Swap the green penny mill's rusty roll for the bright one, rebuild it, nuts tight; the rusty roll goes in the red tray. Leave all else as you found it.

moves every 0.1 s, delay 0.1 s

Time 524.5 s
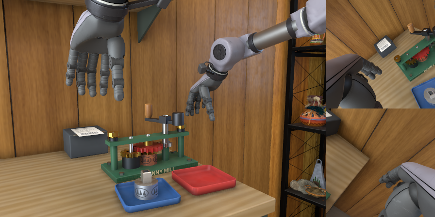C508 R532535464501600501451500587096t515488623i526605624m505606625r484606622l460602603e604458394 L477509369500600500550500413096t515512623i526395624m505394625r484394622l460398603e533471280

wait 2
Lr501511501l500502501
Lr504542494l505524507
Lr505563467l511553495
Lr504552447l512561467
Lr501524456l507540453
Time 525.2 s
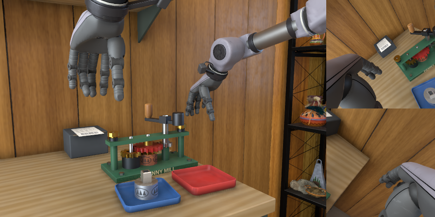C508 R532535464501600501451500587096t515488623i526605624m505606625r484606622l460602603e604458394 L477509369500600500550500413096t515512623i526395624m505394625r488449604l469438607e533471280

Lr500505478l502512465
Lr500501493l499499484
Lr500500495l500499494
L498498503500503500500t500497501i500503501m500504500r500499496
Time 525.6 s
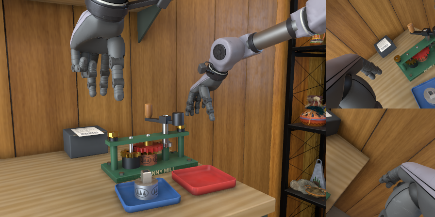C508 R532535464501600501451500587096t515488623i526605624m505606625r484606622l460602603e604458394 L477509369500600500550500413096t515512623i526395624m505394625r489461569l473463562e533471280

L495494507500507500500t500493501i499507501m500507500l500500498
L491490512500510500500t500490501i499510501m500510500
L488488515500514500500t500489501i499510500m500511500
L486486518500517500500t500489500i499510500m500511500
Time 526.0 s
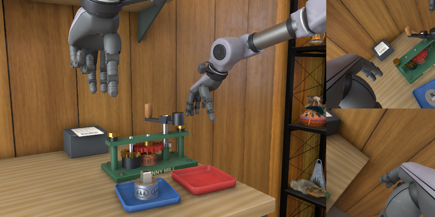C508 R532535464501600501451500587096t515488623i526605624m505606625r484606622l460602603e604458394 L475506372500600500539500408086t515504624i525404626m505402625r489460566l473462560e524470283

L485485519500517500500t500489500i499510500m500511500
L485484520500518500500t500489500i499511500m500511500
L486484519500518500500t500489500i499510500m500511500
L486485518500517500500t500489500i499510500m500511500
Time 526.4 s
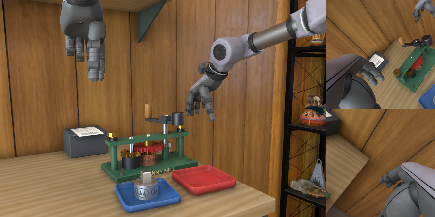C508 R532535464501600501451500587096t515488623i526605624m505606625r484606622l460602603e604458394 L468500381500600500513500401059t515491625i524417626m505416625r489460566l473462560e510467291

L487487517500515499500t500496500i500502500m500503500
L490489513500512499500t501480496i499510498m500510497r500500498l500500498
L493492509501509500500t500501500i500503500m500502500r500499500l500500499
L496495506501506500500t499500500r500500501l500500501
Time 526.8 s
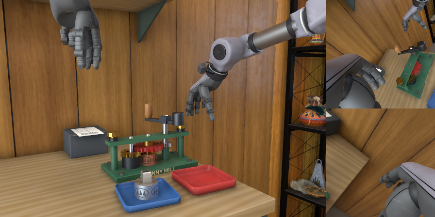C508 R532535464501600501451500587096t515488623i526605624m505606625r484606622l460602603e604458394 L463494387500600500492500400035t516476623i523426625m505426624r489460565l473462559e502464299

L498498503500502500500t499506501r500500501l500500501
hold
hold
hold
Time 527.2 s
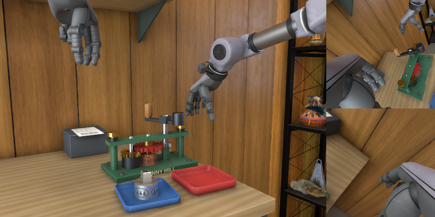C508 R532535464501600501451500587096t515488623i526605624m505606625r484606622l460602603e604458394 L462494389500600500488500401040t515481624i523426626m505425625r489460566l473462560e502463300

R500502500 L500502500
R500509500e500509500 L500509500e500509499
R500517500e500518500 L500517500e500518499
R501524499e500521501 L501523499e501522500
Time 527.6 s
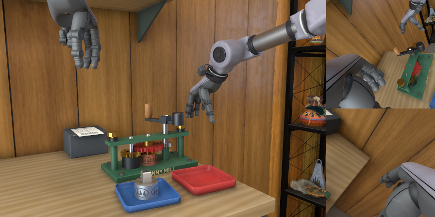C508 R532539464501600501451500587096t515488623i526605624m505606625r484606622l460602603e604461395 L463498389500600500488500401040t515481624i523426626m505425625r489460566l473462560e502467300

R500526500e499518503 L500525500e502522500
R499522501e499518502 L500523500e501521500
R500521500e500521500 L500521500e500521500
R500520500e500522499 L500520500e500521500
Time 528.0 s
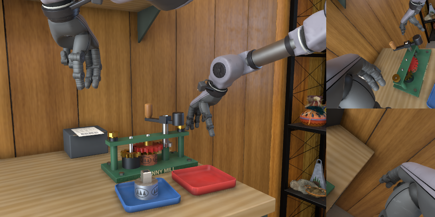C508 R532550464501600501451500587096t515488623i526605624m505606625r484606622l460602603e603470395 L462508389500600500488500401040t515481624i523426626m505425625r489460566l473462560e502477300

R500517500e501523497 L500517500e499520500
R500511500e501520496 L500511500e498516499
hold
hold
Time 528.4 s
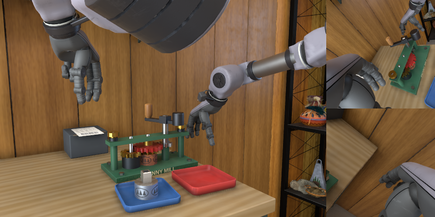C508 R532555463501600501451500587096t515488623i526605624m505606625r484606622l460602603e604477394 L463513388500600500488500401040t515481624i523426626m505425625r489460566l473462560e501483300

hold
hold
hold
B500501497
B498502488
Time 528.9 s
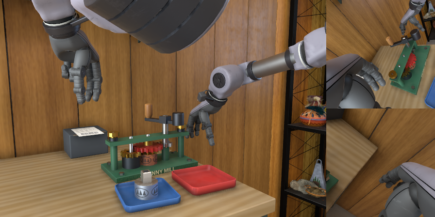C508 R532555464501600501451500587096t515488623i526605624m505606625r484606622l460602603e604477394 L463513389500600500488500401040t515481624i523426626m505425625r489460566l473462560e501483300

B496505475
B494508461
B492511448
B491513438
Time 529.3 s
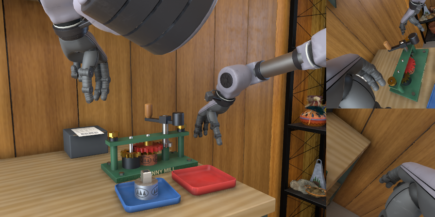C508 R543555466501600501459500591096t515488623i526605624m505606625r484606622l460602603e610477389 L468513397500600500479500402040t515481624i523426626m505425625r489460566l473462560e498483307

B490515431
B489516428
B489516427
B490515429
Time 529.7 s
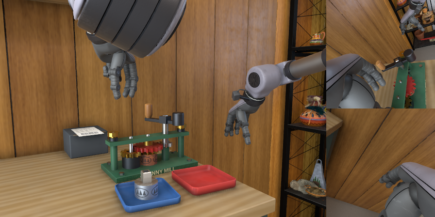C508 R571555467501600500479500598096t515488623i526605624m505606625r484606622l460602603e620477378 L482513416500600500459500409040t515481624i523426626m505425625r489460566l473462560e493483322

B491513436
B492512443
B493510454
B495507468
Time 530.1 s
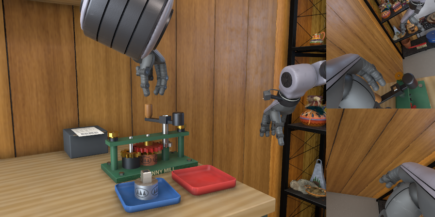C508 R596555463501600500498500600096t515488623i526605624m505606625r484606622l460602603e627477367 L499513429500600500443500418040t515481624i523426626m505425625r489460566l473462560e492483334

B497504482
hold
hold
hold
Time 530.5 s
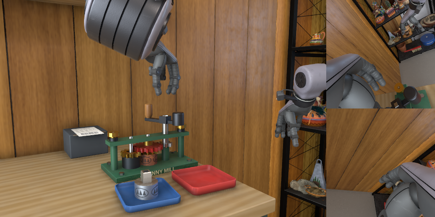C508 R601555461501600500503500600096t515488623i526605624m505606625r484606622l460602603e628477365 L503513432500600500439500421040t515481624i523426626m505425625r489460566l473462560e491483336

hold
hold
L500510501
L499520502500499500500
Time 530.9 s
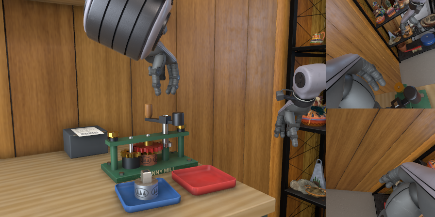C508 R601555461501600500502500600096t515488623i526605624m505606625r484606622l460602603e628477365 L503514433500600500439500421040t515481624i523426626m505425625r489460566l473462560e492483336

L500525502
L500525502500499500500
L499524501
L500521500
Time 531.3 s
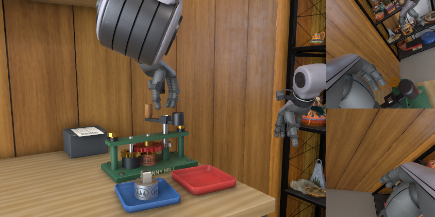C508 R601555461501600500502500600096t515488623i526605624m505606625r484606622l460602603e628477365 L503525433501600500440500420040t515481624i523426626m505425625r489460566l473462560e496485336

L500518500
L500515500
L500508500
hold
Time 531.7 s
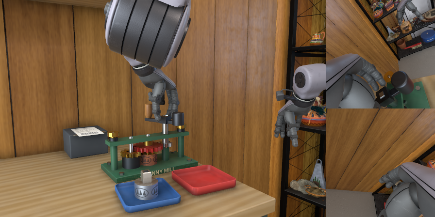C508 R601555461501600500502500600096t515488623i526605624m505606625r484606622l460602603e628477365 L503531433501600500440500420040t515481624i523426626m505425625r489460566l473462560e498486336

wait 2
Lt500497500i500505499m500503500
Lt500493500i499508499m500507500
Lt500490500i499511500m500510500
Li499507500m500508500
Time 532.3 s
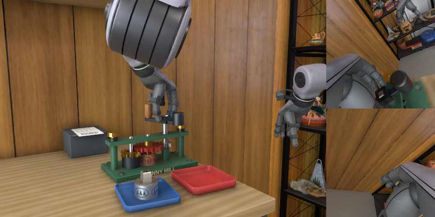C508 R601555461501600500502500600096t515488623i526605624m505606625r484606622l460602603e628477365 L503531433500600500440500420028t515475624i522433625m505432625r489460566l473462560e498486336

Lt501490498i500504499m500504498r500500499l500500499
Lt503477492i499510496m500509495r500500497l500500497
Lt505463482i499518493m500517491
Lt505462480i498521492m500519491r500500497
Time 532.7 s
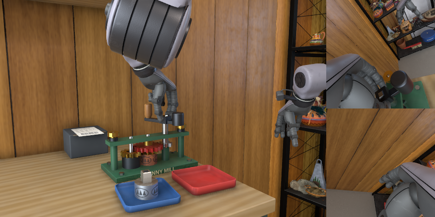C508 R601555461501600500502500600096t515488623i526605624m505606625r484606622l460602603e628477365 L503532433500600500440500420018t515468623i522435625m505435624r489460564l473462557e498486336

Lt505460479i498524491m500522490r500500497l500500498
Li498525490l500500498
Lm500523490r500500497l500500498
Lr500500497l500500498
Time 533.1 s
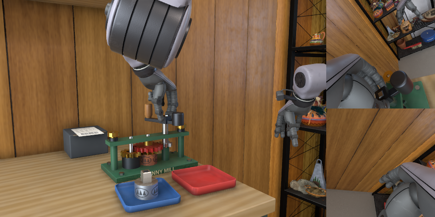C508 R601555461501600500502500600096t515488623i526605624m505606625r484606622l460602603e628477365 L503532433500600500440500420017t514468623i522436625m505435625r489460561l473462555e498486336

L500498500t506462480i498522491m500521490l500499498
L500496500t506463482i498521492m500520491r500499497l500499498
L500492501t506465483i498520492m500519491l500499498
L499488501t505467484i498519493m500518492
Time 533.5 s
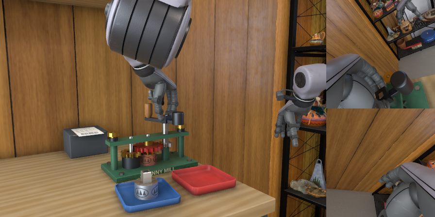C508 R601555461501600500502500600096t515488623i526605624m505606625r484606622l460602603e628477365 L503530433500600500440500420018t514468623i522436625m505435625r488459557l473461552e498486336

L499484501t505468485i499518493m500517492r500499499l500499499
L500478500t505469486r500498499l500499499
L500474500500499500500i499518494m500516493
L499472501500497500500t505470487l500499499
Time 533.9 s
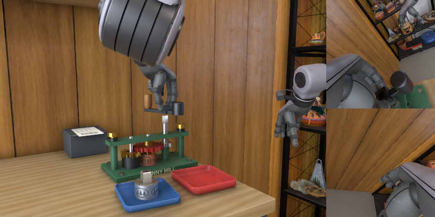C508 R601555461501600500502500600096t515488623i526605624m505606625r484606622l460602603e628477365 L503522433500600500441500419018t515469623i522436625m505436625r488457556l472460551e495484336

L498475503500494500500
L496480505500490500500
L494488508500487500500t504471487i499517493m500515493
L491500511500485500500t503471488i499517494
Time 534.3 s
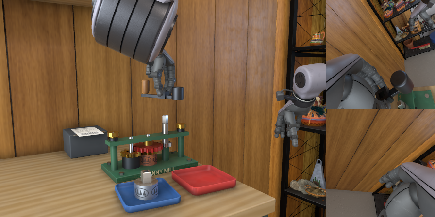C508 R601555461501600500502500600096t515488623i526605624m505606625r484606622l460602603e628477365 L501513435500600500453500412018t515469623i522436625m505436625r488457556l472460551e494484337

L489511513500483500500t503472488
L489518513500483501500t503471487
L490521513500483501500
L490522512500483500500
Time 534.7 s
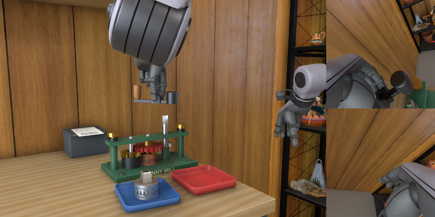C508 R601555461501600500502500600096t515488623i526605624m505606625r484606622l460602603e628477365 L497520441500600499477499403018t515469623i522436625m505436625r488457556l472460551e500486339

L490523511500483501500t504470487m500516493
L491523511501482501500
L492523511501482501500
L492524510500483501500
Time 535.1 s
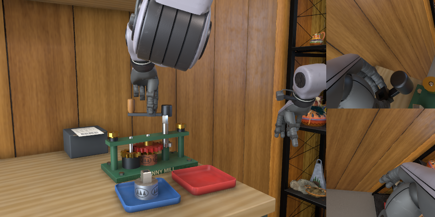C508 R601555461501600500502500600096t515488623i526605624m505606625r484606622l460602603e628477365 L493531446500600500503500400018t515469623i522436625m505436625r488457556l472460551e507487342

L492524510500483501500
L492523510501483500500
L492524510501483500500
L493524509500483501500
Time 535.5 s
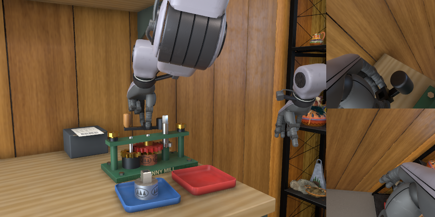C508 R601555461501600500502500600096t515488623i526605624m505606625r484606622l460602603e628477365 L489542450500600500528500404018t515469623i522436625m505436625r488457556l472460551e513487348

L493525509500484501500
L493525509500485501500
L494524507500489501500
L496524505501493501500
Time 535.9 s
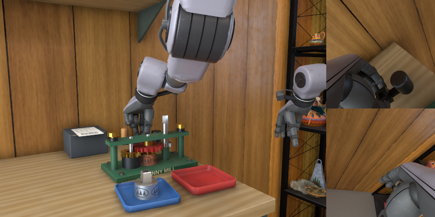C508 R601555461501600500502500600096t515488623i526605624m505606625r484606622l460602603e628477365 L486553453500600499548499412018t515469623i522436625m505436625r488457556l472460551e517484356

L498521503500496500500
L499515501
L499509501
L500506500
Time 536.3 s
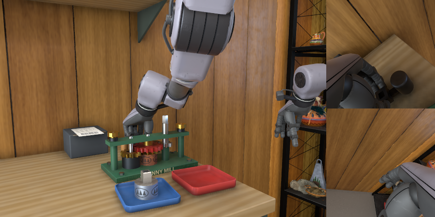C508 R601555461501600500502500600096t515488623i526605624m505606625r484606622l460602603e628477365 L486560454500600499551499414018t515469623i522436625m505436625r488457556l472460551e518481361

L500503500
hold
hold
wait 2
L499500501
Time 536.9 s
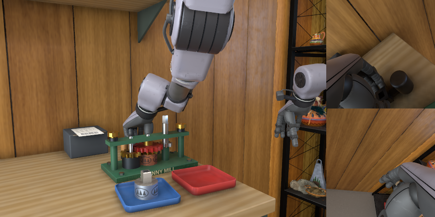C508 R601555461501600500502500600096t515488623i526605624m505606625r484606622l460602603e628477365 L486561454500600499551499414018t515469623i522436625m505436625r488457556l472460551e518481361

hold
hold
hold
Lt503477491i499513495m500512495
Lt501492498i500505499m500504499
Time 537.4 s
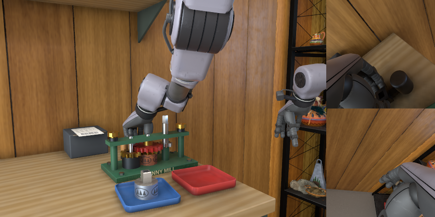C508 R601555461501600500502500600096t515488623i526605624m505606625r484606622l460602603e628477365 L485561454500600499551499414018t515469623i522436625m505436625r488457556l472460551e518481362

Lt500501500i500499500m500499500
hold
Li500499500m500499500
Lt500500499i500499500m500499500
Lt500502500i500497500m500497500
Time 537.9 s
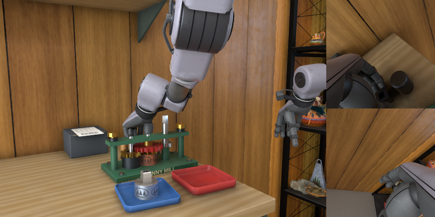C508 R601555461501600500502500600096t515488623i526605624m505606625r484606622l460602603e628477365 L485561454500600499551499414023t515471624i522434625m505434625r488457556l472460551e518481362

L500498500t500507500i501493500m500493500r500501503l500501502
L500491500t500511501i501491500m500491500r500502506l501502505
L500482500i501492500m500492500r500503507l501502506
L500473499500501500500i500496500m500496500r500502506l500502505
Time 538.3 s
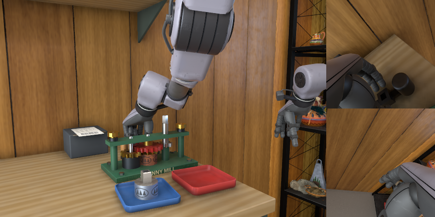C508 R601555461501600500502500600096t515488623i526605624m505606625r484606622l460602603e628477365 L485557454500600499551499414041t515481624i523425625m505425625r489459561l473462555e517482359

L501466499500503500500r500501504l500501504
L506459498500505500500r500500503
L512454495500507500500l500500502
L521457491500507500500
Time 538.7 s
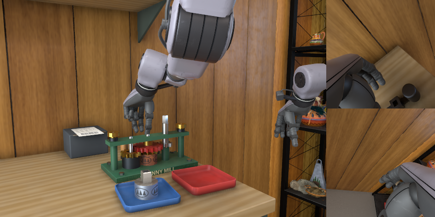C508 R601555461501600500502500600096t515488623i526605624m505606625r484606622l460602603e628477365 L488540453499600500545500411044t515483624i523424625m505424625r489460565l473463559e516486352

L529465487500507500500
L538476484499507499500
L542485481499507499500
L541496482500507500500
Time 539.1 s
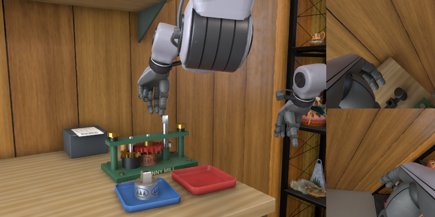C508 R601555461501600500502500600096t515488623i526605624m505606625r484606622l460602603e628477365 L503528446500600500536500407044t515483624i523424625m505424625r489460566l473463559e524490343

L534505485500507500500
L523513490499505500500
L513517495499504500500
L505517498
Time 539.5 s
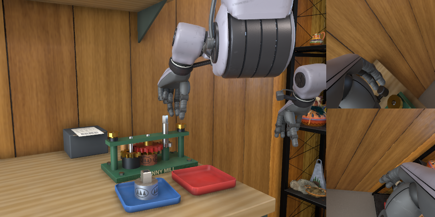C508 R601555461501600500502500600096t515488623i526605624m505606625r484606622l460602603e628477365 L514532441499600499528500404044t515483624i523424625m505424625r489460566l473463559e532491338

L501514499
L500511500
L500507500
L500503501
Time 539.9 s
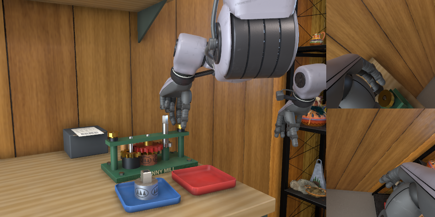C508 R601555461501600500502500600096t515488623i526605624m505606625r484606622l460602603e628477365 L514537441499600499527500404044t515483624i523424625m505424625r489460566l473463559e532491338

hold
L500500500
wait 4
L501500500
hold
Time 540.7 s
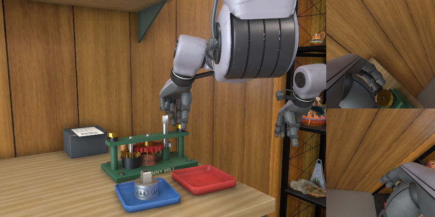C508 R601555461501600500502500600096t515488623i526605624m505606625r484606622l460602603e628477365 L514538441499600499527500404044t515483624i523424625m505424625r489460566l473463559e532491338

hold
hold
L498500507
L496501512
L500501512
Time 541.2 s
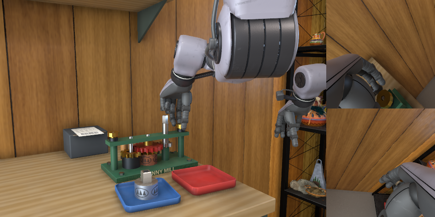C508 R601555461501600500502500600096t515488623i526605624m505606625r484606622l460602603e628477365 L514538443499600499527499404045t514484624i523424625m505424625r489460566l473463559e531491340

L505501510501500500500t501496500
L506500512t502492500
L503501513t503489500
L498501514t503485499
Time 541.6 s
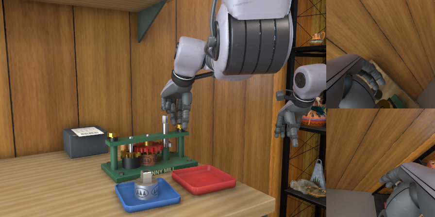C508 R601555461501600500502500600096t515488623i526605624m505606625r484606622l460602603e628477365 L516538447500600499527499404055t514494625i523424625m505424625r489460566l473463559e533489344

L493501513t501482499
L487500509t498481499
L484500504t495485498
L484500497t493492499
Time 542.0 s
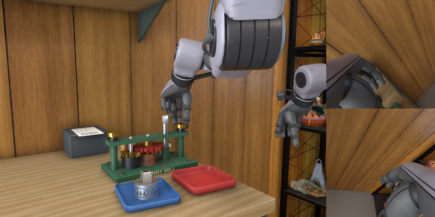C508 R602555462501600500502500600096t515488623i526605624m505606625r484606622l460602603e628477365 L513538452500600500528500404038t520477624i523424625m505424625r489460566l473463559e530488348

L488501491t494499500
L494500489t498507501
L499499488t500511501
L503499488t501513501
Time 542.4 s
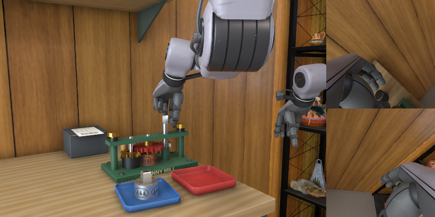C508 R601555462501600500502500600096t515488623i526605624m505606625r484606622l460602603e628477365 L509538448499600500527500404034t513473623i523424625m505424625r489460566l473463559e527490344

L508501489t502513501
L512501492t503513501
L515501496t505512501
L515500503t507507501
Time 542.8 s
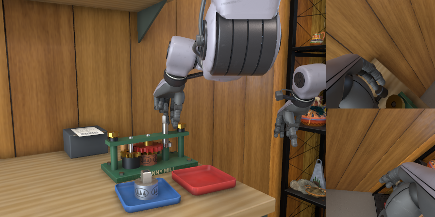C508 R601555461501600500502500600096t515488623i526605624m505606625r484606622l460602603e628477365 L511538444499600500527500404047t511486624i523424625m505424625r489460566l473463559e530491341

L513500508t506501501
L508500511t505496501
L503500512t502493500
L498500513t501490500
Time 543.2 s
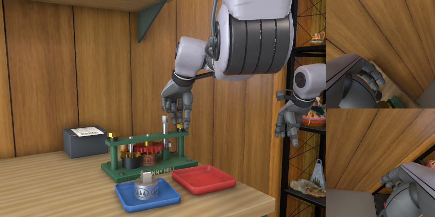C508 R601555461501600500502500600096t515488623i526605624m505606625r484606622l460602603e628477365 L516538447499600500527500404055t517494625i523424625m505424625r489460566l473463559e533489344

L493500513t500488500
L488500509t497486500
L485500504t495486499
L484500497t494489499
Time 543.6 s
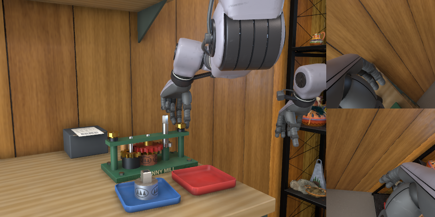C508 R602555461501600500503500600096t515488623i526605624m505606625r484606622l460602603e628477365 L514538452500600500528500404046t524485625i523424625m505424625r489460566l473463559e530488348

L485500491t492495499
L492501487t492502500
L498501486t492506500
L503501486t494509501
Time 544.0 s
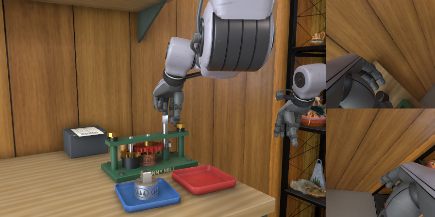C508 R601555462501600500502500600096t515488623i526605624m505606625r484606622l460602603e628477365 L509538449499600500528500404033t515471623i523424625m505424625r489460566l473463559e527489344

L507501487t497512501
L511501492t500513502
L513501496t503513501
L514501502t506509501
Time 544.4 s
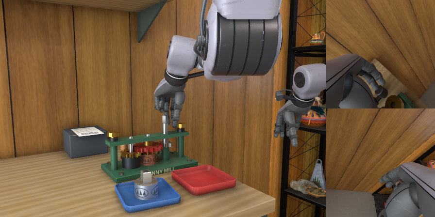C508 R601555461501600500502500600096t515488623i526605624m505606625r484606622l460602603e628477365 L511537445499600500527500404043t507482624i523424625m505424625r489460566l473463559e530490341

L513501506t509504501
L508500511t509499501
L504500513t508494501
L499500514t506490500
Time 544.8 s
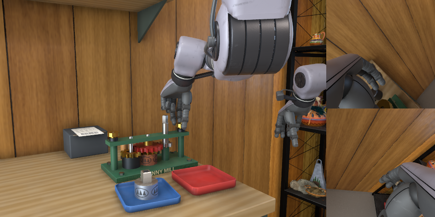C508 R601555461501600500502500600096t515488623i526605624m505606625r484606622l460602603e628477365 L515538447499600499527500404057t514495624i523424625m505424625r489460566l473463559e533489344

L494500513t503486500
L489499509t500483499
L485499505t498483499
L484500498t496487499
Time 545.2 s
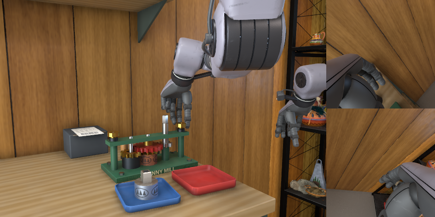C508 R602555461501600500503500600096t515488623i526605624m505606625r484606622l460602603e628477365 L514538451500600500528500404047t524486624i523424625m505424625r489460566l473463559e530488348

L485500492t494493499
L492501487t492499500
L497501486t491504501
L499502490t492509502
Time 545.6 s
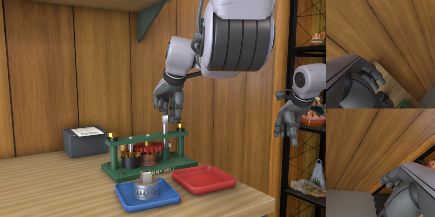C508 R601555462501600500502500600096t515488623i526605624m505606625r484606622l460602603e628477365 L509537449499600500528501404030t518469622i523424625m505424625r489460566l473463559e528489344

Lt494513502
Lt497515502
Lt499514501
Lt501512501
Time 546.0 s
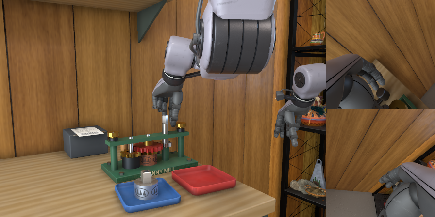C508 R601555461501600500502500600096t515488623i526605624m505606625r484606622l460602603e628477365 L509537447499600500527500404039t510478624i523424625m505424625r489460566l473463559e527490343

L502501498t503510500
L505500495t504507500
L509500492t505505500
L512500494t505503501
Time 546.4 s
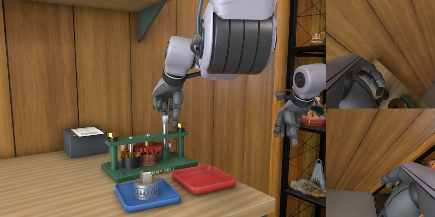C508 R601555461501600500502500600096t515488623i526605624m505606625r484606622l460602603e628477365 L510537446499600500527500404048t510487624i523424625m505424625r489460566l473463559e528490341

L513500498t506500501
L513500503t506497501
L511500507t506494500
L507500511t505492500
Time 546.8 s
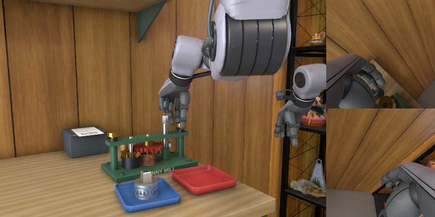C508 R601555461501600500502500600096t515488623i526605624m505606625r484606622l460602603e628477365 L515538445499600500527500404053t514492625i523424625m505424625r489460566l473463559e532490342

L502500513t503490500
L497499513t501488499
L493500512t499487499
L488500509t497487499
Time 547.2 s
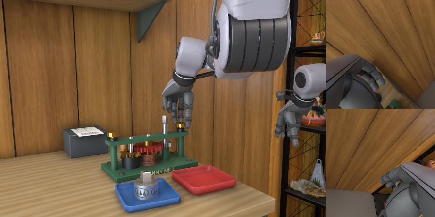C508 R602555461501600500502500600096t515488623i526605624m505606625r484606622l460602603e628477365 L516538450500600500528500404048t520487625i523424625m505424625r489460566l473463559e532489347

L485500503t495492499
L485500496t494496499
L488500491t493501500
L494501488t494505501
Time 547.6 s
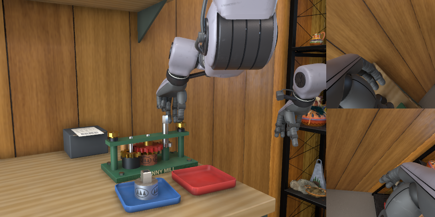C508 R601555462501600500502500600096t515488623i526605624m505606625r484606622l460602603e628477365 L510537451499600500528500404034t518473623i523424625m505424625r489460566l473463559e528489346

L499501486t495508501
L503501486t497511501
L508502487t500513501
L512502492t502514502
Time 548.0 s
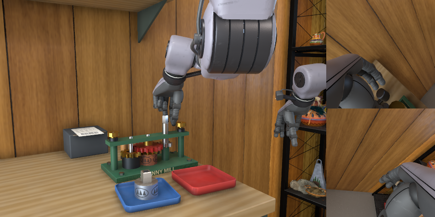C508 R601555462501600500502500600096t515488623i526605624m505606625r484606622l460602603e628477365 L509537446499600500527501404036t510474623i523424625m505424625r489460566l473463559e528490342

L515501496t505513502
L515500502t508508501
L512500507t509502501
L507500511t508497500
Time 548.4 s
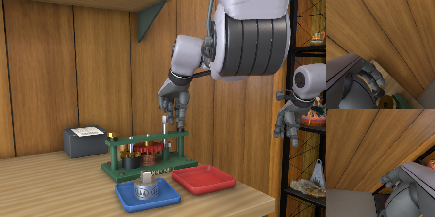C508 R601555461501600500502500600096t515488623i526605624m505606625r484606622l460602603e628477365 L514537445499600500527500404053t512492624i523424625m505424625r489460566l473463559e532490342

L503500513t506493500
L498500514t504490500
L493500512t501487500
L489500508t498486500
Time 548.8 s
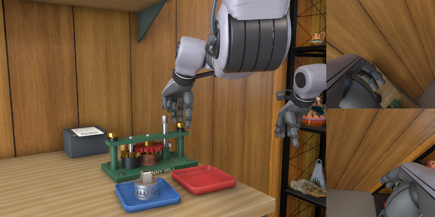C508 R602555461501600500502500600096t515488623i526605624m505606625r484606622l460602603e628477365 L516538450500600500527500404054t521493625i523424625m505424625r489460566l473463559e532489347

L485500504t496487499
L485500497t495492499
L488500491t494497499
L495500488t495502500
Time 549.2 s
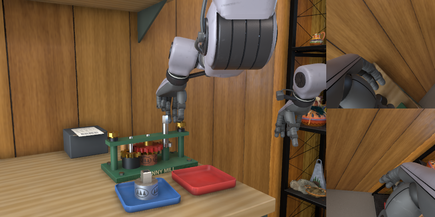C508 R601555462501600500502500600096t515488623i526605624m505606625r484606622l460602603e628477365 L510537451499600500528500404036t518475624i523424625m505424625r489460566l473463559e528489346

L500500487t496505501
L505500488t498508501
L509501490t500509501
L512500494t503508501
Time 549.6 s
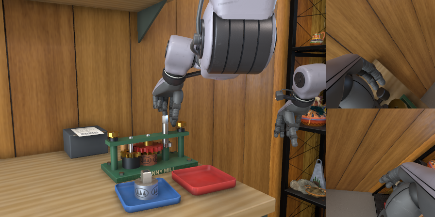C508 R601555461501600500502500600096t515488623i526605624m505606625r484606622l460602603e628477365 L510537446499600500527500404040t510479624i523424625m505424625r489460566l473463559e528490341

L513499499t505504501
L513499504t507501501
L512500509t507497500
L507500512t505493500
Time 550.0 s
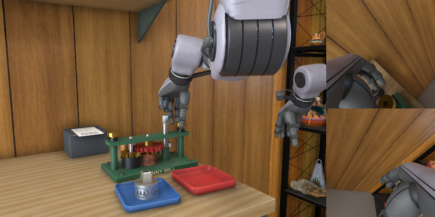C508 R601555461501600500502500600096t515488623i526605624m505606625r484606622l460602603e628477365 L515537445499600500527500404052t514490625i523424625m505424625r489460566l473463559e532490342

L502500513t502491500
L497500513t500491500
L492501511t498491499
L488500508t496493499
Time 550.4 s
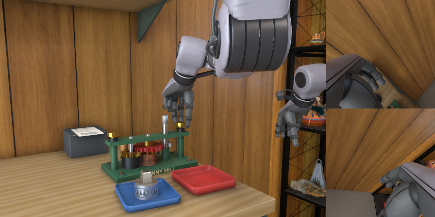C508 R602555461501600500502500600096t515488623i526605624m505606625r484606622l460602603e628477365 L516537450500600500528500404045t521484625i523424625m505424625r489460566l473463559e532489347

L485500503t494496499
L487500496t494501500
L490500492t496504500
L495500489t497506501
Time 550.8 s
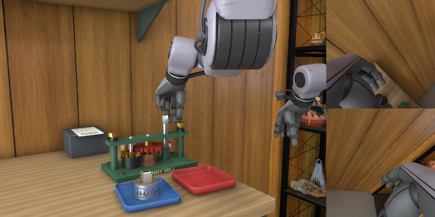C508 R601555462501600500502500600096t515488623i526605624m505606625r484606622l460602603e628477365 L510537451499600500527500404036t515475623i523424625m505424625r489460566l473463559e528489346

L500501487t499508501
L505501487t500509501
L509500489t502509501
L512499495t504506501
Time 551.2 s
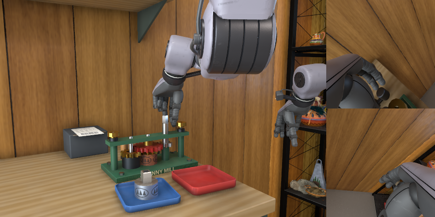C508 R601555461501600500502500600096t515488623i526605624m505606625r484606622l460602603e628477365 L510537445499600500527500404044t510483624i523424625m505424625r489460566l473463559e528490341

L512499497t505502500
L511498493t505498500
L508498489t505495500
L503499492t502496500
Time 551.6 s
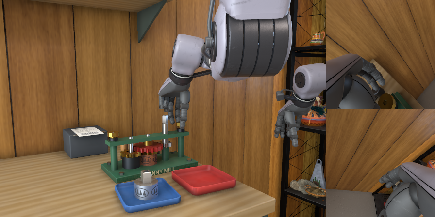C508 R601555461501600500502500600096t515488623i526605624m505606625r484606622l460602603e628477365 L514536442499600500527500404048t515487624i523424625m505424625r489460566l473463559e532491338

Lt500497500
hold
Lt499499500
Lt499498500i500502500m500502500
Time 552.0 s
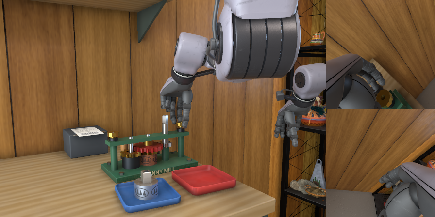C508 R601555461501600500502500600096t515488623i526605624m505606625r484606622l460602603e628477365 L515536441499600500527500404045t516483624i523424625m505424625r489460566l473463559e532491337

Lt499495500i500505500m500505500
hold
Lt500495500i500505500m500505500
Lt500496500i500505500m500505500
Lt500496500i500505500m500505500
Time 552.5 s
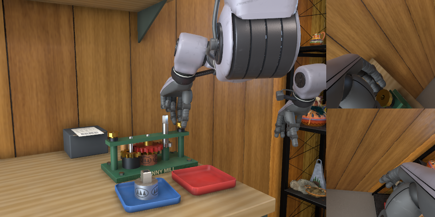C508 R601555461501600500502500600096t515488623i526605624m505606625r484606622l460602603e628477365 L515536441499600500527500404034t515478625i523429625m505429625r489460566l473463559e532491337

Lt500495500i500505500m500505500
Lt500501500i500505500m500505500
L500500500t500501500i500505500m500505500
Li499505500m500505500
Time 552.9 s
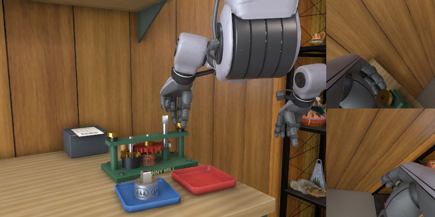C508 R601555461501600500502500600096t515488623i526605624m505606625r484606622l460602603e628477365 L515536441499600500527500404027t515477625i522436625m505436625r489460566l473463559e532491337

Li499506500m500505500
Li500500499m500505500
Lt501494499i500502499m500501499
Lt501488498i500504498m500502498r500500499l500500499
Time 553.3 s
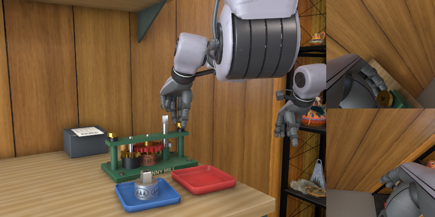C508 R601555461501600500502500600096t515488623i526605624m505606625r484606622l460602603e628477365 L515536441499600500527500404025t515479625i522438626m505440626r489460566l473463559e532491337

Lt501485497i499507498m500504497r500500497l500500497
Lt500489498i500506499
Lr500500497
Lr500500497l500500498
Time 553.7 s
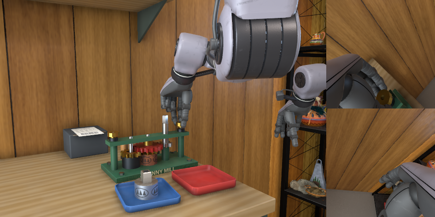C508 R601555461501600500502500600096t515488623i526605624m505606625r484606622l460602603e628477365 L515536441499600500527500404023t515476625i522438626m505439625r489460563l473463557e532491337

Lt501490498l500500498
Lr500500497l500500498
L500500500500497500500r500499497l500500498
L500500500500485500500
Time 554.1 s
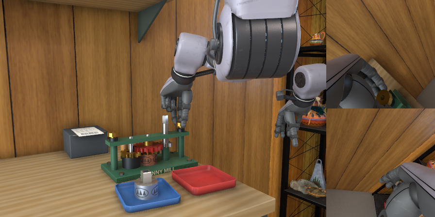C508 R601555461501600500502500600096t515488623i526605624m505606625r484606622l460602603e628477365 L515536441499600500528500404023t514476625i522438626m505439625r489460560l473463555e533491337

L501500500500474500500r500499498l500499498
L501500500500469500500
L500500500500471500500t502488497i499507497m500505498r500499498
L501498500500482500500t502487497i499508497m500506498l500499499
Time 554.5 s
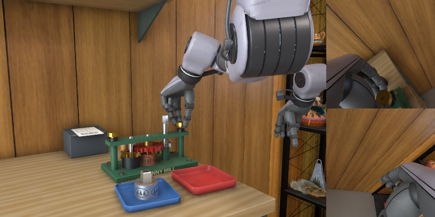C508 R601555461501600500502500600096t515488623i526605624m505606625r484606622l460602603e628477365 L515536441500600500561500421023t514476624i522438626m505439625r488459557l473462552e539490341

L501495500t502486497r500499499
L501493500t502487497m500507497l500499499
L500491500r500499500l500499499
L500489500
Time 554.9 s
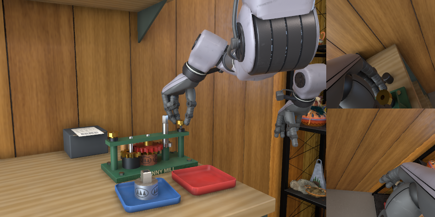C508 R601555461501600500502500600096t515488623i526605624m505606625r484606622l460602603e628477365 L515534441500600500570500428022t515476624i522438625m505439625r488458556l472461551e540489342

L500486500
L497482499500501500500
L491478498500502500500
L479482496500503500500
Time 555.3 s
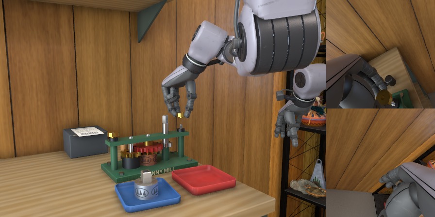C508 R601555461501600500502500600096t515488623i526605624m505606625r484606622l460602603e628477365 L514527440500600500569500427022t515476624i522438625m505439625r488457556l472460551e540489342

L468489493500505500500
L458498490499505500500
L452504488499505500500
L449507488500506500500
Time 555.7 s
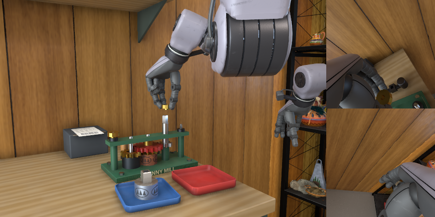C508 R601555461501600500502500600096t515488623i526605624m505606625r484606622l460602603e628477365 L499524437500600499564499423022t515476624i522438625m505439625r488457556l472460551e523491338

L450511488500506500500
L450515488500506500500
L453517489501505500500
L453520489501505500500
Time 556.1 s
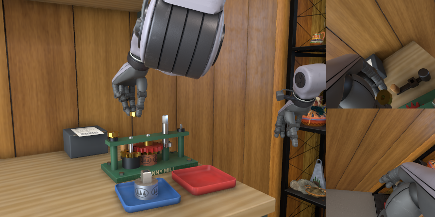C508 R601555461501600500502500600096t515488623i526605624m505606625r484606622l460602603e628477365 L477529432500600499556499417022t515476624i522438625m505439625r488457556l472460551e501488330

L454524489500506500500
L456528489500506500500
L461532490501505500500
L469536493501505501500
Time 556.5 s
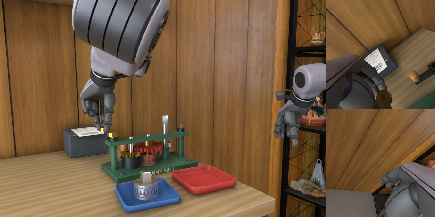C508 R601555461501600500502500600096t515488623i526605624m505606625r484606622l460602603e628477365 L457541427500600499549499413022t515476624i522438625m505439625r488457556l472460551e488482327

L479537495500505501500
L490535498500503500500
L497529499500502500500
L500521500
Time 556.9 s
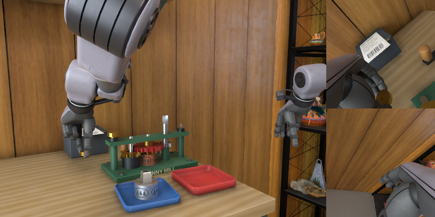C508 R601555461501600500502500600096t515488623i526605624m505606625r484606622l460602603e628477365 L449556425500600500544499410022t515476624i522438625m505439625r488457556l472460551e490483333

L500513500
L500508500t500489498i499507498m500505499
L500505500t500491498i500506498m500504499
L500502501
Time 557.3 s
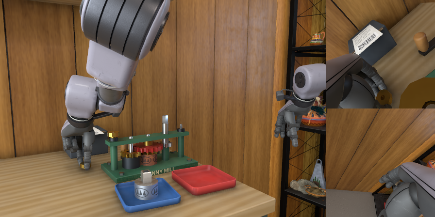C508 R601555461501600500502500600096t515488623i526605624m505606625r484606622l460602603e628477365 L449562425500600500543500410022t515476624i522438625m505439625r488457556l472460551e491483335

Lt501490498
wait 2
Lt501493499i500504499m500503499
L500499500t500498500i500501500m500501500
Lt500501500i500499500m500499500
hold
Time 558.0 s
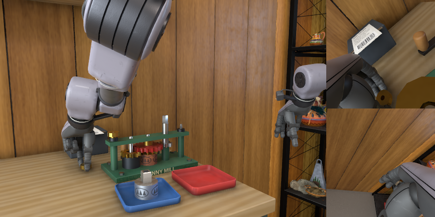C508 R601555461501600500502500600096t515488623i526605624m505606625r484606622l460602603e628477365 L449562426500600500543500410024t514478625i522438625m505439626r488457556l472460551e492483336

Lt500501500i500499500m500499500
L500499500i500499500m500499500
L500492500t500503500i500497500m500496500
L500485500t500506500i501491500m500491500r500501503l500501503
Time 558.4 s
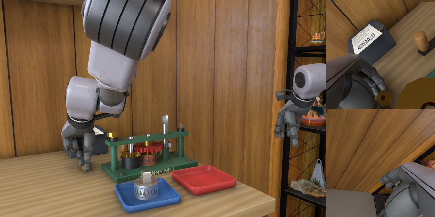C508 R601555461501600500502500600096t515488623i526605624m505606625r484606622l460602603e628477365 L449561425500600500543500410027t514479625i522437625m505437626r488457556l472460551e491483335

L500476500500501500500t501508500i501488500m500487500r500502506l500501504
L502470499500502500500t501505500i501490500r500503507l500501504
L506463497500503500500t501501500r500502506l500501505
L511458494500504500500t500498500r500501504l500501504
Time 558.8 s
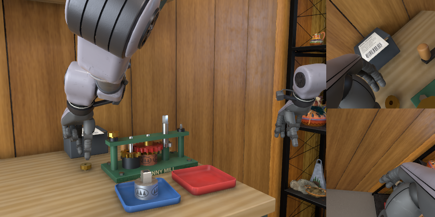C508 R601555461501600500502500600096t515488623i526605624m505606625r484606622l460602603e628477365 L450550425500600500541500409046t515486625i523425625m505425626r489460562l473461555e485481327

L519457491500505499500t500497500r500500503l500501504
L525463488500505499500
L529471486500505500500
L531479485500505500500
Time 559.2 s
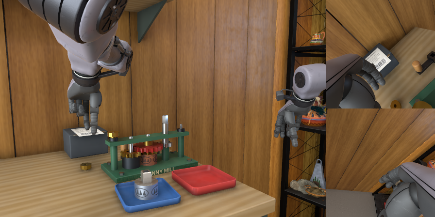C508 R601555461501600500502500600096t515488623i526605624m505606625r484606622l460602603e628477365 L458533421499600500535500406044t515483625i523424625m505424626r489460566l473462559e479477316

L528490487500505499500
L522500490499504499500
L514509493499504499500
L508516496
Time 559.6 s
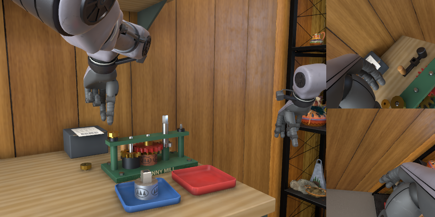C508 R601555461501600500502500600096t515488623i526605624m505606625r484606622l460602603e628477365 L469529416500600500529500404044t515483625i523424625m505424626r489460566l473462560e481479310

L503518498500501500500
L501515500
L500510500
L499507500
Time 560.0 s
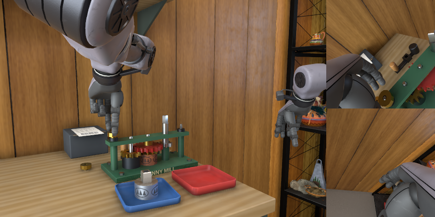C508 R601555461501600500502500600096t515488623i526605624m505606625r484606622l460602603e628477365 L471536415500600500527500404044t515483625i523424625m505424626r489460566l473462560e485481310

hold
hold
hold
L497501508
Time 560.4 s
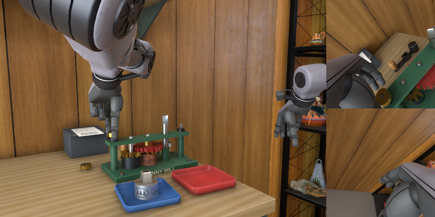C508 R601555461501600500502500600096t515488623i526605624m505606625r484606622l460602603e628477365 L471538415500600500527500404044t515483625i523424625m505424626r489460566l473462560e485481310

L496502515
L500501515
L505500510
L506500511t502492499
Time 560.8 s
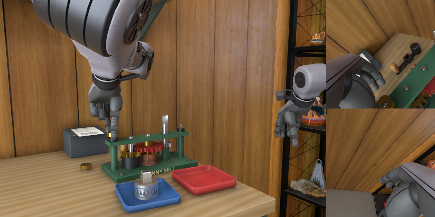C508 R601555461501600500502500600096t515488623i526605624m505606625r484606622l460602603e628477365 L470538419500600499527499404051t513490625i523424625m505424626r489460566l473462560e488483316

L504500514t503490499
L498500514501500500500t503486499
L493500513t501483499
L488500509t498482499
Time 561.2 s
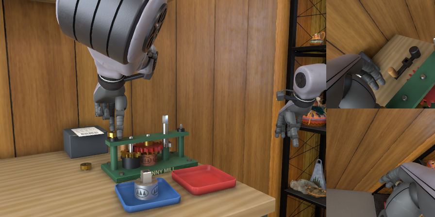C508 R602555461501600500502500600096t515488623i526605624m505606625r484606622l460602603e628477365 L472539424501600500527499404052t520491624i523424625m505424626r489460566l473462560e490484321

L484500504t494485499
L484500497t493492499
L488500491t493499500
L494500488t497504501
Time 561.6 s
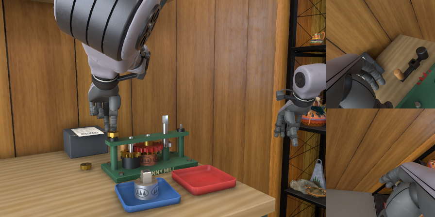C508 R601555461501600500502500600096t515488623i526605624m505606625r484606622l460602603e628477365 L466538425500600500527500404034t515472623i523424625m505424626r489460566l473462560e486482321

L499500488t499508501
L503500487t500511501
L507500488t501514502
L512501492t503515502
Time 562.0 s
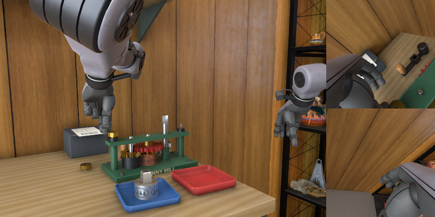C508 R601555462501600500502500600096t515488623i526605624m505606625r484606622l460602603e628477365 L465538420500600500527500404034t511473623i523424625m505424626r489460566l473462560e484481316

L515501497t505514501
L515501502t508509501
L512500507t508502500
L508500511t506498500
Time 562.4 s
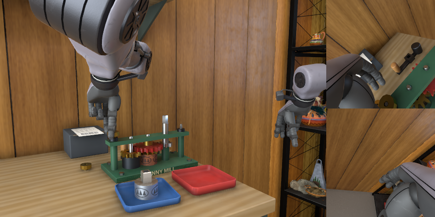C508 R601555461501600500502500600096t515488623i526605624m505606625r484606622l460602603e628477365 L470538419500600500527500404053t514492625i523424625m505424626r489460566l473462560e488483316

L503500513t503494500
L498500512t501492500
L494500512t500489500
L489500509t497487500
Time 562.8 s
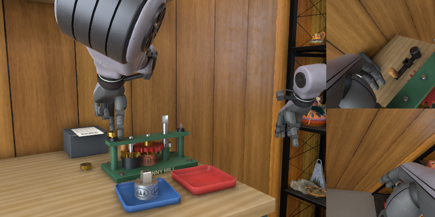C508 R601555461501600500502500600096t515488623i526605624m505606625r484606622l460602603e628477365 L471538424500600500527500404054t521493625i523424625m505424626r489460566l473462560e490484321

L485500504t496486499
L483500497t495489499
L485500491t493495499
L492501486t491501500
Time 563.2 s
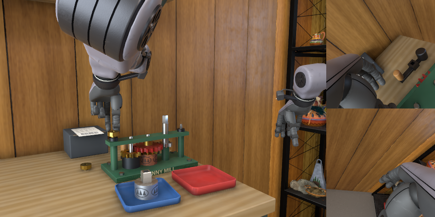C508 R601554462501600500502500600096t515488623i526605624m505606625r484606622l460602603e628477365 L466538426500600500527500404036t521474623i523424625m505424626r489460566l473462560e486482321

L498501485t491506501
L503501485t492510502
L507501487t495513502
L511502491t499515502
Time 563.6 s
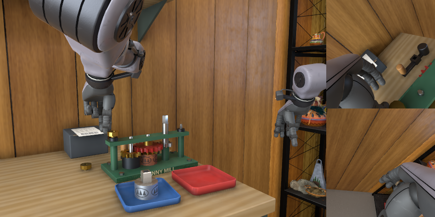C508 R601555462501600500502500600096t515488623i526605624m505606625r484606622l460602603e628477365 L465537421500600500527500404034t510473623i523424625m505424626r489460566l473462560e484481316

L513502496t503514501
L513501502t506510501
L512500506t508504501
L508500510t509499501
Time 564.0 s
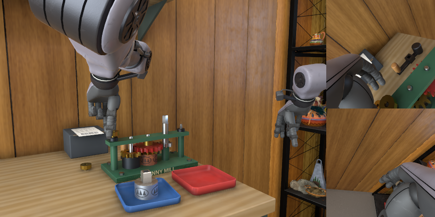C508 R601555461501600500502500600096t515488623i526605624m505606625r484606622l460602603e628477365 L470538419500600500527500404052t508491624i523424625m505424626r489460566l473462560e487483316

L504501513t508494500
L499501514t507490500
L495500513t504486500
L489500509t500483499
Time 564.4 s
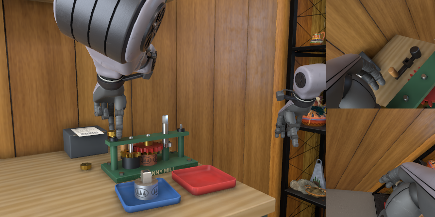C508 R602555461501600500502500600096t515488623i526605624m505606625r484606622l460602603e628477365 L471538424500600500527499404057t520496624i523424625m505424626r489460566l473462560e490484321

L485499505t497483499
L485499497t496488499
L487500491t494494499
L492501488t493500500
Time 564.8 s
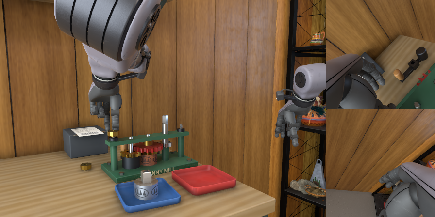C508 R601555462501600500502500600096t515488623i526605624m505606625r484606622l460602603e628477365 L466538425500600500527500404035t521474623i523424625m505424626r489460566l473462560e486482321

L497501487t493505501
L500501490t494509502
Lt496512502
Lt498514502
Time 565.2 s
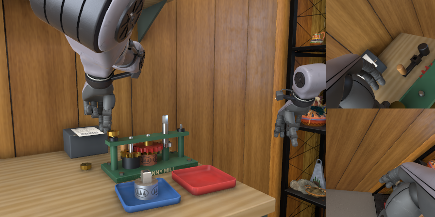C508 R601555462501600500502500600096t515488623i526605624m505606625r484606622l460602603e628477365 L465537422500600500527500404033t513472623i523424625m505424626r489460566l473462560e484481318

Lt500514501
Lt502513501
Lt503511501
L504501495t505508501
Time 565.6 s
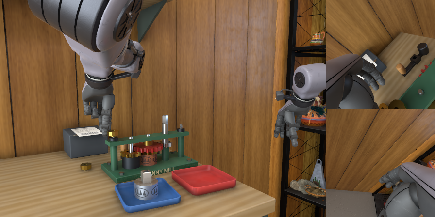C508 R601555461501600500502500600096t515488623i526605624m505606625r484606622l460602603e628477365 L465538422500600500527500404044t510483624i523424625m505424626r489460566l473462560e484481318

L507500492t506506500
L510499492t507503500
L512499496t506500500
L512500502t505497500
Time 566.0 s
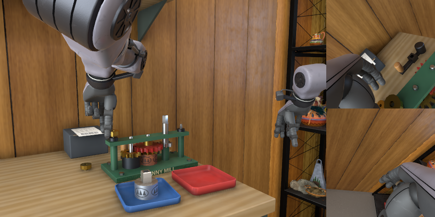C508 R601555461501600500502500600096t515488623i526605624m505606625r484606622l460602603e628477365 L467537419500600500527500404052t514490624i523424625m505424626r489460566l473462560e485481315

L512500506t504495500
L509500510t504493500
L504500512t503491500
L499500513t502489500
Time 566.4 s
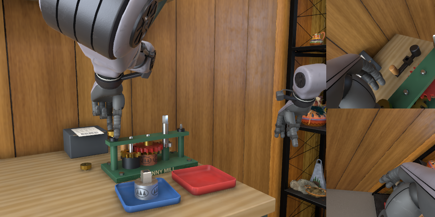C508 R601555461501600500502500600096t515488623i526605624m505606625r484606622l460602603e628477365 L471538421500600500527500404053t518492625i523424625m505424626r489460566l473462560e489484318

L494500513t499487499
L490500510t497486499
L485500505t495488499
L484500498
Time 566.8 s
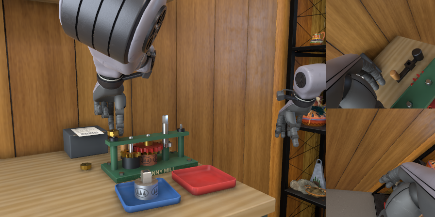C508 R602555461501600500503500600096t515488623i526605624m505606625r484606622l460602603e628477365 L470538426501600500527500404042t522481624i523424625m505424626r489460566l473462560e489483322

L486500492t492498500
L492501488t493503500
L497501486t494506501
L502501486t496509501
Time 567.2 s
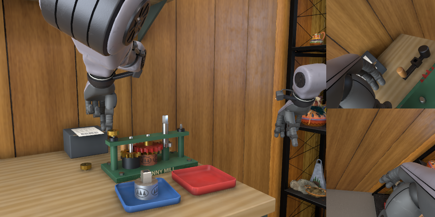C508 R601555462501600500502500600096t515488623i526605624m505606625r484606622l460602603e628477365 L465537423500600500527500404033t514472623i523424625m505424626r489460566l473462560e484481319

L506501487t498512501
L510501491t501514501
L513500495t503513501
L514500501t506510501
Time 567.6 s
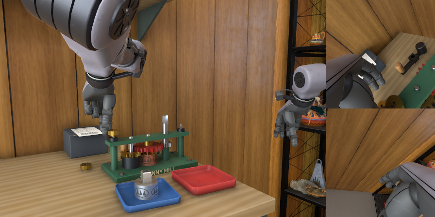C508 R601555461501600500502500600096t515488623i526605624m505606625r484606622l460602603e628477365 L467537419499600500527500404043t508482623i523424625m505424626r489460566l473462560e485481315

L513501506t508504501
L509501510t508499501
L505500512t507494501
L500500513t506490501
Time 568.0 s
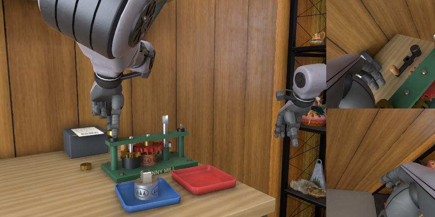C508 R601555461501600500502500600096t515488623i526605624m505606625r484606622l460602603e628477365 L471537421500600500527500404056t514495624i523424625m505424626r489460566l473462560e489484318

L495500513t503487500
L490500510t500483500
L486500506t498482499
L484500498t493487499
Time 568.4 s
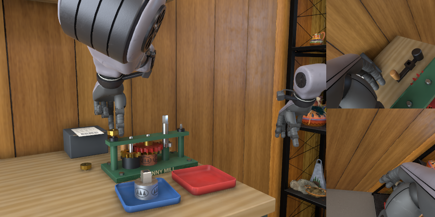C508 R602555462501600500503500600096t515488623i526605624m505606625r484606622l460602603e628477365 L470537426501600500527500404045t523483625i523424625m505424626r489460566l473462560e489483322

L486501491
L493501488t493502500
L498500487t495506501
L503500487t496509501
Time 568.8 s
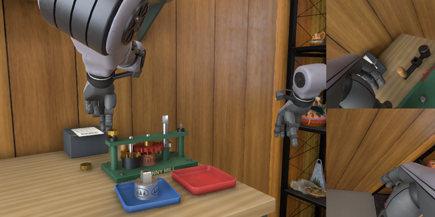C508 R601555462501600500502500600096t515488623i526605624m505606625r484606622l460602603e628477365 L465537423500600500527500404033t515472623i523424625m505424626r489460566l473462560e484481319

L506501487t499511501
L510501491t501511501
L513500496t504509501
L513500502t505504501
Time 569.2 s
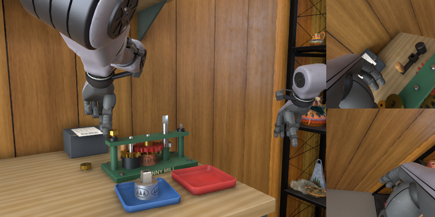C508 R601555461501600500502500600096t515488623i526605624m505606625r484606622l460602603e628477365 L467537419500600500527500404046t510485624i523424625m505424626r489460566l473462560e485481315

L512500507t506500501
L508500510t505495500
L504500512t504492500
L498501513t502489500
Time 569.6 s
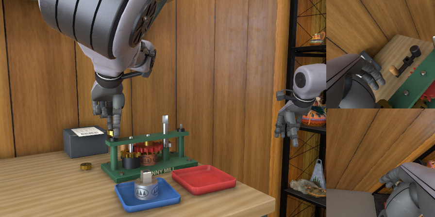C508 R601555461501600500502500600096t515488623i526605624m505606625r484606622l460602603e628477365 L472537421500600500527500404053t517492625i523424625m505424626r489460566l473462560e489484318

L493501512t499489499
L489501508t496490499
L485501503t494493499
L485501497t493498500
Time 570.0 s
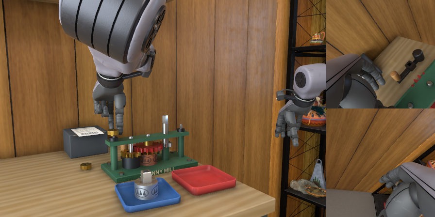C508 R601555462501600500502500600096t515488623i526605624m505606625r484606622l460602603e628477365 L469537426500600500527500404039t520478624i523424625m505424626r489460566l473462560e488483322

L487501491t494503500
L493501488t495505501
L498501486t497507501
L504500488t499508501
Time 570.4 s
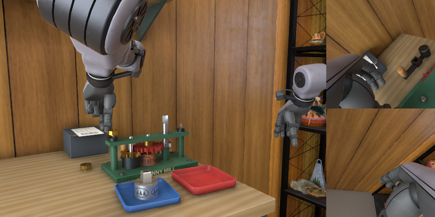C508 R601555461501600500502500600096t515488623i526605624m505606625r484606622l460602603e628477365 L464537423500600500527500404037t512476624i523424625m505424626r489460566l473462560e484481318

L507499489t501508501
L510500493t503506500
L511500497t505503500
L511499494t505500500
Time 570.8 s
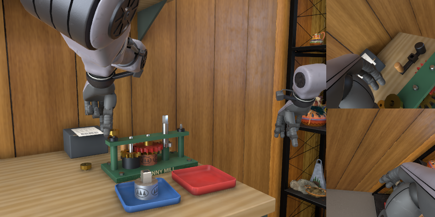C508 R601555461501600500502500600096t515488623i526605624m505606625r484606622l460602603e628477365 L467537419500600500527500404048t510487624i523424625m505424626r489460566l473462560e485481314

L508498489t506497500
L504498490t503496500
L501499495t500497500
Lt499497500
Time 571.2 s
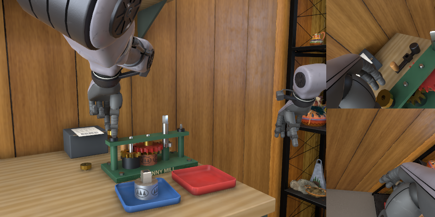C508 R601555461501600500502500600096t515488623i526605624m505606625r484606622l460602603e628477365 L470536415500600500527500404046t516485624i523424625m505424626r489460566l473462560e484481310

hold
Lt499499500i500501500m500502500
Lt500497500i500505500m500505500
Lt500495500m500506500
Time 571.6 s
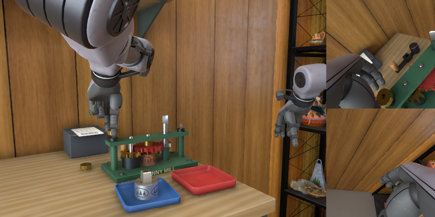C508 R601555461501600500502500600096t515488623i526605624m505606625r484606622l460602603e628477365 L470536415500600500527500404042t515482624i523425625m505426626r489460566l473462560e484481310

Li500505500m500506500
Lt500496500i500505500m500506500
Lt500496500i500505500m500506500
Lt500496500i500505500m500506499
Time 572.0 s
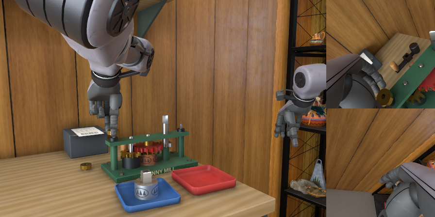C508 R601555461501600500502500600096t515488623i526605624m505606625r484606622l460602603e628477365 L470536415500600500527500404030t515477624i522432625m505433626r489460566l473462560e484481310

Lt500496500i500505500m500506499
Lt500501500i500505500m500506500
Li500503500m500501500
Lt500494499i500502499m500501499
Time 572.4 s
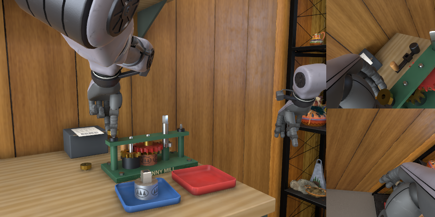C508 R601555461501600500502500600096t515488623i526605624m505606625r484606622l460602603e628477365 L470536415500600500527500404025t515478625i522436626m505438626r489460566l473462560e484481311

Lt501487498i500503499m500502498r500500497l500500498
Lt501484496i500505498m500504497
Lt501486497m500505498r500500497l500500497
Lt501486497i499507498m500507498r500500497
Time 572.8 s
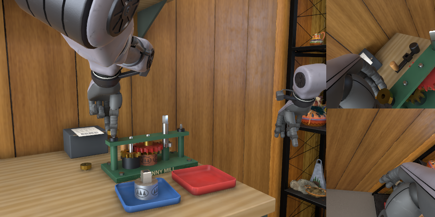C508 R601555461501600500502500600096t515488623i526605624m505606625r484606622l460602603e628477365 L470536415500600500527500404023t515474624i522435625m505437625r489460563l473462557e484481310

Lt501487497r500500497l500500498
L500500500500499500500l500500498
L500500500500489500500r500500497l500500498
L500500500500476500500
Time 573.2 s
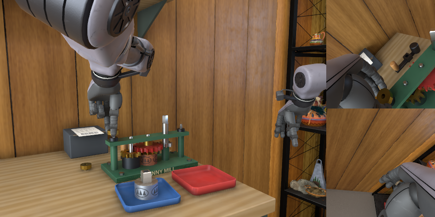C508 R601555461501600500502500600096t515488623i526605624m505606625r484606622l460602603e628477365 L470536415500600500533500406022t515474624i522436625m505438625r489460560l473462555e486482311

L501500501500469500500r500499497l500499498
L501500501500469500500
L500498501500479500500
L500496501500492501500r500499499l500499498
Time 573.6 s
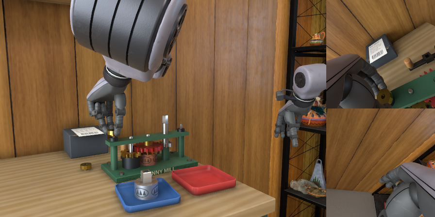C508 R601555461501600500502500600096t515488623i526605624m505606625r484606622l460602603e628477365 L470536415501600500568500426022t515474624i522436625m505438625r488459557l473461553e496487315

L500493501
L501492500
L500490500r500499499l500499499
L499487500
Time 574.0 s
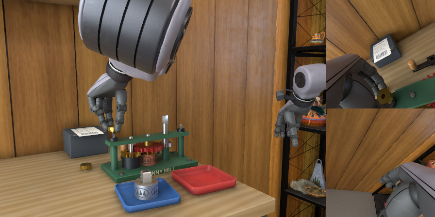C508 R601555461501600500502500600096t515488623i526605624m505606625r484606622l460602603e628477365 L470533415500600500569500427022t515474624i522436625m505438625r488458556l472461551e496487315

L497487501500501500500
L494489501500503500500
L488497502500505500500
L479506503500508500500
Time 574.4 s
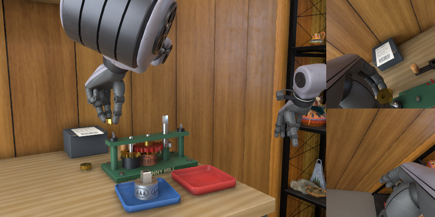C508 R601555461501600500502500600096t515488623i526605624m505606625r484606622l460602603e628477365 L467529416500600500566500425022t515474624i522436625m505438625r488457556l472460551e490484315

L471517505500509500500
L464526506500509500500
L462532506500508500500
L462535506500508500500
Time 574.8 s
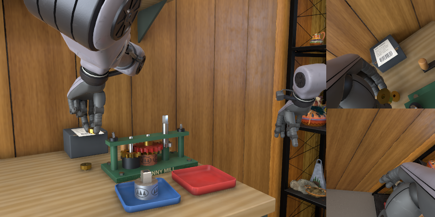C508 R601555461501600500502500600096t515488623i526605624m505606625r484606622l460602603e628477365 L453539418500600500555500417022t515474624i522436625m505438625r488457556l472460551e483480318

L466535505500508500500
L470535505501508500500
L478532504501507500500
L487528502500505501500
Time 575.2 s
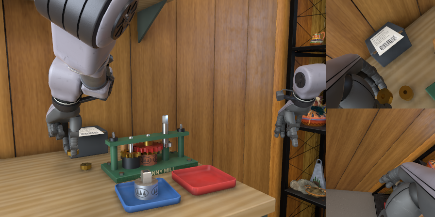C508 R601555461501600500502500600096t515488623i526605624m505606625r484606622l460602603e628477365 L440554420501600500545500411022t515474624i522436625m505438625r488457556l472460551e483479328

L494522501500503501500
L499515501
L500509500
L500506500
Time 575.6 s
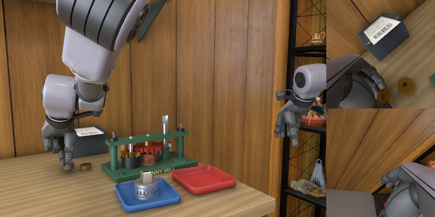C508 R601555461501600500502500600096t515488623i526605624m505606625r484606622l460602603e628477365 L439561420500600500542500409022t515474624i522436625m505438625r488457556l472460551e485480334

L500504500
hold
hold
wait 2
Lt501488498i500506499m500506498
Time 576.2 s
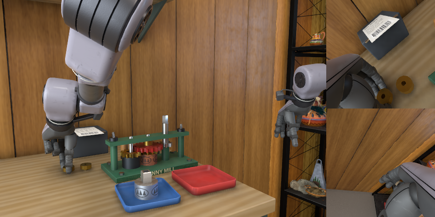C508 R601555461501600500502500600096t515488623i526605624m505606625r484606622l460602603e628477365 L439562421500600500543500410023t515475625i522436625m505438625r488457556l472460551e486480335

L500500500t501495499i500502499m500502499
Lt500501500i500499500m500499500
hold
Lt500501500i500499500m500499500
L500499500i500499500m500499500
L500493500t500502500i500498500m500498500
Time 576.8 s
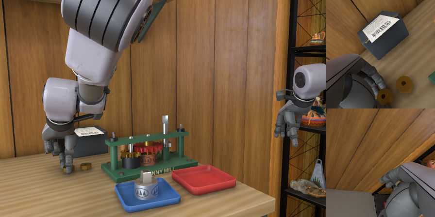C508 R601555461501600500502500600096t515488623i526605624m505606625r484606622l460602603e628477365 L439562421500600500543500410026t515476625i522434625m505436625r488457556l472460551e486480334

L500488500t500504500i500495500m500494500r500501502l500501502
L500487500t500503500m500493500r500501505l500501504
L500488499t500501500r500501505l500501504
L500493500t500498500r500501505l500501505
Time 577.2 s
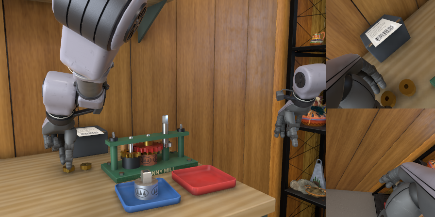C508 R601555461501600500502500600096t515488623i526605624m505606625r484606622l460602603e628477365 L439557420500600500543500410034t515479625i523430625m505430625r488458559l473461553e483479331

Lr500501505l500501504
L501500500r500501505l500501504
hold
hold
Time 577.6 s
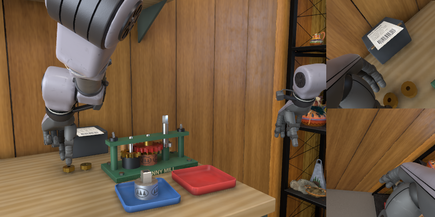C508 R601555461501600500502500600096t515488623i526605624m505606625r484606622l460602603e628477365 L439556420500600500543500410034t515478625i523429625m505429626r489460565l473462559e483479330

hold
Lt500504500i501495501m500504498
Lt499514501i501484502m500517486
Lt500526501i503473501m500527467
Lt500530498i503473498m500523458
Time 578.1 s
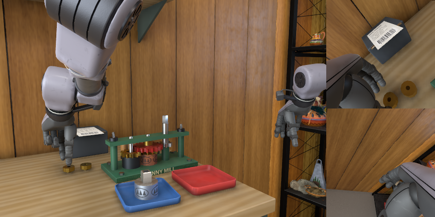C508 R601555461501600500502500600096t515488623i526605624m505606625r484606622l460602603e628477365 L439556420500600500543500410041t515485625i524419627m505440617r489460566l473462559e483479330

Lt501522497i502482497m500511468
Lm500502483
Lm500501494
Lm500499495
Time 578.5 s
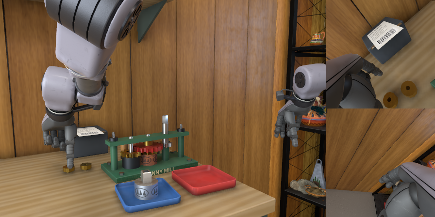C508 R601555461501600500502500600096t515488623i526605624m505606625r484606622l460602603e628477365 L439556420500600500543500410070t515512623i526396625m505457578r489460566l473462559e483479330

Lt500498501i500502501
L500498500t500495501i500506501
L500495501t499491501i499509501
L503487501500501500500t499489501i499510500
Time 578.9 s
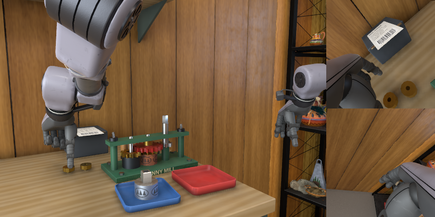C508 R601555461501600500502500600096t515488623i526605624m505606625r484606622l460602603e628477365 L439556420500600500543500410066t515510624i525400626m505456574r489460566l473462559e483479330

L509478503500503500500t500488501i499510499
L519472505500506500500i499510494
L529470508500508500500t500496499i499510490
L537470510500509499500t500499496i500510486
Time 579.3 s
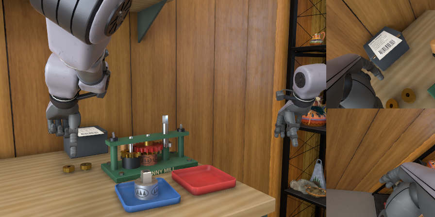C508 R601555461501600500502500600096t515488623i526605624m505606625r484606622l460602603e628477365 L445546422499600500537500407045t515496626i524414623m505456574r489460566l473462559e480478324

L541471511500511499500t500496492i500509489
L542474512500512499500t500492488i499509494
L543475512500512500500t500491486i500503498
L543477513500512500500t500490490i500504500
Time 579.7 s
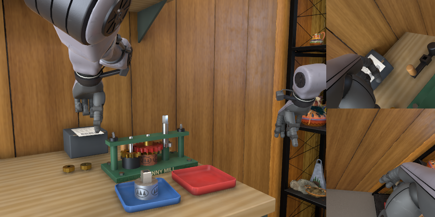C508 R601555461501600500502500600096t515488623i526605624m505606625r484606622l460602603e628477365 L462534427500600500521500402033t515489616i523426610m505456574r489460566l473462559e483480323

L544478513500512499500t500490495i500504500
L544481513499511499500t500500501i500503499
L545483512499511500500t500497499i499506498m500500498r500500498l500500499
L547486513500511499500t500498499i500501500m500501500r500500501l500500501
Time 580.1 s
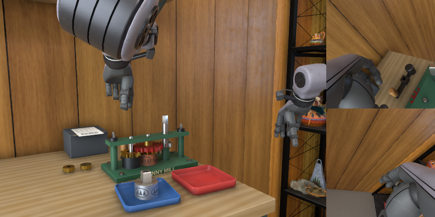C508 R601555461501600500502500600096t515488623i526605624m505606625r484606622l460602603e628477365 L482524432500600500504500400023t515481610i523430609m505456574r489460566l473462559e493485329

L547490513500512499500t500500498i500498500m500501500r500500501l500500501
L547495514500512500500t500495499i500502500m500500499r500500499l500500499
L543502513500511500500t500497500i500499500m500499500r500501500l500501500
L537512510500511499500t500497500i500502500r500500499l500500499
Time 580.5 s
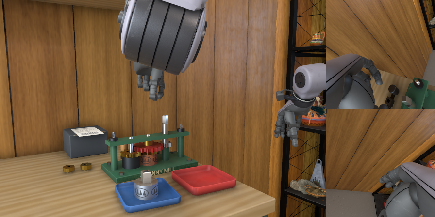C508 R601555461501600500502500600096t515488623i526605624m505606625r484606622l460602603e628477365 L502521438500600500487500401019t515478608i523432609m505457573r489460565l473462559e509489336

L527521507500511500500i500498501r500500501l500500501
L517529504500510500500m500500501
L511533503500509500500
L505532501500506500500
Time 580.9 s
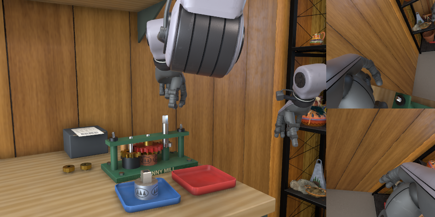C508 R601555461501600500502500600096t515488623i526605624m505606625r484606622l460602603e628477365 L513531441500600500471500404018t516477608i523431610m505456574r489460566l473462560e517490339

L501525500500504500500
L500516500
L499509500
hold
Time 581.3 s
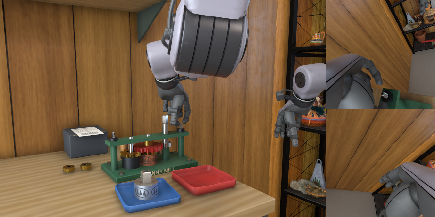C508 R601555461501600500502500600096t515488623i526605624m505606625r484606622l460602603e628477365 L514541441500600500466500406018t516477608i523430610m505456574r489460566l473462560e517490340

hold
hold
L500501500
L500504500
L500505501
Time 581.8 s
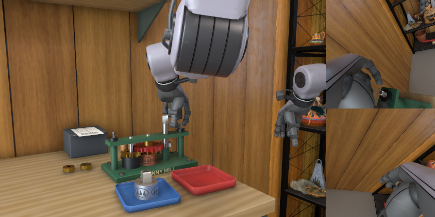C508 R601555461501600500502500600096t515488623i526605624m505606625r484606622l460602603e628477365 L514541441500600500466500406018t516477608i523430610m505456574r489460566l473462560e517490340

L500505501
L500504500
L500503500
L500502500
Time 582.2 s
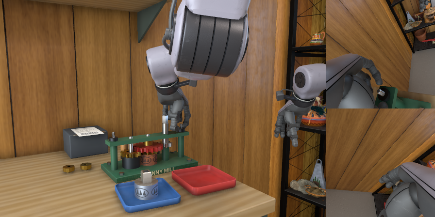C508 R601555461501600500502500600096t515488623i526605624m505606625r484606622l460602603e628477365 L514543441500600500466500406018t516477608i523430610m505456574r489460566l473462560e517490340

L500501500
hold
L500501500
L500501500
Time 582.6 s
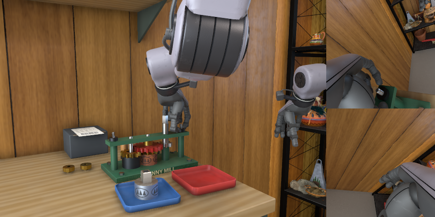C508 R601555461501600500502500600096t515488623i526605624m505606625r484606622l460602603e628477365 L514544441500600500466500406018t516477608i523431610m505456574r489460566l473462560e517490340

L500501500
L500502500
hold
L500500500
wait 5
Li500499501
L500499499
hold
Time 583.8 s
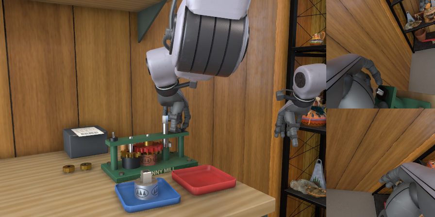C508 R601555461501600500502500600096t515488623i526605624m505606625r484606622l460602603e628477365 L514544441500600500466500406018t515477608i523430610m505456574r489460566l473462560e517490340

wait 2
Lt500497500i500504499
Lt500495500i500506499
hold
Li500505500
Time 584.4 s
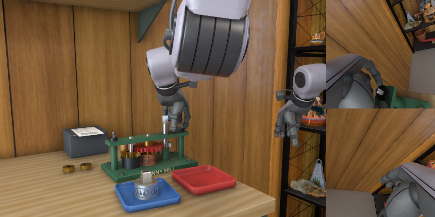C508 R601555461501600500502500600096t515488623i526605624m505606625r484606622l460602603e628477365 L514544441500600500466500406013t516473608i523434609m505456574r489460566l473462560e517490340

Li500505500
Lt500499500
Lt500498500i500505500
Lt500501500i500501500
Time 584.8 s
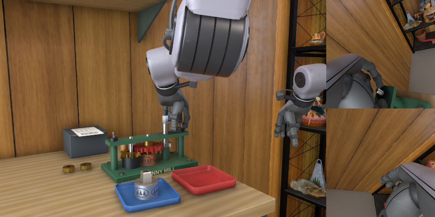C508 R601555461501600500502500600096t515488623i526605624m505606625r484606622l460602603e628477365 L514544441500600500466500406008t516471608i522439610m505456574r489460566l473462560e517490340

Lt500498499i500503498m500500499r500500499l500500499
Lt501493497i500507496m500500497r500500497l500500497
Lt501490496i499509495
Lm500500497r500500497
L499500500t501491497i499510495m500500497r500500497l500500498
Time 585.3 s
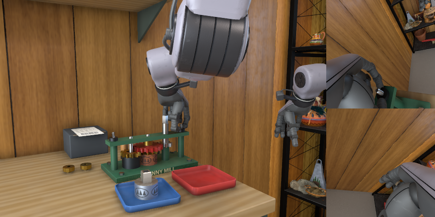C508 R601555461501600500502500600096t515488623i526605624m505606625r484606622l460602603e628477365 L514544441500600500466500406007t515470607i522440609m505456571r489460563l473462557e517490340

Lm500500497l500500498
Lt501494499i499507497m500500497r500500497l500500498
Lt501497499i500505498m500500497r500499497l500500498
L500499500m500500497l500499498
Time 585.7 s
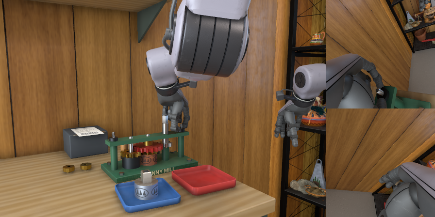C508 R601555461501600500502500600096t515488623i526605624m505606625r484606622l460602603e628477365 L514544441500600500466500406007t515470608i522440610m505456568r489460559l473462555e517490340

L500496500m500500497r500499498l500499498
L500493500m500500497r500499498l500499498
L500490500
L500485500
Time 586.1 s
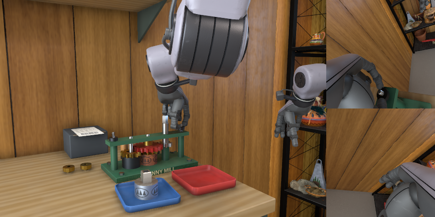C508 R601555461501600500502500600096t515488623i526605624m505606625r484606622l460602603e628477365 L514541441500600500466500406007t515471608i522440610m505456564r488458557l473461552e517490340

L499480500
L498476499500499499500
L497472498500498499500t501496499m500499500r500499500l500499499
L491473494500497500500
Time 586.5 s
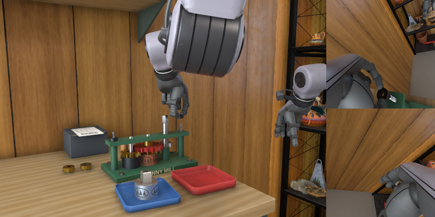C508 R601555461501600500502500600096t515488623i526605624m505606625r484606622l460602603e628477365 L513531441500600500467500405008t515471608i522440610m505456564r488458556l473461552e515490339

L481476489500494500500
L470483482500492500500t501494498i500505497
L462490477500491500500m500500499
L458497475500491500500t501493498i500506497r500500499
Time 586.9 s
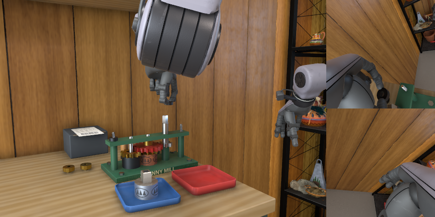C508 R601555461501600500502500600096t515488623i526605624m505606625r484606622l460602603e628477365 L501523433500600500478500402008t515471608i522440609m505455563r488457556l472460551e502488331

L456501474500490500500t501495499i500505498
L456506474500490499500
L456510475500491500500m500500501r500500501
L457514475500491500500
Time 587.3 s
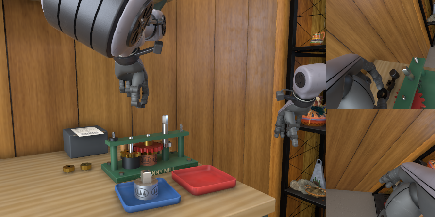C508 R601555461501600500502500600096t515488623i526605624m505606625r484606622l460602603e628477365 L481525422500600500493500400008t515471608i522440610m505455563r488457556l472460551e482480317

L458518475500490500500
L460522476500490500500
L462527477500490500500
L466532480500490500500
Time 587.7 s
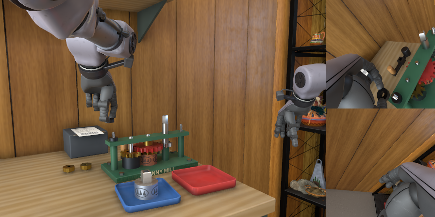C508 R601555461501600500502500600096t515488623i526605624m505606625r484606622l460602603e628477365 L464535412501600500508500400008t515471609i522440610m505455564r488457557l472460551e472471308

L470538482500490501500t501494498i500506497
L477542486500491501500m500500499r500500499
L485545491500491500500t501493497i500507496
L493542496500493500500t501492497i499508496
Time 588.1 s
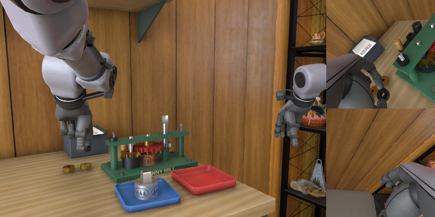C508 R601555461501600500502500600096t515488623i526605624m505606625r484606622l460602603e628477365 L453552405501600500522500402008t515470608i522440610m505455563r488457556l472460551e477476308

L498536499500496501500t501491496i499509495
L500527500500497501500t501490496i499510495
L500518500t502489496i499511494
L500510500
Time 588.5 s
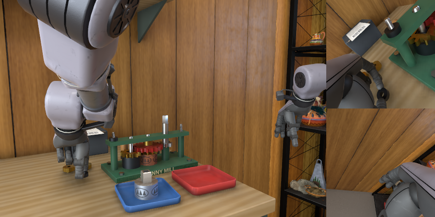C508 R601555461501600500502500600096t515488623i526605624m505606625r484606622l460602603e628477365 L452565405501600500527500404007t515470608i522440610m505455563r488457556l472460551e485481313

L500506500t502493497i499508496l500499500
L501504501t502495498i500505497
hold
Li499506497
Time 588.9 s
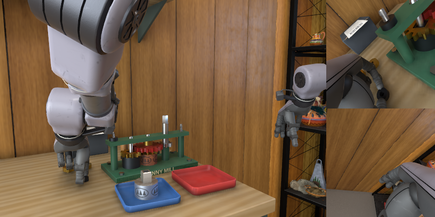C508 R601555461501600500502500600096t515488623i526605624m505606625r484606622l460602603e628477365 L452566405500600500526500404008t515471608i522440610m505455563r488457556l472459551e486482315

L500501499t501493498i499507497
Lt501492498
Lt501496499i500504498
Lt501500500i500500499
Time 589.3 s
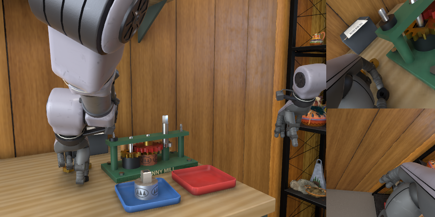C508 R601555461501600500502500600096t515488623i526605624m505606625r484606622l460602603e628477365 L452566405500600500526500404008t515470608i522440610m505455563r488457556l472459551e486482314

L500500499t500501500i500499500
Lt500501500
L500500500t500501500i500499500
Lt500502500i500499500
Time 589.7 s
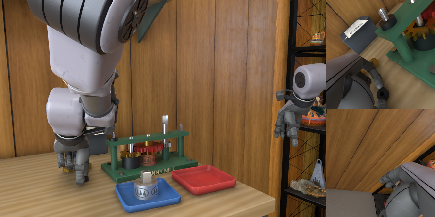C508 R601555461501600500502500600096t515488623i526605624m505606625r484606622l460602603e628477365 L452566405500600500526500404010t515472608i522439610m505455563r488457556l472459551e486482314

Lt500506501i501495500m500500501
Lt500507501i501491500m500501505r500502505l500502504
L500497500t500504500i501493500m500502507r500503506l500501504
L500493500t500500499m500502508r500502508l500501504
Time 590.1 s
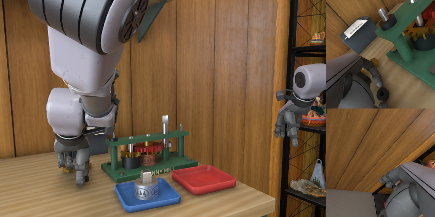C508 R601555461501600500502500600096t515488623i526605624m505606625r484606622l460602603e628477365 L452566405500600500526500404020t515478609i523431610m505456567r488459560l473461554e486482314

L500485500m500500506l500501504
L501475501t500499500m500499504r500500504l500501504
L505465503l500501503
L510459506l500501502
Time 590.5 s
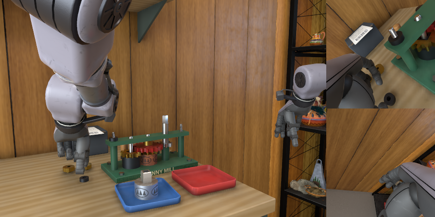C508 R601555461501600500502500600096t515488623i526605624m505606625r484606622l460602603e628477365 L453556406500600500527500404019t515477608i523430610m505456573r489460565l473462558e481478309

L516456510m500500501
L520460512
L523467513
L523475513
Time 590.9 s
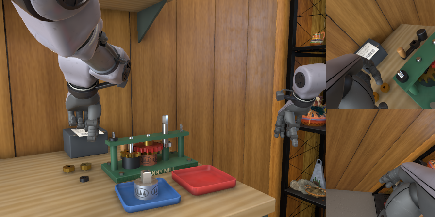C508 R601555461501600500502500600096t515488623i526605624m505606625r484606622l460602603e628477365 L461538410500600500527500404019t515477608i523430610m505456574r489460566l473462559e477475307

L520486512
L516497510
L511507507
L506515503
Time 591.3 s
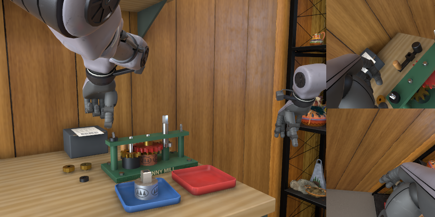C508 R601555461501600500502500600096t515488623i526605624m505606625r484606622l460602603e628477365 L469536415500600500527500404019t515477608i523430610m505456574r489460566l473462559e482480310

L502516501
L501511500
L500505500
hold
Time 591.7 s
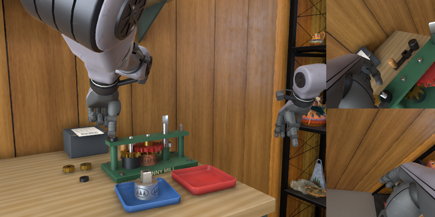C508 R601555461501600500502500600096t515488623i526605624m505606625r484606622l460602603e628477365 L469541415500600500527500404019t515477608i523430610m505456574r489460566l473462559e486482311

hold
L500500500
hold
L500502500
L500504500
L500505501
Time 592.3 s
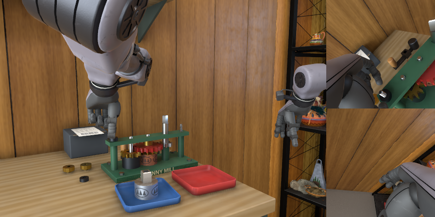C508 R601555461501600500502500600096t515488623i526605624m505606625r484606622l460602603e628477365 L469542415500600500526500404019t515477608i523430610m505456574r489460566l473462559e486482311

L500505501
L500505500
hold
L500502500
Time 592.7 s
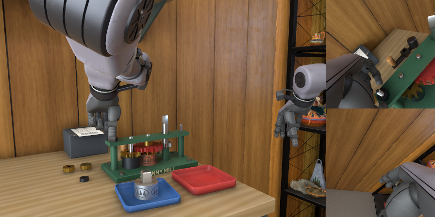C508 R601555461501600500502500600096t515488623i526605624m505606625r484606622l460602603e628477365 L469544415500600500526500404019t515477608i523430610m505456574r489460566l473462559e487483312

hold
L500501500
L500501499
hold
L500502500
L500502500500501500500
L500500500500500500500
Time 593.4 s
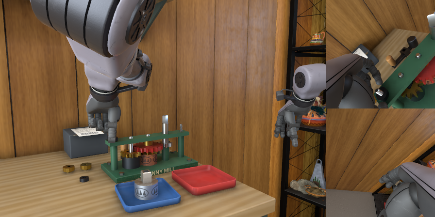C508 R601555461501600500502500600096t515488623i526605624m505606625r484606622l460602603e628477365 L469544415500600500526500404019t515477608i523430610m505456574r489460566l473462559e488483312

hold
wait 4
Lt500499501
L500499500
hold
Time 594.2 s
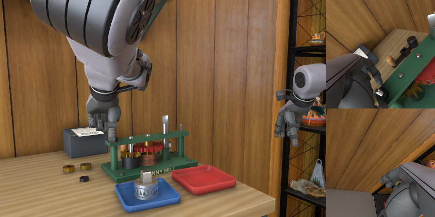C508 R601555461501600500502500600096t515488623i526605624m505606625r484606622l460602603e628477365 L469544415500600500526500404018t515477608i523430610m505456574r489460566l473462559e487483312

hold
Lt500499500i500502500
Lt500496500i500505500
hold
Li500505500
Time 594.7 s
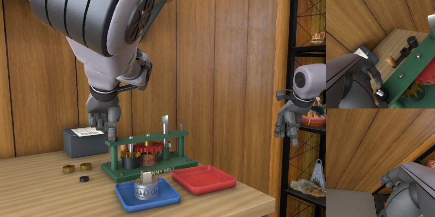C508 R601555461501600500502500600096t515488623i526605624m505606625r484606622l460602603e628477365 L469544415500600500526500404013t515473609i523434610m505456574r489460566l473462559e487483312

Li500505500
Lt500498500i500505500
Li500505500
Lt500497500
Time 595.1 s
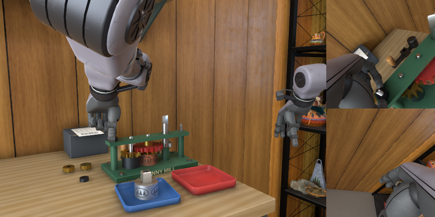C508 R601555461501600500502500600096t515488623i526605624m505606625r484606622l460602603e628477365 L469544415500600500526500404009t515472609i522439610m505456574r489460566l473462559e487483312

Lt501498498i500503498
Lt501494497i500506496m500500497r500500497l500500498
Lt501491495i499509494
Lt501491496m500500497r500500497l500500497
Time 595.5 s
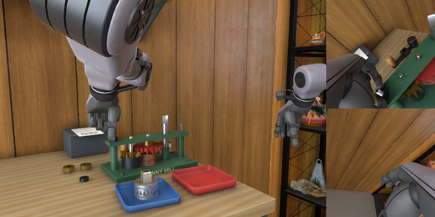C508 R601555461501600500502500600096t515488623i526605624m505606625r484606622l460602603e628477365 L469544415500600500526500404007t515471608i522441609m505456572r489460563l473462558e487483312

Lt501490497i499510496m500500497r500500497
Li499510495m500500497l500500498
Lm500500497r500500497l500500498
L500498500m500500497r500499497l500500498
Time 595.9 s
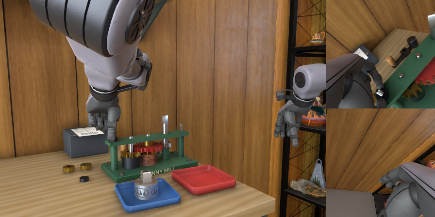C508 R601555461501600500502500600096t515488623i526605624m505606625r484606622l460602603e628477365 L469544415500600500526500404007t515470608i522441610m505456568r489460560l473462555e487483312

L500494500
L500491499500501500500m500500497r500499497l500499498
L500488500
L500483500m500500497r500499498l500499498
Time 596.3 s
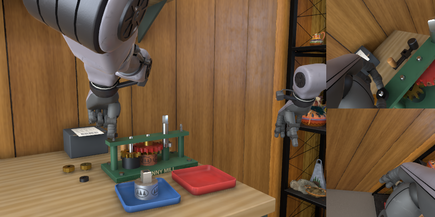C508 R601555461501600500502500600096t515488623i526605624m505606625r484606622l460602603e628477365 L469540415500600500526500403007t515470608i522441610m505456565r488459557l473462553e485481311

L500479499
L497482498500499500500
L492488496500498500500m500499499r500499500l500499499
L484495491500497500500
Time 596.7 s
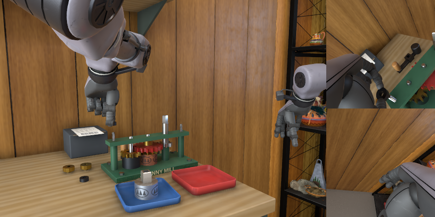C508 R601555461501600500502500600096t515488623i526605624m505606625r484606622l460602603e628477365 L468533414500600500527500404007t514470608i522441610m505456563r488458556l473461552e480478309

L476503486500496500500
L468511481500495500500
L463516478500495500500
L461520476500495500500
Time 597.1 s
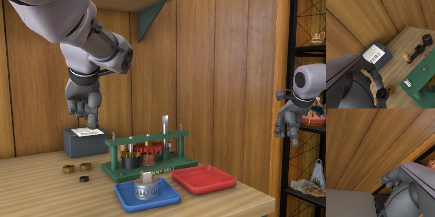C508 R601555461501600500502500600096t515488623i526605624m505606625r484606622l460602603e628477365 L455537406500600500534500406007t514470608i522441610m505455563r488457556l472460551e471470304

L461521477500495500500
L462522477500495500500
L462523478500494500500
L462524477500494501500
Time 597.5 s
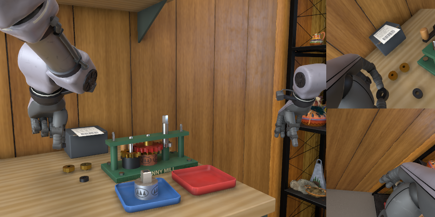C508 R601555461501600500502500600096t515488623i526605624m505606625r484606622l460602603e628477365 L437547396501600500541500409007t514470608i522441610m505455563r488457556l472460551e467465302

L464525479500495501500
L467526480500495500500
L473524484500495500500
L481523489500496501500
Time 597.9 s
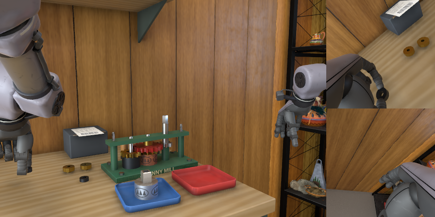C508 R601555461501600500502500600096t515488623i526605624m505606625r484606622l460602603e628477365 L423558388501600500548500412007t514470608i522441610m505455563r488457556l472460551e469468305

L488522493
L495517497t503491496l500499499
L498512499
L499508500
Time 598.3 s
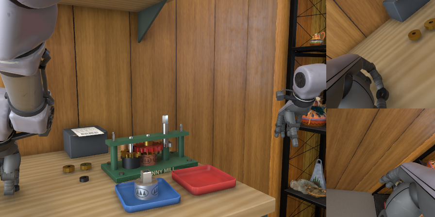C508 R601555461501600500502500600096t515488623i526605624m505606625r484606622l460602603e628477365 L420565386500600501549500413007t515470608i522441610m505455563r488457556l472460551e473472310

L500506500
L500503501
hold
hold
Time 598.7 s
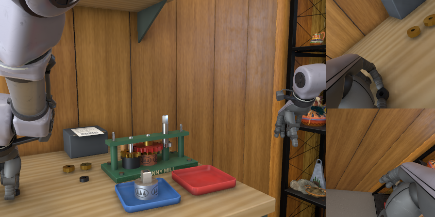C508 R601555461501600500502500600096t515488623i526605624m505606625r484606622l460602603e628477365 L420567386500600500549501413007t515471608i522441609m505455563r488457556l472460550e473473312

hold
L500500499t501495498i499505497
Lt500500501i500501500
Lt500501500i500499500
Lt500501500
L500500500i500499500
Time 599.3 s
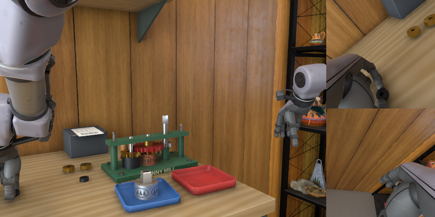C508 R601555461501600500502500600096t515488623i526605624m505606625r484606622l460602603e628477365 L420567386500600500549500413009t515472608i522440610m505455563r488457556l472460550e473473312

Lt500501500i500499500
Lt500505500i500496500
L500499500t500505500i500495500
L500493500t500503500m500500502r500501501l500501501
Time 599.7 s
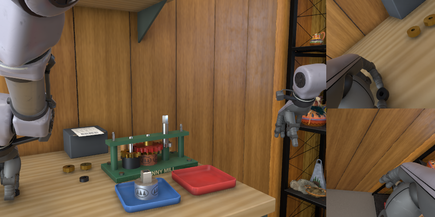C508 R601555461501600500502500600096t515488623i526605624m505606625r484606622l460602603e628477365 L420567386500600500549500413014t515475608i522437610m505455563r488457556l472460550e473473311

L500487500t500499500i500497500m500501506r500501505l500501504
L500485500t500497500m500502507r500503507l500501505
L500488500m500501507r500502507l500501505
L500493500m500500506r500501505l500501504
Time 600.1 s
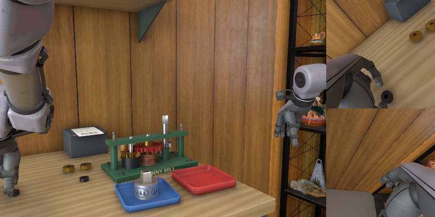C508 R601555461501600500502500600096t515488623i526605624m505606625r484606622l460602603e628477365 L420561386500600500549500413015t515475608i523433610m505457569r489459562l473461554e470470307

Lr500500503l500501504
Lr500500502l500501503
Lm500500501
hold
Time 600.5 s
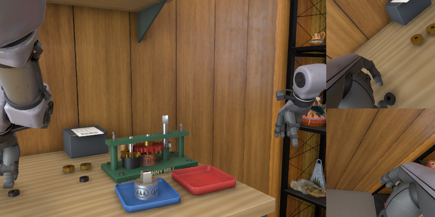C508 R601555461501600500502500600096t515488623i526605624m505606625r484606622l460602603e628477365 L420560386500600500549500413014t515474608i523433610m505457574r489460566l473462559e470469307

hold
Lt500501501i500499502m500500501
Lt500506508i501491510m500499512
Lt500520515i502477516m500490532
Lt500529514i503469512m500462547
Lt500531507i502473504m500440538
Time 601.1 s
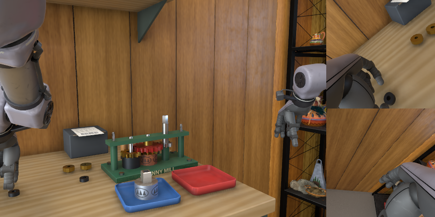C508 R601555461501600500502500600096t515488623i526605624m505606625r484606622l460602603e628477365 L420560386500600500549500413036t515486620i524416624m505453596r489460566l473462559e470469307

Li501486500m500453519
Lt500510498i501493498m500471502
Lm500489499
hold
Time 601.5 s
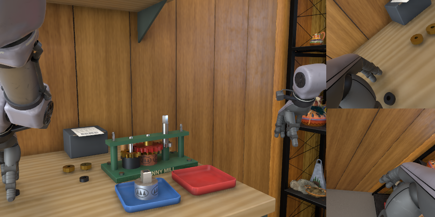C508 R601555461501600500502500600096t515488623i526605624m505606625r484606622l460602603e628477365 L420560386500600500549500413096t515511623i526397625m505398625r489460566l473462559e470469307

Lt500494501i500501500m500503500
L500498500t500490502i500503500m500509500
L501495501t500487501i499506499m500512500
L505489503t500488501i499506499m500511500
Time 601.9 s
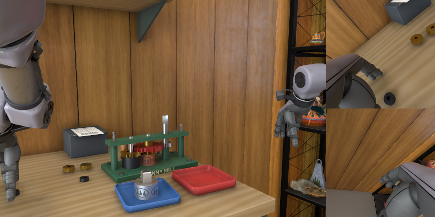C508 R601555461501600500502500600096t515488623i526605624m505606625r484606622l460602603e628477365 L420560386500600500549500413088t515505624i525403627m505401625r489460566l473462559e469469306

L510483506t500488500m500511500
L520480512t500489500i500505499m500511500
L530479518t500489500i499507500m500511500
L537480521t500496500i499510500m500505500
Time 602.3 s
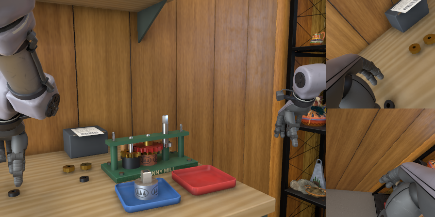C508 R601555461501600500502500600096t515488623i526605624m505606625r484606622l460602603e628477365 L426552390499600500549500413063t515490624i524410626m505415625r489460566l473462559e467466302

L540481523t500497500i499511500m500505500
L542482524t500497500i500504500m500503500
L542483524t500497500i500504500m500503500
L542484524
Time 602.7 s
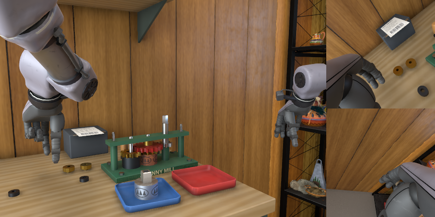C508 R601555461501600500502500600096t515488623i526605624m505606625r484606622l460602603e628477365 L444544400499600500550501413050t515485624i523420626m505421625r489460566l473462559e472470302

L541485524t501493499i500506499m500504499r500500498l500500499
L543485525500499499500t500499500i500501500m500501500r500500501l500500501
L543487525t500501500r500500501
L542488525r500500501l500500501
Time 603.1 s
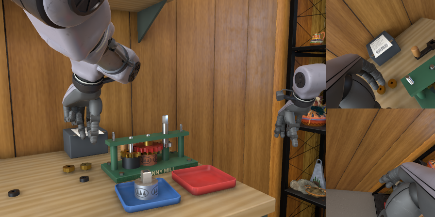C508 R601555461501600500502500600096t515488623i526605624m505606625r484606622l460602603e628477365 L463537410500600500550500414043t515481624i523423625m505424625r489460566l473462559e485481309

L543489525m500499500
L542492524
L541496523
L535501520
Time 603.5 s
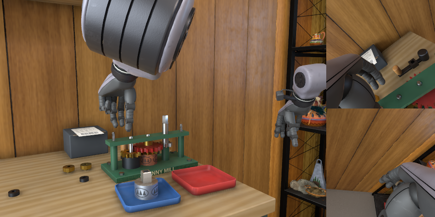C508 R601555461501600500502500600096t515488623i526605624m505606625r484606622l460602603e628477365 L481533421500600500550500414047t515484624i523422626m505422625r489460566l473462560e505490320

L526506515
L517513510
L509518505
L503518502
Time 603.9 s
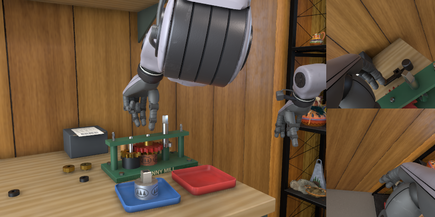C508 R601555461501600500502500600096t515488623i526605624m505606625r484606622l460602603e628477365 L492537427500600500550500414047t515484624i523422626m505422625r489460566l473462560e515492325

L500515500
L500511500
L500508500
L500503500
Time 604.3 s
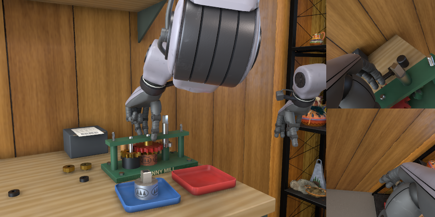C508 R601555461501600500502500600096t515488623i526605624m505606625r484606622l460602603e628477365 L492543427500600500550500414047t515484624i523422626m505422625r489460566l473462560e516492325

hold
hold
hold
Lt500498500i500502500m500501500
Lt500494500i499506500m500505500
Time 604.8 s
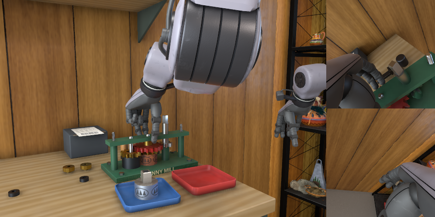C508 R601555461501600500502500600096t515488623i526605624m505606625r484606622l460602603e628477365 L492543427500600500550500414046t515484624i523423626m505422625r489460566l473462560e516492325

Lt500491500i499509500m500508500
Lt500489500i499511500m500510500
Lt500496500i499506500m500505500
Lt501493499i500506499m500503499l500500499
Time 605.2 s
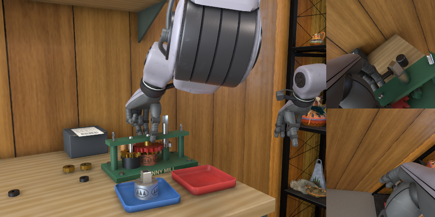C508 R601555461501600500502500600096t515488623i526605624m505606625r484606622l460602603e628477365 L492543427500600500550500414033t515478625i522430626m505430626r489460566l473462560e516492325

Lt502474492i499514496m500511496r500500497l500500497
Lt505458482i498522492m500519492
Lt506454477i498525490m500522490r500500497
Lt506454477i498528490m500524490r500500497l500500498
Lr500500497l500500498
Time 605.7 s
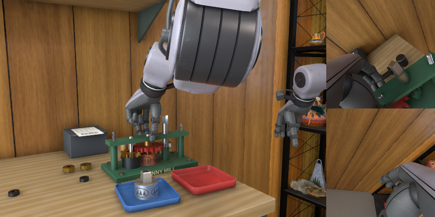C508 R601555461501600500502500600096t515488623i526605624m505606625r484606622l460602603e628477365 L492543427500600500550500414029t515475624i522431626m505430625r489460563l473462557e516492325

Li498528490r500500497l500500498
Lt506457480i498526491m500522491r500500497l500500498
L500498500t505461483i498524492m500520492l500500498
L500496500t505464486i498522493m500518493r500499497l500499498
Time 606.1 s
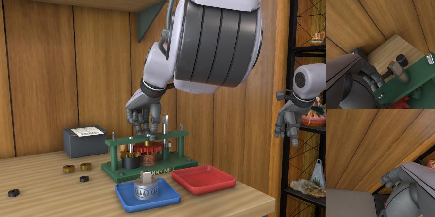C508 R601555461501600500502500600096t515488623i526605624m505606625r484606622l460602603e628477365 L492543427500600500550500414029t515475624i522431626m505430625r489460559l473462555e516492325

L500493501t504467488i498520494m500517494l500499498
L500490501t504469489i498519494m500516494l500499498
L500488501t504471490m500515495r500499499
L499488501t504472491i499517495m500514495l500499499
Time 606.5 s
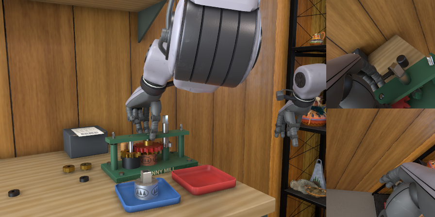C508 R601555461501600500502500600096t515488623i526605624m505606625r484606622l460602603e628477365 L492541427500600500550500414030t515475625i522431626m505430625r488459557l473461552e516492325

L499484501r500498499l500499499
L500481501t504471490i499518495
L500481500t504469489m500515494
L500482500t504467488i498519494m500516494
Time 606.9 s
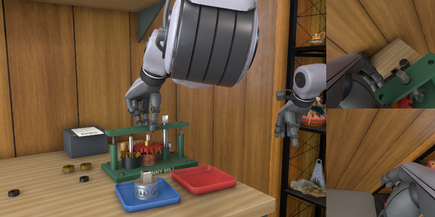C508 R601555461501600500502500600096t515488623i526605624m505606625r484606622l460602603e628477365 L492535427500600500550500414030t515476625i522431626m505431626r488457556l472460551e515492325

L499482501t504465486i498521493m500517493
L499482501t504464486
L499482501
L499482500m500518493
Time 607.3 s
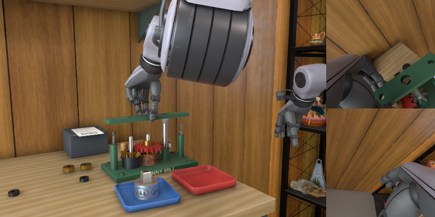C508 R601555461501600500502500600096t515488623i526605624m505606625r484606622l460602603e628477365 L492528427500600500550500414030t515476624i522431626m505431625r488457556l472460551e514492326

L496480498
L489481494
L477483487t505466487i498520494m500517493
L465486480
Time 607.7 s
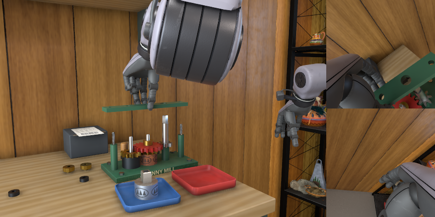C508 R601555461501600500502500600096t515488623i526605624m505606625r484606622l460602603e628477365 L489520425500600500550500414030t515476625i522431626m505431625r488457556l472460551e505490323

L457490476
L454494474
L452499473t504467488i498519494m500516494
L453504473
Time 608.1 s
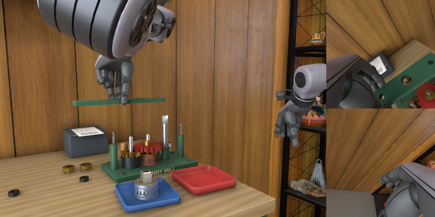C508 R601555461501600500502500600096t515488623i526605624m505606625r484606622l460602603e628477365 L470517414500600500550500414030t515476625i522431626m505431625r488457556l472460551e476475309

L455509475
L457514476
L459522477
L462530479
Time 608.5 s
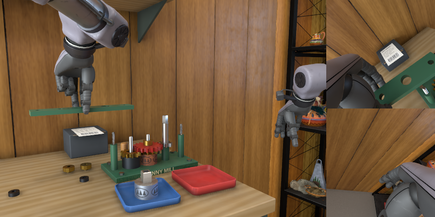C508 R601555461501600500502500600096t515488623i526605624m505606625r484606622l460602603e628477365 L450523403500600500550500413030t515476625i522431626m505431625r488457556l472460551e458453301

L470537483t503468488m500515494
L477543487
L485547492
L492546496500500501500
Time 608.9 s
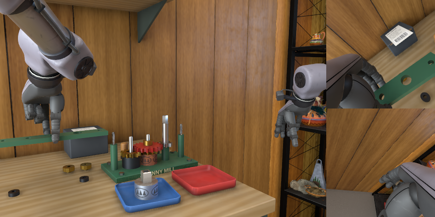C508 R601555461501600500502500600096t515488623i526605624m505606625r484606622l460602603e628477365 L438541396501600500550500414030t515476625i522431626m505431625r488457556l472460551e466464301

L498540499
L500533500
L501521501
L500513502
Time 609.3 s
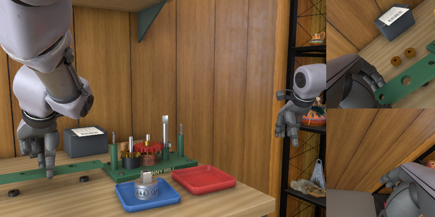C508 R601555461501600500502500600096t515488623i526605624m505606625r484606622l460602603e628477365 L437558395500600500550500414030t515476625i522431626m505431625r488457556l472460551e476475306

L500507501
L500504501
hold
hold
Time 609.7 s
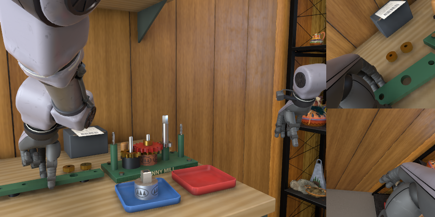C508 R601555461501600500502500600096t515488623i526605624m505606625r484606622l460602603e628477365 L437561395500600500550500414030t514476624i522431626m505431625r488457556l472460551e478476307

Lt505466487m500516493
hold
L499500500t503474492i499515496m500512496
Lt501491498i500505499m500504499
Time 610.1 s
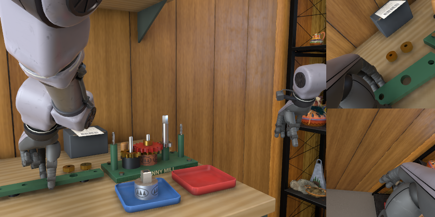C508 R601555461501600500502500600096t515488623i526605624m505606625r484606622l460602603e628477365 L437561395500600500550500414030t515476624i522431626m505431625r488457556l472460551e478476307

L500499500t499500500i500499500m500499500
Lt500501500
Li500499500m500499500
Lt500500499i500499500m500499500
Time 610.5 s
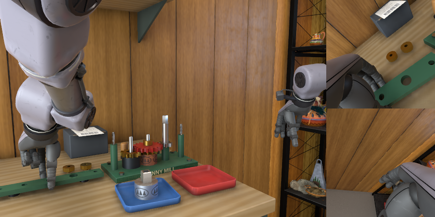C508 R601555461501600500502500600096t515488623i526605624m505606625r484606622l460602603e628477365 L437561395500600500550500414034t514478625i523429626m505429626r488457556l472460551e478476307

L500499500t500502500i500497500m500497500
L500492500t500504500i500496500m500495500r500501503l500501502
L500485500t500503500m500497500r500503506l500501504
L502478501t500501500i500499500m500499500r500503506l500501505
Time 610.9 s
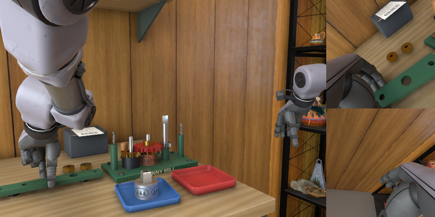C508 R601555461501600500502500600096t515488623i526605624m505606625r484606622l460602603e628477365 L437559395500600500550500414040t515481625i523426626m505425626r488457557l472461552e476474306

L507474504500501500500t500499500i500501499m500502500r500502506l500501505
L518473510500503500500r500500505l500501504
L528476516500505500500t500498500l500501503
L537479522500506500500r500500502
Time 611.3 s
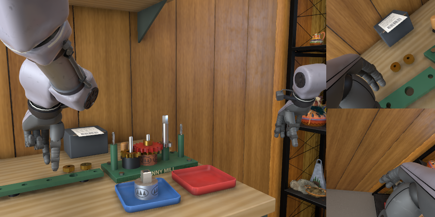C508 R601555461501600500502500600096t515488623i526605624m505606625r484606622l460602603e628477365 L442548398499600500548501412039t515481625i523427625m505427626r489460565l473462558e472471302

L541483524500505499500l500500501
L544486526500505499500
L543489525499506500500
L543491525500506500500
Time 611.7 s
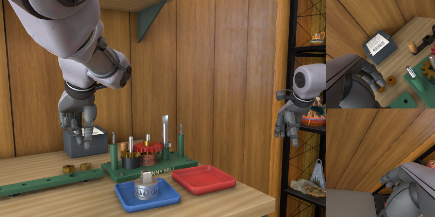C508 R601555461501600500502500600096t515488623i526605624m505606625r484606622l460602603e628477365 L460541409500600500540500409038t515480624i523427625m505427626r489460566l473462559e482479307

L545493526500505500500
L544495526500505500500
L541497525500505499500
L536501521500505499500
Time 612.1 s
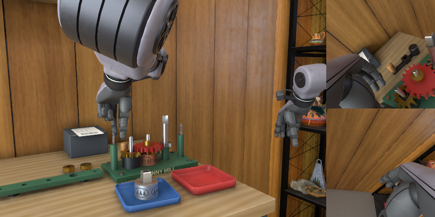C508 R601555461501600500502500600096t515488623i526605624m505606625r484606622l460602603e628477365 L479538420499600500533500406038t515480624i523427625m505427626r489460566l473462559e499488317

L530504517500505500500
L520509511500504500500
L512513507500503500500
L506516503
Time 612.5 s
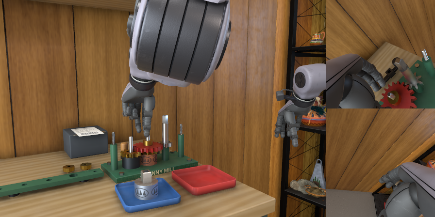C508 R601555461501600500502500600096t515488623i526605624m505606625r484606622l460602603e628477365 L491541426500600500527500404038t515480624i523427625m505427626r489460566l473462559e509491323

L502516501
L500510500
L499503500
hold
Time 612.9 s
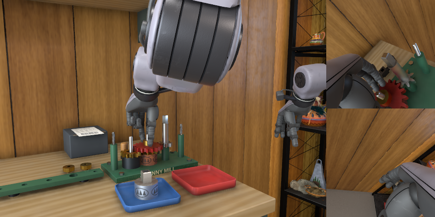C508 R601555461501600500502500600096t515488623i526605624m505606625r484606622l460602603e628477365 L492546427500600500526500403038t515480624i523427625m505427626r489460566l473462559e510491323

hold
Lt500498500i500501500m500502500
Lt500495500i500504500m500506500
hold
Lt500495500i500504500m500506500
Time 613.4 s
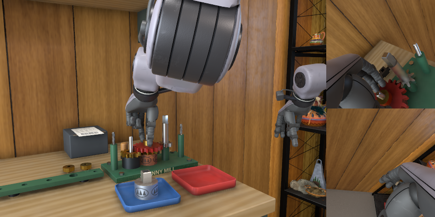C508 R601555461501600500502500600096t515488623i526605624m505606625r484606622l460602603e628477365 L492546427500600500526500403030t515476625i523430625m505431626r489460566l473462559e510491323

Lt500495500i500504500m500506500
Lt500495500i500504500m500506500
Lt500495500i500504500m500506500
Lt501500500i500504500m500506500
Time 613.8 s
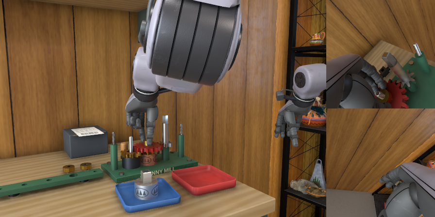C508 R601555461501600500502500600096t515488623i526605624m505606625r484606622l460602603e628477365 L492546427500600500526500403021t515472625i522434625m505438626r489460566l473462559e510491323

Li500504500m500501499
Lt500501499i500505500
Li500503500
Lt500493499i500501500m500505499
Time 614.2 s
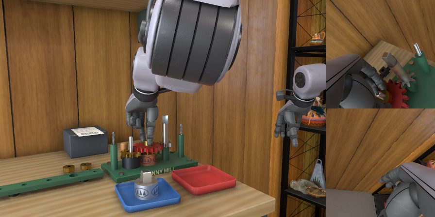C508 R601555461501600500502500600096t515488623i526605624m505606625r484606622l460602603e628477365 L492546427500600500526500403021t515474624i522437626m505438625r489460566l473462559e510491323

Lt501488497i500503498m500507498r500500497l500500498
Lt501491499i500501499m500505499
Li500503499r500500497l500500497
Lt501491498i500504499m500505498r500500497
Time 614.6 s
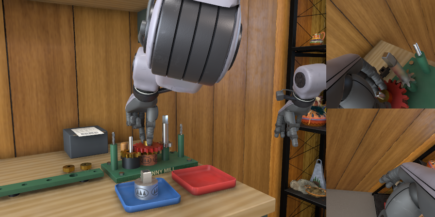C508 R601555461501600500502500600096t515488623i526605624m505606625r484606622l460602603e628477365 L492546427500600500526500403018t515472625i522436625m505440626r489460563l473462557e510491323

Lt501490498i500505499m500506498l500500498
Lr500500497l500500498
Lr500500497l500500498
L500498500t501489497l500499498
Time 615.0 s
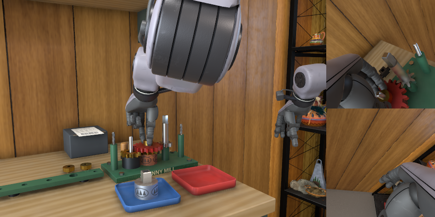C508 R601555461501600500502500600096t515488623i526605624m505606625r484606622l460602603e628477365 L492546427500600500526500403018t515471625i522437625m505440626r489460560l473462554e510491323

L500496500r500499497l500499498
L500493500m500507497l500499498
L500490500i500505498l500499498
L500487500r500499499
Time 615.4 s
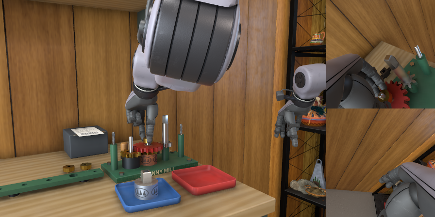C508 R601555461501600500502500600096t515488623i526605624m505606625r484606622l460602603e628477365 L492543427500600500526500403018t515471625i522437625m505440626r488459557l473461552e510491323

L500485500t501488497i500506498r500498499l500499499
L500482500t501487496m500508496
L500480500
L495481499m500508497
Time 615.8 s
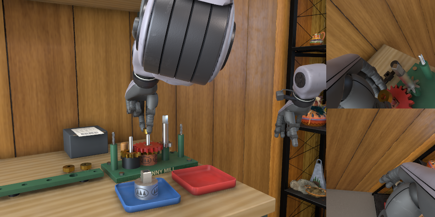C508 R601555461501600500502500600096t515488623i526605624m505606625r484606622l460602603e628477365 L492535427500600500526500403017t515471624i522437625m505441625r488457556l472460551e508491323

L488484498500499500500
L475489495500497500500
L463494492500497500500
L453499491500497500500
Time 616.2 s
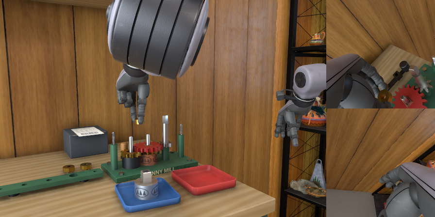C508 R601555461501600500502500600096t515488623i526605624m505606625r484606622l460602603e628477365 L482530425500600500529500404017t515471624i522437625m505441626r488457556l472460551e497487320

L448503489500496500500
L448507489500496500500
L448510489500497500500
L449513490500497500500
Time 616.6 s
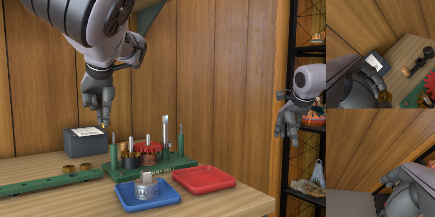C508 R601555461501600500502500600096t515488623i526605624m505606625r484606622l460602603e628477365 L459533420500600500534500406017t515471624i522437625m505441626r488457556l472460551e479478317

L449516490500496500500
L453521490500496500500
L455527491500496501500
L465532493500497501500
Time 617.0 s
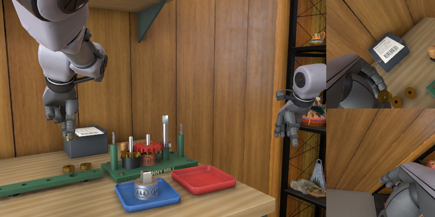C508 R601555461501600500502500600096t515488623i526605624m505606625r484606622l460602603e628477365 L438542416500600500539499408017t515471624i522437625m505441626r488457556l472460551e473473319

L474537494500497500500
L486537497500497500500
L496531500
L501523500
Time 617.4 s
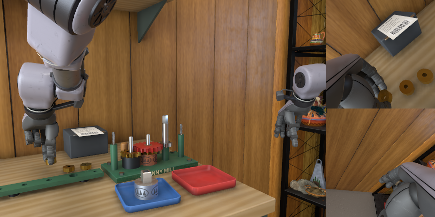C508 R601555461501600500502500600096t515488623i526605624m505606625r484606622l460602603e628477365 L430557414501600500542499409017t515471624i522437625m505441626r488457556l472460551e478476329

L501514500500500501500
L501509500
L500506500
L500503501
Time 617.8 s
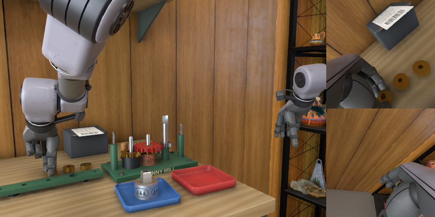C508 R601555461501600500502500600096t515488623i526605624m505606625r484606622l460602603e628477365 L430562414500600500542500409017t515471624i522437625m505441626r488457556l472460551e481477332

Lm500509496
hold
hold
hold
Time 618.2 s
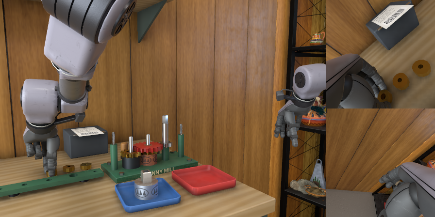C508 R601555461501600500502500600096t515488623i526605624m505606625r484606622l460602603e628477365 L430562415500600500542500409017t515471624i522437625m505441625r488457556l472460551e481477333

Lt501490498i500504499m500506497
L501499500t500497499i500501499m500502499
Lt500501500i500499500m500499500
hold
L499500500i500499500m500499500
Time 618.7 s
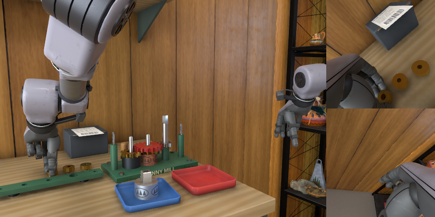C508 R601555461501600500502500600096t515488623i526605624m505606625r484606622l460602603e628477365 L430562414500600500542500409020t515473624i522436625m505439626r488457556l472460551e481477332

L499499500t500501500i500499500m500499500
L500493500t500503500i500497500m500497500
L500487500t500507500i501493501m500492500r500501503l500501502
L501480500t500509500i501490501m500487500r500501505l500501504
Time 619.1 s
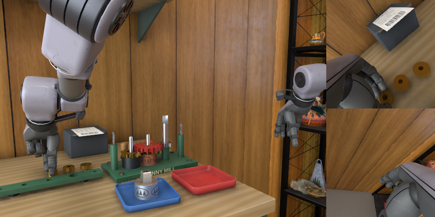C508 R601555461501600500502500600096t515488623i526605624m505606625r484606622l460602603e628477365 L430559414500600500542500409026t515476624i522433625m505436626r488457556l472460551e480477330

L503476501t500510500i501488500m500486500r500501505l500501504
L508475501500499500500t500510500i501488500m500487500r500501506l500501505
L512476502t500511500i501488500m500488500r500501505l500501504
L516479503500499500500t500511500i501489500m500489500r500501504l500501504
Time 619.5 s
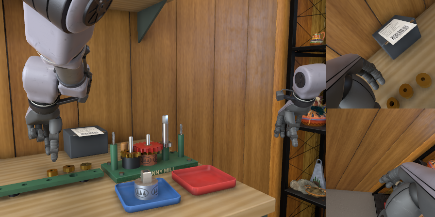C508 R601555461501600500502500600096t515488623i526605624m505606625r484606622l460602603e628477365 L433549415500600500543500410055t515488625i524418626m505419626r489459564l473462557e475475322

L518480504500498500500t500512500i501489500m500489500
L520483505500498499500t500512500i501489500m500489500r500501501
L522485505500498499500t500512500i501489500m500489500
L523486505500498500500t500507500
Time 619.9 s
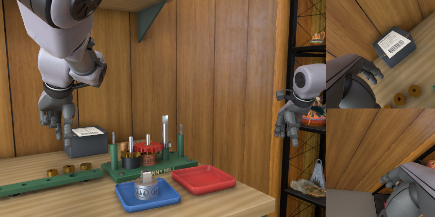C508 R601555461501600500502500600096t515488623i526605624m505606625r484606622l460602603e628477365 L442541417500600500546500411084t515503625i525403626m505405626r489460566l473462560e475475318

L524488504500498500500i500497500
L524489505500498500500
L525490505500498500500i500501500
L525490506m500499500
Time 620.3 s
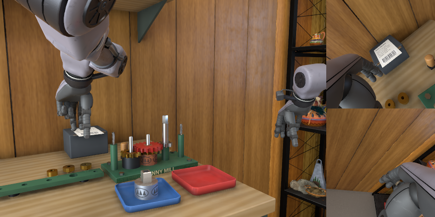C508 R601555461501600500502500600096t515488623i526605624m505606625r484606622l460602603e628477365 L453536419499600500549500413090t515506625i525401626m505402626r489460566l473462560e480478317

L525492505500498499500
L526493505
L527493506500498500500
L527494506500498500500
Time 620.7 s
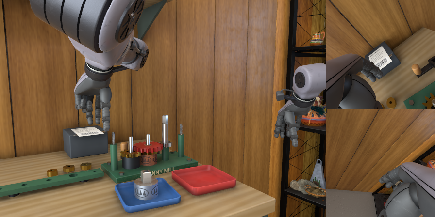C508 R601555461501600500502500600096t515488623i526605624m505606625r484606622l460602603e628477365 L464532421500600500551500414090t515506625i525401626m505401626r489460566l473462560e487483318

L527495506500498500500
L526497505500498500500
L526499506500498500500
L527501506
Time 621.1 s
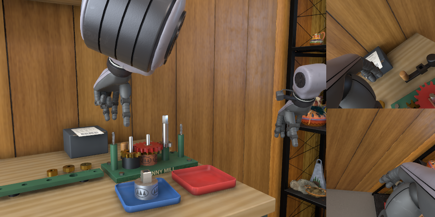C508 R601555461501600500502500600096t515488623i526605624m505606625r484606622l460602603e628477365 L475531424500600500554501416090t515506625i525401626m505401626r489460566l473462560e498488321

L527504505499498500500
L525508505
L523512505500498500500
L518518504
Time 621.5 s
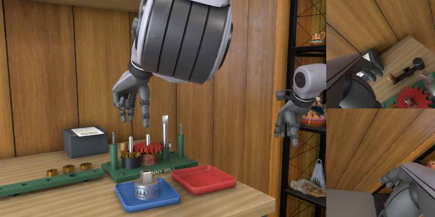C508 R601555461501600500502500600096t515488623i526605624m505606625r484606622l460602603e628477365 L486534426500600500557500418090t515506625i525401626m505401626r489460566l473462560e511492325

L513522503
L507524501500499500500
L503526500
L501522500
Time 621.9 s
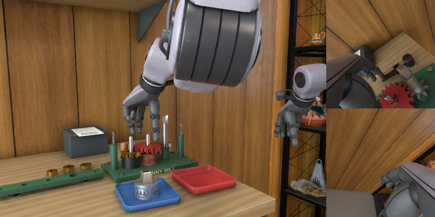C508 R601555461501600500502500600096t515488623i526605624m505606625r484606622l460602603e628477365 L490544427500600500558500418090t515506625i525401626m505401626r489460566l473462560e517492326

L500515500
L500510500
L500507500
hold
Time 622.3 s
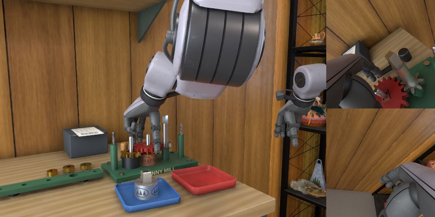C508 R601555461501600500502500600096t515488623i526605624m505606625r484606622l460602603e628477365 L490550427500600500558500418090t515506625i525401626m505401626r489460566l473462560e518492327

hold
L500500500
hold
Li500501500m500501500
Lt500496500i500504500m500504500
hold
Li500504500m500504500
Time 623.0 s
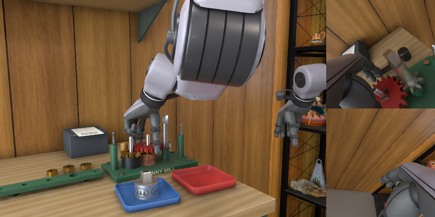C508 R601555461501600500502500600096t515488623i526605624m505606625r484606622l460602603e628477365 L490550427500600500558500418085t515504625i525404626m505403626r489460566l473462560e518492327

Lt500497500i500504500m500504500
Lt500497500i500504500m500504500
Lt500497500i500504500m500504500
Lt500497500i500504500m500504500
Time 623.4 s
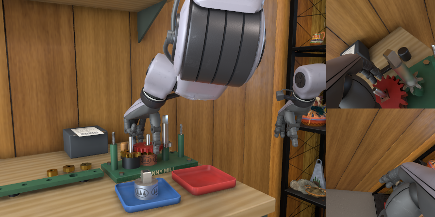C508 R601555461501600500502500600096t515488623i526605624m505606625r484606622l460602603e628477365 L490550427500600500558500418077t515500625i525409626m505408626r489460566l473462560e518492327

Lt500497500i500504500m500505500
Lt500502500i500504500m500505500
Li500499500m500505500
Lt500493500i500502500m500503499l500500499
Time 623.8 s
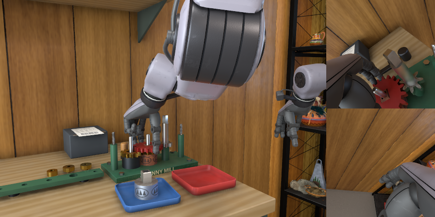C508 R601555461501600500502500600096t515488623i526605624m505606625r484606622l460602603e628477365 L490550427500600500558500418074t515501625i524412626m505413626r489460566l473462560e518492327

Lt500483500i500506500m500506499r500500497l500500497
Lt501476500i499510500m500510498
Lt501479500i499510500m500511498r500500497
Lt501479499i499511500m500514498r500500497l500500498
Ll500500498
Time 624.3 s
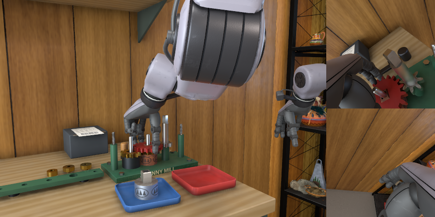C508 R601555461501600500502500600096t515488623i526605624m505606625r484606622l460602603e628477365 L490550427500600500558500418068t515496625i524414626m505413625r489460562l473462556e518492327

Lr500500497l500500498
Lr500499497l500500498
L500497500
L500494500t501478499m500512498r500499498l500499498
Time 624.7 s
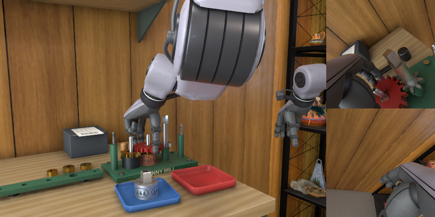C508 R601555461501600500502500600096t515488623i526605624m505606625r484606622l460602603e628477365 L490550427500600500558500418067t515496625i524415626m505414625r488459558l473462554e518492326

L499491500
L500487500r500499498l500499498
L500482500
L500478500
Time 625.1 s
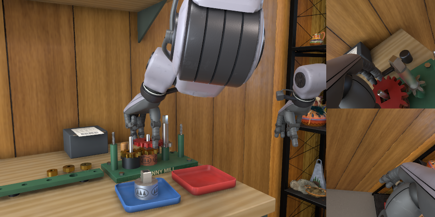C508 R601555461501600500502500600096t515488623i526605624m505606625r484606622l460602603e628477365 L490544427499600500558500418067t515496625i524415626m505414625r488458556l473461552e517492326

L499476500r500499499l500499499
L499476500
L496477499
L491481496
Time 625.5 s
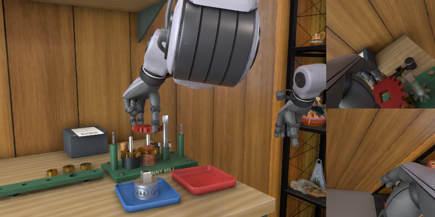C508 R601555461501600500502500600096t515488623i526605624m505606625r484606622l460602603e628477365 L490534426499600500558500418067t515496625i524415626m505414625r488457556l472460551e515492325

L481484489
L472487483
L464492479
L459496477
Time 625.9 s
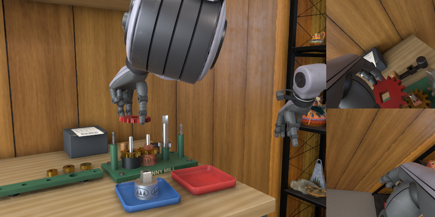C508 R601555461501600500502500600096t515488623i526605624m505606625r484606622l460602603e628477365 L478529419499600500558500418067t515496625i524415626m505414625r488457555l472460551e500489318

L458500476
L458503476
L460509476
L461515477
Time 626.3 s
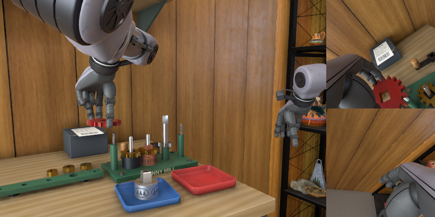C508 R601555461501600500502500600096t515488623i526605624m505606625r484606622l460602603e628477365 L460531409500600500557500418067t515496625i524415626m505414625r488457555l472460551e479477307

L466523480
L471530483
L480534488
L488536492
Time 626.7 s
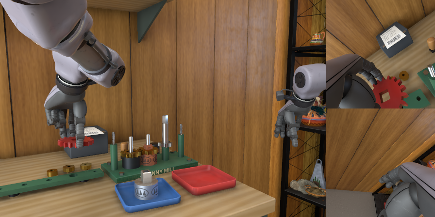C508 R601555461501600500502500600096t515488623i526605624m505606625r484606622l460602603e628477365 L447544401500600500557500418067t515496625i524415626m505414625r488457555l472460551e475473304

L495533497
L498529500
L500519501500501500500
L500512500
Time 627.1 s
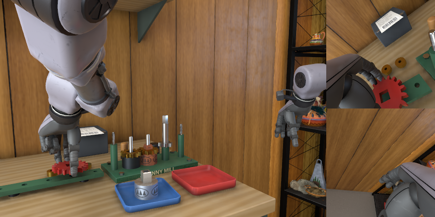C508 R601555461501600500502500600096t515488623i526605624m505606625r484606622l460602603e628477365 L446556401500600500557500418067t515496625i524415626m505414625r488457555l472460551e482479307

L499507500
L500504500
L500502500
hold
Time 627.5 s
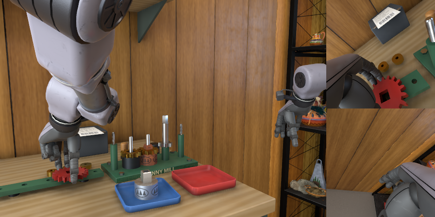C508 R601555461501600500502500600096t515488623i526605624m505606625r484606622l460602603e628477365 L446559401500600500557500418067t515496625i524415626m505414625r488457555l472460551e483480308

hold
L500500500t501484500i500507500m500509499
L500499500t500495500i500502500m500503500
Lt500501500i500499500m500499500
hold
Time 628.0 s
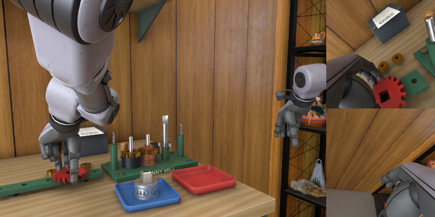C508 R601555461501600500502500600096t515488623i526605624m505606625r484606622l460602603e628477365 L446559401500600500557500418069t515497625i524414626m505413626r488457555l472460551e483480308

Li500499500m500499500
Lt500500501i500499500m500499500
L500493500t500502500i500497500m500497500
L500487500t500504500i500495500m500496500
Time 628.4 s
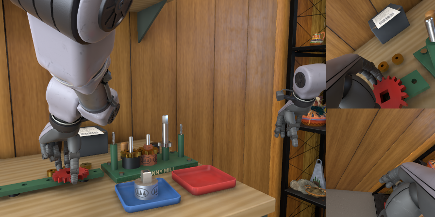C508 R601555461501600500502500600096t515488623i526605624m505606625r484606622l460602603e628477365 L446558401500600500557500418073t515500625i524412626m505411626r488457555l472460551e483479308

L500486500m500497500
L500489500t500501500i500496500m500496500r500501504l500501503
L500493500r500501505l500501504
Lt500498500r500500506l500501505
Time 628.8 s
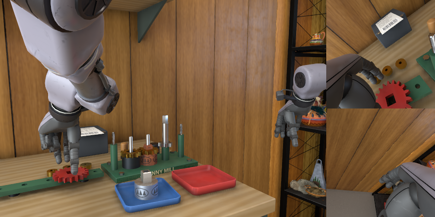C508 R601555461501600500502500600096t515488623i526605624m505606625r484606622l460602603e628477365 L446553401500600500557500418080t515502625i525407626m505406626r488458559l473461553e480477306

Li500499500r500501506l500501505
Ll500501504
Lt500501500m500501500r500502504l500501503
L500498500t500497500i500502500m500505500
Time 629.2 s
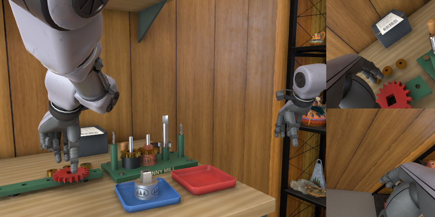C508 R601555461501600500502500600096t515488623i526605624m505606625r484606622l460602603e628477365 L446553401500600500557500418079t515501625i525406626m505406626r489459565l473462558e480477306

L500495500l500500501
L503490502500502500500i500502500m500505500
L509486505500506500500t500497500i500502500m500504500
L519485512500511500500i500502500
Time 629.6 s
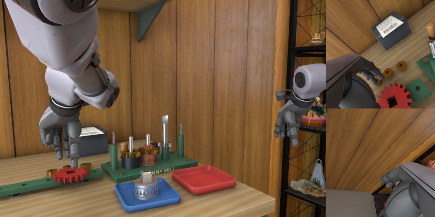C508 R601555461501600500502500600096t515488623i526605624m505606625r484606622l460602603e628477365 L448549402500600500554500416072t515497625i525409626m505412626r489460566l473462559e478476305

L528487517500515500500t500497500i500502500
L537489522500516499500i500502500
L541492524500516499500t500498500i500502500
L543494526500517500500i500503500
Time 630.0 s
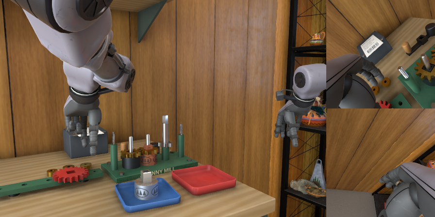C508 R601555461501600500502500600096t515488623i526605624m505606625r484606622l460602603e628477365 L463544411500600500532500405067t515495625i524411626m505413626r489460566l473462559e482479308

L542496526500517500500t500497500i500500499m500503500
L541498526500517500500t500501500m500500499
L539500524500517500500i500499500
L535504521500517499500t500500499i500501500m500498500
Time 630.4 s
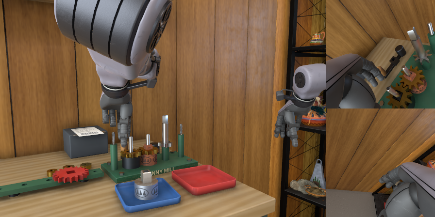C508 R601555461501600500502500600096t515488623i526605624m505606625r484606622l460602603e628477365 L481543422499600500507500400066t515494625i524411625m505414625r489460566l473462559e494486318

L529507517500516499500
L518510511501512500500t500499500
L511514506501508500500
L505515502
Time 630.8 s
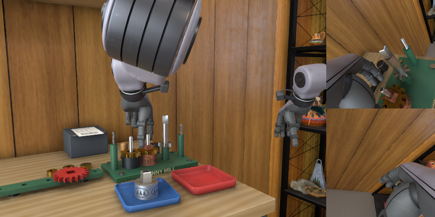C508 R601555461501600500502500600096t515488623i526605624m505606625r484606622l460602603e628477365 L490547427500600501488501401066t515493624i524413625m505413625r489460566l473462559e500488324

L501514501
L499510500500500500500
L499506500
L500504500
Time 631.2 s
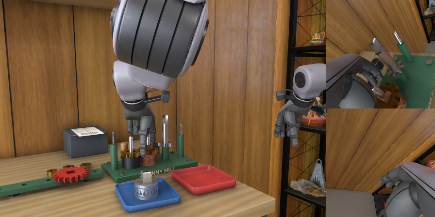C508 R601555461501600500502500600096t515488623i526605624m505606625r484606622l460602603e628477365 L490552427500600500487500401066t515493625i524413625m505413625r489460566l473462559e502489326

hold
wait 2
Lt500498500i500504500m500504500
Lt500496500i499506500m500505500
Lm500505500
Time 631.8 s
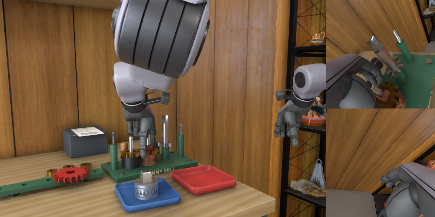C508 R601555461501600500502500600096t515488623i526605624m505606625r484606622l460602603e628477365 L490552427500600500487500401063t515493625i524415625m505415625r489460566l473462559e502489326

Lt500496500i500505500m500505500
Lt500496500i500505500m500505500
Li500505500m500505500
Lt500496500i500505500m500505500
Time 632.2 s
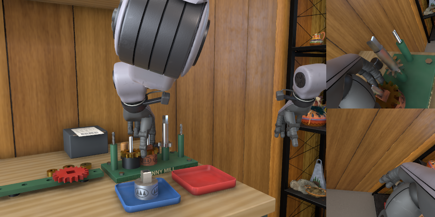C508 R601555461501600500502500600096t515488623i526605624m505606625r484606622l460602603e628477365 L490552427500600500487500401052t515488625i523422625m505421625r489460566l473462559e502489326

Lt500496500i500505500m500505500
Lt500496500i500505500m500505500
Lt500501500i500499500m500505500
Lt500499500i500501500m500501500
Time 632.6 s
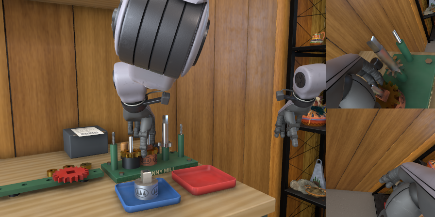C508 R601555461501600500502500600096t515488623i526605624m505606625r484606622l460602603e628477365 L490552427500600501487501401045t515486625i523426625m505426626r489460566l473462559e502489326

Lt500491499i500504500m500503499r500500499l500500499
Lt500483498i499508499m500506498r500500497l500500497
Lt501478496i499510498m500509497
Li499510498m500509497r500500497
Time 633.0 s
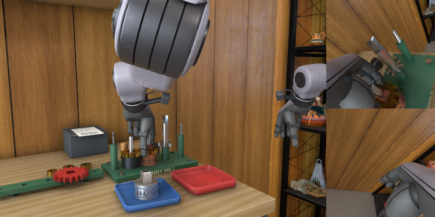C508 R601555461501600500502500600096t515488623i526605624m505606625r484606622l460602603e628477365 L491552427500600500487501401042t515484625i523426625m505427625r489460564l473462557e502489326

Lt502478496i499512498m500512497r500500497l500500498
Ll500500498
Lr500500497l500500498
L499499500r500499497l500499498
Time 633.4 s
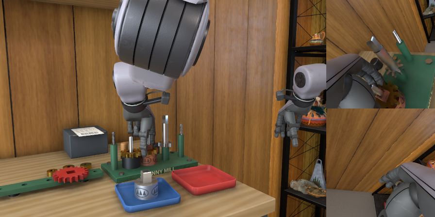C508 R601555461501600500502500600096t515488623i526605624m505606625r484606622l460602603e628477365 L491552427500600501487501401041t515484625i523427626m505428626r489460560l473462555e502489326

L499496500
L500493500r500499498l500499498
L500491500
L500488500r500499498l500499498
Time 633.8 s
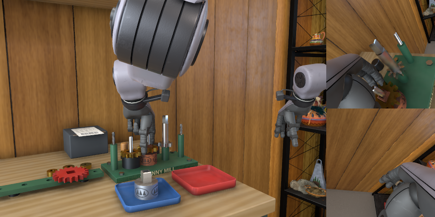C508 R601555461501600500502500600096t515488623i526605624m505606625r484606622l460602603e628477365 L491550427500600500487500401041t515483625i523427626m505428626r488459558l473461553e501489325

L499484500
L499481500
L500479500
L501479500
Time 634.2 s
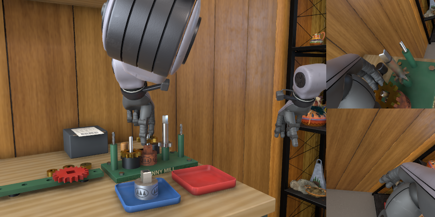C508 R601555461501600500502500600096t515488623i526605624m505606625r484606622l460602603e628477365 L490542427500600501487501401041t515484625i523428626m505428626r488458556l472460551e499488324

L500479500
L498477500
L497475498500498500500
L491476494500495500500
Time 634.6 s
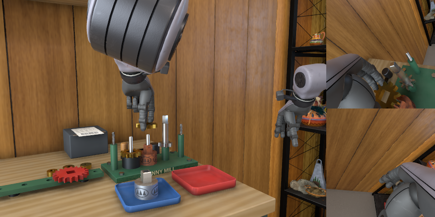C508 R601555461501600500502500600096t515488623i526605624m505606625r484606622l460602603e628477365 L490532427500600501489501401041t515484625i523428626m505428626r488458556l472460551e495486322

L482483489499492499500
L471491483499490500500
L462500479500489500500
L458507475500489500500
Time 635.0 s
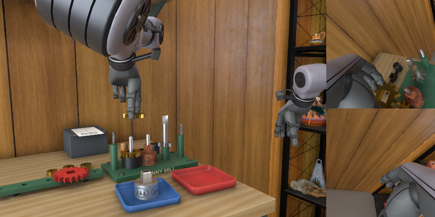C508 R601555461501600500502500600096t515488623i526605624m505606625r484606622l460602603e628477365 L478528420500600500503500400041t515484625i523428626m505428626r488458556l472460551e482480314

L455512474500489500500
L456515474500489500500
L457517475500488500500
L458518475500488500500
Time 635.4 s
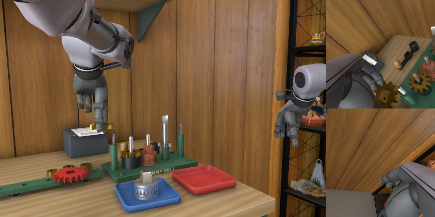C508 R601555461501600500502500600096t515488623i526605624m505606625r484606622l460602603e628477365 L459534409500600500520500402041t515484625i523428626m505428626r488458556l472460551e469468305

L458520475500489500500
L458521475500489501500
L459523476500488501500
L461524477500488500500
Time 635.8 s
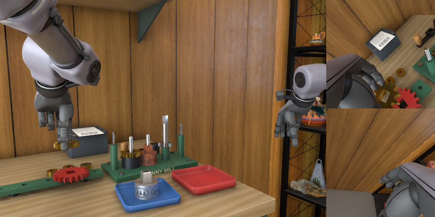C508 R601555461501600500502500600096t515488623i526605624m505606625r484606622l460602603e628477365 L440543398500600500537500407041t515484625i523428626m505428626r488458556l472460551e466464301

L466524480500489500500
L473523484500492501500
L483522490500495501500
L490519494500497501500
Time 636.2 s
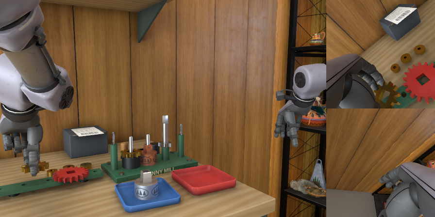C508 R601555461501600500502500600096t515488623i526605624m505606625r484606622l460602603e628477365 L428554391500600500548500412041t515484625i523428626m505428626r488458556l472460551e469467303

L496514498500498500500
L499509500
L500507501
L500504501
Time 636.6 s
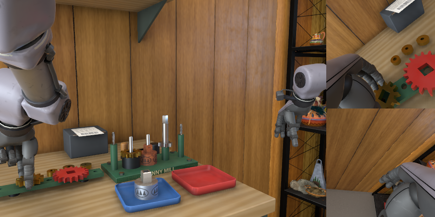C508 R601555461501600500502500600096t515488623i526605624m505606625r484606622l460602603e628477365 L427559390501600500550500413041t515484625i523428626m505428626r488458556l472460551e472471306

hold
hold
L501500499
hold
hold
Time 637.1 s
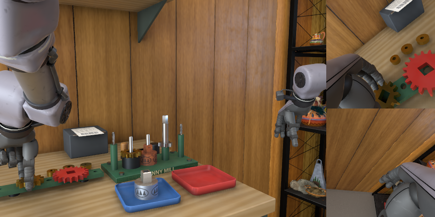C508 R601555461501600500502500600096t515488623i526605624m505606625r484606622l460602603e628477365 L427559390500600500550500413041t515484625i523428626m505428626r488458556l472460551e472471306

Lt501489499i500505499m500505499r500499500
Lt500499500i500500501m500501500r500500499
Lt500501500i500499500m500499500r500501500
Lr500501500
L500500500t500500499i500499500m500499500
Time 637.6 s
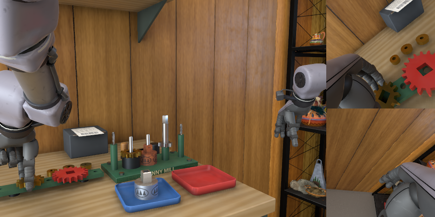C508 R601555461501600500502500600096t515488623i526605624m505606625r484606622l460602603e628477365 L427559390500600500550500413044t515486625i523426626m505427626r488459556l472460551e472471306

L500498500t500501500i500499500m500499500
L500492500t500504500i501494500m500495500r500500501
L500486501t500507500i501489499m500490499r500501505l500501504
L504482503500501500500t500505499i501491499r500500507l501502505
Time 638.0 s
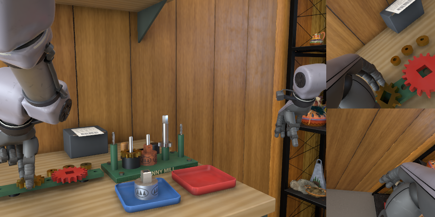C508 R601555461501600500502500600096t515488623i526605624m505606625r484606622l460602603e628477365 L427556390500600500550500413053t515489625i523420626m505422626r488459557l472461552e470469304

L510482506500503500500t500501500i500496500m500495500r500500507l501502506
L520484511500506500500t500498500m500499500r500500505l500501504
L530485517500508500500i500501500r500501503l500500503
L538487522500509500500t500498500i500501500r500501502
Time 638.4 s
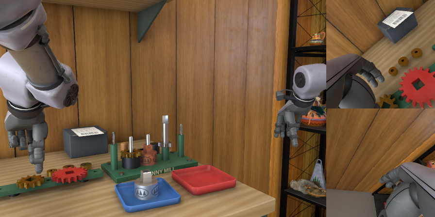C508 R601555461501600500502500600096t515488623i526605624m505606625r484606622l460602603e628477365 L436548395500600500543500410059t515490624i524416626m505417625r489460565l473463558e468466302

L541489524500510500500
L543490525500511500500
L543491525500511499500
L543492525500510499500
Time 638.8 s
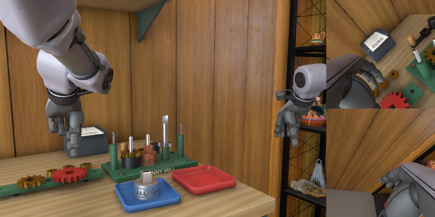C508 R601555461501600500502500600096t515488623i526605624m505606625r484606622l460602603e628477365 L454544406500600500528500404057t515489624i524417626m505417625r489460566l473462559e474473305

L543494525500510500500
L544496526500510500500
L544498526500510499500
L543500525500510499500
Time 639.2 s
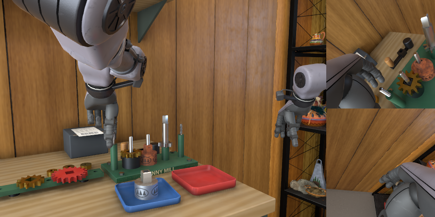C508 R601555461501600500502500600096t515488623i526605624m505606625r484606622l460602603e628477365 L474542417500600500513500401057t515489624i524417626m505417625r489460566l473462559e487483313

L540503523500510500500
L535507520500510500500
L527512516500509500500
L518517510500506500500
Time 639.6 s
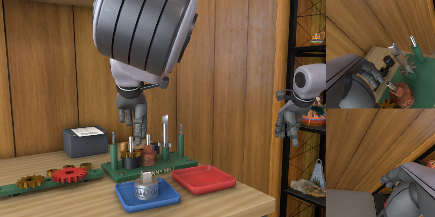C508 R601555461501600500502500600096t515488623i526605624m505606625r484606622l460602603e628477365 L489545426500600500498500400057t515489624i524417626m505417625r489460566l473462559e501489322

L509520505500503500500
L503520502500502500500
L500516500
L500511500
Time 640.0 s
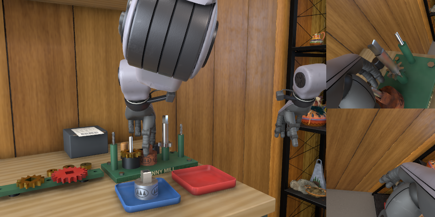C508 R601555461501600500502500600096t515488623i526605624m505606625r484606622l460602603e628477365 L491553427500600500495500400057t515489624i524417626m505417625r489460566l473462559e505490325

L500508500
hold
hold
hold
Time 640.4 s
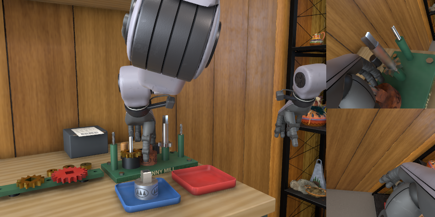C508 R601555461501600500502500600096t515488623i526605624m505606625r484606622l460602603e628477365 L491555427500600500495500400057t515489624i524417626m505417625r489460566l473462559e505490326

Lt500497500i500503500m500503500
Lt500495500i500505500m500505500
Lm500505500
Lt500496500i500505500m500505500
Lt500496500i500505500m500505500
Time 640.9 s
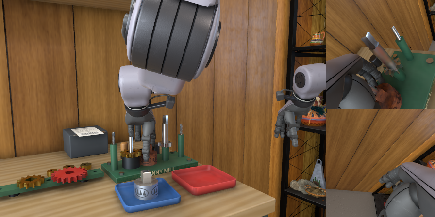C508 R601555461501600500502500600096t515488623i526605624m505606625r484606622l460602603e628477365 L491555427500600500495500400048t515485624i523422626m505422625r489460566l473462559e505490326

Lt500496500i499505500m500505500
Lt500501500i500501500m500505500
Lt500496499i500503499m500502499
Lt501484497i499508498m500506498r500500498l500500499
Lt502473494i499513497m500510496r500500497l500500497
Lt502471493i499515497m500513496
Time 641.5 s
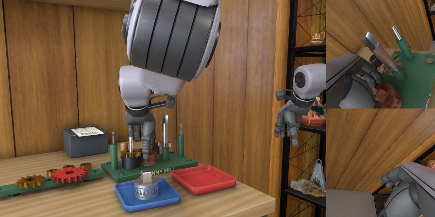C508 R601555461501600500502500600096t515488623i526605624m505606625r484606622l460602603e628477365 L491555427500600500495500400042t515483624i523425625m505426625r489460565l473462559e505490326

Lt503471493i499516497m500514496r500500497
Lr500500497l500500498
Ll500500498
Li499515497m500513496r500500497l500500498
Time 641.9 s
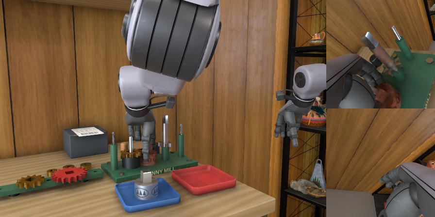C508 R601555461501600500502500600096t515488623i526605624m505606625r484606622l460602603e628477365 L491555427500600500495500400041t515482624i523426625m505427625r489460561l473462555e505490326

L501500501l500499498
L501499501r500499497l500499498
L501496501
L501494500
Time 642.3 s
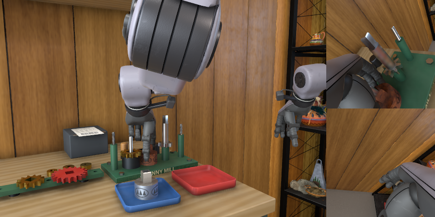C508 R601555461501600500502500600096t515488623i526605624m505606625r484606622l460602603e628477365 L492555427500600500495500400041t515482624i523426625m505427625r488459557l473461553e505490326

L500491501r500499499l500499499
L500489501
L500488501
L500488501r500499499l500499499
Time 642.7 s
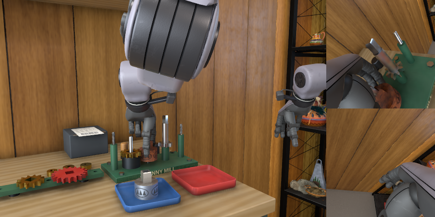C508 R601555461501600500502500600096t515488623i526605624m505606625r484606622l460602603e628477365 L492551427500600500495500400041t514482624i523426625m505427625r488458557l472461552e504490325

L500485501
L500480501
L500479500
L500478500
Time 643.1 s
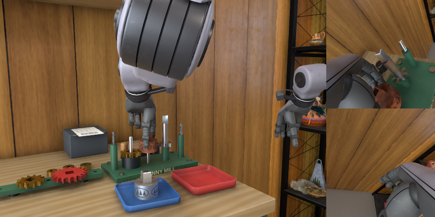C508 R601555461501600500502500600096t515488623i526605624m505606625r484606622l460602603e628477365 L492544427500600500495500400041t514482624i523426625m505427625r488458556l472460551e502489324

L500475501
L500473501
L500472500
L501471500
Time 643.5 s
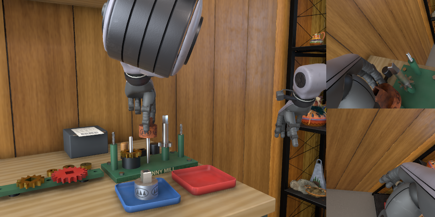C508 R601555461501600500502500600096t515488623i526605624m505606625r484606622l460602603e628477365 L492533427500600500495500400041t515482624i523426625m505427625r488458556l472460551e499488323

L502469499500501499500
L506473496500503499500
L512482490500504500500
L520493484500504500500
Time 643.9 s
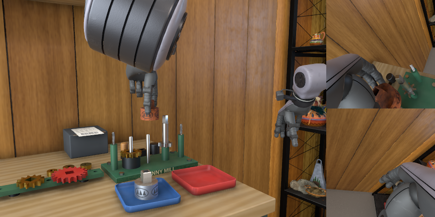C508 R601555461501600500502500600096t515488623i526605624m505606625r484606622l460602603e628477365 L494523425500600500491500400041t515482624i523426625m505427625r488458556l472460551e496487321

L528504478500505500500
L533514475500505500500
L535521473500505500500
L535526473500505500500
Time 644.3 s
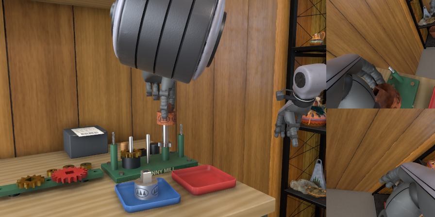C508 R601555461501600500502500600096t515488623i526605624m505606625r484606622l460602603e628477365 L508528414500600500484500401041t515482624i523426625m505427625r488458556l472460551e509491310

L533529473500505500500
L529529476499505499500
L525528480499504499500
L519527485500504500500
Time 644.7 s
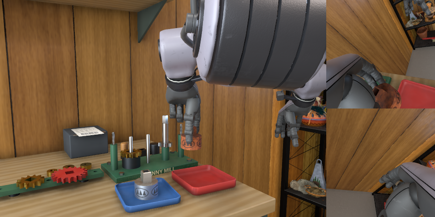C508 R601555461501600500502500600096t515488623i526605624m505606625r484606622l460602603e628477365 L521541404500600500477500403041t515482624i523426625m505427625r488458556l472460551e525492301

L512524491500503500500
L505517496
L502511499
L500505500
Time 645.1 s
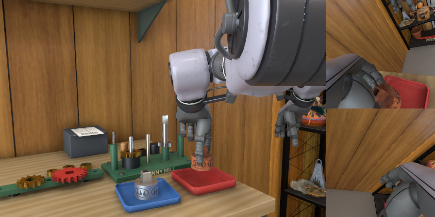C508 R601555461501600500502500600096t515488623i526605624m505606625r484606622l460602603e628477365 L525550401500600500475500403041t515482624i523426625m505427625r488458556l472460551e528492299

hold
hold
hold
L501504500
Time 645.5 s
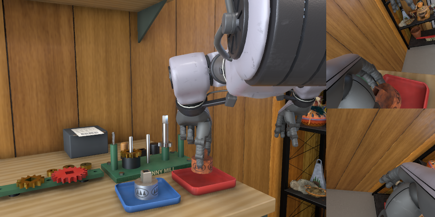C508 R601555461501600500502500600096t515488623i526605624m505606625r484606622l460602603e628477365 L525551401500600500475500403041t515482624i523426625m505427625r488458556l472460551e528492299

L501510500
L501511500t504471492
L500510500
L500508501
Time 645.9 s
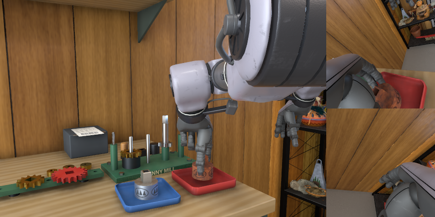C508 R601555461501600500502500600096t515488623i526605624m505606625r484606622l460602603e628477365 L525556401500600500475500403041t515482624i523426625m505427625r488458556l472460551e529492300

L500505501
L500501501
hold
hold
L500500500t501485497i499508498m500507498
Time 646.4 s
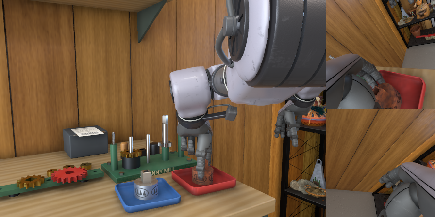C508 R601555461501600500502500600096t515488623i526605624m505606625r484606622l460602603e628477365 L525557401500600500475500403041t516482624i523426626m505427625r488458556l472460551e529492300

L500499500t499500500i500501500m500501500
Lt500501500i500499500m500499500
hold
Lt501500500i500499500m500499500
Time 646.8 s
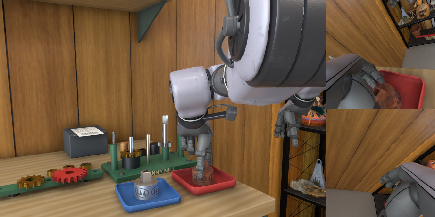C508 R601555461501600500502500600096t515488623i526605624m505606625r484606622l460602603e628477365 L525557401500600500475500403045t515485624i523424626m505425625r488458556l472460551e529492300

L500498500i500499500m500499500
L500492500t500504500i500495500m500495500
L499485500t500507500i501493500m500492500r500502505l500501504
L497479498t499505500r500501505l501503505
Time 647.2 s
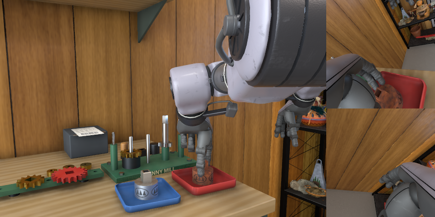C508 R601555461501600500502500600096t515488623i526605624m505606625r484606622l460602603e628477365 L525554401500600500475500403053t516488624i524420626m505421626r488458557l472460552e529492300

L493476496i500497500r500500507l501502506
L484476490500499500500t500499500r500501506l500501504
L474479485t500499500l500500503
L466483481500499500500r500501503l500500502
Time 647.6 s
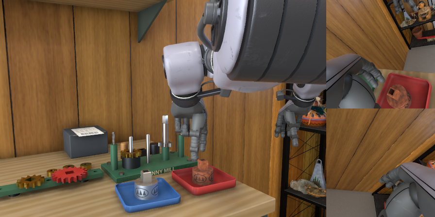C508 R601555461501600500502500600096t515488623i526605624m505606625r484606622l460602603e628477365 L518544397500600500476500403058t515490624i524417626m505417625r489460565l473462558e520490294

L461486478500498500500
L461492478500498500500l500500501
L462496479500498500500
L468501482
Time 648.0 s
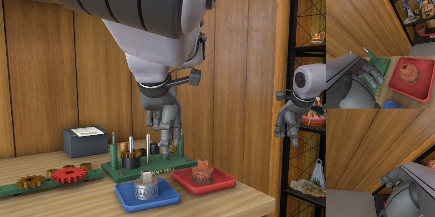C508 R601555461501600500502500600096t515488623i526605624m505606625r484606622l460602603e628477365 L501540388500600500478500402058t515490624i524417626m505417625r489460566l473462559e493479284

L476505486500499500500
L484510490500498500500
L491514495
L497512498
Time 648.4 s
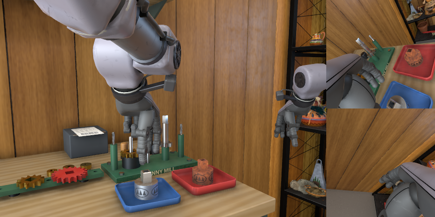C508 R601555461501600500502500600096t515488623i526605624m505606625r484606622l460602603e628477365 L493543383500600500480500402058t515490624i524417626m505417625r489460566l473462559e485472282

L499507500
L500503500
hold
hold
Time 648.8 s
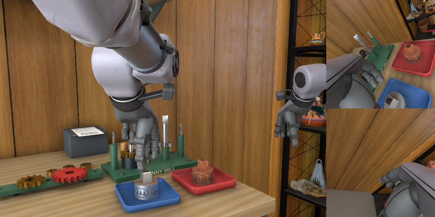C508 R601555461501600500502500600096t515488623i526605624m505606625r484606622l460602603e628477365 L493545383500600500480500402058t515490624i524417626m505417625r489460566l473462559e486473282

hold
L499509501500501500500
L499518501
L500521500500501500500
L499520500
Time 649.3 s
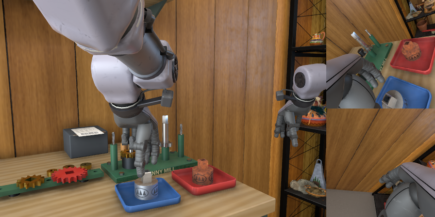C508 R601555461501600500502500600096t515488623i526605624m505606625r484606622l460602603e628477365 L493550383500600500479500402058t515490624i524417626m505417625r489460566l473462559e490476283

L499518500
L500513500
L500507500
hold
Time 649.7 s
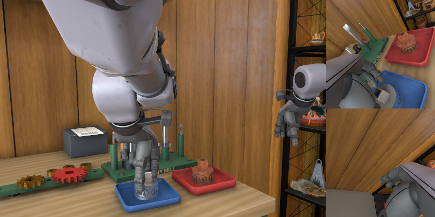C508 R601555461501600500502500600096t515488623i526605624m505606625r484606622l460602603e628477365 L493557383500600500479500402058t515490624i524417626m505417625r489460566l473462559e493479285

L500500500
hold
Lt500498500i500501500m500502500
Lt500495500i500505500m500505500
Lm500505500
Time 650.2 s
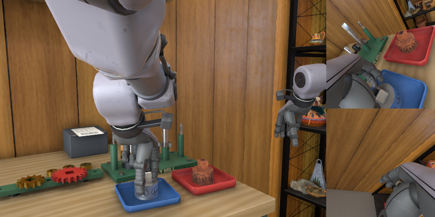C508 R601555461501600500502500600096t515488623i526605624m505606625r484606622l460602603e628477365 L493558383500600500479500402054t515488624i524418626m505419626r489460566l473462559e493479285

Lt500495500i500505500m500505500
Lt500496500i500505500m500505500
Lt500501500i499506500m500505500
Li499506500m500505500
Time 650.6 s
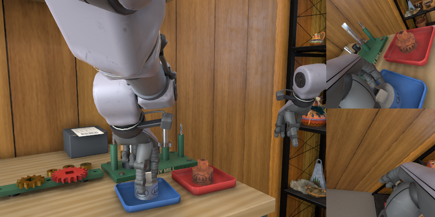C508 R601555461501600500502500600096t515488623i526605624m505606625r484606622l460602603e628477365 L493558383500600500479500402045t515485625i523425626m505425626r489460566l473462559e493479285

Lt500499500i500501500m500501500
Lt501486498i500504499m500504498r500500499l500500499
Lt502475495i499509498m500508497r500500497l500500497
Lt502469493i499514497m500512496
Lt502472493m500513496r500500497
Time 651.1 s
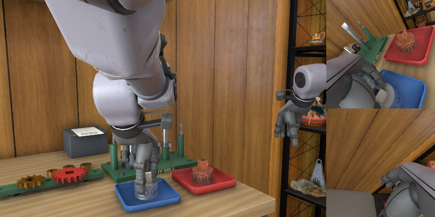C508 R601555461501600500502500600096t515488623i526605624m505606625r484606622l460602603e628477365 L493558383500600500479500402041t515482624i523425626m505427625r489460564l473462557e493479285

Lt502471492i499516496m500515495r500500497l500500498
Ll500500498
Lr500500497l500500498
L500498500m500514496r500499497l500500498
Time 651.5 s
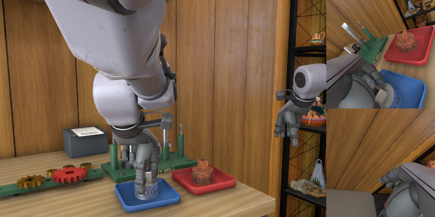C508 R601555461501600500502500600096t515488623i526605624m505606625r484606622l460602603e628477365 L493558383500600500479500402041t515482624i523426625m505427625r489460560l473462555e493479285

L500496500
L499492501r500499497l500499498
L499489501
L500487500
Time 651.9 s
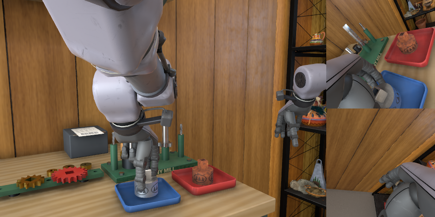C508 R601555461501600500502500600096t515488623i526605624m505606625r484606622l460602603e628477365 L493555383500600500479500402041t514482624i523426625m505427625r488458557l473462553e491478284

L501484501t504471492r500499499l500499499
L500480505
L499477510500499500500
L498475520500498500500r500499500l500499499
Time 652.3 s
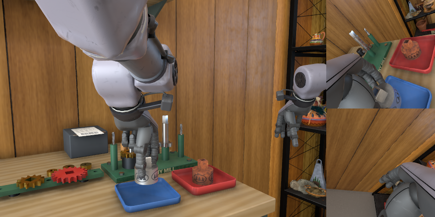C508 R601555461501600500502500600096t515488623i526605624m505606625r484606622l460602603e628477365 L493547385500600500480500402041t515482624i523426625m505427625r488458556l472461552e488475284

L498473531500497500500
L498473539500496500500
L498474543500496500500
L499476544500496500500
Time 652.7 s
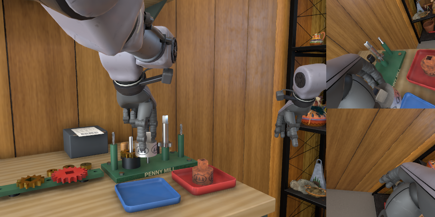C508 R601555461501600500502500600096t515488623i526605624m505606625r484606622l460602603e628477365 L492537401500600500485500401041t515482624i523426625m505427625r488457556l472460551e487479296

L499478543500496500500
L498482541500496500500
L498485538500497500500
L499490532500497500500
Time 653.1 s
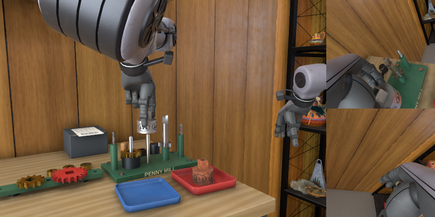C508 R601555461501600500502500600096t515488623i526605624m505606625r484606622l460602603e628477365 L491529419500600500490500400041t515482624i523426625m505427625r488457556l472460551e492485314

L499495526501496500500
L499503517
L499508510500498501500
L500509504
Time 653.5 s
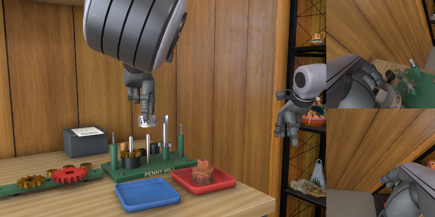C508 R601555461501600500502500600096t515488623i526605624m505606625r484606622l460602603e628477365 L491530427500600500495500400041t515482624i523426625m505427625r488457556l472460551e497487322

L500506502
hold
L500499500
hold
hold
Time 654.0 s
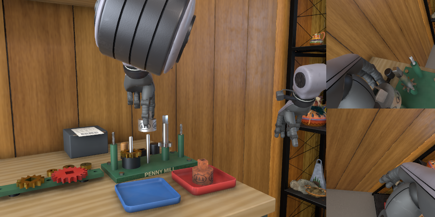C508 R601555461501600500502500600096t515488623i526605624m505606625r484606622l460602603e628477365 L491532427500600500495500400041t515482624i523426625m505427625r488457556l472460551e498488323

hold
L500500500500502500500
L500502500
L500504500500502500500
L500504500
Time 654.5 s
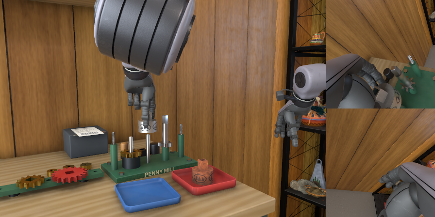C508 R601555461501600500502500600096t515488623i526605624m505606625r484606622l460602603e628477365 L491534427500600500492500400041t515482624i523426625m505427625r488457556l472460551e498488323

L500504500
L500504500
L500504501
L499504501
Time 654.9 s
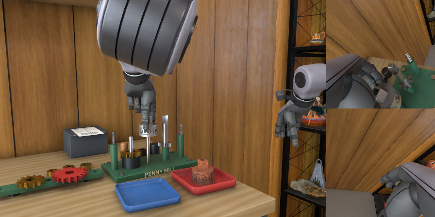C508 R601555461501600500502500600096t515488623i526605624m505606625r484606622l460602603e628477365 L491536427500600500492500400041t515482624i523426625m505427625r488457556l472460551e499488323

L499504500
L500504500t502471492
L500505500
L500505500
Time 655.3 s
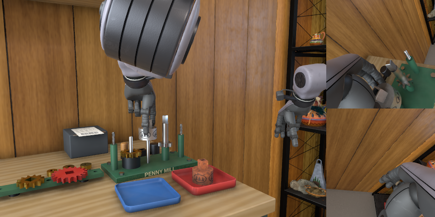C508 R601555461501600500502500600096t515488623i526605624m505606625r484606622l460602603e628477365 L491539427500600500492500400041t515482624i523426625m505427625r488457556l472460551e499488323

L500504500
L500504501
L500504501
L501504501
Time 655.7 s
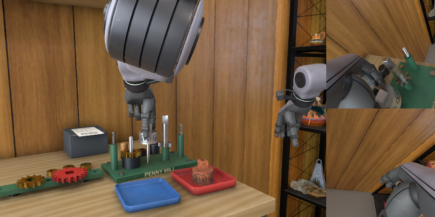C508 R601555461501600500502500600096t515488623i526605624m505606625r484606622l460602603e628477365 L491541427500600500492500400041t515482624i523426625m505427625r488457556l472460551e500489323

L501504500
L500504500
L500504500
L500504501
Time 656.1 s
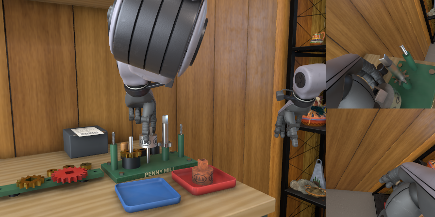C508 R601555461501600500502500600096t515488623i526605624m505606625r484606622l460602603e628477365 L492543427500600500492500400041t515482624i523426625m505427625r488457556l472460551e501489324

L500504501
L500504500
L500504500
L500505500
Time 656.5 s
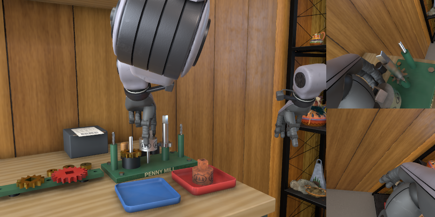C508 R601555461501600500502500600096t515488623i526605624m505606625r484606622l460602603e628477365 L492546427500600500492500400041t515482624i523426625m505427625r488457556l472460551e502489324

L500504501
L500504501
L500504501
L500504500
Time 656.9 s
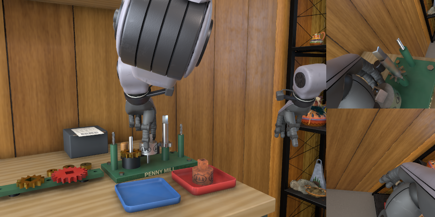C508 R601555461501600500502500600096t515488623i526605624m505606625r484606622l460602603e628477365 L492548427500600500492500400041t515482624i523426625m505427625r488457556l472460551e503489325

L500504500
L500504500
L500504501
L500505501
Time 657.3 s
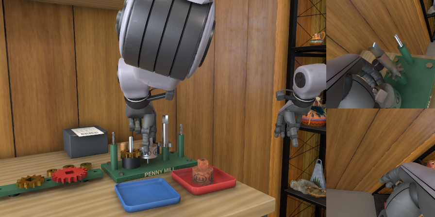C508 R601555461501600500502500600096t515488623i526605624m505606625r484606622l460602603e628477365 L492551427500600500492500400041t515482624i523426625m505427625r488457556l472460551e504490325

L500504501
L500504500
L500504500
L500504500
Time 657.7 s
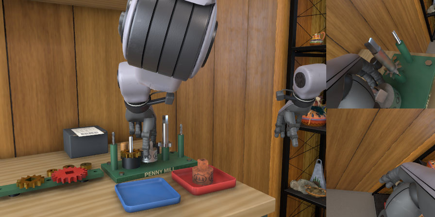C508 R601555461501600500502500600096t515488623i526605624m505606625r484606622l460602603e628477365 L492553427500600500492500400041t515482624i523426625m505427625r488457556l472460551e504490325

L499504500
L499504500t504471492
L499501500
hold
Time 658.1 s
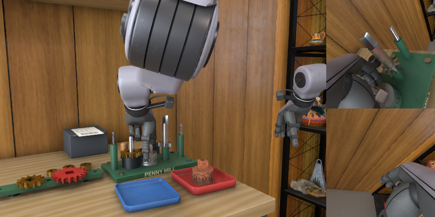C508 R601555461501600500502500600096t515488623i526605624m505606625r484606622l460602603e628477365 L491555427500600500492500400041t515482624i523426625m505427625r488457556l472460551e505490326

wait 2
L500500500t501485498i499508499m500507498
Lt499500500i500501500m500501500
Lt500501500i500499500m500499500
hold
Lt500500499i500499500m500499500
L500498500i500499500m500499500
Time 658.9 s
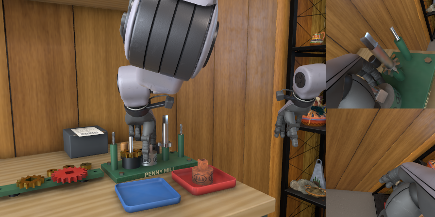C508 R601555461501600500502500600096t515488623i526605624m505606625r484606622l460602603e628477365 L491555427500600500492500400045t515485624i523424625m505425625r488457556l472460551e505490326

L500492500t500504500i500495500m500494500
L499484499500499500500t500507500i501492500m500491500r500502504l500501504
L496479498500498500500t500509501i501490500m500489500r500501505l501503505
L493478496500497500500t500506500r500501505l501502506
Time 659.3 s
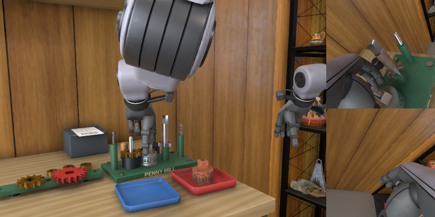C508 R601555461501600500502500600096t515488623i526605624m505606625r484606622l460602603e628477365 L491549427500600500493500400059t515491624i524417626m505417626r488458559l473461554e503489324

L484480491500495500500r500501505l500501504
L473484484500492499500t500499500r500501505l500500503
L463489479500490499500t500499500r500501504l500500502
L459493477500490500500r500501502
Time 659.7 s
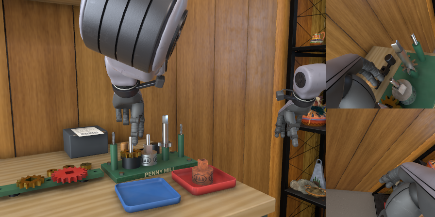C508 R601555461501600500502500600096t515488623i526605624m505606625r484606622l460602603e628477365 L480542420500600500505500400065t515493624i524413626m505413626r489459565l473462559e491485316

L457497475500490500500l500500501
L456500475500489500500
L456502475500489500500
L457503475500490500500
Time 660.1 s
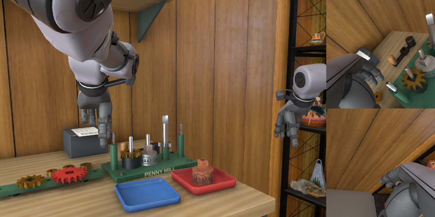C508 R601555461501600500502500600096t515488623i526605624m505606625r484606622l460602603e628477365 L461541409501600500521500402065t515493624i524413626m505413626r489460566l473462559e476475307

L457504475500490501500
L457506475500489501500
L457508475500489500500
L458509476500489500500
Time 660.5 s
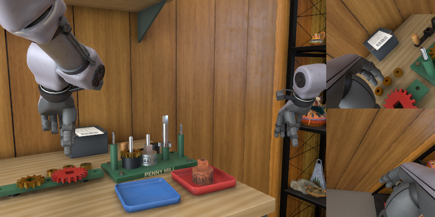C508 R601555461501600500502500600096t515488623i526605624m505606625r484606622l460602603e628477365 L442544399500600500536500407065t515493624i524413626m505413626r489460566l473462559e467465302

L464510479500490500500
L471512482500491501500
L480514488500493501500
L489515494500496500500
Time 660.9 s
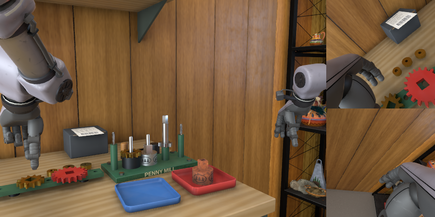C508 R601555461501600500502500600096t515488623i526605624m505606625r484606622l460602603e628477365 L428549391500600500548500412065t515493624i524413626m505413626r489460566l473462559e465463301

L495512498500498500500
L499507500
L500504500
hold
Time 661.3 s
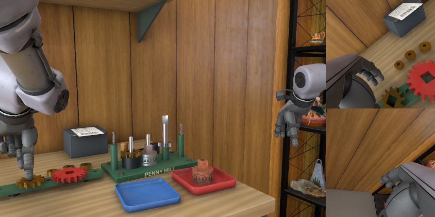C508 R601555461501600500502500600096t515488623i526605624m505606625r484606622l460602603e628477365 L427553390500600500550500413065t515493624i524413626m505413626r489460566l473462559e468466303

L500500500
hold
L500501500
L500507499
L501513499
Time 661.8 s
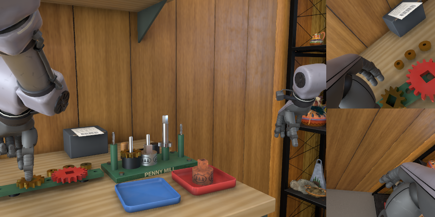C508 R601555461501600500502500600096t515488623i526605624m505606625r484606622l460602603e628477365 L427554390500600500550500413065t515493624i524413626m505413626r489460566l473462559e469467303

L501514499
L500512500
hold
L500502500
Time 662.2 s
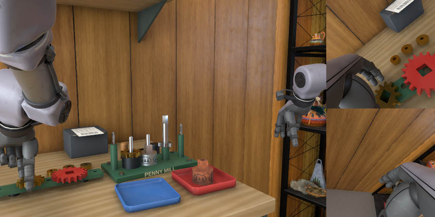C508 R601555461501600500502500600096t515488623i526605624m505606625r484606622l460602603e628477365 L427559390500600500550500413065t515493624i524413626m505413626r489460566l473462559e472471305

hold
L500500500500499500500
hold
hold
Lt500498500i500501500m500502500
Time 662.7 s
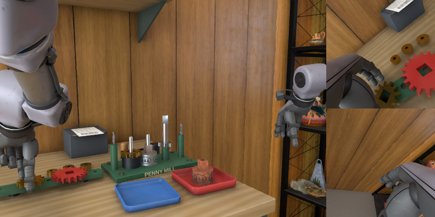C508 R601555461501600500502500600096t515488623i526605624m505606625r484606622l460602603e628477365 L427559390500600500551500414065t515493624i524413626m505413626r489460566l473462559e472471305

Lt500495500i500504500m500505500
Lt500495500
Lt500495500i500504500m500505500
Lt500496500i500505500m500505500
Lt500496500i500505500m500505500
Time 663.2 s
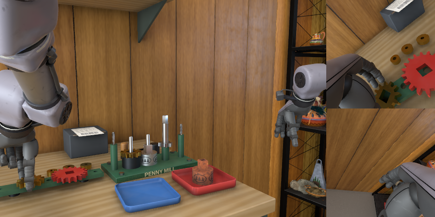C508 R601555461501600500502500600096t515488623i526605624m505606625r484606622l460602603e628477365 L427559390500600500550500414053t515487624i524418626m505419626r489460566l473462559e472471305

Lt500496500i500505500m500506500
Lt500496500i500505500m500506500
Lt500496500i500505500m500506500
Lt500501500i499505500m500501500
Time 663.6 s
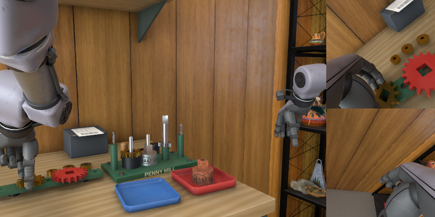C508 R601555461501600500502500600096t515488623i526605624m505606625r484606622l460602603e628477365 L427559390500600500550500414045t515485624i523424626m505425626r489460566l473462559e472471305

Lt500496500i500501500m500503499
Lt500487498i500504499m500506498r500500498l500500498
Lt501479496i500507498m500509497r500500497
Lt501479496i499509498m500510497l500500497
Lt502479496i499510498m500512497r500500497
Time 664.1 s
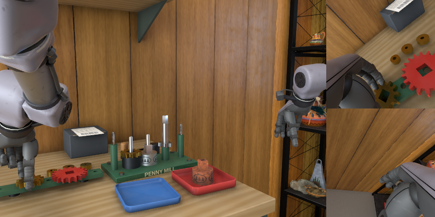C508 R601555461501600500502500600096t515488623i526605624m505606625r484606622l460602603e628477365 L427559390500600500550500414042t515482624i523425625m505426625r489460563l473462558e472471305

Lr500500497l500500498
Ll500500498
Lr500500497l500500498
hold
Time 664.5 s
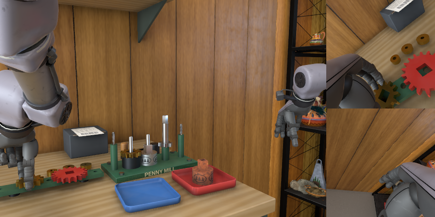C508 R601555461501600500502500600096t515488623i526605624m505606625r484606622l460602603e628477365 L427559390500600500550500414041t515482624i523426625m505427625r489460560l473462555e472471305

L500498500r500499497l500499498
L500495500
L500490500
L500486500t501486498i500506500m500508498r500499499l500499498
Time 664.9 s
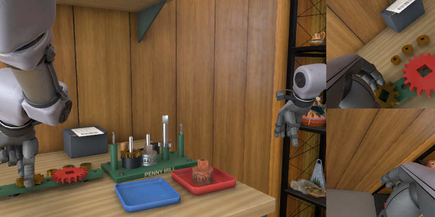C508 R601555461501600500502500600096t515488623i526605624m505606625r484606622l460602603e628477365 L428557390500600500551500414041t515482624i523426625m505427626r488459557l473461553e471469304

L501479501500502500500
L505473503500504500500t502483497i499507499m500509497r500499499
L513470509500506500500t502481496i499509498m500510497r500499499l500499499
L523472514500509500500t502479496i499510498m500511497
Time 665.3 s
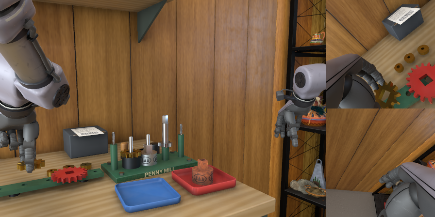C508 R601555461501600500502500600096t515488623i526605624m505606625r484606622l460602603e628477365 L430546392500600500546501411041t515483624i523426625m505427625r488458556l472460551e464461300

L533476520500511500500i499509498
L540478524500511499500
L542483525500511499500
L543486526500512500500
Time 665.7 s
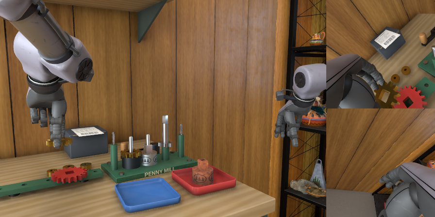C508 R601555461501600500502500600096t515488623i526605624m505606625r484606622l460602603e628477365 L446537401500600500531500405041t515483624i523426625m505427626r488457556l472460551e463461301

L545489526499512500500
L544491526500511499500
L543493527500511499500
L544495527500512500500
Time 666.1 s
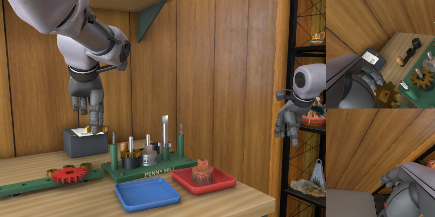C508 R601555461501600500502500600096t515488623i526605624m505606625r484606622l460602603e628477365 L465533413500600500514500401041t515483624i523426625m505427626r488457556l472460551e474473308

L545496527500512500500
L542498525500511500500
L537501523500511499500
L530505518500510499500
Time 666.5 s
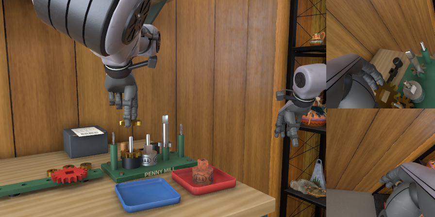C508 R601555461501600500502500600096t515488623i526605624m505606625r484606622l460602603e628477365 L484532424500600500496500400041t515483624i523426625m505427626r488457556l472460551e490484319

L520509512500507500500
L513513508500505500500
L505519503
L500523501
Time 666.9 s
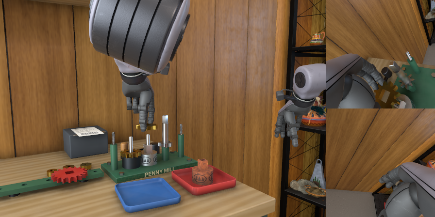C508 R601555461501600500502500600096t515488623i526605624m505606625r484606622l460602603e628477365 L490538428500600500488500401041t515483624i523426625m505427626r488457556l472460551e497487324

L500520499
L500513500
L499506500
hold
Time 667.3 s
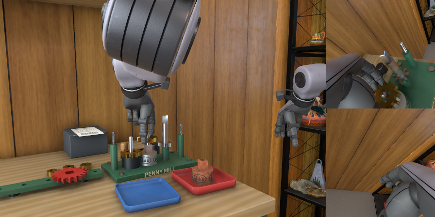C508 R601555461501600500502500600096t515488623i526605624m505606625r484606622l460602603e628477365 L490544427500600500488500401041t515483624i523426625m505427626r488457556l472460551e499488324

hold
L500500500
L501502500
L502504500
L501505500
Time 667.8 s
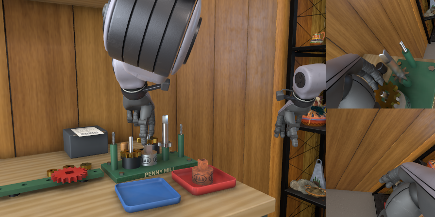C508 R601555461501600500502500600096t515488623i526605624m505606625r484606622l460602603e628477365 L491545427500600500488500401041t515483624i523426625m505427626r488457556l472460551e500488324

L500504500500501500500
L500504500
L500505500
L500505500
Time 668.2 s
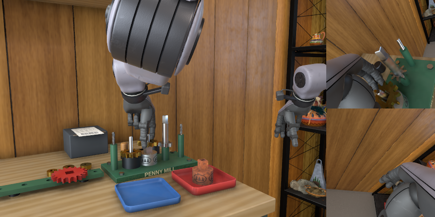C508 R601555461501600500502500600096t515488623i526605624m505606625r484606622l460602603e628477365 L491548427500600500487500401041t515483624i523426625m505427626r488457556l472460551e501489325

L500505500
L500505500
L500505500
L500505500
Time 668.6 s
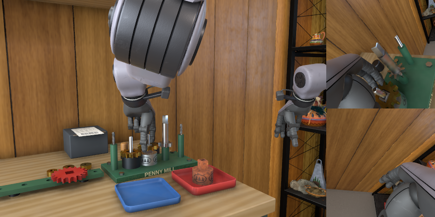C508 R601555461501600500502500600096t515488623i526605624m505606625r484606622l460602603e628477365 L491550427500600500487500401041t515483624i523426625m505427626r488457556l472460551e501489325

L500505500
L500505500
L500505500
L500503500
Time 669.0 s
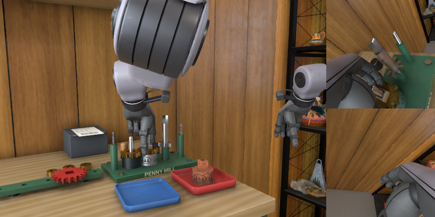C508 R601555461501600500502500600096t515488623i526605624m505606625r484606622l460602603e628477365 L491552427500600500487500401041t515483624i523427625m505427626r488457556l472460551e502489326

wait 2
Lt501489498i500504499m500505498
Lt500501500i500501500m500501500
L500500500i500499500m500499500
hold
Lt501500500i500499500m500499500
L500499500t500501500i500499500m500499500
L500493500t500504500i501495500m500495500r500500501
L499486499500499500500t500508500i501490500m500490500r500502505l500501504
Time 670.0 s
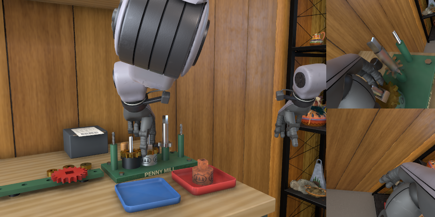C508 R601555461501600500502500600096t515488623i526605624m505606625r484606622l460602603e628477365 L491552427500600500487500401046t515486624i523424625m505425626r488457556l472460551e502489325

L496482498500497500500t500511500i501488500m500488500r500501505l501503505
L491483495500494500500t500510500i501489500m500488500r500501505l501502506
L481487489500490500500t500510500i501490500m500489500r500501505l500501505
L472492482500486500500t500509500i501490500m500489499r500501505
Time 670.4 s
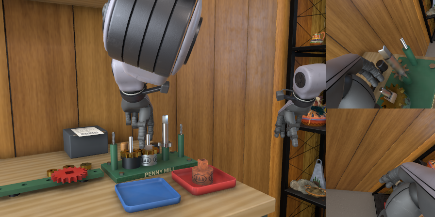C508 R601555461501600500502500600096t515488623i526605624m505606625r484606622l460602603e628477365 L488545426500600500494500400071t515497624i524411625m505411626r488459561l473462556e497488321

L463495477500483500500t500508500i501491500m500491499l500500502
L458498475500483500500t500504500r500500502l500500501
L456501475500483501500i500498500
L457503475500484501500
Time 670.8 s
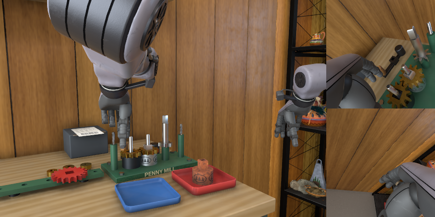C508 R601555461501600500502500600096t515488623i526605624m505606625r484606622l460602603e628477365 L471543416500600500519500402090t515506624i525401625m505401625r489460566l473462559e485481311

L460505475500484500500
L460507475500483500500
L465509479500483500500
L471512483500484500500
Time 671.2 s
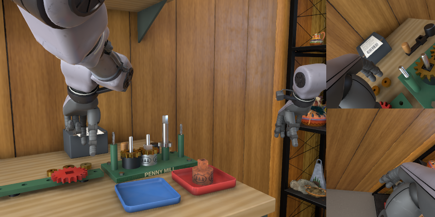C508 R601555461501600500502500600096t515488623i526605624m505606625r484606622l460602603e628477365 L453545405500600500543500410090t515506624i525401625m505401625r489460566l473462559e477475305

L482514489500488501500
L491515494500492501500
L496512497
L499508499
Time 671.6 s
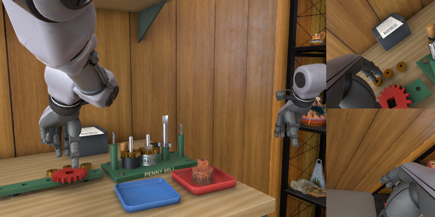C508 R601555461501600500502500600096t515488623i526605624m505606625r484606622l460602603e628477365 L446551401500600500557500418090t515506624i525401625m505401625r489460566l473462559e479477305

hold
hold
hold
L499507499500501500500
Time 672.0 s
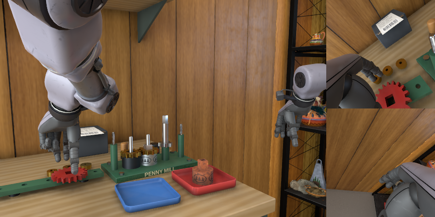C508 R601555461501600500502500600096t515488623i526605624m505606625r484606622l460602603e628477365 L446553400500600500557500418090t515506624i525401625m505401625r489460566l473462559e480477305

L498514499500502500500
L499515499
L500511499
L500506500
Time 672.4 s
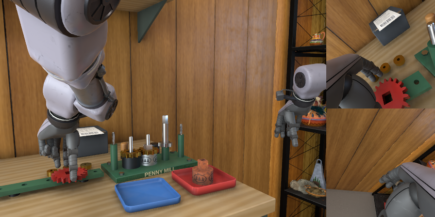C508 R601555461501600500502500600096t515488623i526605624m505606625r484606622l460602603e628477365 L446558400500600500555500417090t515506624i525401625m505401625r489460566l473462559e482479307

hold
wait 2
Lt500499500i500502500m500503500
Lt500495500i500505500m500506500
hold
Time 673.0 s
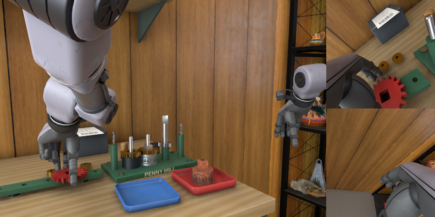C508 R601555461501600500502500600096t515488623i526605624m505606625r484606622l460602603e628477365 L446559400500600500555500417088t515505625i525402625m505402625r489460566l473462559e483479308

Lt500496500i500505500m500506501
Lt500496500i500505500m500505501
Lt500496500i500505500m500505500
Lt500496500i500505500m500505500
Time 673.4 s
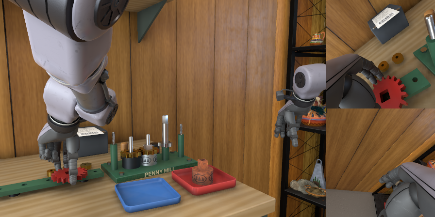C508 R601555461501600500502500600096t515488623i526605624m505606625r484606622l460602603e628477365 L446559400500600500555500417075t515500625i525409625m505410626r489460566l473462559e483479308

Lt500502500i500505500m500505500
Lt500502500i500505500m500500499
Lt500496500i500501500m500501499
Lt500485500i500502500m500504499r500500498l500500499
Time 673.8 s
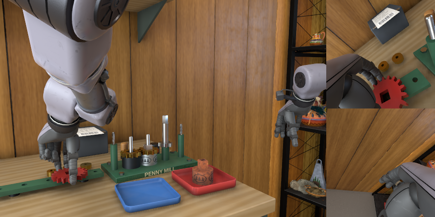C508 R601555461501600500502500600096t515488623i526605624m505606625r484606622l460602603e628477365 L446559400500600500555500417073t515501624i524414625m505412625r489460566l473462559e483479308

Lt501476499i500506500m500509499r500500497l500500497
Lt501476499i499510500m500511499
Lt501477499i499512500m500514499r500500497
Li499513500r500500497l500500498
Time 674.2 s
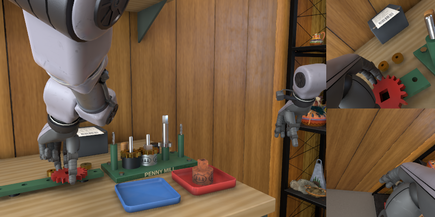C508 R601555461501600500502500600096t515488623i526605624m505606625r484606622l460602603e628477365 L446559400500600500555500417068t515495624i524413625m505412625r489460563l473462557e483479308

Ll500500498
Li499511499r500500497l500500498
L500498500t502476498m500513498l500499498
L500495500
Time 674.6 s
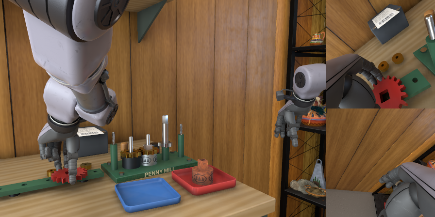C508 R601555461501600500502500600096t515488623i526605624m505606625r484606622l460602603e628477365 L446559400500600500555500417067t515496624i524415626m505413625r489460560l473462554e483479308

L500490500r500499498l500499498
L499485500
L499478501
L501472502r500499499l500499499
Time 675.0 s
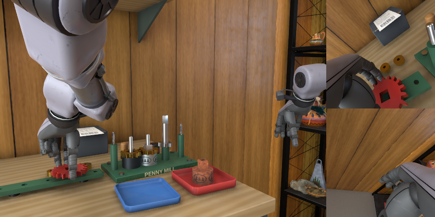C508 R601555461501600500502500600096t515488623i526605624m505606625r484606622l460602603e628477365 L446554400499600500555500417067t515496624i524415625m505413625r488459557l473461552e479476305

L507466505
L514464508
L523467514500499499500r500499499l500499499
L531470519
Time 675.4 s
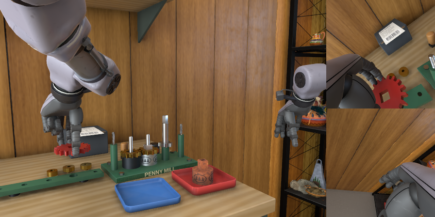C508 R601555461501600500502500600096t515488623i526605624m505606625r484606622l460602603e628477365 L450540402499600500555500417067t515496624i524415625m505413625r488458557l472460551e474472303

L536476522500499500500
L539481524
L541487525
L541491525500499500500
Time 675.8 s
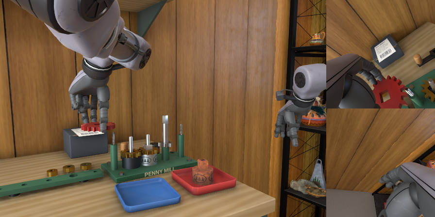C508 R601555461501600500502500600096t515488623i526605624m505606625r484606622l460602603e628477365 L466530412500600500557500418067t515496624i524415625m505413625r488457556l472459551e487483311

L541496524
L540500524
L534505521500499499500
L527509517
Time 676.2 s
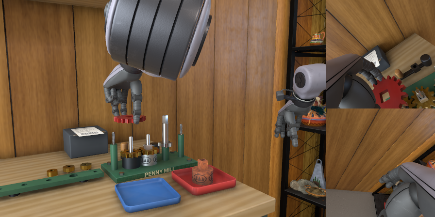C508 R601555461501600500502500600096t515488623i526605624m505606625r484606622l460602603e628477365 L484529423500600500558500418067t515496624i524415625m505413625r488457556l472459551e509491323

L517514510
L510520506
L504523502
L501524500
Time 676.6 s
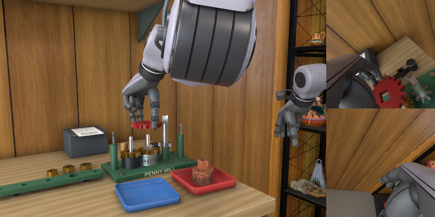C508 R601555461501600500502500600096t515488623i526605624m505606625r484606622l460602603e628477365 L490537427500600500558500419067t515496624i524415625m505413625r488457556l472459551e516492326

L500520500
L499513500
L499505500
hold
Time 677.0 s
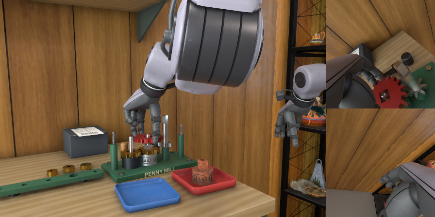C508 R601555461501600500502500600096t515488623i526605624m505606625r484606622l460602603e628477365 L490544427500600500558500419067t515496624i524415625m505413625r488457556l472459551e517492326

L500499500
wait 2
L500501501500499500500
L500503501500498500500
L500504501
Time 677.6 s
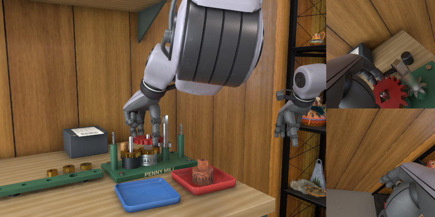C508 R601555461501600500502500600096t515488623i526605624m505606625r484606622l460602603e628477365 L490545427500600500559500419067t515496624i524415625m505413625r488457556l472459551e517492326

L500504501
L500504500
L500504500
L500504500
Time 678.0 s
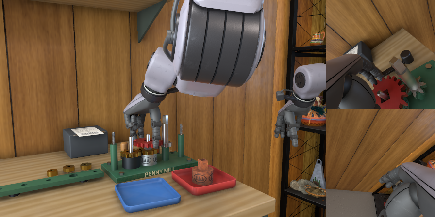C508 R601555461501600500502500600096t515488623i526605624m505606625r484606622l460602603e628477365 L490547427500600500560500420067t515496624i524415625m505413625r488457556l472459551e518492326

L500505501
L500505501
L500504500
hold
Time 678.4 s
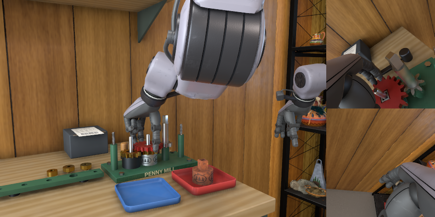C508 R601555461501600500502500600096t515488623i526605624m505606625r484606622l460602603e628477365 L490550427500600500560500420067t515496624i524415625m505413625r488457556l472459551e518492327

hold
L500500500t501482500i500507500m500510499
Lt500494500i500502500m500503500
Lt500501500i500499500m500499500
hold
Li500499500m500499500
L500498500t501500500i500499500m500499500
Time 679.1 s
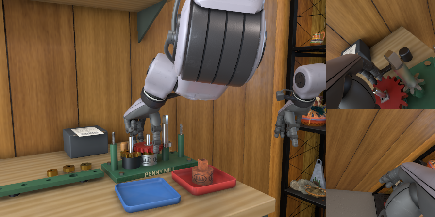C508 R601555461501600500502500600096t515488623i526605624m505606625r484606622l460602603e628477365 L490550427500600500560500420071t515498624i524413625m505411625r488457556l472459551e518492327

L500493500t500502500i500497500m500497500
L500488500t500505500i501492500m500493500r500501503l500501502
L500486500t500505500i501492500m500495500r500501505l501502505
L500488500t500502500i500495500r500501505l501503505
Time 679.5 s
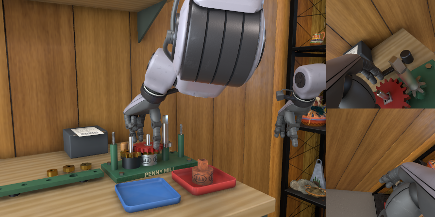C508 R601555461501600500502500600096t515488623i526605624m505606625r484606622l460602603e628477365 L491545427500600500560500420082t515503624i525406625m505406625r488458558l472461553e517492326

Lt500498500i500499500r500501506l501502506
L500498500i500501500r500501505
Lr500501504l500500503
hold
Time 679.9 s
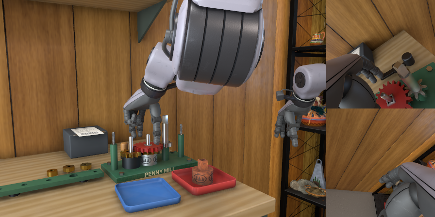C508 R601555461501600500502500600096t515488623i526605624m505606625r484606622l460602603e628477365 L490544427500600500560500420080t515501624i525406625m505405625r489460565l473463559e517492326

Lt500498500i500502500m500502500r500501501l500500501
L500498500t500494500i500505500m500505500
L499495500t500491500i499508500m500508500
L497487500t500489500i499510500m500510500
L494480499500501500500t500489500i499511500m500511500
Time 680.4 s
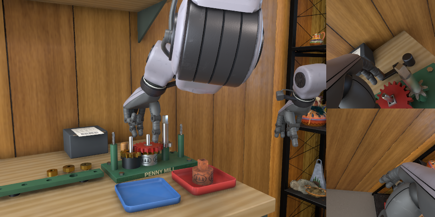C508 R601555461501600500502500600096t515488623i526605624m505606625r484606622l460602603e628477365 L490541427500600500560500420064t515492624i524414625m505413625r489460566l473463559e516492326

L484479497500502500500t500489500i499511500m500511500
L473481494500503500500t501500500i500501500m500501500
L463485492500504500500t500494500i500503500m500503500r500500499l500500499
L456491491500504500500t500501500r500500501l500499500
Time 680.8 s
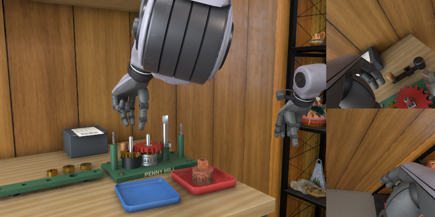C508 R601555461501600500502500600096t515488623i526605624m505606625r484606622l460602603e628477365 L479533425500600500556500417050t515485624i523421625m505420625r489460566l473463559e503490323

L452496490500503500500t500496500i500505500m500505500l500500501
L452499490500503500500t500499500i500501500m500501500r500500501l500500501
L451503490500504500500t500490499i500504499m500504499r500499498l500500499
L451506490500504500500t500499500i500502500m500502500r500500499l500500499
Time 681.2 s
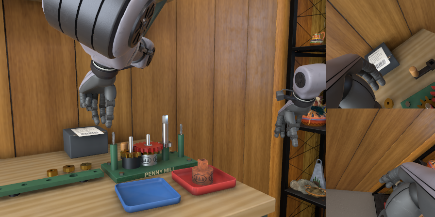C508 R601555461501600500502500600096t515488623i526605624m505606625r484606622l460602603e628477365 L458532420500600500551500414041t515481624i523425625m505424625r489460566l473462560e482480318

L453510490500503500500t500499500i500501500m500501500
L455515490500503501500t500493499i500505500m500504499r500500499l500500499
L459520492500503501500t500501500i500501500m500501500r500500501l500500501
L464525493500503500500t500501500
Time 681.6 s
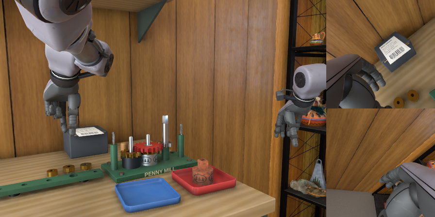C508 R601555461501600500502500600096t515488623i526605624m505606625r484606622l460602603e628477365 L438539416500600500547500412032t515475624i523429625m505428624r489460565l473462559e473473318

L473530495500504500500i500498500l500500501
L483533496501503501500
L493529498501502501500
L498523499
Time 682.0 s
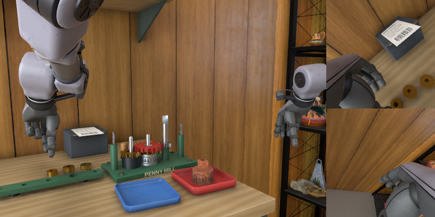C508 R601555461501600500502500600096t515488623i526605624m505606625r484606622l460602603e628477365 L430552414500600500543500410037t515479624i523427625m505427625r489460566l473462560e476475325

L499516500
L501509500
hold
hold
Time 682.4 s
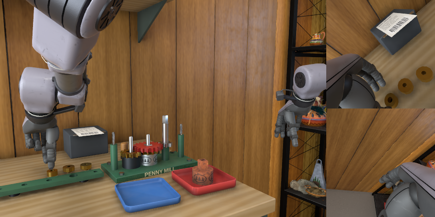C508 R601555461501600500502500600096t515488623i526605624m505606625r484606622l460602603e628477365 L430556414500600500543500410037t515479624i523427625m505427625r489460566l473462560e478476328

hold
L500501500
hold
hold
L501506501
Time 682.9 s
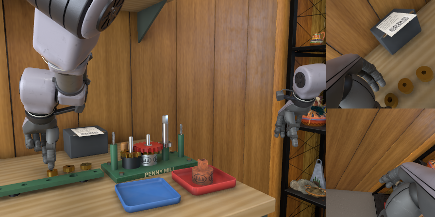C508 R601555461501600500502500600096t515488623i526605624m505606625r484606622l460602603e628477365 L430557414500600500543500410037t515479624i523427625m505427625r489460566l473462560e478476328

L502512501
L503513501
L501510500
L500506499
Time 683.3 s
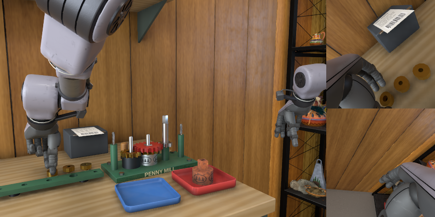C508 R601555461501600500502500600096t515488623i526605624m505606625r484606622l460602603e628477365 L431561415500600500543500410037t515479624i523427625m505427625r489460566l473462560e481478332

hold
hold
hold
Lt500497500i500503500m500503500
Lt500495500i500504500m500505500
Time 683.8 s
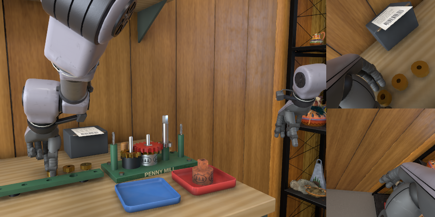C508 R601555461501600500502500600096t515488623i526605624m505606625r484606622l460602603e628477365 L431562415500600500543500410037t515479624i523427625m505428625r489460566l473462560e481478332

Li500504500
Lt500496500i500504500m500505500
Lt500497500i500504500m500505500
Lt500497500i500504500m500505500
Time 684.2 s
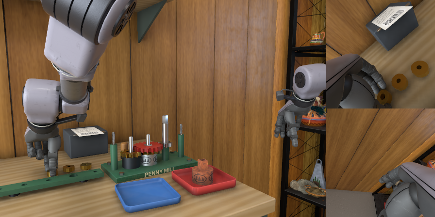C508 R601555461501600500502500600096t515488623i526605624m505606625r484606622l460602603e628477365 L431562415500600500543500410025t515474624i522433625m505434625r489460566l473462560e481478332

Lt500497500i500504500m500505500
Lt500496500i500504500m500505500
Lt500501500i500504500m500502500
Lt500499500i500501500
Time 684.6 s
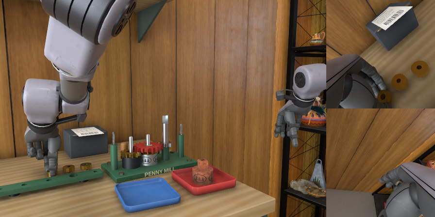C508 R601555461501600500502500600096t515488623i526605624m505606625r484606622l460602603e628477365 L431562415500600500543500410020t515473625i522436625m505438626r489460566l473462560e481478332

Lt500493498i500502499m500502498r500500499l500500499
Lt501487497i500503499m500504498r500500497l500500497
Lt501486496i500505498m500506497
L500500501m500506498r500500497
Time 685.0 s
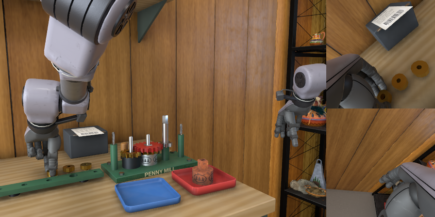C508 R601555461501600500502500600096t515488623i526605624m505606625r484606622l460602603e628477365 L431562414500600500543500410018t515470624i522436625m505438625r489460564l473462557e481478332

Lt501488497i499507498m500507498r500500497l500500498
Ll500500498
Lr500500497l500500498
Lr500500497l500500498
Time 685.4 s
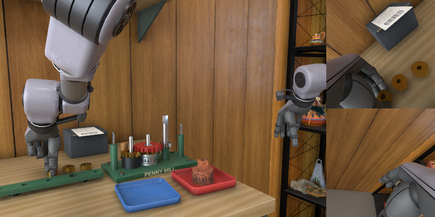C508 R601555461501600500502500600096t515488623i526605624m505606625r484606622l460602603e628477365 L431562415500600500543500410018t515471624i522437625m505439625r489460561l473462555e481478332

L500499500
L500497500r500499497l500499498
L499493500
L499489500
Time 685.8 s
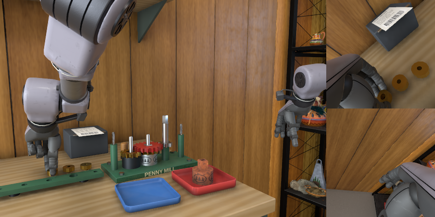C508 R601555461501600500502500600096t515488623i526605624m505606625r484606622l460602603e628477365 L431561415500600500543501410018t515471624i522437625m505439625r488459557l473462553e480477331

L501483500499501500500r500499499l500499498
L503475500
L510468502500502500500
L522465504500503499500r500499499l500499499
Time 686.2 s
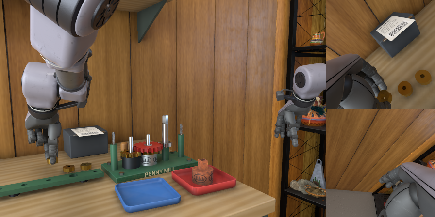C508 R601555461501600500502500600096t515488623i526605624m505606625r484606622l460602603e628477365 L432550415499600500541500409018t515471624i522437625m505439625r488458556l472461551e476475324

L534466507500503499500
L542471509500503499500
L547476510500504499500
L550479511500504500500
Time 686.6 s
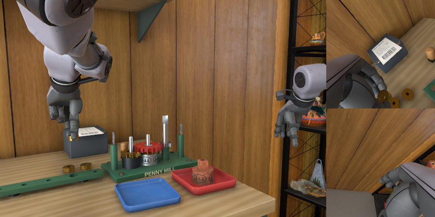C508 R601555461501600500502500600096t515488623i526605624m505606625r484606622l460602603e628477365 L450537418500600500536500407018t515471624i522437625m505439625r488457555l472460550e476475317

L551482511500504500500
L552485511500503499500
L551488511500503499500
L551491511500504500500
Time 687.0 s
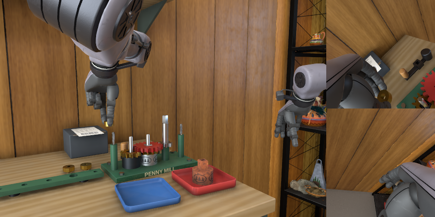C508 R601555461501600500502500600096t515488623i526605624m505606625r484606622l460602603e628477365 L472530423500600500532500405018t515471624i522437625m505439625r488457555l472460550e488483318

L546496510500504500500
L540502508500504499500
L528508506
L516514503499502500500
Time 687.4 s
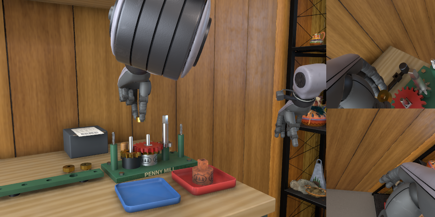C508 R601555461501600500502500600096t515488623i526605624m505606625r484606622l460602603e628477365 L490531427500600500527500404018t515471624i522437625m505439625r488457555l472460550e505490322

L508515502
L502511501
L500507500
hold
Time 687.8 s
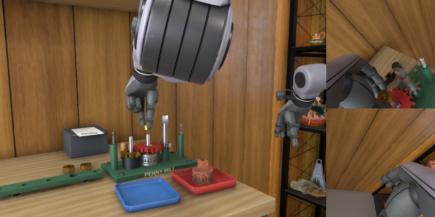C508 R601555461501600500502500600096t515488623i526605624m505606625r484606622l460602603e628477365 L492536427500600499526499403018t515471624i522437625m505439625r488457555l472460550e508491323

hold
hold
L500500500501500500500
L501502499501500502500
L501504499
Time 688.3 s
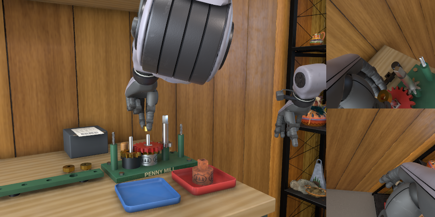C508 R601555461501600500502500600096t515488623i526605624m505606625r484606622l460602603e628477365 L492536427499600500526500403018t515471624i522437625m505439625r488457555l472460550e509491323

L501505500
L500505500
L500505500
L500505500
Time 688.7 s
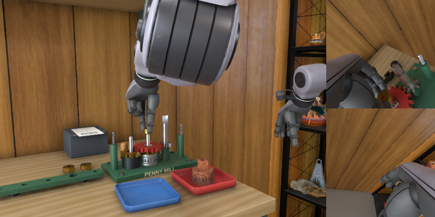C508 R601555461501600500502500600096t515488623i526605624m505606625r484606622l460602603e628477365 L492538427498600500526501403018t515471624i522437625m505439625r488457555l472460550e510491323

L500505500
L500505500
L500505500
L500505500
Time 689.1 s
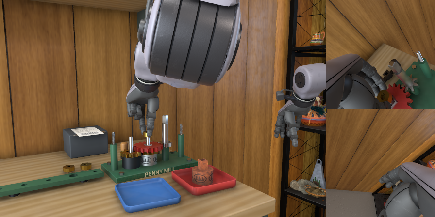C508 R601555461501600500502500600096t515488623i526605624m505606625r484606622l460602603e628477365 L492540427498600500526501403018t515471624i522437625m505439625r488457555l472460550e510491323

L500505500
L500505500
L500505500
L500505500
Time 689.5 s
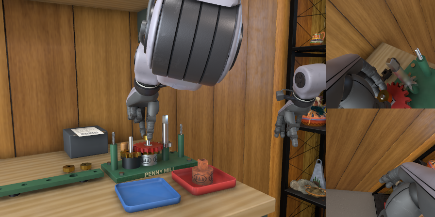C508 R601555461501600500502500600096t515488623i526605624m505606625r484606622l460602603e628477365 L492543427498600500526501403018t515471624i522437625m505439625r488457555l472460550e511492323

L500505500
L500505500
L500505500t502488497
L500504500
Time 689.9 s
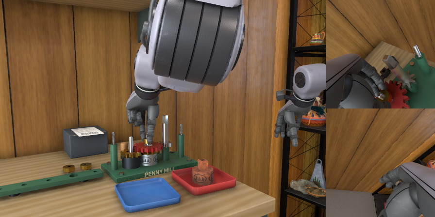C508 R601555461501600500502500600096t515488623i526605624m505606625r484606622l460602603e628477365 L492545427498600500526501403018t515471624i522437625m505439625r488457555l472460550e511492323

hold
hold
Lt501491498i500504499m500504498
L500499500t500497499i500501499m500501499
Lt500501500i500499500m500499500
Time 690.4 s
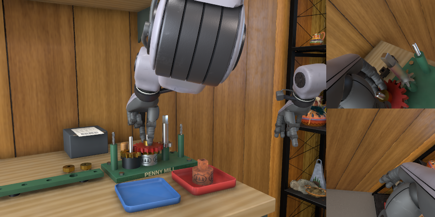C508 R601555461501600500502500600096t515488623i526605624m505606625r484606622l460602603e628477365 L492546427498600500526501403018t515471624i522437625m505439625r488457555l472460550e511492323

hold
Lt500501500i500499500m500499500
L500499500i500499500m500499500
L500493500t500503500i500497500m500497500
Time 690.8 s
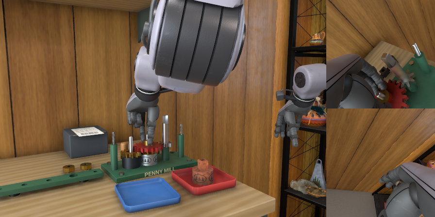C508 R601555461501600500502500600096t515488623i526605624m505606625r484606622l460602603e628477365 L492545427498600500526501403022t515473624i522435625m505437625r488457555l472460550e511492323

L500487499t500506500i501494500m500492500r500501503l500501503
L497481498500499500500t500509500i501490500m500489500r500501505l500501504
L493479496500498500500t500510500i501489500m500488500r500501505l500501505
L484482491500497500500t500506500i501493500r500501506l500501505
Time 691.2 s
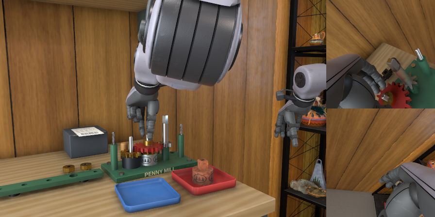C508 R601555461501600500502500600096t515488623i526605624m505606625r484606622l460602603e628477365 L491539426498600500527501404037t515480624i523427625m505428625r488458559l473461553e508491322

L474489485500496500500r500501505l500501504
L464496479500495500500r500501505l500501504
L458502476500495499500
L456507475500495499500
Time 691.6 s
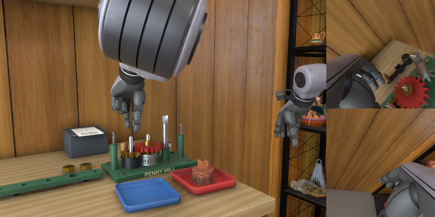C508 R601555461501600500502500600096t515488623i526605624m505606625r484606622l460602603e628477365 L478535419498600501533501406047t515484624i523422625m505422625r489460565l473462559e493485313

L455510474500495499500
L456513474500495500500
L457514475500495500500
L457517475500495500500
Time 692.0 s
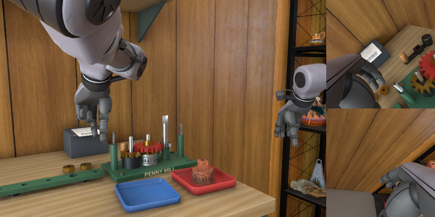C508 R601555461501600500502500600096t515488623i526605624m505606625r484606622l460602603e628477365 L459540408499600500540501408047t515484624i523422625m505422625r489460566l473462560e477475304

L459517476500495500500
L463519478500495500500
L470518483500495500500
L480519488500496500500
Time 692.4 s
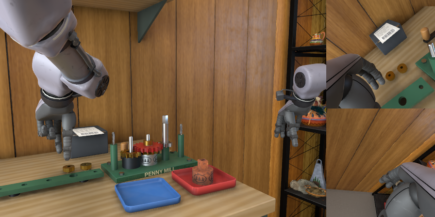C508 R601555461501600500502500600096t515488623i526605624m505606625r484606622l460602603e628477365 L442548398500600500547500412047t515484624i523422625m505422625r489460566l473462560e471470302

L488518493500498500500
L495514497
L499508499
L500503500
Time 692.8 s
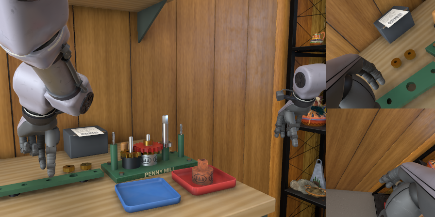C508 R601555461501600500502500600096t515488623i526605624m505606625r484606622l460602603e628477365 L437554395500600500549500413047t515484624i523422625m505422625r489460566l473462560e474472304

L500501500
hold
L500500500500499500500
hold
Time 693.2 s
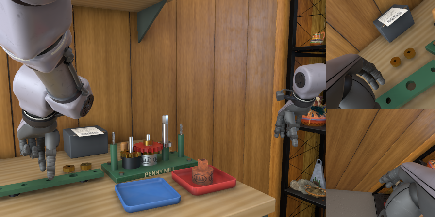C508 R601555461501600500502500600096t515488623i526605624m505606625r484606622l460602603e628477365 L437555395500600500550500413047t515484624i523422625m505422625r489460566l473462560e474472304

hold
L500508500500501500500
L500515500
L501515500
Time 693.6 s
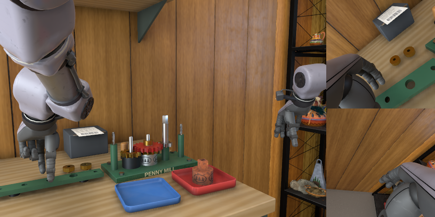C508 R601555461501600500502500600096t515488623i526605624m505606625r484606622l460602603e628477365 L437558395500600500549500413047t515484624i523422625m505422625r489460566l473462560e476474306

L500512500
L499507500
L500502500
hold
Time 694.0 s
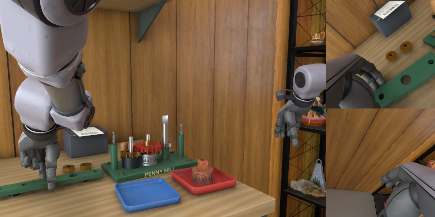C508 R601555461501600500502500600096t515488623i526605624m505606625r484606622l460602603e628477365 L437561395500600500549500413047t515484624i523422625m505422625r489460566l473462560e478476307

hold
Lt500498500i500501500m500502500
Lt500494500i500505500m500506500
Lt500491500i499508500m500509500
Lt500489500i499510500m500510500
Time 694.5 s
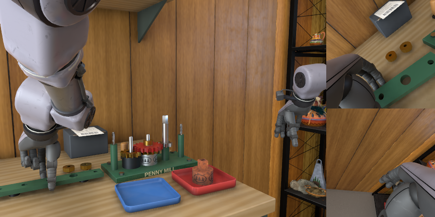C508 R601555461501600500502500600096t515488623i526605624m505606625r484606622l460602603e628477365 L437561395500600500549500413037t515479624i523427625m505427625r489460566l473462560e478476307

Lt500494500i499506500m500505500
Lt500500499i500499500m500502499
Lt502482495i499507498m500509496r500500498l500500499
Lt504464486i499516495m500518492r500500497l500500497
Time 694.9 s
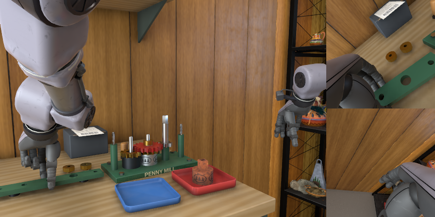C508 R601555461501600500502500600096t515488623i526605624m505606625r484606622l460602603e628477365 L437561395500600500549500413032t515477624i523429625m505430626r489460566l473462559e478476307

Lt506454478i498523492m500524489
Lr500500497
Li498524492m500524489r500500497l500500498
Ll500500498
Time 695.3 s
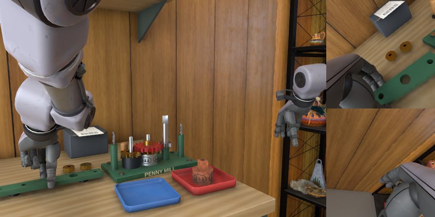C508 R601555461501600500502500600096t515488623i526605624m505606625r484606622l460602603e628477365 L437561395500600500549500413029t515475624i523430625m505430625r489460562l473462556e478476307

Lr500500497l500500498
L500497500l500500498
L499495500
L499490501t505458480i498523492m500524490r500499498l500499498
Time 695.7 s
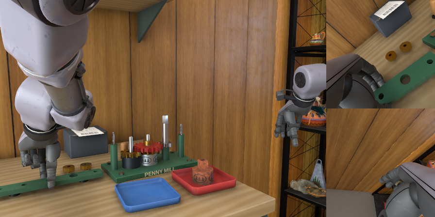C508 R601555461501600500502500600096t515488623i526605624m505606625r484606622l460602603e628477365 L437561395500600500549500413029t515475624i523430625m505430625r489460559l473462554e478476307

L499483501t505459481i498522493m500523490r500499498l500499498
L499474501t505460482r500499498
L500464501t505461483i498521494m500522491r500499498l500499498
L502454503r500499499
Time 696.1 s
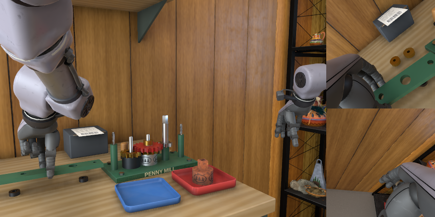C508 R601555461501600500502500600096t515488623i526605624m505606625r484606622l460602603e628477365 L437551395500600500549500413029t515475624i523430625m505430625r488458557l473461552e471469302

L506448505t505462484i498520493m500521491r500499499l500499499
L514449509t505464485i498520493
L522451514t505465486i498519494m500520492r500499500
L530458519
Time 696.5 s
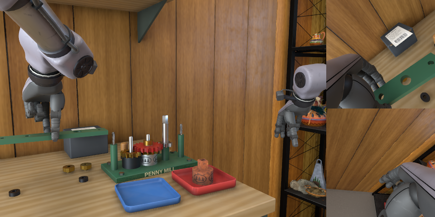C508 R601555461501600500502500600096t515488623i526605624m505606625r484606622l460602603e628477365 L443530399500600500549500413030t515475624i522431625m505430625r488457556l472460551e458452300

L536465522i499518494m500519492
L541474524
L544481526
L545488527500499500500
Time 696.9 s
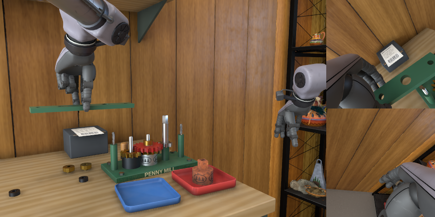C508 R601555461501600500502500600096t515488623i526605624m505606625r484606622l460602603e628477365 L460518408500600500549500413030t515475624i523430625m505431625r488457556l472460551e465464305

L546492529t504463485i498519494m500520492
L546498528
L545502527
L541506524
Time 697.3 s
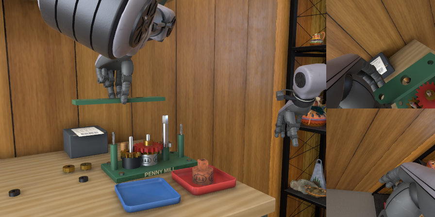C508 R601555461501600500502500600096t515488623i526605624m505606625r484606622l460602603e628477365 L480517420500600500550500414030t515475624i522431625m505430625r488457556l472460551e495487319

L535509521
L524513514
L514515509
L505512503
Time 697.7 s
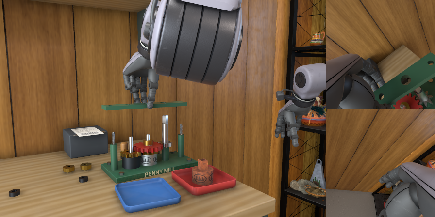C508 R601555461501600500502500600096t515488623i526605624m505606625r484606622l460602603e628477365 L492523427500600500550500413030t515475624i522431625m505430625r488457556l472460551e513492326

L500506501
L499502500
hold
hold
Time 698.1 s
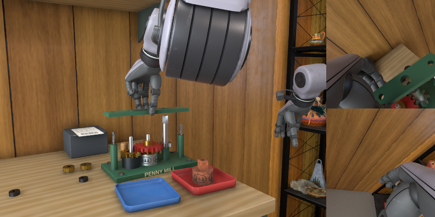C508 R601555461501600500502500600096t515488623i526605624m505606625r484606622l460602603e628477365 L492525427500600500550500413030t515475624i522431625m505430625r488457556l472460551e514492326

hold
L499499501500500499500
L499501500
L499502500501500499500
L500504500
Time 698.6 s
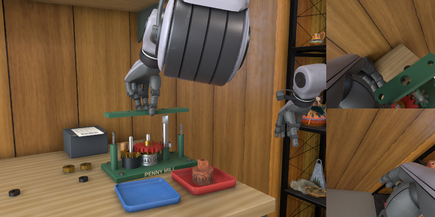C508 R601555461501600500502500600096t515488623i526605624m505606625r484606622l460602603e628477365 L492526427501600500550500413030t515475624i522431625m505430625r488457556l472460551e513492326

L500504501
L500503501
L500502500
L500503500
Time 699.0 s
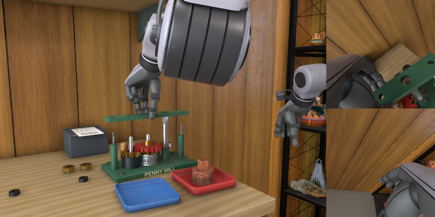C508 R601555461501600500502500600096t515488623i526605624m505606625r484606622l460602603e628477365 L492529427501600501550500413030t515475624i522431625m505430625r488457556l472460551e513492325

L500504501
L500504501
L499503500
L499503500
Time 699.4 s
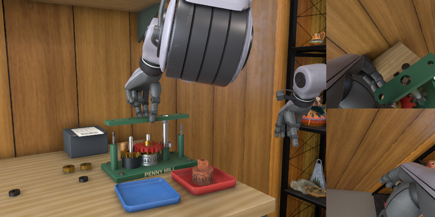C508 R601555461501600500502500600096t515488623i526605624m505606625r484606622l460602603e628477365 L492531427501600501550500413030t515475624i522431625m505430625r488457556l472460551e514492325

hold
L500499501
hold
Lt506464485
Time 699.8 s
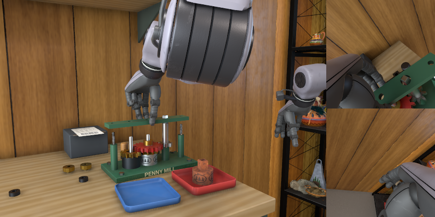C508 R601555461501600500502500600096t515488623i526605624m505606625r484606622l460602603e628477365 L492532427501600501550500413030t515475624i522431625m505430626r488457556l472460551e514492325

hold
L499499501498500499500
L499499502495500497500
L498499503494500496500t504463485
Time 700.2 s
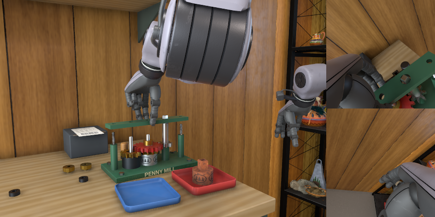C508 R601555461501600500502500600096t515488623i526605624m505606625r484606622l460602603e628477365 L492532427503600497550496414030t516475624i522431625m505431625r488457556l472460551e513492327

L498499503494500497500
L499500502496500498500
L500500501
L500500500
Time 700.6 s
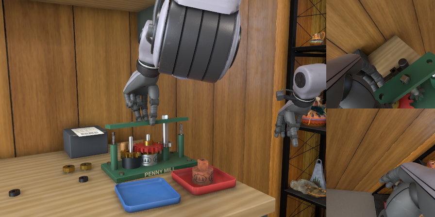C508 R601555461501600500502500600096t515488623i526605624m505606625r484606622l460602603e628477365 L492533428507599491550489414030t516475624i522430625m505431625r488457556l472460551e512491330

hold
L500499499
Lt503463485
hold
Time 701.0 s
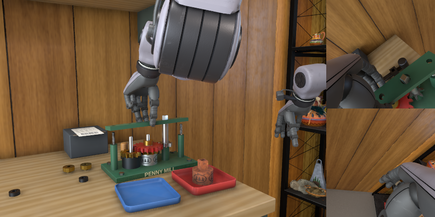C508 R601555461501600500502500600096t515488623i526605624m505606625r484606622l460602603e628477365 L492534427507599491550489414030t516475624i522430625m505431625r488457556l472460551e512491330

L500499500
hold
L500500500501500500500
L500500501503500501500
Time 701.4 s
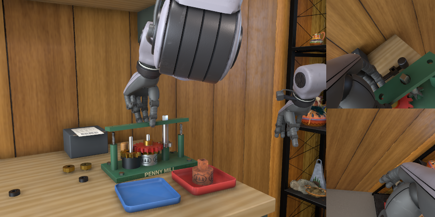C508 R601555461501600500502500600096t515488623i526605624m505606625r484606622l460602603e628477365 L492534427507599492550490414030t515475624i522431625m505431626r488457556l472460551e512491329

L500500500505500503500
L501500499506500504500
L501500499505500503500t504464486
L500501500503500502500
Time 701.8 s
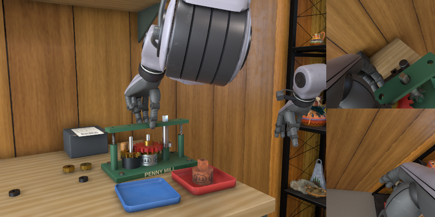C508 R601555461501600500502500600096t515488623i526605624m505606625r484606622l460602603e628477365 L492535427502600500550499413030t515475624i522431625m505431626r488457556l472460551e514492325

L499502500
L500503500
L500504501
L500504501
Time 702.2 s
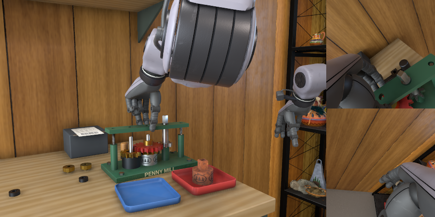C508 R601555461501600500502500600096t515488623i526605624m505606625r484606622l460602603e628477365 L492537427501600501550500413030t515476624i522431625m505431626r488457556l472460551e515492325

L500503500
L500504500
L499504500
L499503501
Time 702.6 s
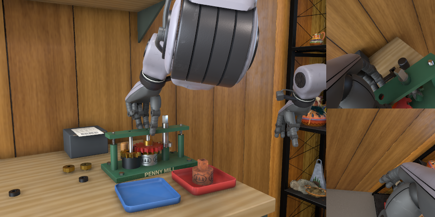C508 R601555461501600500502500600096t515488623i526605624m505606625r484606622l460602603e628477365 L492539427501600501550500413030t515476624i522431625m505431626r488457556l472460551e515492325

L500503501
L500504501
L500504500
L499504500
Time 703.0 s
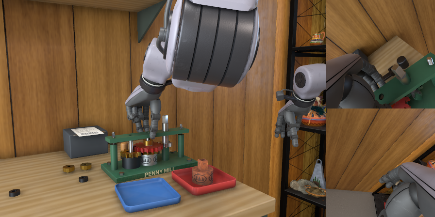C508 R601555461501600500502500600096t515488623i526605624m505606625r484606622l460602603e628477365 L492542427501600501550500413030t515476624i522431625m505431626r488457556l472460551e516492325

L500504500
L500502501
hold
hold
hold
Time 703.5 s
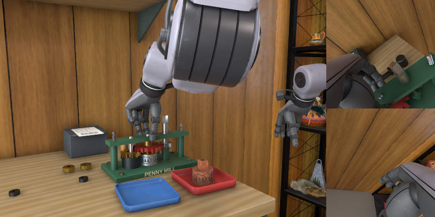C508 R601555461501600500502500600096t515488623i526605624m505606625r484606622l460602603e628477365 L492543427501600501550500413030t515476624i522431625m505431626r488457556l472460551e516492325

L500500500t502481495i499509498m500510497
Lt500501500i500501500m500501500
Li500499500m500499500
hold
Lt500499500i500499500m500499500
L500499499t500500499i500499500m500499500
L500492499t500503500i500496500m500496500
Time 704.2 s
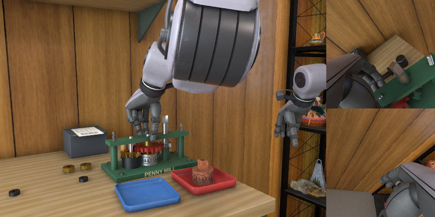C508 R601555461501600500502500600096t515488623i526605624m505606625r484606622l460602603e628477365 L492543427501600501550500413035t515478624i523429625m505429626r488457556l472460551e516492325

L500485500t500503499
L500482501
L500484500t500501500i500500499m500501500r500502504l500501504
L500490500t500499501i500502500r500503507
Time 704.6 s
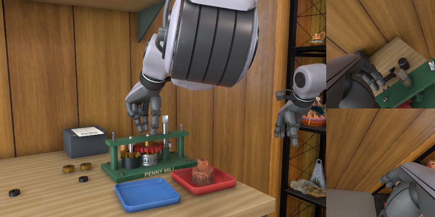C508 R601555461501600500502500600096t515488623i526605624m505606625r484606622l460602603e628477365 L492537427501600501550500414041t515481624i523425625m505425626r488457556l472460551e515492325

Lt500498501m500502499l500501504
Lr500501506l500501505
Li500501500
hold
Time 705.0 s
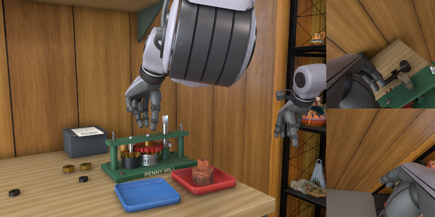C508 R601555461501600500502500600096t515488623i526605624m505606625r484606622l460602603e628477365 L492535427501600501550500413037t515480624i523427625m505427625r489460564l473462557e515492325

Lt500503500i500496501m500504498r500500501
Lt500513501i501485502m500517488l500500501
Lt500524501i502475501m500528467
Lt501528498i503474498m500523458
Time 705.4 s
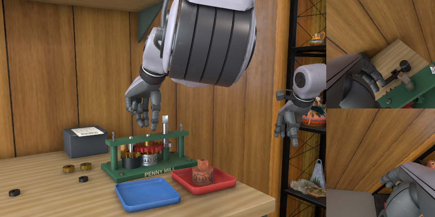C508 R601555461501600500502500600096t515488623i526605624m505606625r484606622l460602603e628477365 L492536427501600501550500413043t515487625i524418627m505439618r489460566l473462559e515492325

Lt501521497i502482497m500511464
Lm500503484
Lm500501494
Lm500500497
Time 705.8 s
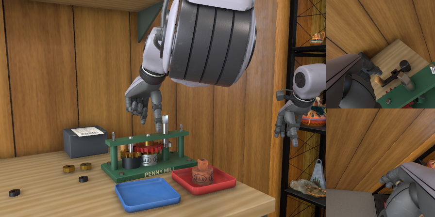C508 R601555461501600500502500600096t515488623i526605624m505606625r484606622l460602603e628477365 L492536427501600501550500413071t515512623i526395625m505457577r489460566l473462559e515492325

Lt500497501i500502501
L500499500t499491501i499507501
L500497500t500488501i499511501
L497494499t500487500i499512500
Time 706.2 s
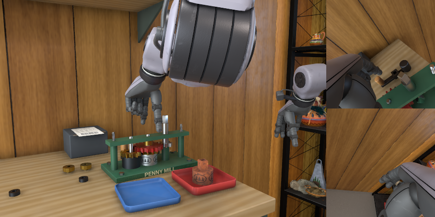C508 R601555461501600500502500600096t515488623i526605624m505606625r484606622l460602603e628477365 L492535427501600501550500413063t515507624i525400626m505456575r489460566l473462559e515492325

L494491497t500489495i499510497
L486492492t500489491i499510493
L476497486t500490487i499510489
L467504480t500490488i499510487
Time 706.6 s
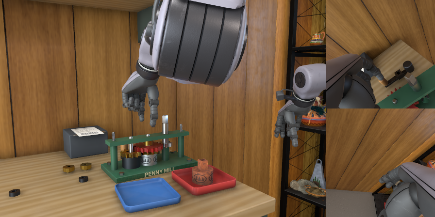C508 R601555461501600500502500600096t515488623i526605624m505606625r484606622l460602603e628477365 L488532425501600501550500414040t515491618i524415621m505456575r489460566l473462559e507491321

L461508477t500490493i499509491
L457511476t500491496i499509495
L457512475t501496498i500504498m500500499
L458513475t501486496i499513495m500500497r500500498l500500498
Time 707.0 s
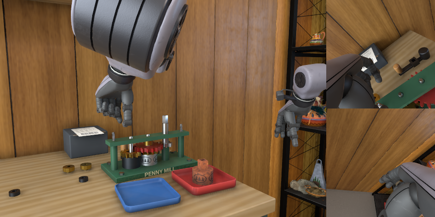C508 R601555461501600500502500600096t515488623i526605624m505606625r484606622l460602603e628477365 L470536415501600501550500413022t515479608i523427610m505456575r489460566l473462559e488483310

L457514475t500498500i500502500m500500499r500500501l500501500
L458515476500500501500t500495499i499506498r500500499
L459515477t501488497i499512496m500500498r500499498l500500498
L459516476t500503501i500498501m500500501r500500501l500500501
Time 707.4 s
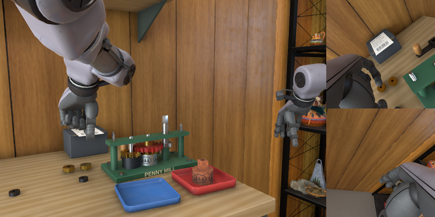C508 R601555461501600500502500600096t515488623i526605624m505606625r484606622l460602603e628477365 L452542404501600500550500413013t516473607i523434608m505456573r489460565l473463559e474473303

L458517476
L460517477i501490504l500500502
L459519476m500500501
L463519479
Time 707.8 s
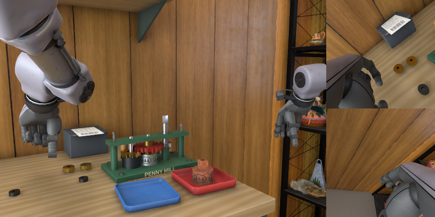C508 R601555461501600500502500600096t515488623i526605624m505606625r484606622l460602603e628477365 L434550394501600500550500413017t516476608i523431609m505457574r489460566l473463560e468467302

L468519482
L476519486
L486518491499500501500
L493514496
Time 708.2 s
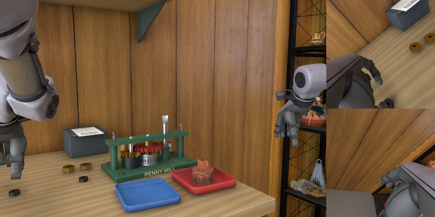C508 R601555461501600500502500600096t515488623i526605624m505606625r484606622l460602603e628477365 L421558387501600500550500413018t516476608i523431610m505457574r489460566l473463560e469468306

L497510499
L499505500
hold
hold
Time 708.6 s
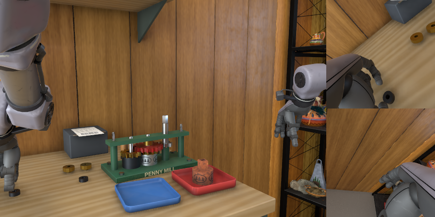C508 R601555461501600500502500600096t515488623i526605624m505606625r484606622l460602603e628477365 L420562386500600500550500413018t516476608i523431610m505457574r489460566l473463560e471470308

L500500500
L500502500
L500504500
L500505500
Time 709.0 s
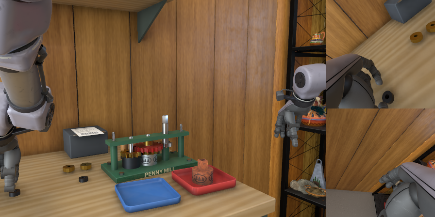C508 R601555461501600500502500600096t515488623i526605624m505606625r484606622l460602603e628477365 L420562386500600500550500413018t516476608i523431610m505457574r489460566l473463560e471471309

L501506500
L501505500
L500505500
L500505500
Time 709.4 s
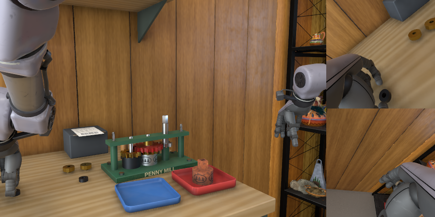C508 R601555461501600500502500600096t515488623i526605624m505606625r484606622l460602603e628477365 L420565386500600500550500413018t516476608i523431610m505457574r489460566l473463560e472472310

L500505500
L500504500
L500502500
L500501500
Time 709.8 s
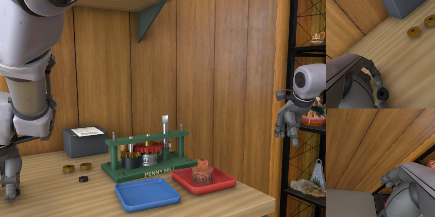C508 R601555461501600500502500600096t515488623i526605624m505606625r484606622l460602603e628477365 L420566386500600500550500413018t516476608i523431610m505457574r489460566l473463560e473473311

L500501500
L500501500
L500502500
hold
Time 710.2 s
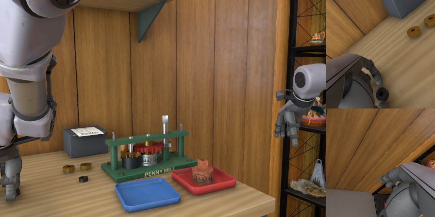C508 R601555461501600500502500600096t515488623i526605624m505606625r484606622l460602603e628477365 L420567386500600500550500413018t516477608i523431609m505457574r489460566l473463560e474473312

L500500500
L500500499
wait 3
Li500499501
hold
hold
L500500500
hold
L500500500
Li500499500
hold
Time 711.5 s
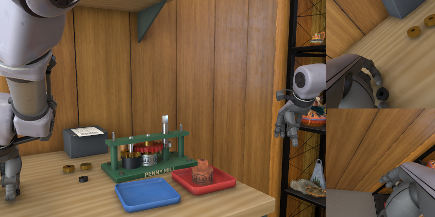C508 R601555461501600500502500600096t515488623i526605624m505606625r484606622l460602603e628477365 L420567386500600500550500413018t516477608i523430610m505457574r489460566l473463560e474473312

L500500500t500499500i500501500
Lt500495500i500505500
hold
Li500505500
Li500505500
Li500505500
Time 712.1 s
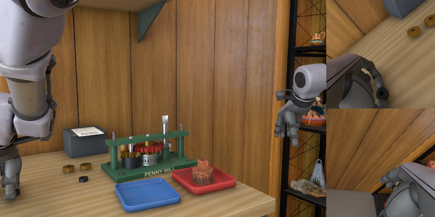C508 R601555461501600500502500600096t515488623i526605624m505606625r484606622l460602603e628477365 L420567386500600500550500413010t516472608i522436610m505457574r489460566l473463560e474473312

Lt500499500i500505500
Lt500497500i500503500
Lt500498499i500503498r500500499
Lt501494497i500506496m500500497r500500497l500500498
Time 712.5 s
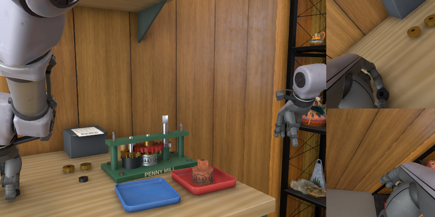C508 R601555461501600500502500600096t515488623i526605624m505606625r484606622l460602603e628477365 L420567386500600500550500413008t515471609i522440610m505457574r489460566l473463560e473473312

Lt501491496i499509495
Lm500500497r500500497l500500497
Lt501490497i499510496m500500497r500500497
Li499510495m500500497l500500498
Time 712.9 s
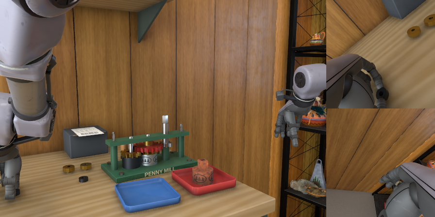C508 R601555461501600500502500600096t515488623i526605624m505606625r484606622l460602603e628477365 L420567386500600500550500413007t515470608i522440610m505456570r489460562l473462557e474473312

Lm500500497r500500497l500500498
L500498500m500500497r500500497l500500498
L500495500
L500491500m500500497r500499497l500499498
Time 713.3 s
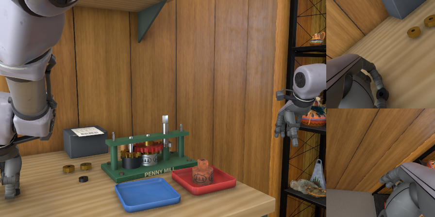C508 R601555461501600500502500600096t515488623i526605624m505606625r484606622l460602603e628477365 L420566386500600500550500413007t515470608i522441610m505456567r489460559l473462555e473473311

L500487500
L503483502m500500497l500499498
L509479505500502500500m500499498r500499499l500499498
L518476511500503500500
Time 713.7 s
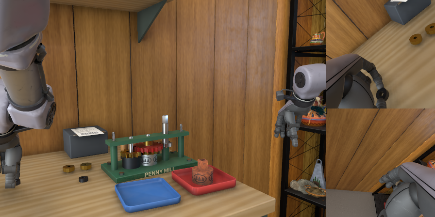C508 R601555461501600500502500600096t515488623i526605624m505606625r484606622l460602603e628477365 L422558387500600500549500413007t515470608i522441610m505456564r488459557l473461552e469468306

L527474516500504499500
L534474520501505499500
L537475522500506500500
L538476522500505500500
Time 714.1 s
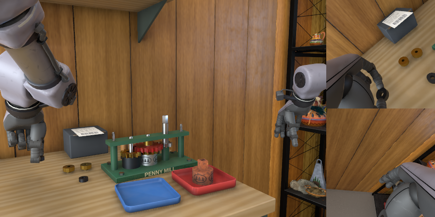C508 R601555461501600500502500600096t515488623i526605624m505606625r484606622l460602603e628477365 L435547395500600500543500410007t515470608i522441610m505455563r488458556l472461551e467465301

L539476524500505499500
L539479523500505499500
L539480523500506500500
L539482523500506500500
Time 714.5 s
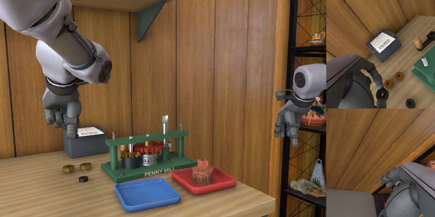C508 R601555461501600500502500600096t515488623i526605624m505606625r484606622l460602603e628477365 L453537405500600500535500407007t515470608i522441610m505455563r488458556l472461551e470469303

L535485521500505499500
L530489518500505499500
L525494515500505500500
L517501510500504500500
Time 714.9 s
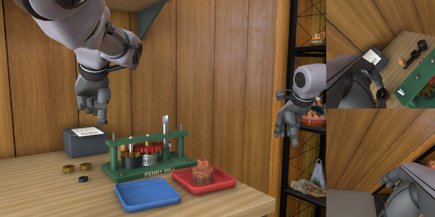C508 R601555461501600500502500600096t515488623i526605624m505606625r484606622l460602603e628477365 L466532413500600500528500404007t515470608i522441610m505455563r488458556l472461551e478476308

L510508506
L504510502500501499500
L502508501
Lt503490496r500499499l500499499
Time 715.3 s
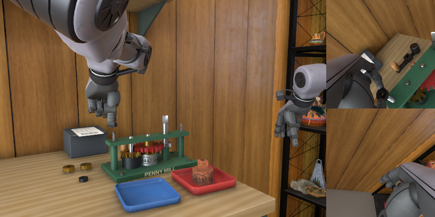C508 R601555461501600500502500600096t515488623i526605624m505606625r484606622l460602603e628477365 L469536415501600500526500403007t515470608i522441610m505455563r488458556l472461551e483480310

hold
hold
L500500500500500501500
L500502500501500502500
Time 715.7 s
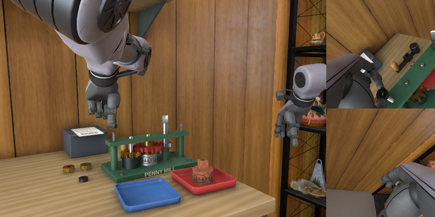C508 R601555461501600500502500600096t515488623i526605624m505606625r484606622l460602603e628477365 L469536415500600500526500403007t516470608i522441610m505455563r488457555l472460550e483480310

L501503500503500502500
L500505499
L500505500
L500505501
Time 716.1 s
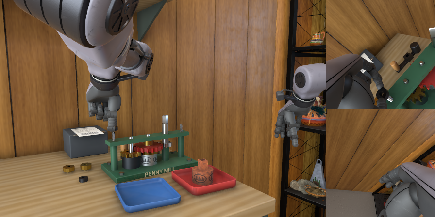C508 R601555461501600500502500600096t515488623i526605624m505606625r484606622l460602603e628477365 L469538415498600503526503403007t516470608i522441610m505455563r488457555l472460550e485481309

L500506501
L500506500
L500505500
L500505500
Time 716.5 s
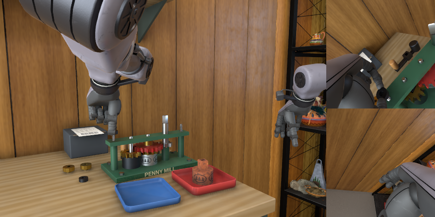C508 R601555461501600500502500600096t515488623i526605624m505606625r484606622l460602603e628477365 L469540415498600503526503403007t516470608i522441610m505455563r488457555l472460550e486482310

L500506499
L500506500
L500505500
L500505500
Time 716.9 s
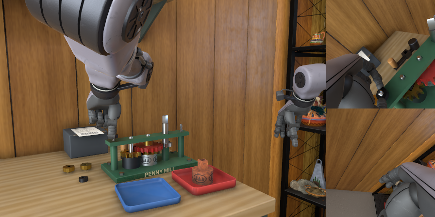C508 R601555461501600500502500600096t515488623i526605624m505606625r484606622l460602603e628477365 L469543415498600503526503403007t516470608i522441610m505455563r488457555l472460550e487483310

L500505500
L500504500
hold
L500500500
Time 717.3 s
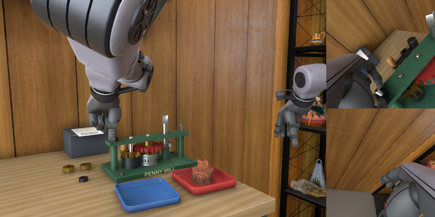C508 R601555461501600500502500600096t515488623i526605624m505606625r484606622l460602603e628477365 L469544415498600503526503403007t516470608i522441610m505455563r488457555l472460550e488483311

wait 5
Lt501492497i499508495
L500499500t501497499i500503498
Lt500501500i500499500
hold
Lt500501500i500499500
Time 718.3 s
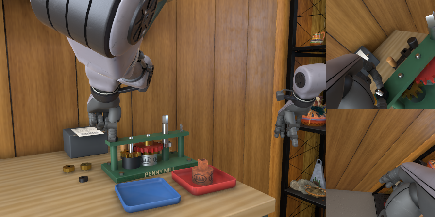C508 R601555461501600500502500600096t515488623i526605624m505606625r484606622l460602603e628477365 L469544415498600503526503403009t516471608i522439610m505455563r488457555l472460550e488483311

Lt500501500i500499500
Lt500503500i500498500
L500499500t500507501i501492499m500501503r500501503l500501502
L500495500t500506500i501492500m500500506r500502506l501502505
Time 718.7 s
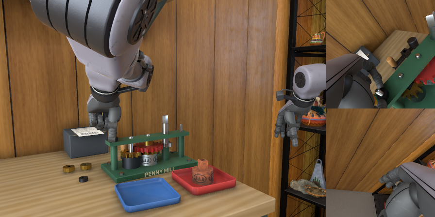C508 R601555461501600500502500600096t515488623i526605624m505606625r484606622l460602603e628477365 L469544415498600503526503403012t515474608i522438610m505455563r488457555l472460551e488483311

L500490500t500503500m500502507r500502508l501503506
L499484499t500499500i500498500m500500506r500502506l500502505
L497481498m500500505r500501505l500500504
L491485495499500500500
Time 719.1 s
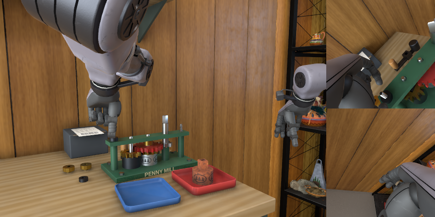C508 R601555461501600500502500600096t515488623i526605624m505606625r484606622l460602603e628477365 L469538415498600503526503403019t515478608i523430610m505457571r489460564l473463557e484480309

L486493492m500500502l500500502
L480505488499500499500m500500501l500500501
L476517486m500500501
L475528486
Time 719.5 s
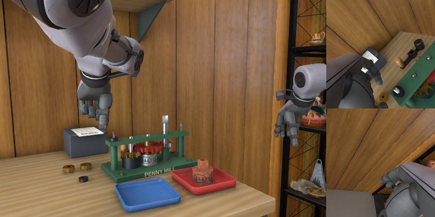C508 R601555461501600500502500600096t515488623i526605624m505606625r484606622l460602603e628477365 L462538411499600502526502403018t515477609i523430609m505457574r489460566l473462559e476475306

L477535487499500500500
L484537490
L490533495
L495529497499500500500
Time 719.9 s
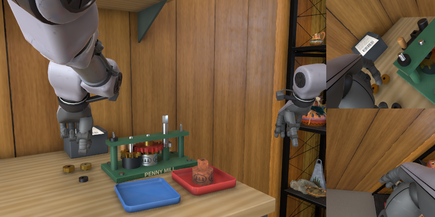C508 R601555461501600500502500600096t515488623i526605624m505606625r484606622l460602603e628477365 L453552406499600500526501403018t515477609i523430609m505456574r489460566l473462559e480478308

L498522499
L500515500500500500500
L500508500
L500503500
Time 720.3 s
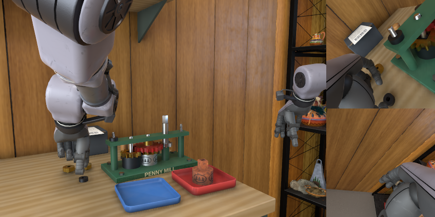C508 R601555461501600500502500600096t515488623i526605624m505606625r484606622l460602603e628477365 L453561405500600500526500403018t515477609i523430609m505456574r489460566l473462559e483480312

L500501500
hold
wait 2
L499502500
L499505499
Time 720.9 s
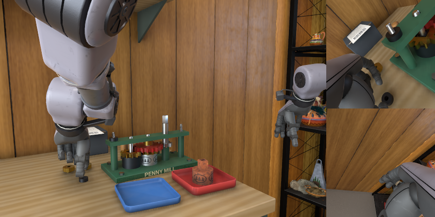C508 R601555461501600500502500600096t515488623i526605624m505606625r484606622l460602603e628477365 L452562405500600500526500403018t515477609i523430609m505456574r489460566l473462559e484481312

L500505499
L500505499
L499506499
L499506499
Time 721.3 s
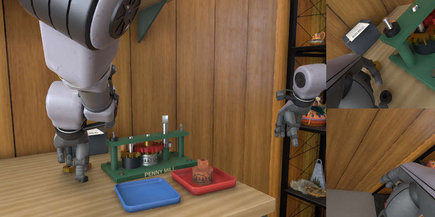C508 R601555461501600500502500600096t515488623i526605624m505606625r484606622l460602603e628477365 L452564405500600500526500403018t515477609i523430609m505456574r489460566l473462559e485481313

L500505500
L500505500
hold
L500501500
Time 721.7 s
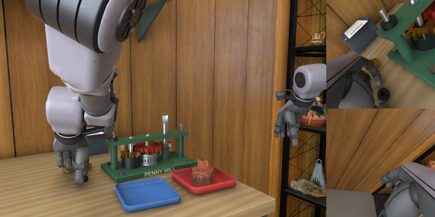C508 R601555461501600500502500600096t515488623i526605624m505606625r484606622l460602603e628477365 L452566405500600500526500403018t515477609i523430609m505456574r489460566l473462559e486482314

L500501500
L500502500
hold
L500500500
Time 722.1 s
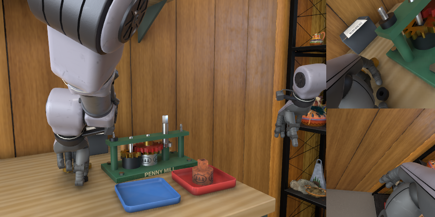C508 R601555461501600500502500600096t515488623i526605624m505606625r484606622l460602603e628477365 L452567405500600500526500403018t515477608i523431609m505456574r489460566l473462559e486482314

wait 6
L500499500
hold
hold
hold
Lt500497500i500503500
Lt500495500i499505500
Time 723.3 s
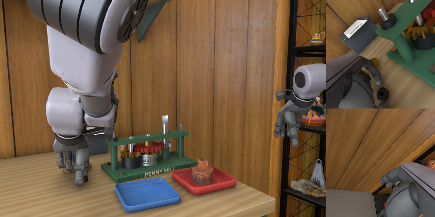C508 R601555461501600500502500600096t515488623i526605624m505606625r484606622l460602603e628477365 L452566405500600500526500403018t515476609i523431609m505456574r489460566l473462559e486482314

hold
Li499505500
Li499505500
Lt500499500i500505500
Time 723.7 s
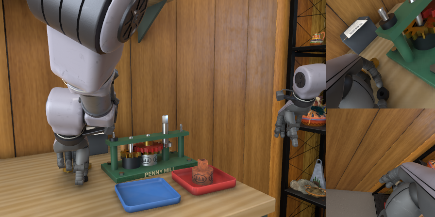C508 R601555461501600500502500600096t515488623i526605624m505606625r484606622l460602603e628477365 L452566405500600500526500403010t515472609i522437609m505456574r489460566l473462559e486482314

Lt500498500i500505500
Lt500501500i500501500
Lt501497498i500503498m500500499r500500499l500500499
Lt501493496i499506496m500500497r500500497l500500497
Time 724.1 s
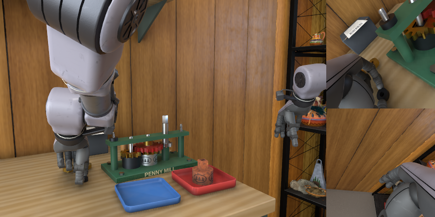C508 R601555461501600500502500600096t515488623i526605624m505606625r484606622l460602603e628477365 L452566405500600500526500403009t515472609i522440610m505456574r489460566l473462559e486482314

Lt501490496i499508495
Lm500500497r500500497
Lt501490497i499510496m500500497r500500497l500500498
Lm500500497l500500498
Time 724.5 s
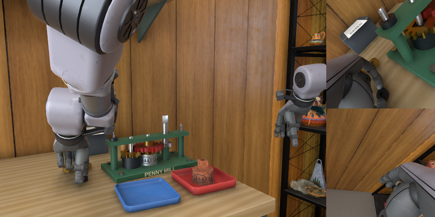C508 R601555461501600500502500600096t515488623i526605624m505606625r484606622l460602603e628477365 L452566405500600500526500403007t515470608i522440609m505456570r489460562l473462556e486482314

Lm500500497r500500497l500500498
Li499510495m500500497r500499497l500499498
L500499500
L500497500t502490496m500500497r500499498l500499498
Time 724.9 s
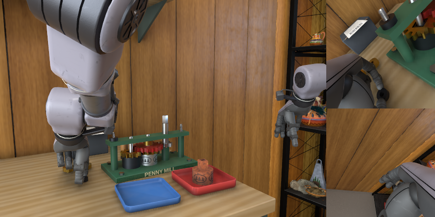C508 R601555461501600500502500600096t515488623i526605624m505606625r484606622l460602603e628477365 L452566405500600500526500403007t514471608i522441610m505456567r488459558l473462554e486482314

L500493500
L500489500
L500483500i499510494m500499498r500499499l500499499
L501474500500502500500
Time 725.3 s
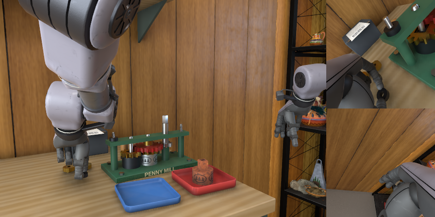C508 R601555461501600500502500600096t515488623i526605624m505606625r484606622l460602603e628477365 L452561405500600500526500403007t514471608i522441610m505456564r488459557l473461552e483480311

L503465502500504500500
L507457505500506499500
L515454509500508499500
L523456513500510500500
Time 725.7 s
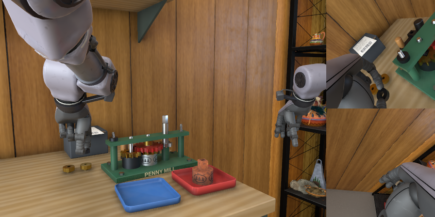C508 R601555461501600500502500600096t515488623i526605624m505606625r484606622l460602603e628477365 L455544407500600500517500402007t514471608i522441610m505455563r488458556l472460552e473472306

L530461517500510499500
L535467521499510499500
L539473524500510500500
L542478525500510500500
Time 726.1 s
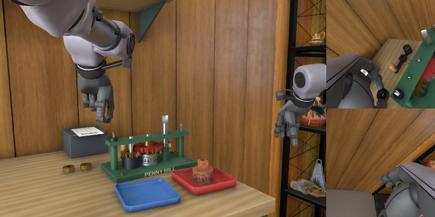C508 R601555461501600500502500600096t515488623i526605624m505606625r484606622l460602603e628477365 L470529416499600500502500400007t514471608i522441610m505455563r488458556l472460552e474473310

L543483525500510499500
L543487526500509499500
L545490527500510499500
L546494528500510500500
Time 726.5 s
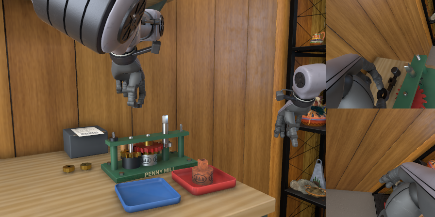C508 R601555461501600500502500600096t515488623i526605624m505606625r484606622l460602603e628477365 L489523427500600500488500401007t514471608i522441610m505455563r488458556l472460552e490484322

L545499527500510500500
L544505525500510500500
L537511522500509500500
L530518518500508500500
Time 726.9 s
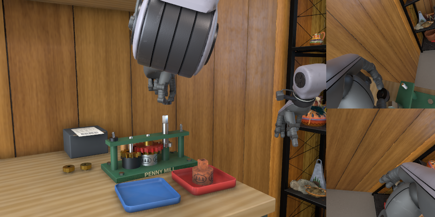C508 R601555461501600500502500600096t515488623i526605624m505606625r484606622l460602603e628477365 L508525438500600500473500404007t514471608i522441610m505455563r488458556l472460552e510490336

L519522511500507500500
L509524505500504500500
L503521502500502500500
L501513500t503490497r500499499l500499499
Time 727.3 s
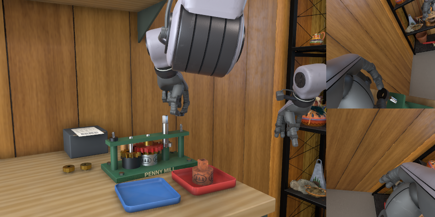C508 R601555461501600500502500600096t515488623i526605624m505606625r484606622l460602603e628477365 L514534441500600499466500406007t514471608i522441610m505455563r488458556l472460552e516490340

L500506500
hold
L500501500
hold
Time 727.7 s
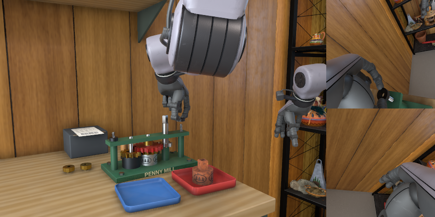C508 R601555461501600500502500600096t515488623i526605624m505606625r484606622l460602603e628477365 L514536441500600500466500406007t515471609i522441610m505455563r488457555l472459551e516490340

hold
L500501500500500501500
L500502501500500502500
L500503502500500502500
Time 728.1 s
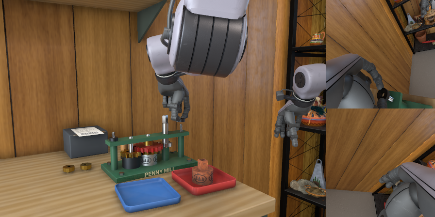C508 R601555461501600500502500600096t515488623i526605624m505606625r484606622l460602603e628477365 L514537441499600500466499406007t515471609i522441610m505455563r488457555l472459551e517490340

L500504501
L500505500
L500506500
L500506500
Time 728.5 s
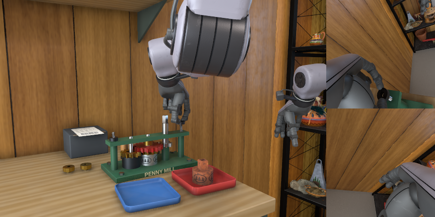C508 R601555461501600500502500600096t515488623i526605624m505606625r484606622l460602603e628477365 L514539441498600500466499406007t515471609i522441610m505455563r488457555l472459551e518490340

L500505500
L500505500
L500505500
L500505500
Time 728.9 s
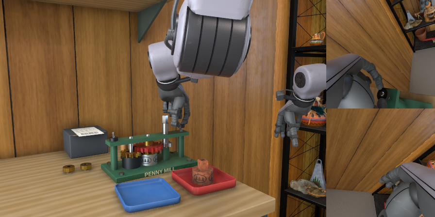C508 R601555461501600500502500600096t515488623i526605624m505606625r484606622l460602603e628477365 L514541441498600500466499406007t515471609i522441610m505455563r488457555l472459551e518490340

L500505500
L500505500
L500505500
L500504500
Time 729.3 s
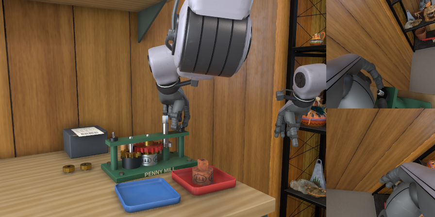C508 R601555461501600500502500600096t515488623i526605624m505606625r484606622l460602603e628477365 L514543441498600500466499406007t515471609i522441610m505455563r488457555l472459551e518490340

hold
L500501500
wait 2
Lt501495498i500505497
L500500500t500500501i500501500
Lt500501500i500499500
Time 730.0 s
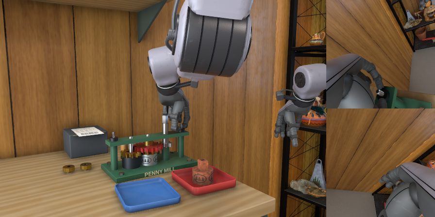C508 R601555461501600500502500600096t515488623i526605624m505606625r484606622l460602603e628477365 L514544441498600500466499406008t515471608i522441610m505455563r488457555l472459551e518490340

L500500500t500501500
Li500499500
Lt500501500i500499500
Lt500505500i500495500m500500501r500500501
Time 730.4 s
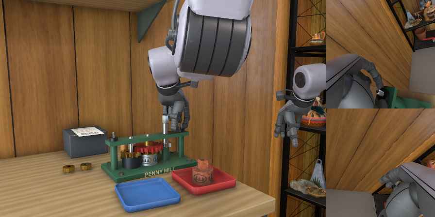C508 R601555461501600500502500600096t515488623i526605624m505606625r484606622l460602603e628477365 L514544441498600500466499406010t515472609i522439610m505455563r488457555l472459551e518490340

L500499500i501493499m500501505r500502505l500502504
L500492500t500502500i500495500m500500506r500501505l500501504
L500484500t500498500i500498500m500500506r500501505l500501504
L500482500m500500506r500501505l500501505
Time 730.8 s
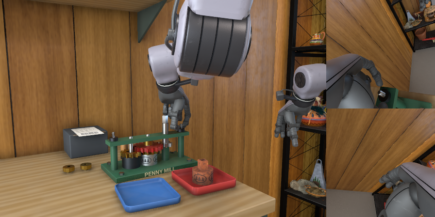C508 R601555461501600500502500600096t515488623i526605624m505606625r484606622l460602603e628477365 L514540441498600500466499406017t515476609i523433610m505456569r488458560l472461554e518490340

L500484500m500501505r500501505
L500490500r500501504l500501504
Lm500500502l500501502
hold
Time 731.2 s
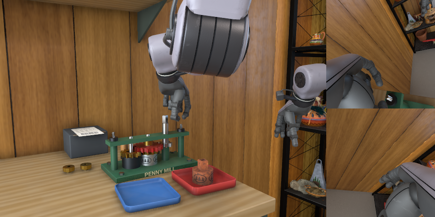C508 R601555461501600500502500600096t515488623i526605624m505606625r484606622l460602603e628477365 L514536441498600500466499406014t515474609i523433610m505456574r489460566l473462560e518490340

hold
Lt500500501i500499502m500500501
Lt500506508i501491510m500499512
Lt500520515i502477516m500487534
Lt500530514i503469512m500457547
Lt500531506i502473504m500442537
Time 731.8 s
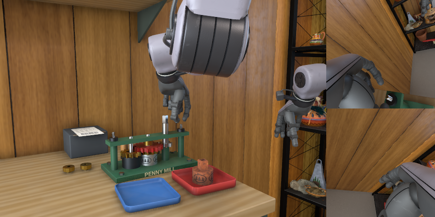C508 R601555461501600500502500600096t515488623i526605624m505606625r484606622l460602603e628477365 L514536441498600500466499406037t515486621i524416624m505452598r489460566l473463560e517490340

Li501486500m500452518
Lt500510498i501493498m500473502
hold
hold
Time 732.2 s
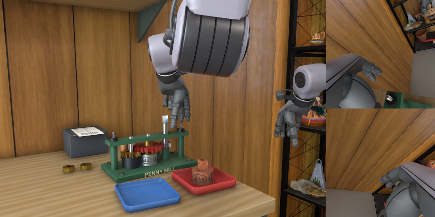C508 R601555461501600500502500600096t515488623i526605624m505606625r484606622l460602603e628477365 L514536441498600500466499406096t515511623i526397625m505396626r489460566l473463560e517490340

L500498500t500493501i500501500m500502500
L500494500t500489502i500503500m500506500
L499485500500499500500t500487501i499506499m500509500
L496476499500497500500t500488500i499506499m500511500
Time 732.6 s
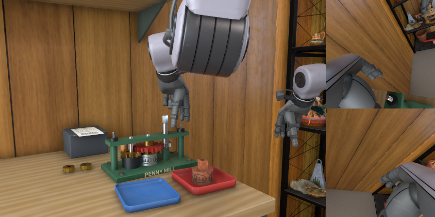C508 R601555461501600500502500600096t515488623i526605624m505606625r484606622l460602603e628477365 L514534441498600500466499406089t515504624i525403627m505398625r489460566l473463560e517490340

L490472498500493500500t500489500m500511500
L482474496500491500500t500489500i500505499m500511500
L471481493500489500500i499507500m500511500
L461488490500488500500t500494500i499509500m500511500
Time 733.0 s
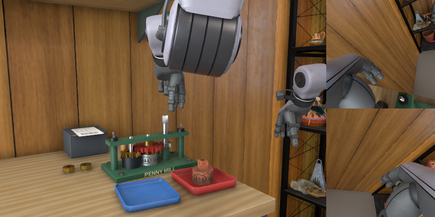C508 R601555461501600500502500600096t515488623i526605624m505606625r484606622l460602603e628477365 L508523440498600500477499403064t515490624i524410626m505412625r489460566l473463560e511489338

L455496488500488500500t500496500i499510500m500510500
L453503488500488499500t500497500i499509500m500505500
L452508488500487499500t500497500i500504500m500504500
L452512488500487500500t500501500m500501500
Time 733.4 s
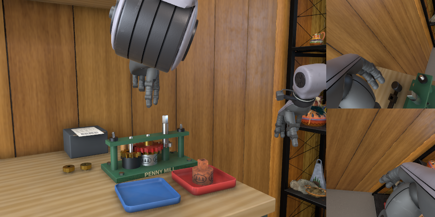C508 R601555461501600500502500600096t515488623i526605624m505606625r484606622l460602603e628477365 L488522435499600499495499400049t515485624i523422626m505422625r489460566l473463560e493485331

L455515489501488500500t500495499i500502499m500504499r500500499l500500499
L455518489501488500500t500499500i500502500m500501500r500500501l500499500
L455522488500487500500t500498500i500502500m500501500r500500501l500499500
L458525489500487500500m500499500r500500501l500500501
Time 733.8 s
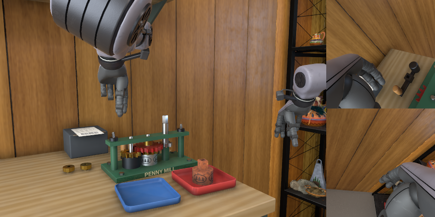C508 R601555461501600500502500600096t515488623i526605624m505606625r484606622l460602603e628477365 L468529430500600500514500401044t515483624i523423625m505425625r489460566l473462559e483480325

L463530491500488500500m500499500
L466534492500488501500
L476535494501488501500
L485535496501489500500
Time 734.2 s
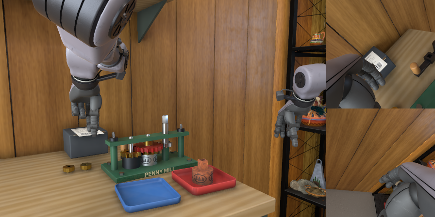C508 R601555461501600500502500600096t515488623i526605624m505606625r484606622l460602603e628477365 L452542426500600499533499405044t515483624i523424625m505424625r489460566l473462560e483480327

L493531498500493500500
L498524500500496501500
L500517500
L501509500
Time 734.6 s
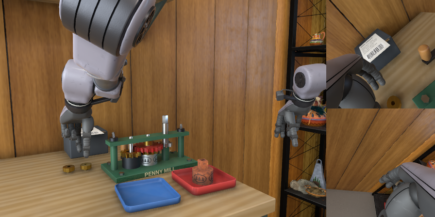C508 R601555461501600500502500600096t515488623i526605624m505606625r484606622l460602603e628477365 L449554425500600500542500409044t515483624i523424625m505424625r489460566l473462560e488482331

L500503500
hold
hold
L501507500
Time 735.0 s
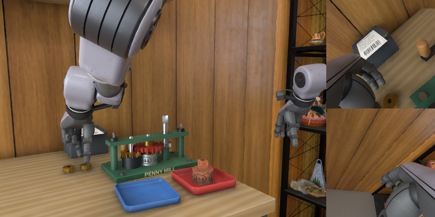C508 R601555461501600500502500600096t515488623i526605624m505606625r484606622l460602603e628477365 L449556425500600500542500409044t515483624i523424625m505424625r489460566l473462560e489482332

L501514499500499500500
L501515499
L500511499
L500506499
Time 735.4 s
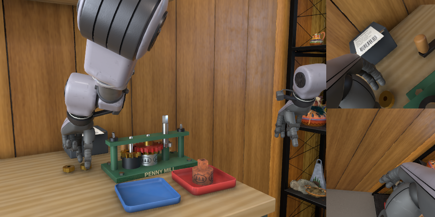C508 R601555461501600500502500600096t515488623i526605624m505606625r484606622l460602603e628477365 L449561425500600500542500409044t515483624i523424625m505424625r489460566l473462560e491483335

hold
L500500500
hold
Lt500498500i500502500m500501500
Lt500495500i500505500m500504500
Li500505500
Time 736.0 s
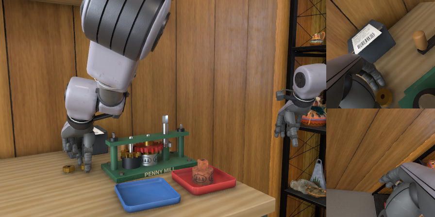C508 R601555461501600500502500600096t515488623i526605624m505606625r484606622l460602603e628477365 L449562425500600500542500409041t515481624i523426625m505425625r489460566l473462560e491483335

Lt500496500i499505500m500504500
Lt500496500i499505500m500504500
Lt500496500i499505500m500504500
Lt500496500i499506500m500504500
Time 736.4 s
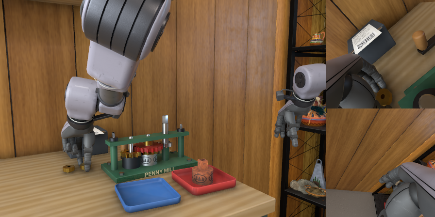C508 R601555461501600500502500600096t515488623i526605624m505606625r484606622l460602603e628477365 L449562425500600500542500409030t515476624i522432626m505430625r489460566l473462560e491483335

Lt500496500i499506500m500504500
Lt500501500i499506500m500504500
Lt500501500i500501500m500504501
Li500500499m500504500
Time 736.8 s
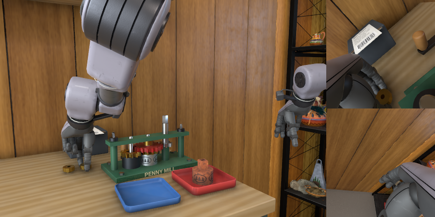C508 R601555461501600500502500600096t515488623i526605624m505606625r484606622l460602603e628477365 L449562425500600500542500409026t515477625i522437626m505435625r489460566l473462560e491483335

Lm500505500
Lm500506500
Lt500496500i500502500m500501500l500500499
Lt500490498i500504499m500502498r500500498l500500498
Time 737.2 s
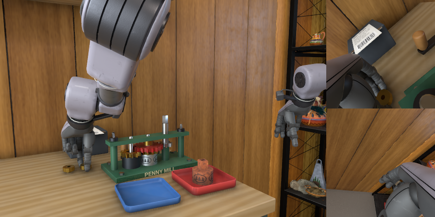C508 R601555461501600500502500600096t515488623i526605624m505606625r484606622l460602603e628477365 L449562425500600500542500409025t515477625i522436625m505439626r489460566l473462560e491483335

Lt501485496i500506498m500503497r500500497l500500497
Lt501485496i499507498m500506497
Lt501491498i500505499m500505498r500500497l500500498
Lr500500497l500500498
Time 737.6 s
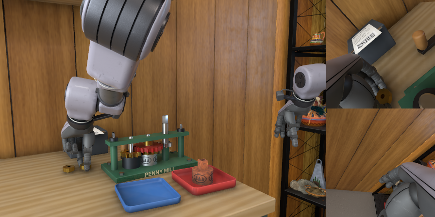C508 R601555461501600500502500600096t515488623i526605624m505606625r484606622l460602603e628477365 L449562425500600500542500409022t515474624i522436625m505437625r489460563l473462557e491483335

Ll500500498
Lr500500497l500500498
L500498501
L500495501r500499497l500499498
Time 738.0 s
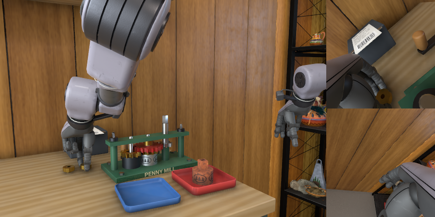C508 R601555461501600500502500600096t515488623i526605624m505606625r484606622l460602603e628477365 L449562425500600500542500409023t515474624i522436625m505438625r489460560l473462555e491483335

L499491500
L500486500
L501479500r500499498l500499498
L504472501500499500500t501490498i499506498
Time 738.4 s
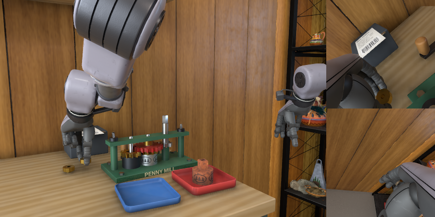C508 R601555461501600500502500600096t515488623i526605624m505606625r484606622l460602603e628477365 L449555425500600500543500409023t515474624i522436625m505438625r488459557l473461553e489482331

L511464503500496500500t501489498i499507498
L522459505500495500500t501488497m500506498r500499499l500499499
L532463508500495500500t501487497
L539467510500494499500
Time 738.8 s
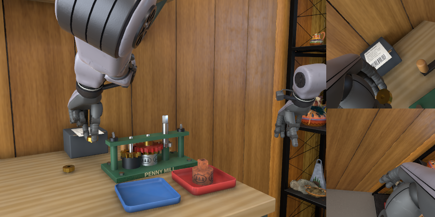C508 R601555461501600500502500600096t515488623i526605624m505606625r484606622l460602603e628477365 L458539427499600500548501412022t515474624i522436625m505438625r488457556l472460551e488483326

L544472511500493499500
L547476512500494500500
L548480512499494500500
L549482512499494500500
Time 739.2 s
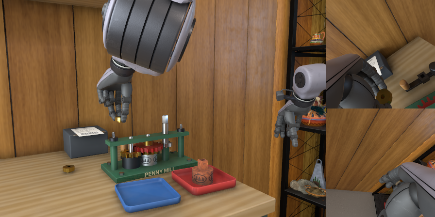C508 R601555461501600500502500600096t515488623i526605624m505606625r484606622l460602603e628477365 L478528432500600500557500418022t515474624i522436625m505438625r488457556l472460551e504489331

L549486512500494500500
L550489512500494499500
L549493512500494499500
L547497513500494500500
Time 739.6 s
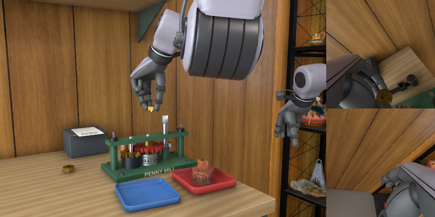C508 R601555461501600500502500600096t515488623i526605624m505606625r484606622l460602603e628477365 L499523437500600500564500424022t515474624i522436625m505438625r488457556l472460551e526491339

L541503510500495500500
L532510508500495500500
L519516504500496500500
L510519502500498500500
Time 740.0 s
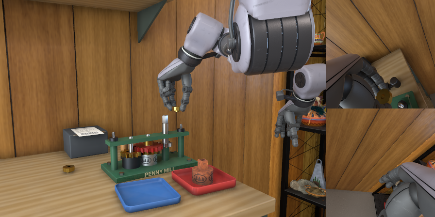C508 R601555461501600500502500600096t515488623i526605624m505606625r484606622l460602603e628477365 L514527440500600500570500429022t515474624i522436625m505438625r488457556l472460551e540489342

L503516501t500490498m500505498
L500510500t500492498i500505498m500504498
L499504500
Li500505499
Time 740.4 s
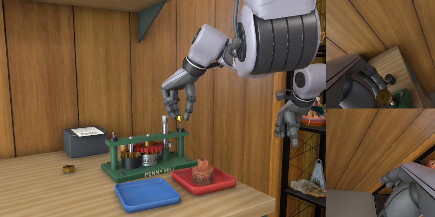C508 R601555461501600500502500600096t515488623i526605624m505606625r484606622l460602603e628477365 L514532440500600500570500429023t515475624i522437625m505438625r488457556l472460551e541489342

Lt501491498m500503499
hold
hold
L500501500501499498500
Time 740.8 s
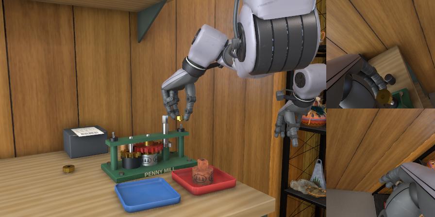C508 R601555461501600500502500600096t515488623i526605624m505606625r484606622l460602603e628477365 L514532441500600500570500429023t515475624i522437625m505438625r488457556l472460551e541489342

L500502500502499497500
L499503499
L500504499
L500504500
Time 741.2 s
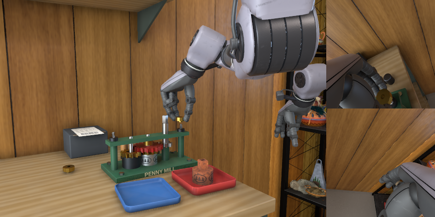C508 R601555461501600500502500600096t515488623i526605624m505606625r484606622l460602603e628477365 L514533440502600502571500430023t515475624i522437625m505438625r488457556l472460551e540490341

L500504501
L500504500
L500504500
L500504500
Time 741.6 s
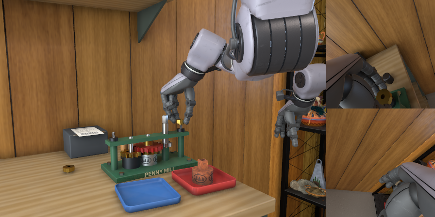C508 R601555461501600500502500600096t515488623i526605624m505606625r484606622l460602603e628477365 L514535440503600502571500430023t515475624i522437625m505438625r488457556l472460551e540490341

L500504500
L500504500
L500504500
hold
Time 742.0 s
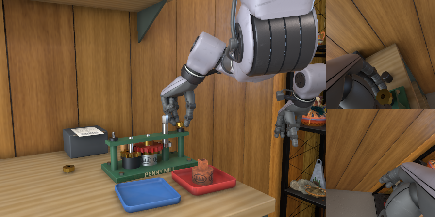C508 R601555461501600500502500600096t515488623i526605624m505606625r484606622l460602603e628477365 L514536441502600502571500430023t515475624i522437625m505438625r488457556l472460551e539490341

L500500500t501489498i500505498m500504499
Li500506498
L500500500
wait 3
L500500500500515500500t502491498i500505499m500503499
L500500500500529500500
L499500500501535500500
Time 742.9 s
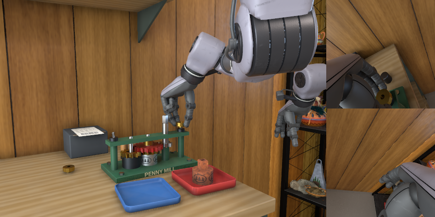C508 R601555461501600500502500600096t515488623i526605624m505606625r484606622l460602603e628477365 L514536440503600501560500420023t515475624i522437625m505438625r488457556l472460551e536491338

L500500500501533500500t500489498
L500500500500520500500t499488497i499507498m500504498
Lt499487497
hold
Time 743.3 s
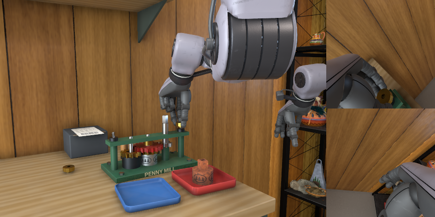C508 R601555461501600500502500600096t515488623i526605624m505606625r484606622l460602603e628477365 L514536441503600501526500403022t516474624i522437625m505439625r488457556l472460551e530492336

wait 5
L499501500
hold
hold
Lt500491498i500506498m500503499
Lt500497500i500502500m500501500
Lt500501500i500499500m500499500
hold
Li500499500m500499500
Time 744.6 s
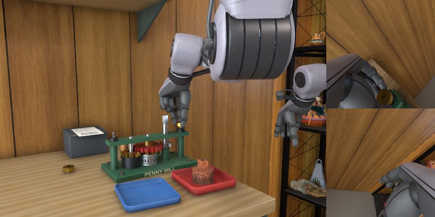C508 R601555461501600500502500600096t515488623i526605624m505606625r484606622l460602603e628477365 L514537441503600501526500403025t515476625i522435625m505438625r488457556l472460551e530492336

Lt500501500i500499500m500499500
Lt500503500i500497500m500497500
Lt500507500i501491500m500491500r500501503l500501502
Lt500508500i501489500m500488500r500501505l500501504
Lt500505500i501492500m500490500r500501505l500501504
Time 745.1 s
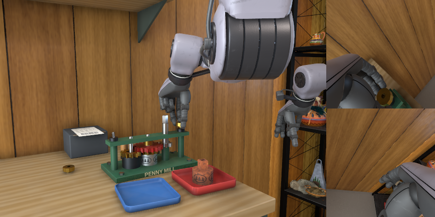C508 R601555461501600500502500600096t515488623i526605624m505606625r484606622l460602603e628477365 L514537440503600501526500403038t515482624i523427626m505430625r488458558l472461553e530492336

Lt500501500r500501506l500501505
Lr500501505l500501504
L500500501r500501504l500501504
L498501507
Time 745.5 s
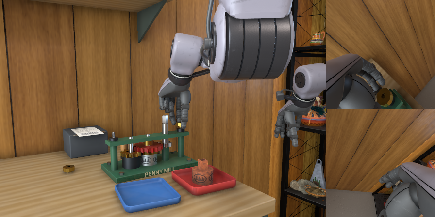C508 R601555461501600500502500600096t515488623i526605624m505606625r484606622l460602603e628477365 L514537441503600501526500403044t515483624i523424625m505424625r489459565l473462558e530492337

L496502512r500501501
L492501510
L490500506
L489500506t500494500
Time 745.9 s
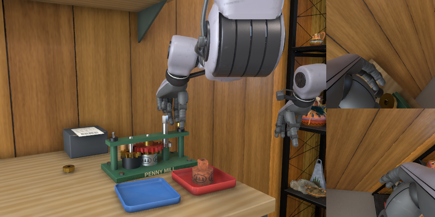C508 R601555461501600500502500600096t515488623i526605624m505606625r484606622l460602603e628477365 L511538444503600500526499403049t515488625i523424625m505424625r489460566l473462559e528491340

L491500510t499492500
L495500513t500491499
L500500514t501489499
L506500513t503490499
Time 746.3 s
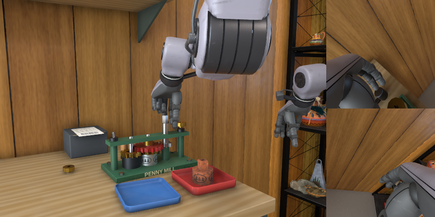C508 R601555461501600500502500600096t515488623i526605624m505606625r484606622l460602603e628477365 L508538448503600500526500403046t511485624i523424625m505424625r489460566l473462559e526489344

L511500511t505491499
L515500505t507494500
L517501499t507499501
L513502492t506505501
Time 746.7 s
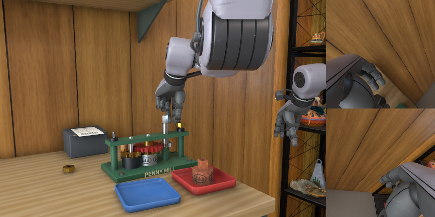C508 R601555462501600500502500600096t515488623i526605624m505606625r484606622l460602603e628477365 L513537451503600501526500403033t515472623i523424625m505424625r489460566l473462559e529489347

L509502488t504508502
L505502486t502512502
L501502485t498515502
L495502485t495517502
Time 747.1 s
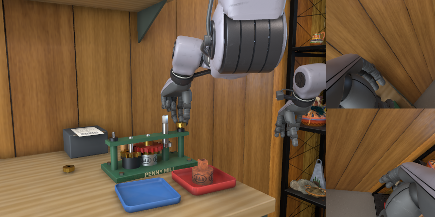C508 R602554462501600500503500600096t515488623i526605624m505606625r484606622l460602603e628477365 L516537447503600501526500404034t523473624i523424625m505424625r489460566l473462559e531490342

L490502488t493517501
L485502493t493513500
L485501499t492506499
L488500505t492499499
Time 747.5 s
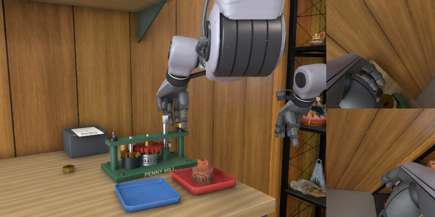C508 R601555461501600500502500600096t515488623i526605624m505606625r484606622l460602603e628477365 L511538444503600501526500404052t517491624i523424625m505424625r489460566l473462559e528491340

L492500509t496495500
L496501511t499492500
L500501512t501491500
L505500511t503490500
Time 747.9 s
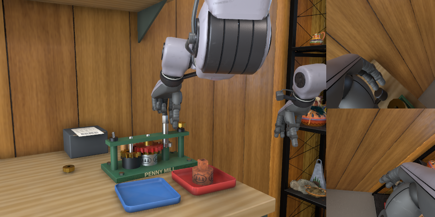C508 R601555461501600500502500600096t515488623i526605624m505606625r484606622l460602603e628477365 L509538448503600500526500403051t510490624i523424625m505424625r489460566l473462559e526489344

L510500510t505489500
L515500506t507490500
L518500501t509493501
L516502493t510500501
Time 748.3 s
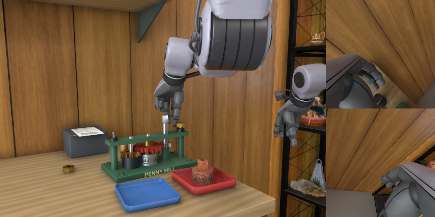C508 R601554462501600500502500600096t515488623i526605624m505606625r484606622l460602603e628477365 L513537451503600501525500403034t512473623i523424625m505424625r489460566l473462559e529489347

L511503487t507506502
L505503485t504510502
L500503485t500514502
L495503485t497516502
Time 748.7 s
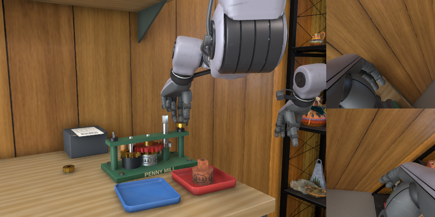C508 R602554462501600500503500600096t515488623i526605624m505606625r484606622l460602603e628477365 L516537447503600501526501403033t523472624i523424625m505424625r489460566l473462559e531490342

L490502488t495517501
L486502492t491514500
L485501498t489507499
L488500505t492501499
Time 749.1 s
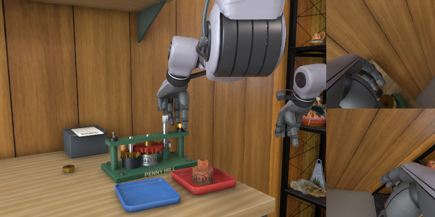C508 R601555461501600500502500600096t515488623i526605624m505606625r484606622l460602603e628477365 L511538444503600501526500404052t517491625i523424625m505424625r489460566l473462559e528491340

L492501509t494497500
L496501511t498494500
L499500512t500491500
L505500511t503491500
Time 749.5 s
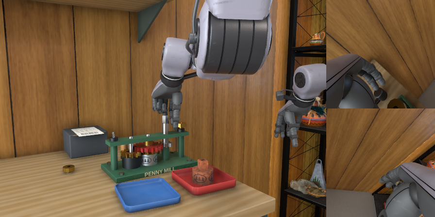C508 R601555461501600500502500600096t515488623i526605624m505606625r484606622l460602603e628477365 L509538448503600500526500403052t510491624i523424625m505424625r489460566l473462559e526489344

L510500510t505489500
L515500506t507489500
L518500501t510490500
L517501494t512497501
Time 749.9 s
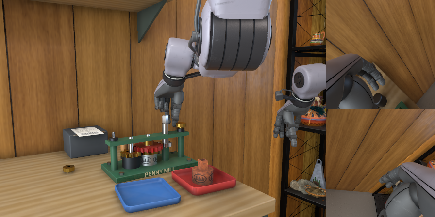C508 R601554462501600500502500600096t515488623i526605624m505606625r484606622l460602603e627477365 L512537451503600501525501403035t510474623i523424625m505424625r489460566l473462559e529489347

L512503487t510504501
L505503485t506509502
L500503485t502512502
L495503486t497515502
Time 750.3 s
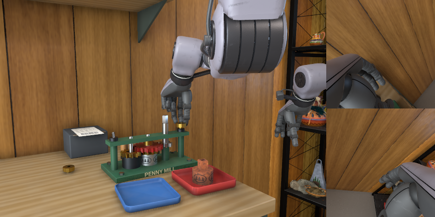C508 R602554462501600500503500600096t515488623i526605624m505606625r484606622l460602603e628477365 L516537447503600501526501403033t524472623i523424625m505424625r489460566l473462559e531490343

L491502488t496516502
L487502492t491514501
L484502497t489509500
L487501504t489502499
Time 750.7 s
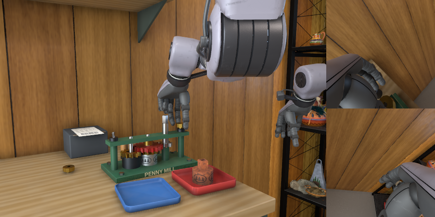C508 R601555461501600500502500600096t515488623i526605624m505606625r484606622l460602603e628477365 L512538444503600501526500404053t519492625i523424625m505424625r489460566l473462559e528491340

L491500508t492497499
L495500505t496494500
Lt499492500
L500500500t501491500
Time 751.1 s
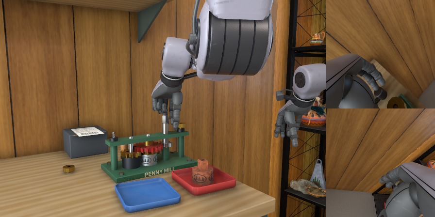C508 R601555461501600500502500600096t515488623i526605624m505606625r484606622l460602603e628477365 L509538446503600501526500403049t511489624i523424625m505424625r489460566l473462559e526490342

Lt502493500
Lt503494500
Lt504494500
L501501504t505495500
L501501509t505495500
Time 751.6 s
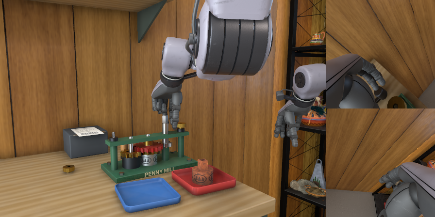C508 R601555461501600500502500600096t515488623i526605624m505606625r484606622l460602603e628477365 L509538446503600501526500403045t512484624i523424625m505424625r489460566l473462559e526490342

L504500513t505495500
L509500513t506494500
L514500509t507495500
L517501503t508498500
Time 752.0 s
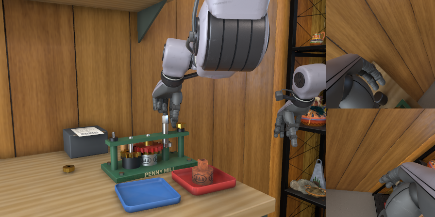C508 R601555462501600500502500600096t515488623i526605624m505606625r484606622l460602603e628477365 L511538451503600501526500403037t513476624i523424625m505424625r489460566l473462559e527489347

L515502495t507503501
L511502489t504506501
L506502486t502509501
L502502486t499512501
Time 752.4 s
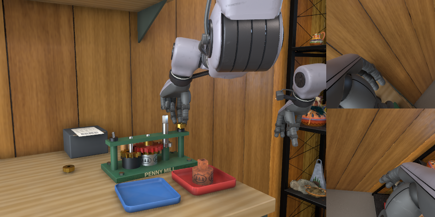C508 R601555462501600500502500600096t515488623i526605624m505606625r484606622l460602603e628477365 L516538449503600501526500403034t522473624i523424625m505424625r489460566l473462559e531489344

L497502486t496513501
L492501488t494513501
L488501491t493511501
L485501497t493506500
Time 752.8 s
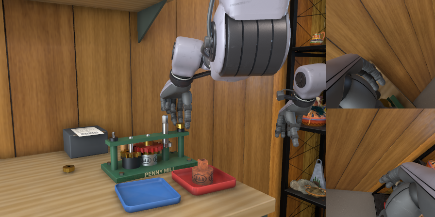C508 R601555461501600500502500600096t515488623i526605624m505606625r484606622l460602603e628477365 L514538444503600501526500404050t520489625i523424625m505424625r489460566l473462559e530491340

L486500503t492500500
L490500507t494496499
L494501510t496494499
L497501512t499492500
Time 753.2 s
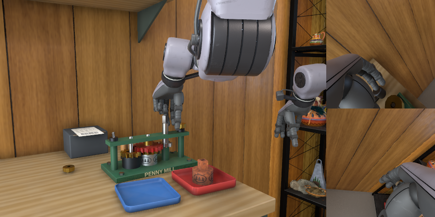C508 R601555461501600500502500600096t515488623i526605624m505606625r484606622l460602603e628477365 L509538446503600501526500403051t511490624i523424625m505424625r489460566l473462559e526490343

L502501512t501492500
L508500511t503491500
L513500508t506491500
L516500503t509492500
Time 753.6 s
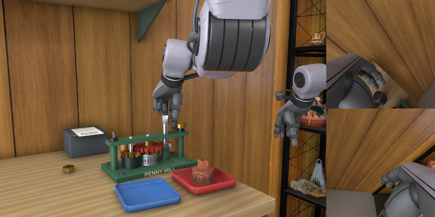C508 R601555461501600500502500600096t515488623i526605624m505606625r484606622l460602603e628477365 L510538451502600501526500403043t506482623i523424625m505424625r489460566l473462559e527489347

L517500497t511496501
L514502490t510503501
L508503486t507508502
L503503484t503511502
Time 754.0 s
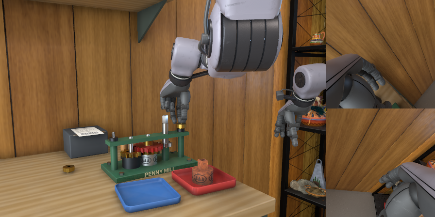C508 R601555462501600500503500600096t515488623i526605624m505606625r484606622l460602603e628477365 L516537449503600501526500403033t520472623i523424625m505424625r489460566l473462559e531489344

L497503485t499513502
L492502487t496514501
L488502491t495513501
L485502495t493510500
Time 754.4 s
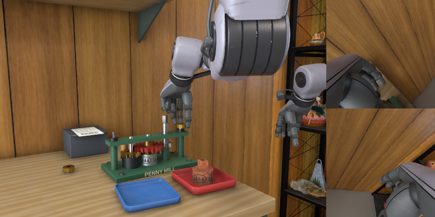C508 R602555461501600500502500600096t515488623i526605624m505606625r484606622l460602603e628477365 L514538445504600501526500404047t524486625i523424625m505424625r489460566l473462559e530491340

L485501501t493504500
L489500506t492498500
L493500510t491493499
L496500513t492490499
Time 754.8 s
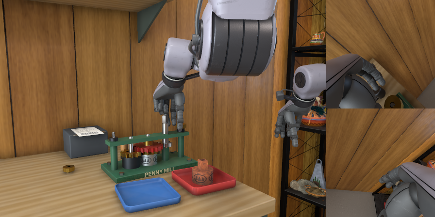C508 R601555461501600500502500600096t515488623i526605624m505606625r484606622l460602603e628477365 L510539446503600500526500404057t515496624i523424625m505424625r489460566l473462559e526490342

L501500513t496486499
L507500512t501486500
L512500508t505487500
L515499504t509486500
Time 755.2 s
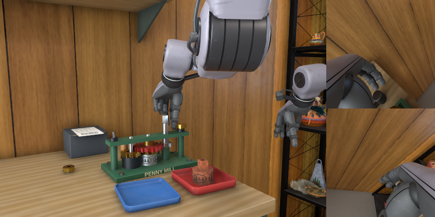C508 R601555461501600500502500600096t515488623i526605624m505606625r484606622l460602603e628477365 L510539450502600500526500403049t503488623i523424625m505424625r489460566l473462559e527489346

L517499500t511486500
L517499495t517487501
L515499493t520489501
L513499491t523492501
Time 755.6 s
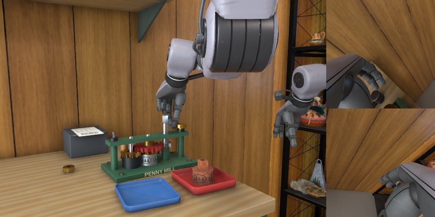C508 R600555461501600500502500600096t515488623i526605624m505606625r484606622l460602603e627477365 L512539447501600501524500403038t500477622i523424625m505424625r489460566l473462559e529490343

L511499491t525496501
L507499492t526501502
L508499490t525505502
L513498486t519508502
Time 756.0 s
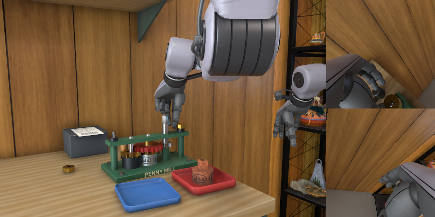C508 R600555462501600500502500600096t515488623i526605624m505606625r484606622l460602603e628477365 L510538444501600501524501403030t510469623i523424625m505424625r489460566l473462559e528491339

L516499486500488498500t518512501
L512500493500470498500t514507500
L502500499500457500500t498504500
L499500500500453501500t490503501
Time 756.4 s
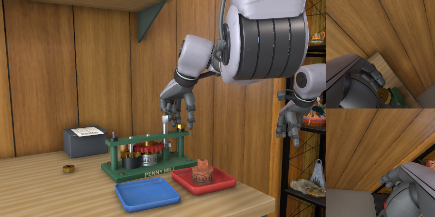C508 R601555461501600500503500600096t515488623i526605624m505606625r484606622l460602603e628477365 L515538440503600502559500419043t526482624i523424625m505424625r489460566l473462559e537491338

L501500499500464501500t489501500
L501499500500483501500
hold
Lt499500500
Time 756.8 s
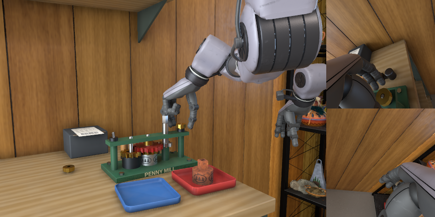C508 R601555461501600500502500600096t515488623i526605624m505606625r484606622l460602603e628477365 L515538440501600503582501442044t516483624i523424625m505424625r489460566l473462559e542489343

hold
Lt500497500i500504500m500503500
Lt500495500i500505500m500504500
Li500505500m500504500
Lt500496500i499505500m500504500
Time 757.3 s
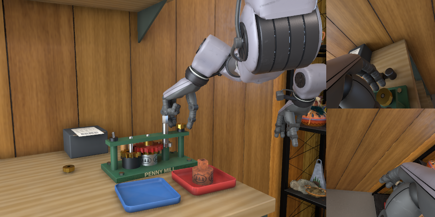C508 R601555461501600500502500600096t515488623i526605624m505606625r484606622l460602603e628477365 L515538440501600503582500442036t515479624i523428625m505428625r489460566l473462559e541489343

Lt500496500i499505500m500504500
Li499505500m500504500
Lt500496500i499506500m500504500
Lt500496500i499506500m500504500
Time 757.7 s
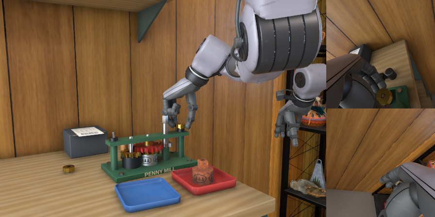C508 R601555461501600500502500600096t515488623i526605624m505606625r484606622l460602603e628477365 L515538440501600503582501442027t515475624i522434626m505432625r489460566l473462559e541489343

Lt500496500i500501500m500504501
Lt500501500m500504500
Lm500505500
Lt500498499i500503499m500501499
Lt501483496i499510497m500507497r500500499l500500499
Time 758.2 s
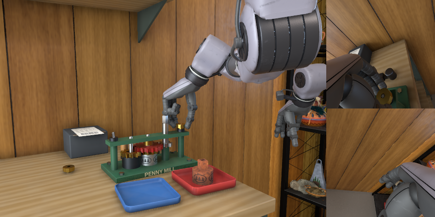C508 R601555461501600500502500600096t515488623i526605624m505606625r484606622l460602603e628477365 L514538440501600503582501442025t515475624i522435626m505437625r489460566l473462559e541489343

Lt502471491i499515495m500512494r500500497l500500497
Lt503471490i499516495m500513494
Lt503472490i499516495m500513494r500500497
Lt504473491r500500497l500500498
Ll500500498
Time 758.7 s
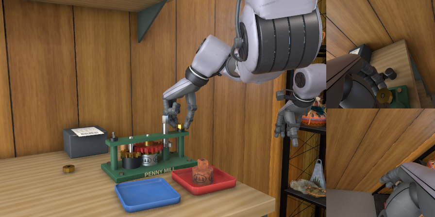C508 R601555461501600500502500600096t515488623i526605624m505606625r484606622l460602603e628477365 L515538440501600503581500442020t514472624i522436625m505438625r489460562l473462557e541489343

L500500500500507499500r500500497l500500498
L500500500500520499500m500512495r500499497l500499498
L500500500500531500500
L500500500500538500500r500499498l500499498
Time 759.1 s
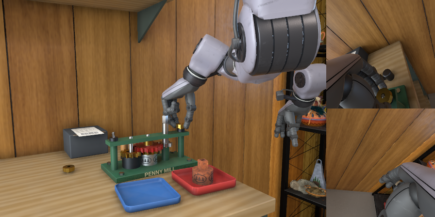C508 R601555461501600500502500600096t515488623i526605624m505606625r484606622l460602603e628477365 L514538440503600502568500427020t515472624i522436626m505438625r489460558l473462554e538491339

L500500500500539500500
L500500500500538500500
L500500500500537500500r500499499l500499498
L500500500500536500500t503470488i498518493m500513494
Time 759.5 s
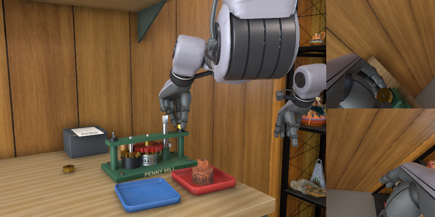C508 R601555461501600500502500600096t515488623i526605624m505606625r484606622l460602603e628477365 L514538440503600501518500402020t516472624i522435626m505438625r488459557l473461552e527492336

L501500500500535500500t503467486i498520492m500515493r500499499
L501500499500534499500t504463483i498522491m500517492r500499499
L501500499499532499500t503467486i498521492m500515493
L501500499499530499500t502473490i499518494m500512495
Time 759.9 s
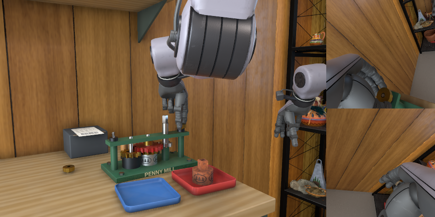C508 R601555461501600500502500600096t515488623i526605624m505606625r484606622l460602603e628477365 L514538440503600499467500406019t516471624i522435626m505438625r488457556l472460551e515490340

L501500499499530499500t503470488i498520493m500514494
L501500499500529500500t503466485i498522492m500515493
L501500498500529500500t503465484i498523491m500516492
L502500498499528500500t502465484
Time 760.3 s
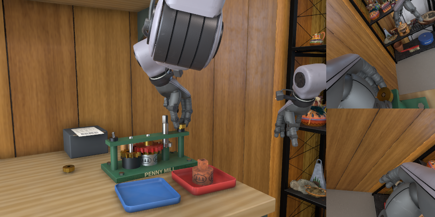C508 R601555462501600500502500600096t515488623i526605624m505606625r484606622l460602603e628477365 L514538441502600499430500429019t517471624i522435626m505439625r488457556l472460551e508485348

L502500498498524499500i498524491
L502500497499517499500t501465484m500514493
L501500497499512500500
L501500496499510500500
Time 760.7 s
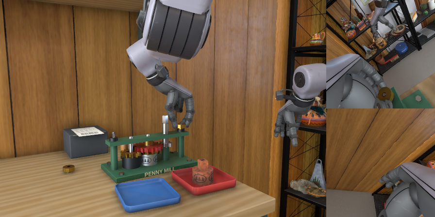C508 R601554462501600500502500600096t515488623i526605624m505606625r484606622l460602603e628477365 L514537441502600499412501453018t518470624i522434626m505440624r488457556l472460551e507482355

L502500496499510500500
L502501496498510500500
L500500499500497500500t499466484i498525490
hold
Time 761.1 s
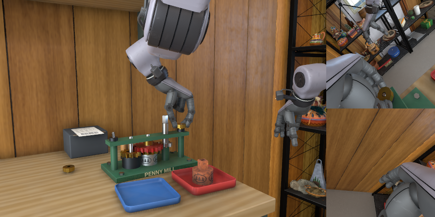C508 R601554462501600500502500600096t515488623i526605624m505606625r484606622l460602603e628477365 L514537441502600498407501463018t518470624i522434626m505441624r488457556l472460551e507481357

L500500498
L500500499499500500500
hold
Lt499482494i499513496m500507497
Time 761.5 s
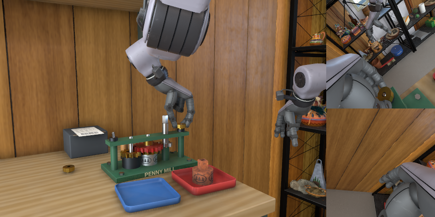C508 R601555461501600500502500600096t515488623i526605624m505606625r484606622l460602603e628477365 L514538441502600499409501458018t517470624i522434626m505440625r488457556l472460551e507481356

Lt501500500i500501500m500501500
Lt500501500i500499500m500499500
hold
L500500498t499500500i500499500m500499500
hold
L500496499t500504499i500496499m500495499r500500501
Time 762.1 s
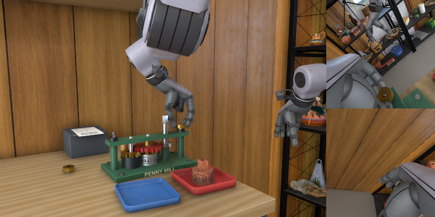C508 R601555461501600500502500600096t515488623i526605624m505606625r484606622l460602603e628477365 L514537441502600499409501458023t517473624i522432626m505438625r488457556l472460551e507481356

L500489499t499507500i501493499m500489499r500502505l500501504
L499481499500499500500t499510500i501491499m500484499r500503506
L497475500500498500500t499507501i501494500m500489501r500502507l500501504
L493474498500495500500i500498500m500496501r500501505l500501505
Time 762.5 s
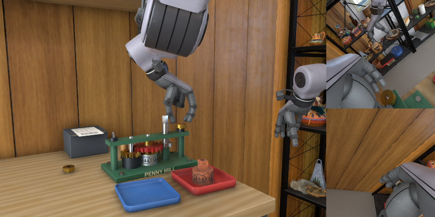C508 R601555461501600500502500600096t515488623i526605624m505606625r484606622l460602603e628477365 L514531440502600499410501457041t516481624i523424625m505425625r489460561l473461554e505481355

L486477496500492500500t499501500r500500504
L478484494499489500500l500501504
L472492493499485500500
L470498492500483500500r500500501
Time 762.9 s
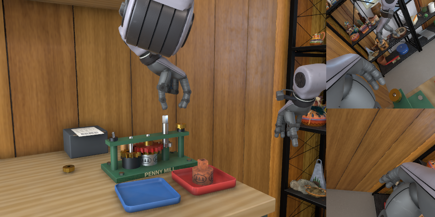C508 R601555461501600500502500600096t515488623i526605624m505606625r484606622l460602603e628477365 L507522439502600498416500445044t515483624i523423625m505423625r489460565l473462559e496481349

L470503491500482500500
L469506491500482500500
L470507492500482500500
L471509492500482501500
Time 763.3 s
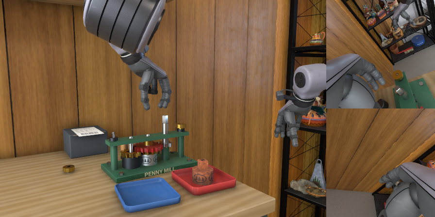C508 R601555461501600500502500600096t515488623i526605624m505606625r484606622l460602603e628477365 L493524435502600498434500425044t515483624i523423625m505424625r489460566l473462560e487479339

L471510492500482501500
L471511492501482500500
L472511492501483500500
L472512492500483501500
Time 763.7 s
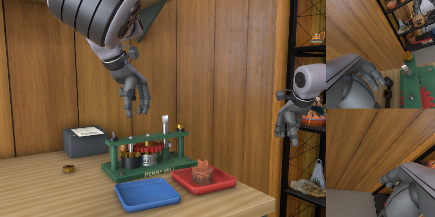C508 R601555461501600500502500600096t515488623i526605624m505606625r484606622l460602603e628477365 L480528432502600499457500410044t515483624i523423625m505424625r489460566l473462560e480477330

L472513492500482501500
L472513492500482501500
L473513492500482501500
L472513492500482500500
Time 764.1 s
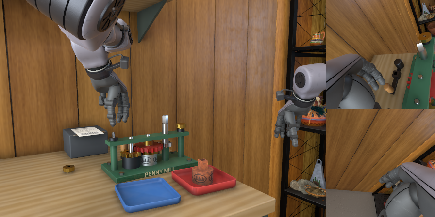C508 R601555461501600500502500600096t515488623i526605624m505606625r484606622l460602603e628477365 L468534428501600499483500401044t515483624i523423625m505424625r489460566l473462560e478477325

L473514492500482500500
L473514493500482501500
L474515493500482501500
L474516493500483501500
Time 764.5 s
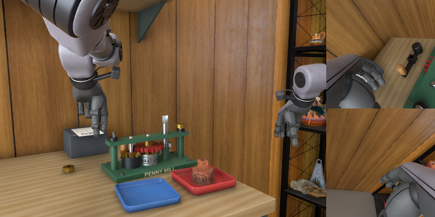C508 R601555461501600500502500600096t515488623i526605624m505606625r484606622l460602603e628477365 L456540425502600500511500401044t515483624i523423625m505424625r489460566l473462560e478477324

L474517492500483501500
L475518493500484501500
L475519493500487501500
L479519494500490500500
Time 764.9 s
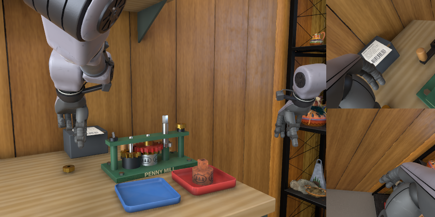C508 R601555461501600500502500600096t515488623i526605624m505606625r484606622l460602603e628477365 L445547422501600500534499406044t515483624i523423625m505424625r489460566l473462560e480478326

L484520496500493500500
L491517498
L497511499500499501500
L499505499
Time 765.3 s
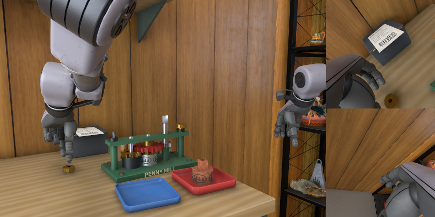C508 R601555461501600500502500600096t515488623i526605624m505606625r484606622l460602603e628477365 L439555420501600500542499409044t515483624i523423625m505424625r489460566l473462560e482479330

L500502500
L500500501
hold
hold
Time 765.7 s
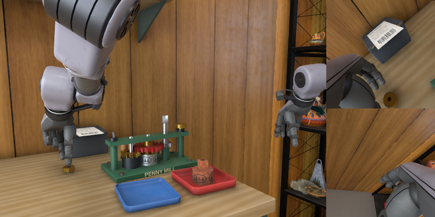C508 R601555461501600500502500600096t515488623i526605624m505606625r484606622l460602603e628477365 L439556420501600500542500409044t515483624i523423625m505424625r489460566l473462560e483479330

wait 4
L501507501
L501514501
L501515501
L500512500
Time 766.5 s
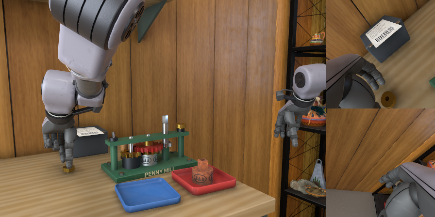C508 R601555461501600500502500600096t515488623i526605624m505606625r484606622l460602603e628477365 L439560420501600500542499409044t515483624i523423625m505424625r489460566l473462560e485480333

L500506500
hold
hold
hold
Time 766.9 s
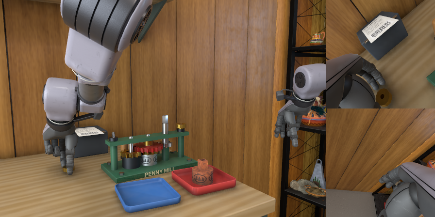C508 R601555461501600500502500600096t515488623i526605624m505606625r484606622l460602603e628477365 L439562421501600500542500409044t515483624i523423625m505424625r489460566l473462560e486480334

Lt500499500i500502500m500502500
Lt500495500i500505500m500505500
Lm500505500
Li500505500m500505500
Lt500496500i500505500m500505500
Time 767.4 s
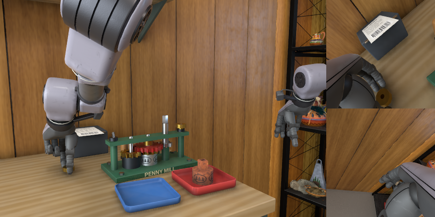C508 R601555461501600500502500600096t515488623i526605624m505606625r484606622l460602603e628477365 L439562421501600500542500409035t515478624i523428625m505429625r489460566l473462560e486480334

Li500505500m500505500
Lt500496500i500505500m500505500
Lt500496500i500505500m500505500
Lt500496500i500505500m500505500
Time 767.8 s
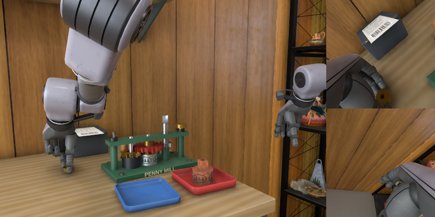C508 R601555461501600500502500600096t515488623i526605624m505606625r484606622l460602603e628477365 L439562421501600500542500409025t515475624i522434625m505435626r489460566l473462560e486480334

Lt501500500i500501500m500501500
Lt501495499i500502499m500502499r500500499l500500499
Lt501489498i500504499m500504498r500500497l500500497
Lt500486496i500506498m500506497
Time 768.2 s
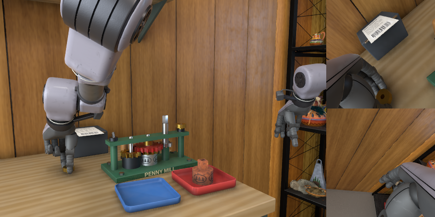C508 R601555461501600500502500600096t515488623i526605624m505606625r484606622l460602603e628477365 L439562420501600500542500409023t515474624i522435625m505436625r489460565l473462559e486480334

Lt500487497r500500497
Lt501487496i499507498m500507497r500500497l500500498
Lt501487497l500500498
Lr500500497l500500498
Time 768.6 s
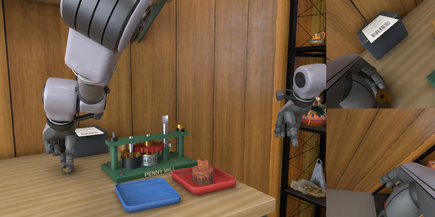C508 R601555461501600500502500600096t515488623i526605624m505606625r484606622l460602603e628477365 L439562420501600500542500409022t515473624i522436625m505436625r489460561l473462556e486480334

L500498500r500500497l500500498
L499495500
L499491500r500499497l500499498
L500486500
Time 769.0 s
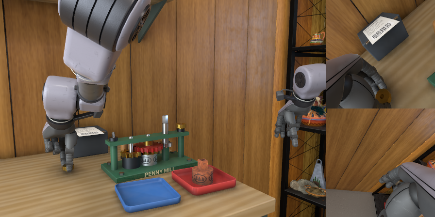C508 R601555461501600500502500600096t515488623i526605624m505606625r484606622l460602603e628477365 L439560421501600500542500409022t515473624i522436625m505436625r489460558l473462553e485480333

L504480499500499500500
L509474498500496500500r500499499l500499498
L519469497500493500500
L529464496500492500500
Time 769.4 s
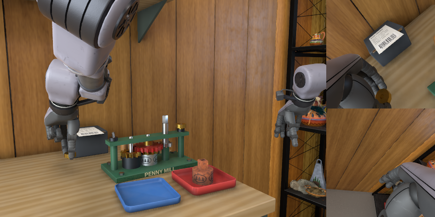C508 R601555461501600500502500600096t515488623i526605624m505606625r484606622l460602603e628477365 L443549420500600500548500412022t515473624i522436625m505436625r488458556l472461551e482479324

L535463494500491500500
L537464493500491500500
L537469493499491499500
L534474495499491499500
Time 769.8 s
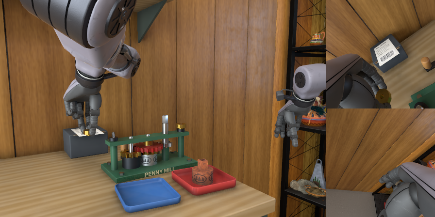C508 R601555461501600500502500600096t515488623i526605624m505606625r484606622l460602603e628477365 L459533417500600500559500419022t515473624i522436625m505436625r488458556l472461551e484481315

L529481496500491500500
L524488496500491500500
L517499497499493499500
L510507499499495499500
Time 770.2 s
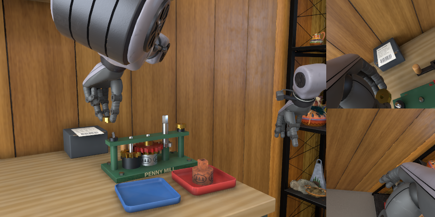C508 R601555461501600500502500600096t515488623i526605624m505606625r484606622l460602603e628477365 L469528415500600500569500428022t515473624i522436625m505436625r488458556l472461551e493486315

L504510500
L501508500
L500504500
hold
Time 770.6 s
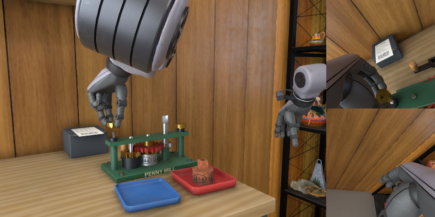C508 R601555461501600500502500600096t515488623i526605624m505606625r484606622l460602603e628477365 L471531415501600500571499429022t515473624i522436625m505436625r488458556l472461551e496487316

hold
hold
L500502500
L500504500
L500504501
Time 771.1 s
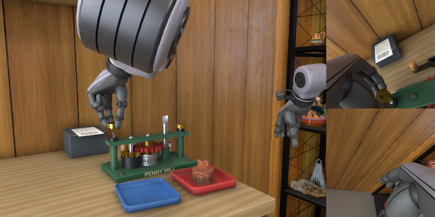C508 R601555461501600500502500600096t515488623i526605624m505606625r484606622l460602603e628477365 L471532415501600500570499429022t515473624i522436625m505436625r488458556l472461551e496487316

L500504501
L500504500
L500504500t502487497m500507498r500499500l500499500
L500504500
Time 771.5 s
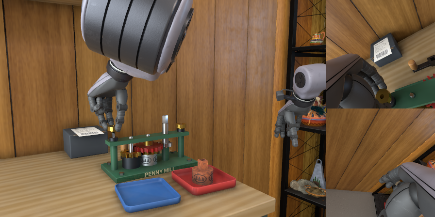C508 R601555461501600500502500600096t515488623i526605624m505606625r484606622l460602603e628477365 L471534415501600500570499429022t515473624i522436625m505436625r488458556l472461551e497487316

L500503500
L500504499
L500504500
L500504500
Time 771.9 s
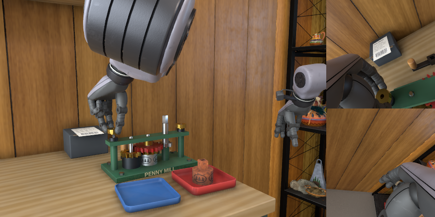C508 R601555461501600500502500600096t515488623i526605624m505606625r484606622l460602603e628477365 L471536415501600499571499429022t515473624i522436625m505436625r488457556l472460551e497488316

L500503500
L500502500
L500500500
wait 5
L500500500500502500500
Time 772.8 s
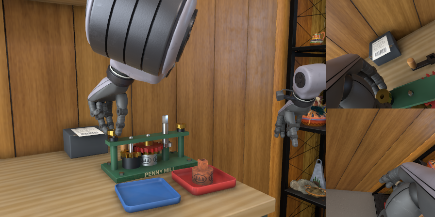C508 R601555461501600500502500600096t515488623i526605624m505606625r484606622l460602603e628477365 L471536415501600500570499429022t515473624i522436625m505436625r488457556l472460551e498488316

L500500500500514500500
L500500500500528500500
L500500500501534500500
L500500500501533500500
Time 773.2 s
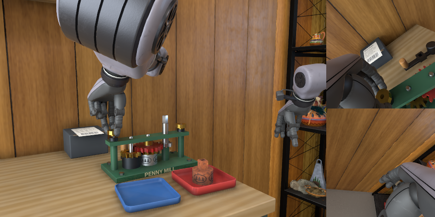C508 R601555461501600500502500600096t515488623i526605624m505606625r484606622l460602603e628477365 L471536415500600500542500409022t516473624i522436625m505437625r488457556l472460551e489484312

L500500500500520500500
hold
hold
hold
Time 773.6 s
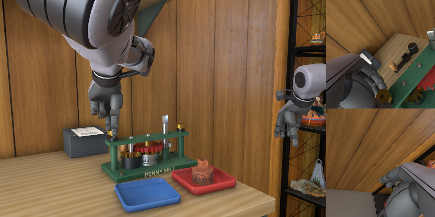C508 R601555461501600500502500600096t515488623i526605624m505606625r484606622l460602603e628477365 L471536415500600500526500403024t516475625i522435625m505436626r488457556l472460551e484481310

Lt500489497i500504499m500504498
Lt500496500i500501500m500502500
Lt500501500i500499500m500499500
hold
Lt500501500i500499500m500499500
Li500499500m500499500
Lt500503500i500497500m500497500
Lt500506500i501493500m500492500r500501503l500501502
Lt500508500i501490500m500489500r500502506l500501504
Lt499505500r500503507l500501504
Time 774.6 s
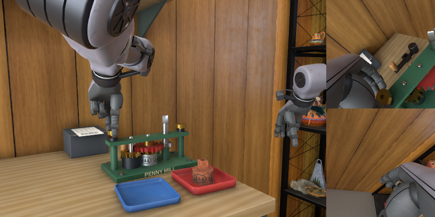C508 R601555461501600500502500600096t515488623i526605624m505606625r484606622l460602603e628477365 L471536415500600500526500403034t516479625i523430625m505430626r488458558l472460552e484481310

Lr500501506l500501505
Lr500500504l500501504
Ll500501504
Lr500500502
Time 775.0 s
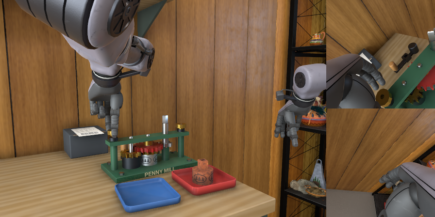C508 R601555461501600500502500600096t515488623i526605624m505606625r484606622l460602603e628477365 L471536415500600500526500403044t515483625i523424625m505423626r489460565l473462558e484481310

L499500501
L497501507
L494502513
L491501511
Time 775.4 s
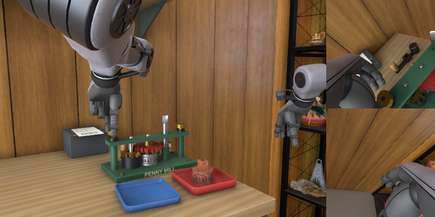C508 R601555461501600500502500600096t515488623i526605624m505606625r484606622l460602603e628477365 L469537418500600499526499403047t515486625i523424625m505423626r489460566l473462559e485481314

L489501506t500496499
L490501507t500493499
L492500510t501492499
L495499513t501490499
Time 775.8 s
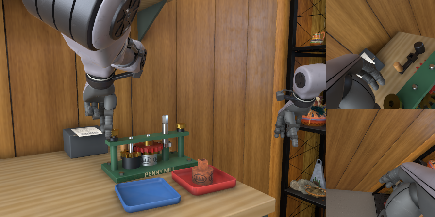C508 R601555461501600500502500600096t515488623i526605624m505606625r484606622l460602603e628477365 L465538420500600499526499403051t513489624i523424625m505423626r489460566l473462559e484481317

L499500514t503488499
L506500513t504488499
L512500511t506490500
L515500506
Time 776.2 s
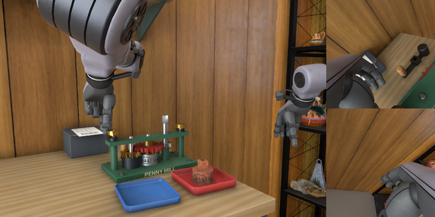C508 R601555461501600500502500600096t515488623i526605624m505606625r484606622l460602603e628477365 L466537425500600500526500403038t512476623i523424625m505423626r489460566l473462559e487482322

L516501499t507500501
L512501492t505504501
L509501489t503507501
L504501487t500510501
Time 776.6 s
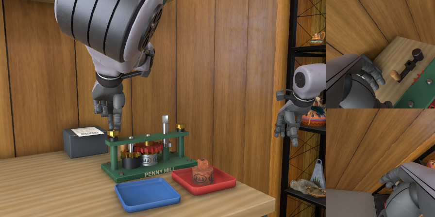C508 R601555462501600500502500600096t515488623i526605624m505606625r484606622l460602603e628477365 L471537424500600500526500403033t520472623i523424625m505423626r489460566l473462559e489484320

L500501486t498513502
L494502486t496515502
L490502488t493515501
L486501492t492514501
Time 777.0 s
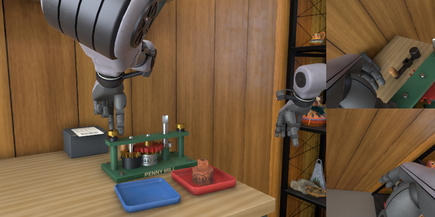C508 R602555462501600500502500600096t515488623i526605624m505606625r484606622l460602603e628477365 L471537420501600500527500404044t524483625i523424625m505423626r489460566l473462559e487482315

L484501498t491508500
L486500505t490501499
L492500509t492496499
L496501511t495493499
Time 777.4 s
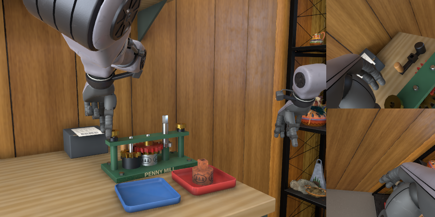C508 R601555461501600500502500600096t515488623i526605624m505606625r484606622l460602603e628477365 L465538421500600499526499403054t511493624i523424625m505423626r489460566l473462559e484481317

L499501512t499491500
L505501511t502491500
L510500509t504491500
L514500505t507492501
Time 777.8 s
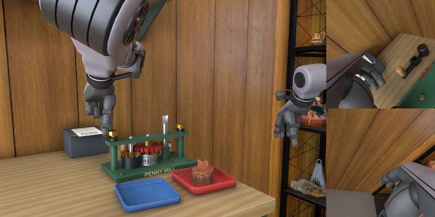C508 R601555461501600500502500600096t515488623i526605624m505606625r484606622l460602603e628477365 L466538425500600499526499403045t506484623i523424625m505423626r489460566l473462559e487482322

L516501500t510495501
L515502493t510500501
L510503487t509506501
L505502485t506510501
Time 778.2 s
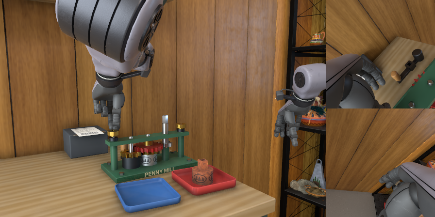C508 R601554462501600500503500600096t515488623i526605624m505606625r484606622l460602603e628477365 L471537425500600500526500403033t517471623i523424625m505423626r489460566l473462559e489484320

L500502484t502513502
L495502485t498515502
L490502488t495515502
L486502493t491513501
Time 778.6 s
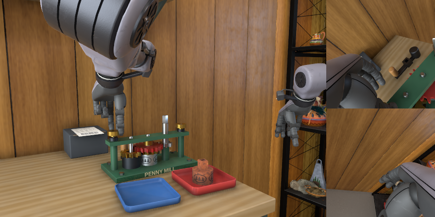C508 R602555461501600500502500600096t515488623i526605624m505606625r484606622l460602603e628477365 L471537420501600500526500404045t525484625i523424625m505423626r489460566l473462559e487482315

L484501498t489507500
L488500504t492500499
L492500508t494495499
L496501511t497493499
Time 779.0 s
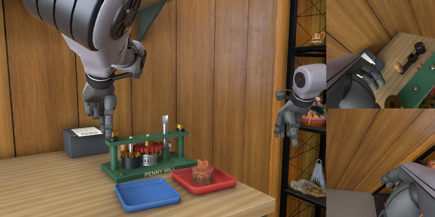C508 R601555461501600500502500600096t515488623i526605624m505606625r484606622l460602603e628477365 L465538421500600499526499403054t513493624i523424625m505423626r489460566l473462559e484481317

L499501512t499491500
L505500512t501489500
L510500510t504488500
L515500506t507488500
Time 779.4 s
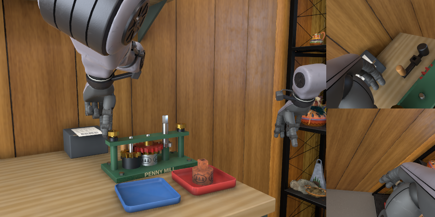C508 R601555461501600500502500600096t515488623i526605624m505606625r484606622l460602603e628477365 L466538425500600499526499403047t506486624i523424625m505423626r489460566l473462559e487482322

L517501501t511491500
L515502494t511498501
L510503488t508504501
L505502485t505508502
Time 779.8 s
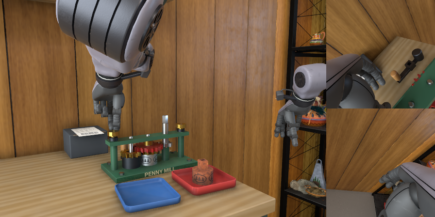C508 R601555462501600500503500600096t515488623i526605624m505606625r484606622l460602603e628477365 L471537424500600500526500403032t518471623i523424625m505423626r489460566l473462559e489484320

L501502485t501512502
L495502486t498514502
L490502488t495515502
L487502491t494515501
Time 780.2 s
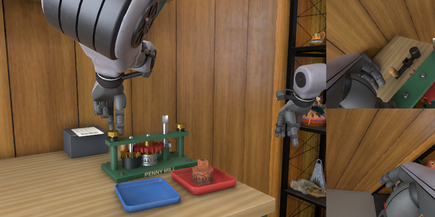C508 R602554462501600500503500600096t515488623i526605624m505606625r484606622l460602603e628477365 L471537420501600500526500404039t527478624i523424625m505423626r489460566l473462559e487483316

L484502495t490513501
L485501503t490505500
L490500508t490498499
L495500506t491493499
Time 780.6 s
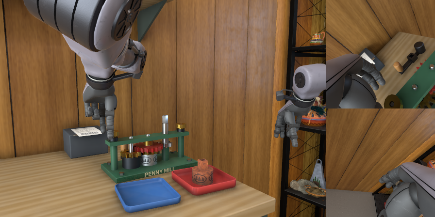C508 R601555461501600500502500600096t515488623i526605624m505606625r484606622l460602603e628477365 L465538420500600499526499404057t516496625i523424625m505423626r489460566l473462559e484481317

Lt494489499
Lt498488499
Lt501491500
Lt502493500
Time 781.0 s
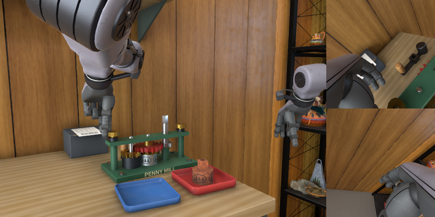C508 R601555461501600500502500600096t515488623i526605624m505606625r484606622l460602603e628477365 L465538421500600500526500403046t510484624i523424625m505423626r489460566l473462559e484481317

Lt503495500
L501500504t504496500
L501501509t505497500
L503501512t506497500
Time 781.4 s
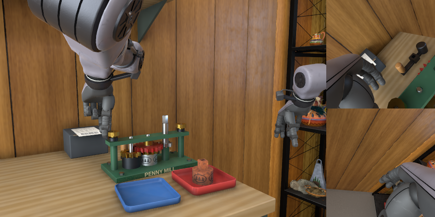C508 R601555461501600500502500600096t515488623i526605624m505606625r484606622l460602603e628477365 L465538422500600499526499403044t510482624i523424625m505423626r489460566l473462559e485481319

L508501511
L513501508t507497501
L516501502t508500501
L515502495t507504501
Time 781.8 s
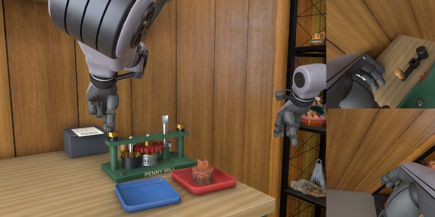C508 R601555462501600500502500600096t515488623i526605624m505606625r484606622l460602603e628477365 L468538426500600500526500403036t515474624i523424625m505423626r489460566l473462559e488483322

L511502490t505508501
L506502487t502510501
L502502486t499512501
L497502486t496513501
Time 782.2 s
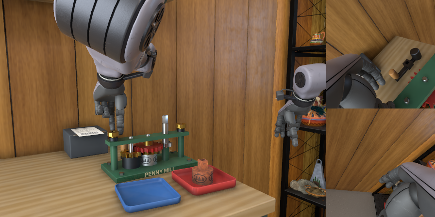C508 R601555462501600500502500600096t515488623i526605624m505606625r484606622l460602603e628477365 L472538422500600500526500403038t522477624i523424625m505423626r489460566l473462559e489484318

L492501488t494512501
L488501492t493510501
L486500497t493505500
L487500502t492499500
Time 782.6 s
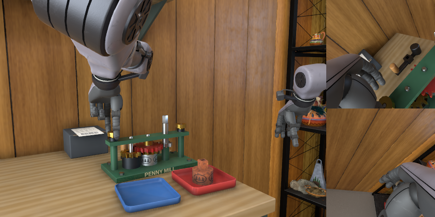C508 R601555461501600500502500600096t515488623i526605624m505606625r484606622l460602603e628477365 L468538419500600499526499404053t519492625i523424625m505423626r489460566l473462559e485482315

L489500507t493495499
L493501510t495492500
L497501512t498492500
L503501512t501490500
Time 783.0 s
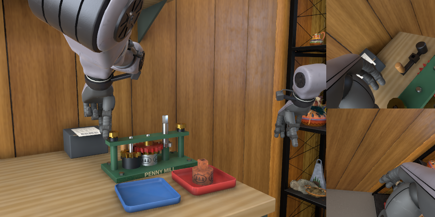C508 R601555461501600500502500600096t515488623i526605624m505606625r484606622l460602603e628477365 L465539422500600499526499403051t509490624i523424625m505423626r489460566l473462559e485481319

L508500512t503490500
L513500508t506490499
L516500503t509493500
L515501496t510498500
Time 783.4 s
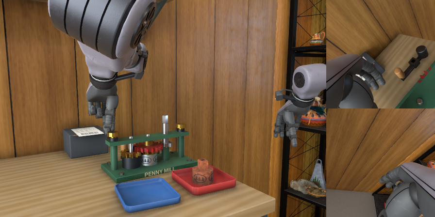C508 R601555462501600500502500600096t515488623i526605624m505606625r484606622l460602603e628477365 L468538426500600500525500403036t510475623i523424625m505423626r489460566l473462559e488483322

L512502490t508504501
L507502486t505508501
L503502485t502511502
L498502485t499514502
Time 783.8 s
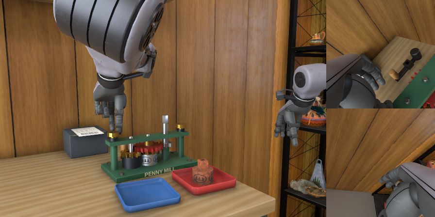C508 R601554462501600500503500600096t515488623i526605624m505606625r484606622l460602603e628477365 L472537423500600500526500403033t521472623i523424625m505423626r489460566l473462559e489484318

L492502487t496516502
L492502485t494518502
L496501480t489519502
L498501479499491501500t486519501
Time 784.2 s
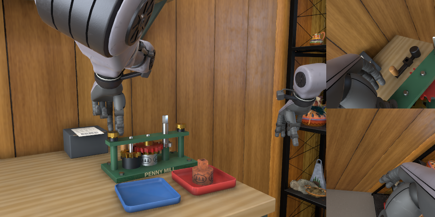C508 R602554462501600500502500600096t515488623i526605624m505606625r484606622l460602603e628477365 L471537418500600500527500404043t523482625i523424625m505423626r489460566l473462559e486482313

L498501488500472500500t488510500
L501501499500459499500t498496500
L502500502500454500500t501492500
L501499500500465501500t503492500
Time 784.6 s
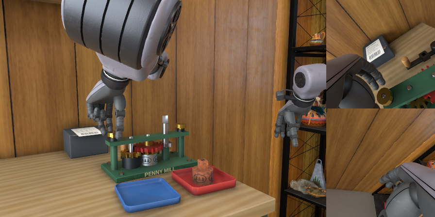C508 R601555461501600500502500600096t515488623i526605624m505606625r484606622l460602603e628477365 L470537415501600500572499431049t513487625i523424625m505423626r489460566l473462559e498488316

L501500500500483501500
hold
hold
L500500500
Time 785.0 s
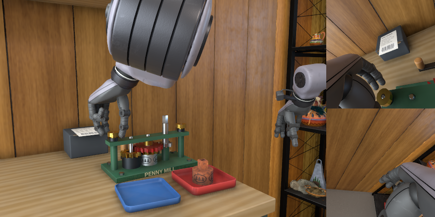C508 R601555461501600500502500600096t515488623i526605624m505606625r484606622l460602603e628477365 L470537415500600500582500442044t515483625i523424625m505423626r489460566l473462559e502489319

Lt500497500i500503500m500504500
Lt500495500i500505500m500506500
hold
Lt500495500i500505500m500506500
Lt500495500i500505500m500506500
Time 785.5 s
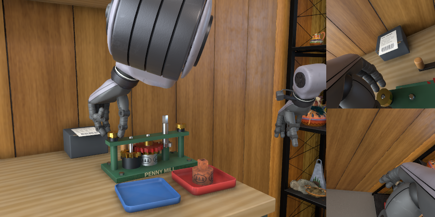C508 R601555461501600500502500600096t515488623i526605624m505606625r484606622l460602603e628477365 L470537415500600500582500442034t515478625i523429625m505430626r489460566l473462559e502489319

Lt500495500i500505500m500506500
Lt500495500i500505500m500506500
Lt500495500i500505500m500506500
Lt500499500i500505500m500506500
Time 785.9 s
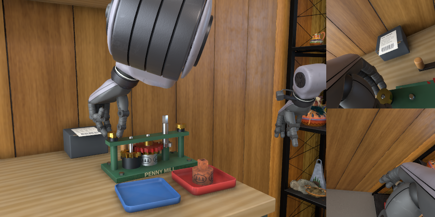C508 R601555461501600500502500600096t515488623i526605624m505606625r484606622l460602603e628477365 L470537415500600500582500442023t515474625i522435626m505437626r489460566l473462559e502489319

Lt500491498i500503499m500504498
Lt502476492i499510497m500510495r500500497l500500498
Lt504463484i499516494m500516491
Lt505461482i499519493m500518491r500500497l500500497
Lt505461482i498520492m500519490r500500497
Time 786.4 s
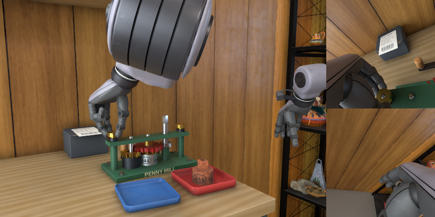C508 R601555461501600500502500600096t515488623i526605624m505606625r484606622l460602603e628477365 L470538415500600500582500442019t514471624i522436625m505438625r489460563l473462557e502489318

Lr500500497l500500498
Ll500500498
L500499501500507500500r500500497l500500498
L499499501500520500500
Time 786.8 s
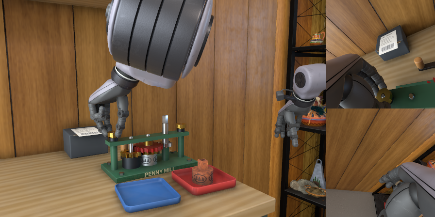C508 R601555461501600500502500600096t515488623i526605624m505606625r484606622l460602603e628477365 L470538415500600500579500439019t514471624i522436625m505438625r489460560l473462555e501489318

L499500500500531500500t506462482r500499497l500499498
L500500501500538500500
L500499501500541500500
L501499501500539499500t501462482i498522492m500516492r500499498l500499498
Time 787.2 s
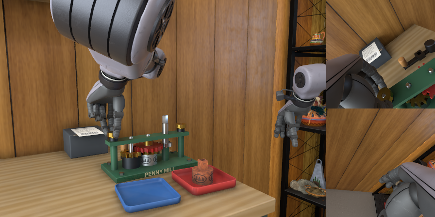C508 R601555461501600500502500600096t515488623i526605624m505606625r484606622l460602603e628477365 L470538414500600500538500408018t519471624i522434625m505440625r488459557l473461553e488483311

L501499501500532499500
L502499501500521499500
L503499501500515500500t497463483i498523491r500499500l500499499
L503499501500513500500
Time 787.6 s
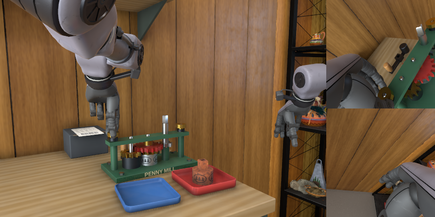C508 R601555461501600500502500600096t515488623i526605624m505606625r484606622l460602603e628477365 L470538415500600500503500400018t521471624i522434626m505441625r488458556l472460551e479477311

L501500500500495499500
hold
Lt496463483m500514493
hold
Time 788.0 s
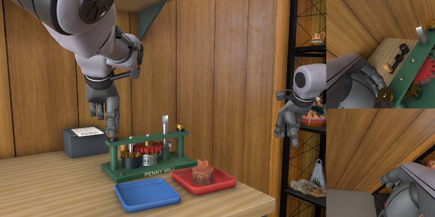C508 R601555461501600500502500600096t515488623i526605624m505606625r484606622l460602603e628477365 L470538415500600500508500400019t519471624i522434626m505441625r488457556l472460551e479478310

hold
Lt497480494i499512497m500508497
Lt501500500i500501500m500501500
L501499500i500499500m500500499
Lt500500499m500499500
Lt499500499i500499499m500499499
L501499500i500499500
L501493500t499504500i500496500m500495499
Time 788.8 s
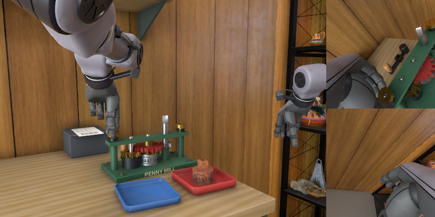C508 R601555461501600500502500600096t515488623i526605624m505606625r484606622l460602603e628477365 L470537415500600500508500400024t520474624i522432625m505438625r488457556l472460551e479477310

L501486501t497507500i501493500m500488500r500502504l500501504
L502483504500497501500t497508500i501492499m500485499r500503506
L503486509500495501500t497505500i500496499m500491500r500503507l500501504
L508492520500492500500t498502500i500499500m500498500r500501506l500501504
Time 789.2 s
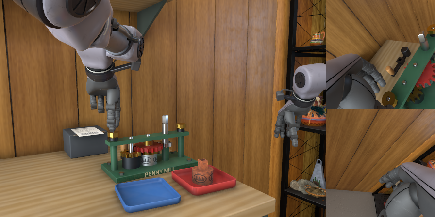C508 R601555461501600500502500600096t515488623i526605624m505606625r484606622l460602603e628477365 L470531416500600500510500401040t517480624i523424625m505425625r489460560l472461554e478477311

L512499531500489500500i500502501r500500504l500501504
L516506541500487500500m500501501l500501504
L518511545499488500500i500501500r500500501
L519514547500488500500t500499500l500501501
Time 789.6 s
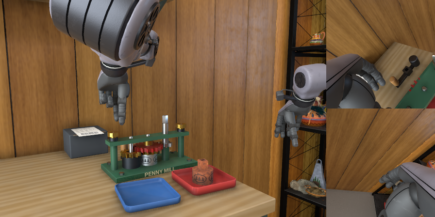C508 R601555461501600500502500600096t515488623i526605624m505606625r484606622l460602603e628477365 L476532430500600500526500404041t515481624i523425626m505425625r489460565l473462559e496486329

L519516547500487501500
L517519541500488501500
L514520534500488501500
L509521523500491501500
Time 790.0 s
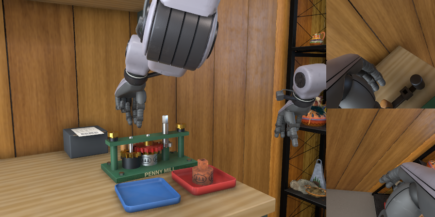C508 R601555461501600500502500600096t515488623i526605624m505606625r484606622l460602603e628477365 L483539449501600499543499410040t515481624i523425625m505425626r489460566l473462559e513486350

L505520513501494501500
L502516505501496501500
L501509500
L500503499500500500500
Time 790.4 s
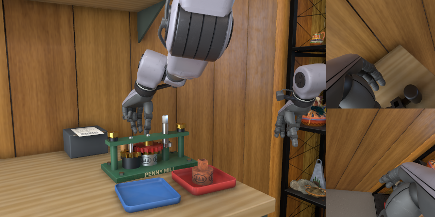C508 R601555461501600500502500600096t515488623i526605624m505606625r484606622l460602603e628477365 L486547454500600500551500414040t515481624i523425625m505425626r489460566l473463559e516484355

hold
hold
hold
L500511501
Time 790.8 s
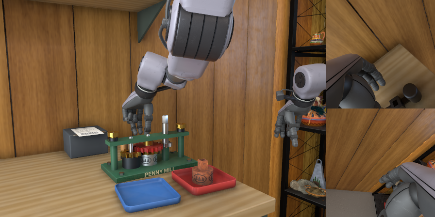C508 R601555461501600500502500600096t515488623i526605624m505606625r484606622l460602603e628477365 L485547454500600499551500414040t515481624i523425625m505425626r489460566l473463559e516484355

L500522501
L500526501
L499525501
L500521500
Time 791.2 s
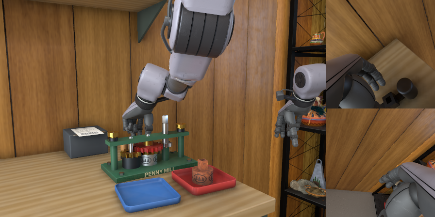C508 R601555461501600500502500600096t515488623i526605624m505606625r484606622l460602603e628477365 L485557455500600499551499414040t515481624i523425625m505425626r489460566l473463559e517482360

L500516500
L500509500500501500500
hold
hold
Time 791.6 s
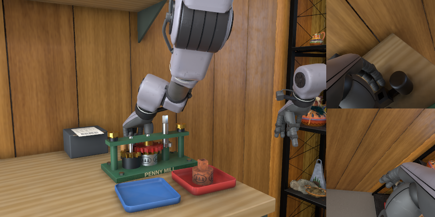C508 R601555461501600500502500600096t515488623i526605624m505606625r484606622l460602603e628477365 L485562455500600499550499413040t515481624i523425625m505425626r489460566l473463559e518480363

hold
Lt500499500i500502500m500502500
Lt500496500i500505500m500506500
Lt500492500i499508500m500509500
Lt499490500i499510500m500511500
Lt500490500i500505500m500506500
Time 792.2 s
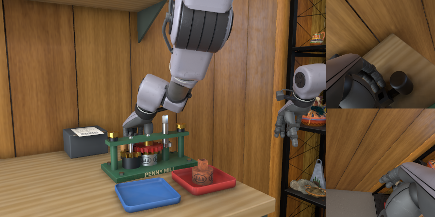C508 R601555461501600500502500600096t515488623i526605624m505606625r484606622l460602603e628477365 L485562455500600499550499413029t515476624i522431625m505432626r489460566l473463559e518480362

Lt500497500i500505500m500505500
Lt501494498i500504499m500505498
Lt503476491i499513496m500513494r500499498l500500498
Lt505460481i498520492m500520489r500500497
Lt505458478i498522491m500522488l500500497
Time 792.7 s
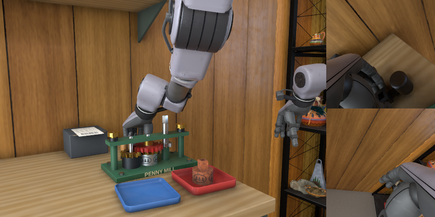C508 R601555461501600500502500600096t515488623i526605624m505606625r484606622l460602603e628477365 L485562454500600499550499413018t515470624i522437625m505437625r489460564l473462558e518480362

Lt506457477i498523490m500523488r500500497
Lt506458478r500500497l500500498
Lt505461480i498522491m500522489l500500498
Lt505465484i498519493m500520491r500500497l500500498
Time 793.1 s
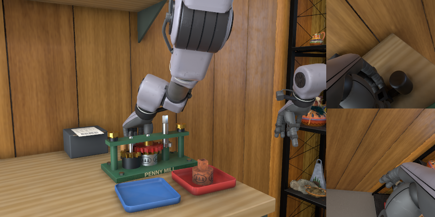C508 R601555461501600500502500600096t515488623i526605624m505606625r484606622l460602603e628477365 L485562454500600499550500413017t515470624i522437625m505437625r489460561l473462555e518480362

Lt504469487i499517494m500517492l500499498
L500498500t504473489i499515495m500515493r500499497l500499498
L500495500t503476491i499513496m500514494l500499498
L499490501t502479493i499512496m500512495r500499498l500499498
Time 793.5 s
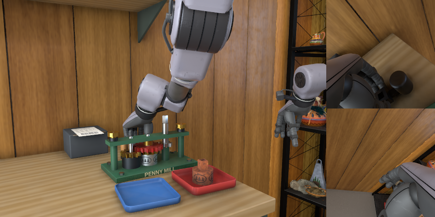C508 R601555461501600500502500600096t515488623i526605624m505606625r484606622l460602603e628477365 L486561454500600499550499413018t515470624i522437625m505437625r488459557l473462553e518481362

L499485501t502480493i499511496r500499499
L500479500500501500500t502481494r500499499l500499499
L501475499500504500500t502480493r500498499l500499499
L502474497500508500500t503475491i499513496m500514494
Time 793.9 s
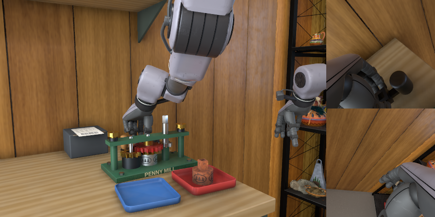C508 R601555461501600500502500600096t515488623i526605624m505606625r484606622l460602603e628477365 L486553454500600499548500412019t515471624i522437625m505438625r488458556l472460551e516483357

L504475496500511500500t503471489i499514495m500515493
L506475494500515500500t503469487i499516494m500516492
L506475493500517500500
L507475492500517500500t503470488
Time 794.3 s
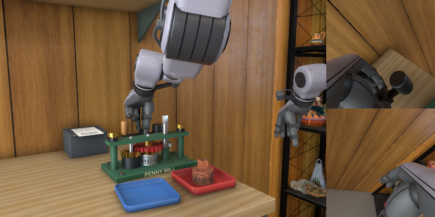C508 R601555461501600500502500600096t515488623i526605624m505606625r484606622l460602603e628477365 L488542451499600500528500404018t515471624i522437625m505438625r488457555l472460551e513486349

L508476491500517499500
L508476490500518499500
L508477490500517500500t503472489i499514495m500515493
L508477491500517500500t503473490
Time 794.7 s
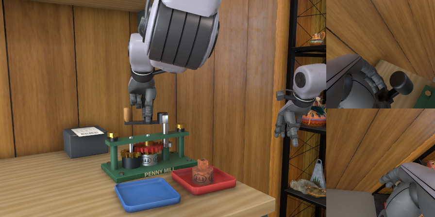C508 R601555461501600500502500600096t515488623i526605624m505606625r484606622l460602603e628477365 L492532447499600500503500400018t515471624i522437625m505438625r488457555l472460551e507487343

L509478490499517499500i499513496m500514494
L509478489499517499500t503474491
L510478489500518500500t503475491
L510479488500517500500t503476491i499512496m500513494
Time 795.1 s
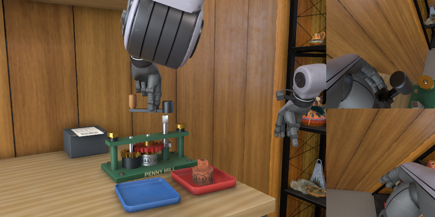C508 R601555461501600500502500600096t515488623i526605624m505606625r484606622l460602603e628477365 L496523442499600500476500403018t515471624i522437625m505438626r488457555l472460551e501486340

L511480488500517499500t503477492
L511482487499517499500t503478492i499511496
L512486486499516500500
L511495488500515499500
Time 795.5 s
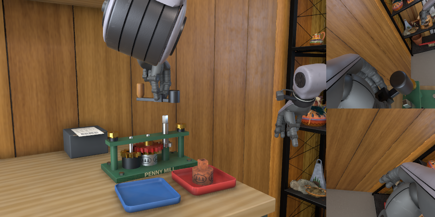C508 R601555461501600500502500600096t515488623i526605624m505606625r484606622l460602603e628477365 L501516436499600500453500412018t515471624i522437625m505438626r488457555l472460551e496484337

L508505490500513499500t502476491i499512496
L504514494499509500500t502473490i499514495m500514493
L502520498499505500500
L501515500500502499500
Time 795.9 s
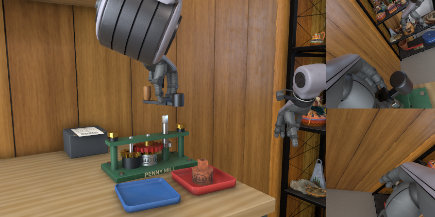C508 R601555461501600500502500600096t515488623i526605624m505606625r484606622l460602603e628477365 L504521433499600500440500420018t515471624i522437625m505438625r488457555l472460551e496485336

L500508500
L499503500500500500500
hold
hold
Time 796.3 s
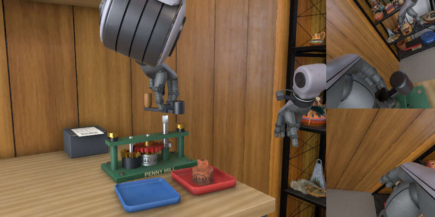C508 R601555461501600500502500600096t515488623i526605624m505606625r484606622l460602603e628477365 L504524433500600500440500420018t515471624i522437625m505438625r488457555l472460551e496485336

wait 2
L500500501500501500500
L500501502500502500500
L500503502500502500500
L499504501
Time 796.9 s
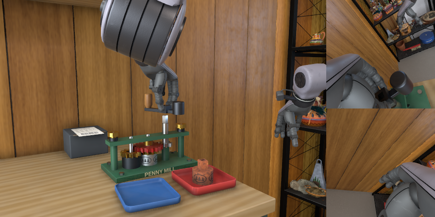C508 R601555461501600500502500600096t515488623i526605624m505606625r484606622l460602603e628477365 L504525434500600500438500422018t515471624i522437625m505438625r488457555l472460551e497485337

L499504500
L500504501
L500504501
L500504500
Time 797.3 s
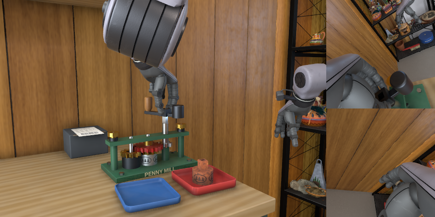C508 R601555461501600500502500600096t515488623i526605624m505606625r484606622l460602603e628477365 L504527434500600500438500422018t515471624i522437625m505438625r488457555l472460551e497485337

L500504500
L500504500
L500504500
L500504500
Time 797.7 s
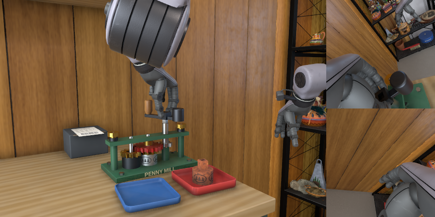C508 R601555461501600500502500600096t515488623i526605624m505606625r484606622l460602603e628477365 L504529434500600500438500422018t515471624i522437625m505438625r488457555l472460551e498485337

L500504500
L500504501
L500503500
hold
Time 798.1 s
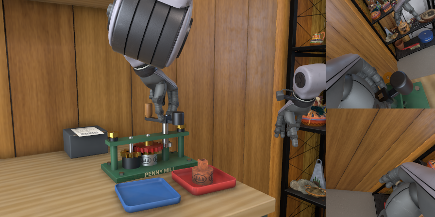C508 R601555461501600500502500600096t515488623i526605624m505606625r484606622l460602603e628477365 L504532434500600500438500422018t515471624i522437625m505438625r488457555l472460551e499486337

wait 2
L500500501t501486496i499507498m500507497
L499499501t500499500i500501500m500501500
Lt500501500i500499500m500499500
hold
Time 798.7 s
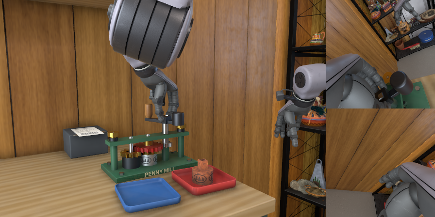C508 R601555461501600500502500600096t515488623i526605624m505606625r484606622l460602603e628477365 L504532434500600500438500422020t515472624i522437626m505437626r488457555l472460551e498486337

Lt500500499i500499500m500499500
Lt500501500i500499500
Lt500504500i501495500m500495500
L500498500t500508500i501492500m500491499r500502504l500501504
L501491499t500510500i501489500m500489499r500501505l501503505
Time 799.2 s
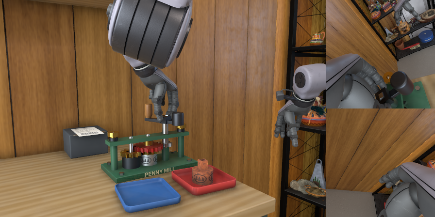C508 R601555461501600500502500600096t515488623i526605624m505606625r484606622l460602603e628477365 L504531434500600500438500422027t515475624i522433625m505433626r488457556l472460551e498486337

L501482500t500510500i501489500m500489500r500501505l501502506
L500475500t500510500i501489500m500489500r500501506l500501505
L500471499t500511500i501489500m500489500l500500504
L501470495500498500500t500512500i501489500m500489500r500501504
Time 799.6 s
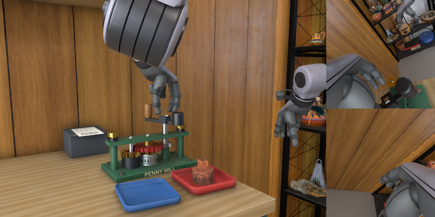C508 R601555461501600500502500600096t515488623i526605624m505606625r484606622l460602603e628477365 L504523434500600500438500422053t515487624i524419626m505419625r489459563l473462558e495484337

L502473490500496500500t500512500i501489500m500489500r500501502
L505483482500490500500t500512500i501489500m500489500
L507493476499485500500t500511500i501489500m500489500
L509499471499482499500t501511499m500489500
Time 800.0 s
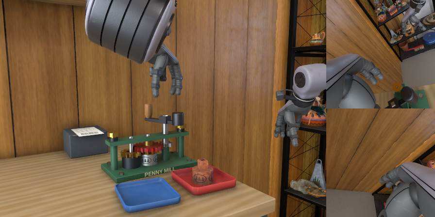C508 R601555462501600500502500600096t515488623i526605624m505606625r484606622l460602603e628477365 L505513428499600500447500415082t515502624i525405626m505405625r489460566l473463559e493485328

L508501469500482500500t501508499i501492499m500490500
L508502468500482500500
L509502468500481500500
L508501468500481500500
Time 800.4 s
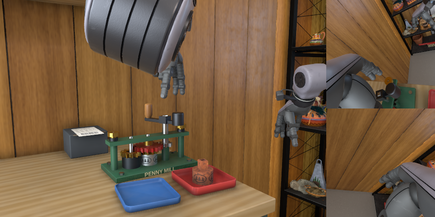C508 R601555461501600500502500600096t515488623i526605624m505606625r484606622l460602603e628477365 L509513414500600500472500404096t515512623i526395625m505394625r489460566l473463559e501489312

L508501469500483500500
L508502471499484500500
L508502474499485500500
L505501481500488500500
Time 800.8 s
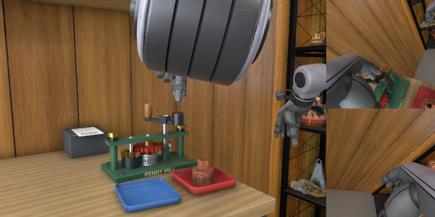C508 R601555461501600500502500600096t515488623i526605624m505606625r484606622l460602603e628477365 L512514401500600500499500400096t515512623i526395624m505394625r489460566l473463559e517491299

L503500487500493501500
L501500493499496501500
hold
L500500501500500500500
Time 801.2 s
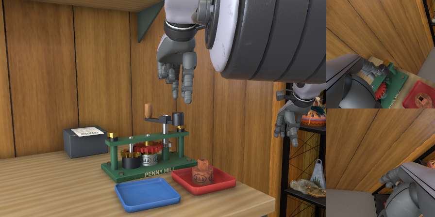C508 R601555461501600500502500600096t515488623i526605624m505606625r484606622l460602603e628477365 L513514396500600500509500400096t515512623i526395624m505394625r489460566l473463559e524491296

hold
hold
hold
hold
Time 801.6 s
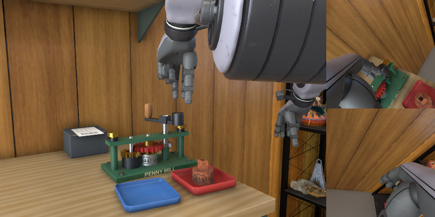C508 R601555461501600500502500600096t515488623i526605624m505606625r484606622l460602603e628477365 L513514396500600500509500400096t515512623i526395624m505394625r489460566l473463559e524491296

hold
hold
hold
hold
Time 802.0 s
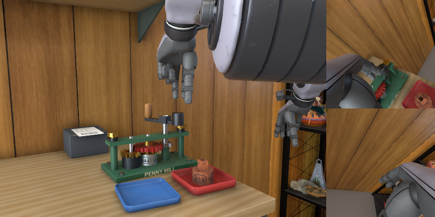C508 R601555461501600500502500600096t515488623i526605624m505606625r484606622l460602603e628477365 L513514396500600500509500400096t515512623i526395624m505394625r489460566l473463559e524491296

hold
hold
hold
hold
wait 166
done
